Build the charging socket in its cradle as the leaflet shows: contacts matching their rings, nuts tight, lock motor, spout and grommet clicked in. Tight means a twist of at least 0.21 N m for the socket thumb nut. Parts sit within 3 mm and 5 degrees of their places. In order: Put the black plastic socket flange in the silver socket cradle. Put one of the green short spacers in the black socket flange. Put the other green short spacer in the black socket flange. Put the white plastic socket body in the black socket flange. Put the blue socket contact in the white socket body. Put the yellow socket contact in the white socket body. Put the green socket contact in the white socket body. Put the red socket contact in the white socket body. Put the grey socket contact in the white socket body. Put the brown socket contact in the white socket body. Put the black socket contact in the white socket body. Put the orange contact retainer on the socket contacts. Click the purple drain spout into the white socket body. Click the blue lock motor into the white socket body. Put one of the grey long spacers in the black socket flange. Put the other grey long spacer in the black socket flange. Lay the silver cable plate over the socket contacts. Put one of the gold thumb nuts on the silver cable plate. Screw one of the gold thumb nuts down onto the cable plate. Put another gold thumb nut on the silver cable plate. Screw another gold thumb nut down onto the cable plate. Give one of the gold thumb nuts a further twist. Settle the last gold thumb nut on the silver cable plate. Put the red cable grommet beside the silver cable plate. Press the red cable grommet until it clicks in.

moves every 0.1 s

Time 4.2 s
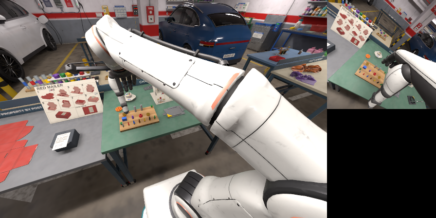C543 R453580356500600500469500595136t521485675i530648677m506649678r482650673l460647646e543534257

R501500500
R501497500
R501490500e500491500
R501481500e500482500
R501475500e500478500
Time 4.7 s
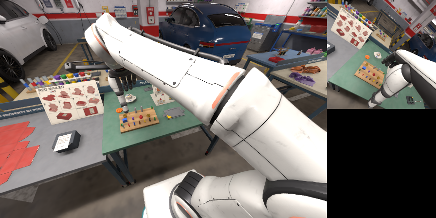C543 R453579356500600500469500595136t521485675i530648677m506649678r482650673l460647646e543535257

R501475500e499479501
R501477500e500479500
R501480500e500479500
R501483500e501479499
R500490500e501485499
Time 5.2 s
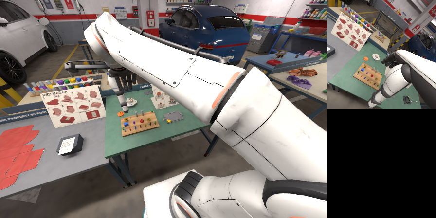C543 R454580356500600500469500595136t521485675i530648677m506649678r482650673l460647646e543535257

hold
hold
hold
R501499500
Rt500501500i500499500m500499500r500499500l500499500
R507501503500503500500t500506501i500494501m500493500r500493500l500495503
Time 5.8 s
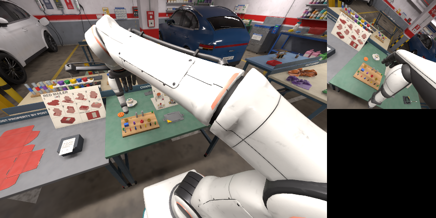C543 R453580356500600500469500595136t521485675i530648677m506649678r482650673l460647646e543534257

R515504508500507500500t500511501i500489501m500488500r500488500l500492504
R526509515500512500500t500515501i500486501m500488500r500488500
R535513521500517500500t500513500i500488500m500488500r500488500l501493503
R542515525500520500500t500512500i500489500m500488500r500488500l500494502
R546516527500522499500t500512500i500489500m500488500r500488500l500492503
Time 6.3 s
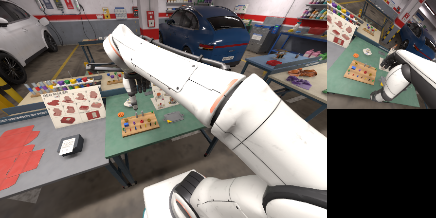C543 R468586365499600499493501600105t522503677i530630678m506631678r482631673l462631653e542534255

R547516528500523499500t500507500i500489500m500488500r500488500l499494502
R547517529501523499500t500505500i500496500m500495500r500495500l499496500
R547517528501523498500t500504500i500496500m500495500r500495500l499499499
R546517527500523498500t500504500m500497500l499502499
R546517528500524499500t500508500i500495500l499503498
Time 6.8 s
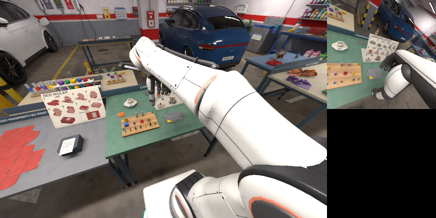C543 R492595380498600499535502594085t522513677i530619678m506619678r482620673l462619657e535533257

R547517529501524498500t499500500i500500499m500499500l499505498
R547516528501524498500t499500500i500500499l500500499
R547517527501525498500t500498500i500501500l499504498
R547517528501524498500l498505498
R546517528500522498500l498507497
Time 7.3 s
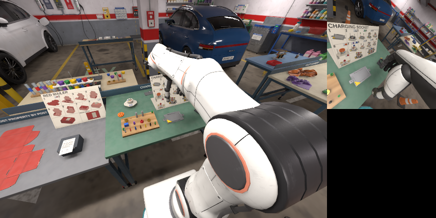C543 R517604396498600499573502568082t521515677i530618678m506618678r482619673l463616658e528532271

R546517528500522499500l498506497
R546517528501522499500
R547517528501521498500
R547517528500521498500
R546517528500522498500
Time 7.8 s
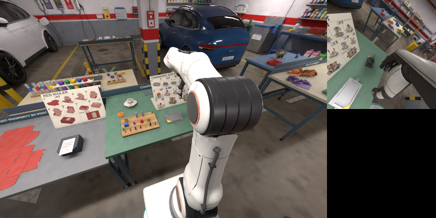C543 R542614411499600499594502534082t521515677i530618678m506618678r482619673l461622655e525534294

R546517528501523499500
R547517527501523499500
R546516527501522499500
R546516527500522498500
R546517527500522498500
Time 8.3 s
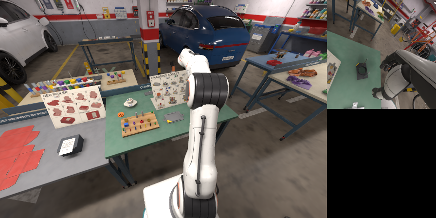C543 R567623426499600499600501491082t521515677i530618678m506618678r482619673l461622655e530547322

R542518524501521499500
R535517520501519499500
R528519516501515499500
R519523511500509499500
R511524506500504500500
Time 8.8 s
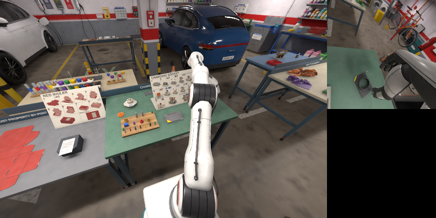C543 R585634437500600499592500460082t521515677i530618678m506618678r482619673l461622655e538568343

R504521502
R501515500
R500507499
hold
R499499499
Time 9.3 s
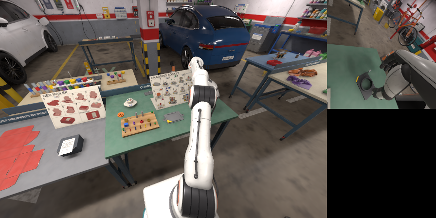C543 R586641438499600500592500460082t521515677i530618678m506618678r482619673l461622655e539571344

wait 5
R499498498
hold
R500498498
hold
hold
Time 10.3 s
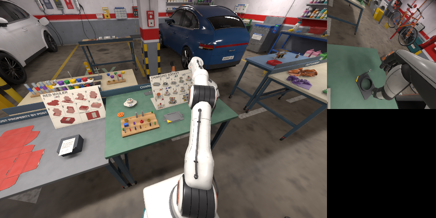C543 R586641438500600500592500460082t521515677i530618678m506618678r482619673l461622655e539570344

R498502505501507499500
R497508509501513499500
R497519508500510500500
R499526502500504500500
R500528499
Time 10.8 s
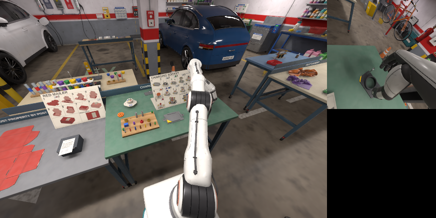C543 R585648441500600500585500448082t521515677i530618678m506618678r482619673l461622655e540582350

R499528499
R499528499
R499528498
R500526498
R500524499
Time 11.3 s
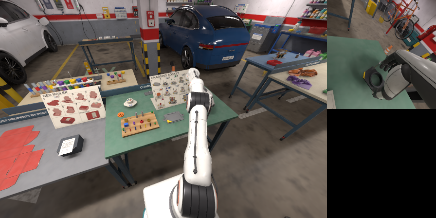C543 R585664440500600500586500448082t521515677i530618678m506618678r482619673l461622655e540584352

R500518499
R499511499
R499504499
hold
hold
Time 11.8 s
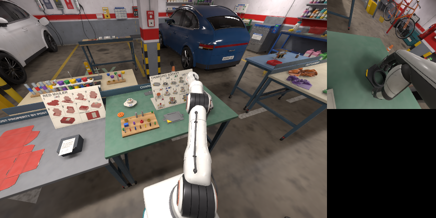C543 R585670441500600500586500448082t521515677i530618678m506618678r482619673l461622655e540586353

hold
Rt500506500i500494500m500494500r500494500l500493500
Rt500511500i500489500m500489500r500489500l500488500
Rt500512500i500488500m500488500r500488500l500487500
Rt500511500i500488500m500488500r500488500l500489500
Rt500509500i500495500m500501500r500495500l500494500
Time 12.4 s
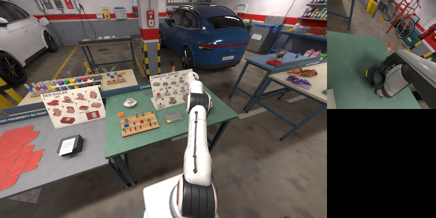C543 R585670441500600500586500448058t521526677i530605678m506606678r482604673l461606655e540586353

Rt500502499m500499499r500495500
Rt501515497i500493498m500497498r500498500
Rt502525494i500486497m500491498
R500499498t502529494i499484497m500491498
Rt502530494i499482497m500489498r500499500l500498500
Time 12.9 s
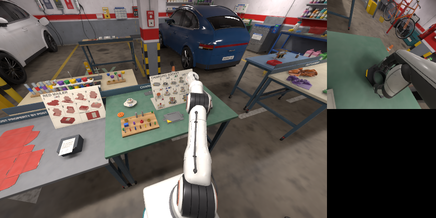C543 R585670441501600500586500448056t522529676i530606678m505607678r482602673l461605655e540586352

Rm500488498r500497500l500497500
Ri499481496
Rt502529493
R499493499
R498482499
R495475498501497500500
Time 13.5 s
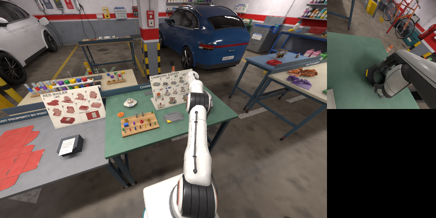C543 R585667440500600500586500448056t522529676i529605678m505606678r482599673l461602655e540585352

R490475495501492500500
R486479493500486500500
R484485493500479500500
R483491493500474500500
R480493492500473500500
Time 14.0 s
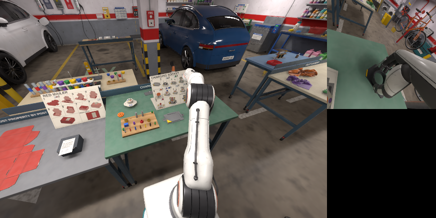C543 R578658438500600501597500478056t522529676i529605678m505606678r482599673l461602655e535565341

R478494491500473500500
R477495490500473500500
R477496490501473500500t501529493m501489497
R478496490501473500500
R478495491500473500500
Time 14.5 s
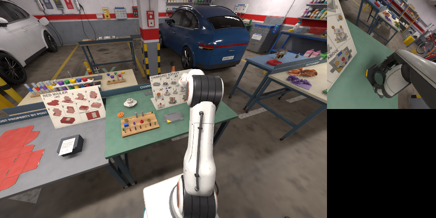C543 R566657434500600501596500529056t522529676i529605678m505606678r482599673l461602655e531549325

R478495491500473500500
R478495491501473500500
R479495491501474501500
R479495492500474501500
R479496492500473500500
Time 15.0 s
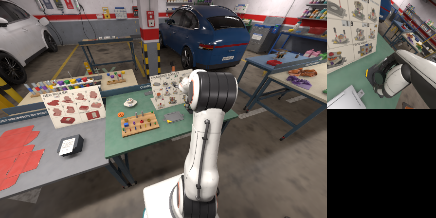C543 R554655429500600501569499573056t522529676i530605678m505606678r482599673l461602655e530541311

R480496491500473501500
R481496491500474501500
R483495493501477501500
R485496494501481501500
R488496495500483501500
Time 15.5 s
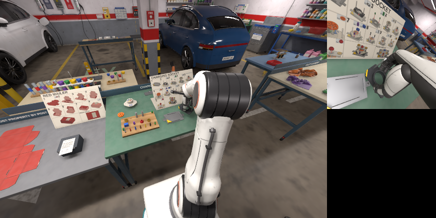C543 R543654425500600501529499596056t522529676i530605678m505606678r482599673l461602655e531537303

R489497495500484501500
R489497496500485501500
R488498495500485501500
R488497495500484501500
R487497495499483501500t500529493
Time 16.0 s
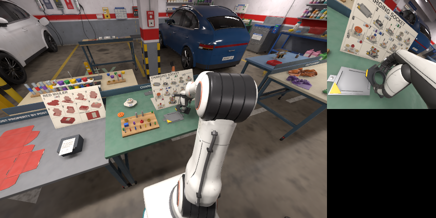C543 R537653423500600501499499600056t522529676i530605678m505606678r482599673l461602655e531536301

R485497495499481501500
R484497495500480501500
R482497494500478501500
R481497493500475501500
R481499494500473502500
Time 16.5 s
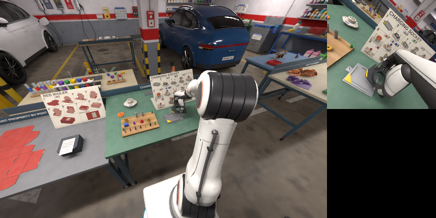C543 R528652419501600501459500591056t521529676i530605678m505607678r482599673l461602655e532537302

R483503495499473502500
R486510496499480501500
R487517495499488501500
R491519496
R496517498500499502500
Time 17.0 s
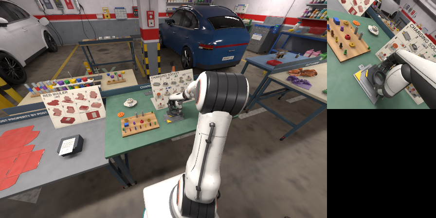C543 R520659417500600500433500574056t521529676i530605678m505607678r482599673l461602655e534540309

R499509499
R500503499
R500499499500500500500
hold
hold
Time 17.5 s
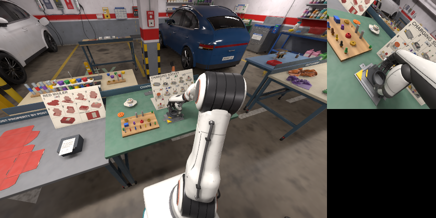C543 R520662417499600500433500574056t521529676i530605678m505607678r482599673l461602655e534541311

hold
R500500498
R499502497501500499500
R499503496
R498503495501500499500
R498503495
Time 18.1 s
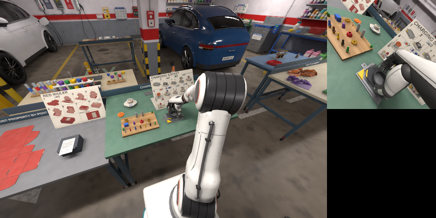C543 R519664415501600501433500574056t521529676i530605678m505607678r482599673l461602655e534540310

R498503496501500499500
R499502497
R500501498t502529493m501488497
R500502499
R500503499
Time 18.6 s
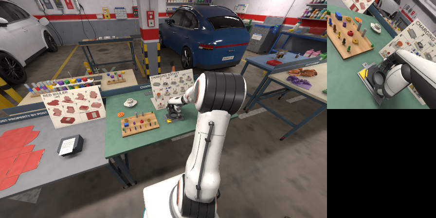C543 R519666415501600502433500574056t521529676i530605678m506607678r482599673l461602655e533540310

R500503499
R501503499
R501504499
R500503499
R500503499
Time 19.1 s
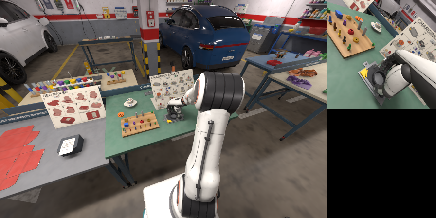C543 R519668415501600502433500574056t521529676i530605678m506607678r482599673l461602655e534541311

R500503499
R500502499
hold
hold
R500499499
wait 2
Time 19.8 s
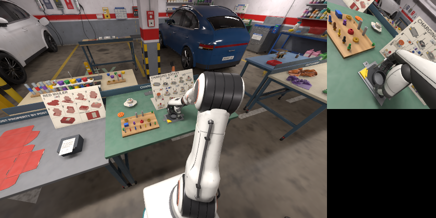C543 R519668415501600502433500574056t521529676i530605678m506606678r482599673l461602655e534541311

Rt503529494
Rt502519496i500488498m500492498
Rt500505500i500497500m500498500
Rt499499500i500501500m500501500r500501500l500501500
Rt499499500i500502500m500502500r500502500l500502500
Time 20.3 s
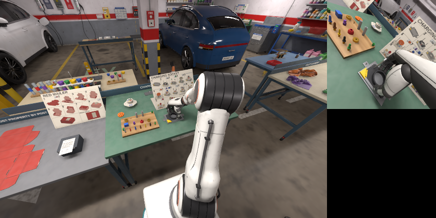C543 R519668415501600502433500574059t521526677i530606678m505608678r482599673l461602655e534541312

Rt500499500i500502500m500502500r500503500l500503500
Rt500498500i500502500m500503500r500503500l500503500
Rt500493500i500506500m500506500r500509500l500509500
Ri500506500r500513500l501511500
Ri500504500m500502500
Rt501499500l500505500
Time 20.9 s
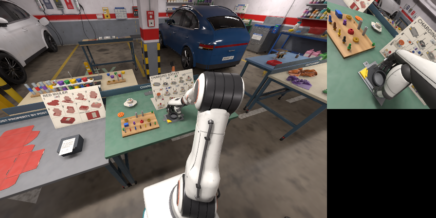C543 R519668415501600502433500574073t520520677i530613678m505614678r482613673l461615655e534541312

R500497499r500501500
R500490499
R500481499
R500470499
R500464499
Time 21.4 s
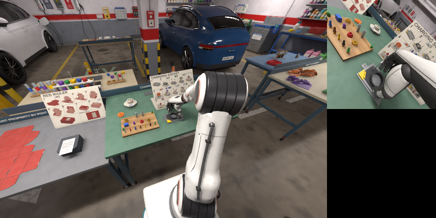C543 R519661415501600502433500574072t521520677i530613678m505613678r482614673l461616655e533539307

R500461499
R500463499
R500470500
R500479500
R500489499
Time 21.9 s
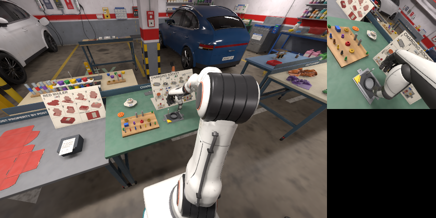C543 R519644415502600502433500574072t521520677i530613678m505613678r482614673l461616655e532536300

hold
hold
hold
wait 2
R501500500
hold
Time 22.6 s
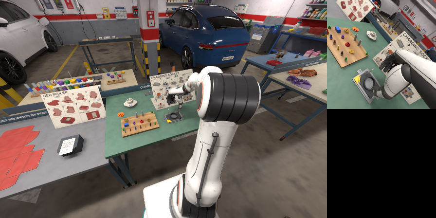C543 R519643415502600501433500574072t521520677i530613678m505613678r482614673l461616655e532536300

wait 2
Ri500501500
Rt500495501i500507501m500503500r500496499
Rt500483502i501516502m501514501r500475489l502485499
Rt500472500i503527501m502526501r502452464l507453484
Rt500471497i503526498m503531499r503449433l510439453
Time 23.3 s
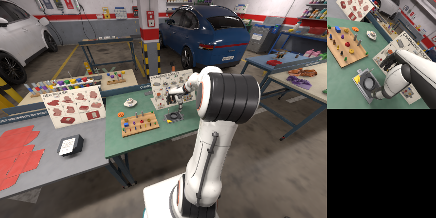C543 R519643415501600501433500574104t521503679i531631680m506627680r482587660l463597653e532536300

Ri502517497m503523498r504470440l506457436
Ri501507498r502491464l502487450
Ri501506498l500500479
Rr500500497
R500499499t500503501i500499500m500496500r500501494l501500495
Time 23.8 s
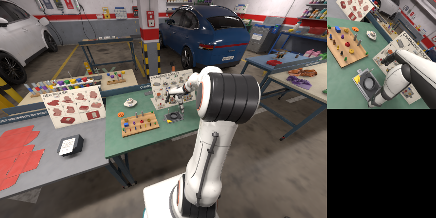C543 R519643415502600502433500574136t521485675i534646678m509649678r486556600l470555590e532536300

R499492499i500498500l500501496
R499481498r500500497l500501496
R493474496500498500500r500500499
R484475494500495501500t500502501i501507498m500499500
R472484490500491500500t500509501i501502498m500493500
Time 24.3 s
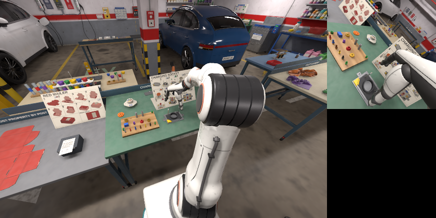C543 R516634414501600502431499572133t521488676i533639680m509645678r486557594l470555585e531535296

R461497485500487500500t500514500i501496498m500488500
R453504482499485500500t500511500m500487501
R450507481499485501500t500509499i500497498m500488500
R449507481499484501500t500510500i500495499m500488500
R449507481499484501500t500512500i500489500m500488500
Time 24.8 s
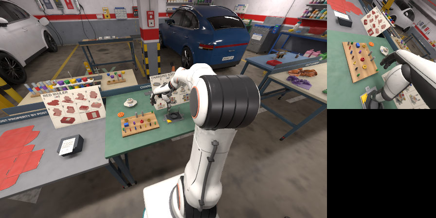C543 R491636405501600501414500551104t521505677i534634678m509627678r486557594l470555585e527535295

R449508481500484501500t500512500i500489500m500488500
R449508480500484501500t500511500i500489500m500488500
R449507480499484501500t500510500i500489500m500488500
R449507481499484502500t500510500i500489500m500488500
R450507482499484502500t500509500i500489500m500488500
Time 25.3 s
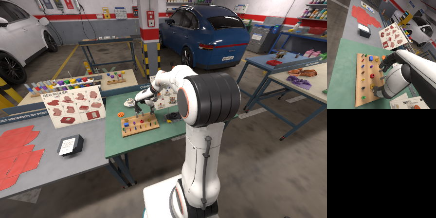C543 R463640394501600501403501522068t521522677i534615678m509608678r486557594l470555585e521536299

R449508481499484501500t500509500i500488500m500488500
R449508481500484501500t500509500i500488500m500488500
R449508480500484502500t500509500i500487500m500488500
R452509482499485502500t500510500i500487500m500495500
R456511483499485502500t500510500i500489500m500496500
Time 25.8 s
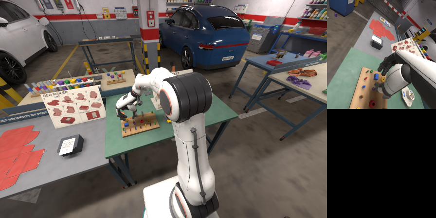C543 R436645384501600500400501492036t521536677i534596678m509591678r486557594l470555585e511540306

R466515487500488501500t500504500
R477521491500493501500t500504500
R488523495t500503499i500497499m500497499r500500499
R496521498t501513497i499493498m500494498r500501496l501500497
R501513499t500502499i500499499m500499499r500500499l501500500
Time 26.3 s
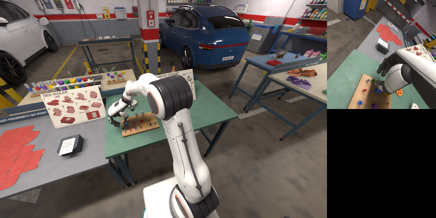C543 R424655379501600500402501480020t522545676i534587677m509587677r486557593l470556584e504545312

R502506499t500499501i500502501m500502501r500500501
R501501500500500501500m500504501
Ri500502501
hold
hold
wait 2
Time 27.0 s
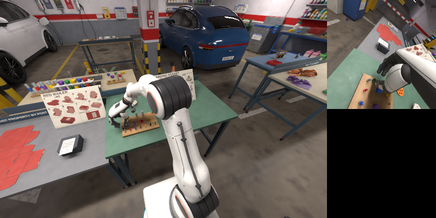C543 R424657379500600500402500480024t521544677i534589678m509589678r486557594l470555585e504545313

R502499499
hold
R502498500
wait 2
R501501499
R502508499
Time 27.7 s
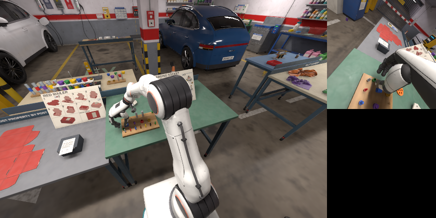C543 R425657379500600500402500480024t521544677i534589678m509589678r486557594l470555585e504545313

R503516498
R503519498
R503518499
R502514499
R502509499
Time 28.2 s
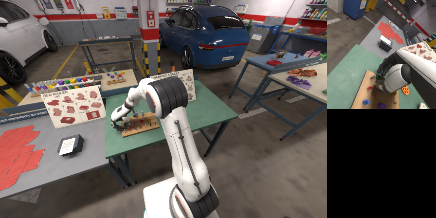C543 R425667379500600500402500480024t521544677i534589678m509589678r486557594l470555585e502548316

R501503499
hold
hold
R501499500t500504500i500496500m500498500
Rt500506500i500494500m500495500
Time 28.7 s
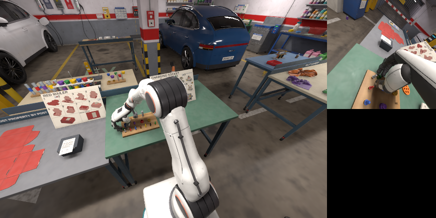C543 R425668379500600500402500480021t521546677i534587678m509588678r486557594l470555585e502548317

Rt500506500i500494500
Rt500505500i500494500m500495500
R501499499t500505500i500494500m500495500
Rt500505500i500494500m500495500
Rt500505500i500493500m500495500
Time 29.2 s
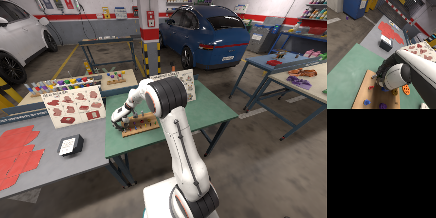C543 R425668379500600500402500480005t522553677i534579679m509581678r486557594l470555585e502548317

Rt500503499i500497499m500499500
Rt500508497i499496498m500497498r500500497l500500498
Rt501514495i498495497m499495497r500500496l500500496
Rt502515494i498493497m499494496r500500496l501500496
Rt501515495i498492497m500493497r500500496l501501496
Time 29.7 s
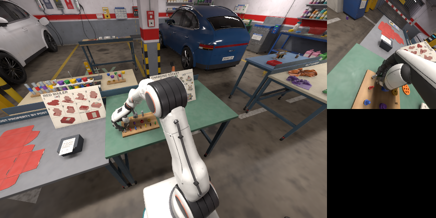C543 R425668379500600500402500480001t522556676i534576678m508581677r486557590l470556581e502548317

Rt501513496m500493497r500500496l501501496
Rm500492497r500500496
Rr500501496l500501497
R501497499r500501496l500501497
R503487500
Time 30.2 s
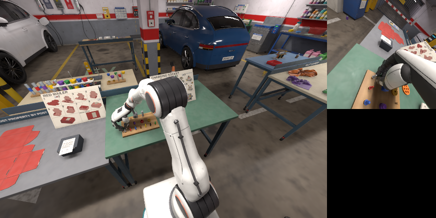C543 R425667379500600500402500480001t522556676i534576678m508580678r487557584l470558576e502548316

R505476501500501500500r499501496l500501497
R514470505500505500500
R525470509499510500500
R538476514499516500500t500512496r500502499l500501498
R547483517500520500500
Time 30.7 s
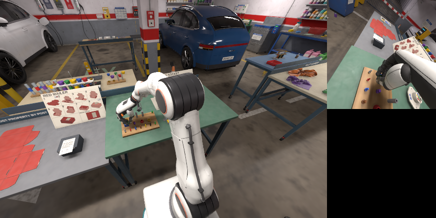C543 R438653384500600499400500498001t522556676i534576678m508580678r486559580l469559573e510542309

R550487518500521500500
R551487519500521499500r499502499
R551487519500521499500
R551487519500521499500
R551487519500521499500
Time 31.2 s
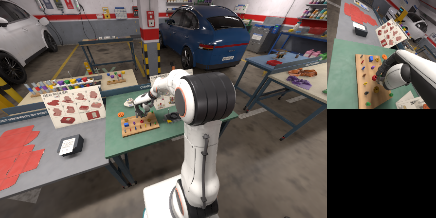C543 R465647395499600499407499538001t522556676i534576678m508580678r485561579l469559572e521536300

R552487519500521499500
R551487519501521498500
R551487519501521498500
R551487519500521499500
R551488519500521499500
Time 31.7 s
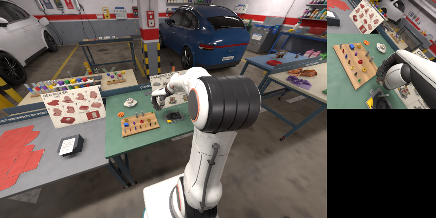C543 R492640406498600499430499571001t522556676i534576678m508580678r485561579l469559572e526534293

R551487520501521498500t499512496i498494498
R550487519501521498500
R550487519500521498500
R550488519500521498500
R546491518500520498500
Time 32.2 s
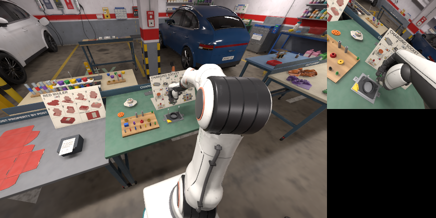C543 R519633417499600499463500593001t522556676i534576678m508580678r485561579l469559572e529534291

R540496516501519499500
R529506511501513499500
R519515507501507498500
R509519503
R503518501
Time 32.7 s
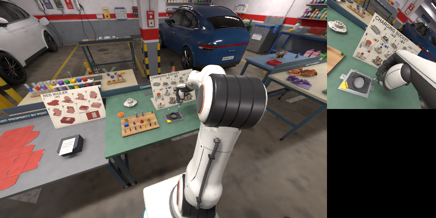C543 R531639421499600500479500598001t522556676i534576678m508580678r485561579l469559572e531535295

R501511500500500499500
R500505499
hold
hold
hold
Rt498512496m500491496
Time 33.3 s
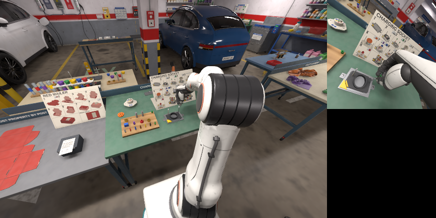C543 R531642422500600500479500598001t522556676i534576678m508580678r485561579l469559572e531535297

hold
hold
hold
R499499499
hold
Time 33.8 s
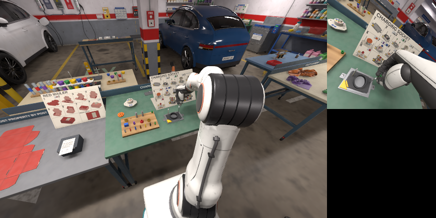C543 R530642422500600500479500598001t521556676i533576678m509580678r485561579l469559572e531535297

hold
hold
R500500499501500501500
R499502499502500502500
R499503499502500502500
R499503499502500503500
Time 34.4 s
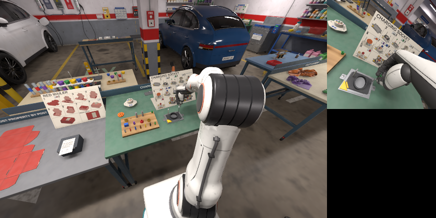C543 R530642422498600502479498598001t521556676i533576678m509580678r485561579l469559572e531535297

R500503499502500503500
R500503499
R500504499
R500504499
R500504499
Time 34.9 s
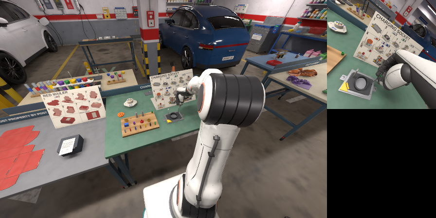C543 R530645422495600503479496598001t521556676i533576678m509580678r485561579l469559572e532535297

R500503499
R500503499
R500503499
R500503499
hold
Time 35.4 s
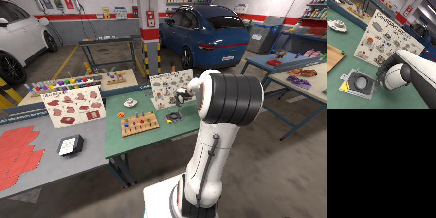C543 R530647422495600503479496598001t521556676i533576678m509580678r485561579l469559572e532536298

hold
hold
R500509499
R500520499
R500528498
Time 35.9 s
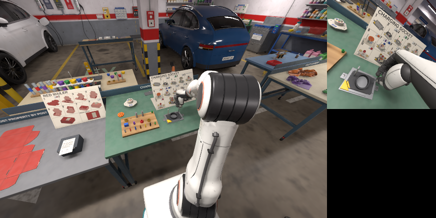C543 R530651422495600503479496598001t521556676i533576678m509580678r485561579l469559572e532536300

R500529499
R500529499
R500527499
R500522498
R500514498t499509497i499496499m500493497
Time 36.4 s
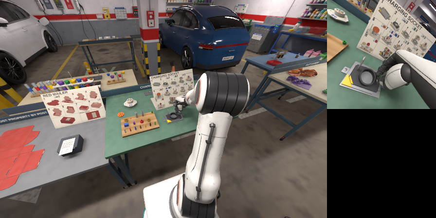C543 R529667422495600503479496598001t521556676i533576678m509580678r485561579l469559572e533540308

R500506499t500503499i500499499m500498499
R500503498500500499500t500500499i500501500m500501500
Rt500499500i500502500m500502500
Rt499498500i500502500m500502500
Rt499498500i500503500m500503500
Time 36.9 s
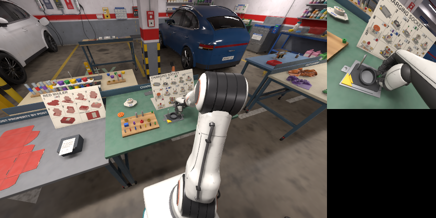C543 R530668422496600504479495598005t522554676i534578678m509582678r485561579l469559572e533540309

Rt500494500i500507500m500506500r500499502l500499502
Rt500494500i500509500m500507500
Ri500508500m500504500r500497508l500499506
Ri500503500m500499500r500498506l502496506
R500497499i500499500r501496507l502498508
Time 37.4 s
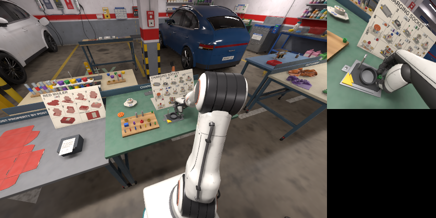C543 R530668421496600504479496598020t521547676i534588678m509588678r486558586l469557577e533540309

R500488500r500498505l501499505
R500477500l500501504
R500464500r500500503l500500503
R499458499r500501502
R496457499r500501502
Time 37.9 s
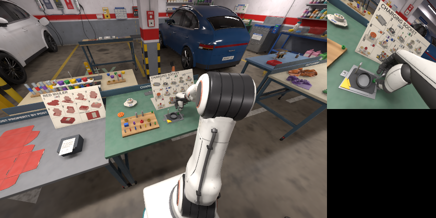C543 R529655422496600504479495598018t521547676i534586678m509586678r486556592l469556584e532537302

R490462500500499500500t500497500i500503500m500503500r500501502
R479473502499497500500
R468484503499495500500
R456494504499494499500
R448500504499493499500
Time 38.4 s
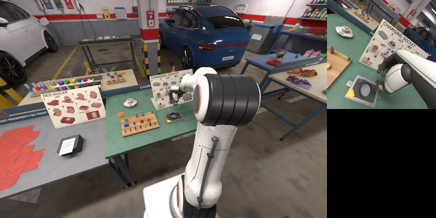C543 R516642423497600502473497596024t521544676i534589678m509589678r486557594l469556584e529535297

R445502505499492499500
R446503505500493499500
R445503505500493500500
R446503504500493500500
R454508503499493500500
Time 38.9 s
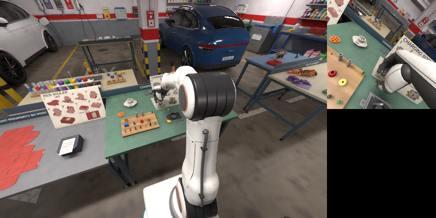C543 R487644425500600500460500592024t521544676i534589678m509589678r486557594l469556584e522538304

R463515502500494500500
R477524502
R488529500500499501500
R497526499
R500519499
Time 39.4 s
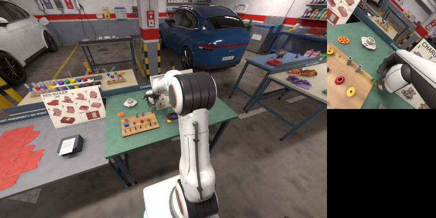C543 R475657426501600499455501589024t521544676i534589678m509589678r486557594l470556584e518542312

R501510499
hold
R501500500
hold
hold
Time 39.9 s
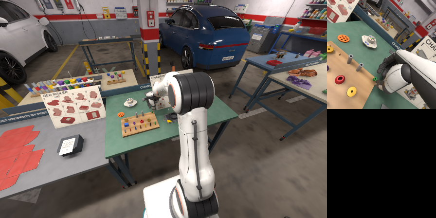C543 R475660426500600500455500589024t521544676i534589678m509589678r486557594l470556584e517543313

hold
R500506498
R499514497
R499517498
R500513499501500500500
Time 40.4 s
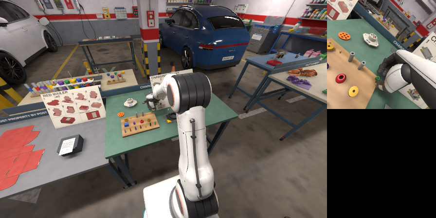C543 R474665426500600500455500589024t521544676i534589678m509589678r486557594l469556584e517544315

R501510498
R501508498
hold
R500500500
hold
Rt500505500i500496500m500496500
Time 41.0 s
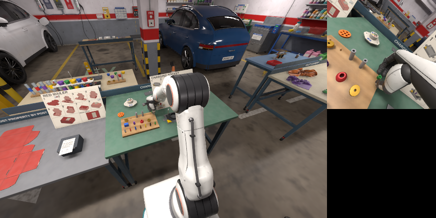C543 R474668426500600500455500589024t521544676i534589678m509589678r486557594l469556584e516545317

hold
Ri500496500m500496500
Rt500504500i500496500m500496500
Ri500496500m500496500
Rt500503500i500496500m500496500
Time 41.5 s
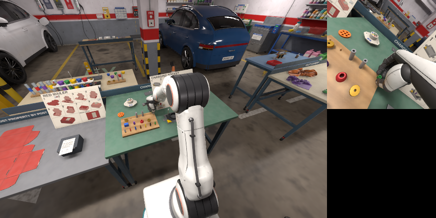C543 R474668426500600500455500589011t521550676i534583678m509583678r486557594l470556584e516545317

Rt500503500i500495500m500496500
Rt500503500i500495500m500496500
Rt500499500i500495500m500495500
Rt500501500i500499500m501500500
Rt500507498i499498499m500498499r500500498l501500499
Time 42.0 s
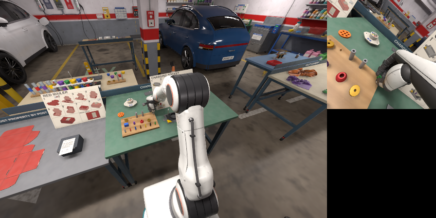C543 R474668426500600500455500589006t522550677i534577678m509578678r486557594l470556584e516545317

Rt501514496i499497498m500497498r500500496l501500496
Rt501516495i498494498m499494497r500500496
Ri498494497r500500496l501501496
Ri498492497m500493496r500500496l501501496
Rm500493497r500500496
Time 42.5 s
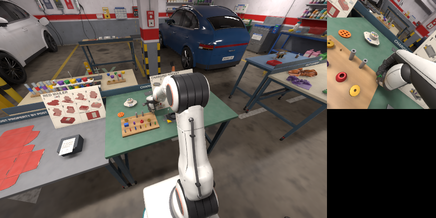C543 R474668426500600500455500589002t522555676i534579678m508579677r486557588l470557579e516545317

Rr500501496l500501497
Rr500501496l500501497
hold
R501493499r499501496l500501497
R502482499
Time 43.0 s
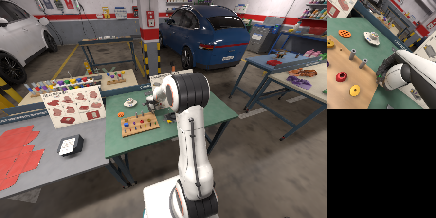C543 R474668426500600500455500589002t522555676i534578678m509578678r486558583l470558575e516544316

R507470497
R516462494r500502498l500501498
R526460490
R535463487
R541467485r499502499
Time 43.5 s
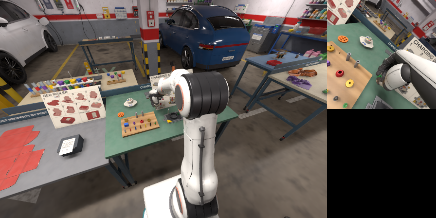C543 R484649422500600501455499589002t522555676i534578678m509578678r486560580l469560572e522538304

R543468485499499500500
R542470485
R538474486
R531486488
R523502491
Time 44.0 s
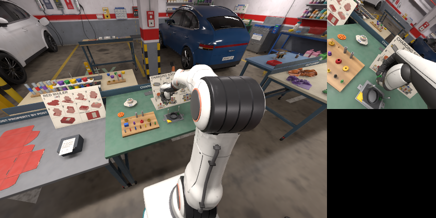C543 R504635416499600501454498589002t522555676i534578678m509578678r485561579l469560572e527534292

R514513494
R507517497
R503515499
R501508499
hold
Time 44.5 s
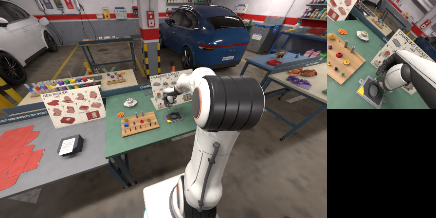C543 R508642414500600500454500589002t522555676i534578678m509578678r485561579l469560572e528534293

Rt499512496
hold
hold
R501500499500500501500
R501502498501500503500
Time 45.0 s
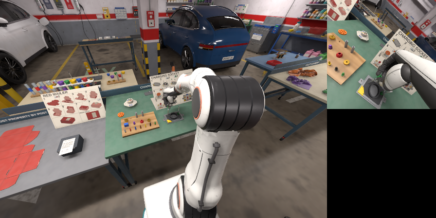C543 R508642414499600500454499589002t522554676i534578678m509578678r485561579l469560572e528534293

R501504497501500503500
R501504498
R500504499
R500504499
R500504499
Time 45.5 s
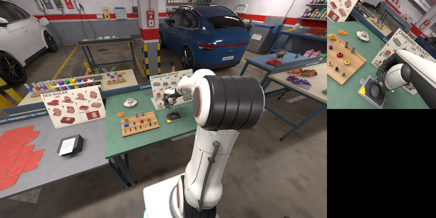C543 R508644414497600501454498589002t522554676i534578678m509578678r485561579l469560572e528534294

R500504499
R500504499
R501504499
R501502499
hold
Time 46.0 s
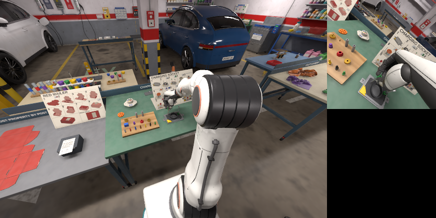C543 R508647414496600501454498589002t522554676i534578678m509578678r485561579l469560572e528535295

R500499499
hold
hold
R500510499
R500520499
R500528499
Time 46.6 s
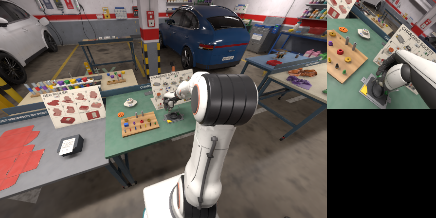C543 R508653414497600501454498589002t522554676i534578678m509579678r485561579l469560572e528535297

R501529499
R501530499
R501529498
R501522498
R501514498t500509497i499495498m500495497
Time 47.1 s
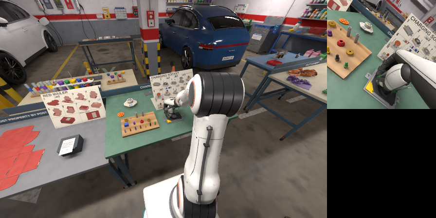C543 R508667414496600501454498589002t522555676i534578678m509579678r485561579l469560572e529538306

R501507498t500503499i500498499m500498499
Rt500499500i500501500m500501500
Rt500499500i500501500m500501500
Rt500498500i499502500m500501500
R500499499t500497500i499502500m500502500
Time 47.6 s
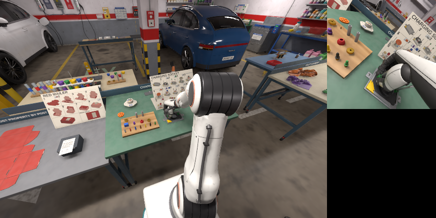C543 R508668413496600501454497589007t522553676i534581678m509581678r485561579l469560572e529539307

Rt500495500i500505500m500505500r500499502l500499502
Ri500506500m500506500
Rt500497500r500497509l501497507
Ri500502500m500501500r500498506l502496506
R500497499t500499500r501496507l501498508
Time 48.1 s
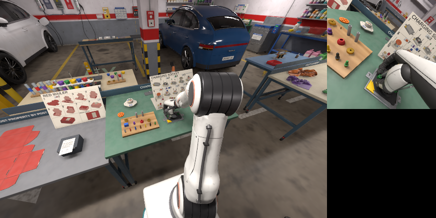C543 R508668413496600501454497589018t521548676i534587678m509587678r486558587l470556579e529539307

R500488499i500499500r500498505l501499505
R500478500l500501504
R500467500r500500503l501500503
R500461499r500501502
R498458501r500501502
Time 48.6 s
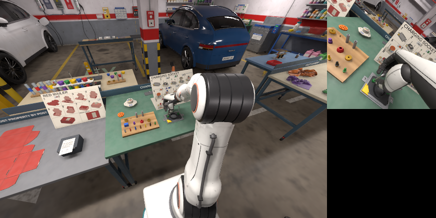C543 R508653414496600502454497589017t521547676i534586678m509586678r486556592l470556584e529536299

R493461503500499500500r500501502
R484470508500497499500
R475481512500495498500t500496501i500503500m500504500
R464491518501494498500t500490501i500509500m500509500
R457498521502493498500t500485500i500514500m500514500
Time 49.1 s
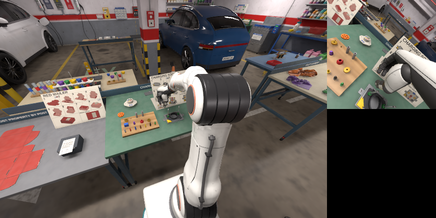C543 R495642420499600502447498585029t521541677i534592678m509592678r486557594l470556585e526536298

R453501522502493498500t500483500i500517500m500517500
R453501522502493498500t500483500i500517500m500517500
R453501523503492499500m500511500
R453501523503492499500
R453501522503493499500
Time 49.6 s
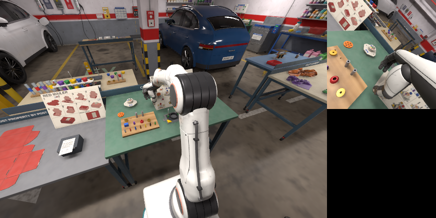C543 R470643433504600505436499577067t521522677i534611678m509611678r486557594l470556585e518542312

R453500522503493499500
R453500522503493499500
R453501523503492499500
R453501523503492498500
R453501523503493498500
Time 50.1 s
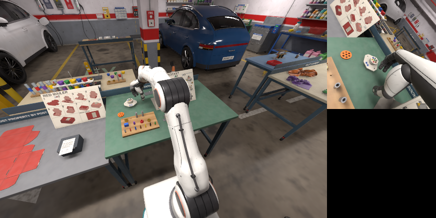C543 R444644445508599509426500567068t521522677i534611678m509611678r486557594l470556585e507554327

R453501523503493499500
R455502523503492499500
R459504521503492499500
R464508518503493499500
R475515512
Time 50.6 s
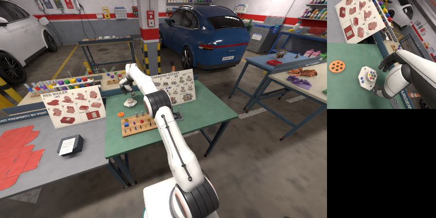C543 R422647456511599513418502557068t521522677i534611678m509611678r486557594l470556585e494575340

R485521508502498501500
R494521504
R498517501
R501508500
R501503500
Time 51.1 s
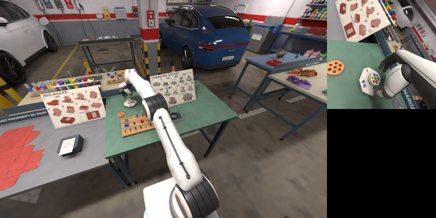C543 R419656458510598514417500556068t521522677i534611678m509611678r486557594l470556585e492582343

hold
hold
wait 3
R502498499
hold
R502499499
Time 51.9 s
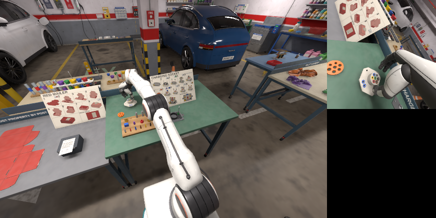C543 R419656458510598514417500556068t521522677i534611678m509611678r486557594l470556585e492582343

R502499499
hold
R501500499
R501507499
R501514499
R501516499
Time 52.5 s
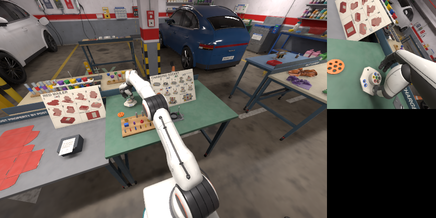C543 R419659458510598514417500556068t521522677i534611678m509611678r486557594l470556585e492582343

R501515499
R501511500500500500500
R501508499
R501503499
hold
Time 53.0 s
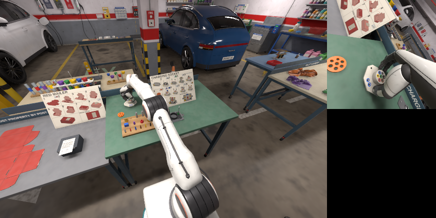C543 R419665458510599514417500556068t521522677i534611678m509611678r486557594l470556585e491584344

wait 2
Rt500505500i500497500m500497500
Rt500511500i500492500m500492500
Rt500513500i500488500m500488500
Rt500501500i500493500m500493500
Rt500505498i499498499m500498499r500500498l500500499
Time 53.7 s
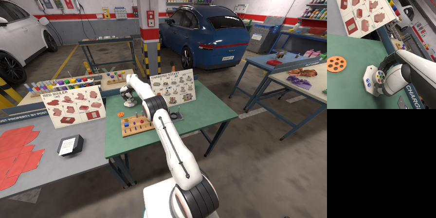C543 R419665458510599514417500556049t521531677i534602678m509602678r486557594l470556585e491584344

Rt501517496i499495499m500495498r500500496l500500496
Rt502529493i499489498m499490496r500500496l501500496
Rt502527493i499487497m499487496r500500496l501501496
Rt502528492i498484496m499484495r500500496l501501496
Rt502528493r500500496
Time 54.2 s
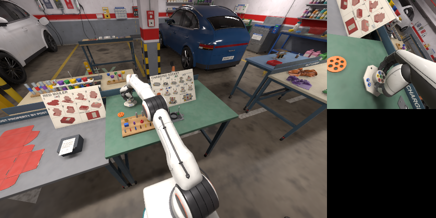C543 R419665458510599514417500556045t522535676i534601678m508602677r486557588l470556580e491584344

Rr500501496l500501497
Rr500501496l500501497
hold
R501497499r499501496l500501497
R502487499
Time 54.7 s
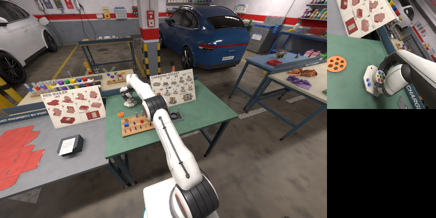C543 R419665458510599514417500556045t522535676i533601677m508601677r486558583l470558575e491584344

R504476497500501500500
R509470494500506501500r500502498l500501498
R515473490500512502500
R520479487499519502500
R523484484499523503500t501528492r499502499
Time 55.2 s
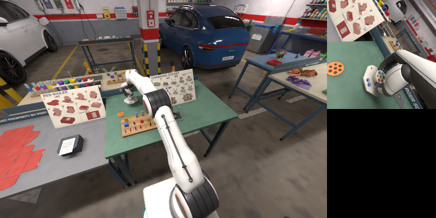C543 R425653455510599512428499570045t522535676i533601677m508601677r486560580l469559572e495571337

R526489482499526503500
R528490481499527502500
R529490481499527502500
R529490481499527502500
R530491481499528502500
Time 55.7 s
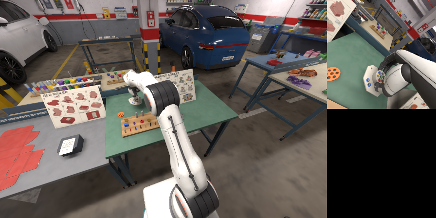C543 R440648445507600506471496596045t521535676i533601677m508601677r485561579l469559572e499555324

R530491481499528501500
R531491481498528501500
R531491482498528502500
R532491483499528502500
R533491484499528502500
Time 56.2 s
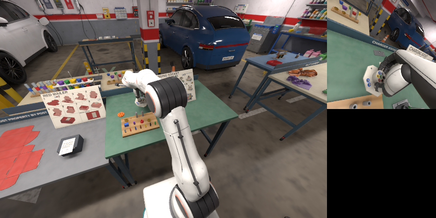C543 R456643435502600502523497597045t521535676i533601677m508601677r485561579l469559572e502548316

R533491485498528501500
R533491486497528501500
R532491487497528500500
R533491487496528499500
R534491488495528498500
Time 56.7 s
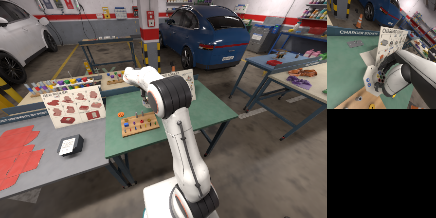C543 R473639428499600499569502572045t521535676i533601677m508601677r485561579l469559572e504546315

R534491489495528498500
R534492490495528498500
R535492490495528498500
R535492491495528499500
R535492492495528499500
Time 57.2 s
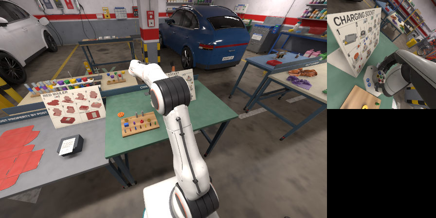C543 R491634422498600493596504528045t521535676i533601677m508601677r485561579l469559572e505550321

R535492492495528499500
R536492492495528499500
R536492492495528499500
R536492492495528499500
R533495492495527499500
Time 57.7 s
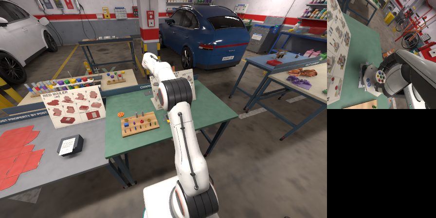C543 R509629418493599488597504475045t521535676i533601677m508601677r485561579l469559572e511556330

R530500493495527499500
R523509494496521499500
R518517496497512499500
R510519496498505500500
R505517498
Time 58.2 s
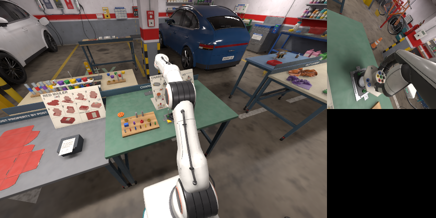C543 R520635416490598486584501446045t521535676i533601677m508601677r485561579l469559572e516562337

R502511498
R501505498
Rt500528493m501485496
hold
hold
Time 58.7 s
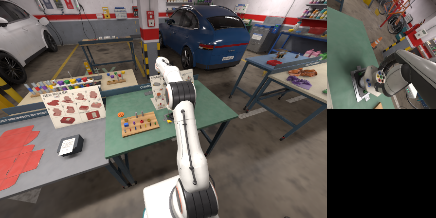C543 R520638416490598485584500446045t520534676i533600677m509602678r485561579l469559572e516562338

hold
hold
R500499499t503529492
R499499499
hold
hold
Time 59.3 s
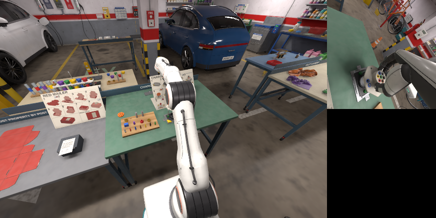C543 R520638416490598485584500446045t520534676i534600677m509602678r485561579l469559572e516562338

hold
R501500499
R501501500500501500500
R501503501
R500504501500501499500
R500504500500501499500
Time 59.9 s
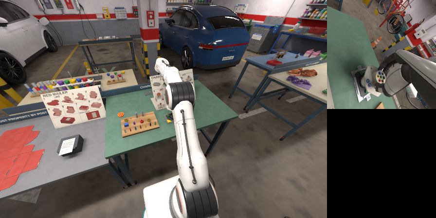C543 R520640416491598485584499445045t520534676i534600677m509601678r485561579l469559572e515564339

R500504500
R501504499
R501504499t504529492
R501504499
R500504499
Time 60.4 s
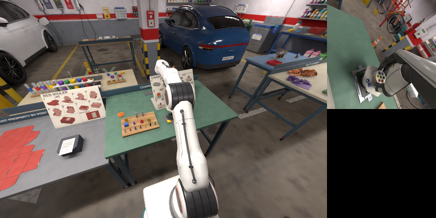C543 R520643417491598485583499445045t521534676i534600677m509601678r485561579l469559572e515564340

R500503499
R500501499
hold
hold
R500506499
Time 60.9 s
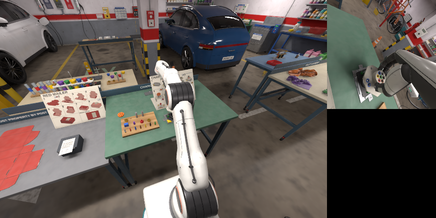C543 R520644417491598485583499445045t521534676i534600677m509601678r485561579l469559572e515565340

R500514499
R500519498
R501519499
R501520499
R500519499
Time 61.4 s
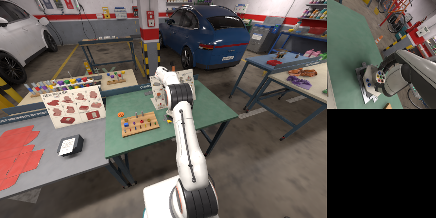C543 R520656416491598485583499445045t521534676i534600677m509601678r485561579l469559572e515567341

R500514499
R501509499
R501504498
hold
R500498499
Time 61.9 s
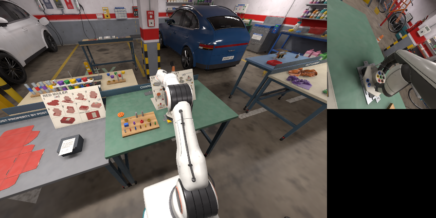C543 R520659416491598485583499445045t521534676i534600677m509601678r485561579l469559572e515568342

hold
R500499499
R500501499
R500503499
R501504499
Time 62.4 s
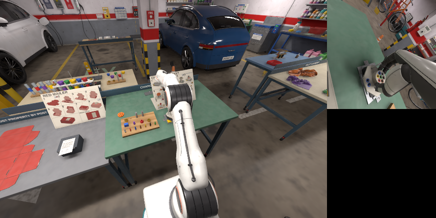C543 R520660416491598485583499445045t521534676i534600677m509601678r485561579l469559572e515568342

R501504499
R500503499
R500503499
R500499499
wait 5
Rt502516497i499492499m500492498
Rt500502500i500499500m500499500
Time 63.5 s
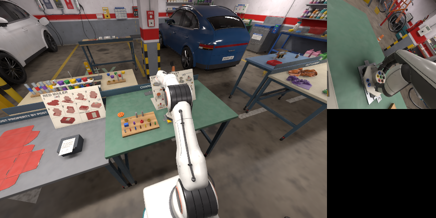C543 R520661417491598485583499445045t521534676i534600677m509601678r485561579l469559572e515568343

Rt500499500i500501500m500501500
Rt500499500i500501500m500501500
Rt500499500i500502500m500502500
Rt500498500i500502500m500502500
Rt500493500i500506500m500505500r500499502l500499502
Rm500504500r500497509l501497508
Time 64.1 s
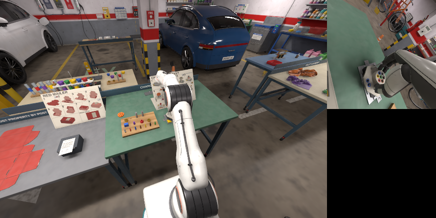C543 R520661416491598485583499445057t521528677i534606678m509607678r485560580l468559573e515568343

Rt500496500i500502500m500502500r500499507l501498505
Rr500499504l502496505
R501495499r501497505l501499506
R501486499r500497505
R500475499
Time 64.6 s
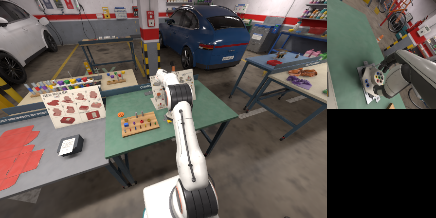C543 R520658416491598485583499445060t521526677i534607678m509607678r486556591l470555583e515568342

R500467499r500500503l500500502
R500465499r500501502
R501471499r500501502
R501481499
R500491499
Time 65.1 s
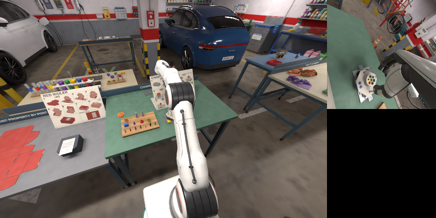C543 R520643417491599486583500445060t521526677i534607678m509607678r486557593l469555585e515564340

hold
hold
hold
Rt500499500i499502501m500499500
Rt500492502i498511503m499489495
Rt500477502i494526502m498464471
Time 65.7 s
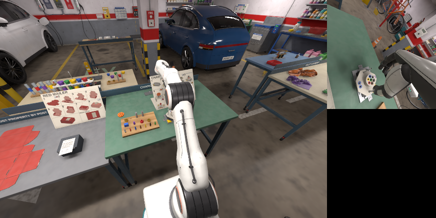C543 R520643417491598485583499445065t521521678i533614680m509601675r486557594l469555585e515564340

Rt500466500i490530500m499460448
Rt501468497i492529496m500470440
Ri493517496m501488462
Rm501499482
Rt500497499m501499492
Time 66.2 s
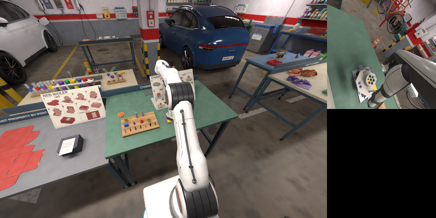C543 R520643417491598485583499445098t522485675i522647677m508563610r486557594l469555585e515564340

hold
R497499497t500504501i500495501
R489500493500499500500t500510501i500489501
R478501488501498499500t500515501i500488501m500500499
R466502482502497498500t499513500i500491499
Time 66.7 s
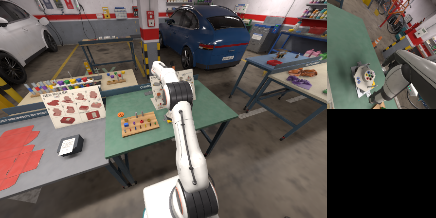C543 R513644413492599486584499446080t522497677i521634678m509562606r486557594l469555585e513563338

R458502478502496497500t499512500i500491499
R455503476502495497500t499513500i500489500
R454503476503494498500t500514500i500488500
R454503476503494498500t500512500i500487500
R454503476502495498500t501510499i500488496
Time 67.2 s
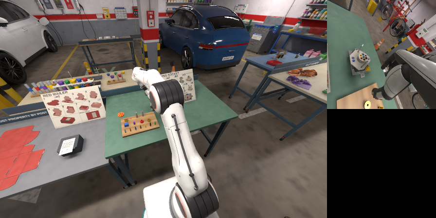C543 R489646401499600491589497455052t521516677i521616678m509562605r486557594l469555585e503556328

R455503476501496498500t500509494i500488488
R455503476501496499500t500510487i501488480
R455503476502496499500t500508485i502489483
R455503476502496499500t500504491i502490490
R455503476501496498500t502506490i502490498
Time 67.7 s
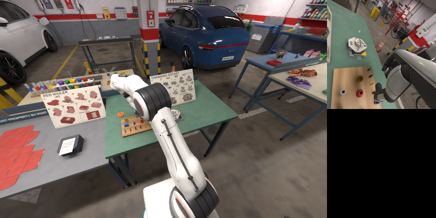C543 R464648388504600494592494462030t522528662i524597657m509562605r486557594l469555585e492556322

R457504478501495498500t502510493i501489500
R462508480502495499500t502512494i501495500
R470513484502496500500i500494500
R480519489501498500500t501505500
R489521494t500505500i500497500
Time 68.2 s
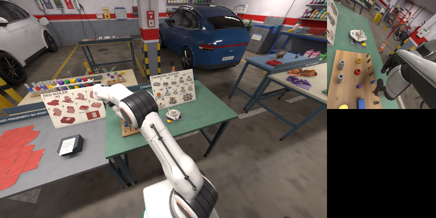C543 R447655379508600498594492468011t524542655i525587657m509562605r486557594l469555585e481561319

R497519498t500502500
R501512499t500503500
R502506499t500503500
Rt501503498i501496498m500500499r500500499l501500499
Rt500501500i500499500m500500501r500500501l501500500
Rt500501500m500500501
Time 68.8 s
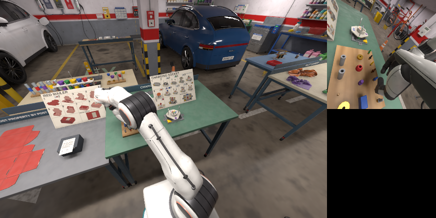C543 R447660379507600497595492468006t525546654i525585656m509561605r486557594l470555584e480563320

Rr500500501
Ri500501500
hold
hold
R502499500
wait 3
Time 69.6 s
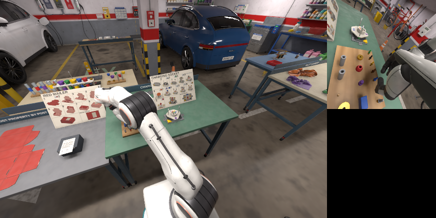C543 R447660379507600497595492468006t524547655i525587657m509562606r486557594l470555585e480563320

R501506500
R501514501
R502517501
R502514500
R501510500
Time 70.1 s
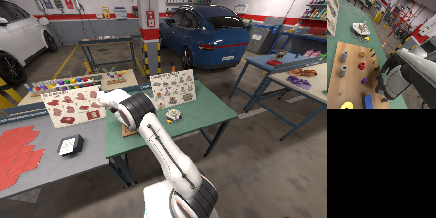C543 R447668380507600497594492468006t524547655i525587657m509562606r486557594l470555585e478566321

R501507499
R501503499
hold
R501499500
Rt500503500i500497500
Rt500505500i500495500
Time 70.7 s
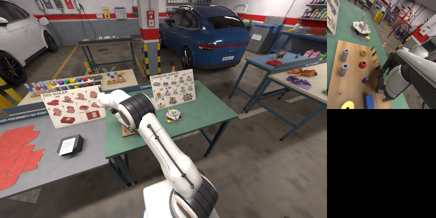C543 R447669380507600497595492468004t524548655i525586657m509562606r486557594l470555585e478566322

Ri500495500
Rt500504500i501494500
Rt500503500i501494500
Ri501494500
Rt500499500i500499499
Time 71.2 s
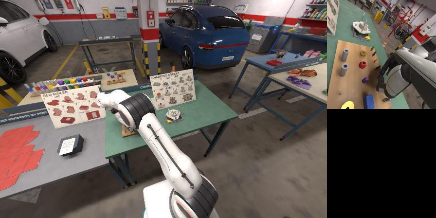C543 R447669380507600497595492468000t524553655i526579658m509562606r486557594l470555585e478566322

Rt500501499i500497498m500500499r500501499l500500499
Rt501505497i501495496m500500495r500500496l500500496
Rt501507496i501493496l501500496
Rm500500495r500500496l501501496
Rt501507497m500500495r500500496l501501496
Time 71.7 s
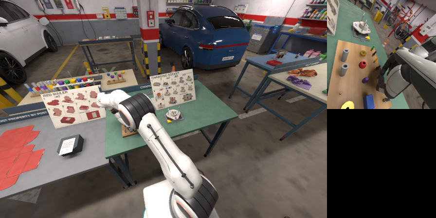C543 R447669380507600497595492468000t525553654i526577656m509562600r486557590l470556580e478566322

Ri501494498r500500496
Rm500500496r500501496l501501497
Rm500500496r500501496l500501497
R501497499
R501488499i501494497m500500496r499501496l500501497
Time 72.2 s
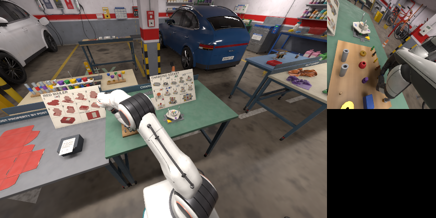C543 R447668380507600497595492468000t525553654i526577656m509562594r486558584l470557575e478566321

R503478500m500500496l500501497
R508470503
R515467506m500502498r500502498l500501498
R526472511
R536480515
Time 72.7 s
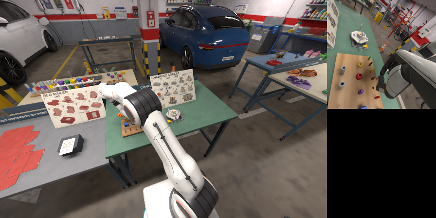C543 R455654384506600498595493468000t524553654i526577656m510564590r486560580l469559572e484560319

R543486519m500501499r499502499
R546488520
R547489521
R548489521
R548489521
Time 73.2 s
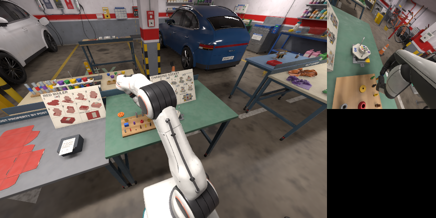C543 R479648395506600497595493468000t524553654i526577656m510564589r485561580l469559572e495554321

R547489520
R546489520
R546489520
R546489521501499499500
R547489521
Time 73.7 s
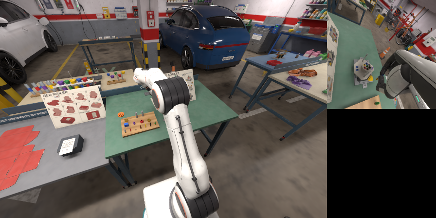C543 R504642407506600497595493469000t524553654i526577656m510564589r485561580l469559572e506551323

R546489520
R543491519
R535499515
R526508511
R516519507
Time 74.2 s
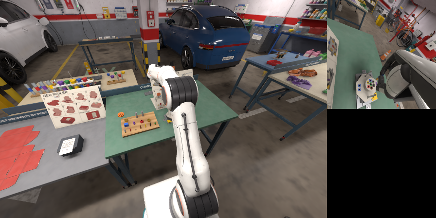C543 R523642416506600497595493469000t524553654i526577656m510564589r485561580l469559572e513552327

R508526503
R503525500
R501517499
R500508499
R500503499
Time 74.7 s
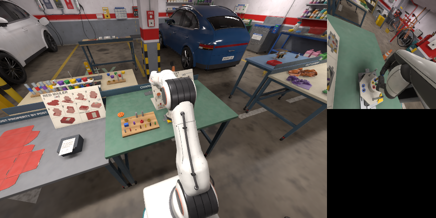C543 R524652417507600498595492469000t524553654i526577656m510564589r485561580l469559572e513555330

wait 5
R500499499
hold
hold
R500499499
hold
hold
R501501499499501500500
R501503499499502501500
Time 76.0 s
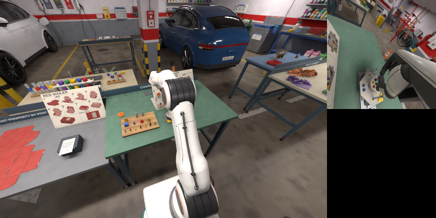C543 R524652417507600497595492469000t524553654i526577656m510564589r485561580l469559572e512555330

R501504499
R501504499
R501504498
R501504499
R500504499
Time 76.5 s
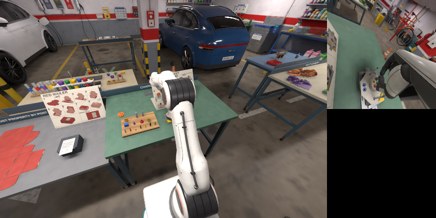C543 R524655416506600497594493467000t524553654i526577656m510564589r485561580l469559572e513556331

R500504499
R500504499
R501504499
R501504499
R500504499
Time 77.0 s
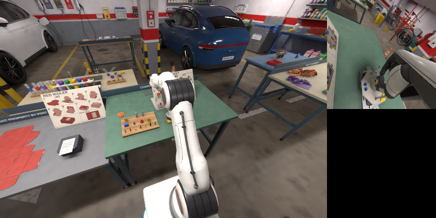C543 R524658416506600497594493468000t524553654i526577656m510564589r485561580l469559572e512557332

R500504499
R500504499
R501504499
R500504499
R500502499
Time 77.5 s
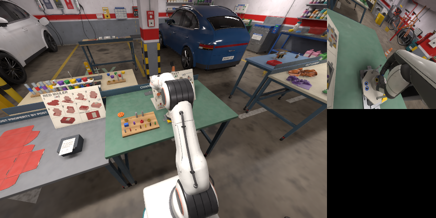C543 R524660416506600497594493468000t524553654i526577656m510564589r485561580l469559572e512557333

hold
hold
Rt501503499i501497499
Rt500501500i500499500
Rt500499500i500501500
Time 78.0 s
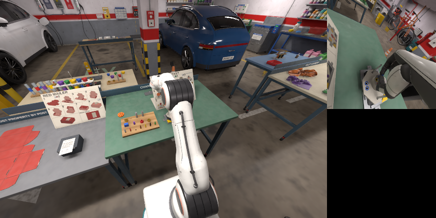C543 R524660416506600497594493468000t524553654i526578657m510564589r485561580l469559572e512558333

Rt500498500i500502500
Rt500498499i500502499
Rt500497500i499503500
Rt500497500i499503500
Rt500499500i499504500m500499505r500498503l501498503
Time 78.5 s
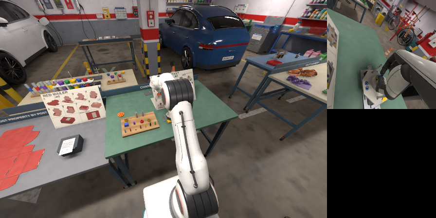C543 R524661416506600497594493468002t524550654i526581657m510564589r485561580l469559572e512558333

Rm500498510r501496505l500498505
Rt500500501m500497511r501497509l501496506
R501493499t500500501m499499510r501499506l500498507
R501483499m499500507r500500504l501500505
R498472498m499500503r499500503l501500505
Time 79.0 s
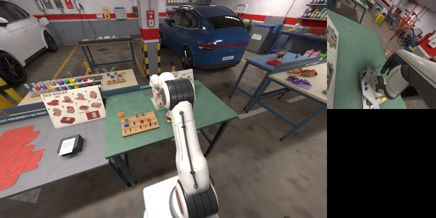C543 R524657416506600497594493468002t524549655i525585657m509561603r487558588l469555581e512556332

R494467496m500500503r499500503
R485471492500493500500t500499500i500501500r500500503
R475482487500482500500r500500503l500500502
R466492482500475499500m500501501
R460498479501473499500t500499500
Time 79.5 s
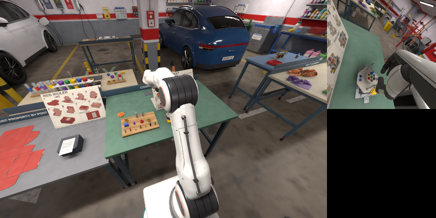C543 R514646411507600498599493490004t524549655i525586657m509561605r486557593l469555585e510548320

R458501478501473500500
R458502477500473501500
R458503477500472501500
R458503477500472501500
R458502477500473501500
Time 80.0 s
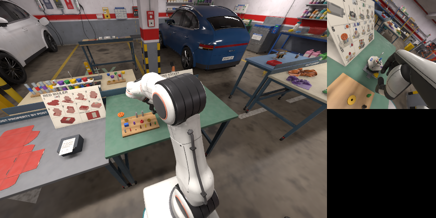C543 R491647400507600503591492541004t524548655i525586657m509562606r486557593l469555585e509539302

R458502478500473501500
R460503479500473501500
R462506480500473501500
R469511483500477501500
R479519488500486502500
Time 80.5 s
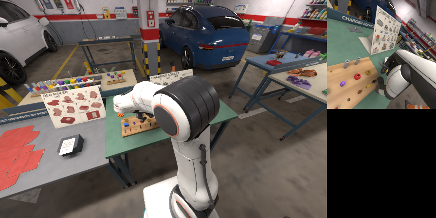C543 R469651389506600506560491579004t524548655i525586657m509562606r486557593l469555585e510535292

R488522493499494502500
R495520497
R500514500500500501500
hold
R502501500
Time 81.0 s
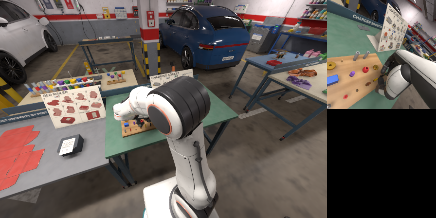C543 R466660387504600506556493583004t524548655i525586657m509562606r486557593l469555585e507537294

hold
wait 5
R502500500
hold
hold
hold
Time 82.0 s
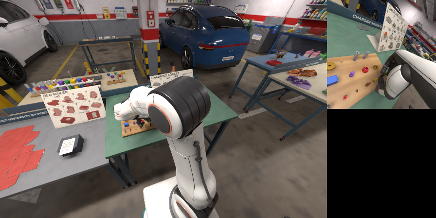C543 R466660387504600506556493583004t524548655i525586657m509562606r486557593l469555585e507537294

R501507499
R501514498
R501517498501500500500
R501515499
R501512499
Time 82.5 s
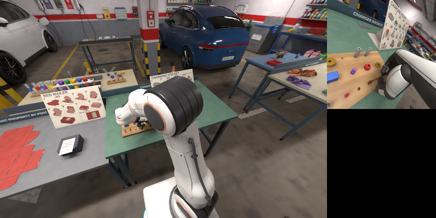C543 R466667387504600507556492583004t524548655i525586657m509562606r486557593l469555585e504538297

R501508500
hold
hold
R501499499
Rt500505500i500495500
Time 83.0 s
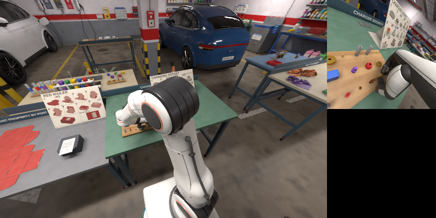C543 R466669387504600507556492583004t524548655i525586657m509562606r486557593l469555585e503539298

hold
Ri500495500
Rt500503500i501495500
Rt500503500i501495500
Rt500503500i501494500
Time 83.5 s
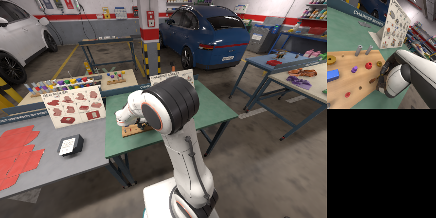C543 R466669387504600507556492583000t524554655i526579657m509562606r486557593l469555585e503539298

Rt500499499i500499499
Rt500502498i500497498m500500499r500500499l501500499
Rt501505497i501495496m500499495r500500496l501501496
Rt501507497i501494497
Rm500500495r500500496l501501496
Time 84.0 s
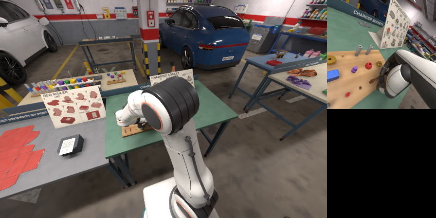C543 R466669387504600507556492583000t524555654i527577656m509561601r486557590l470556581e503539298

Rt501507497i501494497m500500495r500500496l501501496
Rr500501496
Rm500500496r500501496l500501497
Rm500500496r500501496l500501497
R501494500
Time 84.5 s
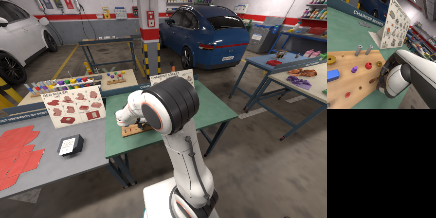C543 R466669387504600507556492583000t524555654i526577656m509561594r486558584l470558576e503539298

R501484500m500500496r500501496l500501497
R505473500
R511467501500499500500m500501497r499501497l500501497
R521469504500498500500
R532475507500496500500m500502498r499502499
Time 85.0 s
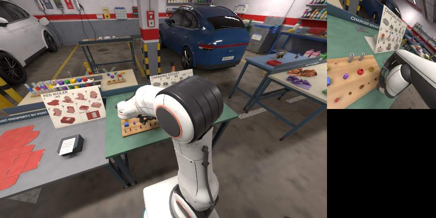C543 R472655388504600507554492584000t524555654i526577656m509562590r486559580l469559573e511535291

R541482510499495500500
R546486511500495500500
R548488513500495500500
R547488517501495500500
R545488522501495499500
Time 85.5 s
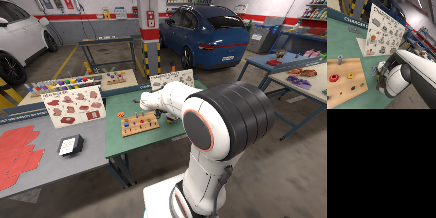C543 R496648397502600506545493589000t524555654i526577656m509564589r485561580l469559572e523532282

R542488526501495499500
R540487530501495499500
R538487533501495499500
R533490533501495500500
R529495531501496500500
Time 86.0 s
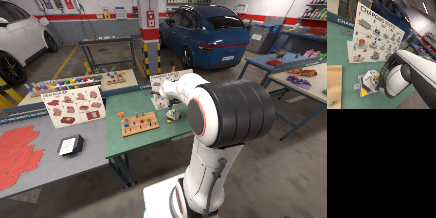C543 R516643413502600506535494593000t524555654i526577656m509564589r485561580l469559572e525533286

R523503525501497499500
R515513516501498499500
R508519509
R503519503
R501513500
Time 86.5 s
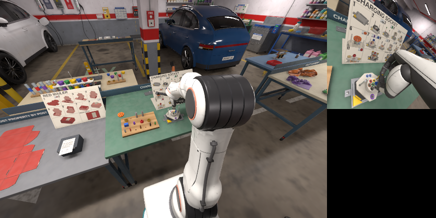C543 R522650420502600506533494594000t524555654i526577656m509564589r485561580l469559572e525535295

R500506499501500500500
hold
hold
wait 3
R500500499
hold
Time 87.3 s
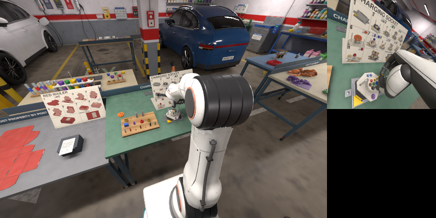C543 R522651420502600507533493594000t524555654i526577656m509564589r485561580l469559572e525535295

hold
hold
R500500499
R500502500
R500504500
R500504499
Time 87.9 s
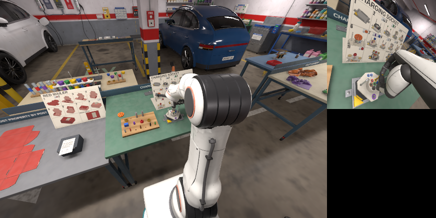C543 R522652420502600507533493594000t524555654i526577656m509564589r485561580l469559572e525535296

R500504499
R500505499
R501505499
R501505499
R500504499
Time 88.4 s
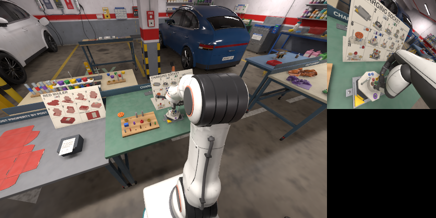C543 R522655420502600507533493594000t524555654i526577656m509564589r485561580l469559572e525535298

R500505499
R500505499
R501505499
R500504499
R500504499
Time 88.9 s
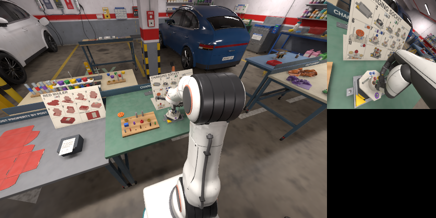C543 R522658420502600507533493594000t524555654i526577656m509564589r485561580l469559572e525536299

R500505499
R501505499
R500503499
hold
Rt502506498r500501499
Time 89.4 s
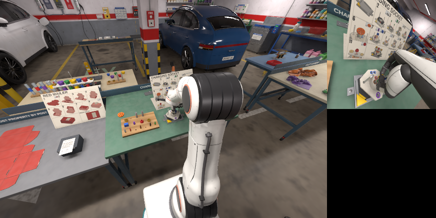C543 R522660420502600507533493594000t524555654i526577656m509564589r485561580l469559572e524536301

hold
hold
Rt501503499i500497499
Rt499500500i500499500r500499500
Rt500499500i500501500
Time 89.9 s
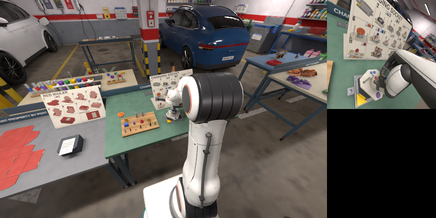C543 R521660420502600507533493594000t524554654i526578657m509564589r486561579l469559572e524536301

Rt500498499i500502499
Rt500498499i500502499
Rt500497500i500502500
Rt500498500i500502500r500501500
Ri499503500m500499506r500499505l501498505
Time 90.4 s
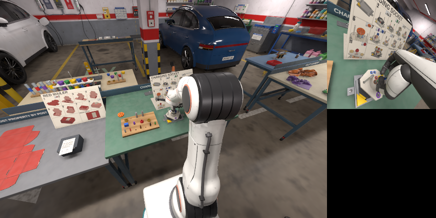C543 R521660420502600507533493594000t524551654i526581656m509564589r486560580l469559572e524536301

R501494499t500500501m500498510r500498505
R501483499t501499501m500497511r500496506l501498508
R499473498m500497506r500498507l501499506
R495468496500499500500m500499504r500499506l500500504
R487471491t500496500i500503500m499500503r500500506l500500502
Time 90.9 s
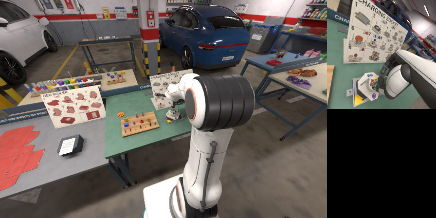C543 R520649419502600508532492594000t525550654i525583656m509560601r486557590l469557582e525534294

R478481484m499502504r500500503l500500502
R469493478m500501502r500500503
R462501473m500501502
R458505470l501499501
R457506469l501499501
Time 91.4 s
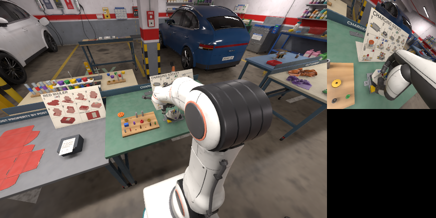C543 R501647406503600508532491594006t524546654i525586656m509561605r486557594l470556584e524533285

R458508471m500501501
R461510473
R468515477
R478523483
R488525491
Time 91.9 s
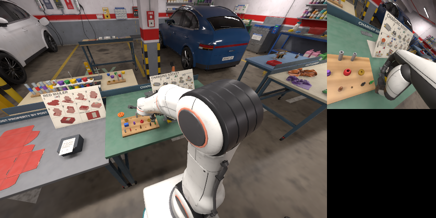C543 R485655394503600508532491594006t524546654i525586656m509562605r486557594l470555584e521533284

R495522496
R499514499
R501507499
hold
hold
hold
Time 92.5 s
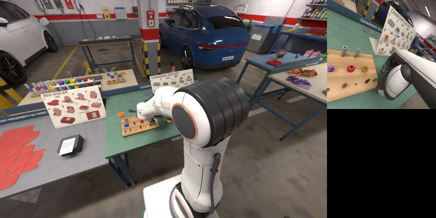C543 R484660393502600507532492594006t524546654i525586656m509562605r486557594l470555584e518533288

hold
R500507499
R500515499
R500517499
R501514499
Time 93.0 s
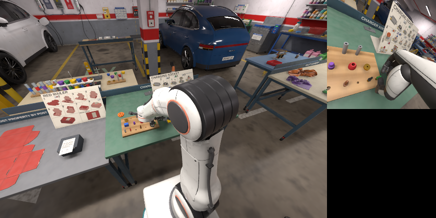C543 R484666393502600507532492594006t524546654i525586656m509562605r486557594l470555584e517534291

R501511499
R501508499
R501504499
hold
hold
R500499500t500503500i500498500
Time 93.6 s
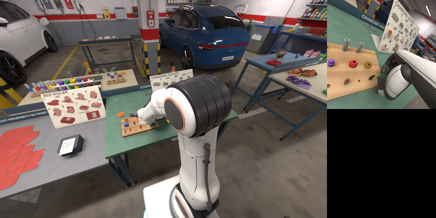C543 R484669393502600507532492594006t524546654i525586656m509562605r486557594l470555584e515535293

Rt500505500i500495500
hold
Rt500504500i500495500
Rt500503500i501495500
Ri501495500
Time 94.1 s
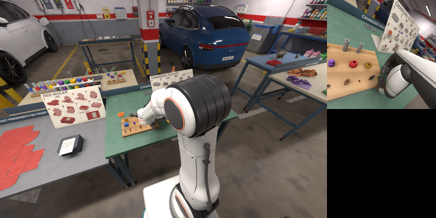C543 R484669393502600507532492594000t524552655i526581657m509562605r486557594l470555584e515535293

Rt500503500i501495500
Rt500500499i500499499
Rt500503498i500497498m500500497r500501497l500500498
Rt501506496i501494496m500499495r500500496l501500496
Rr500500496
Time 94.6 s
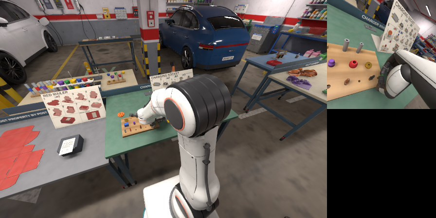C543 R484669393502600507532492594000t524553654i526578656m509562603r486557591l470556582e515535293

Rt501507497i501494497m500500495r500500496l501501496
Rm500500495r500500496l501501496
Rr500500496
Rm500500496r500501496l500501497
R501497499m500500496r499501496l500501497
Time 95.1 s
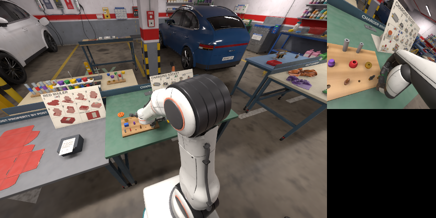C543 R484669393502600507532492594000t524554654i526578656m509561596r487557586l470557577e515535293

R501489500
R502479500i501494497m500500496r499501496l500501497
R506470503500499500500
R511467506499496500500t501506498m500501497r500502498l500501498
R517471510499487500500
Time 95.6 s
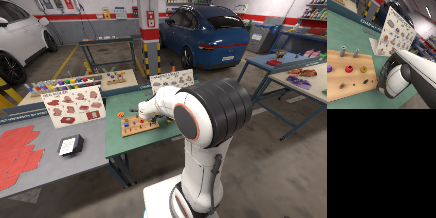C543 R486658395502600507530493595000t524554654i526578656m509562590r486558581l469558573e520533286

R522479512500480500500m500502499r500502499l500501499
R520487511500482501500
R515492508501488501500
R512494507501491500500
R512495506500491500500
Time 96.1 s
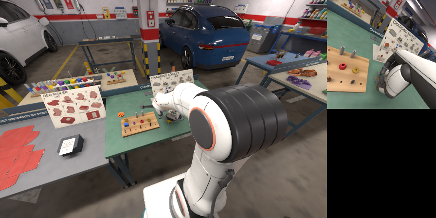C543 R494651400500600507502493600000t525554654i526578656m509564589r486560580l469559572e525532281

R512495506500491500500
R513495506501492500500
R511495506501492500500
R510495506501493500500
R510496505500494500500
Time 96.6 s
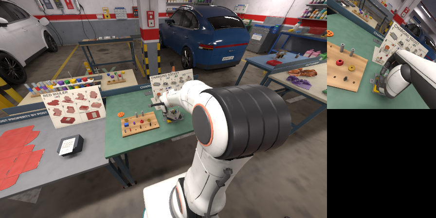C543 R500649403499600507486493599000t525554654i526578656m509564589r486560580l469560572e526532281

R511496504500494500500
R510496504500493500500
R510496505500493500500
R509496505500493500500
R511496506500491500500
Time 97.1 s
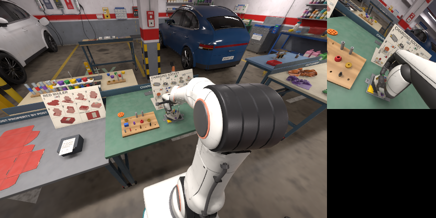C543 R505647406498600507474493596000t525554654i526578656m509564589r486560580l469560572e527532283

R515494508500488500500
R518493510500486500500
R518493511500485500500
R521495513501481500500
R524498514501479500500
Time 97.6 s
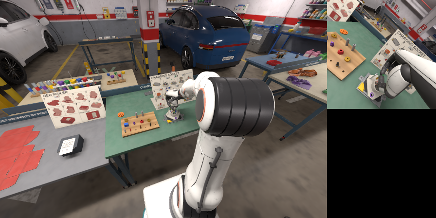C543 R513644412496600506449493585000t525554654i526578656m509564589r486560580l469560572e530534292

R521507512500483500500
R515516508499491500500
R508519503500497500500
R503515500
R500509498500500500500
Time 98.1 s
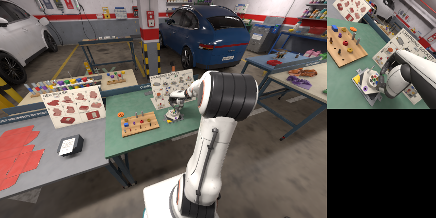C543 R520651416495600505435492576000t525554654i526578656m509564589r486560580l469560572e534537303

R500503499t501504498i501496498m500501499r499501499
Rt501502499i501498499m500501500r499501500
Rm500500502r500500501l501499501
Rm500499503r500500502l501499502
Ri500497499
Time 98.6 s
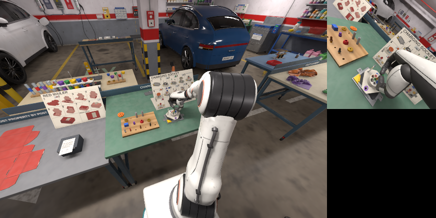C543 R520652416495600505435493575000t525554654i527578656m509564591r486560581l469559573e534538304

hold
R499500499501499498500
R498501499502499496500
R497502499503499495500
R498502499503498496500
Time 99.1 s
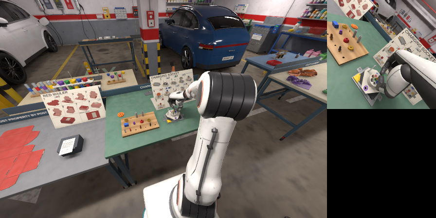C543 R520653416499600508434494574000t525554654i526578657m509563592r486560582l469559574e533537303

R499503499502499497500
R500503499
R500504499500500500500
R500504499
R500504499
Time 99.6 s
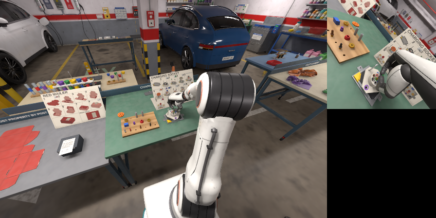C543 R519655416502600509433494574000t525554654i526578656m509563592r486560582l469559574e532537303

R500504499
R500505499
R500505499
R500504499
R500504499
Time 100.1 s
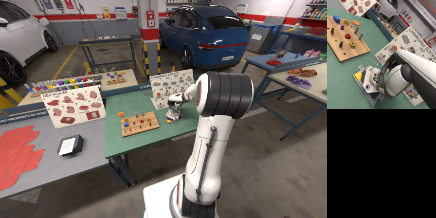C543 R519658416502600509433494574000t525554654i526578657m509563592r486560582l469559574e533538305

R500504499
R501504499
R501504499
R500503499
R500502499
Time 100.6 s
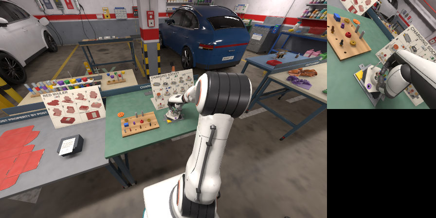C543 R520660416502600509433494574000t525554654i526578656m509563592r486560582l469559574e533538306

R500500499
hold
hold
Rt500501500i500498499
Rt501500500i500499500
Rt500499500i500501500
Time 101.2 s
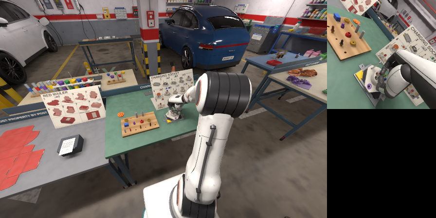C543 R519661416502600509433494574000t525553654i526578657m509563592r486560582l469559574e533539306

Rt500498500i500502500
Rt500497500i500503500
Rt500497500i500503500
Ri500504500m500500503r500499502l500499502
Rt499499500i499503500m500499508r500501505l501497504
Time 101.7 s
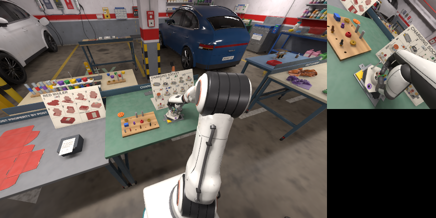C543 R520661416502600509433494574001t525550654i526582656m509563593r486560583l469558575e533539306

Rm500500509r500498508l501497505
Rm499500508r500499505l502497505
R500493499m499500503r500499503l501498504
R500483499m500500503r500500503l501500502
R498473498m500500503l500500502
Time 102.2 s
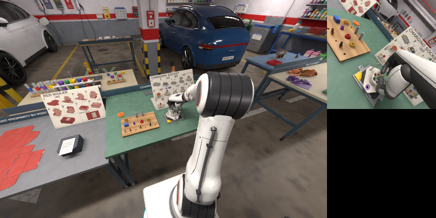C543 R519656416502600509433494574002t524550654i525584657m509562602r486559590l470554581e533538304

R494468497l500500502
R486470493500503500500t500498501i500501500m500500502r500499502l500500502
R476479488500508501500
R466490483500513501500i500501500l501501502
R459497480500515501500r500499501
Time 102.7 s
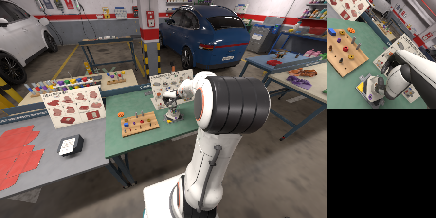C543 R507645411502600509444494583004t524548655i525585657m509562605r486558593l470555584e529534292

R459500481500513501500l500501501
R468501485500510501500
R475501488500508501500
R476500488500508502500
R477500489500507502500
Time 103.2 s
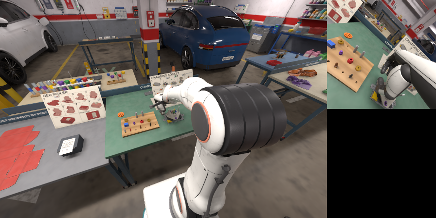C543 R491646403502600509460493591005t524548655i525585657m509562605r486557594l469555585e526532282

R479500490500506501500
R481500491500506501500
R482500491500506501500
R481501490499506501500
R481500490499506501500
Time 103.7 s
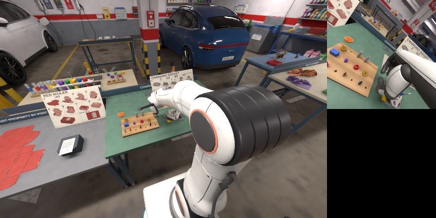C543 R481647398502600508471493595005t524548655i525585657m509562605r486557594l469555585e525532280

R480501490500507501500
R478501489500507501500
R478501489499507501500
R476501488499508501500
R467502484500511501500
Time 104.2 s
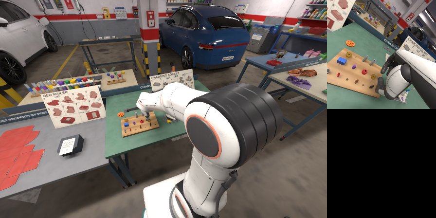C543 R468647392502600507486493599005t524548655i525585657m509562605r486557594l469555585e523532280

R458502480500514501500
R453502478500515502500
R454503478500515502500
R459506481499515501500
R465510484499513501500
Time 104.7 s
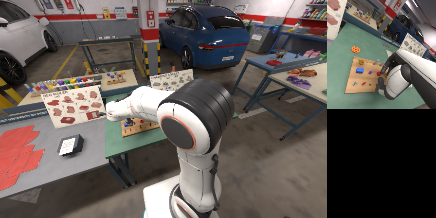C543 R445649381502600508514492599005t524548655i525585657m509562605r486557594l469555585e513534285

R476517488499508501500
R486522492499503501500
R494521497
R499516499
R502508499
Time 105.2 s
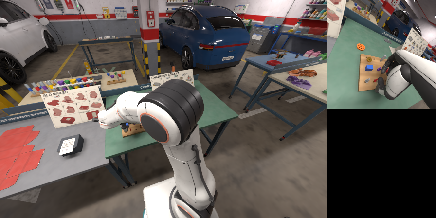C543 R439660378502600507519493598005t524548655i525585657m509562605r486557594l469555585e504537290

R502503499
hold
hold
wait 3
R502499500
hold
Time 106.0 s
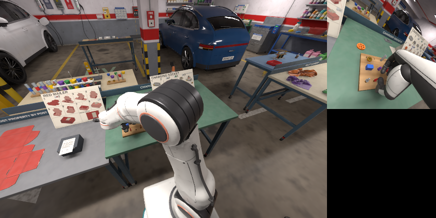C543 R439660378501600507519493598005t524548655i525585657m509562605r486557594l469555585e504537291

R502499500
hold
hold
R501506499
R502514498
R502517498
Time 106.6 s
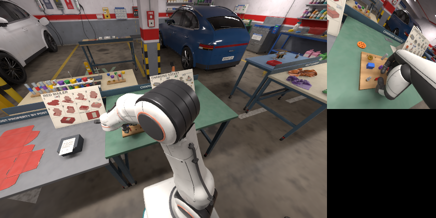C543 R439664378501600507519493598005t524548655i525585657m509562605r486557594l469555585e502538292

R502515498
R501512499
R501508499
R501503500
hold
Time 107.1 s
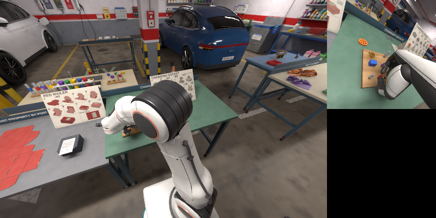C543 R439669378501600507519493598005t524548655i525585657m509562605r486557594l469555585e499539294

hold
Rt500503500i500497500
Rt500506500i500495500
Ri500495500
Rt500504500i501495500
Rt500503500i501494500
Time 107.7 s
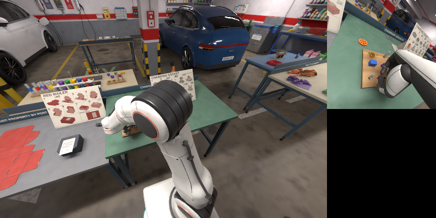C543 R439669378501600507519493598000t524553655i526580657m509562605r486557594l469555585e500539294

Rt500503500
Rt500499499i500499499
Rt500502498i500498498m500500499r500500499l501500499
Rt501505496i501495496m500499495r500500496l501501496
Rt501507496i501493496
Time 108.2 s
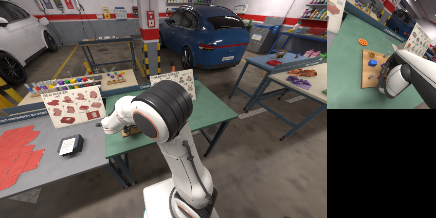C543 R439669378501600507519493598000t524554654i526577656m509562602r486557591l470556582e500539294

Ri501494497m500500495r500500496l501501496
Rt501507498m500500495r500500496l501501496
Rr500500496
Rm500500496r500501496l500501497
Ri501494497m500500496r500501496l500501497
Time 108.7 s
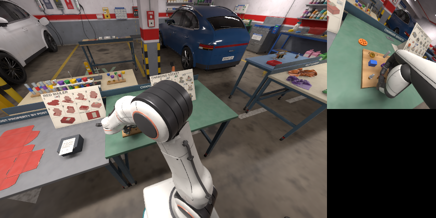C543 R439669378501600507519493598000t524555654i526577656m509562595r486558585l470557577e500539294

R501498499
R502488499t501506497m500500496r499501496l500501497
R503477500
R508469504500501500500m500501497r499501497l500501497
R515467508
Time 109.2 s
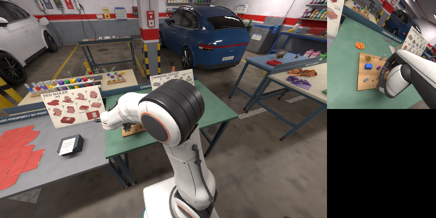C543 R441659379501600507520492598000t524555654i526577656m510563590r486559580l469559573e504537291

R527472513500501500500m500502498r500502499
R538480518500501500500
R544486521500502500500
R546488523
R547489523500502500500
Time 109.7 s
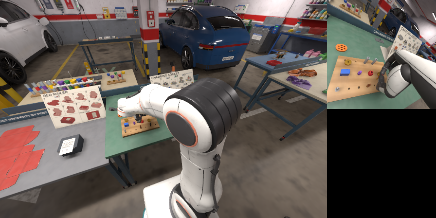C543 R462650390501600507522493597000t524555654i526577656m510564589r486560580l469559572e516533286

R547489523501503499500
R547488523501503499500
R547489523501502499500
R548488523501502500500
R547489522501503500500
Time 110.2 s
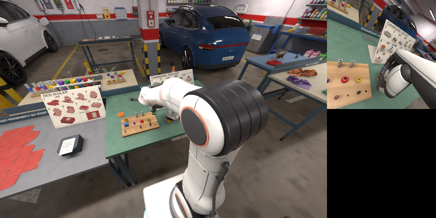C543 R487644403501600506526493596000t524555654i526577656m510564589r486560580l469559572e522532284

R547488523501503499500
R547488523
R546489523501502499500
R544491522501503499500
R536498518
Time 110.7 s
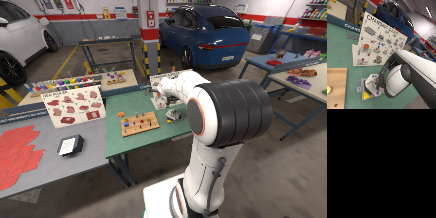C543 R511639415502600506530493595000t524555654i526577656m510564589r486560580l469559572e525533286

R527507513501502499500
R517518508
R509526504
R504526501
R501519500
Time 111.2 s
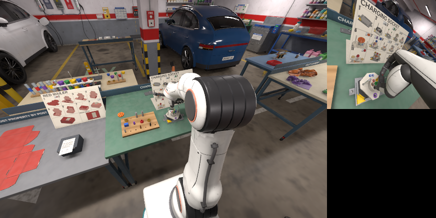C543 R518650419502600507531493595000t524555654i526577656m510564589r486560580l469559572e525534293

R499509499
R499504498500500500500
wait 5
R500499499
hold
hold
hold
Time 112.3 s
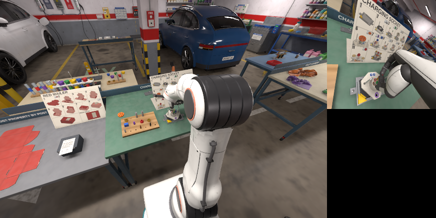C543 R518652418502600507531493595000t524555654i526577656m510564589r486560580l469559572e524535295

R500501499
R500503500
R500505500
R500505499
R500505499
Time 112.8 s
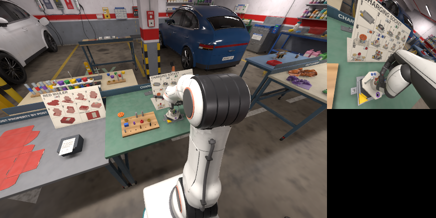C543 R518654418502600507531493595000t524555654i526577656m510564589r486560580l469559572e524535296

R500504499
R500505499
R500505499
R500505499
R501504499
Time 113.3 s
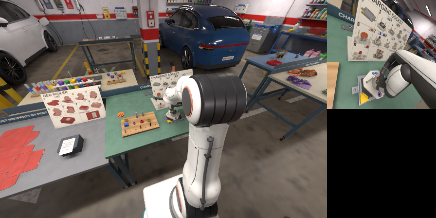C543 R517657418502600507531493595000t524555654i526577656m510564589r486560580l469559572e524535298

R501505499
R501505499
R500505499
R500505499
R500504499
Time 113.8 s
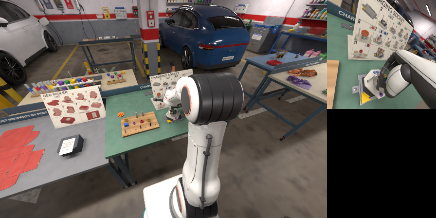C543 R518660419502600507531493595000t524555654i526577656m510564589r486560580l469559572e524536299

hold
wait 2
Rt501503499i501497499
Rt500499500i500499500
Ri500501500
Rt500498500i500502500
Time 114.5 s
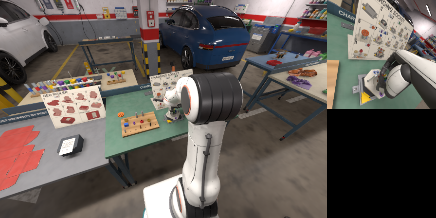C543 R518660419502600507531493595000t524554654i526578657m510564589r486560580l469559572e524536300

Rt500498500
Rt500497500i499503500
hold
Rt500499500i499503500m500499504r500499502l500499502
Rm500499508r500498506l501496504
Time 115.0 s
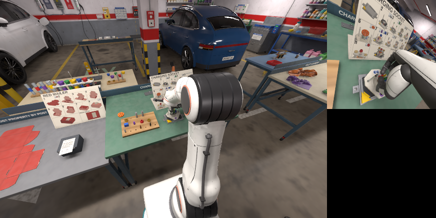C543 R518660418502600507531493595001t524551654i526582657m510564589r486560580l469559572e524536300

Rm499499508r500498505l501497507
R500493499m499499506r500498509l501499505
R500482500m500500503r500499508l501500503
R498471498m500500503l501500502
R493466495500501500500m500500503r500500503l500500502
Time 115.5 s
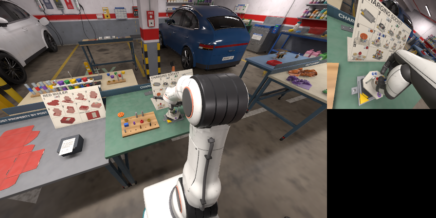C543 R517654418502600507531493595001t524551654i525583657m509562598r486557592l470556580e524535296

R483470491500503500500t501496501i500503500m500500503r500500502l500500502
R471482486500508500500m500500503l500500502
R461493480499511500500t500496500m500500503l501500502
R453500476499512499500m500500503l501500503
R451502475499513499500m500500503
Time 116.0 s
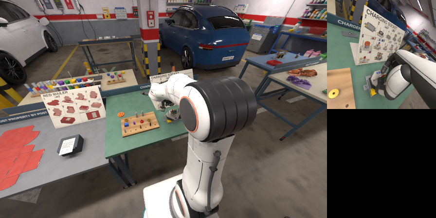C543 R501645410504600507545492589006t524547655i525586657m509562603r486557594l470556583e521533289

R450503475499513500500
R449504475499513501500
R450503475499512501500
R450503475499512500500
R450503475498513500500
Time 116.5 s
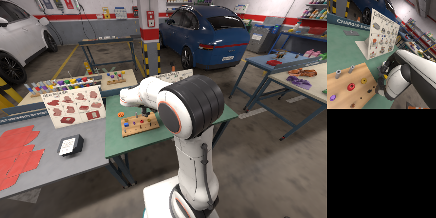C543 R474646396505600507565491575006t524546654i525586657m509562605r486557594l470556584e511536293

R450504475498513501500
R450503475499512501500
R450503475499512500500
R450503475499513500500
R453505476499513501500
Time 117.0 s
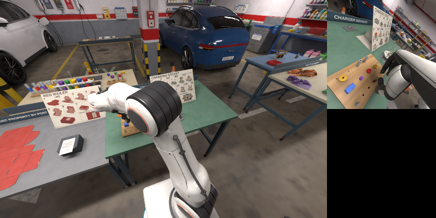C543 R447648383507600505582491557006t524546654i525586657m509562605r486557594l470556584e493543299

R457507478499512501500
R465512482499510501500
R476519488499506501500
R487523493499503501500
R495521497
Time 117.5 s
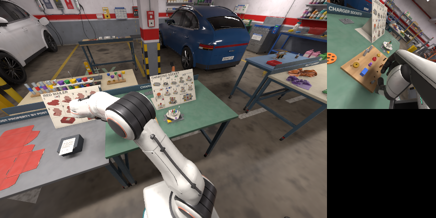C543 R430655374508600503590492544006t524546654i525586657m509562605r486557594l470556584e479553303

R499515499
R501507499
hold
hold
hold
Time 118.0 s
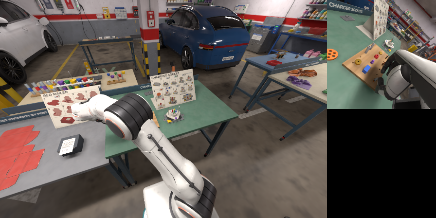C543 R430660374507600503590493544006t524546654i525586657m509562605r486557594l470556584e478554304

hold
hold
R502499500
hold
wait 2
R501507499
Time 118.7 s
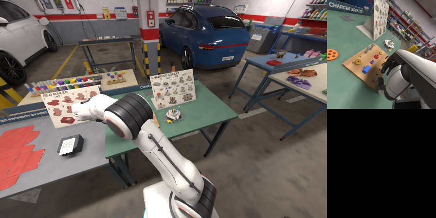C543 R430660374507600503590493544006t524546654i525586657m509562605r486557594l470556584e478554304

R501515498
R501517498
R501514499
R501512499
R501508499
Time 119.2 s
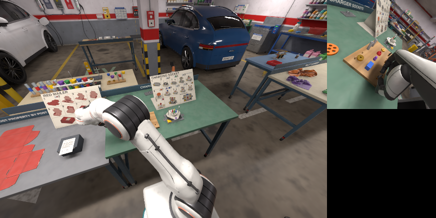C543 R430669374507600503589492544006t524546654i525586657m509562605r486557594l470556584e476557305

R501503499
hold
hold
R502499500t500503500i500497500
Rt500505500i500495500
Rt500505500i500495500
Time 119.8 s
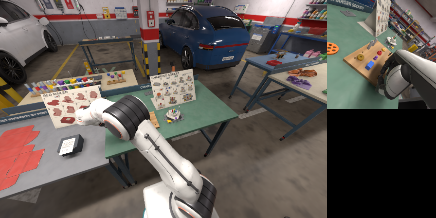C543 R430669374507600503590493544001t524550654i525583657m509562605r486557594l470556584e475557305

Rt500504500i500494499
Rt500503500i501494499
Ri501495500
Rt500499500i500499500
Rt500501498i500498498m500500499r500500499l500500499
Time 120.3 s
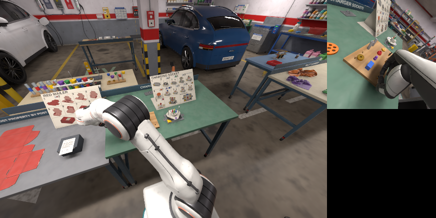C543 R430669374507600503590493544000t524552655i526579657m509562605r486557594l470556584e475557305

Rt501505497i501496496m500500495r500500496l500500496
Rt501507497i501494497l501500496
Rm500500495r500500496l501501496
Rt501506498i501494498m500500496r500500496l501501496
Rt501506498m500500496r500500496
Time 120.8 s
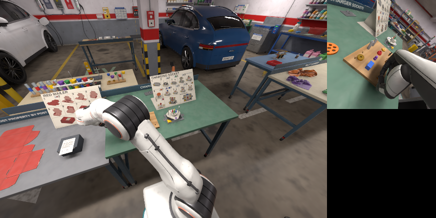C543 R430669374507600503590493544000t525553654i526577656m509562598r486557588l470557578e475557305

Ri501494497m500500496r500501496l500501497
Rm500500496r500501496l500501497
R501497499m500500496r500501496l500501497
R501487499m500500496r499501496l500501497
R503476500m500501496l500501497
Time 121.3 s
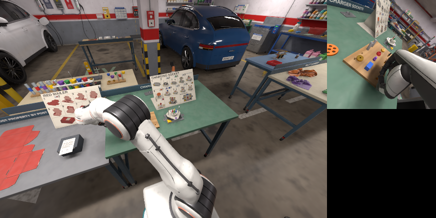C543 R430666374507600503589493544000t525553654i526577656m510562592r486558582l469558574e476556305

R510468503
R519467507m500502498r500502498l500501499
R532473513500501500500
R543483517500502500500
R550489519500502500500r499502499
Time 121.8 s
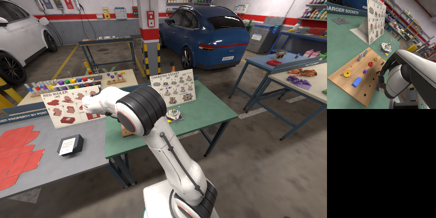C543 R445653380506600503590493543000t525553654i526577656m510564589r486560580l469560572e487548303

R552491519501502499500
R552491520501503499500
R552491520
R553491520500502499500
R553491520500502499500
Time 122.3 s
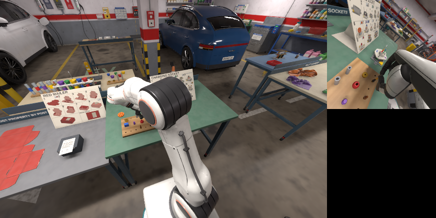C543 R473648392506600502592494539000t525553654i526577656m510564589r485561579l469560572e501541302

R552491521501503499500
R553491520
R553491520501502499500
R552491520501502499500
R552491521501502499500
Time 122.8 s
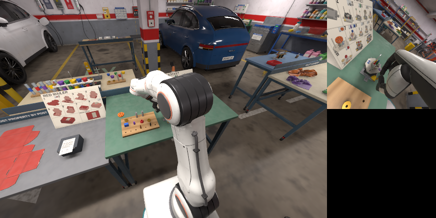C543 R501644403506600502593494536000t525553654i526577656m510564589r485561579l469560572e511538302

R552491520501502499500
R548494519501502499500
R543498517501502499500
R532508512501502499500
R520516508
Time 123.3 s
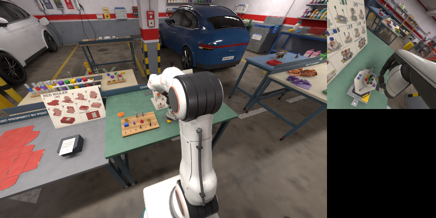C543 R522644412506600502594494533000t525553654i526577656m510564589r485561579l469560572e517538305

R509520504
R504518501
R501511499
Ri501494498
R500500499t501503499i501497499
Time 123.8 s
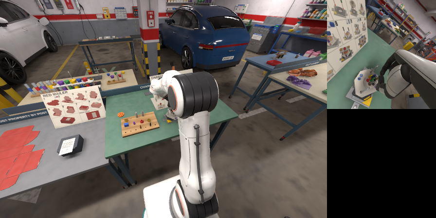C543 R524651413507600503594493533000t525553654i526577656m510564589r485561579l469560572e517540308

Rt500502499m500499501r500500501l501499501
Rm500499502r500500502l501499502
Rm500499503r500499502
Rt501503499
hold
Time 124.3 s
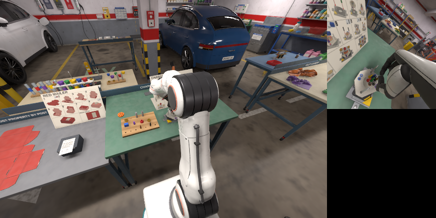C543 R524651413507600503594493533000t524553654i527577657m510563592r486560582l469559574e517540308

R500499499
hold
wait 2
R500500499499500499500
R500502499499500498500
R501504500499500498500
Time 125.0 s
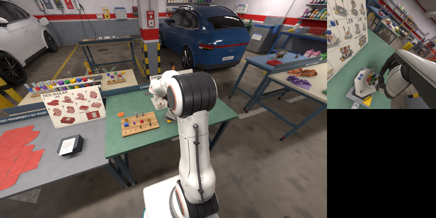C543 R524652413508600502594492533000t525553654i527577657m510563592r486560582l469559574e516541309

R501504500498499498500
R501503500499499498500
R501504500
R501504499
R501504499
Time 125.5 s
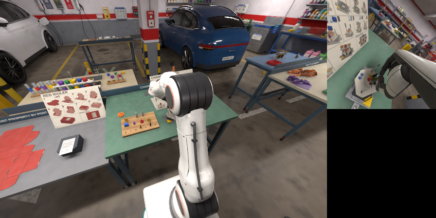C543 R524654413511599500594490534000t525553654i527577657m510563592r486560582l469559574e516542312

R500504499500500500500
R500504499
R500504499
R501504498
R501504498
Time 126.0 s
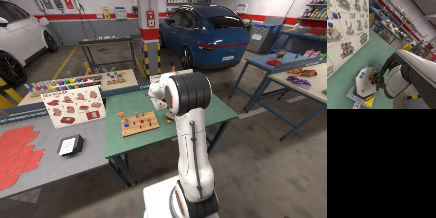C543 R524657413511599500594490534000t525553654i527577657m510563592r486560582l469559574e515542313

R501504499
R500504499
R500504499
R500504499
R501504499
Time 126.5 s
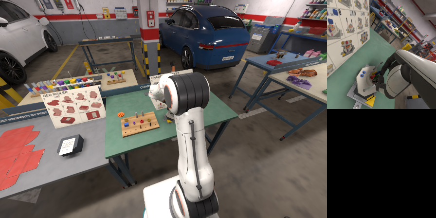C543 R524660413511599500594490534000t525553654i527577657m510563592r486560582l469559574e515543314

R501503499
hold
R500499499t501504499r500500501
Ri500496498m500500499r500501499
Rm500500498l500500499
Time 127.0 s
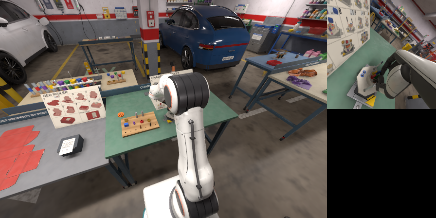C543 R524660413511599500594490534000t525553654i527577656m510563592r486560582l469559574e515543314

Rr500501498
Rm500501498
hold
Rr500501499l500500499
Rt500502499i500498499
Rt500499500i500501500m500499501r500500501l500500501
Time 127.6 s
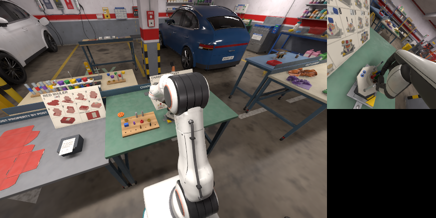C543 R524660413511599500594490534000t525553654i526578656m510564589r486561580l468559572e515543314

Rr500499501l500500501
Rt500498500i500502500
Rt500497500i500502500
Rt500496500i499503500
Rt500498500
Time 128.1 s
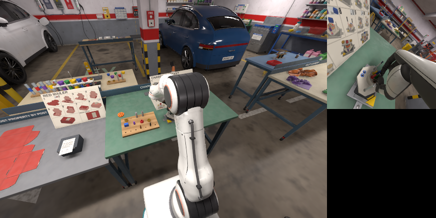C543 R524660413511599500594490534002t524549654i526581657m510563590r486560581l468559573e515543314

Rt501500500i499503500m500500501r500500501l501500501
Rt500501500i500502500m500499508r500497504l502498504
Rm499498510r500496506l501499504
R501491499i500501500m499498510r500498509l501498507
R501480499m499500507
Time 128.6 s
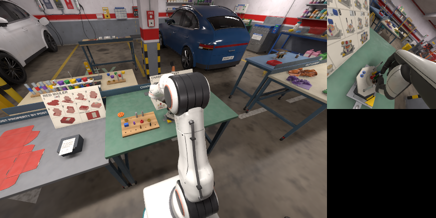C543 R524658413511599500594490534002t525549654i526584657m509561601r486557589l469557580e515543314

R497470498m500500503r500501505l501499505
R492467496500499500500t500499500i500501500m500501503r500500503l501499503
R481472491500495500500t500497500i500502499m500501503r500500503
R470484486500489501500l500500502
R460495481500485501500i500501500l500500501
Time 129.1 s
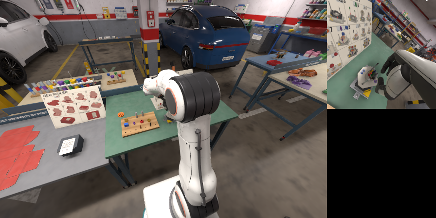C543 R514645409510599502589490544006t524547654i526587656m509562605r486557594l470556584e516538304

R454500479500484501500
R451502478500484501500
R451503478500484502500
R451504478499483502500
R451503477499483502500
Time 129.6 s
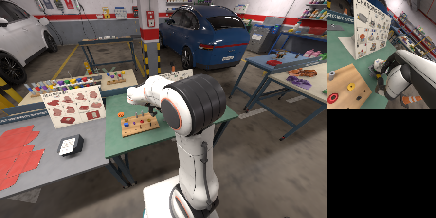C543 R487647397509600505572490569006t524547654i526587657m509562605r486558594l470556584e513535294

R450503477499484502500
R450503478500484503500
R453506479500483503500
R457507480499484503500
R466513484499488502500
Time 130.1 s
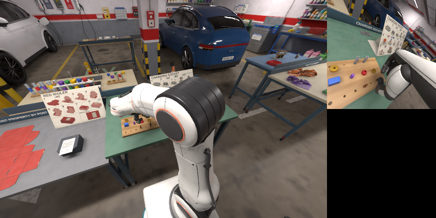C543 R462650386505600507549492587006t524547654i526587657m509562605r486558594l470555584e511535289

R477521490499492502500
R488524495
R496520498
R500513499
hold
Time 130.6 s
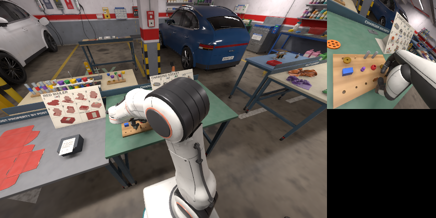C543 R457660384503600506544493589006t524547654i526587657m509562605r486558594l470555584e506537292

R501501500
hold
hold
R502499499
hold
R501504499501500500500
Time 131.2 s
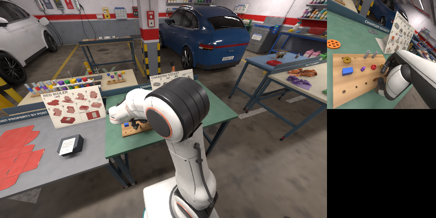C543 R457660384503600506545493589006t524547654i526587657m509562605r486558594l470555584e506537292

R501512499
R501517499
R501516500
R501512500
R501509499
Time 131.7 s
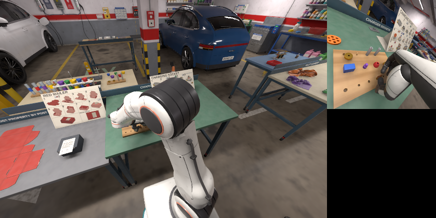C543 R457668384503600507544492589006t524547654i526587657m509562605r486558594l470555584e503538295

R501504499
hold
hold
Rt500505500i500496500
Rt500506500i500495500
Ri500495500
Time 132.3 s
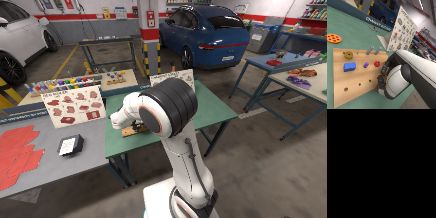C543 R457669384503600507544492589002t525550654i526584657m509562605r486558594l470555584e502539296

Rt500503500i501494499
Rt500502500i501494499
Rt500502500
Rt500499500i499500500
Rt500502498i500498498m500500498r500500498l501500499
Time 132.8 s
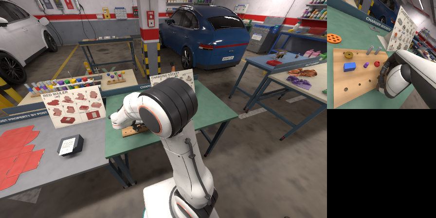C543 R457669384503600507544492589000t525553655i526579657m509562605r486558594l470555584e502539296

Rt501505497i501495497m500499495r500500496l501501496
Rt501506497i501494497r500500496
Rt501506498i501494498m500500495r500500496l501501496
Rm500500495r500500496l501501497
Rr500500496l501501497
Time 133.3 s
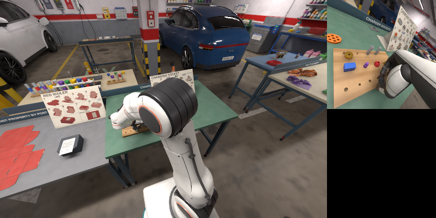C543 R457669384503600507544492589000t525554654i526578656m509562599r486558588l470557579e502539296

Rt501507497i501494497m500500496r500501496l500501497
Rm500500496r500501496l500500497
Ri501493497m500500496r499501496l500500497
Rm500500496r499501496l500501497
R502500500
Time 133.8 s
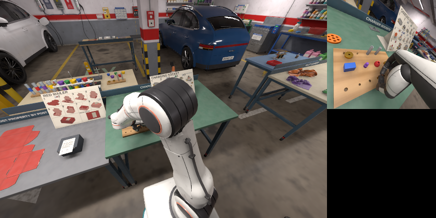C543 R457669384503600507544492589000t525554654i526578656m509562592r486558582l470558575e502539296

Rm500501497r500501497l500501498
hold
Rm500502498r500502498l500501499
hold
R501499500
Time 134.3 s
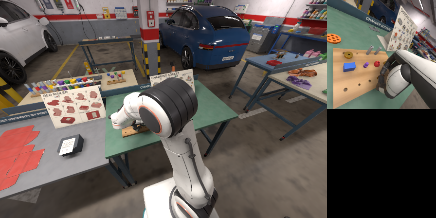C543 R457669384503600507544492589000t525554654i526578656m509564589r486560579l469560572e502539296

R501491500
R502481500
R506471500500498500500
R513466502500496500500
R525470504500490500500
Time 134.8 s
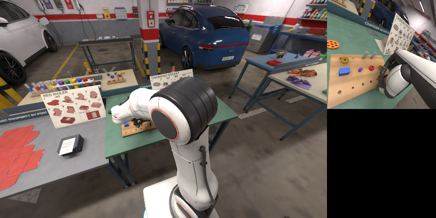C543 R461657385503600507540492591000t525554654i526578656m509564589r486560579l469560572e509535290

R537478506500481500500
R545484508500476500500
R549487509500476500500
R541491509501481500500
R527494507501487500500
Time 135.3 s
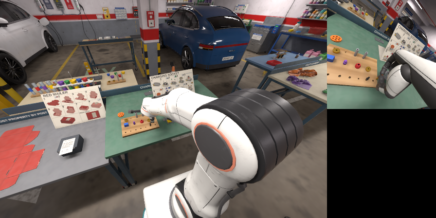C543 R482650389500600507502493600000t525554654i526578656m509564589r486560579l469560572e526532276

R517495506501491500500
R516495506500492500500
R516496506500492500500
R516495507501493500500
R516496506501493500500
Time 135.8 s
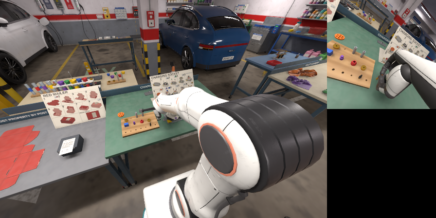C543 R490648393499600507487493599000t525554654i526578656m509564589r486560579l469560572e527532273

R514496507500493500500
R513496507500494500500
R512496507500494500500
R512497507501494499500
R512497507501494499500
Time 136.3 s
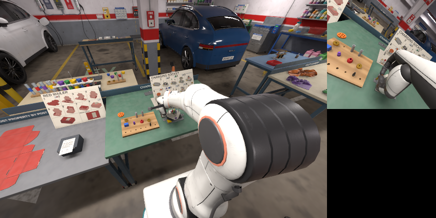C543 R496647397498600507475492596000t525554654i526578656m509564589r486560579l469560572e527532274

R511498506500494500500
R511497506500494500500
R513496508500493500500
R516495512500490500500
R519495516500488500500
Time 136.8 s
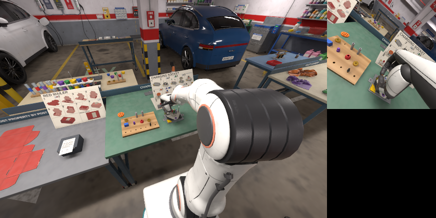C543 R503645402497600507460492591000t525554654i526578656m509564589r486560579l469560572e527532279

R520495518500487500500
R522495520500484500500
R526497524500481500500
R525504523500483500500
R518514516500489500500
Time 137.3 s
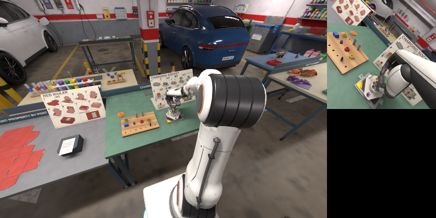C543 R515645414495600505435493576000t525554654i526578656m509564589r486561579l469560572e531535296

R510519508500495500500
R504518503
R501513500
R500506498t500506498
R500501498
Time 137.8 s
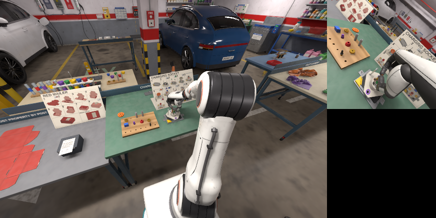C543 R516652415495600505433493574000t524554654i526578656m509564589r486561579l469560572e533537303

hold
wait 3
R499499499
hold
hold
hold
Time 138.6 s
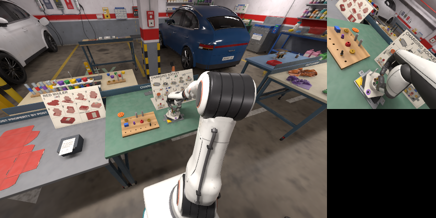C543 R516652415495600505433493574000t524554654i526578656m509564589r486561579l469560572e533537303

R500500499499499500500
R499502499498499500500
R499503500498499500500
R500504500
R500504500
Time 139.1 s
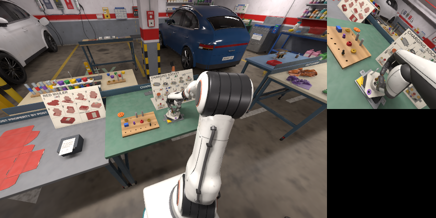C543 R516654415495600503432495573000t524554654i526578656m509564589r486561579l469560572e533538305

R500504499
R500504499
R500504499
R500504499
R500504499
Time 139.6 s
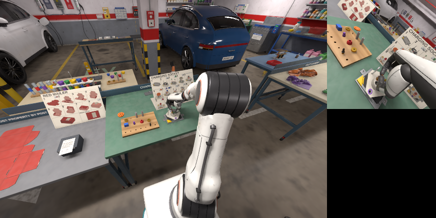C543 R516656415495600503432495573000t524554654i526578656m509564589r486561579l469560572e533539306

R500504499
R500504499
R500504499
R500504499
R500504499
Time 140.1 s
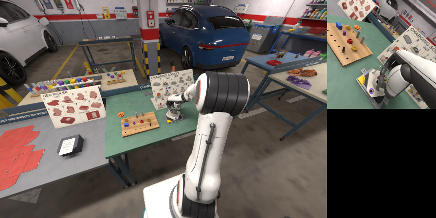C543 R516659415495600503432495573000t524554654i526578656m509564589r486561579l469560572e533539308

R500504499
R500503499
hold
R500499499
hold
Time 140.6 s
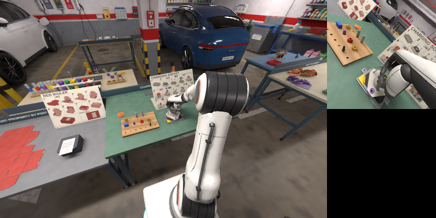C543 R516660415495600503432494573000t524554654i526578656m509564589r486561579l469560572e533540308

hold
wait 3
Rt502506497
Rt501503499i501497498
Rt500499500i500500501
Ri500501500
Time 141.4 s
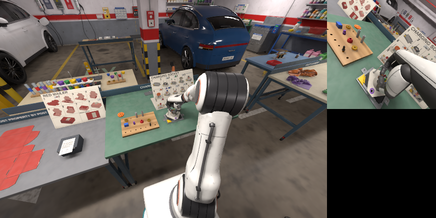C543 R516660415495600503432494573000t524553654i526578657m509564589r486561579l469560572e533540308

Rt500498500i500502500
Rt500498500i500502499
Rt500497500i499503500
Rt500497500i499503500
Rt500499500i499503500m500498507r500497504l500500503
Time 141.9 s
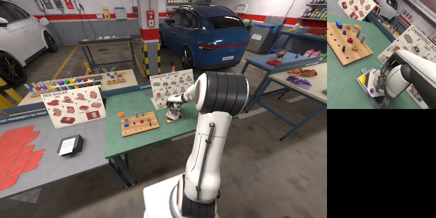C543 R516660415495600503432494573002t524549654i526582657m509564589r486560579l469560572e533540308

Ri500502500m500497510r500497509l501497507
Rm500499512r500498507l502495507
R501492499m500500507r500499504l501497507
R501481499m500501506r500500503l500500504
R497472498l500501504
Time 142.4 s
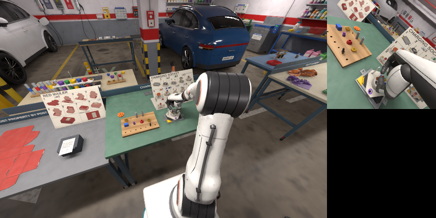C543 R516655415495600503432494573002t524549654i526584657m509562603r486557589l469556582e533539306

R493468495m500500503r500500503l501500503
R484472490t500497500i499503500r500500503
R475483484m500500502r500500503
R465494479500501500500r500500503
R458501475501501500500
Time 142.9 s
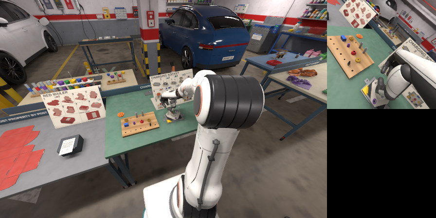C543 R503646408495600504433494574006t524547654i525587657m509562606r486557593l470556584e529535295

R454504473
R454505472501500501500
R456506474501501501500
R458509474
R466514479
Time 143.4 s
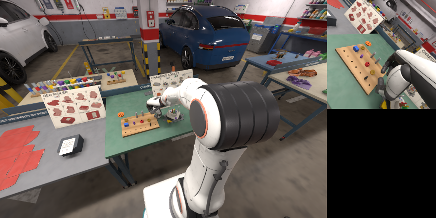C543 R479650394496600505434493575006t524547654i525587657m509562606r486557594l470556584e526532284

R478521486501500501500
R488524492
R496521496
R500513499
R500506500
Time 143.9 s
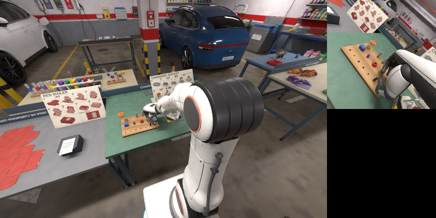C543 R474660391495600506434492575006t524547654i525587657m509562606r486557594l470556584e524533288

hold
R501499500500500500500
hold
hold
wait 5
R501507499
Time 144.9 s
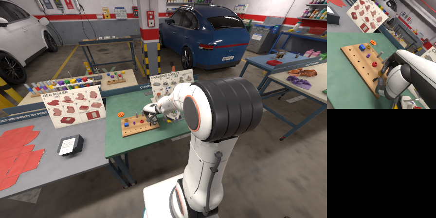C543 R474660391495600506434492575006t524547654i525587657m509562606r486557594l470556584e524533289

R501515498
R500517498499500500500
R500515499
R501511499
R501508499
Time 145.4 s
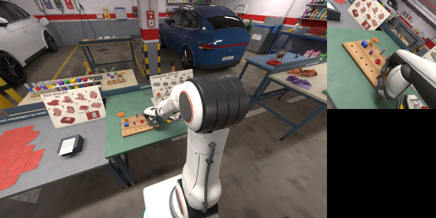C543 R474668390495600505434493575006t524547654i525587657m509562606r486557594l470556584e522535294

hold
R501501499
hold
Rt500504500i500497499
R500499500t501506501i501495500
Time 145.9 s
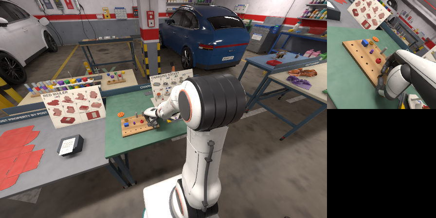C543 R474669390495600505434493575006t524547654i525586657m509562606r486557594l470556584e522535295

Ri501495500
Rt500504500i500495500
Rt500503500i501495500
Rt500503500i501495500
Rt500499500i500499500
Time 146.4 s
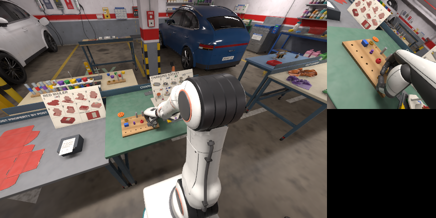C543 R474669390495600505434493575000t524553655i526580657m509562606r486557594l470556584e522535295

Rt500501498i500498498m499500499r500500499l500500499
Rt501504496i501495496m500499495r500500496l500500496
Rt501507496i501494496l501500496
Rm500500495r500500496l501501496
Ri501494498m500500495r500500496l501501496
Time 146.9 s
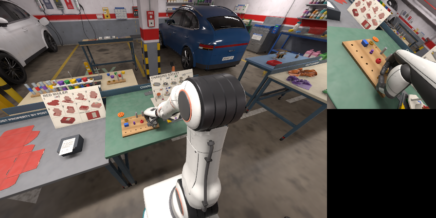C543 R474669390495600505434493575000t525554653i526578656m509561601r486557590l470556580e522535295

Rr500500496
Rm500500496r500501496l500501497
Rt501506498m500500496r499501496l500501497
R501497499
R501488499m500500496r499501496l500501497
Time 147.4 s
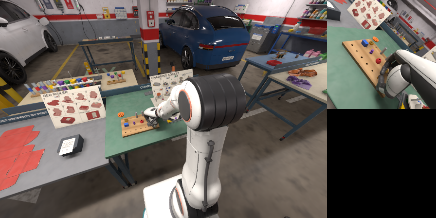C543 R474669390495600505434493575000t525554654i527578656m509561594r486558583l470558575e522535295

R502477500
R507467503501501500500m500501497l500501498
R516465507500503500500t501507497i501493497m500502498r500502498
R529470513500506500500
R539479517500509500500m500502498r500502499
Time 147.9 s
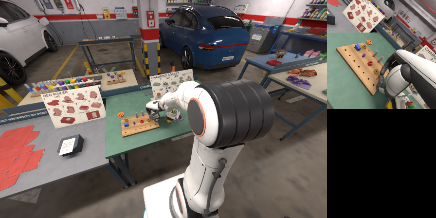C543 R481654394495600506438492578000t525554654i527578656m509563590r486560580l469559573e525532285

R545483520499511500500
R547484522499511500500
R547486522500511499500
R548486522500511499500
R545488520500511499500
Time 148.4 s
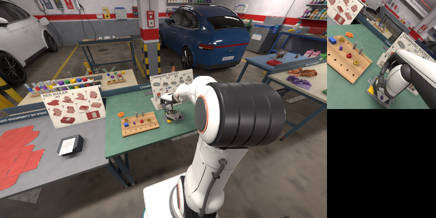C543 R505646405495600506455492589000t525554654i527578657m509564589r486560580l469559573e528532285

R541493518501510499500
R530505513501507499500
R520516509500505499500
R510520504
R504518501
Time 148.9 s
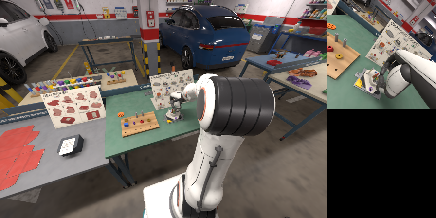C543 R520649412496600506466493594000t525554654i527578657m509564589r486560580l469559573e530534291

R501511499501500499500
hold
hold
R500499499
hold
hold
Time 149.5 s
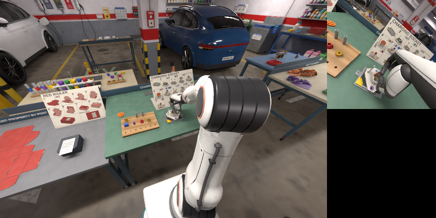C543 R520652412497600507466492594000t525554654i527578657m509564589r486560580l469559573e530534293

hold
R500500500
R499502501
hold
R499502500
R500503500
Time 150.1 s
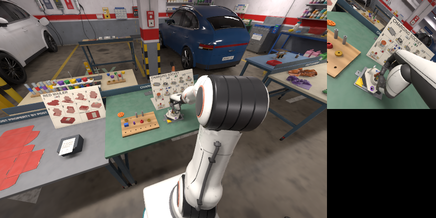C543 R519653413497600507466492594000t525554654i527578657m509564589r486560580l469559573e530534294

R500504499
R500504499
R500504499
R500504499
R500504499
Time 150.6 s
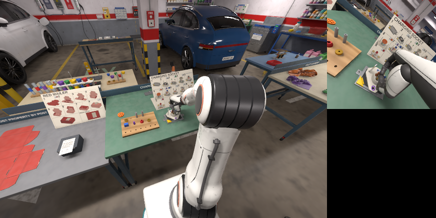C543 R519656413497600507466492594000t525554654i527578657m509564589r486560580l469559573e530535295

R500504499
R500503499
R500499499
hold
hold
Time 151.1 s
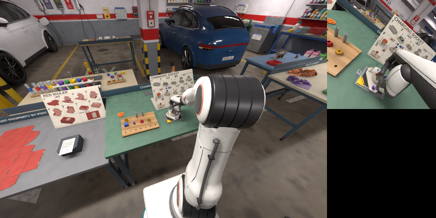C543 R519656413497600507466492594000t525554654i527578656m509564589r486560580l469559573e530535295

hold
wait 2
Rt501504499i500496498
Rt500501500i500499500
Rt500499500i500501500
Rt500499500i500502500
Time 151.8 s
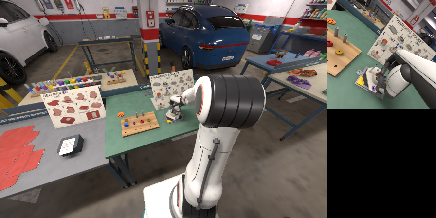C543 R519656413497600507466492594000t524553655i526579657m509564589r486560580l469559573e530535295

Rt500498499i500502499
Rt500498500i500503500
Rt500497499i500503500
Rt500498500i499504500m500499502r500499501l500499501
Rt500499500
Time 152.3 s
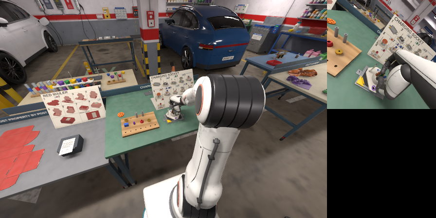C543 R519656413497600507466492594002t524550654i526583656m509564590r486560580l469559573e530535295

hold
R500495499t500501500i500502501
R499484500
R495475500i500500501m500499505r500499503l501499503
R485474501500501500500t500499500i500499500m500499508r500496505l501498505
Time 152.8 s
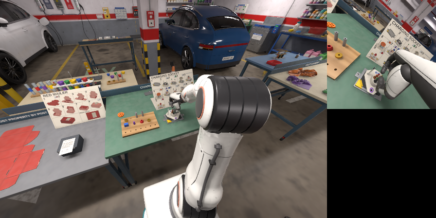C543 R518649413497600507466492594002t524550654i526585657m509563593r486558583l469557575e529534292

R474481502500503500500t500494501i499504500m500498510r500499508l501499504
R464492503499504499500t500489501i499510500m500500508r500500506l502497505
R458500503499505500500t499484500i498515499m500500506r500500504l501498504
R458503504499505500500t498485504i498514503r500500503l501498504
R460503503500504501500m500500503r500500503l500500502
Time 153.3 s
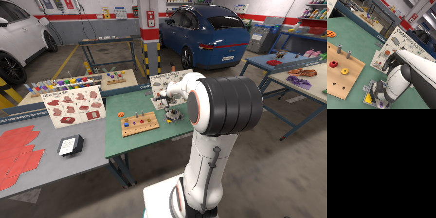C543 R498647415499600506474494596027t523533657i523601658m509562604r486557591l470554582e526534291

R461503503500504501500t499495503r500500503l500501502
R462504502500504501500
R462504503500504500500l500501502
R460505502499505500500
R455504503499505501500
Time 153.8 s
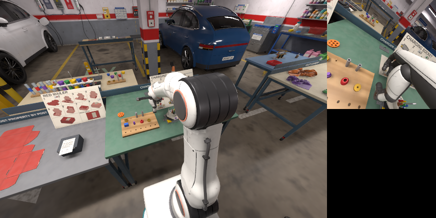C543 R476650416499600504482496598031t523530658i523603660m509562606r486557593l469555585e520535297

R450506503499506501500
R447506504499506500500
R446506504500506500500
R446506504500506500500
R447506504500506501500
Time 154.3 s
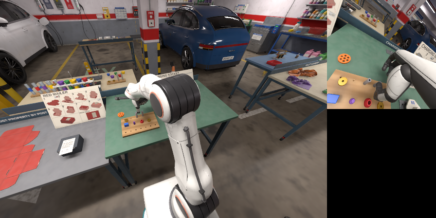C543 R447654419500600502494498600031t523530658i523603660m509562606r486557593l469555585e507541307

R446505505499506501500
R447505505499505500500
R446506504500505500500
R448507504500506501500
R451508504500506501500
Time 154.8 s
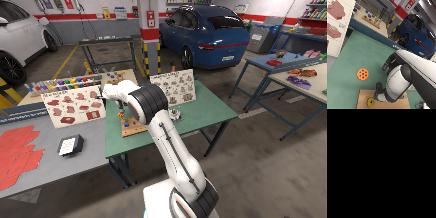C543 R418657421501600500505500600031t523530658i523603660m509562606r486557593l469555585e489554316

R458511504500505500500
R471517502500503500500
R483522501
R493521501
R498516500
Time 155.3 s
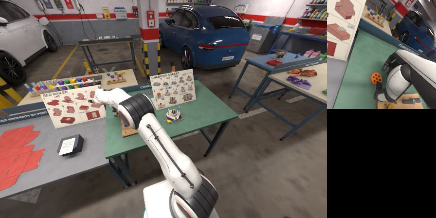C543 R406668422501600500509500600031t523530658i523603660m509562606r486557593l469555585e478567322

R501509499
R501503499
hold
hold
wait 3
R502498500
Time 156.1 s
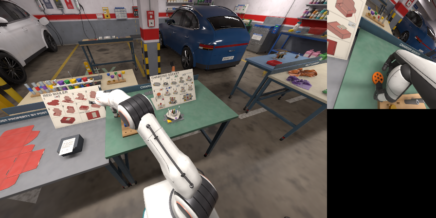C543 R405670422501600500509500600031t523530658i523603660m509562606r486557593l469555585e477567322

hold
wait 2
R502500499
R502502500500501501500
R502503500
R502504500
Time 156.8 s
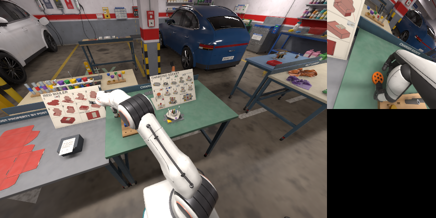C543 R406671422500600500510500600031t523530658i523603660m509562606r486557593l469555585e477568322

R502504500
R503505500500501501500
R502505500
R502504500
R501504499
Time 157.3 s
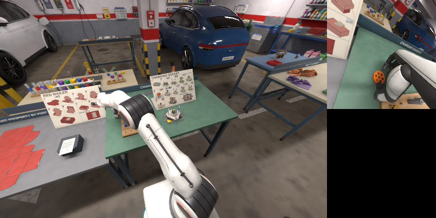C543 R406674423499600500511500599031t523530658i523603660m509562606r486557593l469555585e477569323

R501504499
R501504499
R501503500
R501503499
R501504499
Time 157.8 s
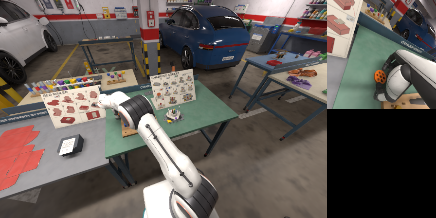C543 R406676423499600500511500599031t523530658i523603660m509562606r486557593l469555585e477570323

R501504499
R501504500
R501499499
hold
Ri499501500
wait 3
Rt500502497i500499497
Rt501506496i501495497
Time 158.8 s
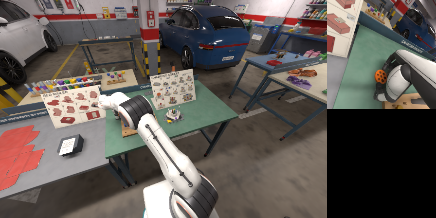C543 R406678422499600500511500599031t523530658i523603659m509562606r486557593l469555585e476570324

Rt501505497
Rt500501500i501495499
Ri500498499m500500499l501500499
Rt500502501i500498499m500500496r500501497l501500497
Rt501505499i501497499m500499495l501500496
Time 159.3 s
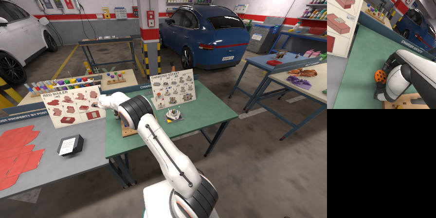C543 R406677423499600500511500599027t523532656i523599656m509562604r486557593l470555584e476570324

R502499500t501505498m500500495r500500496
Rm500500496r499501497l500501497
R501498500m500501497r499501497
R501497499t500506498i500495499m500501497r500501497l500501497
R501497499t500508498i500493498m500501497r500501497l500501497
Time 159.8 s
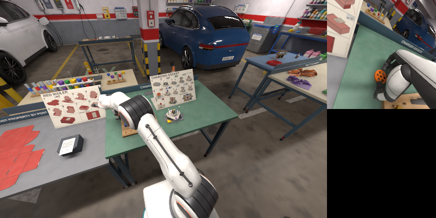C543 R406677423499600500511500599027t523533655i524600657m509562598r486558587l470557579e476570324

R501497499
Rt501509497i501491497m500500497r500501497l500501497
hold
Rt501510497i501490497m500500496r500501497l501501498
hold
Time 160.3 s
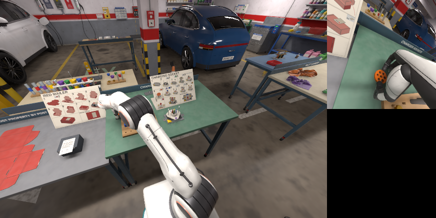C543 R406677422499600500511500599027t523533655i523600657m509563593r486559583l469558575e476570323

R501498500t501511497i502489496m500501497r499501497l500501498
R502489500
R505477500
R514469501500505500500m500500498r500502498l500500499
R525469502500511500500
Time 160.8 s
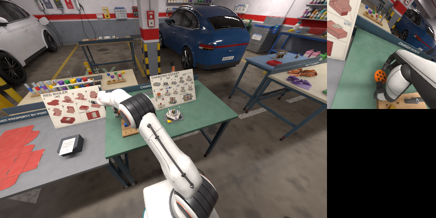C543 R409669423499600500514500599027t523533655i524600657m509564590r486560580l469559573e479566322

R538475503500517500500
R549482504499521499500
R555487506499524499500
R555488506500524499500
R557487505500524499500
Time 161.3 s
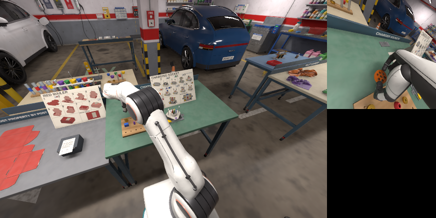C543 R433659426498600501550500587027t523533655i524600657m509564589r486561579l468559572e486559321

R557487503499525499500
R557487501499525499500
R556488500499525498500
R557487498499524498500
R556487496499524498500
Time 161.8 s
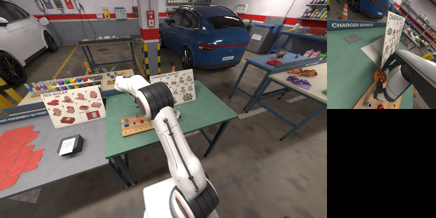C543 R463652427499600501583501556027t523533655i524600657m509564589r486561579l468559572e495555322

R556488494500525499500
R556488492500525499500
R556487490499524499500
R555487488499524498500
R556487487499525498500
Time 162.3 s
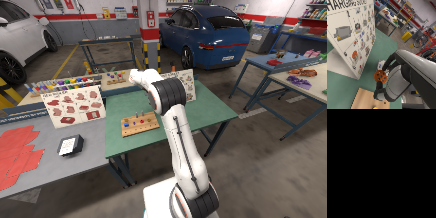C543 R492645423499600502599501514027t523533655i524600657m509564589r486561579l468559572e504551323

R555489487499525499500
R551491488499523499500
R547495488499522499500
R536504491499517499500
R523514494499510499500
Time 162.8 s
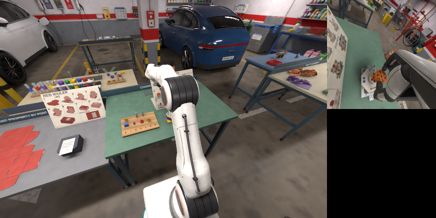C543 R517642417499600502596501474027t523533655i524600657m509564589r486561579l468559572e513550324

R512520496
R506519497499501499500
R502512498
R501505499
hold
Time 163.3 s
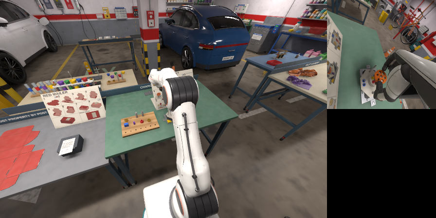C543 R520650416500600500595500470027t523533655i524600657m509564589r486561579l468559572e513552327

hold
hold
hold
R500500499
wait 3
R500500499
R500501498501501499500
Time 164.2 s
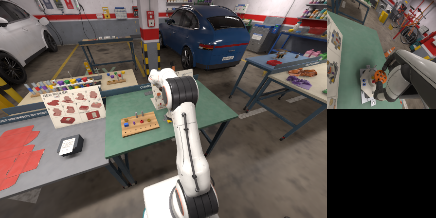C543 R520651416501600501595500470027t523533655i524600657m509564589r486561579l468559572e513552327

R500503498502501498500
R500503498503501498500
R500503498503501499500
R501503498503501499500
R501504498
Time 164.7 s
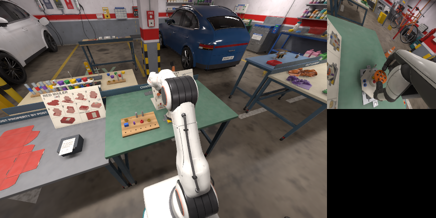C543 R520653416504600506595498468027t523533655i524600657m509564589r486561579l468559572e512552326

R500504499501500499500
R500504499
R500504499
R501504499
R501505499
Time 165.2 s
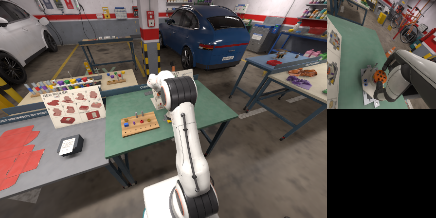C543 R520656416504600506595498468027t523533655i524600657m509564589r486561579l468559572e512552326

R501505499
R500504499
R500503499
R500504499
R501504499
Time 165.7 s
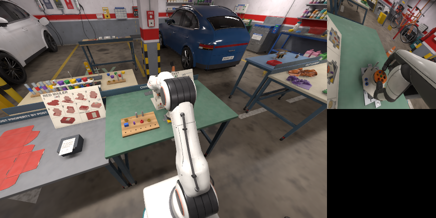C543 R520659416504600506595498468027t523533655i524600657m509564589r486561579l468559572e512553327

R501504499
R500504499
R500505499
R500504499
R500499499
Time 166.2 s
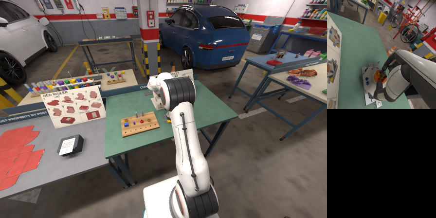C543 R520661416504600506595498468027t524533655i524600657m509564589r486561579l468559572e511554328

hold
hold
hold
hold
hold
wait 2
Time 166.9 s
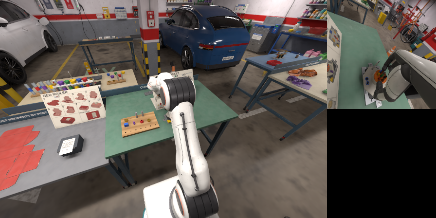C543 R520661416504600506595498468027t524533655i524600657m509564589r486561579l468559572e511553328

Rt500508498i501492497
Rt500502499i500498499
Rt500499500i500501500
Rt500498500i500502500
Rt500497500i500502501
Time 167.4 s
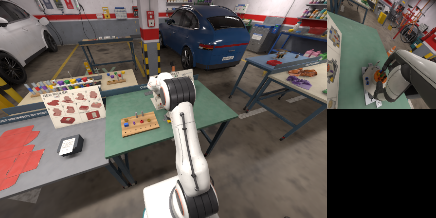C543 R520660416504600506595498468028t523532655i524600657m509564589r486561579l468559572e511553328

Rt499496503i499503503m500500502r500499501l500499501
Rt496496506i498504506m500499508r500496504l501498505
Rt497498506m500499508r500498504l501498504
Rt498500503m500500508r500498509l501498508
R501499499m499500508l501499505
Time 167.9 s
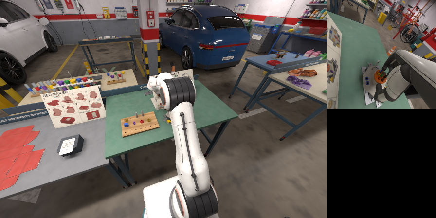C543 R520661416504600506595498468035t520528661i522605663m509563597r486558585l469557577e511553328

R501497499i500499500m499499508r500499504l501500505
R501487499t501500500r500500503l501500502
R500476499r500500503l501500503
R496467498t501500500
R490466497500498500500t502503494i501497494r500499503
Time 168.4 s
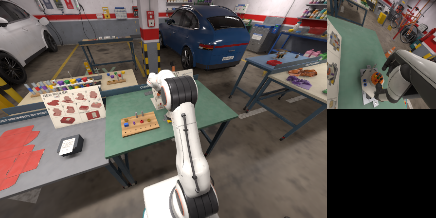C543 R519652415504600506595498468033t521529661i522605663m508562605r486558592l470556584e512551325

R480476494499491499500t503509493i502492493
R470487491499483499500t502511495i502489495
R459497488499478499500t500499502i500500501
R452503485499476499500t500501498i500498498m501500498r500501498l500500499
R449505485499475499500t500497499i500497499m500500501r500501500l500499501
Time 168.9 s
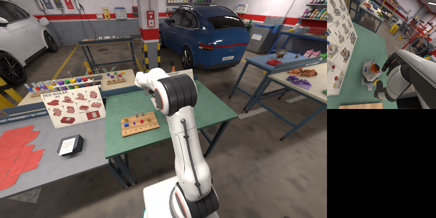C543 R501646410504600506600496499024t523534657i523598658m509562605r486557593l470556584e507546315

R448505485499475499500t501506498i501494499m500500501
R450505485499476500500t500500499i501495499m500500501l501500500
R450505485499475500500t500505498i501493498m500500496r500500497l501501497
R450504485499475500500t500501500i500499500m500501500r500500501l501500500
R449504485499475500500t500503500i500498500m500501500r500500499l500500499
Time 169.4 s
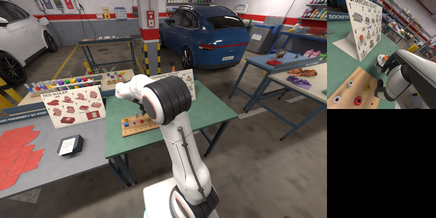C543 R473649402504600505589494545015t524539653i525589655m509561602r486557592l470556583e501543306

R450504485499476500500t500501501i499503501m500500503r500500502l500500502
R451505486499475501500m500500502l500500501
R454508487499475501500
R460511488499478500500t500501500
R472517492500486501500
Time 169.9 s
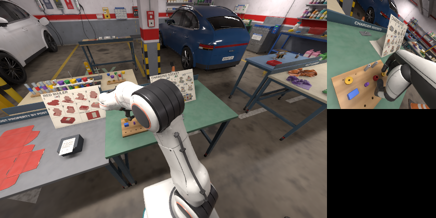C543 R447653395505600505560493580015t524540654i524592656m509562606r486557594l470555585e496543301

R483522495500493502500
R493522498500497501500
R499517499500499501500
R501510499
hold
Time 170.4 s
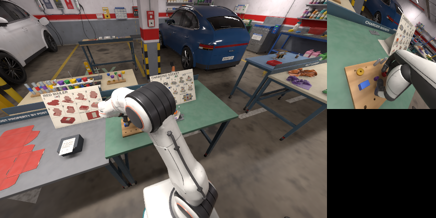C543 R442663394504600505555494584015t524541654i524592656m509562606r486557594l470555585e492545303

R502499500
R502499500
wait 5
R502499499
hold
hold
R502500500
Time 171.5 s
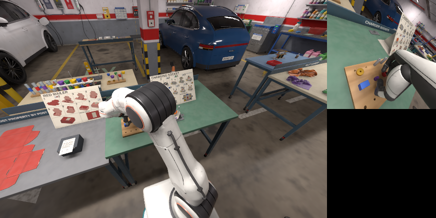C543 R442663394503600505555494584015t524541654i524592656m509562606r486557594l470555585e493545303

R502507501
R502514501499500500500
R502517500
R502516500
R502513499
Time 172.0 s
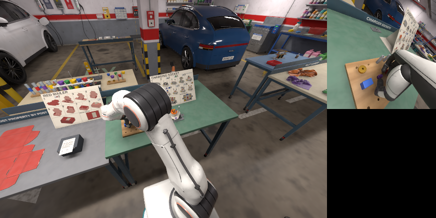C543 R443671394503600504555495584015t524541654i524592656m509562606r486557594l470555585e490548306

R501508499
R501503499
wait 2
Rt500502500i500498500
Rt500504500i500495500
Rt500504500
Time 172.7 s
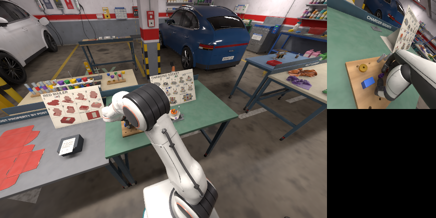C543 R443673394503600504555495584012t524543654i524591656m509562606r486557594l470555585e489548307

Rt500503500i500495500
Rt500502500i500495500
Rt500502500
Rt500503500i500495500
Rt500503500i500495500
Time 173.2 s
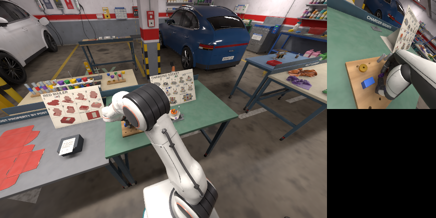C543 R443673394503600504555495584005t524547654i525585657m509562605r486557594l470555585e489548307

Rt500504500i500495500
Rt500504500i500496500
Ri500500499
Rt501500499i501497498
Rt501503498i501493497m500500496r500500497l500500497
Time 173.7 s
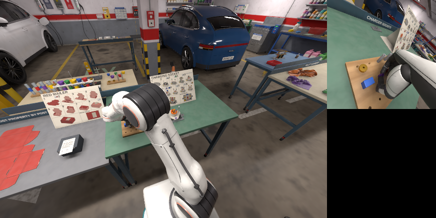C543 R443673394503600504555495584001t524550655i526582657m509562606r486557594l470555585e489548307

Rt501506496i502490495r500500496l501500496
Rt501508497m500500495r500500496
Rt501509497i502491496m500500495r500500496l501501496
Rr499500496l501501496
Rm500500496r499500496
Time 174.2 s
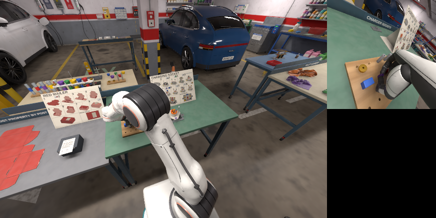C543 R443673394503600504555495584000t524550654i526580656m509562598r486557588l470556579e489548307

Rt501508496m500500496r500501496l500501497
R501499500m500500496r500501496l500501497
R502490500m500500496r500501496l500501497
R504479499m500500496r499501496l500501497
R511471498500501500500
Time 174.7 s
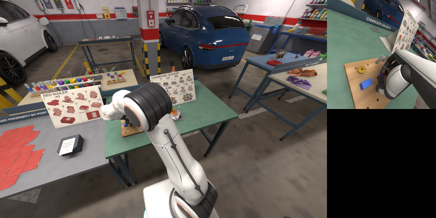C543 R443668394503600504555495584000t524550654i527580657m509562592r486558582l470558574e491547305

R520471497500503500500m500501497r500502498l500501498
R533478497500504500500
R544486496500506500500
R550492495500507500500m500501499r499502499l500501500
R552494495500507499500
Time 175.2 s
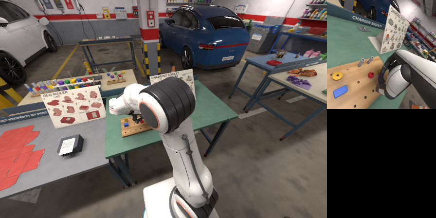C543 R461659393503600504562495579000t524550654i527580657m509563589r486560580l469559572e503539298

R553494497500507499500
R553494499500507499500
R553494503500507499500
R553494507500507499500
R552494510500508499500
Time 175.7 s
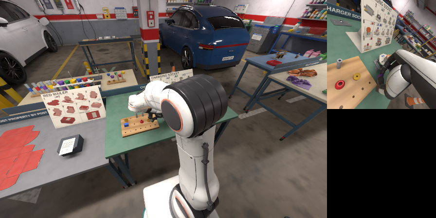C543 R490656394503600504571495570001t524550654i527580657m509564589r485561579l468560572e514535293

R551495513501508499500
R550495516501507499500
R550495518500507499500
R545498517500507499500
R539502515501506499500
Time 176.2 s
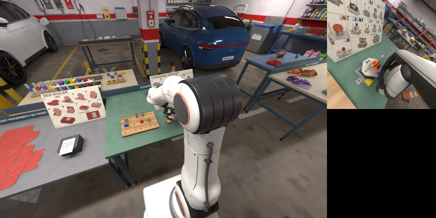C543 R516654402503600502580496560001t524550654i527580657m509564589r485561579l468560572e520535295

R528511511501504498500
R518519507
R508520504501501499500
R503517501
R501510500t502509496
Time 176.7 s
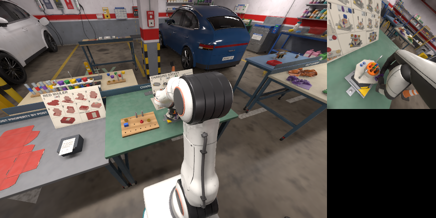C543 R525662406504600503582495557001t524550654i527580657m509564589r485561579l468560572e520537302

hold
R500500499
hold
hold
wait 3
R500499500
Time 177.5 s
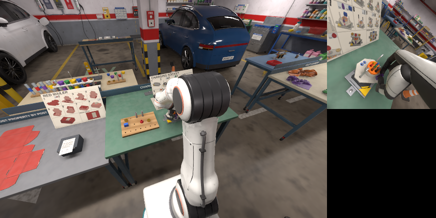C543 R525663406505600503582494557001t525550654i527580657m509564589r485561579l468560572e519537302

hold
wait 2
R501500499
R502502499498500499500
R502503499
R501502499499500499500
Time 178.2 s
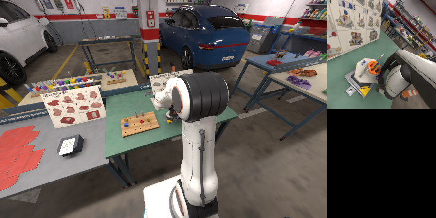C543 R525664406505600501582495557001t525550654i527580657m509564589r485561579l468560572e519538303

R501502499
R500503499
R500504500
R501504499
R501504499
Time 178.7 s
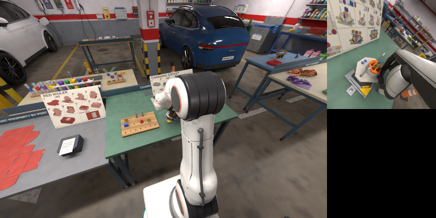C543 R525666406506600501582494557001t525550654i527580657m509564589r485561579l468560572e519538305

R500504499
R500499499
hold
Rt502509496
Ri500492497
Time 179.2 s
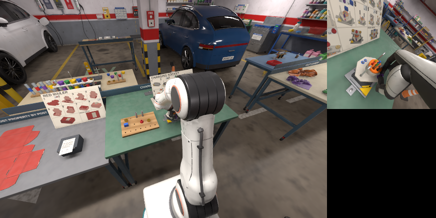C543 R525667406506600501582494557001t525550654i527580657m509564589r485561579l468560572e519538305

hold
hold
R501500500
R500502500t502514493i502488494m500500501l501499500
R500503500t503516492i503486493
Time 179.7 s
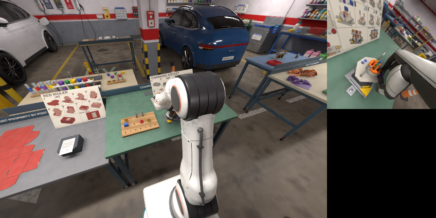C543 R525667406506600501582494557000t525550654i526580657m509564589r485561579l469559572e519538305

R500505500t503518491i503485492
R500507501i503484492
R500508501t503519491i503483491
R500510501t503519492i504482490
Rm500500499
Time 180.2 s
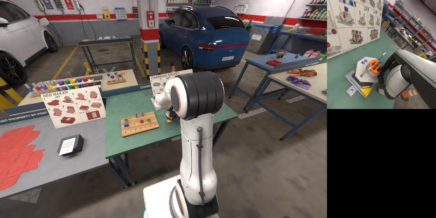C543 R525667407506600502582494557001t524550654i526580657m509564589r485561579l469559572e518539307

hold
hold
R500506500
R500504499
R500502499
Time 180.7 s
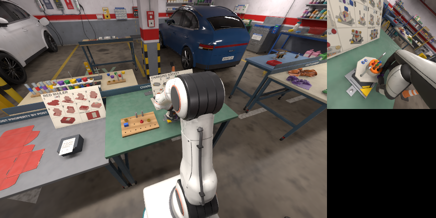C543 R525667406506600502582494557000t524550654i526580657m509564589r485561579l469559572e519539306

R500500498t503514494i503486493
Rt501505498i501495498
Rt500499500i500500499
R500500499t499498500i499501500
Rt499497500i499502500
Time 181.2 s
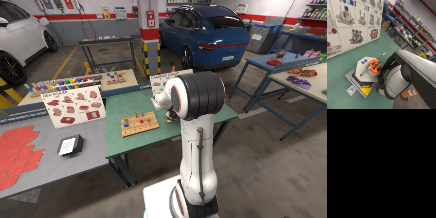C543 R525667406506600501582494557002t524549655i526581657m509564589r485561579l469559572e519539305

Rt500497500i500502500
Rt500494500i499507500m500499503r500499502l500499502
Rt501496500i499509499m500499508
Ri499506500m500498512r500497508l501497507
Ri500502500m500498510r500498505l501499505
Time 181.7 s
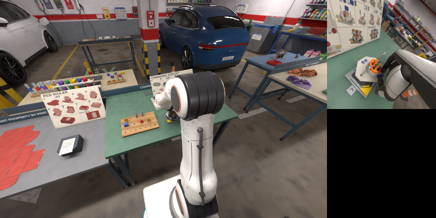C543 R525667406506600501582494557011t524543655i525590657m509562598r486559585l469557577e519539305

R501498500m500500508r501496506l502497505
R501489500m500500503r500499507l501499506
R500477499m500501503
R499466499m500500502r500501505
R496462499500499500500
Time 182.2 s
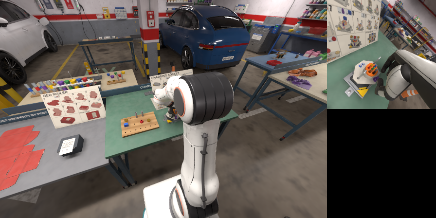C543 R524656406506600502582494557011t524543655i525590657m509562604r486557593l470555584e520537300

R491467498499494500500r500500501
R484477496499488500500t500498500i499503500
R478488496500480500500t500492500i499508500
R473495495500475500500t499489500i498510499
R470498494500473501500t499492500
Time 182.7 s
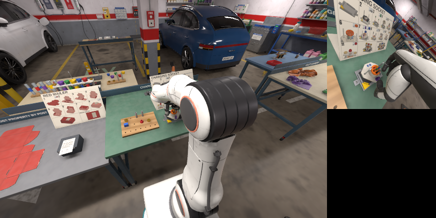C543 R513648404506600503559494580023t524535655i524598656m509561605r486557594l470555584e522533289

R469500494500472501500
R468501494500472501500t500499500i500501500
R468502495499473502500
R468502494499473502500
R469501495500473502500
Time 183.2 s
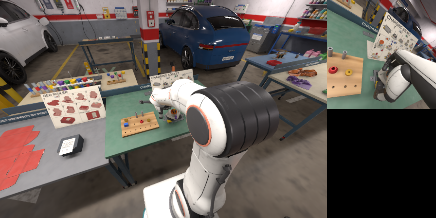C543 R496649401504600504511496599027t523533655i523600656m509561605r486557594l470555584e524532282

R472501495500475502500
R476501496500478502500
R479501497500481502500
R481501497500484502500
R483501497500485501500
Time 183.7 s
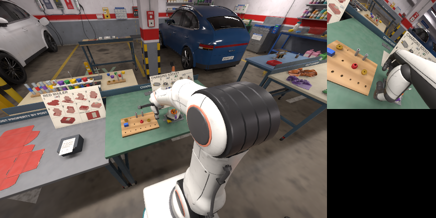C543 R483649399502600504474496597027t523533655i523600656m509561605r486557594l470555584e524532282

R484501497500486501500
R484501497499486502500
R483501497499485502500
R482501498500485501500
R481501497500485501500
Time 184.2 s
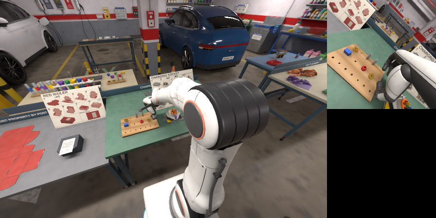C543 R473650398501600504448497585027t523533655i523600656m509561605r486557594l470555584e523533286

R478501496499482501500
R474501496499478501500
R471501496499476502500
R469501496499474502500
R468501496499473502500
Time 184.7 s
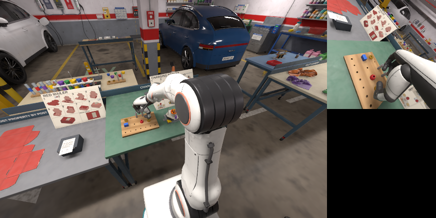C543 R458651395499600503417498555027t523533655i523600656m509561605r486557594l470555584e520535294

R467502495499472502500
R468502495499472502500
R468502495498473502500
R467502495498473501500
R467502495499473501500
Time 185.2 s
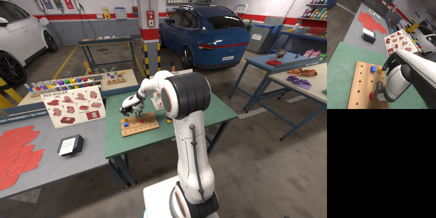C543 R440652393498600501400498507027t523533655i523600656m509561605r486557594l470555584e513541309

R469503495499472502500
R473506496498472501500
R478513496498478501500
R483520496499487501500
R489521497499494501500
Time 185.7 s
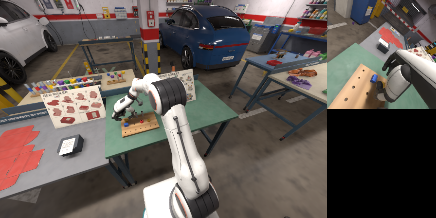C543 R428658390497600499405497468027t523533655i523600656m509561605r486557594l470555584e503552322

R495519499
R500514499500500501500
R501506499
R501501499
R501500500500500500500
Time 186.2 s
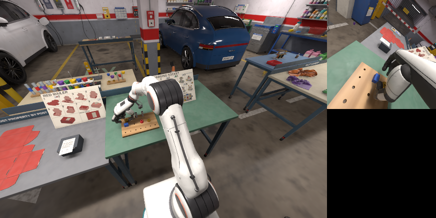C543 R427663390496600498405496468027t523533655i523600656m509561605r486557594l470555584e501554325

hold
hold
R502498499
R502502498
R503509497
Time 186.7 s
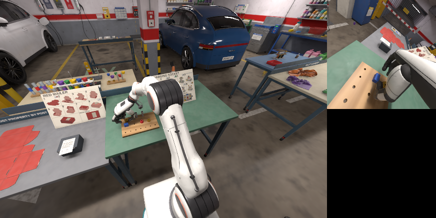C543 R427664390496600498406496468027t523533655i523600656m509561605r486557594l470555584e501554325

R503514496
R502514497
R501511499
R501509499
R501506499
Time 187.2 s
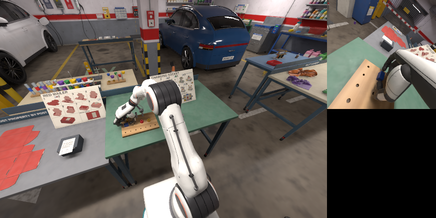C543 R427671389496600498406496467027t523533655i523600656m509561605r486557594l470555584e501556327

hold
hold
Rt500505500i500498500
Rt501511500i501492500
Rt501512500i501488500
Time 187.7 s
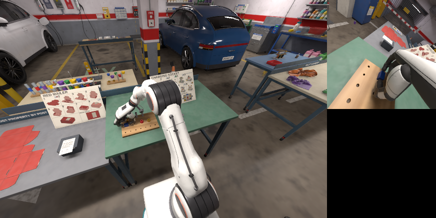C543 R427672389496600498406496468017t524540655i524596656m509561605r486557594l470555584e500556327

Rt500499500i500499500
Rt500500499i500499499m500500499r500500498l501500499
Rt501504497i501496497m500500495r500500496l501501496
Rt501510496i502491496r500500496
Rt501509497i501492497m500500495r500500496l501501496
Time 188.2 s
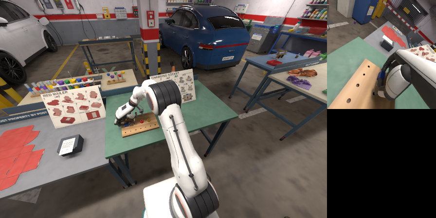C543 R427672389496600498406496468012t524543653i525592655m509562600r486557590l470556580e501556327

Rt501509498i501492498m500500496r500500496l501501497
Rm500500496r500501496l501501497
Rm500500496r500501496l500501497
R501497500t501509497i502491497m500500496r500501496l500501497
R502488500m500500496r500501496l500501497
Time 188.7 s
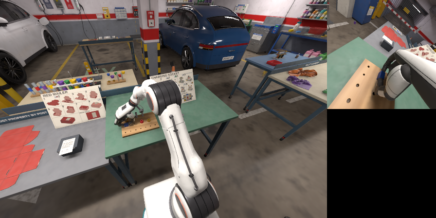C543 R427671389496600498406496467012t525543654i525591656m509562594r486558584l470558576e501556327

R503477501t501510497m500500496r499501496l500501497
R509471505
R518472510m500501497r499502498l500501498
R529478519
R537487524
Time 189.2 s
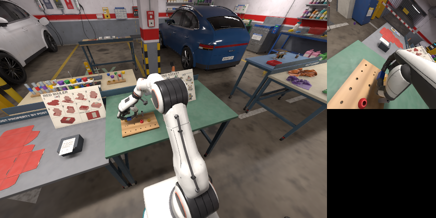C543 R436658396496600499405496468012t525544654i525591656m509563589r486560580l469559572e505553325

R543493528m500502499r500502499
R545495529
R546495528
R546495526
R548495523
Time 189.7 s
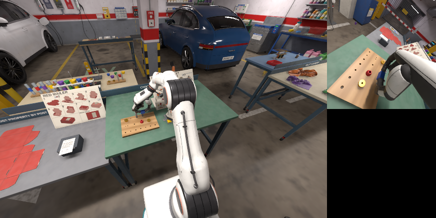C543 R460655411495600499406495468013t525544654i525591656m509564589r486561580l469559572e514557332

R549496521
R550496520
R550495517
R551495514
R551495511
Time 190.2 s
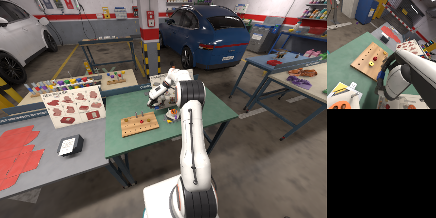C543 R487653421495600499405495468013t525544654i525591656m509564589r486561580l469559572e524561338

R553495510
R552496509
R547499508
R540503507
R529512505
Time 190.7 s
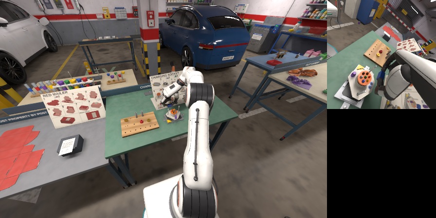C543 R512653426495600499405495468013t525544654i525591656m509564589r486561580l469559572e535566342

R518519502
R508520500
R502517499
R500509499
R500503499
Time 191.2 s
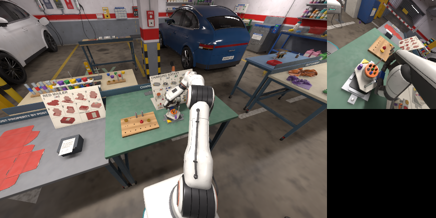C543 R516662427496600498405496468013t525544654i525591656m509564589r486561580l469559572e537570345

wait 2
R500500499
R500502499500500498500
R500503499
R500504500499501498500
R501504500
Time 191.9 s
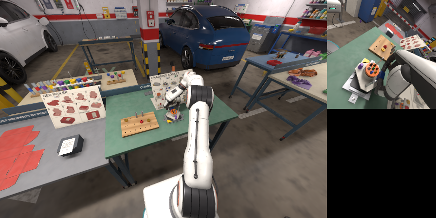C543 R516663427499600498405498468013t525544654i525591656m509564589r486561580l469559572e537571345

R500504499500500499500
R500503498
R500504499
R500504499
R500505499
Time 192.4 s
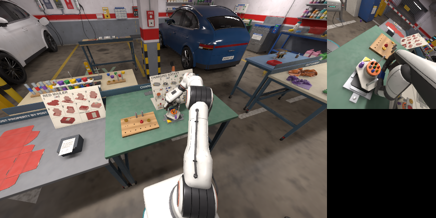C543 R516666427499600497405499468013t525544654i525591656m509564589r486561580l469559572e536572346

R500499499
hold
hold
hold
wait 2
R500501498500501500500
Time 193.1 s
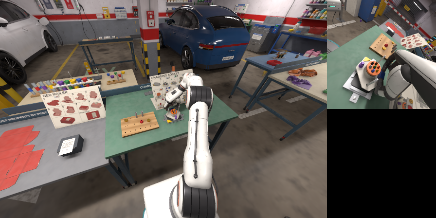C543 R516666427499600497405499468013t525544654i525591656m509564589r486561580l469559572e536572346

R501503498500502500500t502517493i502484493m500499502r500499501l501499501
R501504497500502500500t504527487i504475487
R501506497500502500500t504529486i505473486l500500501
R501508497500502500500m500500499r500501499l500501500
R501509496500502500500
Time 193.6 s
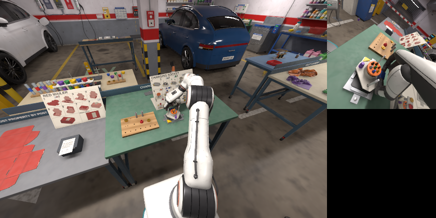C543 R516666427499600498404498472012t524544654i525591655m509563590r486560581l469559573e537571345

R501510496500502499500
R502512495500502499500t505529486
R502513495500502500500
R502514494499502500500
hold
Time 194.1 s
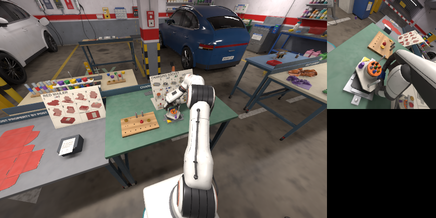C543 R516667427499600498403498476012t523544653i525592655m509564589r486561580l469560573e537569344

hold
R502512495500499499500
R501509496500497499500
R501506497500496499500
R501504498499496500500
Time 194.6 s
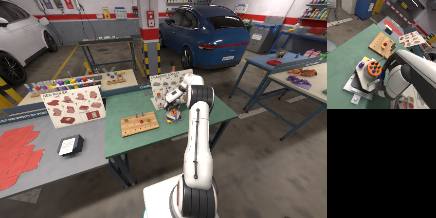C543 R516666427499600498404499472012t524544654i525591655m509564589r486561580l469560573e537570344

R500502498499496500500
R500500499500497500500t503522490i504478490
R500500499t500508497i501492497
R500500499t499499500i500501500
Rt499498500
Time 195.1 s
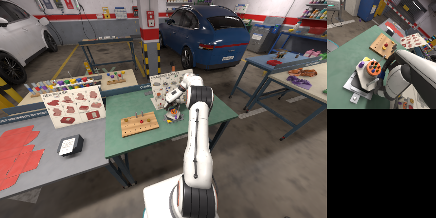C543 R516666427499600498405498469014t525543654i525592656m509564589r486561580l469560573e537571345

Rt499498500i500502500
Rt499498500i499502500
Rt499496500i499504500
hold
Ri500502500m500499504r500499502l500499502
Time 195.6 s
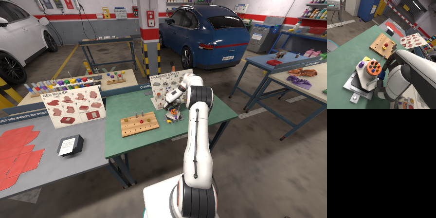C543 R516667427499600498405498469020t524538654i524597656m509564589r486561580l469560573e537572345

Rt500498500m500499508r500498506l501497507
R500497499i500500501m500499508r500498505l500498505
R500488499t500499501m500500509r500498509l501498507
R498477498t500499501m500500508l501499506
R492469498500502500500m500500507r500499507l501498504
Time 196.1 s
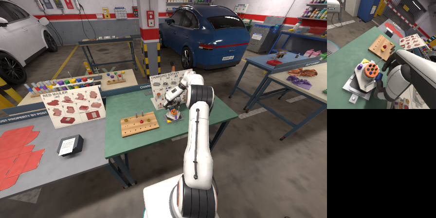C543 R516660426499600498405498470022t524536655i524597657m509562603r486558591l469556583e536570344

R484468497500505500500t500504500i500497500r500499504l501499503
R471475495500513500500t500504499i500497499
R460484492501521501500t501513496i502488496m500500497r500500498l501501499
R452489491501525501500t500503500i500497500m499500501r499500500l500500501
R450491490502526502500t501508497i501491497m500500499r500500498l500500499
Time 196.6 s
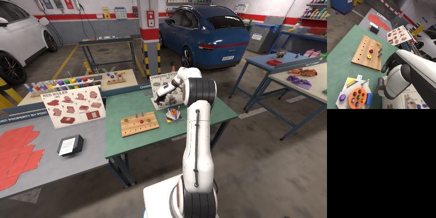C543 R496650423498600498400498502009t524545653i525589655m509562604r486557593l470555584e530556333

R448493490502526502500t500494502i499504502m500500502r500500502l500500501
R448493490502526502500t500500499i500497499m500499500r500501500
R447492491502526502500t500495502i499505502m500500501r500500501
R449493491503525502500
R451495491503525502500
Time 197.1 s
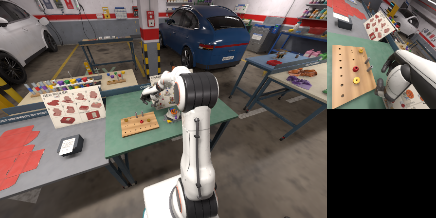C543 R468647419496600501412496548014t524542654i524592656m509562605r486557593l470556584e521543316

R456500491503524502500
R468509493502516501500
R480518495502509501500
R491520498
R497517499501501500500
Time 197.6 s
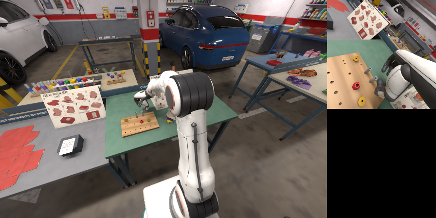C543 R455654417496600504425494565014t524541654i524592656m509562605r486557593l470556584e516541310

R500511499
hold
hold
hold
hold
R500507498500500501500
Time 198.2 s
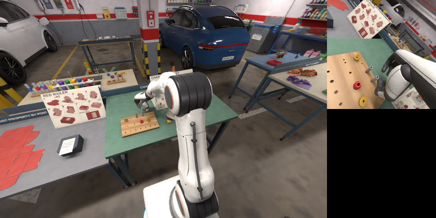C543 R455656417496600504425494565014t524541654i524592656m509562605r486557593l470556584e515542312

R499514497
R500517498
R500514498
R501511498
R501507499
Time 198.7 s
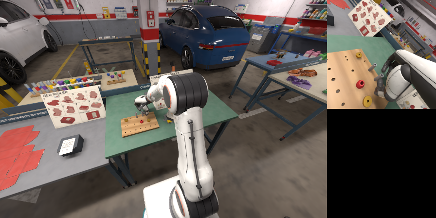C543 R455664416495600504425494565014t524541654i524592656m509562605r486557593l470556584e514544315

R501503500
hold
R500499499
Rt500505500i500498500
Rt500508500i501495500
Rt500507500
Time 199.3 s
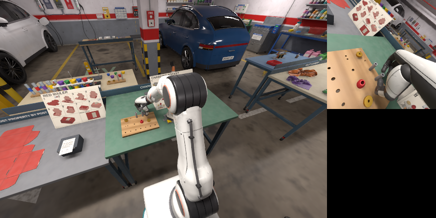C543 R455665416495600504425494566010t524545654i525591656m509562605r486557593l470556584e514544315

Rt500503500i501495500
Ri500495500
hold
Rt500502500i500495500
Rt500503500i501495500
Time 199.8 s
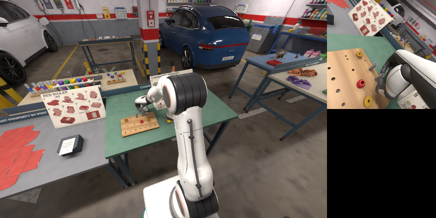C543 R455665416495600504425494565003t524548654i525584657m509562605r486557593l470556584e514544315

Rt500503500
Rt500499500i500499500
Rt500502498i500497498m500500498r500500498l501500499
Rt501505497i501495497m500499495r500500496l501501496
Rt501507497i501494497r500500496
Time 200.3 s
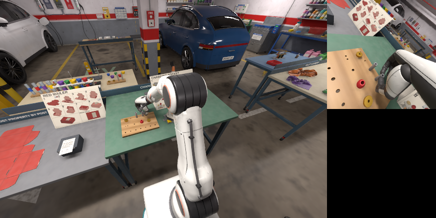C543 R455665416495600504425494565001t524550654i526581656m509562603r486557592l470556583e514544315

Rt501508497i501493497m500500495r500500496l501501496
Rt501507498m500500495r500500496l501501497
Rr500500496l501501497
Rm500500496r500501496l500501497
R501497499m500500496r500501496l500500497
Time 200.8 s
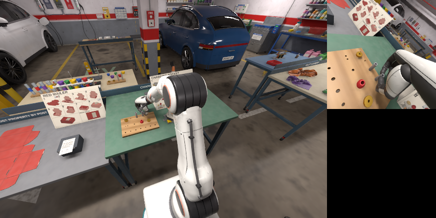C543 R455665416495600504425494565000t524550654i526581656m509561596r486557586l470558577e514544315

R501487499m500500496r499501496l500501497
R502475500m500501496r499501496l500501497
R509466501500501500500
R519463501499502500500m500502498r500502498l500501498
R533468502499504500500
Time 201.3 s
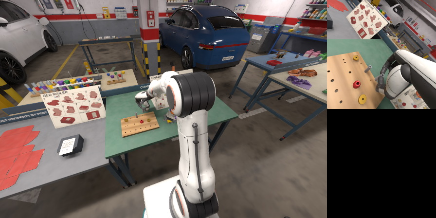C543 R459652417495600504426493567000t524551654i526581656m509563590r486559581l469559573e517540309

R544477502500507500500
R551483503500508500500m500501499r499502499
R554483503500508499500
R556484503499508499500
R556484504499508499500
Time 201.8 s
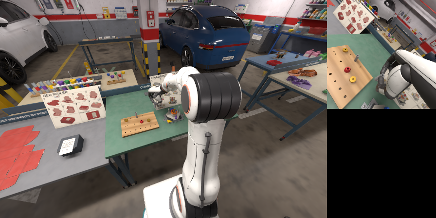C543 R485641419495600505436493576001t524551654i526581656m509564589r485561580l469560572e525536300

R555485504499507499500
R555484503500508499500
R555484503500508499500
R554484503500508499500
R552487504499508499500
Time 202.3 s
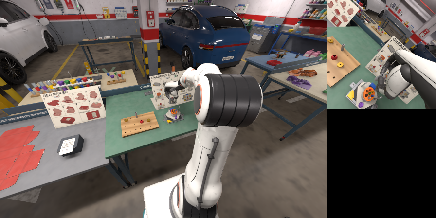C543 R514633421496600506448493585001t524551654i526581656m509564589r485561580l469560572e530535296

R545492503499507499500
R534504502500505499500
R523514501500503499500
R512520500
R505518500
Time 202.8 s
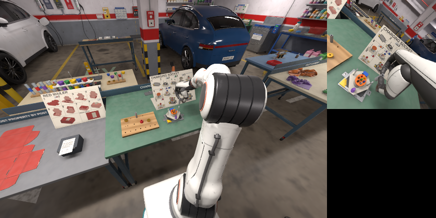C543 R530636423496600505455494589001t524551654i526581656m509564589r485561580l469560572e533536298

R501511499
R500504499
hold
hold
hold
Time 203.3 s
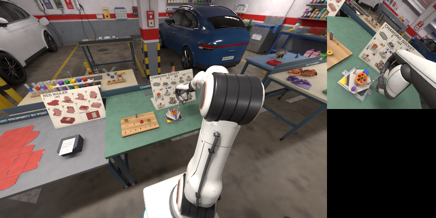C543 R530639423497600505455494589001t524551654i526581656m509564589r485561580l469560572e533536299

R499500499499500499500
R498502500496499499500
R498503501496498499500
R500503501498499499500
R500504499
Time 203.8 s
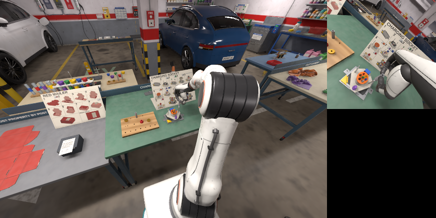C543 R530641423499600501453499588001t524551654i526581656m509564589r485561580l469560572e534537302

R500504499
R500504499
R500503498
R500503498
R500503499
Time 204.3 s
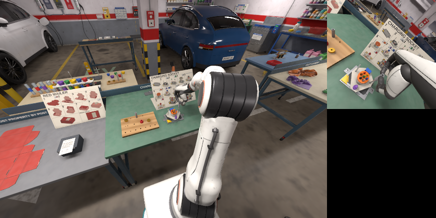C543 R530643423499600501453499588001t524551654i526581656m509564589r485561580l469560572e534537303

R500503499
hold
hold
hold
R501509499
R501520499
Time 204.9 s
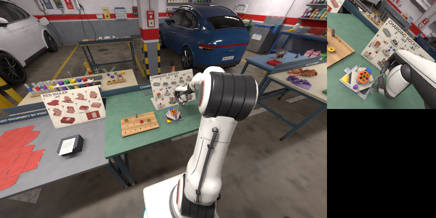C543 R530645423499600501453499588001t524551654i526581656m509564589r485561580l469560572e534538304

R500528499
R500527499
R500523499
R500515499t501505498i501495498
R500507499t500502499i500498499
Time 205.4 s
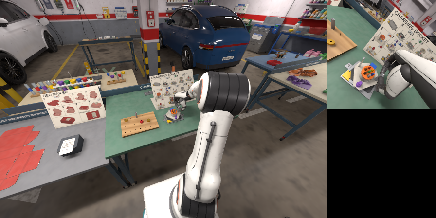C543 R530658423499600501453499588001t524550654i526581656m509564589r485561580l469560572e535540309

Rt500499500i500501500
Rt500499500i500501500
Rt500498500i500502500
Rt500497500i500502500
Rt500494500i499507499m500499502r500499502l500499502
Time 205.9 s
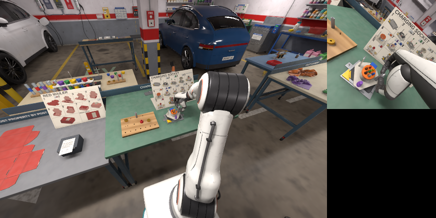C543 R530659423499600501453499588004t524548654i526583657m509564589r485561580l469560572e535540310

Rt500495500i499506500m500499508r500500505l500500504
Rt500498500r500498505l500498505
Rm499500509r501495506l501497508
R500498499m499500508r500497508
R500488499m500500503l501500504
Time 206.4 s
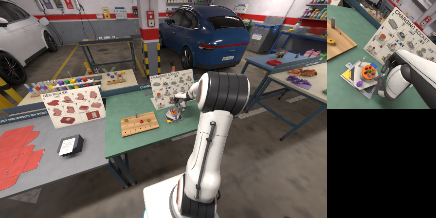C543 R530659423499600501453499588010t524544654i525589657m509563600r486556588l469556581e535540310

R499476499m500500503r500501505l501500502
R493468498m500500503r500500503l501500502
R485468497500501500500t500497501i500502500m500499504r500500502
R471477496500503500500l501499502
R459487494500504500500t500497500
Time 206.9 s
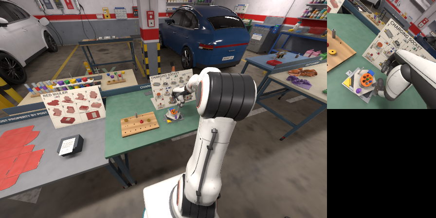C543 R523645422499600501455498589013t524542655i525591657m509562605r486557593l470556584e532537302

R451495493501504500500
R447498493501505500500
R446500492501505501500
R446499492501505501500
R446499492501505501500
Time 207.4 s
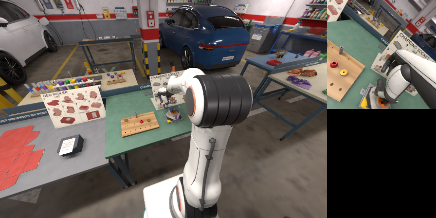C543 R495644418499600502464497593014t524541654i525591657m509562605r486557594l470555585e525535296

R447499493501505501500
R449500493501505501500
R450499493502504501500
R448500492501504501500
R446500492501505501500
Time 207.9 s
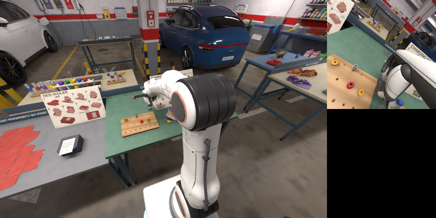C543 R467644415499600504472496596014t524541654i525591657m509562605r486557594l470555585e518536297

R449501493501505501500
R454504493501505501500
R463511494501504501500
R476519496
R488521498
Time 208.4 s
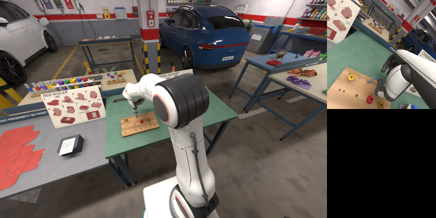C543 R445650412500600506480494598014t524541654i525591657m509562605r486557594l470555585e508539302

R497519499
R501512498
R502505498
R501500499
R501499500
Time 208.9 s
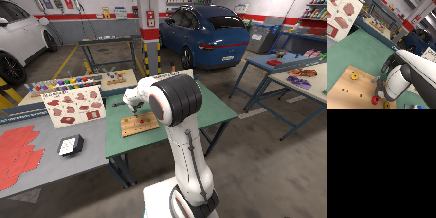C543 R443656412499600506479494598014t524541654i525591657m509562605r486557594l470555585e506540304

hold
hold
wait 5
R502506500
R503514500499501501500
R503517500
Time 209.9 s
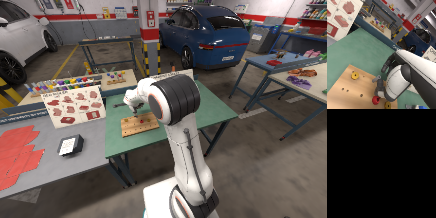C543 R444659412499600505480495598014t524541654i525591657m509562605r486557594l470555585e506541305

R502514500500500500500
R501511499
R501508499
hold
hold
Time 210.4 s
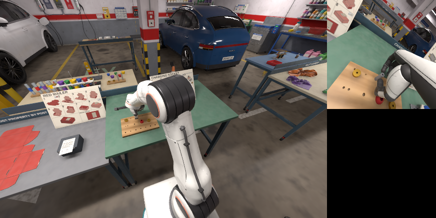C543 R444665412499600505480495598014t524541654i525591657m509562605r486557594l470555585e504543308

R501499499
Rt500504500i500497500
Rt500507500i500495500
Rt500506500i500495500
Ri500494500
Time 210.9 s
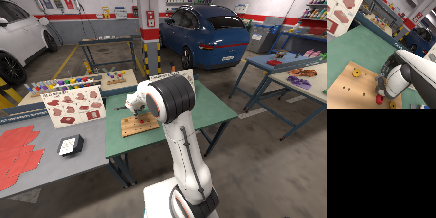C543 R444665412499600505480495598006t524547654i525587657m509562605r486557594l470555585e504543308

Ri501494499
Rt500501500i501494499
Rt500502500i501495500
Rt500503500
Rt500501499i500499499
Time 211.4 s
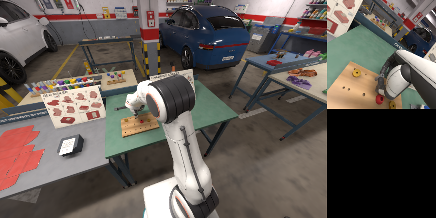C543 R444665412499600505480495598002t524548655i526581657m509562605r486557594l470555585e504543308

Rt501503498i500497497m500500497r500501497l500501497
Rt501506497i501494496m500499495r500500496l501500496
Rr500500496l501501496
Rt501507498i501493498m500500495r500500496l501501496
Rm500500495r500500496l501501496
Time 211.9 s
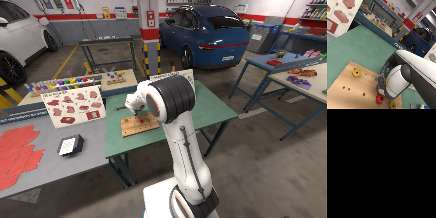C543 R444665412499600505480495598000t524549654i526580656m509561599r486557588l470557579e504543308

Rr500501496
Rt501507497m500500496r500501496l500501497
Rm500500496r500501496l500501497
R501497499
R501489499m500501496r499501496l500501497
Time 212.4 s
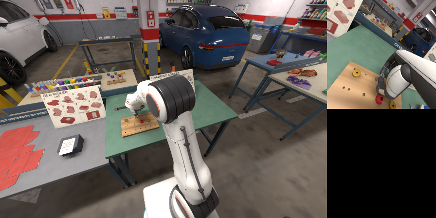C543 R444664412499600505480495598000t524550654i526580656m509561593r486558583l470558575e504542308

R502478499
R507468500
R514464500500499500500m500502498r500502499l500501499
R526467501500497500500
R537474501500495500500
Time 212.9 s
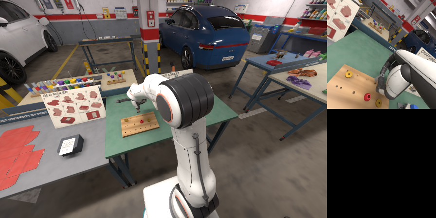C543 R452648413499600506477494597001t524550654i526580657m509564589r486560580l469560573e511538300

R545479501500494500500r499502499
R548481502500494500500
R548483502500494500500
R547484501500494500500
R547483501500494499500
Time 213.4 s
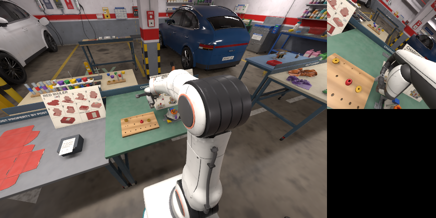C543 R477639414497600506466493594001t524550654i526580657m509564589r485561579l469560572e522534291

R549483501499494499500
R549483501499494499500
R548483501500494499500
R544488500500494499500
R539494500500495500500
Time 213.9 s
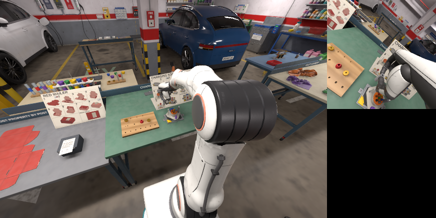C543 R501631415497600506456493589001t524550654i526580657m509564589r485561579l469560572e527533287

R528504501499496500500
R518514501499498499500
R509519500
R504517499
R501510498
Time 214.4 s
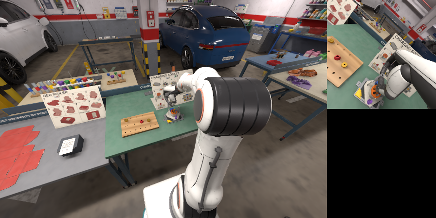C543 R508638415497600505453494588001t524550654i526580657m509564589r485561579l469560572e528533290

hold
R500500499
hold
hold
Rt502506498i501493496
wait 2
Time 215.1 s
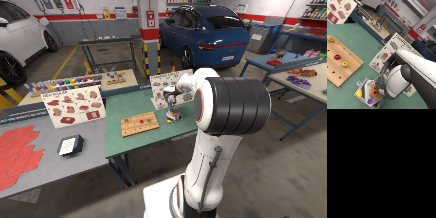C543 R508639415497600505453494588001t524550654i526580656m509564589r485561579l469560572e528534291

hold
R500500499
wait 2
R500499499
hold
R500500499499500500500
R499502500497499500500
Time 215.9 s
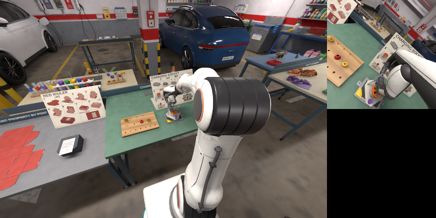C543 R508639415497600505453495588001t524550654i526580656m509564589r485561579l469560572e528534291

R499503500496499500500
R500504500
R500503499
R500504499
R500504499
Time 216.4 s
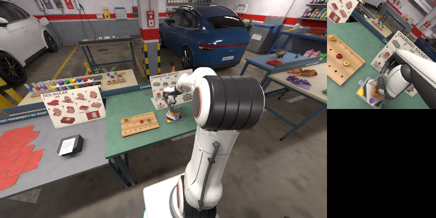C543 R508641415497600501453498588001t524550654i526580656m509564589r485561579l469560572e528534294

R501504499
R501503499
R501503499
R500503499
hold
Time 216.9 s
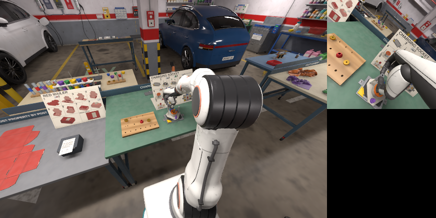C543 R508644415497600501453498588001t524550654i526580656m509564589r485561579l469560572e528534295

hold
hold
R501509499
R501520499
R500528499
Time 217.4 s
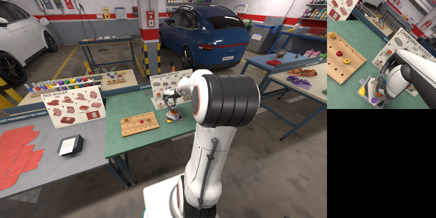C543 R508648415497600501453498588001t524550654i526580656m509564589r485561579l469560572e528535297

R500529499
R500523499
R500516498t502505499i501495498
R500508498t500502499i500498499
Rt500499500i500501500
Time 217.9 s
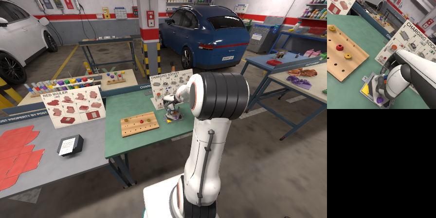C543 R508659415497600501453498588001t524550654i526580656m509564589r485561579l469560572e529537302

Rt500498500
Rt500498500i500501500
Rt501497500i500502500
Rt500495500i499507500m500499503r500499502l500499502
Ri499507499m500499508r500500505l500500504
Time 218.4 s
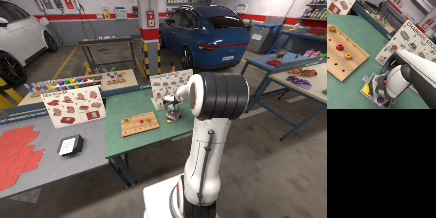C543 R508659415497600501453498588007t524546654i526584657m509564589r485561580l468560573e529537302

Rt500499500i499505500m500499508r500499506l500498505
Rm500500509r501495506l502497508
R500497499m499500508r501496506
R500489499m500500503r500500505l501499503
R500478500m500500503r500501505l500500503
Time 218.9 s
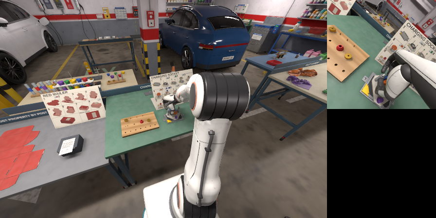C543 R508657415497600501453498588010t524545654i525589657m509563602r486557589l470556582e529537301

R495470501500501500500m500500503r500500503
R489468503500502499500t500497501i500503500m500500503r500500503
R483478505500505498500t500493501i499507500m500500502r500500502l501499501
R479488506500509498500t500493500m500499502
R477494506500511498500
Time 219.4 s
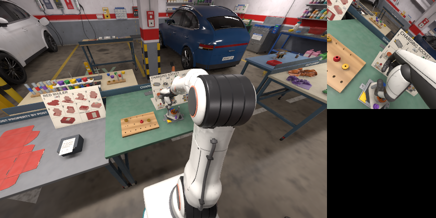C543 R501645417500600501460499592018t524539655i524595657m509562605r486557594l470555584e526535296

R476494508501511497500
R476496508501510497500
R475499507500510498500
R474499507500510498500
R472499509501510498500
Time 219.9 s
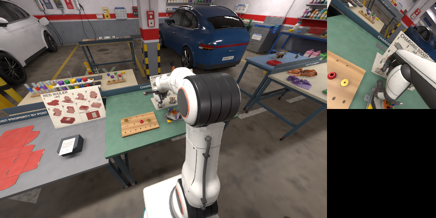C543 R488644421505600501479501598020t524537654i524596657m509561606r486557594l470555584e521536299

R470499510501512497500
R468499511501513496500
R462499513501515496500
R456499515501518495500
R451499516501519495500
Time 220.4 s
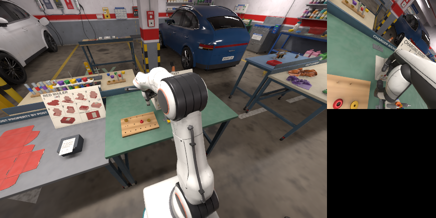C543 R469643428512599499506500600020t524537654i524596657m509561606r486557594l470555584e509542310

R450499517501519494500
R455501516501519494500
R460504514501518495500
R469509511501514496500
R478517507501508498500
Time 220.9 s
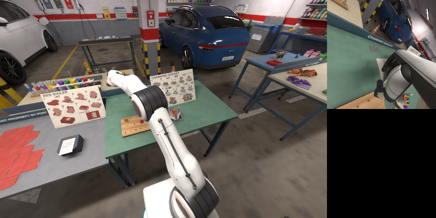C543 R446645436520598496539496592020t524537654i524596657m509561606r486557594l470555584e488563326

R487523504500504499500
R495522502
R500515500
R502506499
R502501499
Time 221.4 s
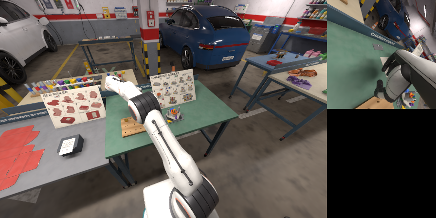C543 R442654437521598495542496590020t524537654i524596657m509561606r486557594l470555584e483570329

R501499500
hold
B502500500
B512500500
B527500500
B541500500
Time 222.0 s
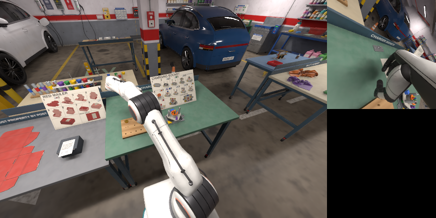C542 R442654438521598496542495591020t524537654i524596657m509561606r486557594l470555584e483570331

B551500500
B556500500
B555500500
B550500500
B540500500
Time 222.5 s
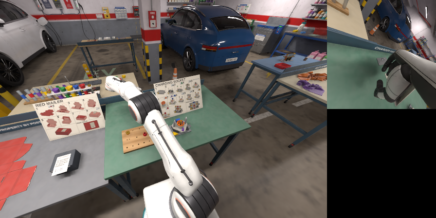C543 R442655437521598495542496591020t524537654i524596657m509561606r486557594l470555584e483570329

B527500500
B512500500
hold
hold
hold
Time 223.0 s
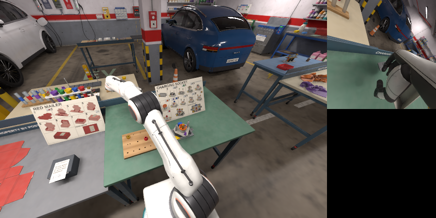C543 R442654437521598495542496591020t524537654i524596657m509561606r486557594l470555584e483570330

hold
hold
hold
hold
R510500506
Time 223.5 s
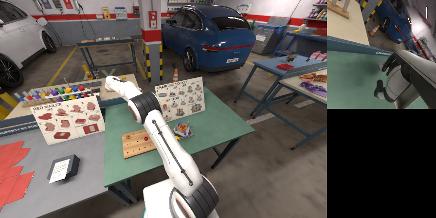C543 R442654438521598495542496591020t524537654i524596657m509561606r486557594l470555584e483570330

R519500515
R530501524
R537502529
R540503532
R539503533
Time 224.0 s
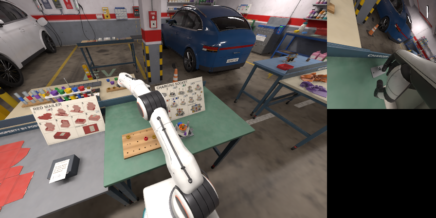C543 R459656453521598494542496591020t524537654i524596657m509561606r486557594l470555584e489573336

R534508529
R528513525
R523517521
R519519518
R515516514
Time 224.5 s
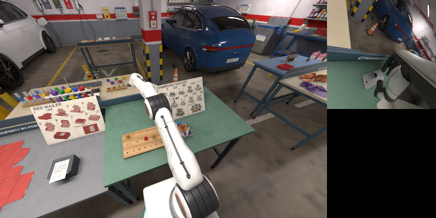C543 R473665465521598494542497591020t524537654i524596657m509561606r486557594l470555584e494582344

R510511510
R505505505
R502502502
R501500499501499500500
R501499499
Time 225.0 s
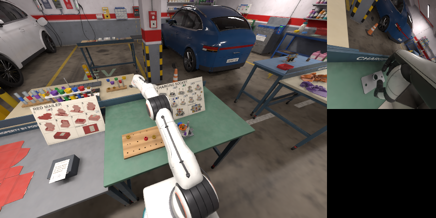C543 R474667467521598495542496591020t524537654i524596657m509561606r486557594l470555584e495585346

hold
hold
R501506499
R501512500501501501500
R501514500
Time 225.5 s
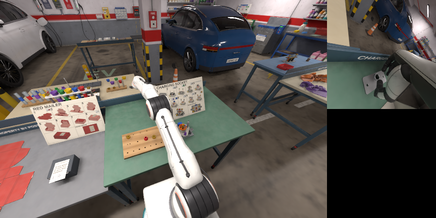C543 R474671468520598496542495591020t524537654i524596657m509561606r486557594l470555584e495586346

R501511499
R501505499
hold
hold
R501499499
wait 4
R502498499
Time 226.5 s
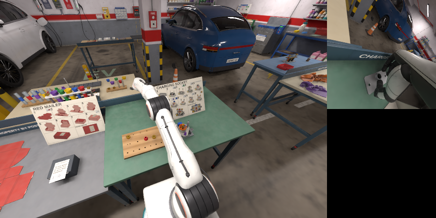C543 R474673468520598496542495590020t524537654i524596657m509561606r486557594l470555584e495587347

hold
R501499499
hold
R500500499
R500501500
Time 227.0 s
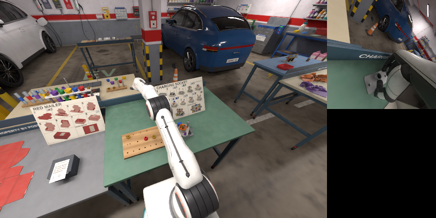C543 R475673468520598496542495590020t524537654i524596657m509561606r486557594l470555584e495586347

R500503500499499499500
R500504499
R501504498500500500500
R501504499
R501504499
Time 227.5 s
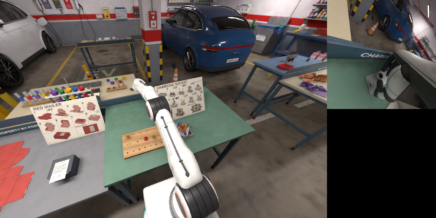C543 R474675468521598495542495591020t524537654i524596657m509561606r486557594l470555584e494588347

R501505499
R501504499
R501504499
R501499499
Rt500500501
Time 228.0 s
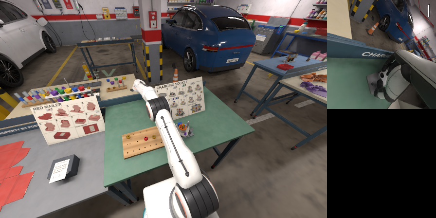C543 R474677468521598495542496591020t524537654i524596657m509561606r486557594l470555584e494589348

hold
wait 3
Rt501504500i501495500
Rt500510500i501490500
Rt500502499i500498499m500500499r500500499
Rt501505498i501495497m500500496r500500496l500501497
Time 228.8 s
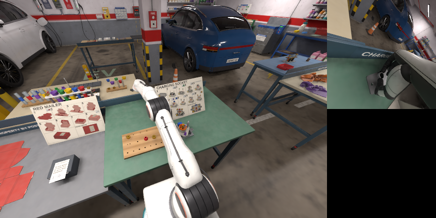C543 R474677468521598495542495591010t524544655i525590657m509561606r486557594l470555584e494589348

Rt501507497i501493496m500499495l501500496
Rt501511496i502489496m500500495r500500496l501501496
Rm500500495r500500496l501501496
Rt501511496i502490496m500500495r500500496
Ri502489496m500500496r500500496l501501497
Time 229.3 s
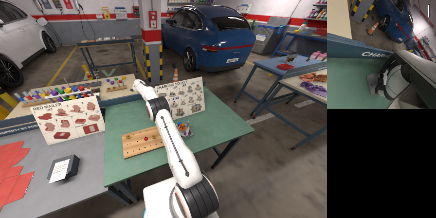C543 R474677468521598495542495591007t525546653i525588655m509561598r486557587l470557579e494589348

Rt501512496m500500496r499501496l500501497
Ri502488496m500500496r499501496l500501497
Ri502488495m500500496r499501496l500501497
Rm500501496r500501497l500501497
R501496499
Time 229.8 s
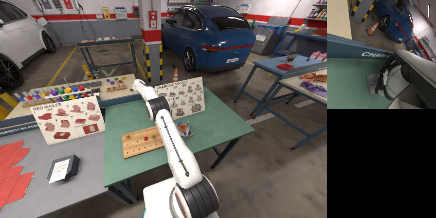C543 R474677468521598495542495591007t525546654i525588656m509562592r486558582l469558574e494589348

R500486498m500502498r500502498l500501498
R496476495
R488474488
R479477481500499500500m500501499r499502499
R471480474500498500500
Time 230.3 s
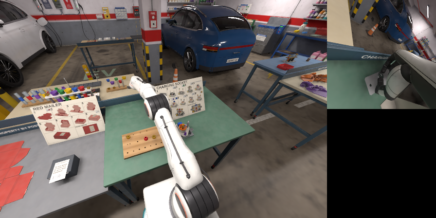C543 R469667463520598496541495591008t524546654i525587656m509564589r486560580l469559572e493582343

R468481470500498500500
R467482468499498499500
R470482467499498499500
R474483463499498500500
R480482459499503501500
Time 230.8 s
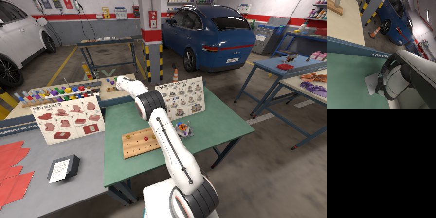C543 R453658446521598497538495593009t524546655i525587656m509564589r485561579l469560572e488569332

R489482455499513500500
R497483452499521500500
R506486451499525500500
R513486450498526500500
R517487450498526499500
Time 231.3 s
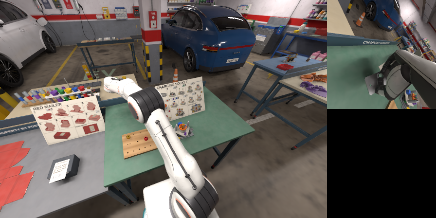C543 R452650420517598491568495573009t524546655i525587656m509564589r485561579l469560572e487560322

R519487450498526499500
R521488451497526499500
R524488452497527499500
R527489455498528499500
R528490460498528499500
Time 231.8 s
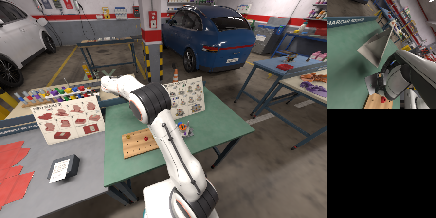C543 R463643394510598484595495532009t524546655i525587656m509564589r485561579l469560572e492551314

R527492467497527500500
R527494474497527500500
R528495478498528499500
R529495480498529499500
R530495482498529500500t502513494
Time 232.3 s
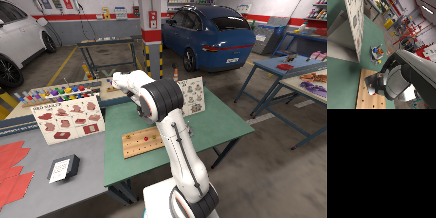C543 R476640379500598480598496481009t524546655i525587656m509564589r485561579l469560572e500547313

R531496483498528500500
R532497485498528500500
R533497487499529500500
R534497489499529499500
R533497489499528500500
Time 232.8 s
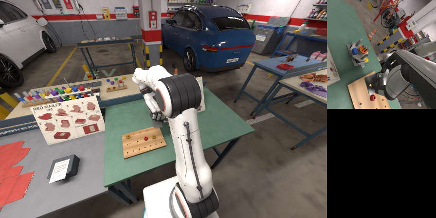C543 R492639372490598482575496434009t525546655i525587656m509564589r485561579l469560572e510543312

R531498491499528500500
R530498492499528500500
R529498494499528500500
R530498496499528500500
R531499499499527500500
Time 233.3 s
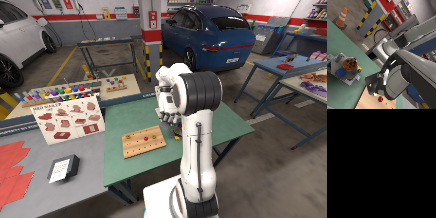C543 R507638369482598489531496405009t525546655i525587656m509564589r485561579l469560572e521541311

R532500502500527500500
R531501505500527500500
R530501507500527500500
R528502509500528500500
R526503510501527500500
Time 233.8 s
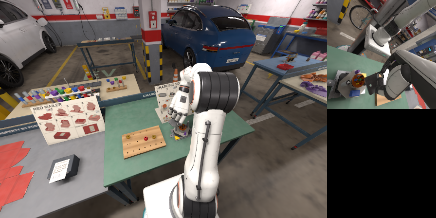C543 R523639373478598499479495402009t525546655i525587656m509564589r485561579l469560572e531541311

R523504509501525500500
R518507506501520500500
R511510503501510500500
R504511501
R501506500
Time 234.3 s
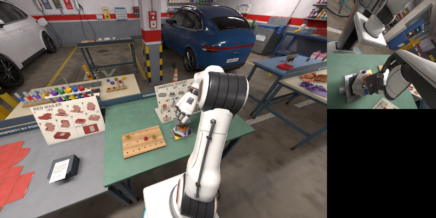C543 R531644377479598506452495412009t525546655i525587656m509564589r485561579l469559572e536542312

R500502499
R500499499
hold
hold
hold
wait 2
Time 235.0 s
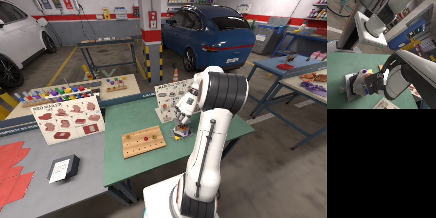C543 R531644377479598506453495412009t525546655i525587656m509564589r485561579l469559572e536542312

R499500499500501500500
hold
hold
hold
R500500499499500496500
R500501499499501491500
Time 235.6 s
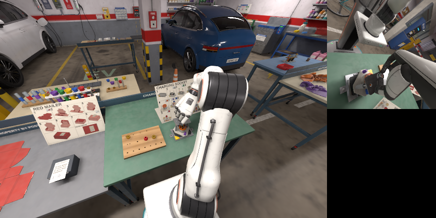C543 R531645377481598505452496412009t525546655i525587656m509564589r485561579l469559572e536542312

R499502499498501489500
R500502499498501490500
R500503500499501491500
R500502500499502492500
R500501499499501495500
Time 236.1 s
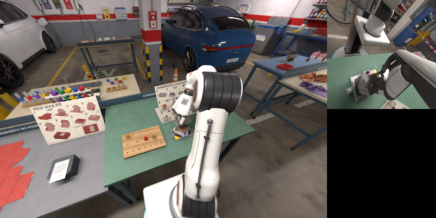C543 R532647377500600503449502414009t525546655i525587656m509564589r485561579l469559572e533542312

R501500499500500498500
hold
R500499499500500500500
hold
R500499499
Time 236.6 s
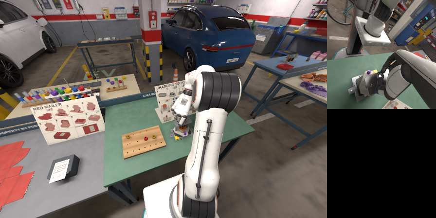C543 R532647377502600502449503414009t525546655i525587656m509564589r485561579l469559572e533542313

Rt503513494i502489496
R501500499
R502501499500499501500
R502502499
R501504499
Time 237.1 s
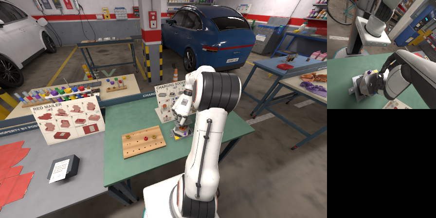C543 R533648377501600502450502413008t526546655i526587657m509564589r485561579l469559572e533542313

R500505499
R500504499
R500504499
R500505499
R501505499
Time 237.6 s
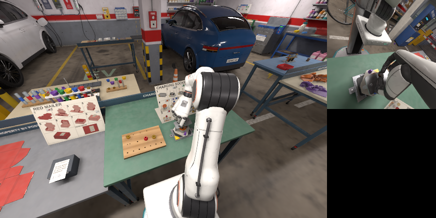C543 R533651377501600502450502413008t525546654i526588657m509564589r485561579l469559572e533542314

R501505499
R500504498
R500504499
R500502499
R500499499
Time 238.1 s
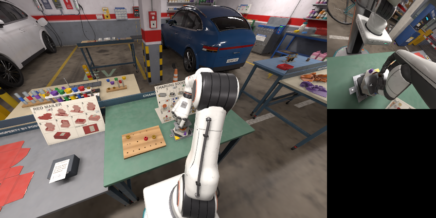C543 R533653377501600502450502413008t525546654i526588657m509564589r485561579l469559572e533543315

Ri501488493
hold
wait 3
Rt502509496i502491496
Rt500503499i500497499
Rt500499500i500501500
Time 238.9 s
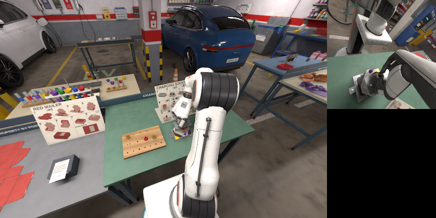C543 R533653377501600502450502413008t525546654i525588657m509564589r485561579l469559572e533543315

Rt500498500
Rt500497500i500503500
Rt500497500i500503500
Rt499494500i499506500m500499503r500499502l500499502
Rm500498509r501496505l501498505
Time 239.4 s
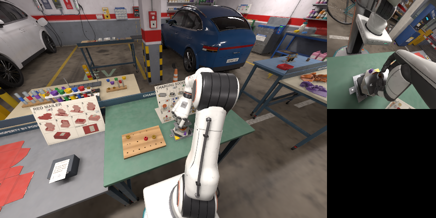C543 R533653377501600502450502413016t525541654i524593657m509564590r485560581l468559573e533543315

Rm500497511r500497509l502496506
Rm500498510r500499506l501498507
Rm500500508r500499503
Rr500500503l500500504
R500497499r500500503
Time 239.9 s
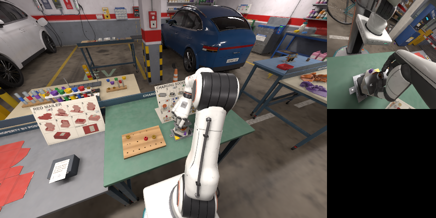C543 R533653377501600502450502413018t524538654i524595657m509562604r486557589l469556582e533543315

R500488499m500500501r500500503l501500502
R500478499r500500503l501500502
R496475498500495500500r500500503
R492478497499488500500t500497501i500503500
R489486496499479499500m500500501l500500501
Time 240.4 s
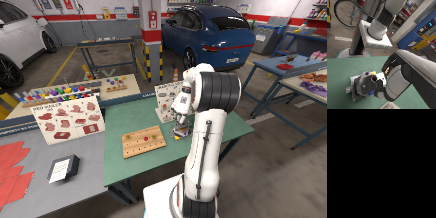C543 R530642377500600502461502408020t524537655i524596657m509561605r486558593l470556584e532541312

R488493496499471499500
R487497496499468499500
R486499496499467500500
R485499495499468499500
R484499495499468499500
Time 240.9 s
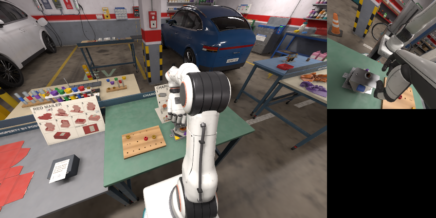C543 R523641375500600502520502402023t524536655i524598657m509561606r486558593l470556585e524540309

R483500496499468499500
R483501496499468499500
R483501496499468500500
R482501496499468500500
R481502496500468500500
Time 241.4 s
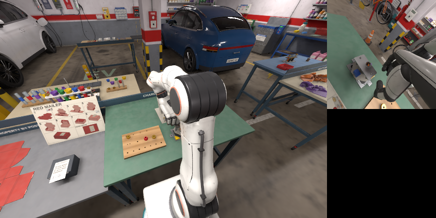C543 R513642373499600500573500432023t524536655i524598657m509561606r486558593l470556585e518538303

R481503496500468500500
R482504497500469499500
R483504497501469499500
R483504497501468499500
R483504497501468499500
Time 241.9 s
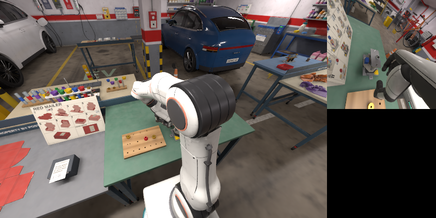C543 R504644372502600500599498487023t524536655i524598657m509561606r486558593l470556585e516535293

R482505497501469500500
R482506497501469500500
R481506497500468500500
R481506498500468500500
R481507498501468500500
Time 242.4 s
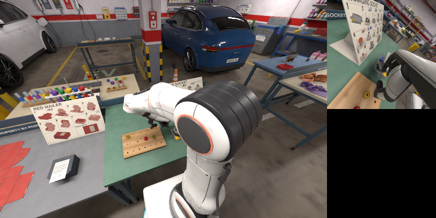C543 R493648371503600501589497546023t524536655i524598657m509561606r486558593l470556585e520532282

R481508497501469500500
R480507497501469500500
R481507498501470500500
R485506499501474501500
R490504499501482501500
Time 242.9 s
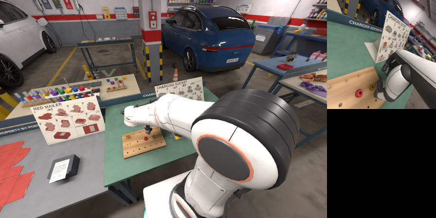C543 R483652370503600503552496585023t524536655i524598657m509561606r486558593l470556585e526532275

R496501499501491501500
hold
hold
hold
hold
R501499501
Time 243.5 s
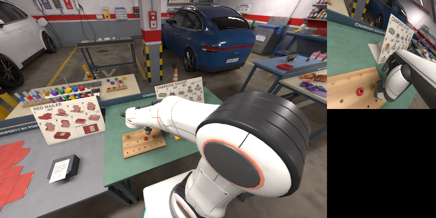C543 R482653370502600504548495587023t524536655i524598657m509561606r486558593l470556585e527531273

R502499502
hold
R501500500
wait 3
R500499500
R499499501 B499498500
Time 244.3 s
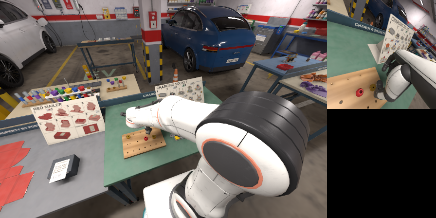C543 R482653370502600504549495587023t524536655i524598657m509561606r486558593l470556585e527531273

R497500501 B497497500
R497500501 B497497500
R496499502 B496497500
R495500503 B496496500
R495500503 B495494500
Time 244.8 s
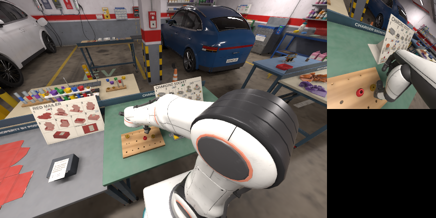C543 R480653371502600504549495587023t524536655i524598657m509561606r486558593l470556585e525532275

R494499504 B495494500
R493499504 B494493500
R491500504 B493493500
R491499504 B492492500
R490499504 B492492500
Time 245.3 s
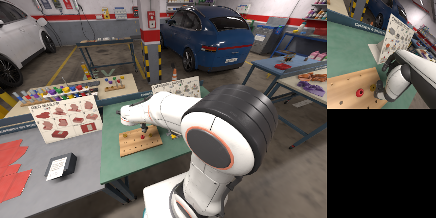C543 R475653374502600504549495587023t524536655i524598657m509561606r486558593l470556585e522532278

R490499505 B492491500
R489500506 B491490500
R489500506 B490490500
R489499506 B490490500
R487499506 B490489500
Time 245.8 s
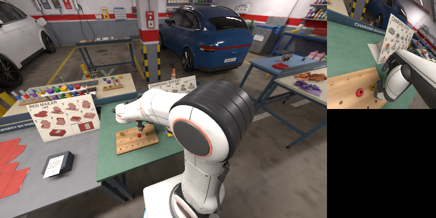C543 R469653377502600504549495587023t524536655i524598657m509561606r486558593l470556585e517533283

R487500506 B489488500
R487499507 B489488500
R487499507 B489488500
R486499507 B489489500
R485500507 B488488500
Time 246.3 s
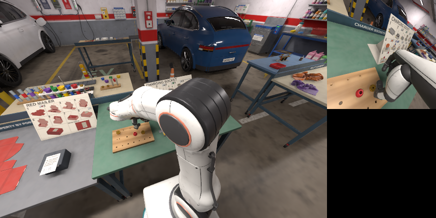C543 R461653380502600504549495587023t524536655i524598657m509561606r486558593l470556585e512534287

R485499507 B488488500
R487499507 B488488500
R486499507 B489488500
R485499507 B488487500
R486500507 B488487500
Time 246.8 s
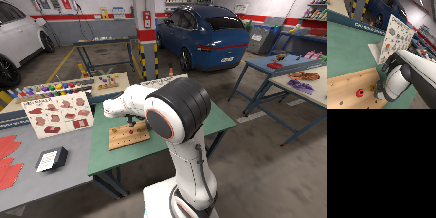C543 R453653384502600504549495587023t524536655i524598657m509561606r486558593l470556585e506537292

R487499507 B488487500
R486499507 B489488500
R486499507 B489488500
R487499506 B489488500
R487499506 B489488500
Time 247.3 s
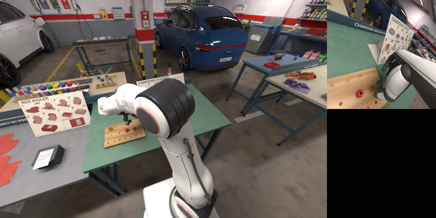C543 R445653388502600504549495587023t524536655i524598657m509561606r486558593l470556585e500539296

R487499506 B489489500
R488499506 B490490500
R489499506 B490490500
R489499506 B491490500
R490499505 B491490499
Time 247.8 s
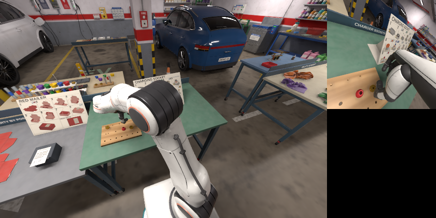C543 R437653392502600504549495587023t524536655i524598657m509561606r486558593l470556585e495542300

R491499505 B492491499
R491499504 B492492500
R491499504 B492492501
R492499503 B493493500
R494499503 B494494500
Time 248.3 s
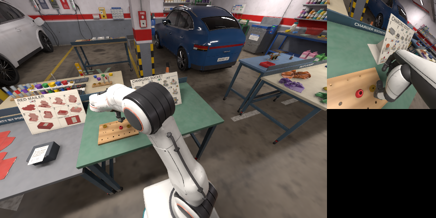C543 R432653394502600504549495587023t524536655i524598657m509561606r486558593l470556585e491545302

R494499503 B495494500
R495499503 B495494500
R496499502 B496496500
R497499501 B496497500
R497499501 B497497500
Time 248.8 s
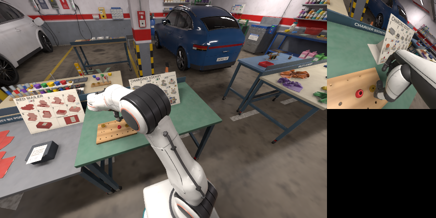C543 R428653396502600504549495587023t524536655i524598657m509561606r486558593l470556585e489547303

hold
R501499501 B499499500
R500499500
hold
hold
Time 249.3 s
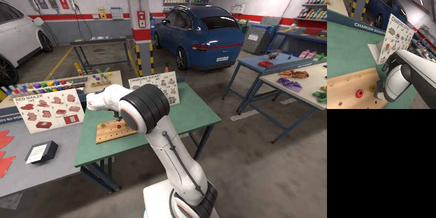C543 R428653396502600504549495587023t524536655i524598657m509561606r486558593l470556585e489547304

hold
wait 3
Re501504499
R501498499e502507498
Re502508498
Re502507498
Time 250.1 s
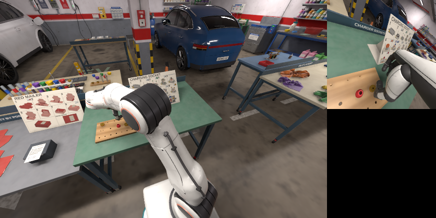C543 R428649396502600504549495587023t524536655i524598657m509561606r486558593l470556585e490546303

Re502509498
Re503510498
Re503511498
Re503512497
R502499500e503514497
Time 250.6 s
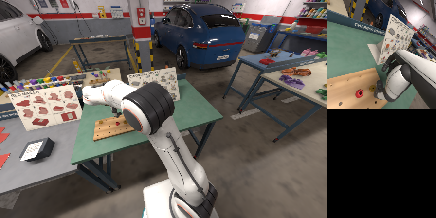C543 R428642396502600504549495587023t524536655i524598657m509561606r486558593l470556585e491544302

Re504515497
Re504516497
R501498499e503517497
Re503518497
Re503519497
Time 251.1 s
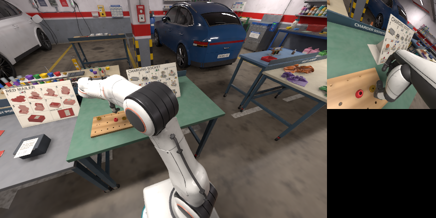C543 R428631396502600504549495587023t524536655i524598657m509561606r486558593l470556585e494542300

Re503519497
Re503519498
Re502520498
R501499500e502520499
Re502520499
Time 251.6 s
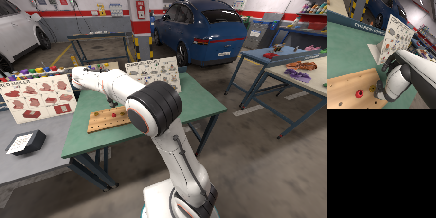C543 R428619396502600504549496587023t524536655i524598657m509561606r486558593l470556585e495541299

Re502520499
Re501520499
Re501520499
Re501520499
Re500520500
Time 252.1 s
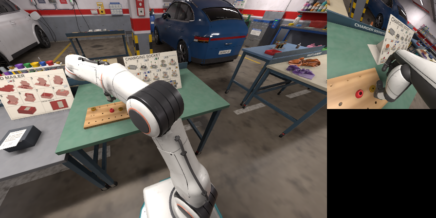C543 R428608396502600504549496587023t524536655i524598657m509561606r486558593l470556585e496540298

Re500520500
Re500520500
Re499521501
Re499521501
Re498521501
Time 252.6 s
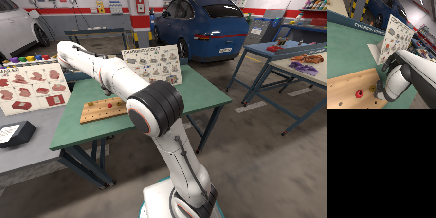C543 R427597396502600504549496587023t524536655i524598657m509561606r486558593l470556585e496540298

Re498521501
Re498521502
R502500500e498521502
Re498517502
Re498514502
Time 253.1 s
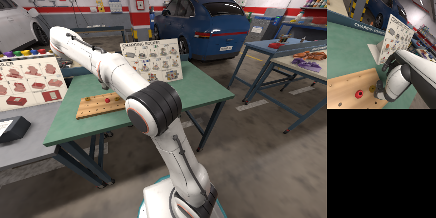C543 R428587396502600504549496587023t524536655i524598657m509561606r486558593l470556585e495542299

Re498512501
R501500499e498511501
Re498508501
hold
Re499505500
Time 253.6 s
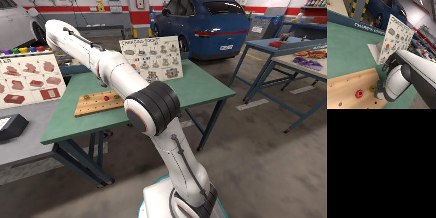C543 R428584396502600504549496587023t524536655i524598657m509561606r486558593l470556585e494543299

hold
hold
hold
hold
R501502497500489500500
R501505495500478500500
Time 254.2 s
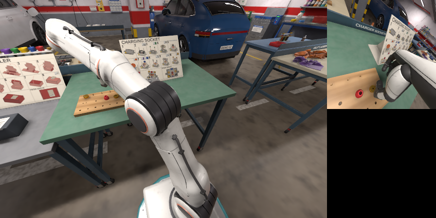C543 R428584396502600504543496590023t524536655i524598657m509561606r486558593l470556585e496542298

R502504493501473500500
R501505493501472501500
R501505493500471501500
R502505493500471501500
R502505493501472502500
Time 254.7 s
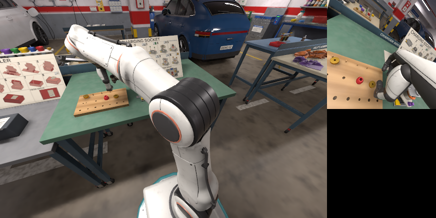C543 R427587393501600504492496600023t524535655i524598657m509561606r486558593l470556585e511535288

R502506493501471502500
R502506493500471501500
R502506495500474501500
R501509496500482502500
R501512497500491502500
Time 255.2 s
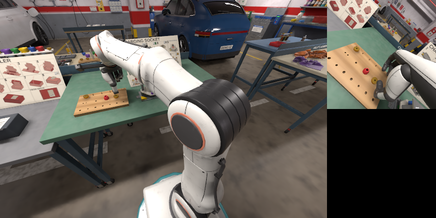C543 R427591390499600504447496585023t524535655i524598657m509561606r486558593l470556585e518533284

R501509498
R502502499500499500500
hold
R501499500
hold
hold
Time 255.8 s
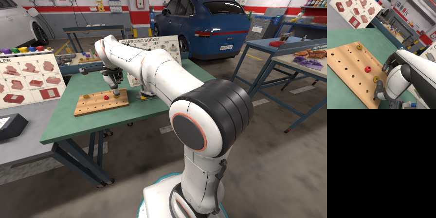C543 R427594389498600504444496583023t524535655i524598657m509561606r486558593l470556585e518533284

R501499499
hold
hold
R501499498
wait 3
R501507500500500501500
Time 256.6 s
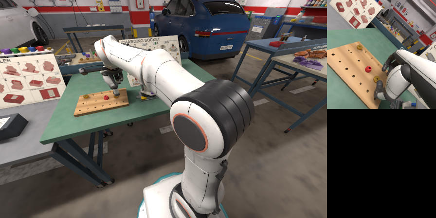C543 R427594389498600504444496583023t524535655i524598657m509561606r486558593l470556585e518533283

R502515499
R503518499
R502514499
R502508499
hold
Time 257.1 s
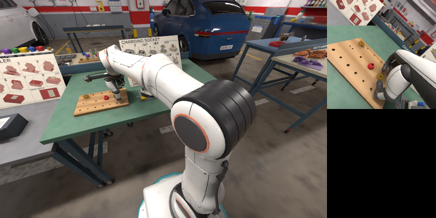C543 R428601389497600504444496583023t524535655i524598657m509561606r486558593l470556585e519533283

R501499500
hold
hold
R501500499
R501502499
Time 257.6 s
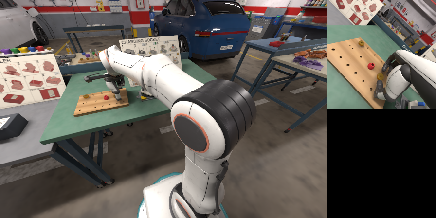C543 R428602389497600504445496583023t524535655i524598657m509561606r486558593l470556585e519533283

R501504499
R501504499
R501504500
R501504500
R501504500
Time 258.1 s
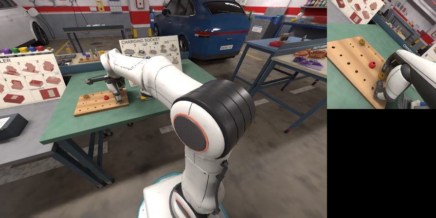C543 R428604389497600504444496583023t524535655i524598657m509561606r486558593l470556585e519533283

R501504499
R501504499
R501499500
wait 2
R501499499
hold
Rt499500500
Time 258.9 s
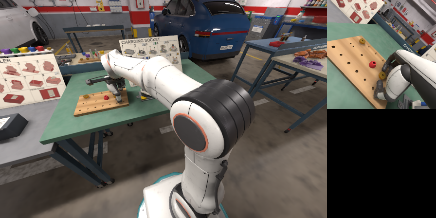C543 R428605389497600504445496583023t524536655i524598657m509561606r486558593l470556585e519533283

Rt500504500i500498500
Rt500508500i500492500
Rt501508500i501491500
Rt500502499i500498499m500500499r500500499l501500499
Rt501505497i501496497m500500496r500500496l501500496
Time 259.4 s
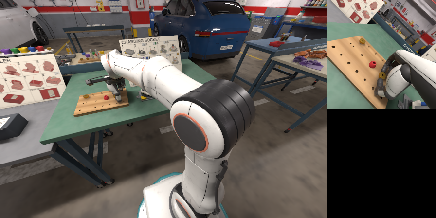C543 R428605389497600504445496583013t524542654i524591656m509561605r486558593l470556584e519533283

Rt501507497i501494497m500499495
Rm500500495r500500496l501501496
Rt500506498i501494498m500500495r500500496l501501496
Rt500507498i501493498m500500495r500500496
Rm500500496r500501496l500501497
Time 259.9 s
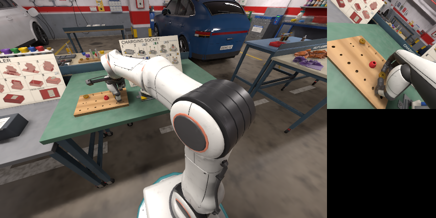C543 R428605389497600504445496583008t525546654i525590656m509561597r486557586l470557578e519533283

Ri501492497m500500496r500501496l500501497
Rt501508497i502491497m500500496r500501496l500501497
R502490499t501509497m500500496r500501496l500501497
R503477500i502491497m500501496l500501497
R509466502500497500500t501510496i502490495r499502498
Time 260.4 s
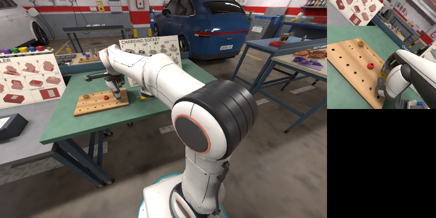C543 R428599389497600504444495583008t525546654i526589656m509562591r486559581l469559573e519533283

R518462505500493500500t501511496i501489495m500502498r499502498
R529465509500488500500
R538472512500483500500r500502499
R544477514500481500500
R546478514500480500500
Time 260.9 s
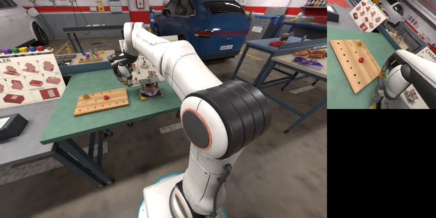C543 R446583395497600504423495564009t525546654i525589656m509563589r486561580l469559572e522532283

R549478515499479500500
R550478516499478499500
R551478516499478499500
R550478516499478499500
R549480516499478499500
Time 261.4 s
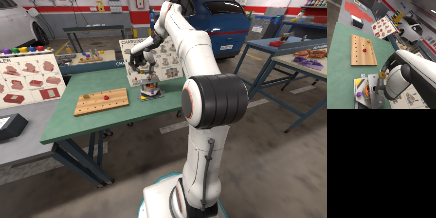C543 R472571403495600503404495527009t525546654i525589656m509563589r486561580l469559572e524535296

R546484514498479499500
R539492511498482499500
R529505508498488499500
R517515505498494499500
R508519502
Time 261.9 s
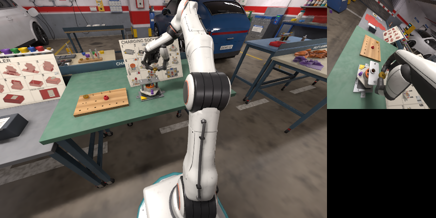C543 R487571408495600501400495504009t525546654i525589656m509563589r486561580l469559572e527542313

R503516500499499499500
R501508499
R501502499
hold
hold
R500499499
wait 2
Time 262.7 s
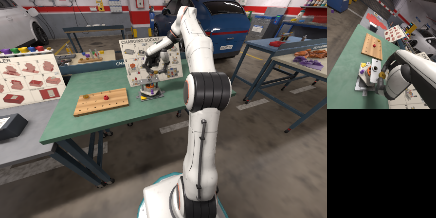C543 R488575408495600500400495504009t525546654i525589656m509563589r486561580l469559572e527542313

hold
R501501499
R501503499500501500500
R501504500
R501504500
R502504499501500500500
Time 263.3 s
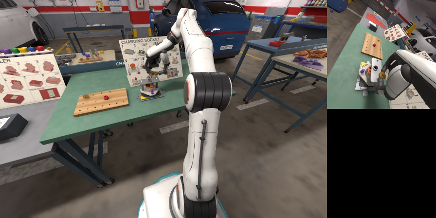C543 R488577409495600500400495504009t525546654i525589656m509563589r486561580l469559572e527541313

R502504499
R501504500501501500500
R501504500
R501503499
R501503499
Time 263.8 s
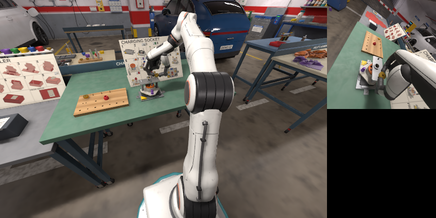C543 R489580409496600501400495505009t525546654i525589656m509563589r486561580l469559572e527541311

R500503499
R500504499
R500504499
R501504499
R501503499
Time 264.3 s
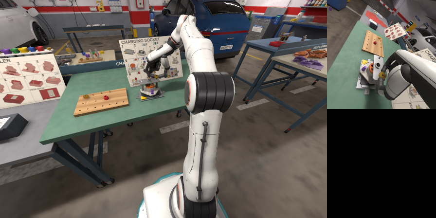C543 R488583409496600501400496505009t525546654i525589656m509563589r486561580l469559572e527540310

R501503499
R500502499
hold
hold
R501502499500510501500
R501502499500520501500
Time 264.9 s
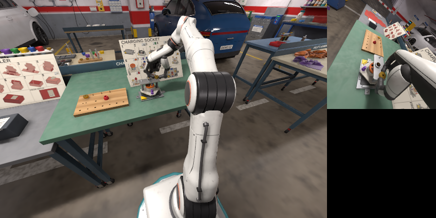C543 R488583409495600502401495511009t525546654i525589655m509563589r486561580l469559572e527539308

R501502498500529500500
R501502499500535499500
R501501499501537500500
R501501499502535500500
R501501498502533500500
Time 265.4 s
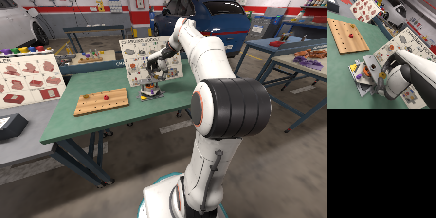C543 R489583409497600503425496566009t524546654i525589655m509563589r486561580l469559572e527533287

R501501499501531500500
R501501499501530499500
R500501498501529499500
R500502498501528499500
R500502498500528500500
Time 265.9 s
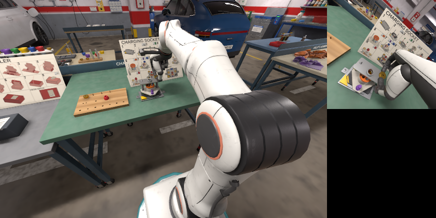C543 R489584409499600504471496596009t524546654i525589655m509563589r486561580l469559572e527532276

R500501498500529500500
R500502498500530499500
R500502499500529499500t501506498i501493498
R500502499500526499500t500501500i500499500
R500501499500520499500t500499500i500501500
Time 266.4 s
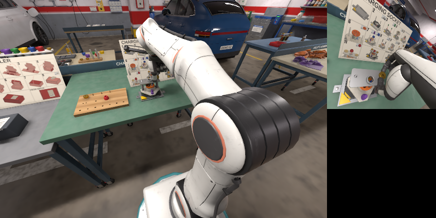C543 R489583409501600504524495597009t525546654i525590656m509563589r486561580l469559572e525532278

R500502499500511499500t500498500i500501500
Rt500498500i500501500
Rt500498500i500502500
Rt500498500
hold
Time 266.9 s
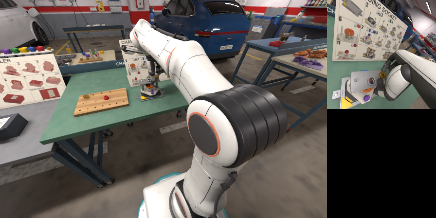C543 R489584409502600504533495594014t524543654i525593656m509563589r486561580l469559572e524532280

R501499499500499500500
R501497499500492500500
R502494500500483501500
R502495500500476501500
R502497500500473501500t500499500m500499502r500499502l500499502
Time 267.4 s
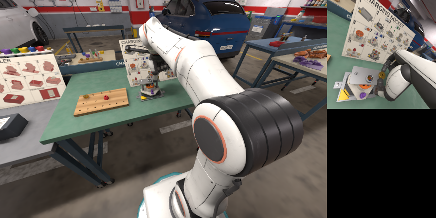C543 R489583409501600504506496600015t524542654i525593656m509563589r486561580l469559572e526532277

R502498500500471501500t500498500m500499508r500500505l500497504
R502498501500471501500m500499508r500499506l500497507
R502498501501471501500m500500509r500499504l500499505
R501499500501471501500t500499501m500500506r500499503l501500504
R501498500500471501500m499500506r499499503l501501504
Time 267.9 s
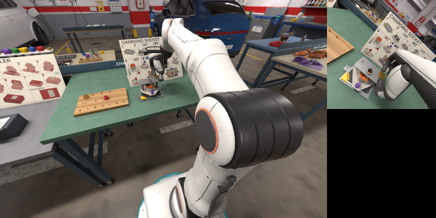C543 R489583409499600503452497588016t524540654i525593656m509562601r486560586l469556580e527532278

R501499501500469501500i500500501m499500504l501500502
R501500501500468502500m500500503r500500503l500500502
R501500501499467502500m500500502r500500503l500500502
R500500500499465501500
R500500500499462500500r500499502l501500502
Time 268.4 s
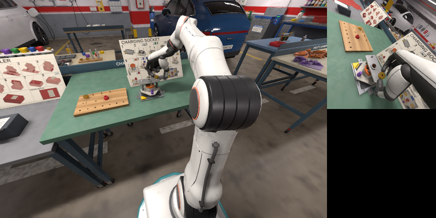C543 R489583409497600502410496543016t524540655i525593657m509562605r486559591l469556583e527534294

R500500500499463501500t500505500i500495500r500498503l501499501
R500501500498470501500t500511500i501489500l501499501
R500500500498479500500t500502499i500498499
Rt500503498i500496497m500500498r500500498l501500498
Rt500506496i501493495m500500495r500500496l501500496
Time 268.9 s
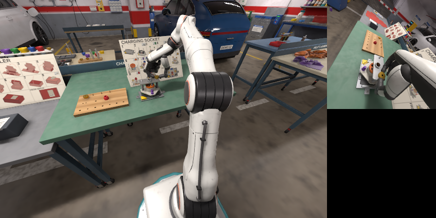C543 R488583409496600500400496505010t524544654i525589656m509562604r486557592l470556584e527541312

Rt501510496i502490495r500500496
Rm500500495r500500496l501501496
R501499498499504501500t501510497i502489496m500500496r500500496l501501496
R501499497499514501500m500500496r500501496
R501499497500525500500m500500496r500501496l500501497
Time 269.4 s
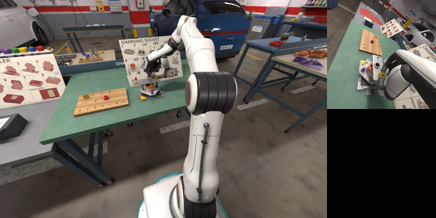C543 R489583409495600499402496519008t523546654i525588656m509562596r486558586l470557578e527540309

R501499498500534500500t502510496m500500496r500501496l500501497
R501499498501538500500m500500496r500501496l500501497
R501499497502537500500m500500496r500501496l500501497
R501499497502535499500
R501499498501533499500m500501497r499502498l500501498
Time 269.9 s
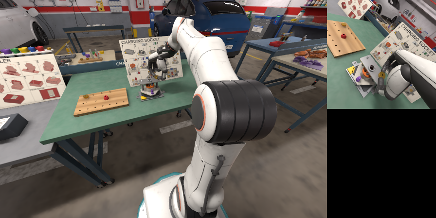C543 R489583409496600500435497576007t524546654i525589656m509562591r486559581l469558573e527533287

R501499498501531500500
R501499497502530499500
R501499497501530499500
R500499497501530499500
R500500498501530499500
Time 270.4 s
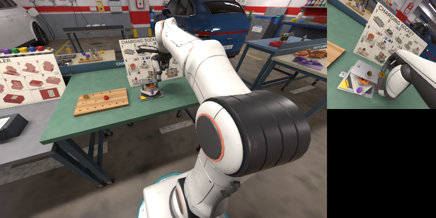C543 R489583409498600503486497599008t524546654i525589656m509563589r486560580l469559572e527532276

R500499498500530499500
R500499498500529499500t501507497i501492497m500501500
R500500498500527498500t500502499i500498499m500501500
R500499498500520499500t500499500i500501500m500499500
R500499499500502499500t500499500i500501500m500499500
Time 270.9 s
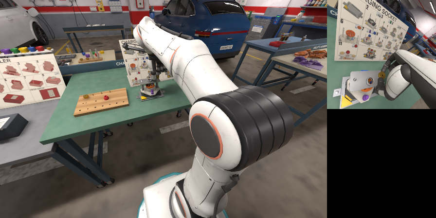C543 R489583408499600504530497595010t524545654i525591656m509563589r486560580l469559572e525532278

R501499499500485499500t500498500i500501500
R502499499500475500500t500497500i500501500
R501499499500470500500t500496500i500502499
R501499500500469501500
R501499500501470501500
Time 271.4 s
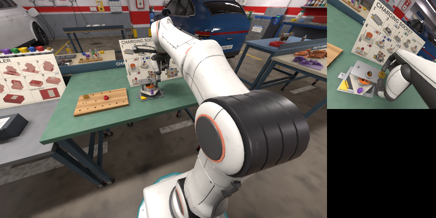C543 R489583408499600502481498598015t524541654i525594656m509563589r486560580l469559572e527532276

R501498501501471501500
R501498501501471501500r501500500l499500500
R501499501501470502500
R501499501500469502500t500499500m500499507r501499502l500498505
R501499501500468501500i500500501m500498510r500497509l501499504
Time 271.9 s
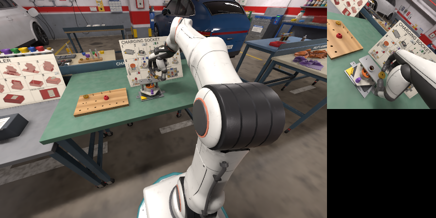C543 R489583409497600502431497572016t524541654i525594656m509562593r487559581l468558575e527532284

R500500500500466501500t500499501m500498510l501499503
R500500500500463501500m500500506r499499506l501500502
R500500501499461501500t501501501i500498500m500501507r499500507l502498508
R500500501499466501500t500507500i500493500
R500501500499474501500t500512500i501488500
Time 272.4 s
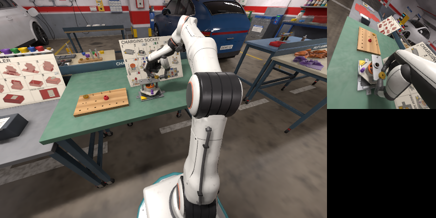C543 R489583409496600501401496517011t524544655i524591657m509561605r486557594l470556584e527538305

R500500499499491501500t500502499i500498499r500500501l500500501
R501500499499511500500t501502497i501496496m500500496r500500496l500500497
R502500499499527500500t502507495i502492494
R501499499500536500500m500500495r500500496l501501496
R502498499501538500500t501509497i501490496m500500495r500500496l501501496
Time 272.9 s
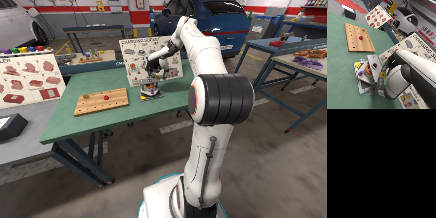C543 R489583409496600499413497550008t525546653i525589655m509562600r486557590l470556580e527535298

R502497498501536500500i501490497r500500496
R501497498502534500500m500500496r500501496l501501497
R501497498502533500500t501509497m500500496r500501496l500501497
R501498498502531499500m500500496r500501496l500501497
R501498498501530499500m500500496r500501496l500501497
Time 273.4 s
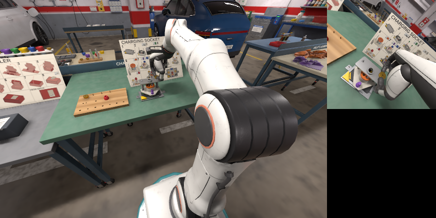C543 R489583409497600501458497591007t524547653i525589656m509562593r486558584l470558575e527532280

R501498498501529499500m500501496r500501496l500501497
R501498498501529499500
R501499498501530499500m500502498r499502498l500501499
R501499498501530499500
R501499499500529499500t501505498i501495498r500501500
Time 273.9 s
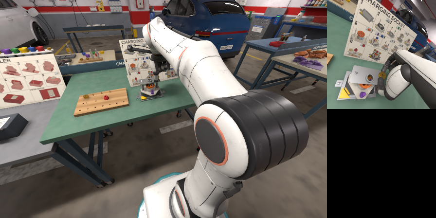C543 R489583408499600503513497599008t525546654i525589656m509564590r486560580l469559573e526532276

R501499499500525499500t499500500i500499500m500499501r501499501l500499500
R501499499t500499500i500501500
R501499499500494499500t500498500i500502500r500499500
R502499500500480500500t500498500i500502500
R502499500500473500500t500497500i500502500
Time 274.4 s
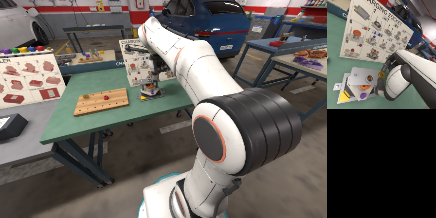C543 R489583409500600503511497599012t525544654i525592657m509563590r486559581l469558573e526532277

R501498499500470501500i500502499
R501498500500469501500
R501498501501469501500i500500499
R501498501501470501500
R501498501501470502500t500499500i500499500m500500501r500500501l501500501
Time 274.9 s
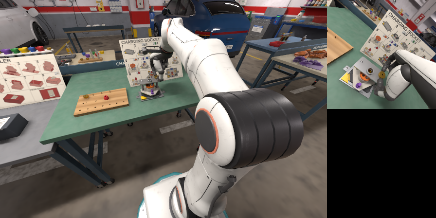C543 R489583409499600502456498590015t525542654i524594656m509563591r486558581l469558573e527532278

R500499501501470502500t500498500m500499507r500498504l502497504
R500499501500469502500m500499510r500499509l501498507
R501499501500467501500
R501500501500465501500m500500505l500500504
R500500501500462501500r500500502l500500502
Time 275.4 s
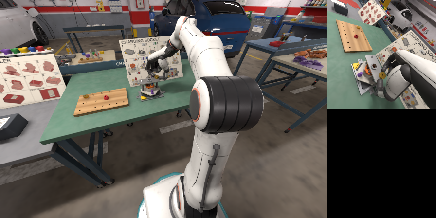C543 R489583409497600501412497547016t525540654i525594656m509562601r486557589l469556580e527534293

R500500501499463501500t500504501i500497501m500500505r499500505l501499505
R500500501499468502500t500510501i501492501
R500500500499477502500t500511501i501489501
R500499500499488501500t500499499i500499499m500501500r500500499
Rt501501497i501496496m500500497r500500496l500501497
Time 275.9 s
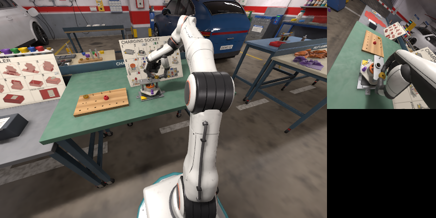C543 R488583409495600499400496507010t524545655i525590658m509562605r486557593l470555584e527540311

Rt501506495i502492494m500499495l501500496
Rt501509496i502490495m500500495r500500496l501501496
R501498499500503500500t501510497i502489496m500500495r500500496l501501496
R501498500501511500500m500500495r500500496
R501498500501520500500m500500496r500501496l501501497
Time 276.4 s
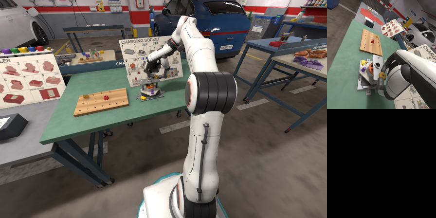C543 R489583409496600499402496517007t525546654i526589656m509561597r486557587l470557578e527540309

R502498500501530500500t501510497m500500496r500501496l500501497
R502498499501538500500m500500496r500501496l500501497
R502498499502538500500
R501498499502535500500t501510496m500501496r500501496l500501497
R501498499502533500500
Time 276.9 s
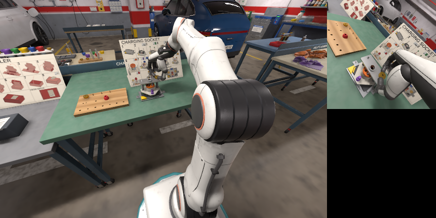C543 R489583409496600501433497574007t525546654i526589656m509562591r486559581l469558574e527533287

R501498499502531500500
R501498499502529500500m500502498r499502499l500501499
R501498498501529499500
R501498498501529499500
R500499498501528500500
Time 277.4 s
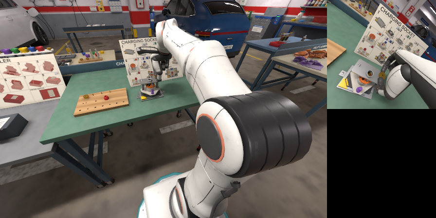C543 R489583409498600504482496598009t525547654i526589656m509564589r486560580l469560572e527532276

R500498498500528500500
R500499499500529500500t501509497i501490496r500501499
R500499499500528499500t500504498i500495498
R501498499500524499500t500499500i500501500r500499500
R502499499500509499500r500499500
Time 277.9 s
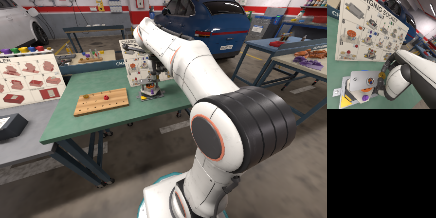C543 R489583409500600505529495596011t525545654i525590657m509564589r486560580l469560572e525532278

R502499500500491499500t500499500i500502500
R502499500499478500500t500498500i500502500
R501499500499472500500t500496500i500503500
R501499500500470501500
R501499500501470501500t500498500i500501499
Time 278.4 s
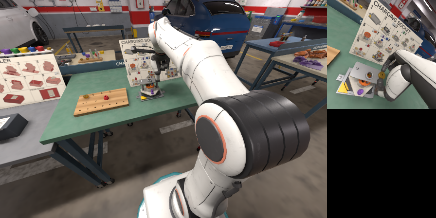C543 R489583409500600503486497599016t525542654i525594657m509564589r486560580l469560572e527532276

R502498500501470501500t500499500m500499504r500499502l500499502
R501498501501470501500i499500500m500499508r500499505l502496504
R501498501501470501500t499499500m500500510r500499505l501498506
R501499501500470501500m500500509r500498509l502497506
R501499501500469502500m500499508r500499507l501499508
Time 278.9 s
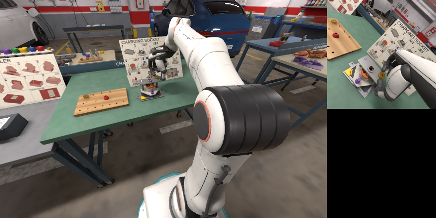C543 R489583409498600503435497576017t524540654i524594657m509563600r486557588l470556579e527532282

R501500502500467502500m500498506r500499506
R500500501499464501500r500500503
R500500501499462500500m500500502r500500503
R500500501499463501500t500504501i500495500l500500501
R500500501499469501500t501510501i501490500
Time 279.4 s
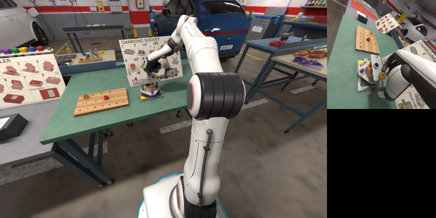C543 R489583409497600501402496520013t524542655i524592657m509562605r486557594l470555584e527537303

R500500501499481501500t500501500i500499499
R500500500499501501500t501502498i501497498m500500498r500500498l500500498
R501500499499519501500t501505496i502494496m500499495r500500496l501500496
R502498498500531501500t501510496i502490496r500500496l501501496
R502498499501538501500t501508497i501491496m500500495r500500496l501501496
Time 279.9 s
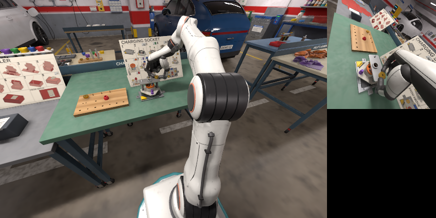C543 R489583409496600500410497543007t524546653i526589656m509561600r486557590l470556581e527536300

R501498499502538500500t501509497i501489496m500500495r500500496l501501496
R501497499502534500500r500500496
R501497499502532500500t501509497m500500496r500501496l501501497
R501498499502531500500m500500496r500501496l500501497
R501498498502530500500m500500496r500501496l500501497
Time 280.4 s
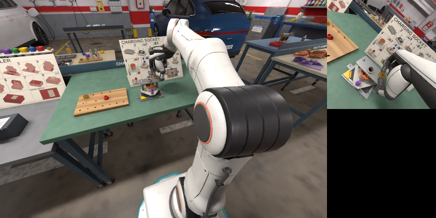C543 R489583409497600502452497588007t524546654i525589656m509562594r486558584l470557576e527532281

R501498498502529500500m500501496r499501496l500501497
R501498498501528499500
R501498499501529499500m500502498r499502498l500501498
R501499499501529499500
R501499498501529500500t501508497i501491496m500501499l500501499
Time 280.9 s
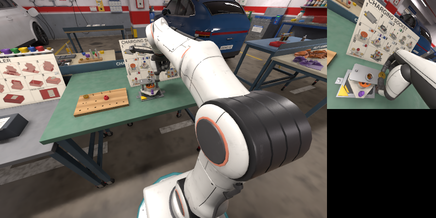C543 R489583409499600504505496600008t524546654i525589656m509564590r486560580l469559573e527532275

R500498499500527500500t501503499i501496499r500499500
R500498499500523499500t500499500i500501500m500499501l500499501
R501499500500507499500t500499500m500499501
R501499500500489499500t500498500i500502500
R502499499500477500500i500501499l501500500
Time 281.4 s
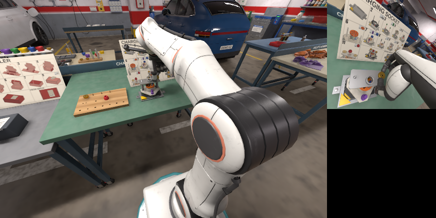C543 R489583409500600504518496598011t524544654i525591657m509563590r486558581l469558573e526532277

R501499499500471500500t500497499i500502499
R502499500500470500500t500498500i500502499
R501498501500470501500
R501498501501470501500
R501498501501470501500t500499500m500500501r500500501l501500501
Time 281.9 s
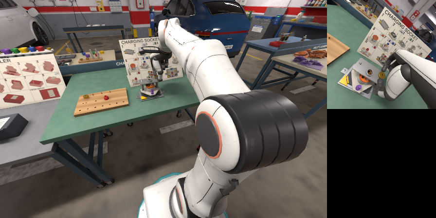C543 R489583409499600503463497593015t524542654i525594656m509563590r486558581l469558573e527532277

R501499501501470501500m500499507r500498504l501497504
R501499501500469502500t500498501i500500501m500500508r500499508l501498507
R501499501500468502500m500500509l500499505
R501499502500467501500m499500508r500500504l500500503
R501500501500465501500m499499506r500500503l500500502
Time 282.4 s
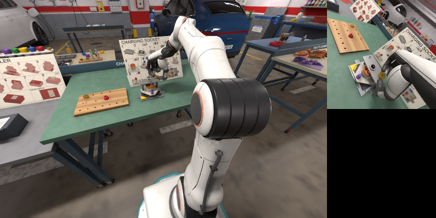C543 R489583409497600502417496556017t524540655i525594657m509562602r486557588l469556580e527533289

R500500501499462501500m500500504r500500503l501500502
R500500501499463501500t500506500i500495500m500500502r500500505l501500505
R500501501499470501500t500511500i501489500
R500500500499480501500t500501499i500499499
R500499500499490501500t500502498i500497498m500500498r500500498l500500498
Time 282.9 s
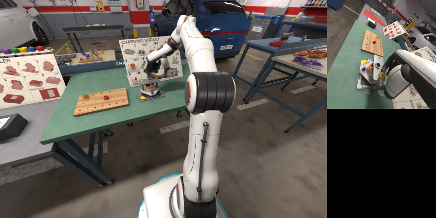C543 R488583409496600500400496507011t524544655i525591657m509562605r486557594l470556585e527540310

R501500500t501506496i501493495m500500495r500500496l501500496
Rt501510496i501490496r500500496
Ri502491496m500500495r500500496l501501496
R501498500500504500500t501510497i502489496m500500496r500500496l501501496
R501499500500513500500m500500496r500500496
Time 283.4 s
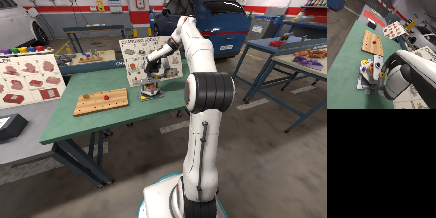C543 R489583409496600499401496511008t525546654i525589656m509562598r486557587l470557578e527541311

R501499499501522500500m500500496r500501496l500501497
R501499499501532500500m500500496r500501496l500501497
R501499499501538500500m500500496r500501496l500501497
R502499499501538500500m500500496r499501496l500501497
R502499499502534500500
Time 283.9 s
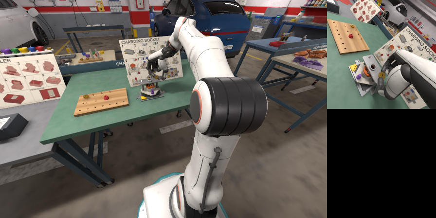C543 R489583409496600501425497566008t524546654i525589656m509562591r486558581l469558574e527534291

R501499499502532500500t501510496m500501497r499502498l500501498
R501499498502531500500
R501499498502530499500m500502498r500502499
R501499498501528499500
R500499498501528500500
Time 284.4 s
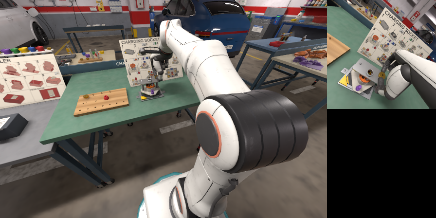C543 R489583409498600503473496596008t524547654i525589656m509564589r486560580l469559572e527532277

R500499498501529500500
R500499498501529499500
R500499499500528499500t501508497i501491497r500501499
R501499499500526499500t500503499i500497499
R501499499500522499500t500499500i500501500r500499500
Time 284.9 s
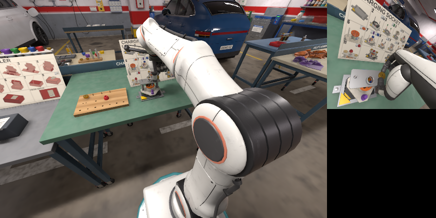C543 R489583409501600505524495597009t524546654i525589656m509564589r486561579l469559572e526532277

R501499499500506499500t500499500r500499500
R501499500500487500500t500498500i500502500
R502499500499476500500t500498500
R501499500500472500500t500497500i500502500
R501499500500471501500i500502499
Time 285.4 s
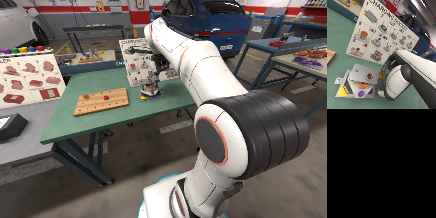C543 R489583409500600504495496600014t524543654i525593657m509564589r486559580l469559572e526532276

R502498500500470501500
R502498501501470501500
R501498501501471501500t500499500m500499503r500500502l500499502
R501498501500471501500t500498500m500499508r500499505
R501499501500470502500i500500501m500499508l501497507
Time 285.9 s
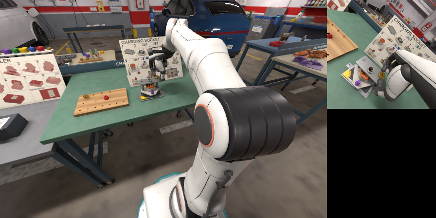C543 R489583409499600503443497582016t524541654i525594656m509563594r486559583l469558574e527532280

R500499501500468502500m500500509r500498509l501498505
R500499501500467501500t500499501m500500508l501497505
R500500502500465501500m500499507r499499506l501498504
R500500501499462501500m500499505l501499504
R500500501499463501500t500505500i500495500r500500503l500501504
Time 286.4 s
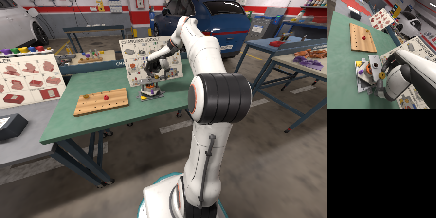C543 R489583409497600501405496530017t524540655i525594657m509562605r486557592l470555582e527536299

R500499501499470501500t501511500i501489500l500501503
R500499500499483501500t501501499i500499499
R501499500499503501500t501502498i501497497m500500498r500501498l501500499
R501499500499520501500t501506496i501494495m500500495r500500496l501501496
R501498499500532501500t501510496i502490496r500500496
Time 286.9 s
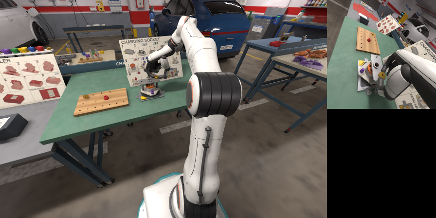C543 R489583409496600499405496530008t525545653i525589655m509562602r486557590l470556582e527538305

R501498499501538500500m500500495r500500496l501501496
R501498498502537500500t501510497i501490497m500500496r500500496l501501497
R501497498502535500500m500500496r500500496l501501497
R501497498503533500500m500500496r500501496l500501497
R501498499503531500500m500500496r499501496l500500497
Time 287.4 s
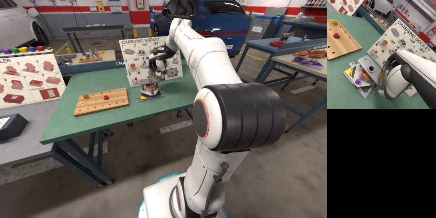C543 R489583409497600502443497582007t524546654i525589656m509562595r486558585l470558577e527532283

R501498499502529500500m500500496r499501496l500501497
R501498498501528499500m500500496r499501496l500501497
R500498498501528499500
R500499498501529500500m500502497r500502498l500501498
R500499498501529500500
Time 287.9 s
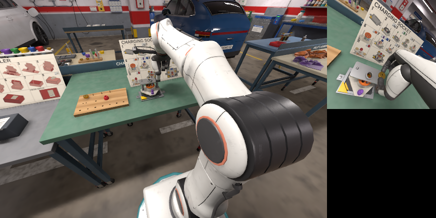C543 R489583409498600504494496600008t524546654i525589656m509563590r486559580l469559573e527532275

R500499499501529499500t501508497i501491497
R500499499500527499500t500503499i500497499m500499501r500499500
R500499499500522499500t500499500i500501500l500499501
R500499499500505499500
R501499500500487499500t500498500i500502500
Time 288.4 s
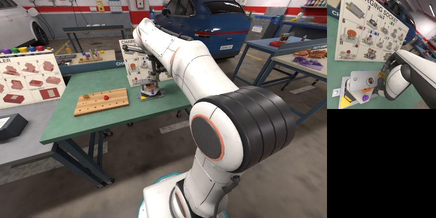C543 R489583409501600505524495597010t524545654i525591656m509562590r486558580l469558573e525532278

R502498500500476500500t500497500
R501499500500472500500t500497500i500502500
R501499500500470500500i500502499
R501498500500470501500
R502498500500471501500
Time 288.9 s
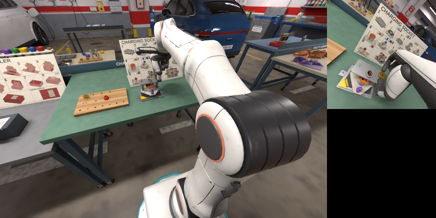C543 R489583409500600504472497596015t524542654i525593656m509562590r486558580l468558573e527532276

R501498501501471501500t500499500m500499506r500499506l501499505
R501498501501471502500t500498501i500500501m500500509r500499505
R501499501500470502500m500500509r500499510
R501499501499468501500m500500509l501497505
R500500502499467501500r500500506l501498504
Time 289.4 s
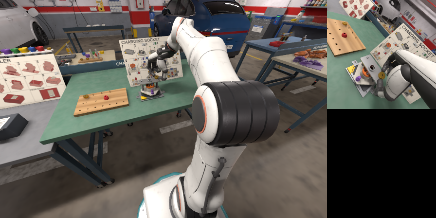C543 R489583409498600502425497566016t524540655i525594657m509561602r486557591l470556580e527533286

R500500501500465501500m500500504r500500503l501499505
R500500501500461501500r500500502l501500503
R500499501499463501500t500505500i500495500m500500501r500500502l500500503
R500500501498470501500t500511500i501489500m500500501
R500500500498480501500t500502499i500498499
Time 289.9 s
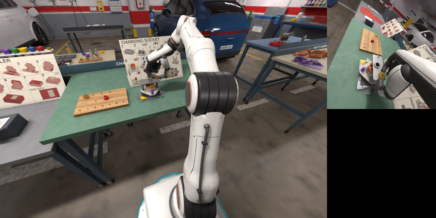C543 R489583409496600500401496510009t524545655i525589658m509561605r486557594l470555585e527539308

R500500500499490501500t501502498i501497498m500500498r500500497l500501498
Rt501506496i501493495m500500495r500500496l501501496
Rt501510496i502490496r500500496
Rm500500495r500500496l501501496
R501498499500504500500t501510497i502489496m500500495r500500496l501501496
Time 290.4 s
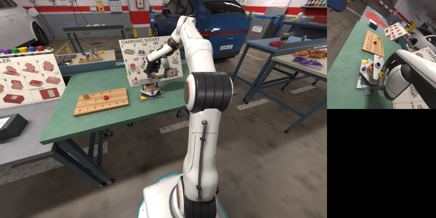C543 R488583409496600499400496506008t525546654i525589656m509561599r486557589l470557580e527541312

R501498499500512501500r500500496
R501498499501522501500m500500496r500501496l500501497
R502499499501532500500t501510496m500500496r499501496l500501497
R502499498501538500500
R502498498501538500500m500501496r499501496l500501497
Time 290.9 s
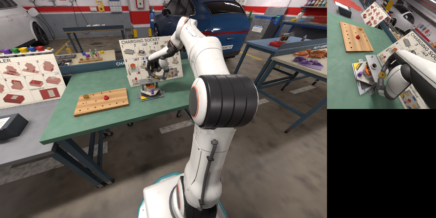C543 R489583409496600500417496555007t524546654i525589656m509562593r486558583l470558575e527535295

R501498499502534500500
R501498499502533500500
R501498498502531500500m500502498r500502498l500501498
R501498498502530499500
R501498498501529499500
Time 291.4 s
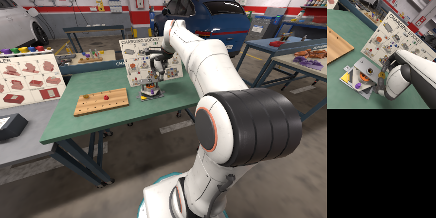C543 R489583409497600503462496593009t524546654i525588656m509564589r486560579l469560572e527532278

R501498498501528499500
R501499498501528499500
R500499498500529499500
R500499499500529500500t501508497i501491497r500501500
R500499499500526500500t501503499i501497499
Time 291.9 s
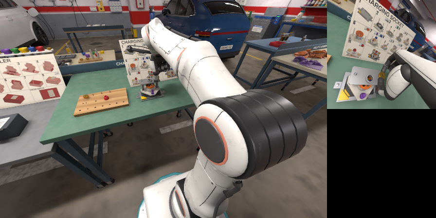C543 R489583409499600504515496599009t524546654i525589656m509564589r486560579l469560572e526532276

R500498499500522499500t500499500i500501500r500499500
R501499499500506499500t500499500r500499500
R501499500500487499500t500498500i500501500
R502499499500476500500t500497500i500502500
R501499500500471500500t500496499i500503499
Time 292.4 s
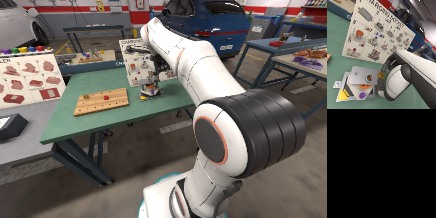C543 R489583409500600504504496600014t524543654i525592657m509564589r486559579l469560572e526532276

R501499500500470501500t500497500
R501498500500471501500t500499500
R502498501501471501500m500499502r500500501l500499501
R501498501501471501500t500499500m500499507r500500505l501498505
R501499501501471502500i499500501m500497511r500499505l500498504
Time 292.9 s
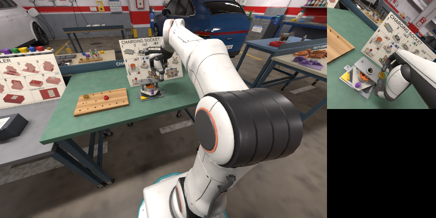C543 R489583409499600503452496588016t524541654i525594656m509563593r486559582l469558575e527532278

R501499501500470502500m500498511r500498510l501497508
R501499501500468501500t500499501m500500508r500498507l500499505
R500499501500467501500m500500505r499500505l500500505
R500500501500465501500m500500503r500500503l501500502
R500500501499461501500m500500502r500500503l501500502
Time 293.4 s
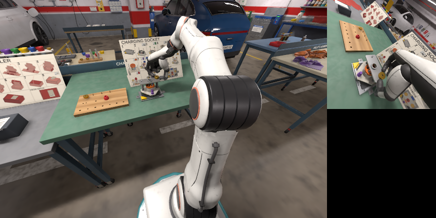C543 R489583409497600502410496542017t524539655i524594657m509561604r486557591l469556582e527534294

R500500501499463501500t501505500i501495500l501499503
R500500501499470501500t500511500i501489500r500500502
R500500500499484501500t500502499i500498499
R501500500499503501500t500502498i500497497m500500498r500500498l501500498
R502500500499520501500t501506496i502494495m500500495r500500496l501501496
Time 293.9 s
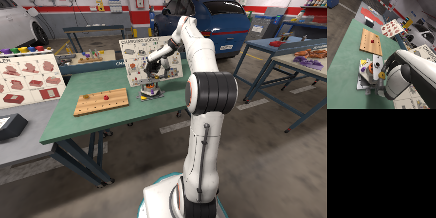C543 R489583409496600500402496517010t524544654i525590656m509562604r486557593l470556583e527539308

R502499499500532501500t501510496i502490495r500500496
R501498499501538500500t501508497m500500495r500500496l501501496
R501497498501537500500t501509498i501490497m500500496r500500496l501501497
R501497499502535500500m500500496r500500496l500501497
R501497499502533500500t502509497i502490497m500500496r500501496l500501497
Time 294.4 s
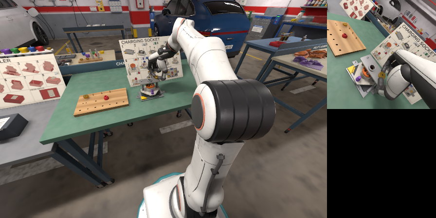C543 R489584409496600501433497574008t524546654i525589656m509562596r486557586l470558578e527533287

R501497498502531500500i502490496m500500496r499501496l500501497
R501498498502529500500m500500496r499501496l500501497
R501498498502529499500m500500496r499501496l500501497
R500498499501529499500
R500498499501528499500m500501497r500502498l500501498
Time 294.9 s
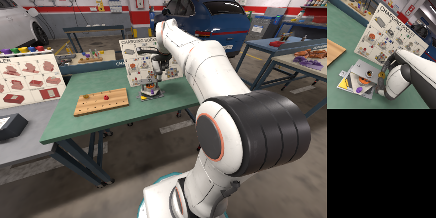C543 R489584409498600503483497598008t524546654i525589656m509562591r486558581l469559573e527532276

R500498498501528499500
R500498498501528499500t501507497i501492497m500501499
R500498499500527500500t500503499i500497499m500500501r500499500
R500498499500522499500t500499500i500501500m500499501l500499501
R500498499500506499500t500499500i500501500m500499501
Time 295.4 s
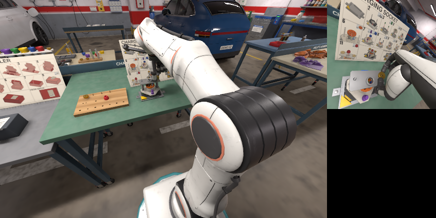C543 R489583409500600505528496596010t524545654i525590656m509562590r486559580l469559573e525532278

R500499500500488499500t500498500i500502500
R502499500500476500500t500497500i500501499
R501499500500471500500t500497500i500502499
R502499500500470501500
R501498500500471501500i500502500
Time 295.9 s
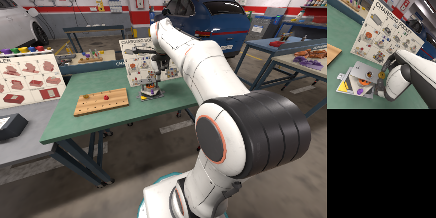C543 R489583409499600503482497598014t524542654i525593656m509562590r486559581l468559573e527532276

R501498500501471501500i500501500
R501498501501471501500t500499500i500500501m500500503r500500502l501499502
R502499501501471501500t500499500m500499508r500497504l501497504
R501500501500470501500t500499500m500499510r500499508l501499503
R501500501500468501500i499500500m500500509r500499506l501498508
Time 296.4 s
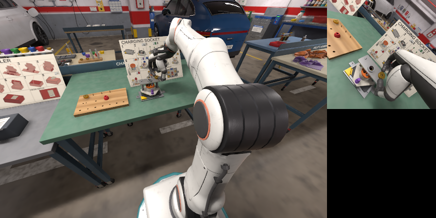C543 R489583409498600503433496574015t524541654i525593657m509561599r486557586l469557577e527532283

R500500501500467502500t500499501m499501507r500499505
R500500501499465501500r500500503
R500500501499462501500m500500503r500500503l500500503
R500500500499464501500t500505500i501495500m500500502r500501504
R500500500499470501500t500511500i501489500
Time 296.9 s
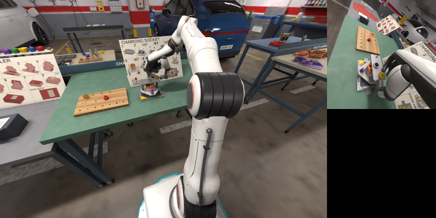C543 R489583409496600502402495518013t524542655i525592657m509561605r486557593l469556584e527537304

R500500500499479501500t500502499i500498499l501500500
Rt501502498i501497497m500500497r500501498l501500498
R501500499498498500500t501506496i502493495m500499495r500500496l501501496
Rt501510496i502490496m500500495r500500496
Rm500500495r500500496l501501496
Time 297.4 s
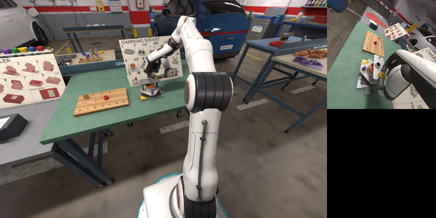C543 R489583409495600499400495505008t525546653i525589656m509561600r486557590l470557581e527541312

R500499499500504500500t500510497i501489496m500500495r500500496l501501497
R500500499500513500500t501510497r500500496l501501497
R501500499500523500500m500500496r500501496l500501497
R501500499500532500500m500500496r499501496l500500497
R501500499500537500500m500500496r499501496l500500497
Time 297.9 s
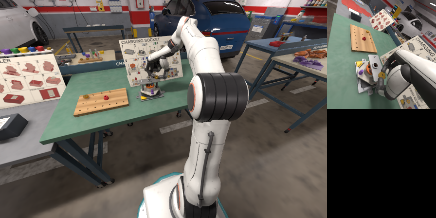C543 R489583409496600499409496542007t524546654i525588656m509561593r486558584l470558576e527536301

R501500499501537500500m500501496r499501496l500501497
R501499498502535500500
R501499498502533500500
R501499499502531499500t502510496m500502498r500502499l500501499
R501500498502530499500
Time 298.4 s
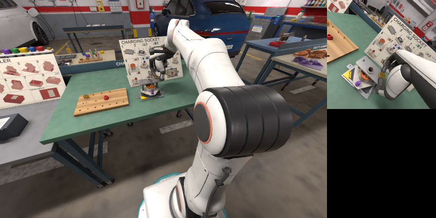C543 R489583409496600502452497588008t524546654i525589656m509563589r486559580l469559573e527532281

R501500498501529499500
R500500498501528499500r499502499
R500500498501528499500
R500499498500529499500
R500500498500529499500t501508497i501492497
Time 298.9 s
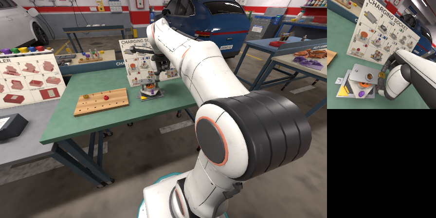C543 R489583409498600504504496600008t524546654i525589656m509564589r485561579l469560572e527532275

R500500499501527499500t500503499i500497499
R500499499501522499500t500499500i500501500r500499500
R501499499500505499500t500499500
R501500499499487499500t500498500i500501500
R502500499499476500500t500498500i500502500r500501500
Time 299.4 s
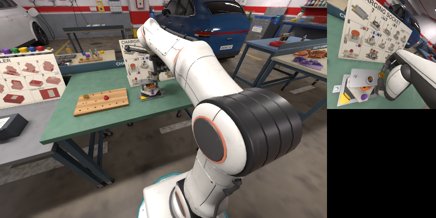C543 R489584409500600504515496599012t524544654i525591656m509564589r485560580l469560572e526532277

R501500500500472500500t500497500
R501498500500470500500i500502499
R501498500500471501500
R501498501501471501500
R501498501501471501500t500499500i500499500m500498506r500499502l501497503
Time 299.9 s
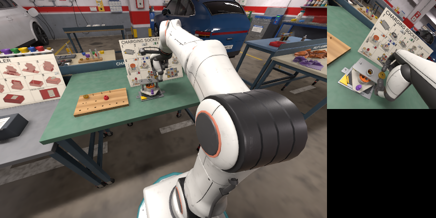C543 R489583409498600503461496592015t524542654i524594655m509564589r486561580l469560573e527532277

R501499501500471501500t500498501i500500501m500497510r500497509l500498504
R501500501500470501500m500498512r500499507l501497508
R501499501500468501500m500500509r500499504l501499505
R500499501500467501500m500501507r500500503
R500500501499464501500r500500503l500500502
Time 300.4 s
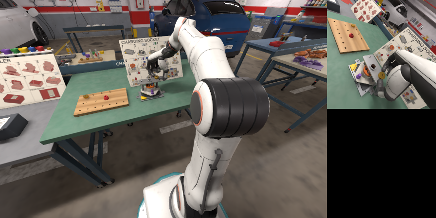C543 R489583409497600502417496555016t524540655i525594656m509562604r486558588l469556580e527533290

R500500500499461501500r500500503l500500502
R500500501499463501500t500505500i500495500m500500501r500499505l501499504
R500500500498470501500t500511500i501490500
R500500500498484501500t500501500i500499500
R500500500499504501500t501502498i501497498m500500498r500500499l500500499
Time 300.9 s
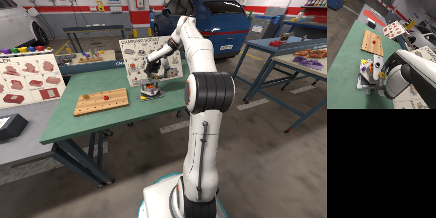C543 R488583409496600499401496510011t524544655i525591657m509562605r486557594l470555584e527540310

R501500499499521500500t501506496i501493495m500499495r500500496l501500496
R501498498500532500500t501510495i501490495
R501498498501538500500i501491496m500500495r500500496l501501496
R501497498502537501500t501510497i501490497m500500495r500500496l501501496
R501497499502534500500i502490497r500500496
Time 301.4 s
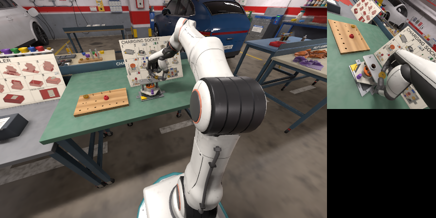C543 R489584409496600500424497565007t524546653i525589656m509561597r486557587l470556578e527534291

R501497499502533500500m500500496r500501496l500501497
R501497498502531500500i502490496m500500496r500501496l500501497
R501498498502529500500
R500498498501529499500t502510496m500501496r500501496l500501497
R500498498501528499500
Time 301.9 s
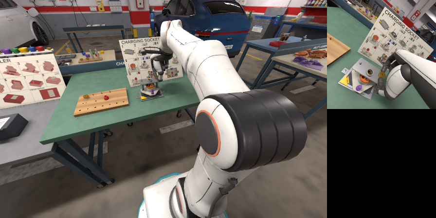C543 R489584409497600502472497596007t524546654i525589656m509562592r486558582l470558574e527532277

R500498498501528499500
R500498498501529499500m500502498r499502498l500501499
R500498498501529499500t501508497i501492496r499501499
R500498499500527499500t500503499i500497499m500501500
R500498499500521499500t500499500i500501500m500498501r501499501l500499501
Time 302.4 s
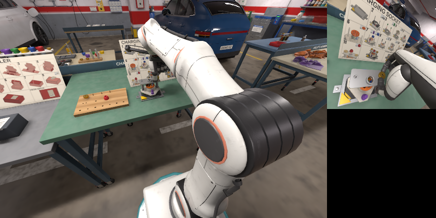C543 R489584409499600505524496597009t524546654i525589656m509564590r486559580l469559572e526532277

R500498500500505499500t500499500i500501500
R500499500500488499500t500498500i500501500m500499501
R501499499499477499500t500498500i500501500
R502499499500472500500t500496500i500503500
R501499500500470501500t500497500i500503499
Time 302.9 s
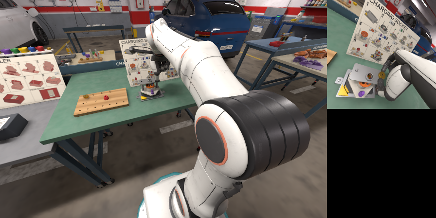C543 R489584409499600503493497600014t524542654i525593657m509562591r487559581l469558573e526532276

R501498500500470501500
R501498501501471501500
R502498501501472501500t500499500i500499500m500499507r499500505l501498503
R501499501500471501500m500500509r499499505l501498508
R501500501500469501500m500500509
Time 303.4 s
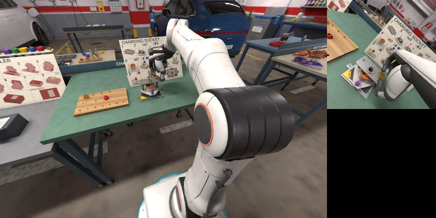C543 R489583409498600503442496581016t524540654i525593656m509562598r486558586l469556578e527532281

R500500500500468501500m500500508r500499507l501499504
R500500500499468501500r500499506l500500502
R500500501499465501500m500500504r500500506l500500503
R500500501499461501500r500500503
R500500500499463501500t501505501i500496501r500500502l501500503
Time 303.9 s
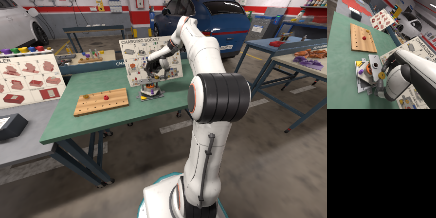C543 R489583409496600501404496529016t524540654i525593656m509562605r486557593l469556584e527536300

R500501500498470501500t501510501i501490501
R500500500498480501500t501501500i500499500
R500500500499490500500t500502498i500498498m500500499r500500498l500500499
R500500499499497500500t501506496i501494495m500500495r500500496l500500496
Rt501510495i502490495r500500496l501500496
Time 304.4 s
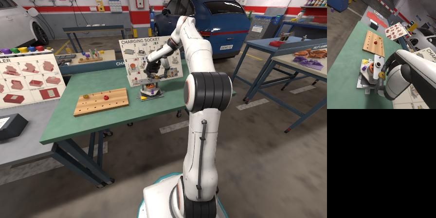C543 R488584409496600499400496504009t525545654i525589656m509562602r486557591l470556582e527541313

Rt501509496m500500495r500500496l501501496
Rt501510496i502490496m500500496r500500496l501501496
Rt500510497m500500496r500500496
Rm500500496r500501496l501501497
R500498498i501490496m500500496r500501496l500501497
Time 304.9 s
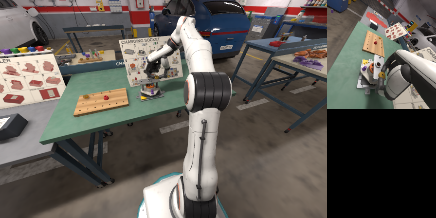C543 R488584409496600498400496505008t524546654i526589656m509562596r487557585l470557577e527542313

Rm500500496r499501496l500501497
Rt502510496m500500496r499501496l500501497
R500498499
R500498499500501500500m500501497r500502498l500501498
R500498499501509500500
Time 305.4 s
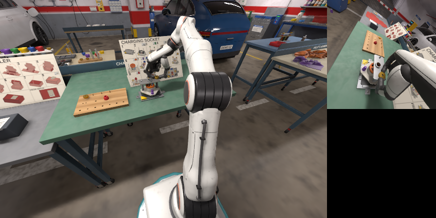C543 R488584409496600499400496507008t524546654i525588656m509562590r486559581l469559573e527541313

R501498498502519500500
R502498498502530500500m500501499r499502499
R501498498501537500500
R501498498501538500500
R501497498502536500500
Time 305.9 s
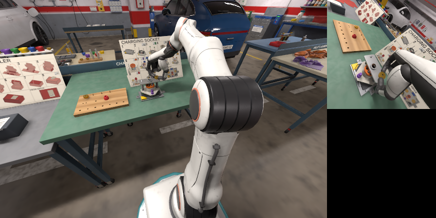C543 R489584409496600501421497561009t524546654i525588656m509564589r485561580l469559573e527534293

R501497498503534500500
R501497498502532500500
R501498498502530499500
R501498498501529499500
R500498498501529499500
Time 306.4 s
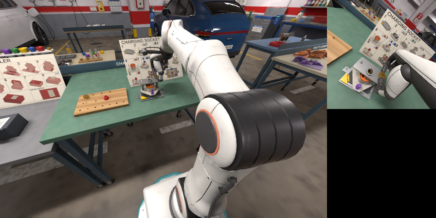C543 R489584409498600503468497595009t524546654i525588656m509564589r485561580l469559573e527532277

R500498498501529499500
R500498498501529499500
R500498499501529499500
R500499499501528499500t501506498i501494498
R500498499501525499500t500501500i500499500
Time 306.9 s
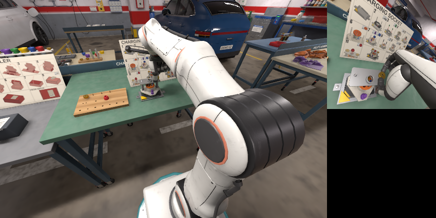C543 R489584409500600505521496598009t524546654i525589656m509564589r485561580l469559573e526532276

R500498499500515499500t500499500i500501500
R500499500500496499500t500498500i500501500
R501499500500481499500t500497499i500501499
R502498499500474499500t500497500i500501499
R501499499500471500500t500497500i500502499
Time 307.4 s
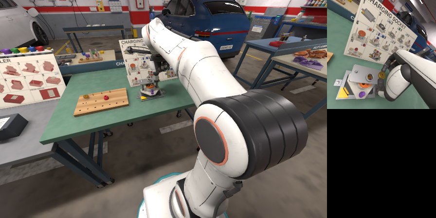C543 R489583409501600504500496600014t523542654i524593656m509564589r485561580l469559573e526532276

R501498500500471501500i500501499
R502498501500471501500t500499500
R502499501501471501500t500499500m500500502r501499501l500499501
R501499501501471501500m500499508r501499502l500497504
R501499500500471501500i500500501m500499508r501497509l500497508
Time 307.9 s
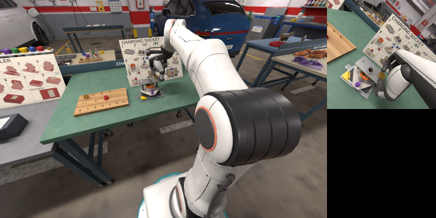C543 R489583409499600504448496585016t523540654i524593655m509563594r486559581l469557575e527532279

R501500501500470501500t501499501m500500509r500498507l500499506
R501500501500468501500m500500508l501500504
R501500501499466501500m500499507r499500503l501500502
R501500500499464500500m500499505r499500503l501500502
R500501500499463500500t500502500i500499500r500500506l501499504
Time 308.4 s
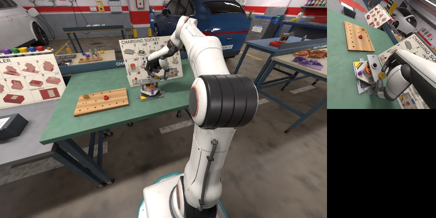C543 R489583409497600503408496538017t524539655i524593656m509562604r486558590l469556582e527535295

R499501500499467501500t500508500i501493500
R500501500498474501500t500512500i501488501
R501500500498492501500t500502499i500498499r499500500
R501500500499511500500t501504497i501496496m500500496r500500496l500501497
R502501499500526500500t501508495i502492494l501501496
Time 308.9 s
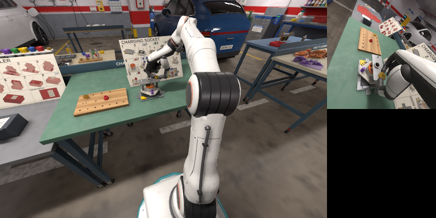C543 R488583409496600501403496523009t524545654i525589656m509562603r486557592l470556583e527538306

R501499498500535500500t501509496i502490495m500500495r500500496
R501498498500538500500t501510497i501490497m500500495r500500496l501501496
R501498498501537500500r500500496
R501498498502534500500m500500496r500501496l501501497
R501498498502532500500t502510496i502490496m500500496r500501496l500501497
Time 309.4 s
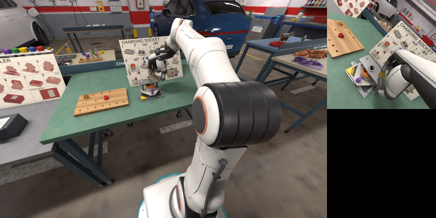C543 R489584409497600502438497578007t524546654i525589656m509562596r486558586l470557577e527532285

R501498498502530500500m500500496r499501496l500501497
R501499498501529499500m500500496r499501496l500501497
R501499498501529499500m500501496r499501496l500501497
R500499498501529499500
R500499498501529499500m500502498r500502498
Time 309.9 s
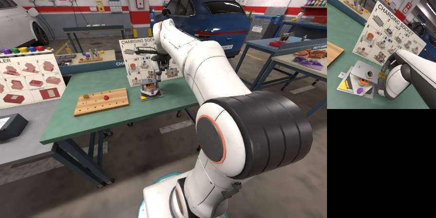C543 R489584409499600503488496599008t524546654i525589656m509563590r486559580l469559573e527532276

R500499499501529499500
R500499499500528499500t501506498i501493498
R500499499500526499500t500501500i500499500m500499501r500499500
R500498499500517499500t500499500i500501500
R501499499500498499500t500498500i500501500
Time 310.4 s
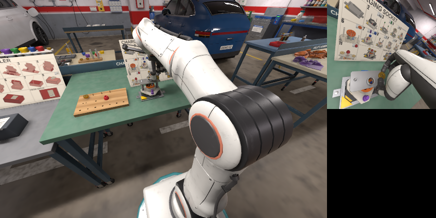C543 R489583409501600504528496596010t524545654i525591657m509563590r486559580l469559573e525532278

R501499499500482499500t500498499i500501499
R502499499500474500500t500497499i500502499
R501499499500471500500t500497500i500502499
R501498500501471500500
R501498500501471501500i500501500
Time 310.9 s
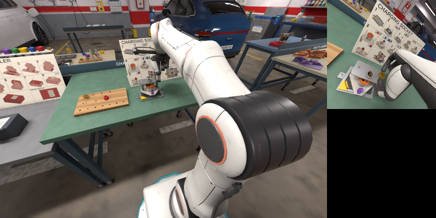C543 R489583409500600504479496598015t524542654i525593656m509563590r486559580l469559573e527532276

R502499501500471501500t500499500i499500500m500499502r500499502l500499502
R502499502501471501500t500499500m500499508
R501499501501471501500t500499500m500500509r500498508l501497507
R501499500500469501500m500500509l501499505
R501499501499468501500m500500507
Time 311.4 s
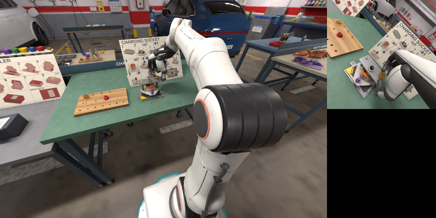C543 R489583409498600504430496571016t524540654i524594656m509562601r486557588l469557579e527532283

R501500501499467501500i500500501m500500505r500500503l500500502
R500500500499464501500r500500503l500500502
R500500500499462501500t500501500m499500502r500500505l501499505
R500501501499466501500t501506501i501494500
R500501501499473500500t500511501i501488500l501499503
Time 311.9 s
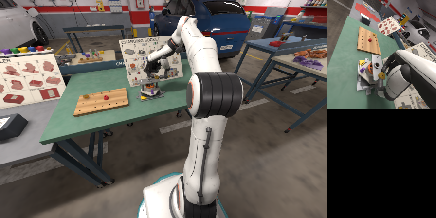C543 R488583409496600502401496516012t524543655i525591657m508562605r486557593l470556584e527538304

R500500500499483500500t500501500i500498499
Rt501503498i501495497m500500497r500501497l500500498
Rt501508495i502492494m501500495r500500496l501500496
Rt501510495i502490495r500500496
Rt501511496i502489495m500500495r500500496l501501496
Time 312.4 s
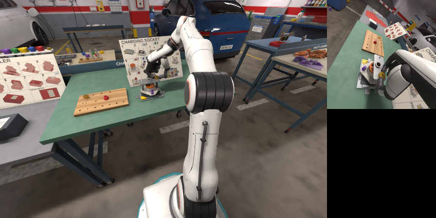C543 R488584409496600500400496506008t525546654i525589656m509561601r486557589l470556581e527541311

Rm500500495r500500496l501501496
R500498498500503500500r500500496
R501499498499511500500m500500496r500501496l500501497
R502499498499521501500m500500496r499501496l500501497
R502499498500531501500
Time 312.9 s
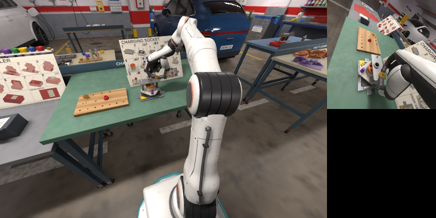C543 R489584409495600499404496528007t524546654i525589656m509562593r486558583l470558575e527538305

R502499498501538500500m500501496r499501497l500501497
R502499498502538500500
R501498498502535500500
R501498498502533500500i501489496m500502498r500502498l500501499
R501499498502532499500
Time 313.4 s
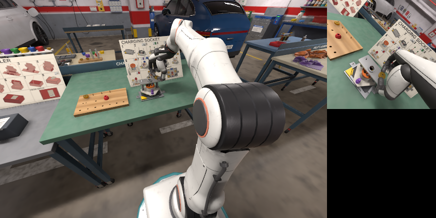C543 R489584409496600502442496581008t524547654i525589656m509564589r486559580l469559573e527532284

R501498498501530499500
R501499498501528499500r500502499
R501499498501528499500
R501499498501529499500
R501499498501530499500
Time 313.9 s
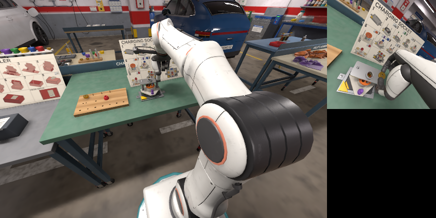C543 R489584409498600503493497600009t524546654i525589656m509564589r486561579l469559572e527532275

R501500498501529499500t502509496i502490496
R500500499500527499500t501504498i501495498
R500499499500523499500t499500500i500500501
R501499499500509499500t500499500i500501500
R501499499500491499500t500498500i500502500
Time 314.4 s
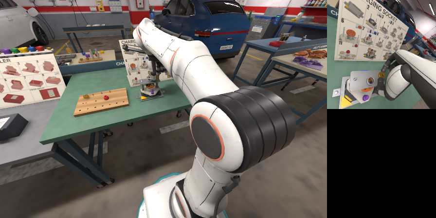C543 R489583409500600504527496596011t524545654i525591657m509564589r486561579l469559572e525532278

R501499499499478500500t500497500i500502499
R501499499500472500500t500497500i500502499
R501499500501470500500
R501498500501470501500i499500499
R502498501500470501500t500499500
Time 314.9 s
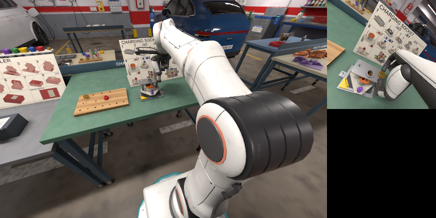C543 R489584408499600503475497597016t524542654i524594656m509564589r486561579l469559572e527532275

R502498501501471501500
R501498501501471501500
R501499501501470501500
R501499502500469502500
R500499501500467502500
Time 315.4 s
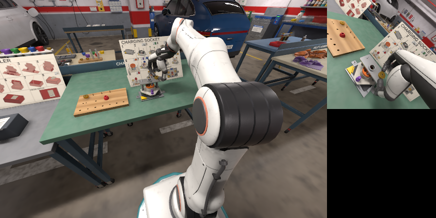C543 R489583409497600502428496569016t524541654i524594656m509564589r486561579l469559572e527532284

R500500501500465501500i500499500
R500500501500462501500
R500500501499462501500t500503501i500497501m500497517r500496515l501496512
R500500501499468501500t500509501i501492501
R501500501499480501500t500510501i501489501
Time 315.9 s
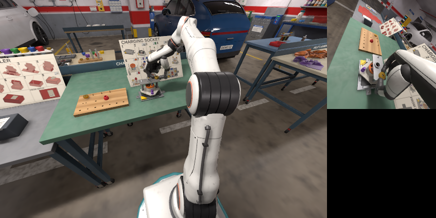C543 R488583409496600500401496513009t524546655i524591657m509561604r486557593l470555583e527538306

R501500500499499500500t500499499i500499499m500501503r500500503
R502500499499517500500t500502497i501496496m500500497r500501497l501501497
R502500499500530500500t501507494i502492493m500499495r500500496
R502499500501538500500i502491495m500500495r500500496l501501496
R502498499502538500500t502510497i502489496m500500495r500500496l501501496
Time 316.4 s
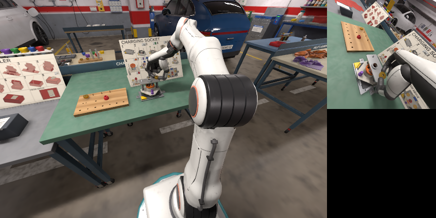C543 R489584409497600500416497555007t524547653i525589655m509561600r486557590l470556580e527535296

R502497499503535501500m500500495r500500496
R502497499502533500500m500500496r500500496l500501497
R502497499502531500500m500500496r500501496l500501497
R501497499502529500500m500500496r499501496l500501497
R501498499502529499500
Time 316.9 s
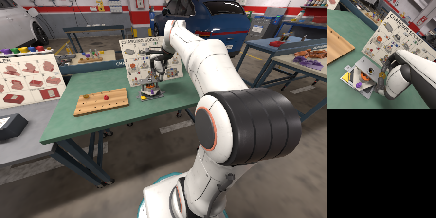C543 R489584409497600502461497592007t525547654i525590656m509561593r486558584l470558575e527532279

R501498499501528499500m500501496r499501496l500501497
R501498498501528499500
R501498498501529499500
R501499498501529499500t501508497i501490497m500502499r500501499l500501499
R501499499501527499500t500504499i500496499m500501500l500501500
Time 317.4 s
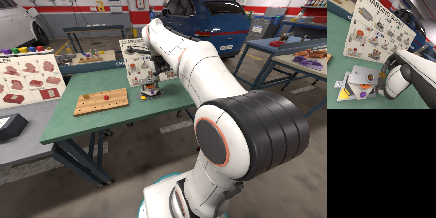C543 R489584408499600504515496599008t525547654i525589656m509563590r486559580l469560572e526532276

R501499500500524499500t499500500i500501500m500499501r500500501l500500501
R501499500500509499500t500499500
R501499500500490500500t500498499i500502499
R502498499500478500500t500498499i500501499
R502499499500472500500t500497500i500502500
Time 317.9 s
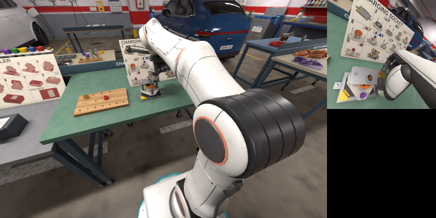C543 R489584409500600504508496600011t525544653i525593656m509562591r486559581l469559574e526532276

R501499500500470500500i500502500
R501498501500470501500
R501498501501471501500
R501498501501471502500
R501497501501471502500t500498500i500499500m500500506r500499505l501497504
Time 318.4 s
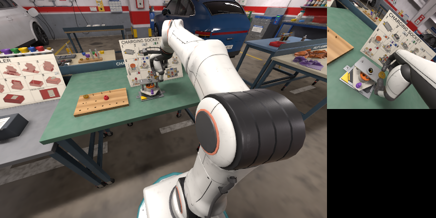C543 R489583409498600503455497589014t525543654i525594656m509562591r486559581l469559574e527532278

R501498502501470501500m500500509r500499506l500499505
R501499501501469501500t499498500m500500509r500499504l501497507
R501500501500468501500m500500508r500500503l500500504
R501499501500465501500i499500500r500500503
R500500501499462501500r500500503l501500502
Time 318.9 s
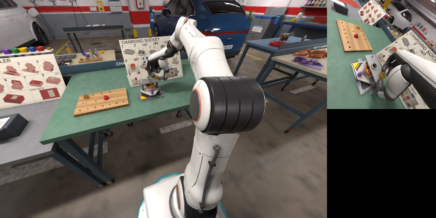C543 R489583409497600502412496547015t524541654i524594656m509561604r486557589l469557581e527534292

R500500501499462501500t500504501i500497501m499501502r500500506l501499504
R500500502499468501500t500509501i501491501
R500499501499477501500t500511500i501488500
R500499500499488501500t500499499i500499498r499500500
R501500500t501502497i501496496m500500497r500500497l501500497
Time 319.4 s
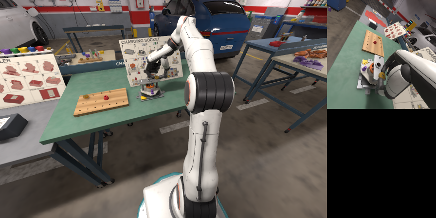C543 R489583409496600500400496506010t524545655i524590657m508562605r486557594l469556585e527540311

Rt502507495i502492494m500500495r500500496
Rt502509496i502490495r500500496l501501496
R501498499500503501500t501510497i502489496m500500495r500500496l501501496
R501498499501511501500m501500496r500500496
R501498500501520500500m501500496r500501496l501501497
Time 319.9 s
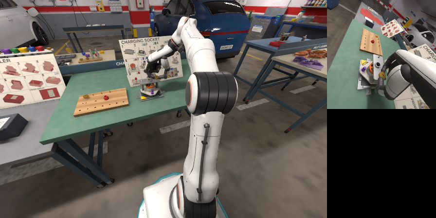C543 R489584409495600500402495517007t524547654i525589656m509562597r486557587l470557579e527539308

R502498500501530500500m500500496r500501496l500501497
R502498500501537500500m500500496r500501496l500501497
R502498499501538500500m500500496r500501496l500501497
R501498499502535500500m500501496r500501496l500501497
R501498499502533500500
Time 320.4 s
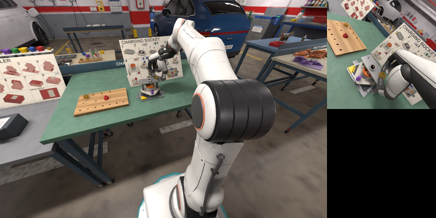C543 R489584409496600501432497573008t524547654i525589656m509563591r486559581l469559574e527533287

R502498499502531500500m500502498r499502498l500501498
R501498499502530500500
R500498498501529500500
R500498498501528500500
R500498499500528499500
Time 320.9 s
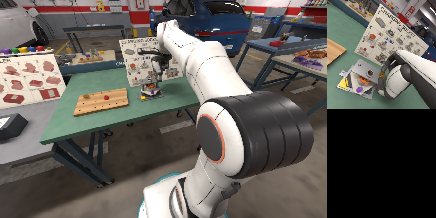C543 R489584409498600504481496598008t524547654i525589656m509564589r486560580l469560573e527532276

R500498498500529499500
R501499499500529500500t501508496i501490496r500501499
R501498499500527500500t500504498i500496498
R501498499500524499500t500499500i500501500r500499500
R501498499500509499500r500499500
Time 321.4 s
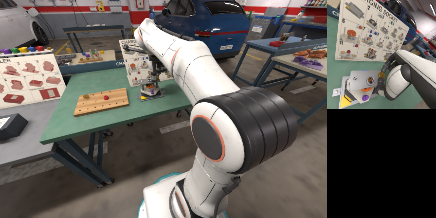C543 R489583409500600505529495596010t524545654i525590656m509564589r486560580l469560572e526532278

R501499500500491499500t500499500i500502500
R502499500500478500500t500498500i500502500
R501500500500472500500t500497500i500503500
R502499500500471500500t500497500i500503500
R502499500500471501500i500501500
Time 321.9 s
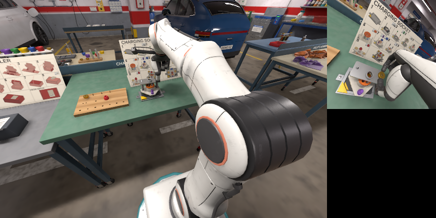C543 R489583409500600504486496599015t524542654i525594657m509564589r486559580l469560572e527532275

R501499500501471501500t500498500m500499504r500499502l500499502
R501499501501471501500m500498509r500499505l501496504
R501498501501471501500m500497511r500499505l500498506
R501499501500470501500t500499501i499500500m500499510r500499509l501497505
R501499501500469501500m500500507r500499507l501499507
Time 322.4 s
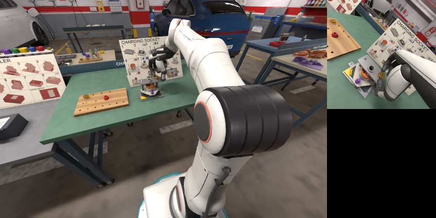C543 R489583409498600503436496577016t524540655i524594657m509561602r486558588l469556579e527532281

R501500501500468502500r500499506l501499506
R500500501499465501500r500500503
R500500501499461501500m500500501r500500503
R500501501499462501500t500504500i500496500l501500501
R500501501499469501500t500510500i501490500
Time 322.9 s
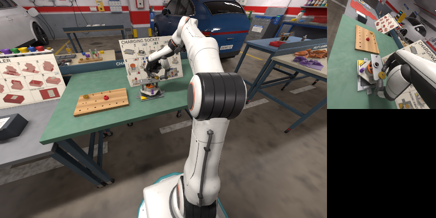C543 R489584409496600502402496521014t524542655i524592657m509562605r486557594l470555584e527537302

R499500500499477501500t500501499i500499499
R500499499499488501500t500501498i500498498m500500499r500500498l500500499
Rt501504497i501494496m500500496r500500496l500500496
Rt501510496i502490495m500500495r500500496l501500496
Rt501508497m500500495r500500496l501501496
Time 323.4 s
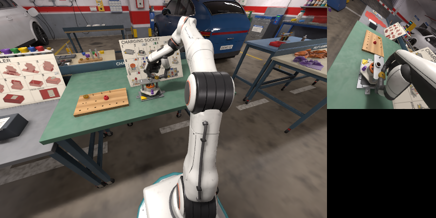C543 R489584409495600500400495506008t525546653i525590655m509562601r486557590l470555581e528541311

R501499500499502500500t501509497i502489496m500500495r500500496l501501496
R501499499499508500500m500500496r500500496
R501500499500515500500m500500496r500501496l501501497
R501500499501518500500t501509497m500500496r500501496l500501497
R501499499501519500500m500500496r499501496l500501497
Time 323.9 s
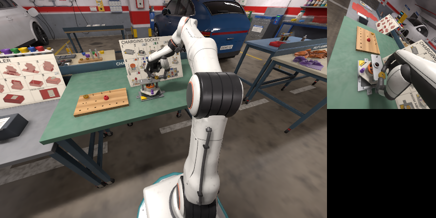C543 R489584409496600500404496528007t524547653i525589656m509562594r487558584l470557576e527538305

R501500499501519500500m500500496r499501496l500501497
R501500499501519500500
R501499499501519500500m500501497r500502498l500501498
R502499499501519500500
R501499499501519500500
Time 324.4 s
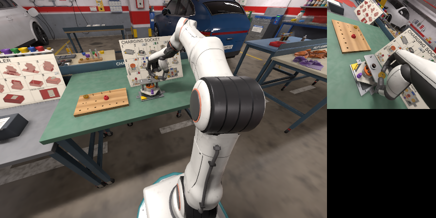C543 R489584409496600501420496560008t524547653i525589656m509563589r486560580l469559573e527534292

R501499499501519500500m500501499r499502499l500501499
R501499499501519500500
R501499499501519499500
R501499499501518499500
R501499499501518500500
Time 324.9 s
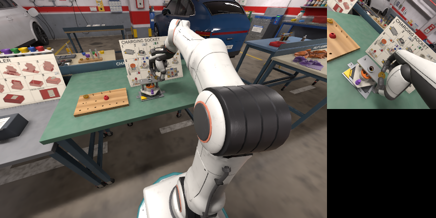C543 R489584409497600502446496584008t524547653i525589656m509564589r485561579l469560572e527532282

R501499499501519500500
R501499499501519500500
R501499499500518500500
R501500499500518500500
R501499499500519500500
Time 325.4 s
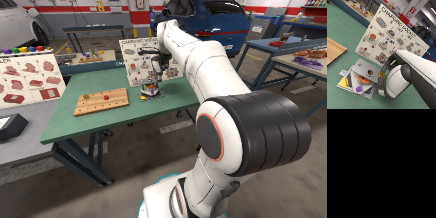C543 R489584409498600504479496598008t524547653i525589656m509564589r485561579l469560572e527532276

R501499499500519500500
R500500499500519499500
R500500499500519499500
R501500499500518500500
R501500499500518500500
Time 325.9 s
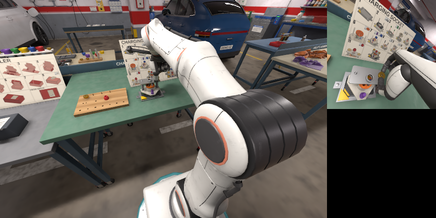C543 R489584409500600504514496599008t524547654i525589656m509564589r485561579l469560572e526532276

R501500499500519499500
R500500499500517499500
hold
R501500499499503500500t503509496
hold
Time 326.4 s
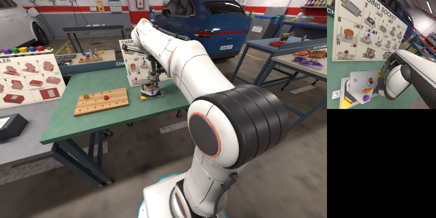C543 R489584409501600504533496594008t523547653i525589656m509564589r485561579l469560572e525532279

R501499499500500500500
Rt502506498i501494498
Rt500502500i500498500
Rt500499500i500501500
R501500499t500498500i500501500
Ri500502499
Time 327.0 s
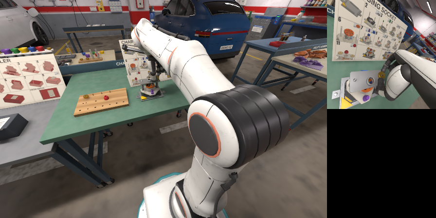C543 R489584409501600504533496594011t523545654i525591656m509564589r485561579l469560572e525532279

Rt500497500i500502500
Rt500494501i499505500m500499504r500499502l500499502
Ri499505500m500498509r500500505l501496504
Ri499503500m500497511r500498505l501498506
Rt500498500m500499510r500497509l501498508
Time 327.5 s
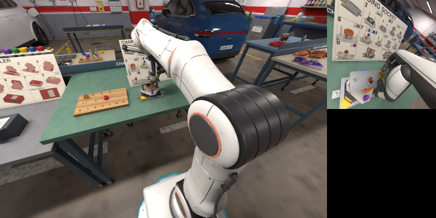C543 R489584409501600504533496594018t523539655i524596656m509561598r486560585l469557577e525532279

R501496500m499500508r500499506l501499507
R501486500r500501505l501499506
R498476499r500500503
R491471497500499500500m500501501r500498504l501500502
R482475496500497500500t500498500i499502500r500498503
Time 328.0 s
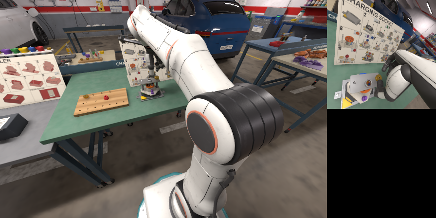C543 R487574408501600504532496595020t523538654i524596656m509562605r486557593l470556584e524532280

R470486494500495500500
R459497492500494500500i500501500
R452504490500493500500
R449507489499492500500
R448507489500492501500
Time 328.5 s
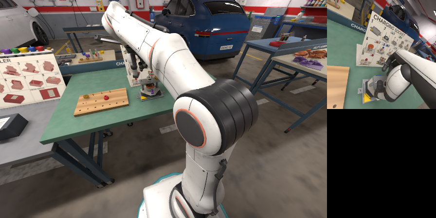C543 R463574403502600504520496598022t523536654i524598656m509562605r486557594l470556584e520533284

R448507490500492501500
R448507489500492501500
R448508489500492501500
R448508489500492501500
R449507490500492501500
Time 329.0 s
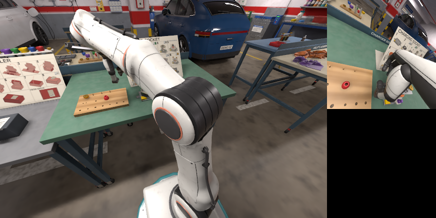C543 R434578398502600505505495600022t523536654i524598656m509562605r486557594l470556584e511535290

R448507490500492502500
R448507490500492502500
R449507490500492501500
R448507490500492501500
R448507489500492502500
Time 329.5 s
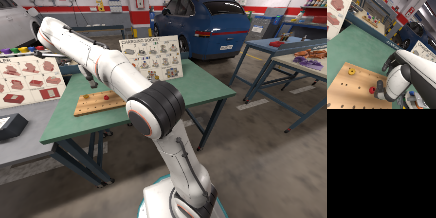C543 R405582392501600504490496599022t523536654i524598656m509562605r486557594l470556584e496541296

R450508490500493502500
R455510491500493501500
R461513493500493501500
R472518495
R485522497500498502500
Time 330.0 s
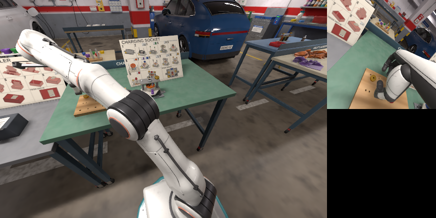C543 R384591388501600504480496598022t523536654i524598656m509562605r486557594l470556584e483550301

R494521498
R499515499
R501507500
R501501500
R502500500
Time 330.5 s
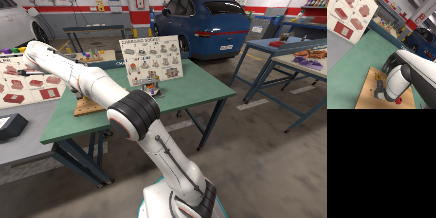C543 R383597387499600504480496598022t523536654i524598656m509562605r486557594l470556584e483549300

hold
hold
R501498499
hold
hold
R502499500
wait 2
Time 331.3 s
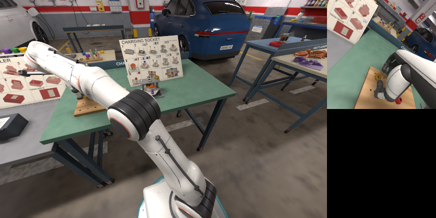C543 R383597387499600504480496598022t523536654i524598656m509562605r486557594l470556584e483549300

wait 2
R501501500
R501502500
R501503501
R501503501
R501504500
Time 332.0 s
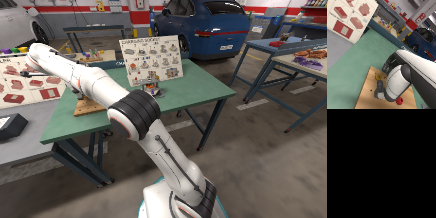C543 R383599388499600504480496598022t523536654i524598656m509562605r486557594l470556584e483549300

R501503500
R501503500
R502503500
R501504500
R501503500
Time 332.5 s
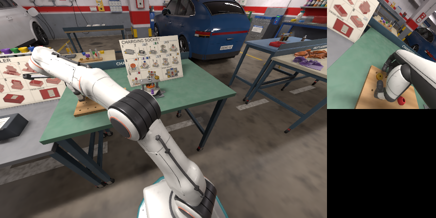C543 R383601388499600504480496598022t523536654i524598656m509562605r486557594l470556584e483549301

R501504499
R502504499
R501504499
R501504500
R501504500
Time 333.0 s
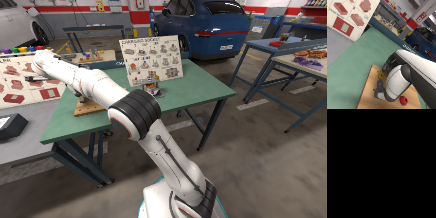C543 R383604388499600504480496598022t523536654i524598656m509562605r486557594l470556584e484549300

R502504499
R501504499
R501499500
R501498500
Rt501499501
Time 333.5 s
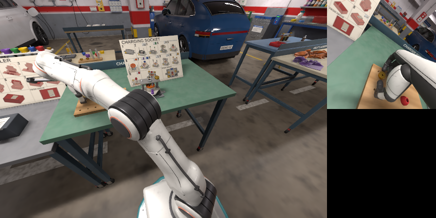C543 R383605388499600504480496598023t524536655i524598656m509562605r486557594l470556584e484549300

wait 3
Rt500502500i500499500
Rt501508500i501493500
Rt500512500i501489500
Rt500501500i500499500
Rt500502499i500498499m500500498r500500498l500500498
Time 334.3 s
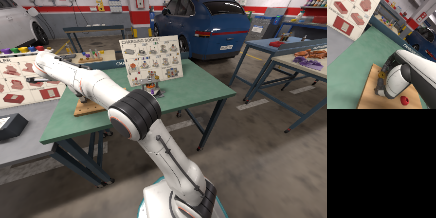C543 R383605388499600504480496598012t524543655i525592656m509562605r486557594l470556584e484549300

Rt501505497i501495497m500500495r500500496l501500496
Rt502511496i502489496r500500496
Rm500500495r500500496l501501496
Rt501510497i501491497m500500496r500500496l501501496
Ri501491497m500500496r500501496
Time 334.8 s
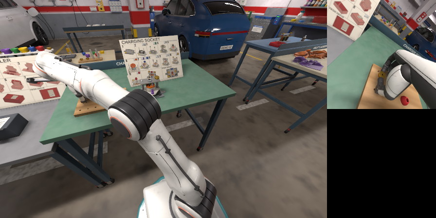C543 R383605388499600504480496598008t525546653i525589655m509562598r486557587l470557578e484549300

Rm500500496r500501496l500501497
Rt501510496i502490496m500500496r500501496l500501497
Ri502489496m500500496r500501496l500501497
R501498499m500500496r500501496l500501497
R502490499
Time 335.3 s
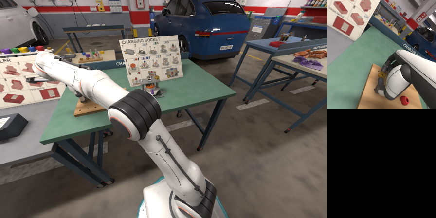C543 R383605388499600504480496598007t525546654i525588656m509562591r486558581l469558574e484549300

R504479500m500501497r499502498l500501498
R512469501501497500500
R523466503500494500500
R536470505500490500500m500501499r500502499
R546477506500487500500
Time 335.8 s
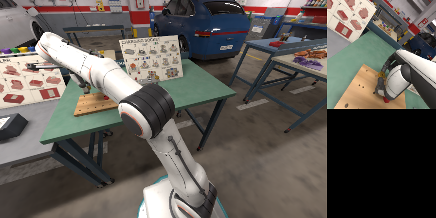C543 R395590390499600505469495595008t525546654i525588656m509564589r486560580l469559572e492544298

R551480506500486500500
R552481507500486500500
R552481507499486500500
R552481507499487500500
R552481507500487500500
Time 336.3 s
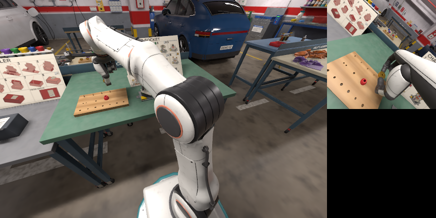C543 R422581394498600504445496583008t525546654i525588656m509564588r486561579l469559572e511535291

R552482507500486500500
R552482507500486500500
R552482508499486500500
R552482507499486499500
R551483507499486499500
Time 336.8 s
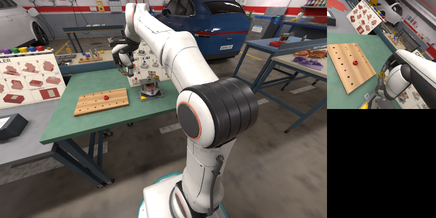C543 R449571398496600503424495565008t525546654i525588656m509564588r486561579l469559572e521533287

R548486507500487499500
R543492506499488499500
R533502504499490499500
R521513503499495499500
R511518501499498499500
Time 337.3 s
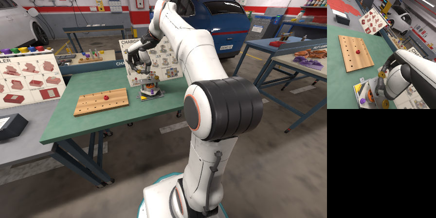C543 R467572401495600503415495552008t525546654i525588656m509564588r486561579l469559572e524533289

R505518500
R502512499
R501505499
R500500499
hold
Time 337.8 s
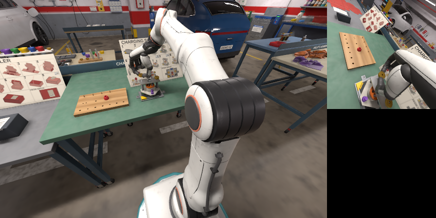C543 R467576401496600502414495551008t525546654i525588656m509564588r486561579l469559572e524533288

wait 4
R501500499
hold
hold
hold
R500500500
R500502500t500510497i502489495
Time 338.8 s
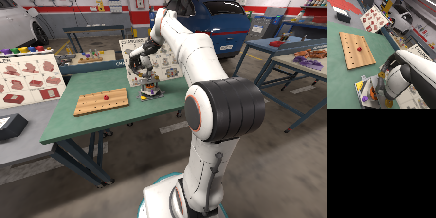C543 R467577401496600502414495551008t525546654i525588656m509564588r486561579l469559572e524533288

R500504500
R500504500499501500500
R500504500
R500505501
R500505500
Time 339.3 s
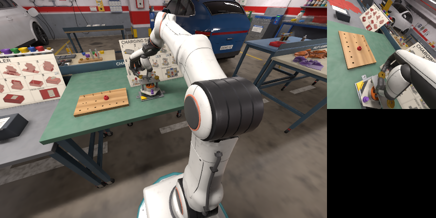C543 R467579402496600501415496552009t524546654i525588656m509564588r486561579l469559572e524533289

R500504499
R501503499
R501503499
R501504500
R501504499500500499500
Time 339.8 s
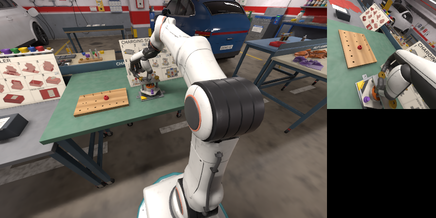C543 R467582402496600501415496552009t524546654i525588656m509564588r486561579l469559572e524533289

R501505499
R501504499
R501503499
hold
R501499499
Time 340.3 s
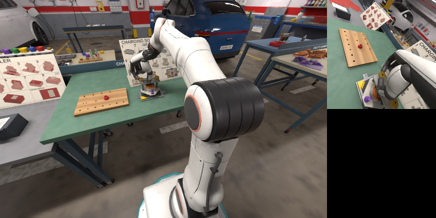C543 R467583402497600501415497552008t524546654i525588656m509564588r486561579l469559572e524533289

hold
hold
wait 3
R502500499500510501500
R502500499500520501500
R502500499501525500500
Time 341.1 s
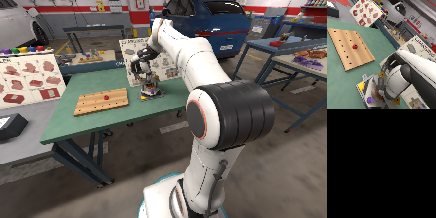C543 R467584402497600501426497568008t524546654i525588656m509564588r486561579l469559572e525532285

R502500499501527500500
R502500499501529500500
R501500498500529500500
R501500498500529500500
R501501498500529499500
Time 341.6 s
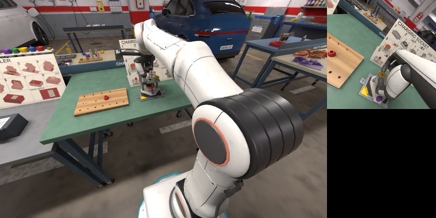C543 R467584401497600502472497596008t524546654i525588655m509564588r486561579l469559572e526532276

R501500498500530499500
R501500499500533499500
R501501499500536499500t502510496
R500501499500538499500
R500501499500541499500
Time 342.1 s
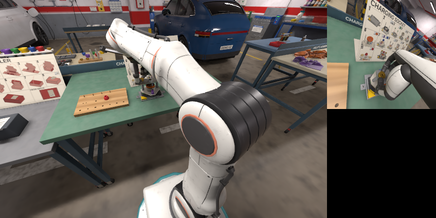C543 R468583401499600504537497593009t524546654i525588655m509564588r486561579l469559572e522532281

R500501499499541499500t501508497i501493497
R500501499499534499500t500502499i500498499
R500501500498524499500t500499500i500501500
R500501500498513499500t500499500i500502500
Rt500499500i500502500
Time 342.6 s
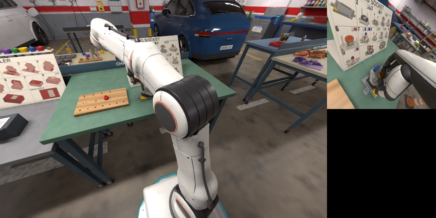C543 R467584401501600504575497566012t524544654i525590656m509564588r486561579l469559572e510536294

R501500499t501498500i500503500
Rt500497500
hold
Rm500499504r500499502l500499502
R502498500500494500500t500499500i499501500m500499508r500495505l501496504
R502497500500485499500i499501501m500500510r500497508l501497507
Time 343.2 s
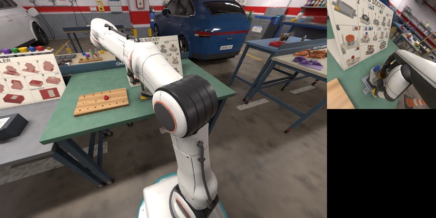C543 R467584401502600503573497569016t524540654i525592656m509563592r486559582l469558574e511536293

R503496500500473500500m500500509r500499505l501499504
R502497499500463501500m500500508r500500504l501500503
R502497499501459501500m500499506r500500503l501500502
R501498499501460501500m500500503l500500502
R501498499501463502500m500499502r500500503l500500502
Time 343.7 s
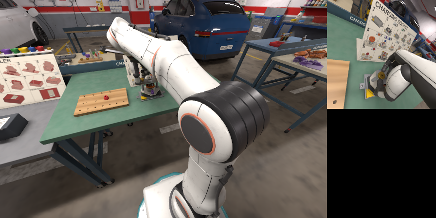C543 R468583401502600502517498599016t524540654i524593657m509562604r486557589l470556580e522532281

R501498500501465502500r500500503l500500502
R501498500501468502500r500500503l501500502
R501498500501470502500r500500503l501500503
R501498500501471502500
R501499500501471502500
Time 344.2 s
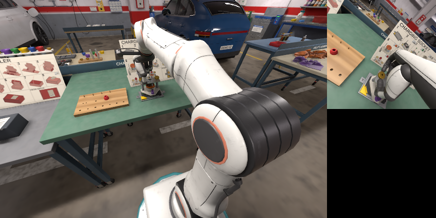C543 R467583401499600502458498591016t524540654i524593657m509561605r486557593l470556584e526532277

R501500501501470501500l500500501
R501499501500470501500i500499500
R500499500499473501500t501506500i501493500
R500500500499475502500t500511500i501488500
R500500500500484502500t500502500i500498499r500500499l501500499
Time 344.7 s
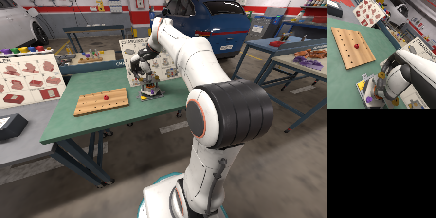C543 R467583401497600502418497557009t525545654i525590658m509561605r486557594l470556585e524533286

R501500499500493501500t500502498i501496496m500500496r500500496l501500497
Rt501507496i502492494m500500495l501500496
Rt501509496i502490495r500500496
Rt501509497i502489496m500500495r500500496l501501496
R500498498499506500500t501509497m500500496r500500496
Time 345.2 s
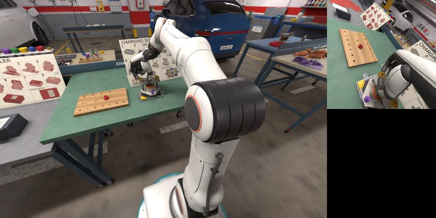C543 R467583401497600501415496552008t525546653i525589656m509561599r486557589l470556580e524533288

R500498497499513500500m500500496r500500496l501501497
R500498497500521500500m500500496r499501496l500501497
R501498497501526500500m500500496r499501496l500501497
R501498497501529500500m500500496r499501496l500501497
R501498497501530500500m500501496r500501497l500501497
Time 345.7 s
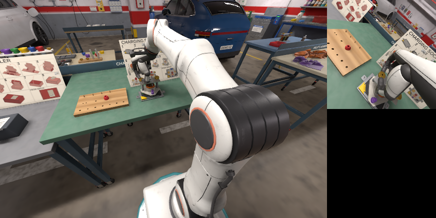C543 R467583401497600501442498581007t524546653i525589656m509562593r486558583l470558575e525532279

R500499498501530499500
R500499498500529499500m500502498r500502498l500501498
R500499498500530499500
R500499498501533499500
R500499498501535499500t502510496r499502499
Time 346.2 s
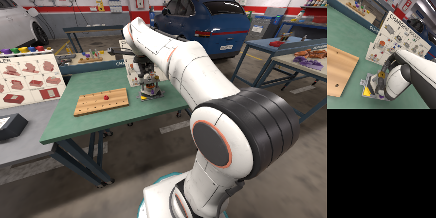C543 R467583401498600502496498600008t524546653i525589656m509564589r486560580l469559572e525532277

R500499499500537499500
R500499499500541498500
R500499499500543498500t502508497i501492497
R500499499499536498500t500503499i500497499
R500499500499526499500t499500500i500501500r500499500
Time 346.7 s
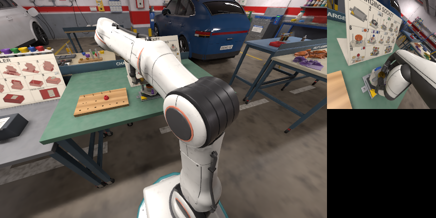C543 R468583400501600503563497578009t525546654i525589656m509564589r485561579l469559572e514534289

R501499500499507499500t499499500
R502498499499487499500t500498500i500502500
R502498499499471500500t501498500i500502500
R502498499500460501500t500497500i500503500r500501500
R502498499501459501500i500502499
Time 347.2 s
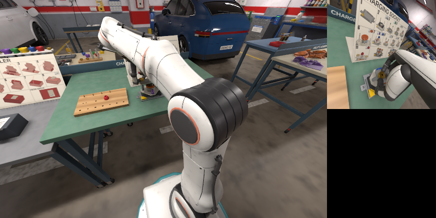C543 R468583401502600501538498593014t524543654i525593656m509564589r486560580l469559572e519533284

R501497499502462502500
R500498500501463502500m500500501r500500501l500500501
R501498500501465502500t500499500m500499505r501498503l500499502
R502499500501468502500i499500501m500498507r501498506
R502499500501471502500r500498504l500499502
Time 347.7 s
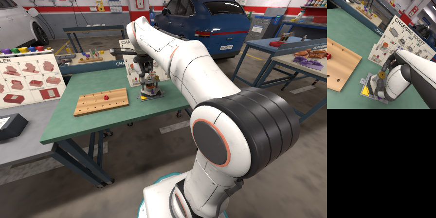C543 R467583401500600501472499596016t524541654i525594656m509562594r487559583l469558574e526532277

R501499500501471502500l501500502
R500499500501471502500i500498500r499500501l501500502
R501499501500470501500l501500502
R501499501500471501500t500502501i500497500m500500509r500499509l501497509
R500500500500474502500t500508501i500499500
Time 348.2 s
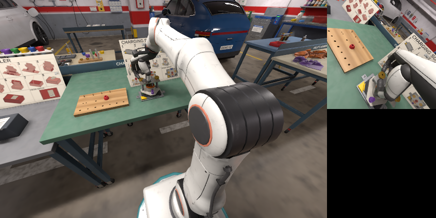C543 R467583401498600502426498567015t524541654i524593657m509561598r486558587l469557578e525532283

R500500499500479502500t500501501
R501500499499496501500t501501499i501497499m500501501r499500500l500500501
R501499500499514500500t501503497i501492497m500500496r500500496l501501497
R501498499500525500500t501509496i502488495l501501496
R502499498500529500500m500500495r500500496l501501496
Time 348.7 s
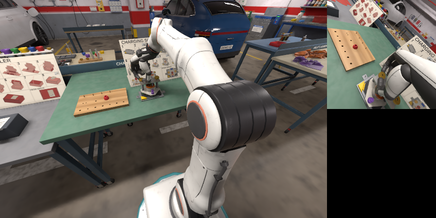C543 R467583401497600501427498569008t525546653i525589656m509562602r486557591l470556582e525532283

R502498498501530500500t501509497i502489496m500500495r500500496l501501496
R501498498501530500500r500500496
R501499498501530500500m500500496r500501496l500501497
R501499499501530499500m500500496r500501496l500501497
R501499499500530499500m500500496r500501496l500501497
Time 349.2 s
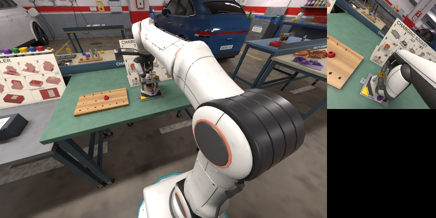C543 R467583401498600502475498597007t525547653i525589656m509562595r486558585l470558576e526532276

R501499499500533499500m500500496r500501496l500501497
R501499499500536499500m500501496l500501497
R501500499500538499500r499502498
R501500499500541498500
R501500499500540498500t501506498i501493498m500501499
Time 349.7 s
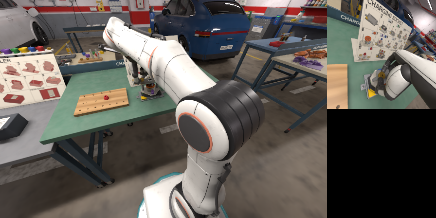C543 R468583400500600503544497590008t525546653i525588656m509563590r486559580l469559573e519533284

R501500500499533499500t500502500i500499500m500500501r500499500
R501500500499520499500t500499500i500501500r501499501l500500501
R501500500499500499500i500502500m500499501
R502499499499481499500t500498499i500502499
R502498499499467500500t500498500i500502500
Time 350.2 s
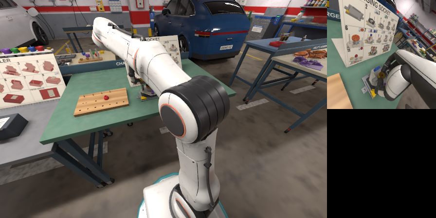C543 R468583401502600503560497580011t525544654i525591656m509562591r487559581l469559573e514534289

R502498500499459501500t500497500i500503500
R502498500500459501500
R501498499501462502500t500499500
R501498499501464502500t499499500i499500500m500499506r500498504l500499502
R501498500502467502500m500500509r500496505l501497507
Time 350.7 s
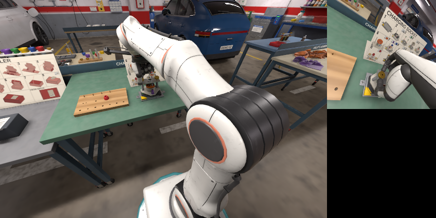C543 R467583401501600501493499600015t525541654i525594656m509562592r487558582l469559574e525532278

R501498501502469502500t499499501m500500509r499499508
R501498501501470502500m500500506l501499505
R501499500500470502500l501500502
R501499500500470502500
R501499501501471502500r500500501
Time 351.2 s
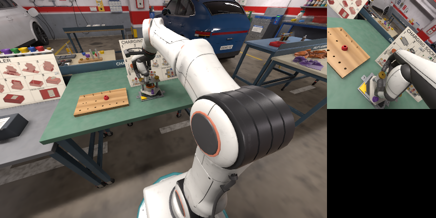C543 R467583401499600501440499580016t524540655i524594656m509561601r486557590l470556581e525532280

R501499501501472502500t500505500m500500504r500500504l500499504
R500499501500474502500t500510500
R500499501500479501500t500501500i500499500
R500499500500489501500t501501498i501495498m500501498r500501498l500500498
Rt501503497i502491497m500499495r500500496l501501496
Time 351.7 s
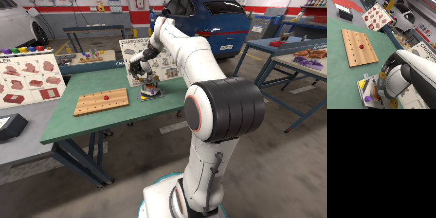C543 R467583401497600501413497549011t524544654i524593656m509561605r486557593l470555584e524533288

Rt501509496i502488496m500500495r500500496
Rm500500495r500500496l501501496
R502499500500504500500t501509497i502489496m500500495r500500496l501501496
R502499500500513501500t501509497m500500496r500500496
R502500500500521501500t501509497m500500496r500501496l500501497
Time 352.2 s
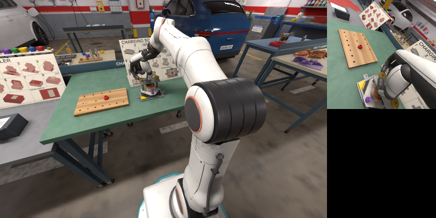C543 R467583401497600501418497557007t525546653i526589656m509561596r486557587l470557578e524533287

R503500499501526500500m500500496r500501496l500501497
R503500499501528500500m500500496r500501496l500501497
R502500499501529500500i501489496m500501496r499501496l500501497
R502500499501529500500
R502500499501529499500
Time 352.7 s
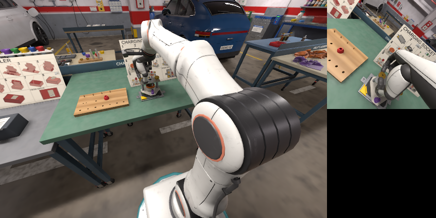C543 R467583401497600502457497590008t525547653i525590656m509562590r486558581l469559573e526532277

R502500499500530499500m500502498r500502499l500501499
R502500499500531500500
R502500499501533499500
R501500499501535499500r499502499
R501500499500538499500
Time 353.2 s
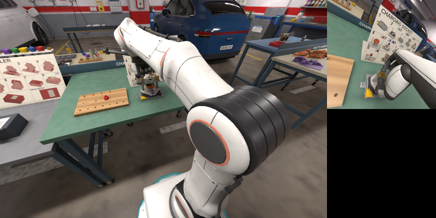C543 R467583401499600504516496599008t525547653i525589656m509564589r486560580l469560573e524532279

R501500499499541499500
R501500500499539498500t500505498i501494498
R501501500499532498500t500501500i500499500r500499500
R501500499499519499500t500499500i500501500
R502500499499498499500i500502500
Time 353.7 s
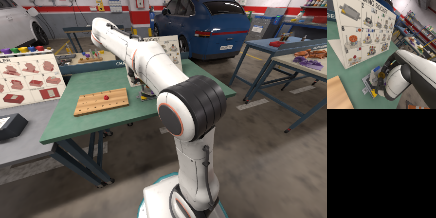C543 R467583401501600504570496571010t525545654i525589656m509564589r485560580l469560572e512535292

R502500500499479500500t500499500i500503500
R502499500499466500500t500498500i500503500
R502498499500459501500
R502498499501459501500
R502497499501462502500
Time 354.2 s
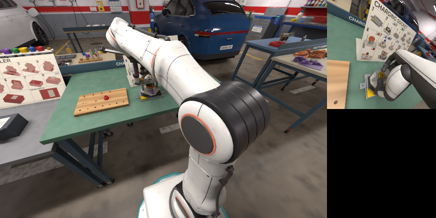C543 R467583401501600502519498598015t525543654i525593656m509564589r485560580l469560572e522532280

R501498500501464502500t499498500i499500500m500498506r500499505l501497503
R501498500501467502500m500497510l500498504
R501498501501469502500t499498501m500498512r501496507l500497508
R501498501501470502500m500500509r501498508l500500505
R501498500501471502500r500499507l501501504
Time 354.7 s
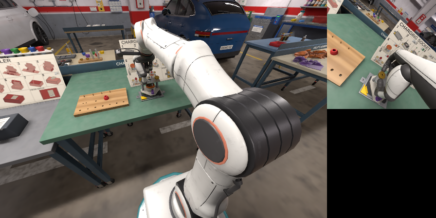C543 R467583401499600501458498591016t524540654i524593656m509562601r486557588l468556580e526532277

R501499500501471502500r500500503l501500502
R501499501501470502500r499500501
R500499501501471501500t500505500i500495500m500500503r500500503l501498504
R500499501500475501500t500511500i501490501
R500499500500486501500t500501500i500499500r500500502l501499502
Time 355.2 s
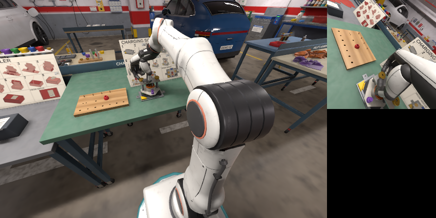C543 R467583401497600502418497557010t524544655i524591657m509562605r486557594l470556584e524533286

R501499500499504501500t501501498i501497497m500500498r500501497l500500498
R501500499499518501500t501505496i501494495m500499495r500500496l501500496
R501499498500526501500t501509496i502491495r500500496
R502498498501529500500m500500495r500500496l501501496
R501498499501529500500t501509497i501490496m500500495r500500496l501501496
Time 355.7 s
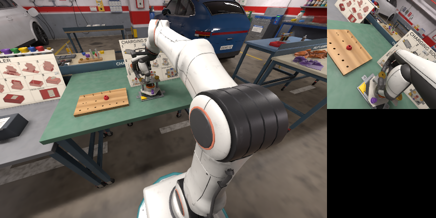C543 R467584401497600501439497579007t524546653i525589655m509561600r486557589l470556580e525532280

R501498499501529499500i501490497r500500496
R501497498501529499500m500500496r500501496l500501497
R501498499501529499500m500500496r500501496l500501497
R501498499501531499500i502490496m500500496r500501496l500501497
R501498499501533499500t501509497m500501496r499501496l500501497
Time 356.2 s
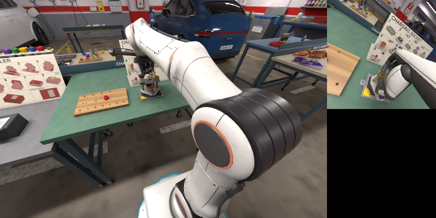C543 R467583401498600503491497600007t524546653i525589656m509561593r486558583l470558575e526532276

R501499499500535500500
R500499499500538499500
R500499499499541499500m500502498r500502499l500501499
R500500500499539499500t501505498i501494498m500501499r500501499
R501500500499531498500t500501500i500499500m500500501r500499500l500500501
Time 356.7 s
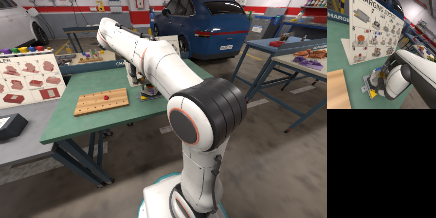C543 R468583401500600504559497581008t524546654i525589656m509564589r486559580l469559572e516534288

R501500499499516498500t500499500i500501500r500499501l500499501
R501499499499496499500t500499500i500502500m500499501
R502499500499478500500t500498499i500502499
R502499500499465500500t500498499i500503499l501500500
R502498500500458501500t500498500
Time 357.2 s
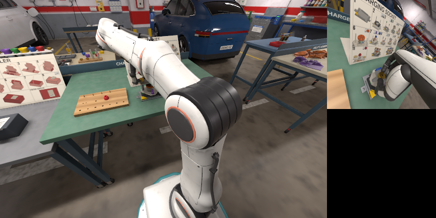C543 R467583401502600503547497588013t524543654i525592655m509562591r486558581l469558573e518533286

R502498499501459502500t500498500i500501500
R502498499501462502500
R501499500501464501500m500499504r500499503l500499502
R501498500501467502500t500499501i499500501m500500508r500497504l500500504
R501498500501470502500t500499501i499501501m500500509r500499508l501498505
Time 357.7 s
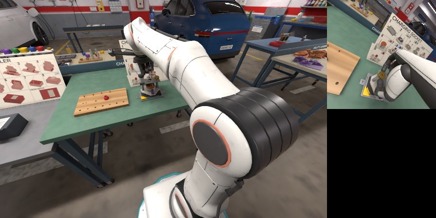C543 R467583401500600502479498598015t524541654i525593656m509562595r486557584l469558575e526532276

R502498501501470502500m499500509r500500505l501499503
R501499501501470502500r500500504l500500502
R501499501501470502500r500500503l500500502
R500499501500470502500m500500501l500500502
R500499501500472501500t500506500i500495500m500500502r500501504l501498506
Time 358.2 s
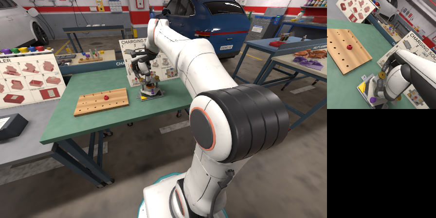C543 R467583401497600502430497571016t524540655i524594656m509561603r486556591l469557580e525532282

R500500501500475501500t500512500i501489500
R501499500500482501500t500501500i500498500
R501499500500491501500t500500499i500498498m500501499r500500499l500500499
Rt500503497i501494496m500500496r500500496l501501496
Rt501510495i502490494m500500495
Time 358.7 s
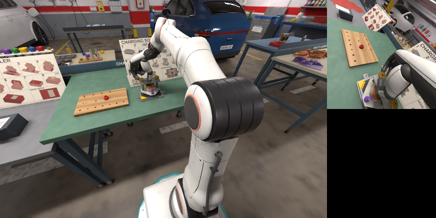C543 R467583401497600501413496550010t524545654i525590656m509562603r486557592l470555583e524533289

Rt501509496m500500495r500500496l501501496
R501498499500505501500t501510497i502489496m500500495r500500496l501501496
R501498498500514501500m500500496r500500496
R501498497500521500500m500500496r499501496l500501497
R501498498500526500500m500500496r499501496l500501497
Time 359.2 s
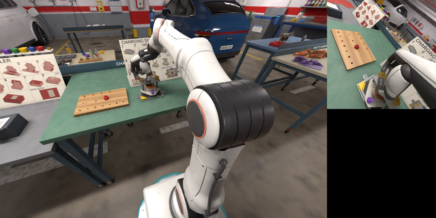C543 R467583401496600501424497565007t524546654i525589656m509562596r486557586l470557577e525532284

R501499498500529500500t502509496m500500496r499501496l500501497
R501499498501530500500m500500496r500501496l500501497
R501499498501530499500
R501499498500530499500m500502498r500502498l500501498
R501499498500529499500
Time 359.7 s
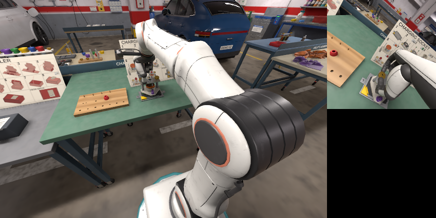C543 R467583401497600502470497595007t524547654i525589656m509562590r486559581l469559573e526532276

R501499498500531499500
R501499499500534499500m500501499r499502499
R501499499500536499500
R501499499500539498500
R501499499499542498500
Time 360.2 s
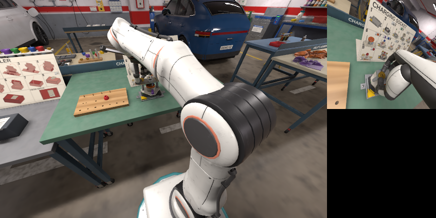C543 R468583401499600503534497594009t525546654i525589656m509564589r485561580l469559572e521532282

R500500499499538499500t501504498i501495498
R500500499499529499500t500501500i500501500
R501499499499512499500t500499500
R501499500499492499500t500499500i500502500
R502499500499475499500t500498500i500502500
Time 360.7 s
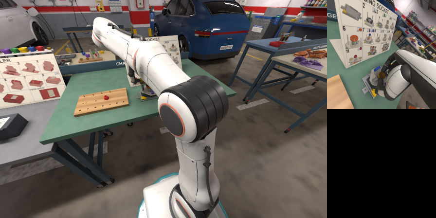C543 R467583401501600503565497576011t525544654i525591656m509564589r485561580l469559572e514535290

R502499499500464500500t500497500i500503500
R502498499501459501500i499503500
R502497499501460501500
R501498500501462501500t500499500i499500500m500499503r500499502l500499502
R501499500501465502500t500499500m500499508r501500505l499500504
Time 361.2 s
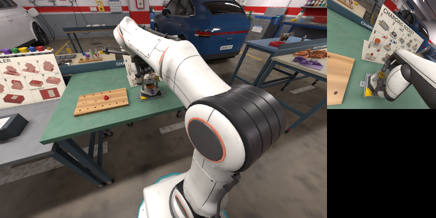C543 R467583401500600502500498600016t525541654i524594656m509564589r485561580l469559573e524532278

R502499500501468502500t500498500m500499508r501498505l500497507
R502498500501470502500m500500509r501498509l500499504
R501499500501470502500m500499507r500497507l502497505
R501499501501470502500m500499506r499499506l502498504
R500499501501471502500m500500503
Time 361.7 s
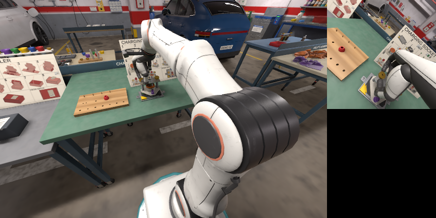C543 R467583401498600502445497583017t524540654i524594656m509562602r486557591l469556581e526532278

R500499500501471501500t500501501i500499500m500500503r500500503l501500504
R501500500500472501500t500507500i501493500
R501500500499476501500t500512500i502488500
R500500500499491501500t500501499i500498499l500501500
R501500499500509501500t500501498i500497497m500500497r500500497l500501497
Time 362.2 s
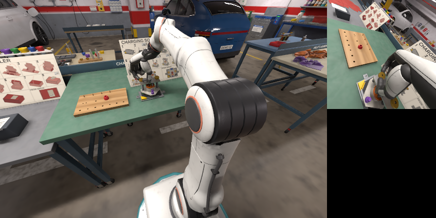C543 R467583401497600501416497554009t524545655i525590658m509562605r486557594l470556585e524533287

R501500498500522501500t501506496i501493494m500500495r500500496l501500496
R501499499500528501500t501508496i502491495r500500496l501501496
R502498499500530500500t501509497i502489496m500500495r500500496l501501496
R502498499501530500500m500500496r500500496
R501499498501529500500m500500496r499500496l500501497
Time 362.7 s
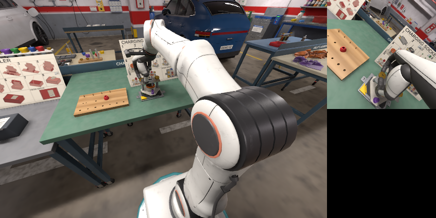C543 R467583401497600501451497587007t524546653i525589655m509562598r486557588l470557579e526532277

R501499498500529499500m500500496r499501496l500501497
R501499499500530499500t501509497m500500496r500501496l500501497
R501499499501532499500m500500496r500501496l500501497
R501499499501534499500m500501496r500501496l500501497
R501499499500536499500
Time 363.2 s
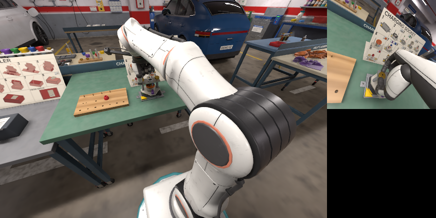C543 R467583401498600503508497600007t525546653i525589656m509562592r486558582l469559574e525532278

R501500499499539499500
R501500500499541499500t501507497i501491497m500501499r500501499l500500499
R501500500499536499500t500503499i500496499r500501500
R501500500499527499500t499500500i500501500m500500501r500500501l500500501
R502500499499508499500t500499500i500502500m500499501
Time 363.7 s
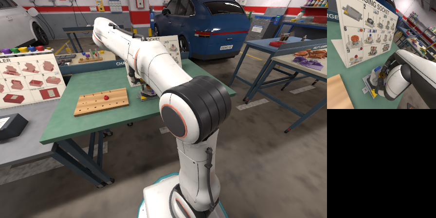C543 R467583401500600504569497572010t525545654i525589656m509564590r486559580l469559573e513535291

R502500499499488499500t500499500i500502500
R503498499499472499500t500498500i500502500
R502498500500461500500t500498500i500502500
R501498500500458501500t500498499i500502499
R501498499501460502500t500498499
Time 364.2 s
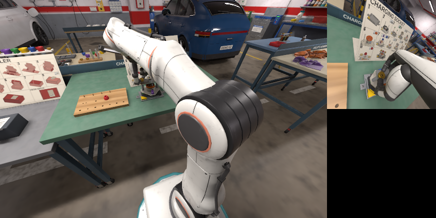C543 R467583401501600502526498597014t525543654i525593656m509563591r486559581l469559574e521532282

R501498500501462502500t500499500
R502498500502465502500t500499501i500500501m500499506r500499503l500499502
R501498500502468502500t500499501m500499508
R501498500501470502500m500500509r500499508l501497505
R501498501501471502500m500500506
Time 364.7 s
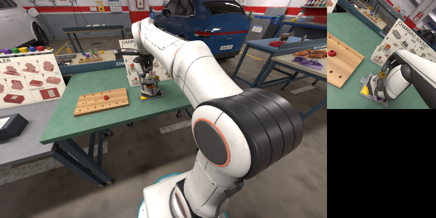C543 R467583401499600501463498593016t525541654i525594656m509562598r486557585l469558576e526532277

R501498501501470502500l501498504
R501499501501470502500
R501499501501470502500t500502501i500498500m500500504r500500504l501499505
R501499501501472501500t500508501i500493500
R501499501501477501500t500504500i500495500
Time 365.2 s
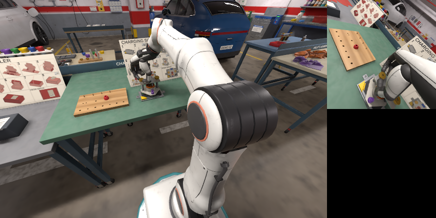C543 R467583401497600501420497560012t525543655i525592657m509561604r486557593l470555583e524533285

R500499501500486501500t500501499i500498499m500501500r499500500l500501500
R501499500t500502497i501495496m500500496r500500496l500501497
R501499499500499501500t501508496i502491495m500500495l501501496
R501499499m500500495r500500496
Rt501509497i502489496m500500495r500500496l501501496
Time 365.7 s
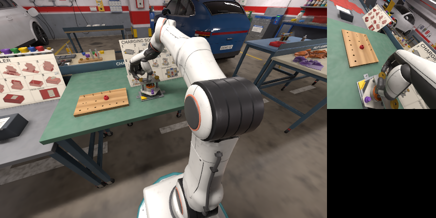C543 R467583401496600501413496549008t525546653i525589655m509562600r486557590l470556580e524533289

R501498499500501500500m500500496r500500496
R501498499500509500500t501509497m500500496r500501496l500501497
R502499500500519500500m500500496r500501496l500501497
R502499499501526500500m500500496r499501496l500501497
R502499499501528500500m500500496r499501496l500501497
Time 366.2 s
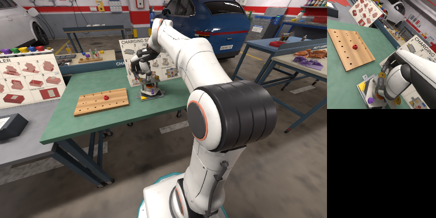C543 R467583401496600501428497569008t525546653i525589656m509562593r486558583l470558575e525532283

R502499499501528500500
R502499499501529500500m500501497r500502498l500501498
R502499499501529500500
R502499499501529499500
R501499499501529499500m500501499r499502498
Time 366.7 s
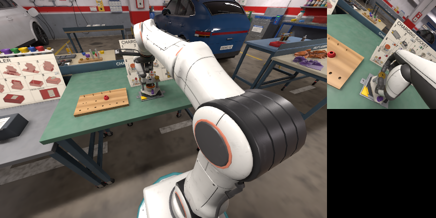C543 R467583401497600503474497596008t525546653i525589656m509563589r486560580l469559573e526532276

R501499499500531499500
R501499499500534499500
R501500499500536499500
R501500499500539499500
R501500500500541499500t500508498i501491497
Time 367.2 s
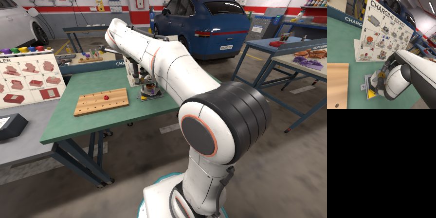C543 R467583401499600504538496592008t525546653i525589656m509564589r485561579l469559572e520532283

R501500500499537499500t500503499i500496499
R501500500499527499500t500500499i500501500
R502500499499508499500t500499500
R502500499499488499500t500499500i500502500
R503499500499472499500t500498500i500502500
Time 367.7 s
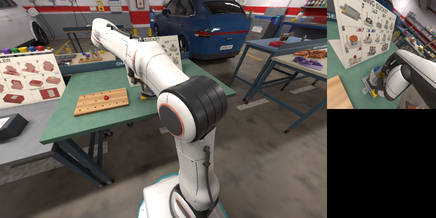C543 R467583401502600504565496576011t525544654i525590656m509564589r485561579l469559572e514535290

R502499500499461500500t500498500i500503500
R502498500500458501500t500498499
R502497500501460502500i500501500
R501498499501462502500r501500500l499500500
R501498500501465502500t500499501m500499507r501499502l499499502
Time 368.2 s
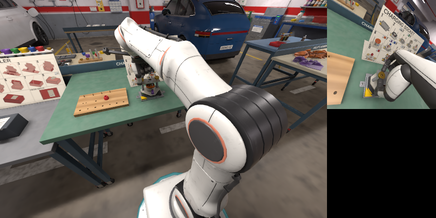C543 R467583401500600502498498600015t525541653i525593656m509564589r485561579l468559572e525532278

R501498500502469502500t499499501i499500500m500497510r501497509l500497508
R501498501502471502500m500498510
R501499501501472502500m500500508r499499504l501499503
R501499501501471501500r499500503l501500502
R501499501501470501500m500501503r499500503l502499503
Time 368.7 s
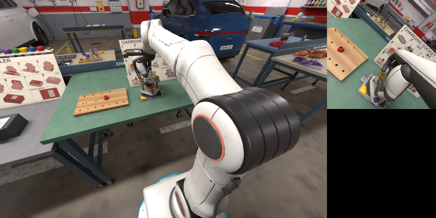C543 R467583401498600502445497584016t524540654i524593656m509562602r486558587l469556579e526532278

R501498501500470502500t500502501i500499501m500500504r500499507l502499506
R501499501500472502500t500507501i501493501
R500499501500476501500t500507500i501492500
R500499500500493501500t500502499i500498498m500500499r500500499l500500499
R501499500500511501500t501503497i501495496m500500496r500500496l500501497
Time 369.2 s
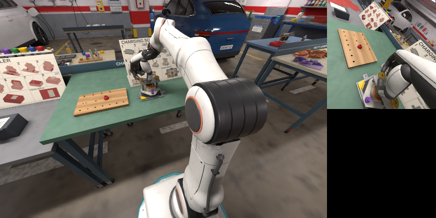C543 R467583401496600501417496555009t524545655i525590657m509562605r486558594l470555585e524533287

R502499499500523501500t501508496i501492495m500499495l501500496
R501498499500528501500t502509496i502491496m500500495r500500496l501501496
R501498498501529500500t501510497i501490496m500500495r500500496l501501496
R501498498501529500500i502490497m500500495r500500496
R501498499501528500500m500500496r500501496l501501497
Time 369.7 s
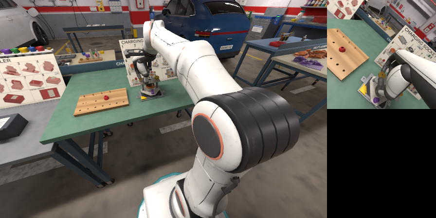C543 R467584401496600502453497588007t524547653i525589656m509561597r486557587l470557578e526532277

R501498499501528499500m500500496r500501496l500501497
R501498499501529499500m500500496r500501496l500501497
R500499499500531499500m500500496r500501496l500501497
R500499499500534499500
R501499499500536499500m500502497r499501497l500501498
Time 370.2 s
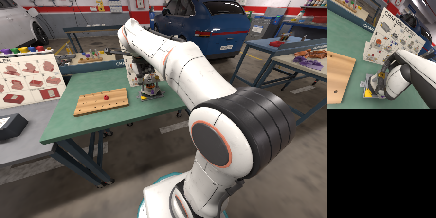C543 R467583401498600504509497600007t524546654i525589656m509561591r486559582l469558574e524532278

R501499499500539499500
R501499500499541499500i501491496r500501499l500501499
R500500500499537499500t500504498i500496498m500499501
R500501499499529499500t500499500i500501500r501500501l500499501
R501500499499511499500
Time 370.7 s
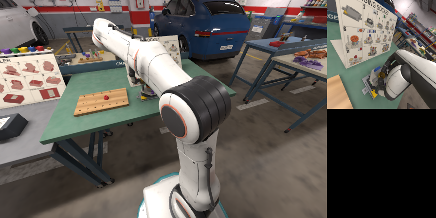C543 R467583401501600505569496572009t524545654i525589656m509562590r486560580l469559573e513535291

R502499500499490499500t500499500i500502500
R502499500499473499500t500498500i500502500l501500500
R502499500499462500500t500497500i500504500
R502498499500459501500i500502500
R502498499501460502500
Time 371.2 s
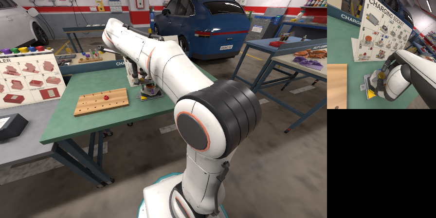C543 R468583401501600503528497596015t524541654i525593656m509562591r487559581l469558573e521532282

R501498499501463502500t500499500m500499503r499499502l500499502
R501498500501465502500t500499500i499500500m500499508r499500505l501498505
R501498500501468502500m500500509r499499505l500499504
R502499501501471501500m500500509l501497505
R501499501501471501500m500501507r500500503l501498504
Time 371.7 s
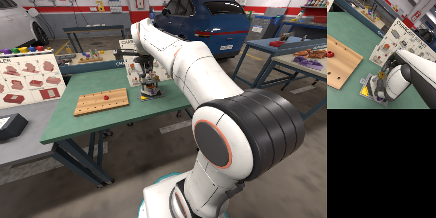C543 R467583401499600503466497594016t524540654i524593656m509561600r486558586l469556578e526532276

R501499500500471502500r500500503l501498504
R501499500500471502500r500500503
R500499501500471502500t500501500i500499500m499500502r500499506l500501504
R500499501500472501500t501507500i501493500
R500500501500475501500t500511500i501489500
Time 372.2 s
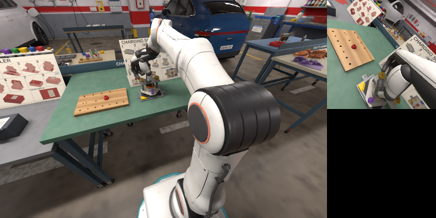C543 R467583401497600502422497563013t524542654i524592657m509561605r486557593l469555584e525532284

R500500500500483501500t500502500i500498499m500500499r500500499l501500500
Rt500502498i501496497m500500496r500500496l501500497
Rt501506496i502492495m500500495
Rt501508496i502490495m500500495r500500496l501501496
Rt501510497i502489496m500500495r500500496l501501496
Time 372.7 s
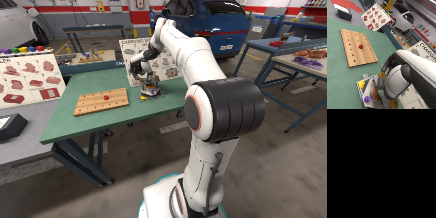C543 R467583401496600501414496551008t525546653i525589656m509561600r486557590l470556582e524533288

R501499499499506501500m501500496r500500496
R501499498499515501500m501500496r500501496l501501497
R501499498500522500500i501489496m500500496r500501496l500501497
R501499498501526500500m500500496r500501496l500501497
R501499498501528500500m500500496r499501496l500501497
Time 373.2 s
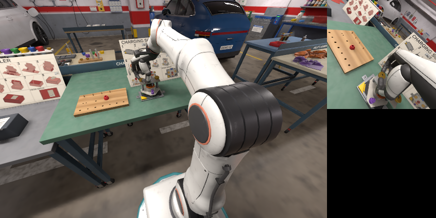C543 R467583401496600501433497574007t524546654i525589656m509562594r486558584l470558576e525532281

R501500498500529499500
R501500498500529499500m500501497r499501497l500501497
R501500498501529499500
R501500498501528499500m500502498r500502498l500501498
R501500498500530499500
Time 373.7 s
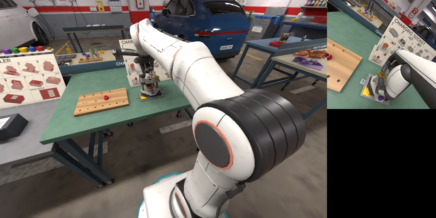C543 R467583401497600502481497598008t524546654i525589656m509563590r486559580l469559573e526532276

R501500499500534499500
R501500499500536499500
R501500499500539499500
R501500499499542498500t502509496r499501500
R500500499499538498500t501505498i501495498r500501500
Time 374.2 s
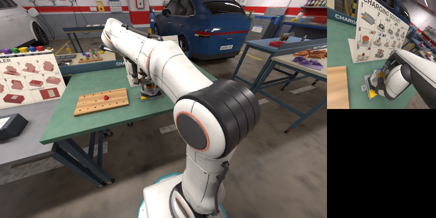C543 R467583401499600504549497587008t525546654i525588656m509564589r486560579l469560572e518533285

R500500499499529499500t499500500i500501500r500499500
R501500499499513499500t500499500r500499500
R502500499499493499500t500499500i500502500
R502499500499475499500t500498500i500502500
R502499500500462500500t499497500i499503500
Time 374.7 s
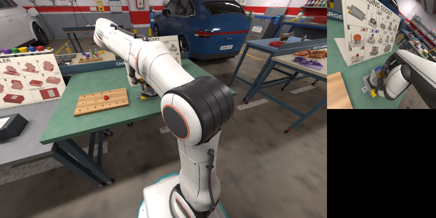C543 R467584401501600503556497583012t525544654i525591657m509564589r486559580l469560572e516534288

R502498499501458501500t499497500i499503500
R502497499501461502500
R501498500501463502500t500498500m500499505r500499503l501498503
R501498500501465502500m500499508r500499505l500498505
R502498500502467502500m500499508r500498510l501497508
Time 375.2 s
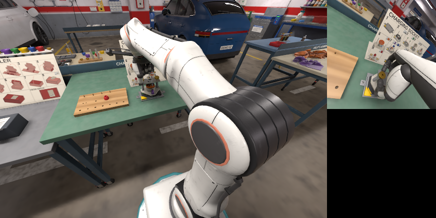C543 R467584401499600501487499599017t524540654i524594657m509563593r486558582l469558575e525532277

R502498500502470502500m499500509r500499508l501498507
R501499500501471501500m499500508r500499506l501500504
R501498501501471501500m500499506r500500503l500500502
R501499501500470502500m500500503r500500503l500500503
R500499501500470502500t500501501i500499500m500500502r500500503l501499503
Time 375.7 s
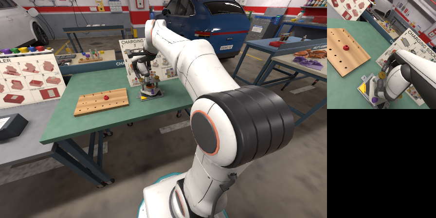C543 R467583401498600501436497577017t524540654i524594657m509562604r486557592l469556582e525532280

R500499500500473502500t501506501i501493500
R500499500500476501500t501511500i502488500
R501499500500490501500t500500499i500498500
R501500500500509501500t500500498i500498497m500500499r500500499l500500499
R502500499500522501500t500504496i501495495m500500496r500500496l500500497
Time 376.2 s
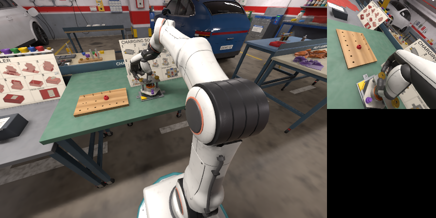C543 R467584401496600501419496559011t524543654i525590657m509562605r486557594l470555584e524533286

R502499499500527500500t501509496i502490494l501500496
R501498499500529500500i502491496m500500495r500500496l501501496
R501498498501529500500t501509498i501490497m500500495r500500496l501501496
R501498498501529500500r500500496
R501497498501529499500i501490497m500500496r500501496l501501497
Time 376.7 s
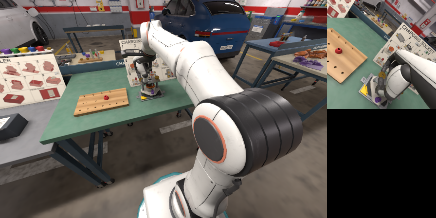C543 R467584401496600502460497591007t524547653i525589656m509562597r486557587l470556578e526532276

R501498499500529499500m500500496r500501496l500501497
R501499499500531499500m500500496r500501496l500501497
R501499499501534499500m500500496r499501496l500501497
R501499499501536499500m500501496r499501497l500501497
R501499499500539499500
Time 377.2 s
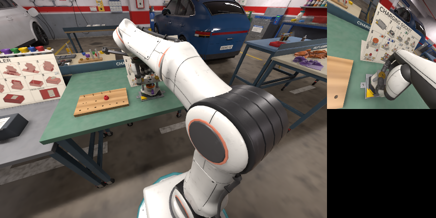C543 R467584401498600504520497598008t525546654i525589656m509562591r486558581l470558573e523532279

R501499499499541499500m500501498r500501499l500501499
R501499500499537499500t501504498i501495498m501500500
R501500500499529499500t500500499i500501500m500499501r500500501l500500501
R501500500499512499500t500499500m500499502
R501499499499492499500t500499500i500502500
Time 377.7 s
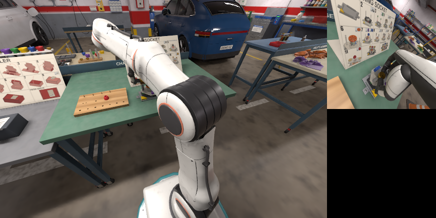C543 R467584401501600504570497572010t525544654i525590656m509562591r486558581l469559573e513535291

R502498499499475499500t500499500i500502500
R502498500499463500500t500497500i500503500
R502499500500458501500i499503500
R502498499501460502500t499498500
R501498499501463502500i499500500m500500502r500499502l501499501
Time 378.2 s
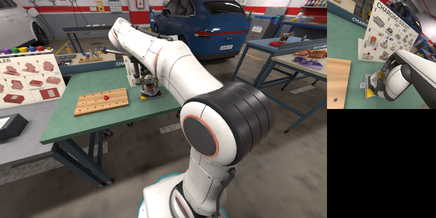C543 R467584401500600502514498599015t525541654i524594656m509562592r486558582l469559574e523532280

R501498500502465502500t500499500m500499507r500499503l500500504
R501498501502468502500m500500509r500499508l501498507
R501498500501470502500t500499501m500500509l500499505
R501499500501470502500i500501500m500501507r500500506l500500504
R501498501501470502500m500500504r500500503l500500502
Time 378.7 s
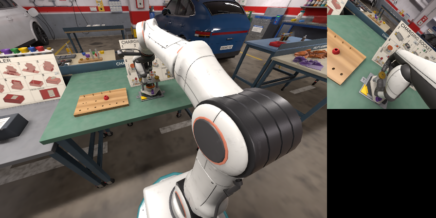C543 R467584401498600502455498589016t524540655i524594656m509562603r486557590l469557580e526532277

R501499501501470502500r500500503l501500502
R501499501500471502500t500501500i500499500m500500502r500500503l501498504
R501499501500473501500t500507500i501493500
R500499501500475501500t500512500i501488500
R500499500500483501500t500500499i500500499
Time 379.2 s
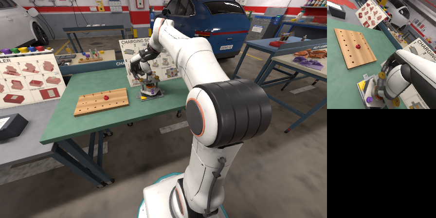C543 R467583401497600501416497554009t524545655i525590657m509562606r486557594l470555585e524533287

Rt500499499i500499498m500500498r500500498l501500498
R501500500500499501500t501504496i501495495m500499495r500500496l501500496
Rt501509496i502490495r500500496l501501496
Rm500500495r500500496l501501496
R501499499500507501500t501509497i502490497m500500495r500500496l501501496
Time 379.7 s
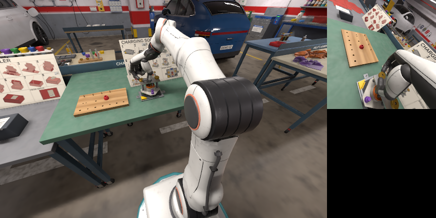C543 R467584401496600500413496550008t525546653i525589655m509561600r486557590l470556581e524533289

R501499498500516501500r500500496
R501499498501523500500m500500496r500501496l500501497
R501499499501527500500t501509497i501490496m500500496r500501496l500501497
R502499499501529500500t502509497m500500496r499501496l500501497
R502499498500529499500m500500496r499501496l500501497
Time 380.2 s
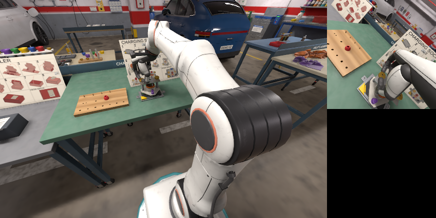C543 R467584401495600502442496581007t524546653i525589655m509561594r486558583l470558575e526532279

R501499498500529499500
R501500499501528500500m500501497r500502498l500501498
R501500499501528499500
R501500498500531499500m500502498r500502499
R501500498500534499500
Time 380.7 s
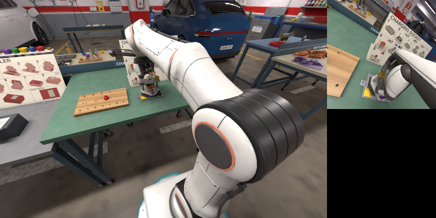C543 R467584401497600503493497600008t525546653i525589655m509562589r486560580l469559573e526532276

R501499499500536499500r499502499
R501500499500539499500
R501500499499541499500m500501500
R501500499499538499500t500504499i501495499r500500499
R500500500499530499500t499500500i500501500m500499500r500499500
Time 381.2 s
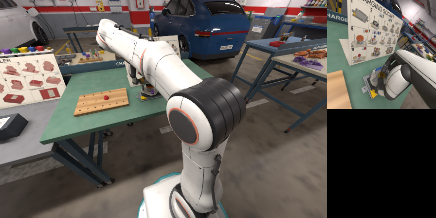C543 R468583401500600505561496579009t525546654i525588655m509564589r486561580l469559572e516534288

R501500499499512499500t500499500m500499500
R502500499498492499500t500499499i499502499
R502500499499475499500t501498500i500502500
R502499500500463500500t500498500i500503500
R502498499500458501500t500498500i500502500
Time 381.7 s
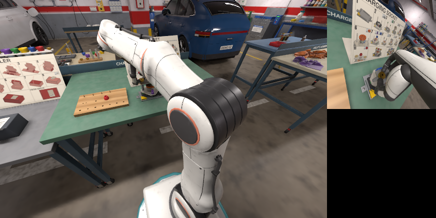C543 R468584401501600504544496590013t525543654i525592656m509563589r486560580l469559572e519533284

R502497499501460501500
R501498500501462502500t500498500m500500503r500499502l500499502
R501498500501465502500i500500501m500499508
R501498500501468502500t499498501m500497510r500498508l501497507
R501499500501470502500m500498510l501498504
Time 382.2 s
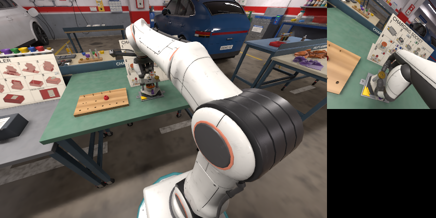C543 R467584401499600502477497597016t525540654i525593656m509562596r486559583l469558575e526532276

R501498501501471502500i499500500m500500507r500499505
R501498501501472501500r500500503l501500502
R501498501501471501500r500500503
R500500500500471502500m500501502l500500502
R500499501500472502500t501506500i501495500m500500503r500499505l500499505
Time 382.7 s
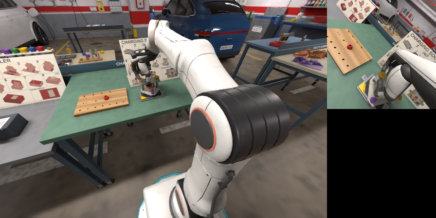C543 R467584401497600502430496571017t524539655i524593656m509562603r486558590l470556580e525532281

R500499501500475501500t500512500i501489500
Rt500502499i500498499m500500501r500500502
R501500499499506501500t500501498i501497497m500500497r500501497l501501498
R501500499500520501500t501505496i502493495m500499495r500500496l501501496
R501498499500526501500t501509496i502491495m500500495r500500496
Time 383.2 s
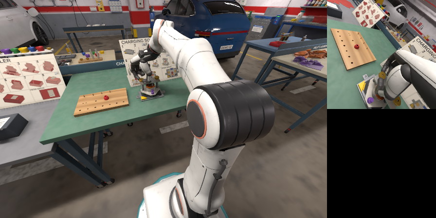C543 R467584401496600501424496565009t524545653i525590655m509561603r486557591l470556582e525532284

R502498499501528501500m500500495r500500496l501501496
R502498499501529500500t501509497i501490496m500500495r500500496
R501498498501529499500i501490497m500500496r500501496l501501497
R501498498501529500500m500500496r500501496l500501497
R501498499501529500500m500500496r500501496l500501497
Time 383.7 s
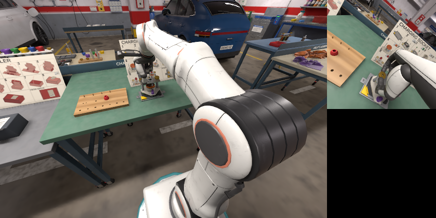C543 R467584401497600503469496595007t524546653i525589655m509561595r486558585l470557577e526532275

R501498499500530499500m500500496r499501496l500501497
R501499499500533499500m500501496r499501496l500501497
R501499499500535499500
R501499499500538499500m500502498r500502498l500501498
R501499500500541499500
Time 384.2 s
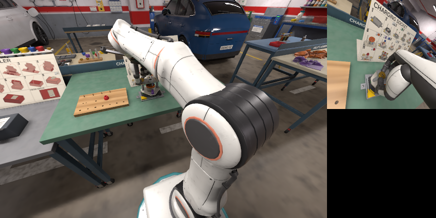C543 R467584401499600504532496595008t525546653i525589655m509563590r486559580l469559573e522532281

R501499500500539499500t501505498i501494498r500501500
R501500500499531499500t500501500i500499500m500499501r500499501l500499501
R501500499499516499500t500499500i500501500
R501499499499496499500t500499500i500502500
R502499499499478500500t500498499i500502499
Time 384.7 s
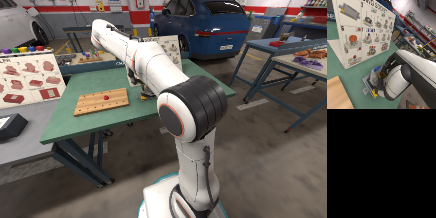C543 R467584401501600505567496574011t525544654i525590656m509562591r486559581l469559573e513535290

R503498500499465500500i500503499
R502498500500458500500t500498500
R501498500501459501500t500498500
R501498499501462502500i500500501
R501498500501464502500m500499506r500499505l501498503
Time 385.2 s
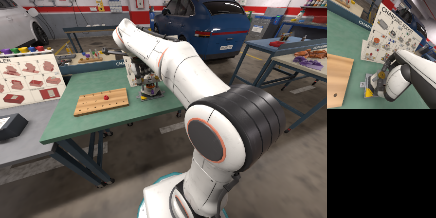C543 R467584401500600502504498600015t525541653i525593655m509562591r486559581l469558573e524532278

R502498500501467502500t499499501m500500509r500499506l502497505
R502498501501471502500m500500509l501498507
R501498501502472502500i499500500m500500507r500500503
R501499501501471502500r500500503l500500504
R501499500501471501500r500500503
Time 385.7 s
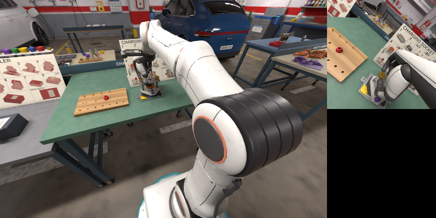C543 R467584401498600502449497586016t524540654i524593656m509561602r486558588l469556581e526532278

R501499501501471501500r500500503
R500498501501472502500t500504500i500496500m499501503r500499505l501500503
R500499501500474502500t500510500i501490500
R501499501500480501500t500501500i500499500r500500502
R501500500500490501500t501502499i501497498m500500498r500501498l500500498
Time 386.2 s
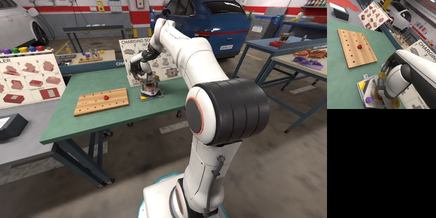C543 R467583401496600501415496552009t524545655i524590658m509562605r486557594l470556585e524533288

Rt501504497i501494496m500500495r500500496l500500496
Rt501509496i502490495r500500496l501500496
Rm500500495r500500496l501501496
R501498499500503500500t501509497i502489496m500500496r500500496l501501496
R502498499499511500500m500500496r499500496
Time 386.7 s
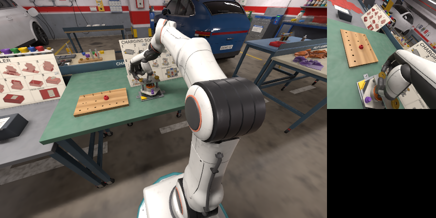C543 R467584401495600501414496552008t524546653i525589655m509562598r486557588l470556579e524533288

R502498499500520500500t501509497m500500496r499501496l500501497
R502499499500525500500m500500496r500501496l500501497
R502499498501528500500m500500496r500501496l500501497
R502499498501529499500m500500496r500501496l500501497
R502499498501529499500
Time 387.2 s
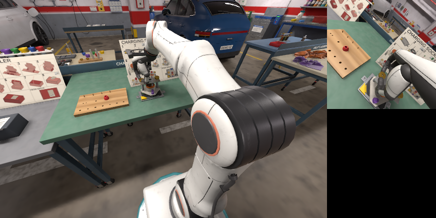C543 R467584401496600501446497584008t524547653i525589656m509562592r486558582l470558574e526532278

R501499499501529499500m500501497r499502498l500501498
R501499499501529499500
R502499499501529499500
R502499498500532499500m500501500r500502499
R501499499500535499500
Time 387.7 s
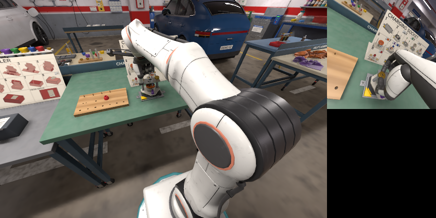C543 R468584401498600503501497600008t525546653i525589656m509563589r486560580l469559572e525532277

R501499499500537499500
R501499499500540499500
R501500500500540499500t501506498i501493498
R501500500500533499500t500502499i500498499
R501500500499520499500t500499500i500501500
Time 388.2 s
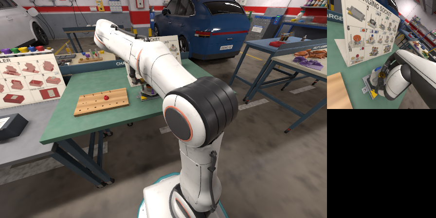C543 R468584401501600505565496576009t525546654i525589656m509564589r486561579l469559572e514534289

R501500499498500499500t500499500i500502500
R502499500499481499500t500498500i500502500
R503499500500467500500t500498500i500503500
R502498500500459501500t500498500
R502497499500459501500t500498500
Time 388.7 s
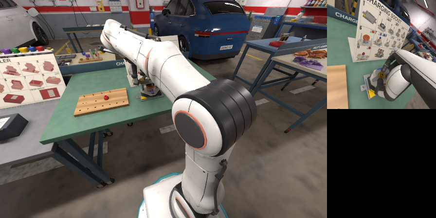C543 R468584401501600503534497594014t525542654i525593656m509564589r486561579l469559572e520532283

R501498499501461501500
R501498500501464502500m500499505r500499502l500499502
R501498501501467502500t499499500i499500500m500498510r500497509l501497508
R501498501501470502500m500498510
R501499500501471502500m500500508r500499505l501499504
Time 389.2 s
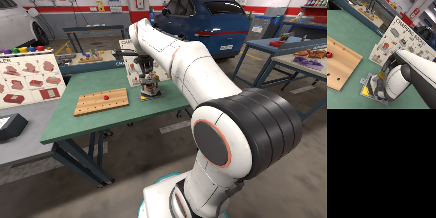C543 R467584401499600502469498595015t524541654i524593656m509562598r486558587l469556579e526532276

R502498500501471502500m500500504r500500503l500500502
R501498501501470502500r500500503l500500502
R501499501501470502500
R500499501500472502500t501504501i500501500m500500504r500499505l501499504
R500500501500474501500t501509501i500501500
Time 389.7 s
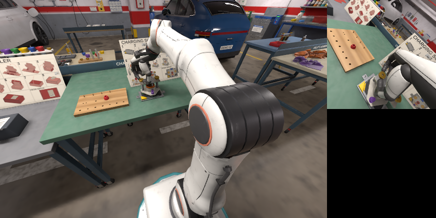C543 R467584401497600501424497565015t524541654i524594656m509562602r486558591l469556582e525532283

R501500501500482501500t501500500i500499500r500499502
R501499500500500501500t500501499i501495499m500500499r500500498l501501499
R501498500500516501500t500503497i501491497m500499495r500500496l501501496
R501498499500525501500t501510496i502488495r500500496
R501499499501528500500m500500495r500500496l501501496
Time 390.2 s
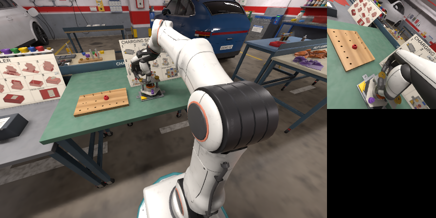C543 R467584401496600500429497570008t525546653i525590655m509561601r486557590l470556581e525532282

R501498499501528500500t501508497i502490496m500500495r500500496l501501496
R501498499501529500500r500500496
R501498498501529500500m500500496r500501496l500501497
R501498498501528499500t501508497m500500496r500501496l500501497
R501498499501529499500i501490497m500500496r499501496l500501497
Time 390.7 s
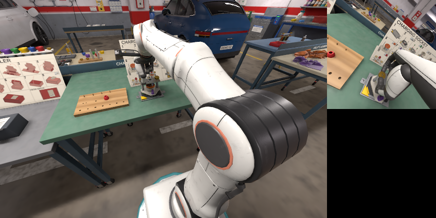C543 R467584401497600502475497597007t525547653i525589655m509561595r486558584l470558576e526532275

R501499499500532499500m500501496r499501496l500501497
R501499499500535499500
R501499500500538499500
R501499500500540499500m500502498r500502499l500501499
R501500500500540498500t500506498i501493497m500501499
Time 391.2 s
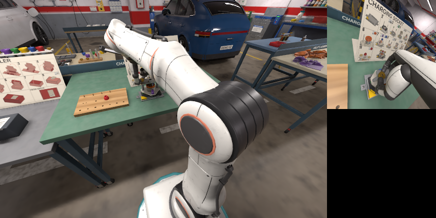C543 R468584401499600504542497591008t525546653i525589656m509562590r486559580l469559573e520533283

R501500499499534498500t500502499i500498499r500501500l501500500
R501500499499523499500t501500500i500501500m500499501r500499501l500499501
R502500500499502499500t500499500i500502500m500499501
R502499500499483499500t500499500i500502500r500499500
R502499500499468500500t500498500i500503500
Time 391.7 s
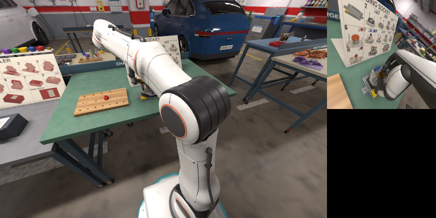C543 R468584401502600504561496579011t525544654i525591656m509562591r486559581l469559573e515534289

R502498500499459501500l501500500
R502498499500458501500t500498500i500501500
R502498500501461502500
R501498500501463502500t500498500m500499503r500499503l501499502
R502498500502467502500t499499500m500499506r500500504l501498503
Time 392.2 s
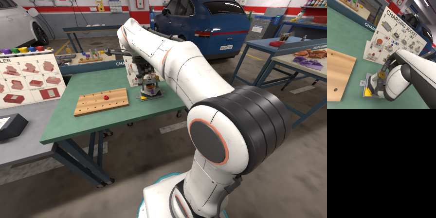C543 R467584401500600502493498600014t525542654i525593656m509562591r486558581l469558574e525532277

R502498500502470502500t499498500i499501500m500500509r500499505l501497504
R501499501501471502500m500500508l501497504
R501498501501471502500r500499503l501499503
R501498501501470502500r500500503
R501499501500470502500l500501502
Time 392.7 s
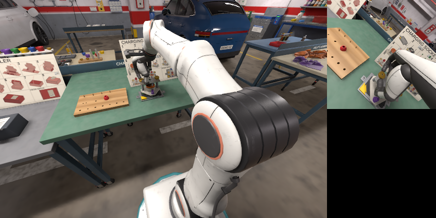C543 R467584401498600502441497581016t524540654i524594656m509561601r486557588l470555579e526532279

R501499501500471501500t500504501i500497500m500501504r499500506l500500506
R500499501500474501500t500509501i501492501
R500499501500478501500t500511501i501489501
R501500501500487501500t500499500i500500499m500500501l501500500
Rt500500497i501497496m500500497r500501497l501501497
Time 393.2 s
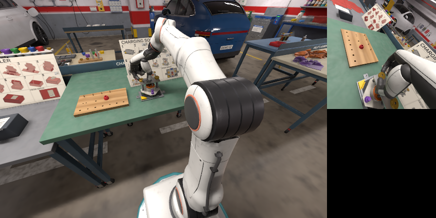C543 R467583401496600501413496549009t525546656i524590658m509562605r485557593l470555585e524533289

Rt501505495i502493494m500500495r500500496l501501496
Rt501508496i502490495r500500496
R501498499500502501500t501510497i502489496m500500495r500500496l501501496
R501498498500511501500m500500496r500501496
R501498498500520500500m500500496r500501496l501501497
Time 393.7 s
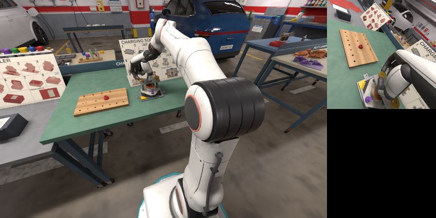C543 R467584401496600500417496555008t525547653i525589655m509562598r486557587l470557579e524533287

R501498498501525500500i501489496m500500496r500501496l500501497
R501498499501528500500m500500496r500501496l500501497
R501498499501529500500m500500496r500501496l500501497
R502498498501529500500m500501496r500501496l500501497
R502498498501529499500
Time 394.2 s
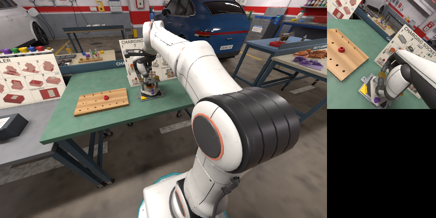C543 R467584401496600502454497589008t524547653i525589656m509562592r486559582l469558574e526532277

R501499499501529499500m500502497r499502498l500501498
R501499499500529499500
R501499499500532499500
R501499499500535499500
R501499499500537499500
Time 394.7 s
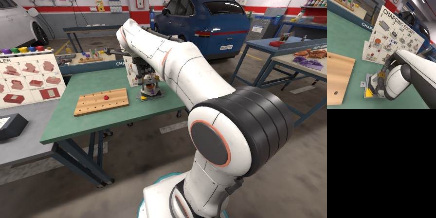C543 R467584401498600503512497599009t524546653i525589656m509564589r485560580l469560572e524532278

R501499499500540499500
R501500500499541499500t501507498i501492497
R500500500499534499500t500502499i500497499
R500500500499524499500t500499500i500501500
R501499499499504499500i500502500
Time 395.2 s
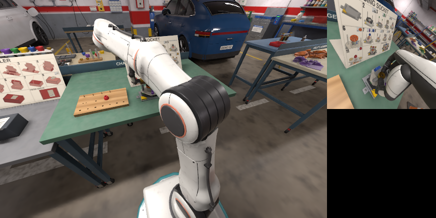C543 R467584401500600504570497571010t524545654i525589656m509564589r485560580l469560572e513535291

R502499500499485499500t501499500i500502500
R503499500499469499500t501498500i500502500
R502499499500459500500t500498500i500503500
R502498499501459501500t500498499i500502500
R501497499501461502500t499499499
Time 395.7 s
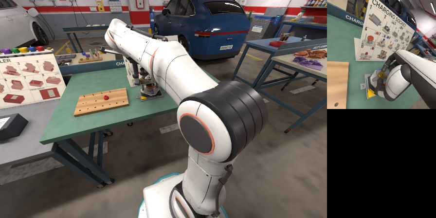C543 R468584401501600503523497597015t525542654i525593656m509564589r485560580l469560572e522532281

R501498500501463502500m500499503r500499502l500499502
R502498500501466502500t500499501m500499508r501498506l499500504
R502498501501470502500t500498501m500499508r501498505l500498505
R501499501501471502500m500500509
R501499501501471502500i499500500m500499507r500499503l501499503
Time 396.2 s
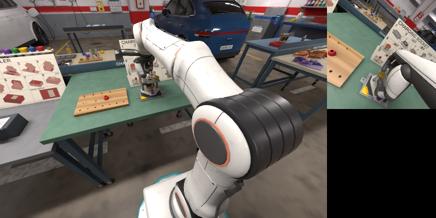C543 R467584401498600502462498592016t524540654i525593656m509563597r486558585l468558577e526532277

R501498500501471502500l501500502
R501499500501470502500m500499502r499500503l501500502
R500499501501471502500t500503500i500501500m500500504r500500507l501498506
R500499501500473501500t500509500
R500499501500477501500t500501500i500499500
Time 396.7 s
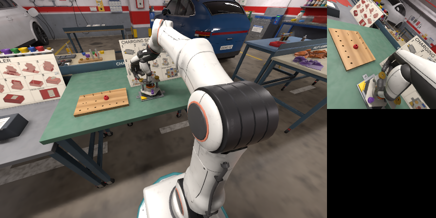C543 R467584401497600501420497560014t524543654i524594656m509562605r486557593l469556584e524533285

R501499501500486501500t500501499i500496499m500500499r499500500l501500500
Rt500502498i501492497m500499495r500500496l501501496
Rt501509497i502489496r500500496
Rt501509497i502490496m500500495r500500496l501501496
R501499499500502501500t501509497i501490496m500500495r500500496l501501497
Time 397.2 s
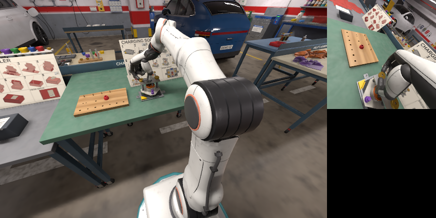C543 R467584401496600501413496550008t524546653i525590655m509561600r486557590l470557581e524533289

R501499498500508500500i502490496r500500496l501501497
R501499498501515500500m500500496r500501496l500501497
R501499499501519500500t501507498i501491497m500500496r500501496l500500497
R501499499501520500500t502508497i501490496m500500496r499501496l500501497
R501499499501519500500m500500496r499501496l500501497
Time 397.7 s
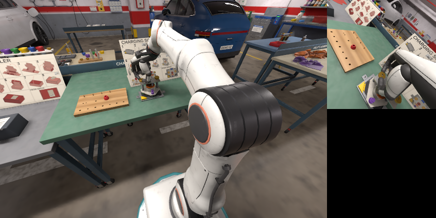C543 R467584401496600502430496571007t523547653i525589655m509561593r486558584l470558576e525532282

R501499499500519500500t503509497i502489497m500501497l500501497
R501499499500519500500m500501497r500502497
R501499499501518500500
R501500499501518499500i501489496m500502498r500502499
R501500498500519499500
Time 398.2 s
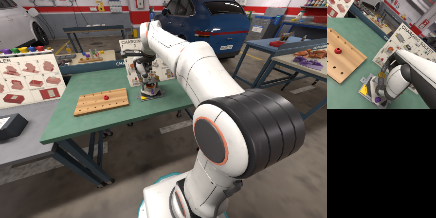C543 R467584401497600503459496591008t524546653i525589656m509563589r486560580l469559573e526532276

R501500498500519500500
R501500499500519500500
R501500499500519499500
R501500498500519499500
R501500498500519500500
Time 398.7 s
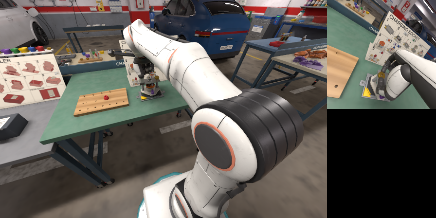C543 R468584401498600504493496600008t522547653i525589656m509564588r486560580l469559573e526532276

R500500499500519500500
R500500499500519499500
R501500499499519499500
R500500498499514500500
R499500499500509500500
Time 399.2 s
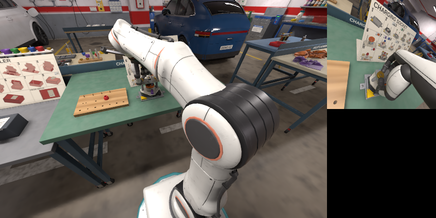C543 R468584401499600504526496597008t522546653i525587656m509564588r486560580l469559573e523532280

R499500499500507499500t505511496i502491496r499501499
R499500500499506499500
R498500500499506500500
R499500499499507500500
R499500499500511499500
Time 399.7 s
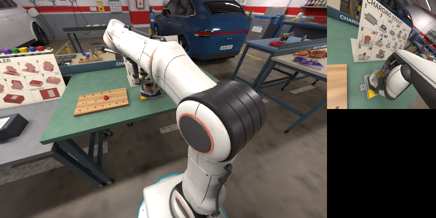C543 R468584401500600504538496593007t523547653i526587656m509564588r485561580l469559573e520532282

R499500499500515500500
R498501500499514500500
R499501500499509499500
R499501500499507499500t504510497i501490496
R499500499499506500500t502506499i501493498
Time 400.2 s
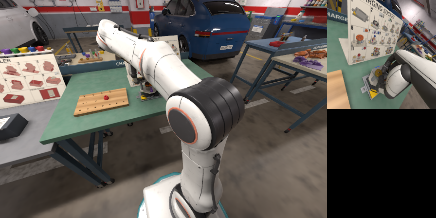C543 R468584401501600504557496582000t525553651i526583654m509564588r485561580l469559573e516534287

R499500499499506500500t502506499i501492498
R499501499499507500500t502507498
R499501499499512500500t503508497i501490496
R498502498499515500500
R498502499499511500500
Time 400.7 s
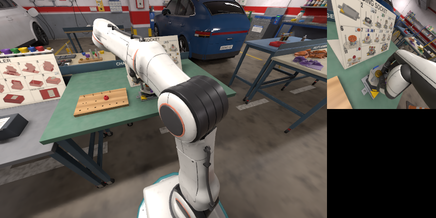C543 R468583401501600505570496571000t522554653i526583656m509564588r485561580l469559573e512535291

R501499499500499500500
Rt507509497
hold
R499500500t506510496i502490496
hold
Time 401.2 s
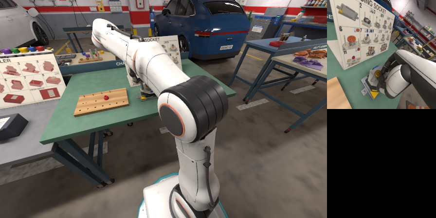C543 R468583401502600506569495572000t523554653i526582656m509564588r485561580l469559573e513535291

hold
Rt504507497i501492497
R499501498t503504498i501495498
Rt501501499i500498499
R500501497t500499500i500501500l500500501
R501501496l500500501
R502501495l501500500
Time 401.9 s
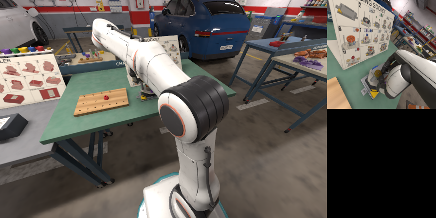C543 R469583401502600506570495571000t523553654i526585657m509564588r485561580l468559573e513535290

R502500495l501500500
R502500495t501501500i500498499
R502500495i500497499
R502499496
R502499497i501497499
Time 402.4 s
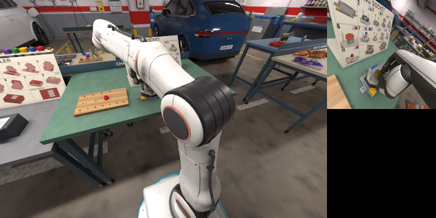C543 R470583398501600505570495571001t523552654i525584656m509564588r485561579l469559573e514534289

R501498497t502501499
R501497498t502501498
R501495499t501499498i500500499r501500500l499500500
R501492499
R500489499t501499498i500502499
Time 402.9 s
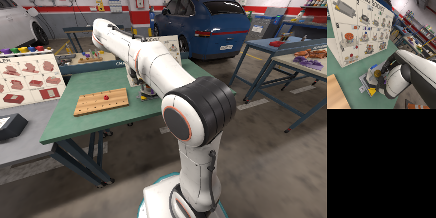C543 R470583398502600505570496571001t524551654i526584656m509564588r486561580l468559573e515534288

R500487499t501495498i499505499m500499506r500498503l501500502
R500486499i499504500m500499507r499498506
R501488499t500491501i499508501m500498510l502497505
R501489500t499495502i499503501m500499509r500496506l502496506
R501491500t499492502i499507501m500499508r501497505l501498507
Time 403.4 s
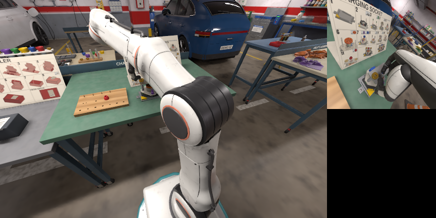C543 R470576398501600505570496571012t525543654i525591656m509562599r486558586l469556578e514534289

R501493500m500500506r501498505l501499505
R501495499r500500503l500501504
Ri500501500r500500503l501500503
Rr499501502
R501499500r500501502
Rr500501502
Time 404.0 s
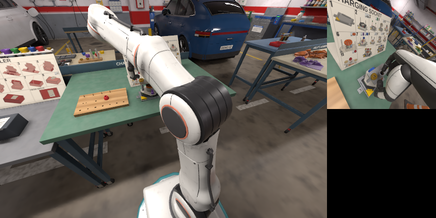C543 R470574398501600505570496571020t524538655i524596656m509562605r486557593l470556585e514534290

Rm500500501
Ri500500501
Rt500496506i499507509m499500508
Rt500481518i501524520m498504532
Rt501460522i506542520m498535561
Rt500455514i509542510m500571563
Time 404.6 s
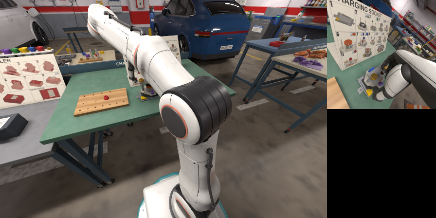C543 R470574398501600505570496571073t524509676i527630679m507577655r486557594l470556585e514534290

Rt498468503i508526501m502581538
Ri505511498m502549510
Rt498493498m501524499
hold
hold
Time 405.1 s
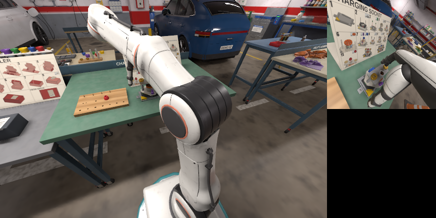C543 R470574398501600505570496571136t522484675i533645678m509648677r486557594l470556585e514534290

hold
R502488500t500506502i500497500m500495500
R504478501500498500500t500511503i500499500m500496501r500500499l500500499
R506478502500492500500t500505502r499500500l500499500
R507485502500484500500t500504501i501506498m500499500l500499500
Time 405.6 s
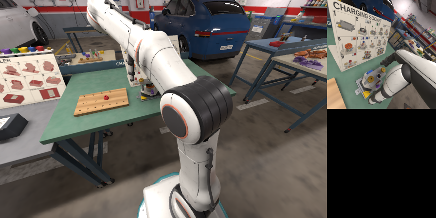C543 R471567399501600504563496577129t522491677i533639680m509645678r486557593l470555584e514534290

R508491503500477500500t500507501i500504499m500496500r500501498l500500498
R508494503500474500500t500504499i501503498r500501500l500501500
R508497503500472500500t500507499i500497498m500491500
R509498503500472501500t500507499i500494499m500488500r500500501
R510498504501472501500t499511500i500496498m500488500
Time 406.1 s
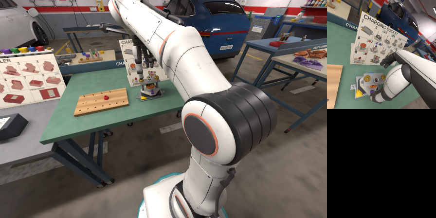C543 R475565401500600502518498598111t522502677i533635679m509633678r486558593l469556584e523532281

R510499504501472501500t499512500i501494499m500488500
R510499504501472501500t500511500i501490500m500488500
R510499505500472501500t500510500i500489500m500488500
R510500505500473500500t500509500i500489500m500488500
R510501505500473500500t500509500i500490500m500488500
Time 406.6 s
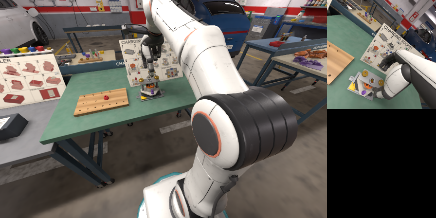C543 R480565403500600502465498594078t521518677i534621678m509614678r486558593l469556585e526532278

R510500504500473501500t500509500i500489500m500488500
R510499504500472501500t500509500i500489500m500488500
R510500505500472501500t500509500i500488500m500488500
R509500505499472500500t500509500i500488500m500494500
R509501505499472500500t500510500i500487500m500494500
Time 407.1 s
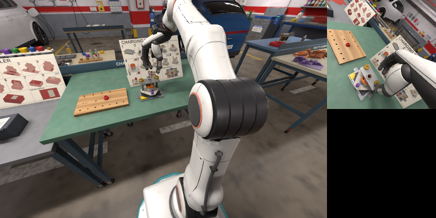C543 R484565406499600501422499563048t521531677i534603678m509598678r486558593l469556585e526533289

R508502504498472500500t500501499i500498499m500497499
R508503504498472500500t501509498i499495499m500492498r500500497l501500498
R507505504498473500500t500503500i500496500m500499500r500499500l501500500
R507508503498477500500t500502501i500496501
R507512502498482500500t500497501i500501500m500502501r500500502
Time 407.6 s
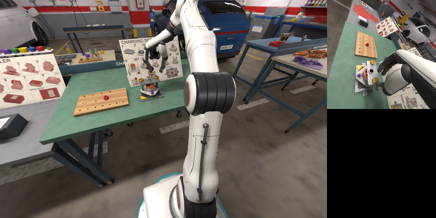C543 R488568408499600500402499520036t521537677i534596678m509594678r486557593l470556584e527539309

R505516501499490500500t500507499i500497499m500497499r500501499l500500499
R502517500t500502500i500498500m500501500r500500501l500499500
R501511499499499499500i500498500m500501500
R501504499499500499500r500500501l500500501
hold
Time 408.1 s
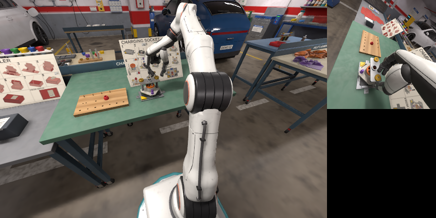C543 R489574409500600499401500514034t521539677i534594678m509595678r486557594l470555585e527541312

Rt500499500
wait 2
R500500499
R500502499500499500500
R500503498
R501504499
R501503499
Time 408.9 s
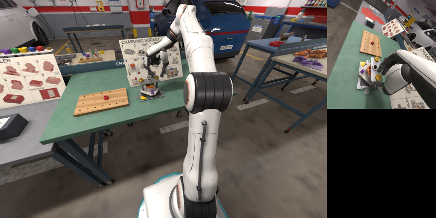C543 R489576409500600499401500513035t521538677i533594678m509595678r486557594l470556585e527541311

R500503499
R500503499501500500500
R501503499
R501502498t500503499
R500502499t501509498i500497499m500497499r500500498l501500498
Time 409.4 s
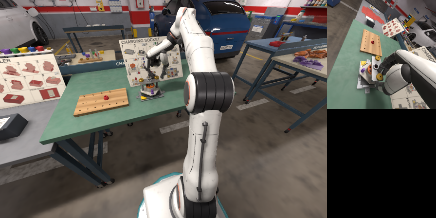C543 R489578408500600499401500513034t521539677i533594678m509595678r486557594l470556585e527540310

R500502499t500503500i500499500m500499500r500500499l501500500
Rt501508499i500497500m500496499r500500497l501500498
R501501499t501513497i499494499m500494498r500500496l500500496
R500499499t499496501i500501501m500500501r500500501l500500501
hold
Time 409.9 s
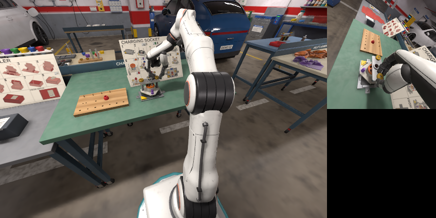C543 R489578409500600499401500513021t522548675i533590677m509591677r486557590l470556581e527540310

Rt499489502i501504501m500502501l500500503
Rt500495500i501502500
Rt500499500
hold
hold
R501499498499499500500
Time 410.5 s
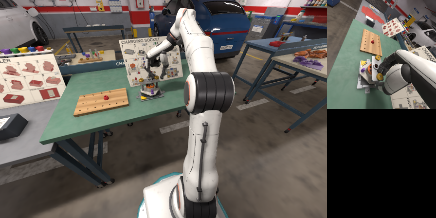C543 R489578409500600499401500513032t521539677i534592678m509593678r486557594l470556584e527540310

Rt500506500i500496500m500494500
Rt500512500i500490500m500489500
Rt500512500i500489500m500496500
Rt500502499i499500500m500498499
Rt501512495i498497498m500493496r500500498l501500498
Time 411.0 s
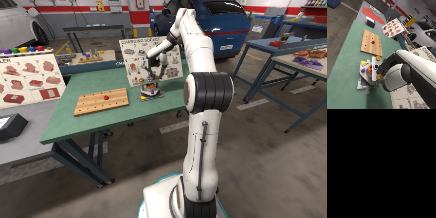C543 R489578408500600499401500512020t521547678i534586679m509590679r486557594l470556584e527540311

Rt503524490i497491495m499486493r500500496l501500496
Rt503527489i498487495m499484493r500500496l501501496
Rt502519493i499491497m500488495r500500496l501501496
Rt502518494r500500496l501501496
Rr500500496
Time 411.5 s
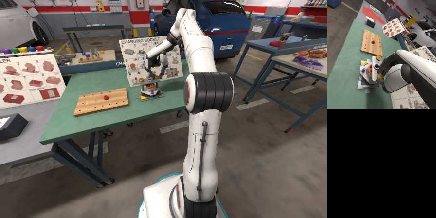C543 R489578408500600499401500512017t522549675i534586677m509589678r486557588l470557579e527540311

Rt502522493i498490497m499487495r499501496l500501497
Rt502525491i498488496m499485494r499501496l500501497
Rt502528489i498487495m499484493r499501496l500501497
R501499499500503500500t502521492i498490496m500487494r500501496l500501497
R500498499500509500500t501518494i498492497m500489496l500501497
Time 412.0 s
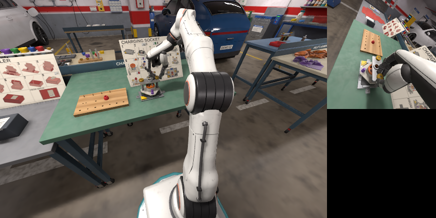C543 R489578408500600498401500514017t522549675i534586677m508589677r486558582l469558574e527540310

R500498499501513500500t501519493i498491497m500488495r500502498
R501498498501514500500t503523492i498489497m500486495l500501499
R501498499501514500500t503518494i498492497m500488495r499502499
R501498499500514500500t505521493i498490497m499486495r499502499
R501498499501514500500t506524491i497489496m499484493
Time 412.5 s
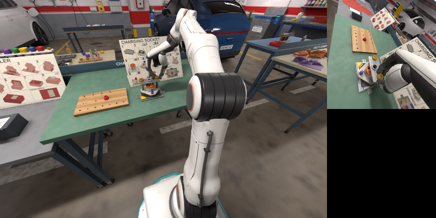C543 R489578408500600498408500538016t518550675i534585677m509590678r486560579l469560572e527536301

R501498499501515500500t508527490i497488496m499483493
R501498499501513500500
R501498500501508499500t510527490
R501498500501506499500
R502498499500505500500
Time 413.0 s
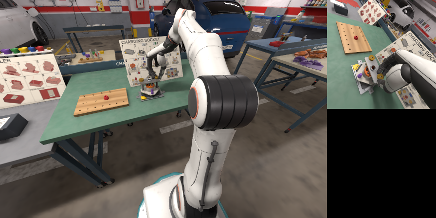C543 R489578408500600499416501555016t517550675i534585677m508590678r485561579l469560572e527534294

R502498499500505500500
R501498500501505500500
R501498500501505500500
R502498499500505500500t511527490i497487495m499482492
R502498499500505500500
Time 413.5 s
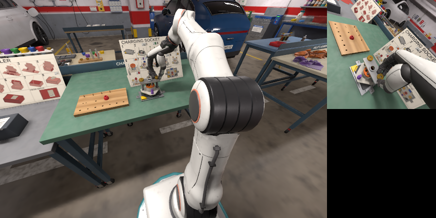C543 R489578408499600499421500562016t518550675i534585677m508590678r485561579l469560572e527534292

R501498500501506500500
R501498500501506499500
R501498499500505499500
R501498499500505500500
R502498500501505500500
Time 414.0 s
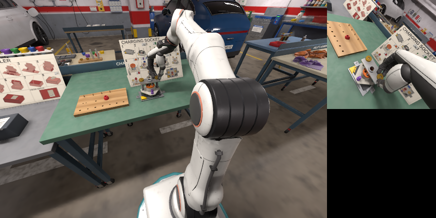C543 R489578408499600499427501569016t519550675i534585677m507589677r485561579l469560572e526533289

R502498500501505500500
R501498500500505500500
R501498500500506500500t511527489m500484493
R501498500500506500500
R501498499501507500500
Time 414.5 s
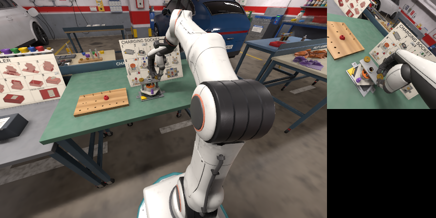C543 R489578408499600499434501575016t519550675i534586677m508589678r485561579l469560572e526533287

R501498499501511500500
R501498499500512500500
R501498500500509500500
R501498500501506499500
R501499499500499500500
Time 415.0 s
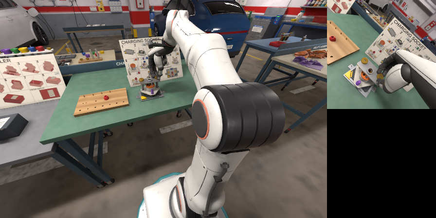C543 R489578408499600499446500584016t520550675i534586677m508589678r485561579l469560572e526532283

hold
Rt510527490i497485495
R501499500
hold
R501499500500501500500
R501499501501504500500
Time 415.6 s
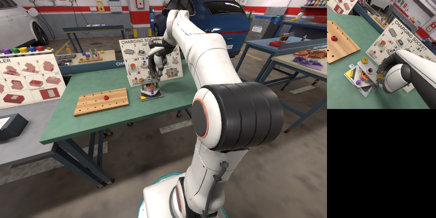C543 R489579408499600499444501583015t521550675i534586677m508588677r485561579l469560572e526532284

R502498501501506500500
R502498501501507499500
R502498501501508499500
R501499500500508500500
R502499500500508500500
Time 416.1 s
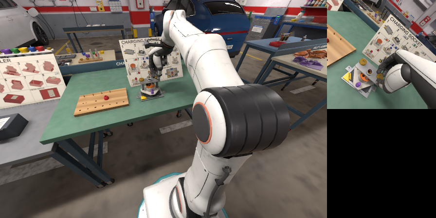C543 R489578408499600499455500589015t521550675i535586677m508589677r485561579l469560572e526532282

R502499500501508500500
R501499500501507500500
R501499500500506500500
R501499500500505500500
hold
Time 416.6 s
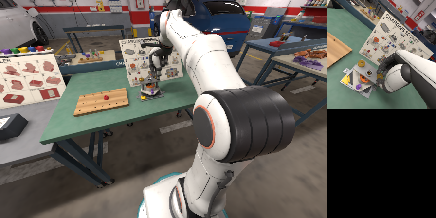C543 R489578408499600500464500593015t520550675i535585677m508589678r485561579l469560572e526532280

R502499500500503500500
R502499500500504500500i496485494
R501499499500499500500
hold
R501499500
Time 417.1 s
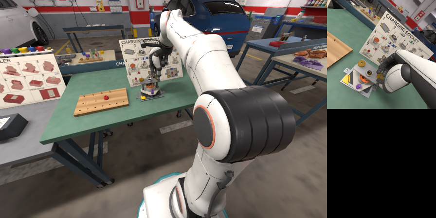C543 R489578408499600499463500593015t520550675i534585677m507588677r485561579l469560572e526532280

hold
hold
R501499500501504500500
R501498500501507499500
R501498500501508499500
R501498500501508500500
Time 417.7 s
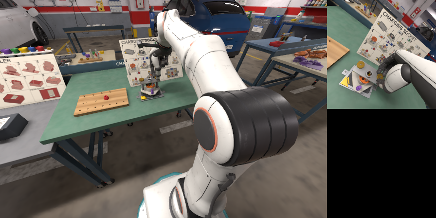C543 R489578408499600500471500596016t520550675i534585677m507589678r485561579l469560572e526532279

R502498500500508500500
R502498500500508500500t512527490i496485494
R501498500500508500500
R501498500501507500500
R501498500501506500500
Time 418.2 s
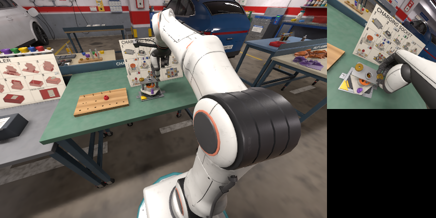C543 R489578408499600500483500599016t520549675i534585677m507588678r485561579l469560572e526532278

hold
R502499500500503499500
R502499500500504499500
R501499499500499500500
hold
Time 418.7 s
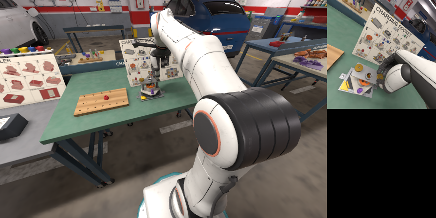C543 R489578408499600500484500599016t520549675i534585677m507588677r485561579l469560572e526532278

hold
R501499500
hold
Rt508518494i497490496m501490496
Rt502504499i499498499m500498499
Rt500499500i500501500m500501500
Rt500499500i500501500m499501500
Rt501499500i500502500m500502500
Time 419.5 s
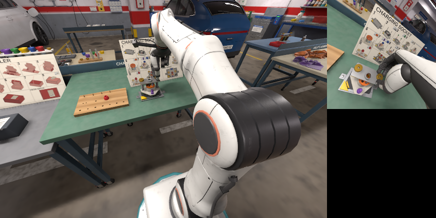C543 R489578408499600500484500599021t520547676i534588677m507590678r485561579l469560572e526532278

Rt501498500i500502500m500503500
Rt500498500i500502500m500502500
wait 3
Rr501500500l499500500
hold
R500491499
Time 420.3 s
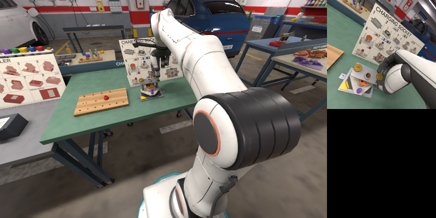C543 R489578408499600500484500599025t520545676i534591677m507592678r486561579l468560572e526532278

R500480499
R498473498500498500500t500498500r500499502l501500502
R494473497500494500500t501497500i499501500m501501500r500496504l501499504
R489479496500486500500t501495501i499503500m501502500r499497509l502497507
R486488495500477500500t501496501m501502500r499499506l502495506
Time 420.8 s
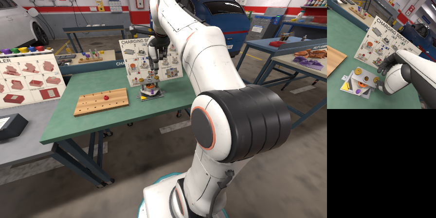C543 R486567407499600500474500597029t521542676i533592677m508593678r486557584l468558576e525532281

R484496494500473500500i500502501r500499504l501498507
R483498493500473500500r500500503l501499506
R481499493500472501500i500501500r500500503l500501504
R480499493500472501500r500500503l501500502
R481500493500472501500r500500503
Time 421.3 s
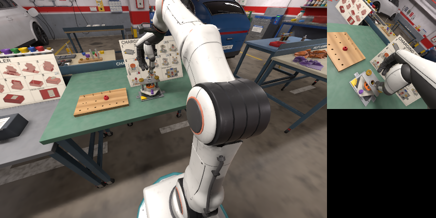C543 R476565404500600501429500571033t521539676i533594678m508594678r486557590l469556584e524533288

R482501493500473500500r500500503
R485506494499476500500
R487513495499480501500
R492517496499488501500r500500501
R496518497499495501500
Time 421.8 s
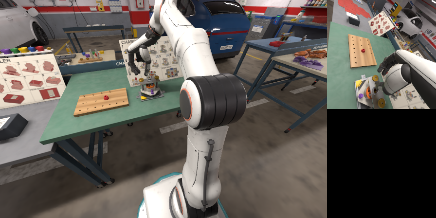C543 R468570401500600501408500538034t521539677i533595678m508594678r486557593l470556584e523535296

R499513499
hold
R501500499
hold
hold
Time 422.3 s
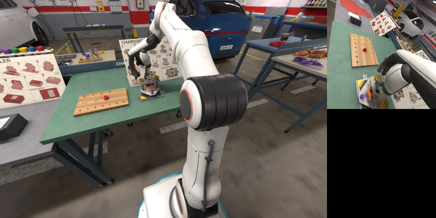C543 R467573401500600500407500537034t521539677i533595678m508594678r486557594l470556584e523535295

hold
R501500499
R501502499500501500500
R501502499
R500502499499501500500
R500502499
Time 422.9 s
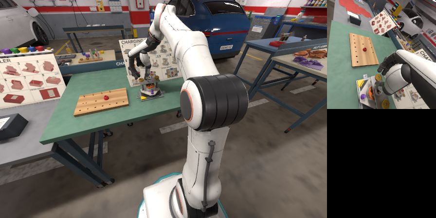C543 R467575401500600499408500539034t521539677i533595678m508594678r486557594l470556584e523535295

R500503499
R501503499
R501503499
R501503499
R501504499t501501500m501499500
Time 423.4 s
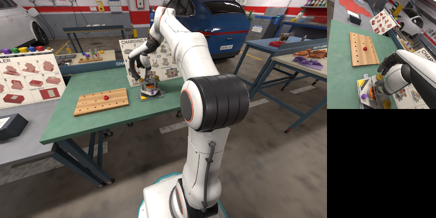C543 R467577400500600499408500539034t521539677i533595678m508594678r486557594l470556584e523535295

R501503499t501502500
R501502499t501509498i500497500m500496499r500500498l500500498
R501501499t501518495i499492498m499492497r500500496l500500496
R501501499t500498500i500499500m499500500r500500499l501500500
R501499499m500501501r500500502l500500502
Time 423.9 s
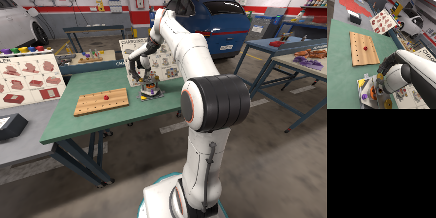C543 R467578400500600499408500539023t522547675i533591677m508592677r486557592l470556582e523534294

Rt499489503
Rt500495502
Rt500499501
Rt500501500
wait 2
Rm501499499
R500500499500500499500t500505500i500498501
Rt500511500i500492501m500499500
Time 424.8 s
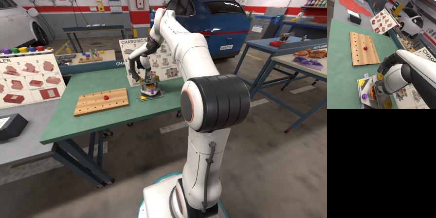C543 R467578400500600499408501539031t521540677i533593678m509593678r486557594l469556584e523535294

Rt500513500i500489500
Rt500502499i500497499m499499500
Rt501506497i499497498m500495498r500500498l501500498
Rt502517493i498492496m500490496r500500496l501501496
Rt503526490i498488496m499486495r500500496
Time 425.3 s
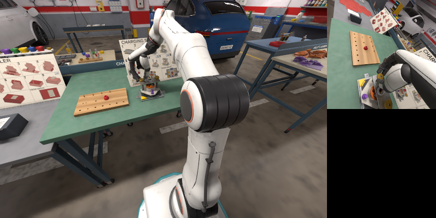C543 R467579400501600499408501539019t522549676i533588678m509592677r486557592l470556583e523535294

R501498500t502519493i499491497m499490496r500500496l501501496
Rt502520493i498490497m499489496r500500496l501501497
Rr500500496l501501497
Rr500501496l500501497
Ri498489497m500488496r500501496l500500497
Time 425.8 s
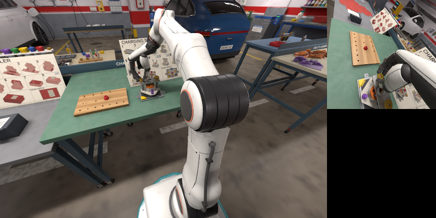C543 R467578400501600499408501539017t522550675i533587678m508591677r486557586l470558577e523535295

Rt502524491i498487496m500486495r499501496l500500497
R501498499500502500500t503529489i498485495m500484494r499501496l500501497
R501498499500507500500l500501497
R501498499500511500500t502525491i498487496m499486495r500502498
R501499499500513500500t502519494i498491497m499489496r500502498l500501498
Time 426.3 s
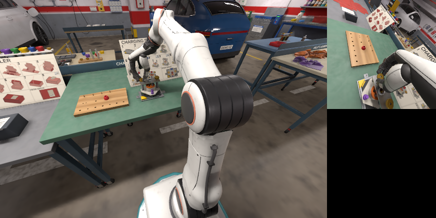C543 R467578400500600499412501547017t520550675i534586677m509591678r486559581l469559573e523534292

R501498499501514500500t503519493l500501499
R501498499501514500500m500488495r499502499
R501498499501514500500
R501499500500514500500t507522493i498490497m500487495
R501499499500514500500t509525491i498489496m500485494
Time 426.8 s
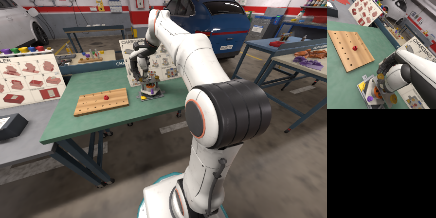C543 R467578400500600499427501568016t516551675i534585677m508591678r485561579l469560572e524533285

R501499500501514500500t510529489i497488495m500483493
R501498500501514500500t511529489
R501498500501515499500t513529489
R501499500500514499500i497489496m499482492
R502499500500510500500t517529489
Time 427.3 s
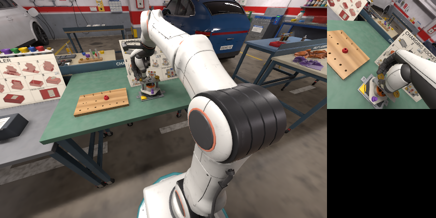C543 R467578400500600499446501584015t512551675i534583676m510592678r485561579l469560572e525532281

R501499500500496500500
Rt518529489i497491497m498480492
Rt505528489i498491497m499479492
Rt500526490m499480492
R502500500
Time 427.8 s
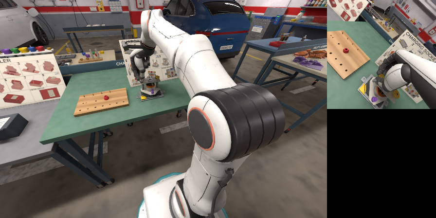C543 R466578400499600499443501582011t527554675i533581676m508591677r485561579l469560572e525532281

R503500500500503500500
R504501501501508500500
R504501501501512500500t499526489
R504501501500514500500
R504502501500514499500
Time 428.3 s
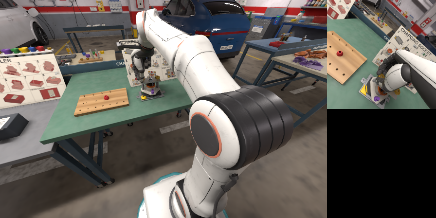C543 R467578400498600499458500591012t524553675i533580676m509592678r485561579l469560572e525532279

R504502502500514499500
R504503502500513499500t501527489i499494498m499478490
R504503502500509499500
R502500500500496500500
hold
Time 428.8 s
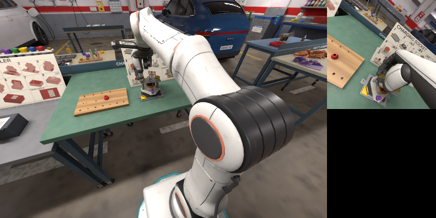C543 R466577400498600500465500594011t522553675i533578675m509593678r485561579l469560572e525532278

Rt503527489i499497499m499477490
R502500501500501500500
hold
R503501501500503500500
R504503501500509499500
R504504502500513498500
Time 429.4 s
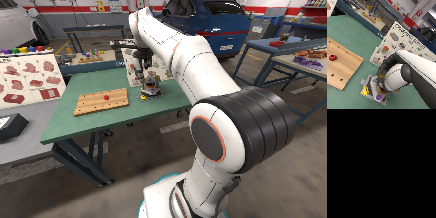C543 R466577400498600500473500596012t521553675i533578675m510593678r485561579l469560572e525532278

R504504502500514499500
R504504502499515499500i499499499m498476489
R505504501499515499500t497522491m498476490
R505505500499515499500
R505505499499515499500t496521492i500500501
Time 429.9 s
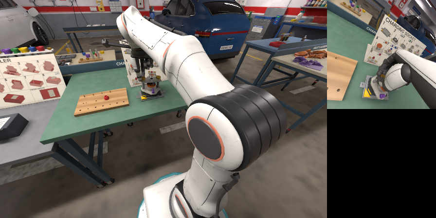C543 R466577401498600501498499600006t525557674i532577674m509593677r485561579l469560572e524532279

R501499500500500500500m498478491
Rt497521492i499494498
R504500499t498522491i499493497m499476490
hold
hold
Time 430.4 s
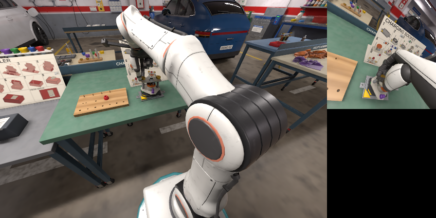C543 R466576401498600501495498600004t524557674i532573674m509592677r485561579l469560572e524532279

R503502499499502500500
R504505498498506499500
R506508498498512498500
R506509498498515498500
R506508498498515499500t502526489m498480494
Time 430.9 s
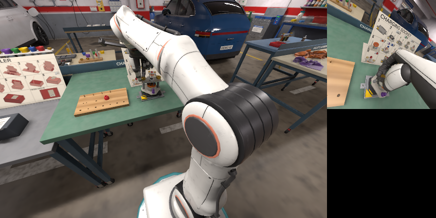C543 R466577401498600501512499599003t524557674i532573674m510591676r485561579l469560572e523532280

R502499500500499500500
hold
Rt499523490i499493498m499488496
Rt499522490i498490497
Rm499492497
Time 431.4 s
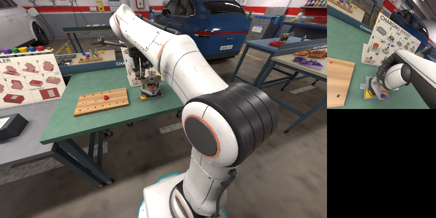C543 R465576401498600502508498600000t526562673i532577675m509578674r485561579l469560572e523532280

Rt499523490m499492497
Rt499522490
R504501499t498513495i499495499m500497500r500499502l501498503
R504499499t496496500i501503501m501503502r500497509l502495506
R504497499t495483503i501510502m501510504r500498509l501498508
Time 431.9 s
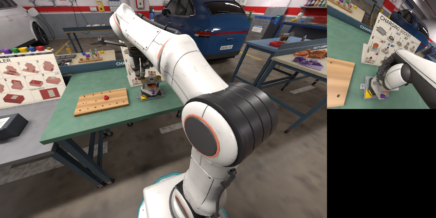C543 R465575401498600502508499600000t526561674i533578676m508578674r486558585l470556576e523532280

R503496499t495485503i501507502m501508504r500498506l500499506
R502494499t494479503i501510501m501515504r500500503l500500503
R502495498t494484503i500503501m500512504r500500503l500500502
R502493499t495483501i500508500m500510501r500500503l501500502
R501492499t500494500i500506500m500504499r500500503l501500502
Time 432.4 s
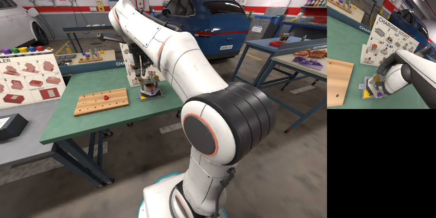C543 R466572401498600501508499600035t519536677i533591678m509594679r486558591l469556582e522532281

Rt502500499m500502499r500500502l501500502
Rr500499502l501500502
Ri500501500l501499502
Rr500499501
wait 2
R501499500500490500500
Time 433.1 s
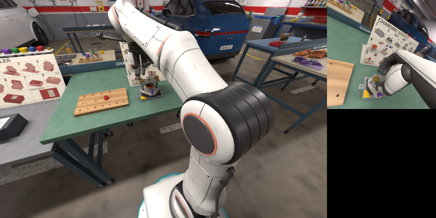C543 R466571401499600501508499600035t521538676i534595678m509595678r486557594l470555585e522532281

R502498500500479500500
R503498499500474500500
R503498499500473500500
R503498500500473500500
R503498500501473501500
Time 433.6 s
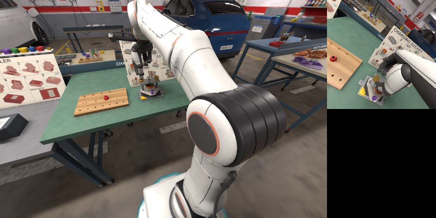C543 R467571401500600500463500593035t521538676i534595678m509595678r486557594l470555585e524532280

R503499500501473501500
R504499500500473501500
R503499500499473500500
R503499500499473500500
R502500499499473500500
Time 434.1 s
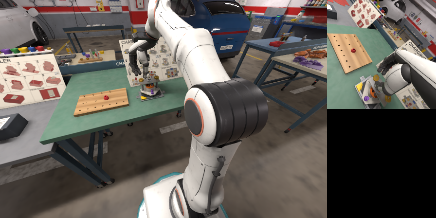C543 R468571400500600500422500563035t521538676i534595678m509595678r486557594l470555585e524533288

R502501499499474500500
R502505499499482500500
R502509500499492501500
R501507499499497501500
R501503499500499500500
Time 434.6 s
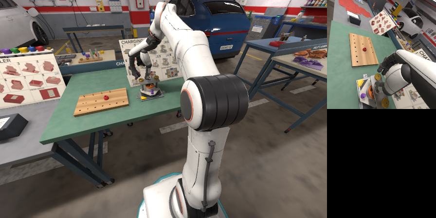C543 R468574400500600499408500539035t521538676i534595678m509595678r486557594l470555585e523535295

hold
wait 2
R500499499
R499501499500498500500
R498502499
R499503499
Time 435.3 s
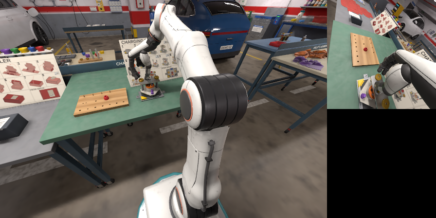C543 R467575400500600499407500537035t521538676i534595678m509595678r486557594l470555585e523535295

R500503499
R501503499
R501503499
R501503499
R500503499t500502500i500499500m500498500
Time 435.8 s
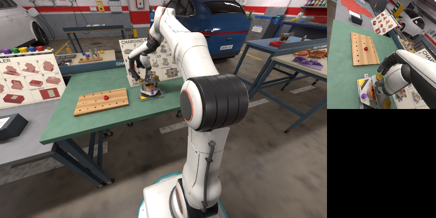C543 R467577400500600499407500537035t521538676i534595678m509595678r486557594l470555585e523535295

R500502499t501513498i499494499m500493498r500501497l500501498
R501501499t500503500i500498500m500498500r500501500l500501500
R501501499t501513497i499494499m500493498r500500497l500501498
R501499499t499494501i501502500m500501500r500499502l500500501
hold
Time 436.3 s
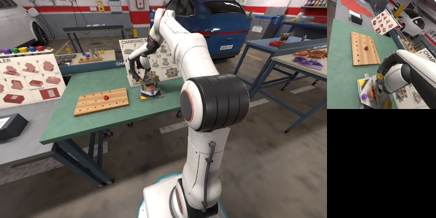C543 R467578400500600499407500537022t522548675i533590677m509591678r486557592l469556583e523535295

Rt499491502i501503501r500500502
Rt500496501m500501501
Rt500499500
hold
Rm500499500
Rm500499499
R500500499t500505500i500494499m500494499
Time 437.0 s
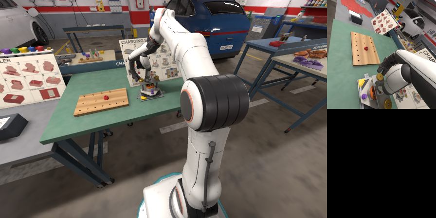C543 R467578400500600499407500537032t521540676i534593678m509593678r486557594l469556584e523535295

Rt500510500i500488499m500488499
Rt500511500i500487500m500499500
Rt500507500i499497500m500498499
Rt501508497i498498498m499494497r500500498l501500499
R502500499t503520492i497492495m499486494r500500496l501500496
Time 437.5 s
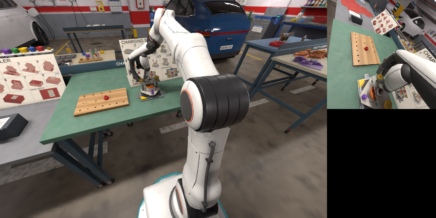C543 R467578400500600499407500537019t521548676i534586678m509590678r486557593l470556584e523535295

Rt503522491i498488495m499484494r500500496
Rt503520492i498489496m500486494r500500496l501501496
Rt503523492i498488496m499485494r500500496l501501496
Rt503526490i497487495m499483493r500500496
Rt503528489i497486495r500501496l500501497
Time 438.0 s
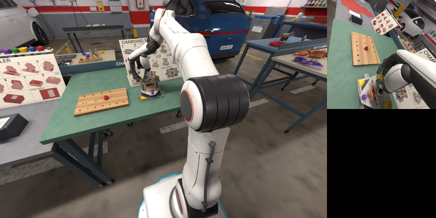C543 R467578400500600499407500537017t521549675i534585677m508589678r486557586l470557578e523535295

Rr500501496l500501497
Rr500501496l500501497
R501498499500502500500
R501498499500508500500r499501497l500501497
R501499499500513500500
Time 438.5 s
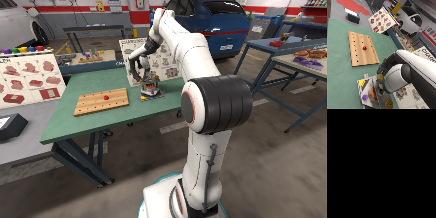C543 R467578400500600499410500544016t520549675i533585677m508589678r486558581l469559573e523534293

R501499499500514500500
R501498499500514500500t505527490r500502499
R501499499500514500500
R501499499501514500500
R501499499501514500500t508527490m500482492r499502499
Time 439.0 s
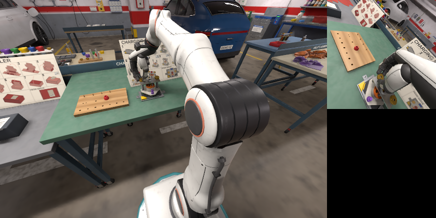C543 R467578400500600499424500565015t516550675i534583677m508590678r486560580l469559572e524533286

R502498499500514500500
R502499499500514499500t511527490
R501499499500513499500
R501500500500510500500t514526491i497489496m499480492
R502500500501506500500
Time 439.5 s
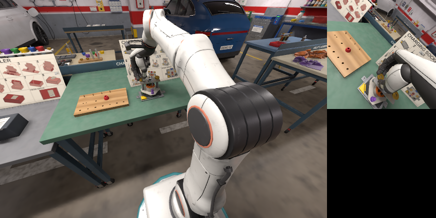C543 R467578400500600499439501579015t513550674i534582676m509591678r485561579l469559572e525532282

R501499500500500500500
Rt516527490
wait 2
Rt517527490
Rt517526491
Rt508512496i499495498m500490496
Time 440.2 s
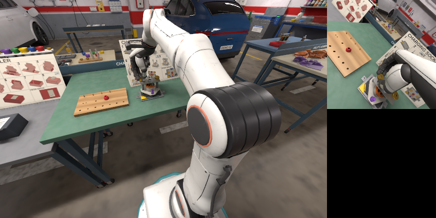C543 R466578400500600498438501578015t518550675i533582677m508591678r485561579l469559572e524532282

Rt499500500i500500499m500499500
Rt490497500i500502500m500501500
Rt491497500i500503501m500502500
Rt495498499i500503500m500502499
Rt498498499i500503500m500503499
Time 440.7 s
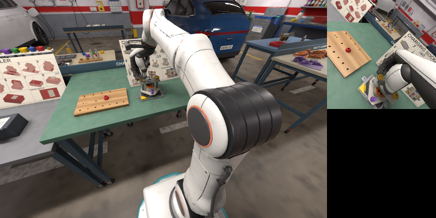C543 R466578400500600498438501579021t514547675i534586677m508594678r485561579l469559572e524532282

Rt502493501i500508501m500504500r500499502l500499502
Rt505493502i499509501m501502500r500497509l501497508
Rt506494502i499508501m501499500r501498506l500498506
Ri500503501r501499504l501497506
R500496499i500499501m500498500r500498505l501498504
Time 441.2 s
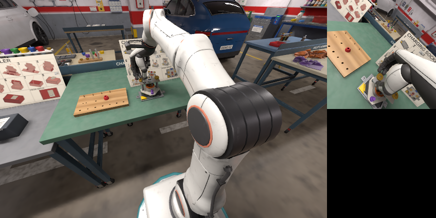C543 R467578400500600498439501579034t520539676i534596678m509595678r486558586l469556580e524532282

R500490499t501499500i500498500r500497505
R501485499l501500503
R501485499r500500503
R501489499t501500500l500501502
hold
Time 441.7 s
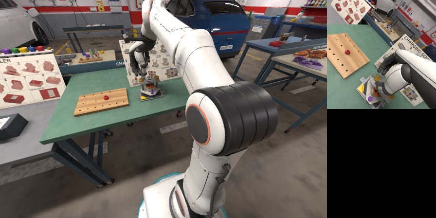C543 R467572400500600499439501579034t521539676i533594678m509594678r486556593l470555584e524532283

Rr500501501
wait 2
Rt500498501i500504501m500498499
Rt499486503i498518504m499485488
Rt500466503i496537503m498473465
Rt500455499i491545498m499473445
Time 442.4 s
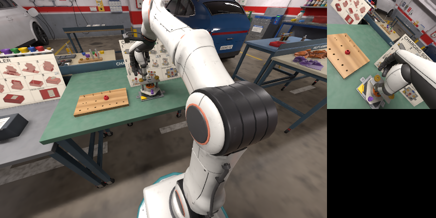C543 R467572400500600498439501579049t521525679i532613682m508578664r486557593l469555584e524532283

Rt501460496i490536494m500485446
Ri493519495m500495466
Ri496507498m501499485
Rt500497499m501499493
Rt500504501
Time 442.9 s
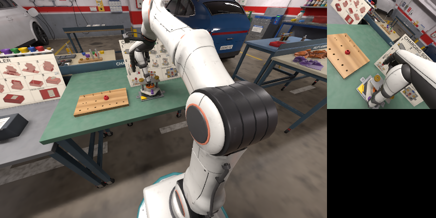C543 R467572400500600499439501579099t521485675i522648676m508562608r486557593l469555584e524532283

R494500498500501500500t500509501i500495501
R483503496501502500500t500515501i500490501
R470506493501504501500t500513500i500488501
R459509491501505501500t500511500i500490499
R451511489502506501500t500512500i500491499
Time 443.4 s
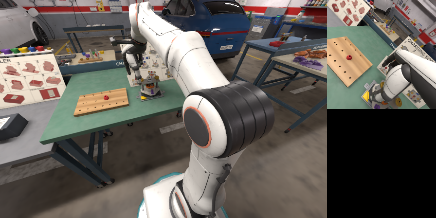C543 R455574398499600499443500582074t522502677i521633678m509562605r486557593l469555584e522532283

R448512488502507501500t500515500i500489500
R448510488502507501500t500513500i500487500
R448511489502506501500t500510499i500487500
R449512488502505501500t500508495i500488496
R451515488502506501500t500509488i500488487
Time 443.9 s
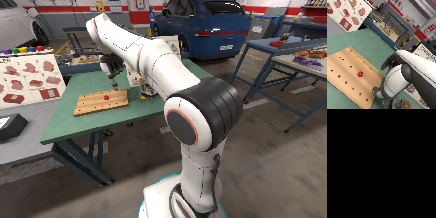C543 R426581391499600502454498589046t522520675i522614677m509562605r486557593l469555584e515534287

R461518491502505502500t500509485i501488480
R473524494501503502500t500504490i502489483
R487525497t501504490i501497491
R496522498t502507492i500501500
R500514499t501506494i500499500
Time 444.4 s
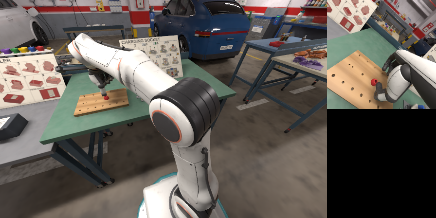C543 R413593389498600504459496591029t523531657i523601657m509562605r486557593l469555584e510535289

R501505500t502504497
R502500500t501501500
Rt500501500
Rt499500500
R501499499
hold
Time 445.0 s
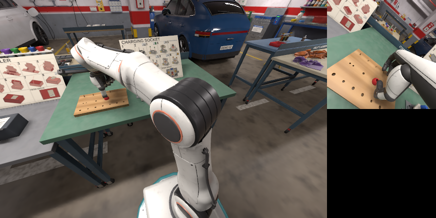C543 R413595389498600504459495591024t524535654i523599657m509562605r486557593l469555584e510535289

R502502496500504500500
R505507491500509499500
R505512491500508499500
R503514495500504500500
R502511498
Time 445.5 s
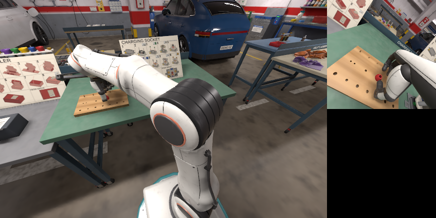C543 R414600386499600504468495595024t524535654i523599657m509562605r486557593l469555584e510535287

R501505499
R501500500
hold
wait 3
R502500500
R502502500
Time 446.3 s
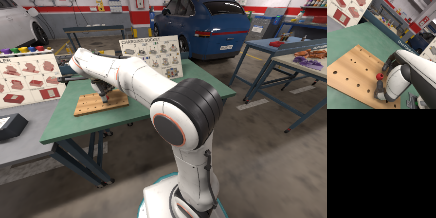C543 R414602386499600504468496595024t524535654i523599657m509562605r486557593l469555584e510535287

R502503499
R501504499
R501504500
R501504500
R501504499
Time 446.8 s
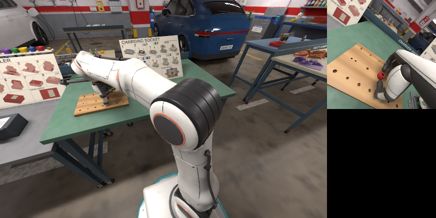C543 R414604386499600504468496595024t524535654i523599657m509562605r486557593l469555584e510535288

R501504499
R501504500
R501499500
Rt500500501i500499500
hold
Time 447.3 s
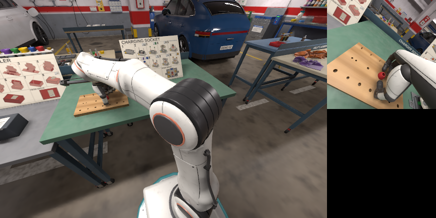C543 R414605386499600504468496595024t523535654i524598657m509562605r486557593l469555584e510535288

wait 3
Rt501504500i501496500
Rt501510500i501490500
Rt501512500i502488500
Ri500495500
Rt500502500
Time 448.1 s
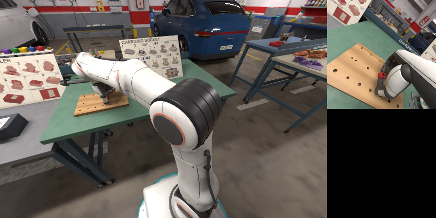C543 R414605386499600504468496595010t524544655i525589657m509562605r486557593l469555584e510535288

Rt500496499i500497498m500500499r500500499l501500499
Rt500499497i501492496m500499495r500500496l501501496
Rt501502497i502490496
Rt500505498i501493497m500500495r500500496l501501496
Rt501509498i501492498m500500495r500500496l501501497
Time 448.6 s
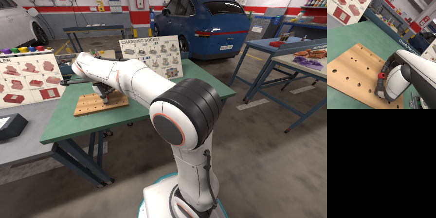C543 R414605386499600504468496595010t524542653i525586655m509561600r486557589l470556580e510535288

Rt501507499i501494499r500500496l501501497
Rt500504499i500497500m500500496r500501496l500501497
Rt500503499m500500496r500501496l500501497
R502496500m500500496r499501496l500501497
R502487500m500501496r499501497l500501497
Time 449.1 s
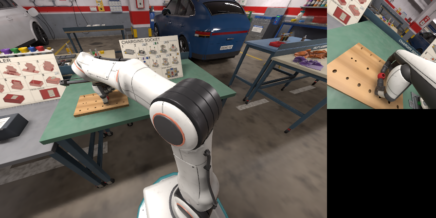C543 R414605386499600504468496595010t524542654i525586657m509561593r486558583l470558575e510535288

R504475500r499502498
R511466502500499500500
R520464505m500501499r500502499l500500499
R532469508
R541475510
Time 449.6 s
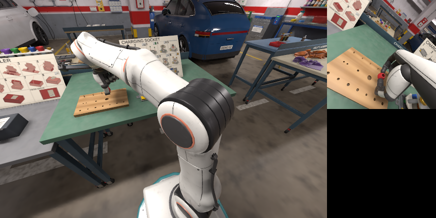C543 R422589388499600504467496594011t524542654i525586657m509563590r486560581l469559573e514533285

R546479511
R547480511t501505499i501495498m500501499r499501499
R548480511i501494498
R548480512t501506498
R547480512500499499500t501507497i501493497r500501499l500501499
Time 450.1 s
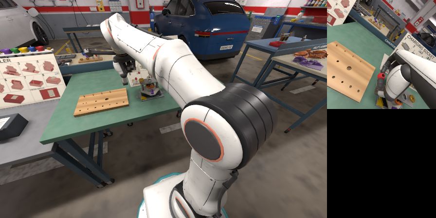C543 R447579395498600504467496594011t525542654i525585657m509564589r485561580l469559573e523532279

R547480512t501509497i502492497
R547480512
R546482511t501510497i502491496
R541487510
R535495508
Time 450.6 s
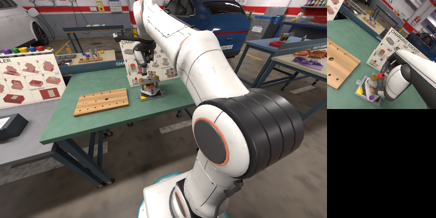C543 R471569401498600504466496594010t525543654i526585657m509564589r486561580l468560572e526532276

R525506506
R516515503
R507518501
R503514500
R501508500t501509497i501492497m500500499
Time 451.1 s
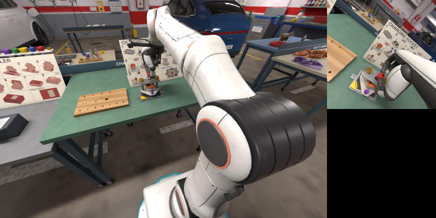C543 R479576403498600504466496594010t525543654i526585657m509564589r486561580l468560572e527532275

Rt500506498i500495498r500500499
Rt501505499
R500500499i500495498m500500501r500499500l501499501
Rt501505498r500500501
hold
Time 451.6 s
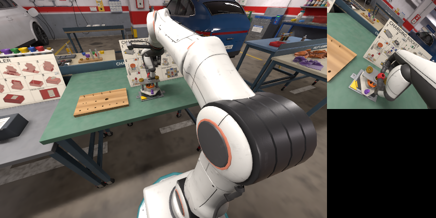C543 R479577403499600504466496594011t525542655i525585657m509564589r486561580l469559573e527532274

hold
R500501500499500500500
R500503500498501499500
R499504500497502499500
R499503500498502499500
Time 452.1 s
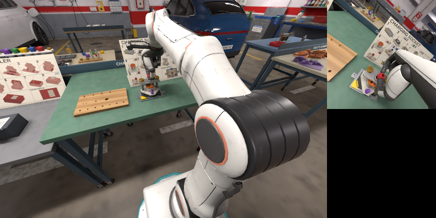C543 R479578403500600501467499594011t525542655i525585657m509564590r486561580l469559573e526532276

R500503500
R500504499
R500505499
R501504499
R501503499
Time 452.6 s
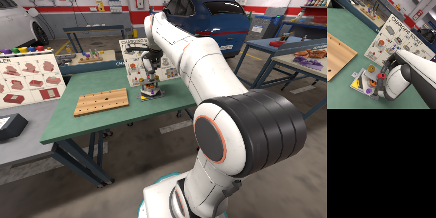C543 R479580403501600500468500595011t525542655i525585657m509564590r486561580l469559573e526532276

R501504500
R500504500
R501504499t500505498
R501499499t500506498i501494497
Ri501494498r500500499
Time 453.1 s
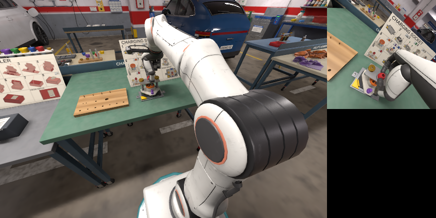C543 R479581403500600501468500595011t525543654i525586657m509564590r486561580l469559573e526532276

Rl501500499
Rm500500499
hold
hold
Rt500503499i501496498
Rt500501500i500499500m500500501
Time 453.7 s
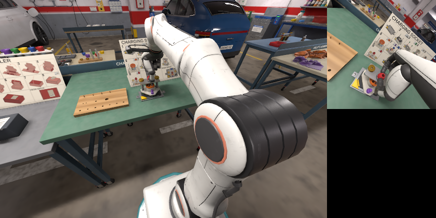C543 R479581403501600500468500595011t525543654i525586657m509564589r486561580l469559572e526532276

Rt500499500i500501500
Rt500498500i500502500
Rt500497500i500502500
Rt500497500i500503500
Rt499494500i498509499m500499505r500498503l501498503
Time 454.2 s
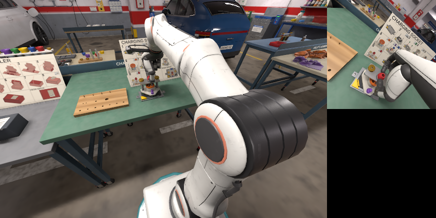C543 R479581403501600500468500595016t525539654i525589657m509564590r486561580l469559572e526532276

Rt499496500i499507499m500498510r500495505l501497507
Rt499499500m500497511r500498509l500498506
Rm500499509r500499506l500499504
R500496500m500500506r500500504l500500502
R500490500r500500503l501500502
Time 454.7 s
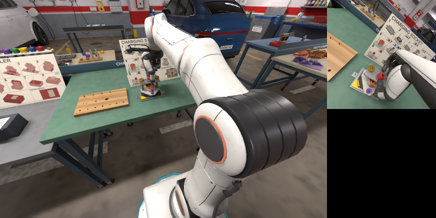C543 R479580403500600501468500595020t524537654i524596657m509562604r486557589l469556579e526532276

R501483499m500500502r500500503l501500502
R501476499r500500503l501500502
R501474499m500500501r500500503l500500502
R501479500l500500503
R500486500
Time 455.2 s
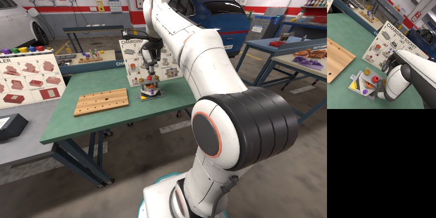C543 R479569403500600501468500595020t524537654i524596657m509562605r486557593l469556583e526532278

hold
Rr500500501l501500501
hold
hold
Rt504502501i500503502m500500501
Rt533519504i498526510m499498516r499500503l500499501
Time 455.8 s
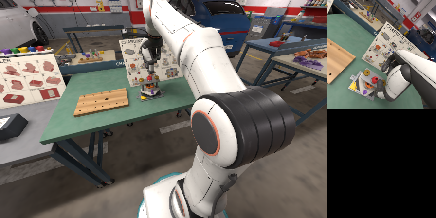C543 R479568403500600501468500595019t526538655i524598658m509561606r486557594l470556584e525532279

Rt560544494i501568506m497536562r498507540l499499518
Rt565569475i506591487m496609566r492559575l490525554
Rt536580455i511574476m498653520r489634550l476583557
Rt496572452i513541475m500621478r491640503l469615518
Rt486543470i509515487l478589487
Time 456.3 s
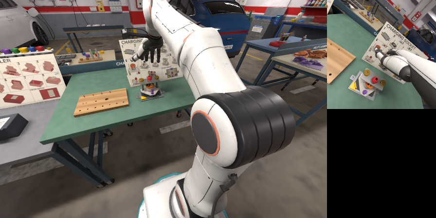C543 R479568403500600501468500595046t591637611i535699642m506711652r475691652l442650641e525532279

Rt492518483i504501499m501505495r501515490l495536481
R501499499t499493506i493472524m500470521r501491507l502509491
Rt493470518i487427541m499403528r503437528l504480513
Rt476450522i489386534m501362481r507381498l515422515
Rt459437507i495401514m503385442r509375449l524390479
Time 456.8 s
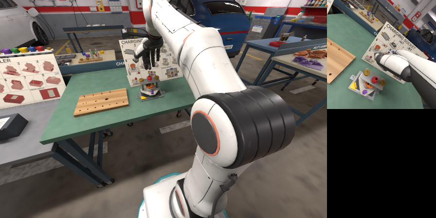C543 R479568403501600500468500595000t569610625i524611683m507590660r480604665l451617647e525532279

Rt456445492i500440498m502444438r507422425l520414447
Ri500482497l515465448
Rt487485496i499497499m501498493l505496473
Rt497497498i500497499m501499497r500500495l502500490
R502498498503500503500t497498498i500495498m501500493
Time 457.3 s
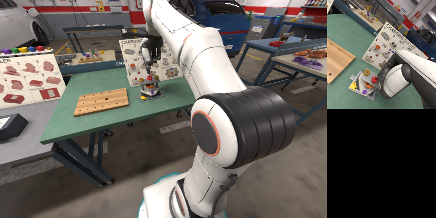C543 R479568403500600501468499595000t533565616i524572678m509561612r485557595l468555586e526532279

R504494493511500509500t498498498i501495499m500500493
R506492489517501513500
R506493489518501513500t499500499
R504499492514501510500
R503505495507501506500
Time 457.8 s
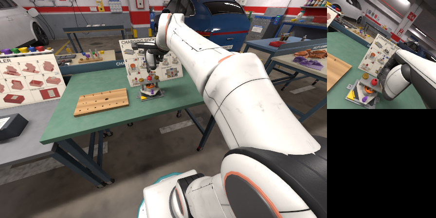C543 R480566401481595526472470591000t530563614i525568677m509562606r485557594l469555585e531533258

R501508498503500503500
R501506500
hold
hold
hold
R500502499499500499500
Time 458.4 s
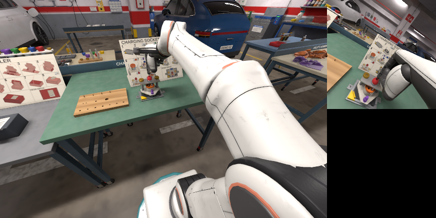C543 R480568400480594527472468590000t530563614i525568677m509562606r485557594l469555585e532533255

R500504499
R501505500
R501505500
R501504500
R500503500
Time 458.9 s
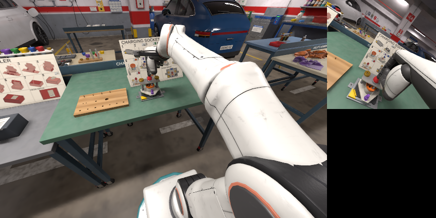C543 R480571400481594527472469591000t530563614i525568677m509562606r485557594l469555585e532533256

R501503500
R500504499
R500504499
R500504500i500498499
R501505500499500500500
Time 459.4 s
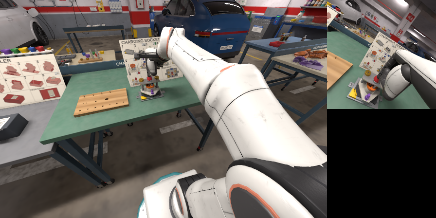C543 R480572400480594527472468591000t530563614i525568676m509562606r485557594l469555585e532533255

R501507500
R501508500i500499500
R501509500i500498500
R500511500i500499500
R500512500
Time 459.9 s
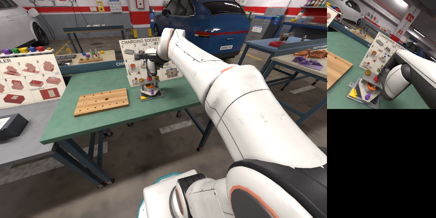C543 R480573400480594527472468590000t530563614i524568677m509562606r485557594l469555585e532533255

hold
R500512501
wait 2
R500508501
R500503501
R500498501
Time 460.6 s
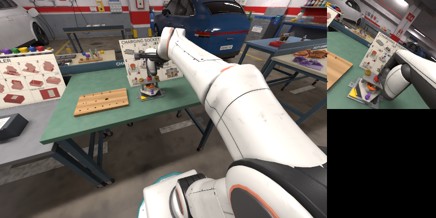C543 R480572400480594527472469591000t530563614i524568677m509562606r485557594l469555585e532533255

R500493500
R501484500
R502475498
R504469492
R505465485
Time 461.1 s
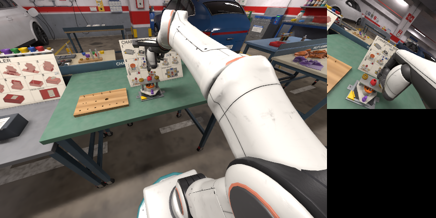C543 R481561398480595526472469591000t530563614i524568677m509562606r485557594l469555585e532533255

R507466479
R508470477
R507478481
R505486488
R502494494
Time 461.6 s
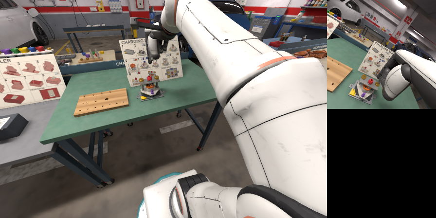C543 R484549389480594526472469591000t530563614i524568677m509562606r485557594l469555585e533535249

R501498498
hold
hold
R500499500
hold
Ri500501500
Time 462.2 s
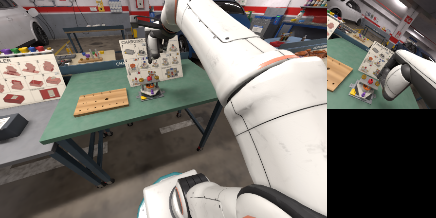C543 R484548388481595526472469591000t530563614i524568677m509562606r485557594l469555585e533535249

Rt500500511i499512503m500500505r500500501
Rt497488541i498534506m499507531r500498518l501497507
Rt494455562i499564505m497539562r499511552l500500537
Rt493429550i501564500m497575563r497563575l495534566
Rt495436522i506553494m498571539r497586558l489583556
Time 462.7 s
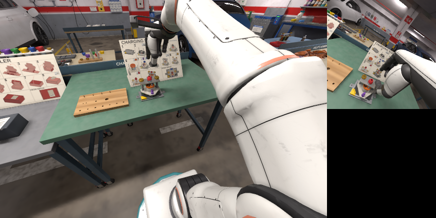C543 R484548389481595526472469591063t524524675i523622683m505596667r484568648l468555624e533535249

Rt497461500m500551511l491588524
Rt499485497i505514497m500523501r499540501l497553498
Rr500516498l502518493
Rr500510499l501508496
hold
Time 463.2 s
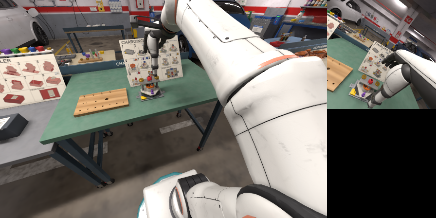C543 R484548388481595526472469591136t522484675i530648677m505649678r482649673l461641649e533535249

hold
hold
hold
hold
hold
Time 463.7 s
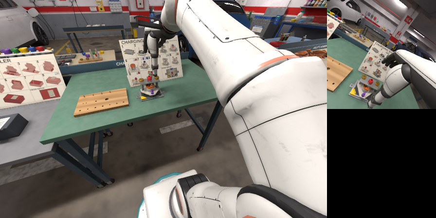C543 R484548388481595526472469591136t522484675i530648677m505649678r482650673l460645647e533535249

hold
hold
hold
hold
hold
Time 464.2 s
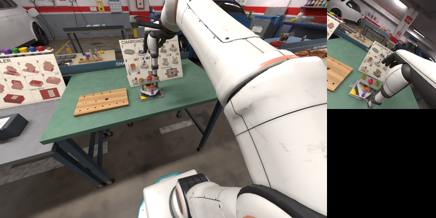C543 R484548388481595526472469591136t522484675i530648677m505649678r482650673l460645647e533535249

done
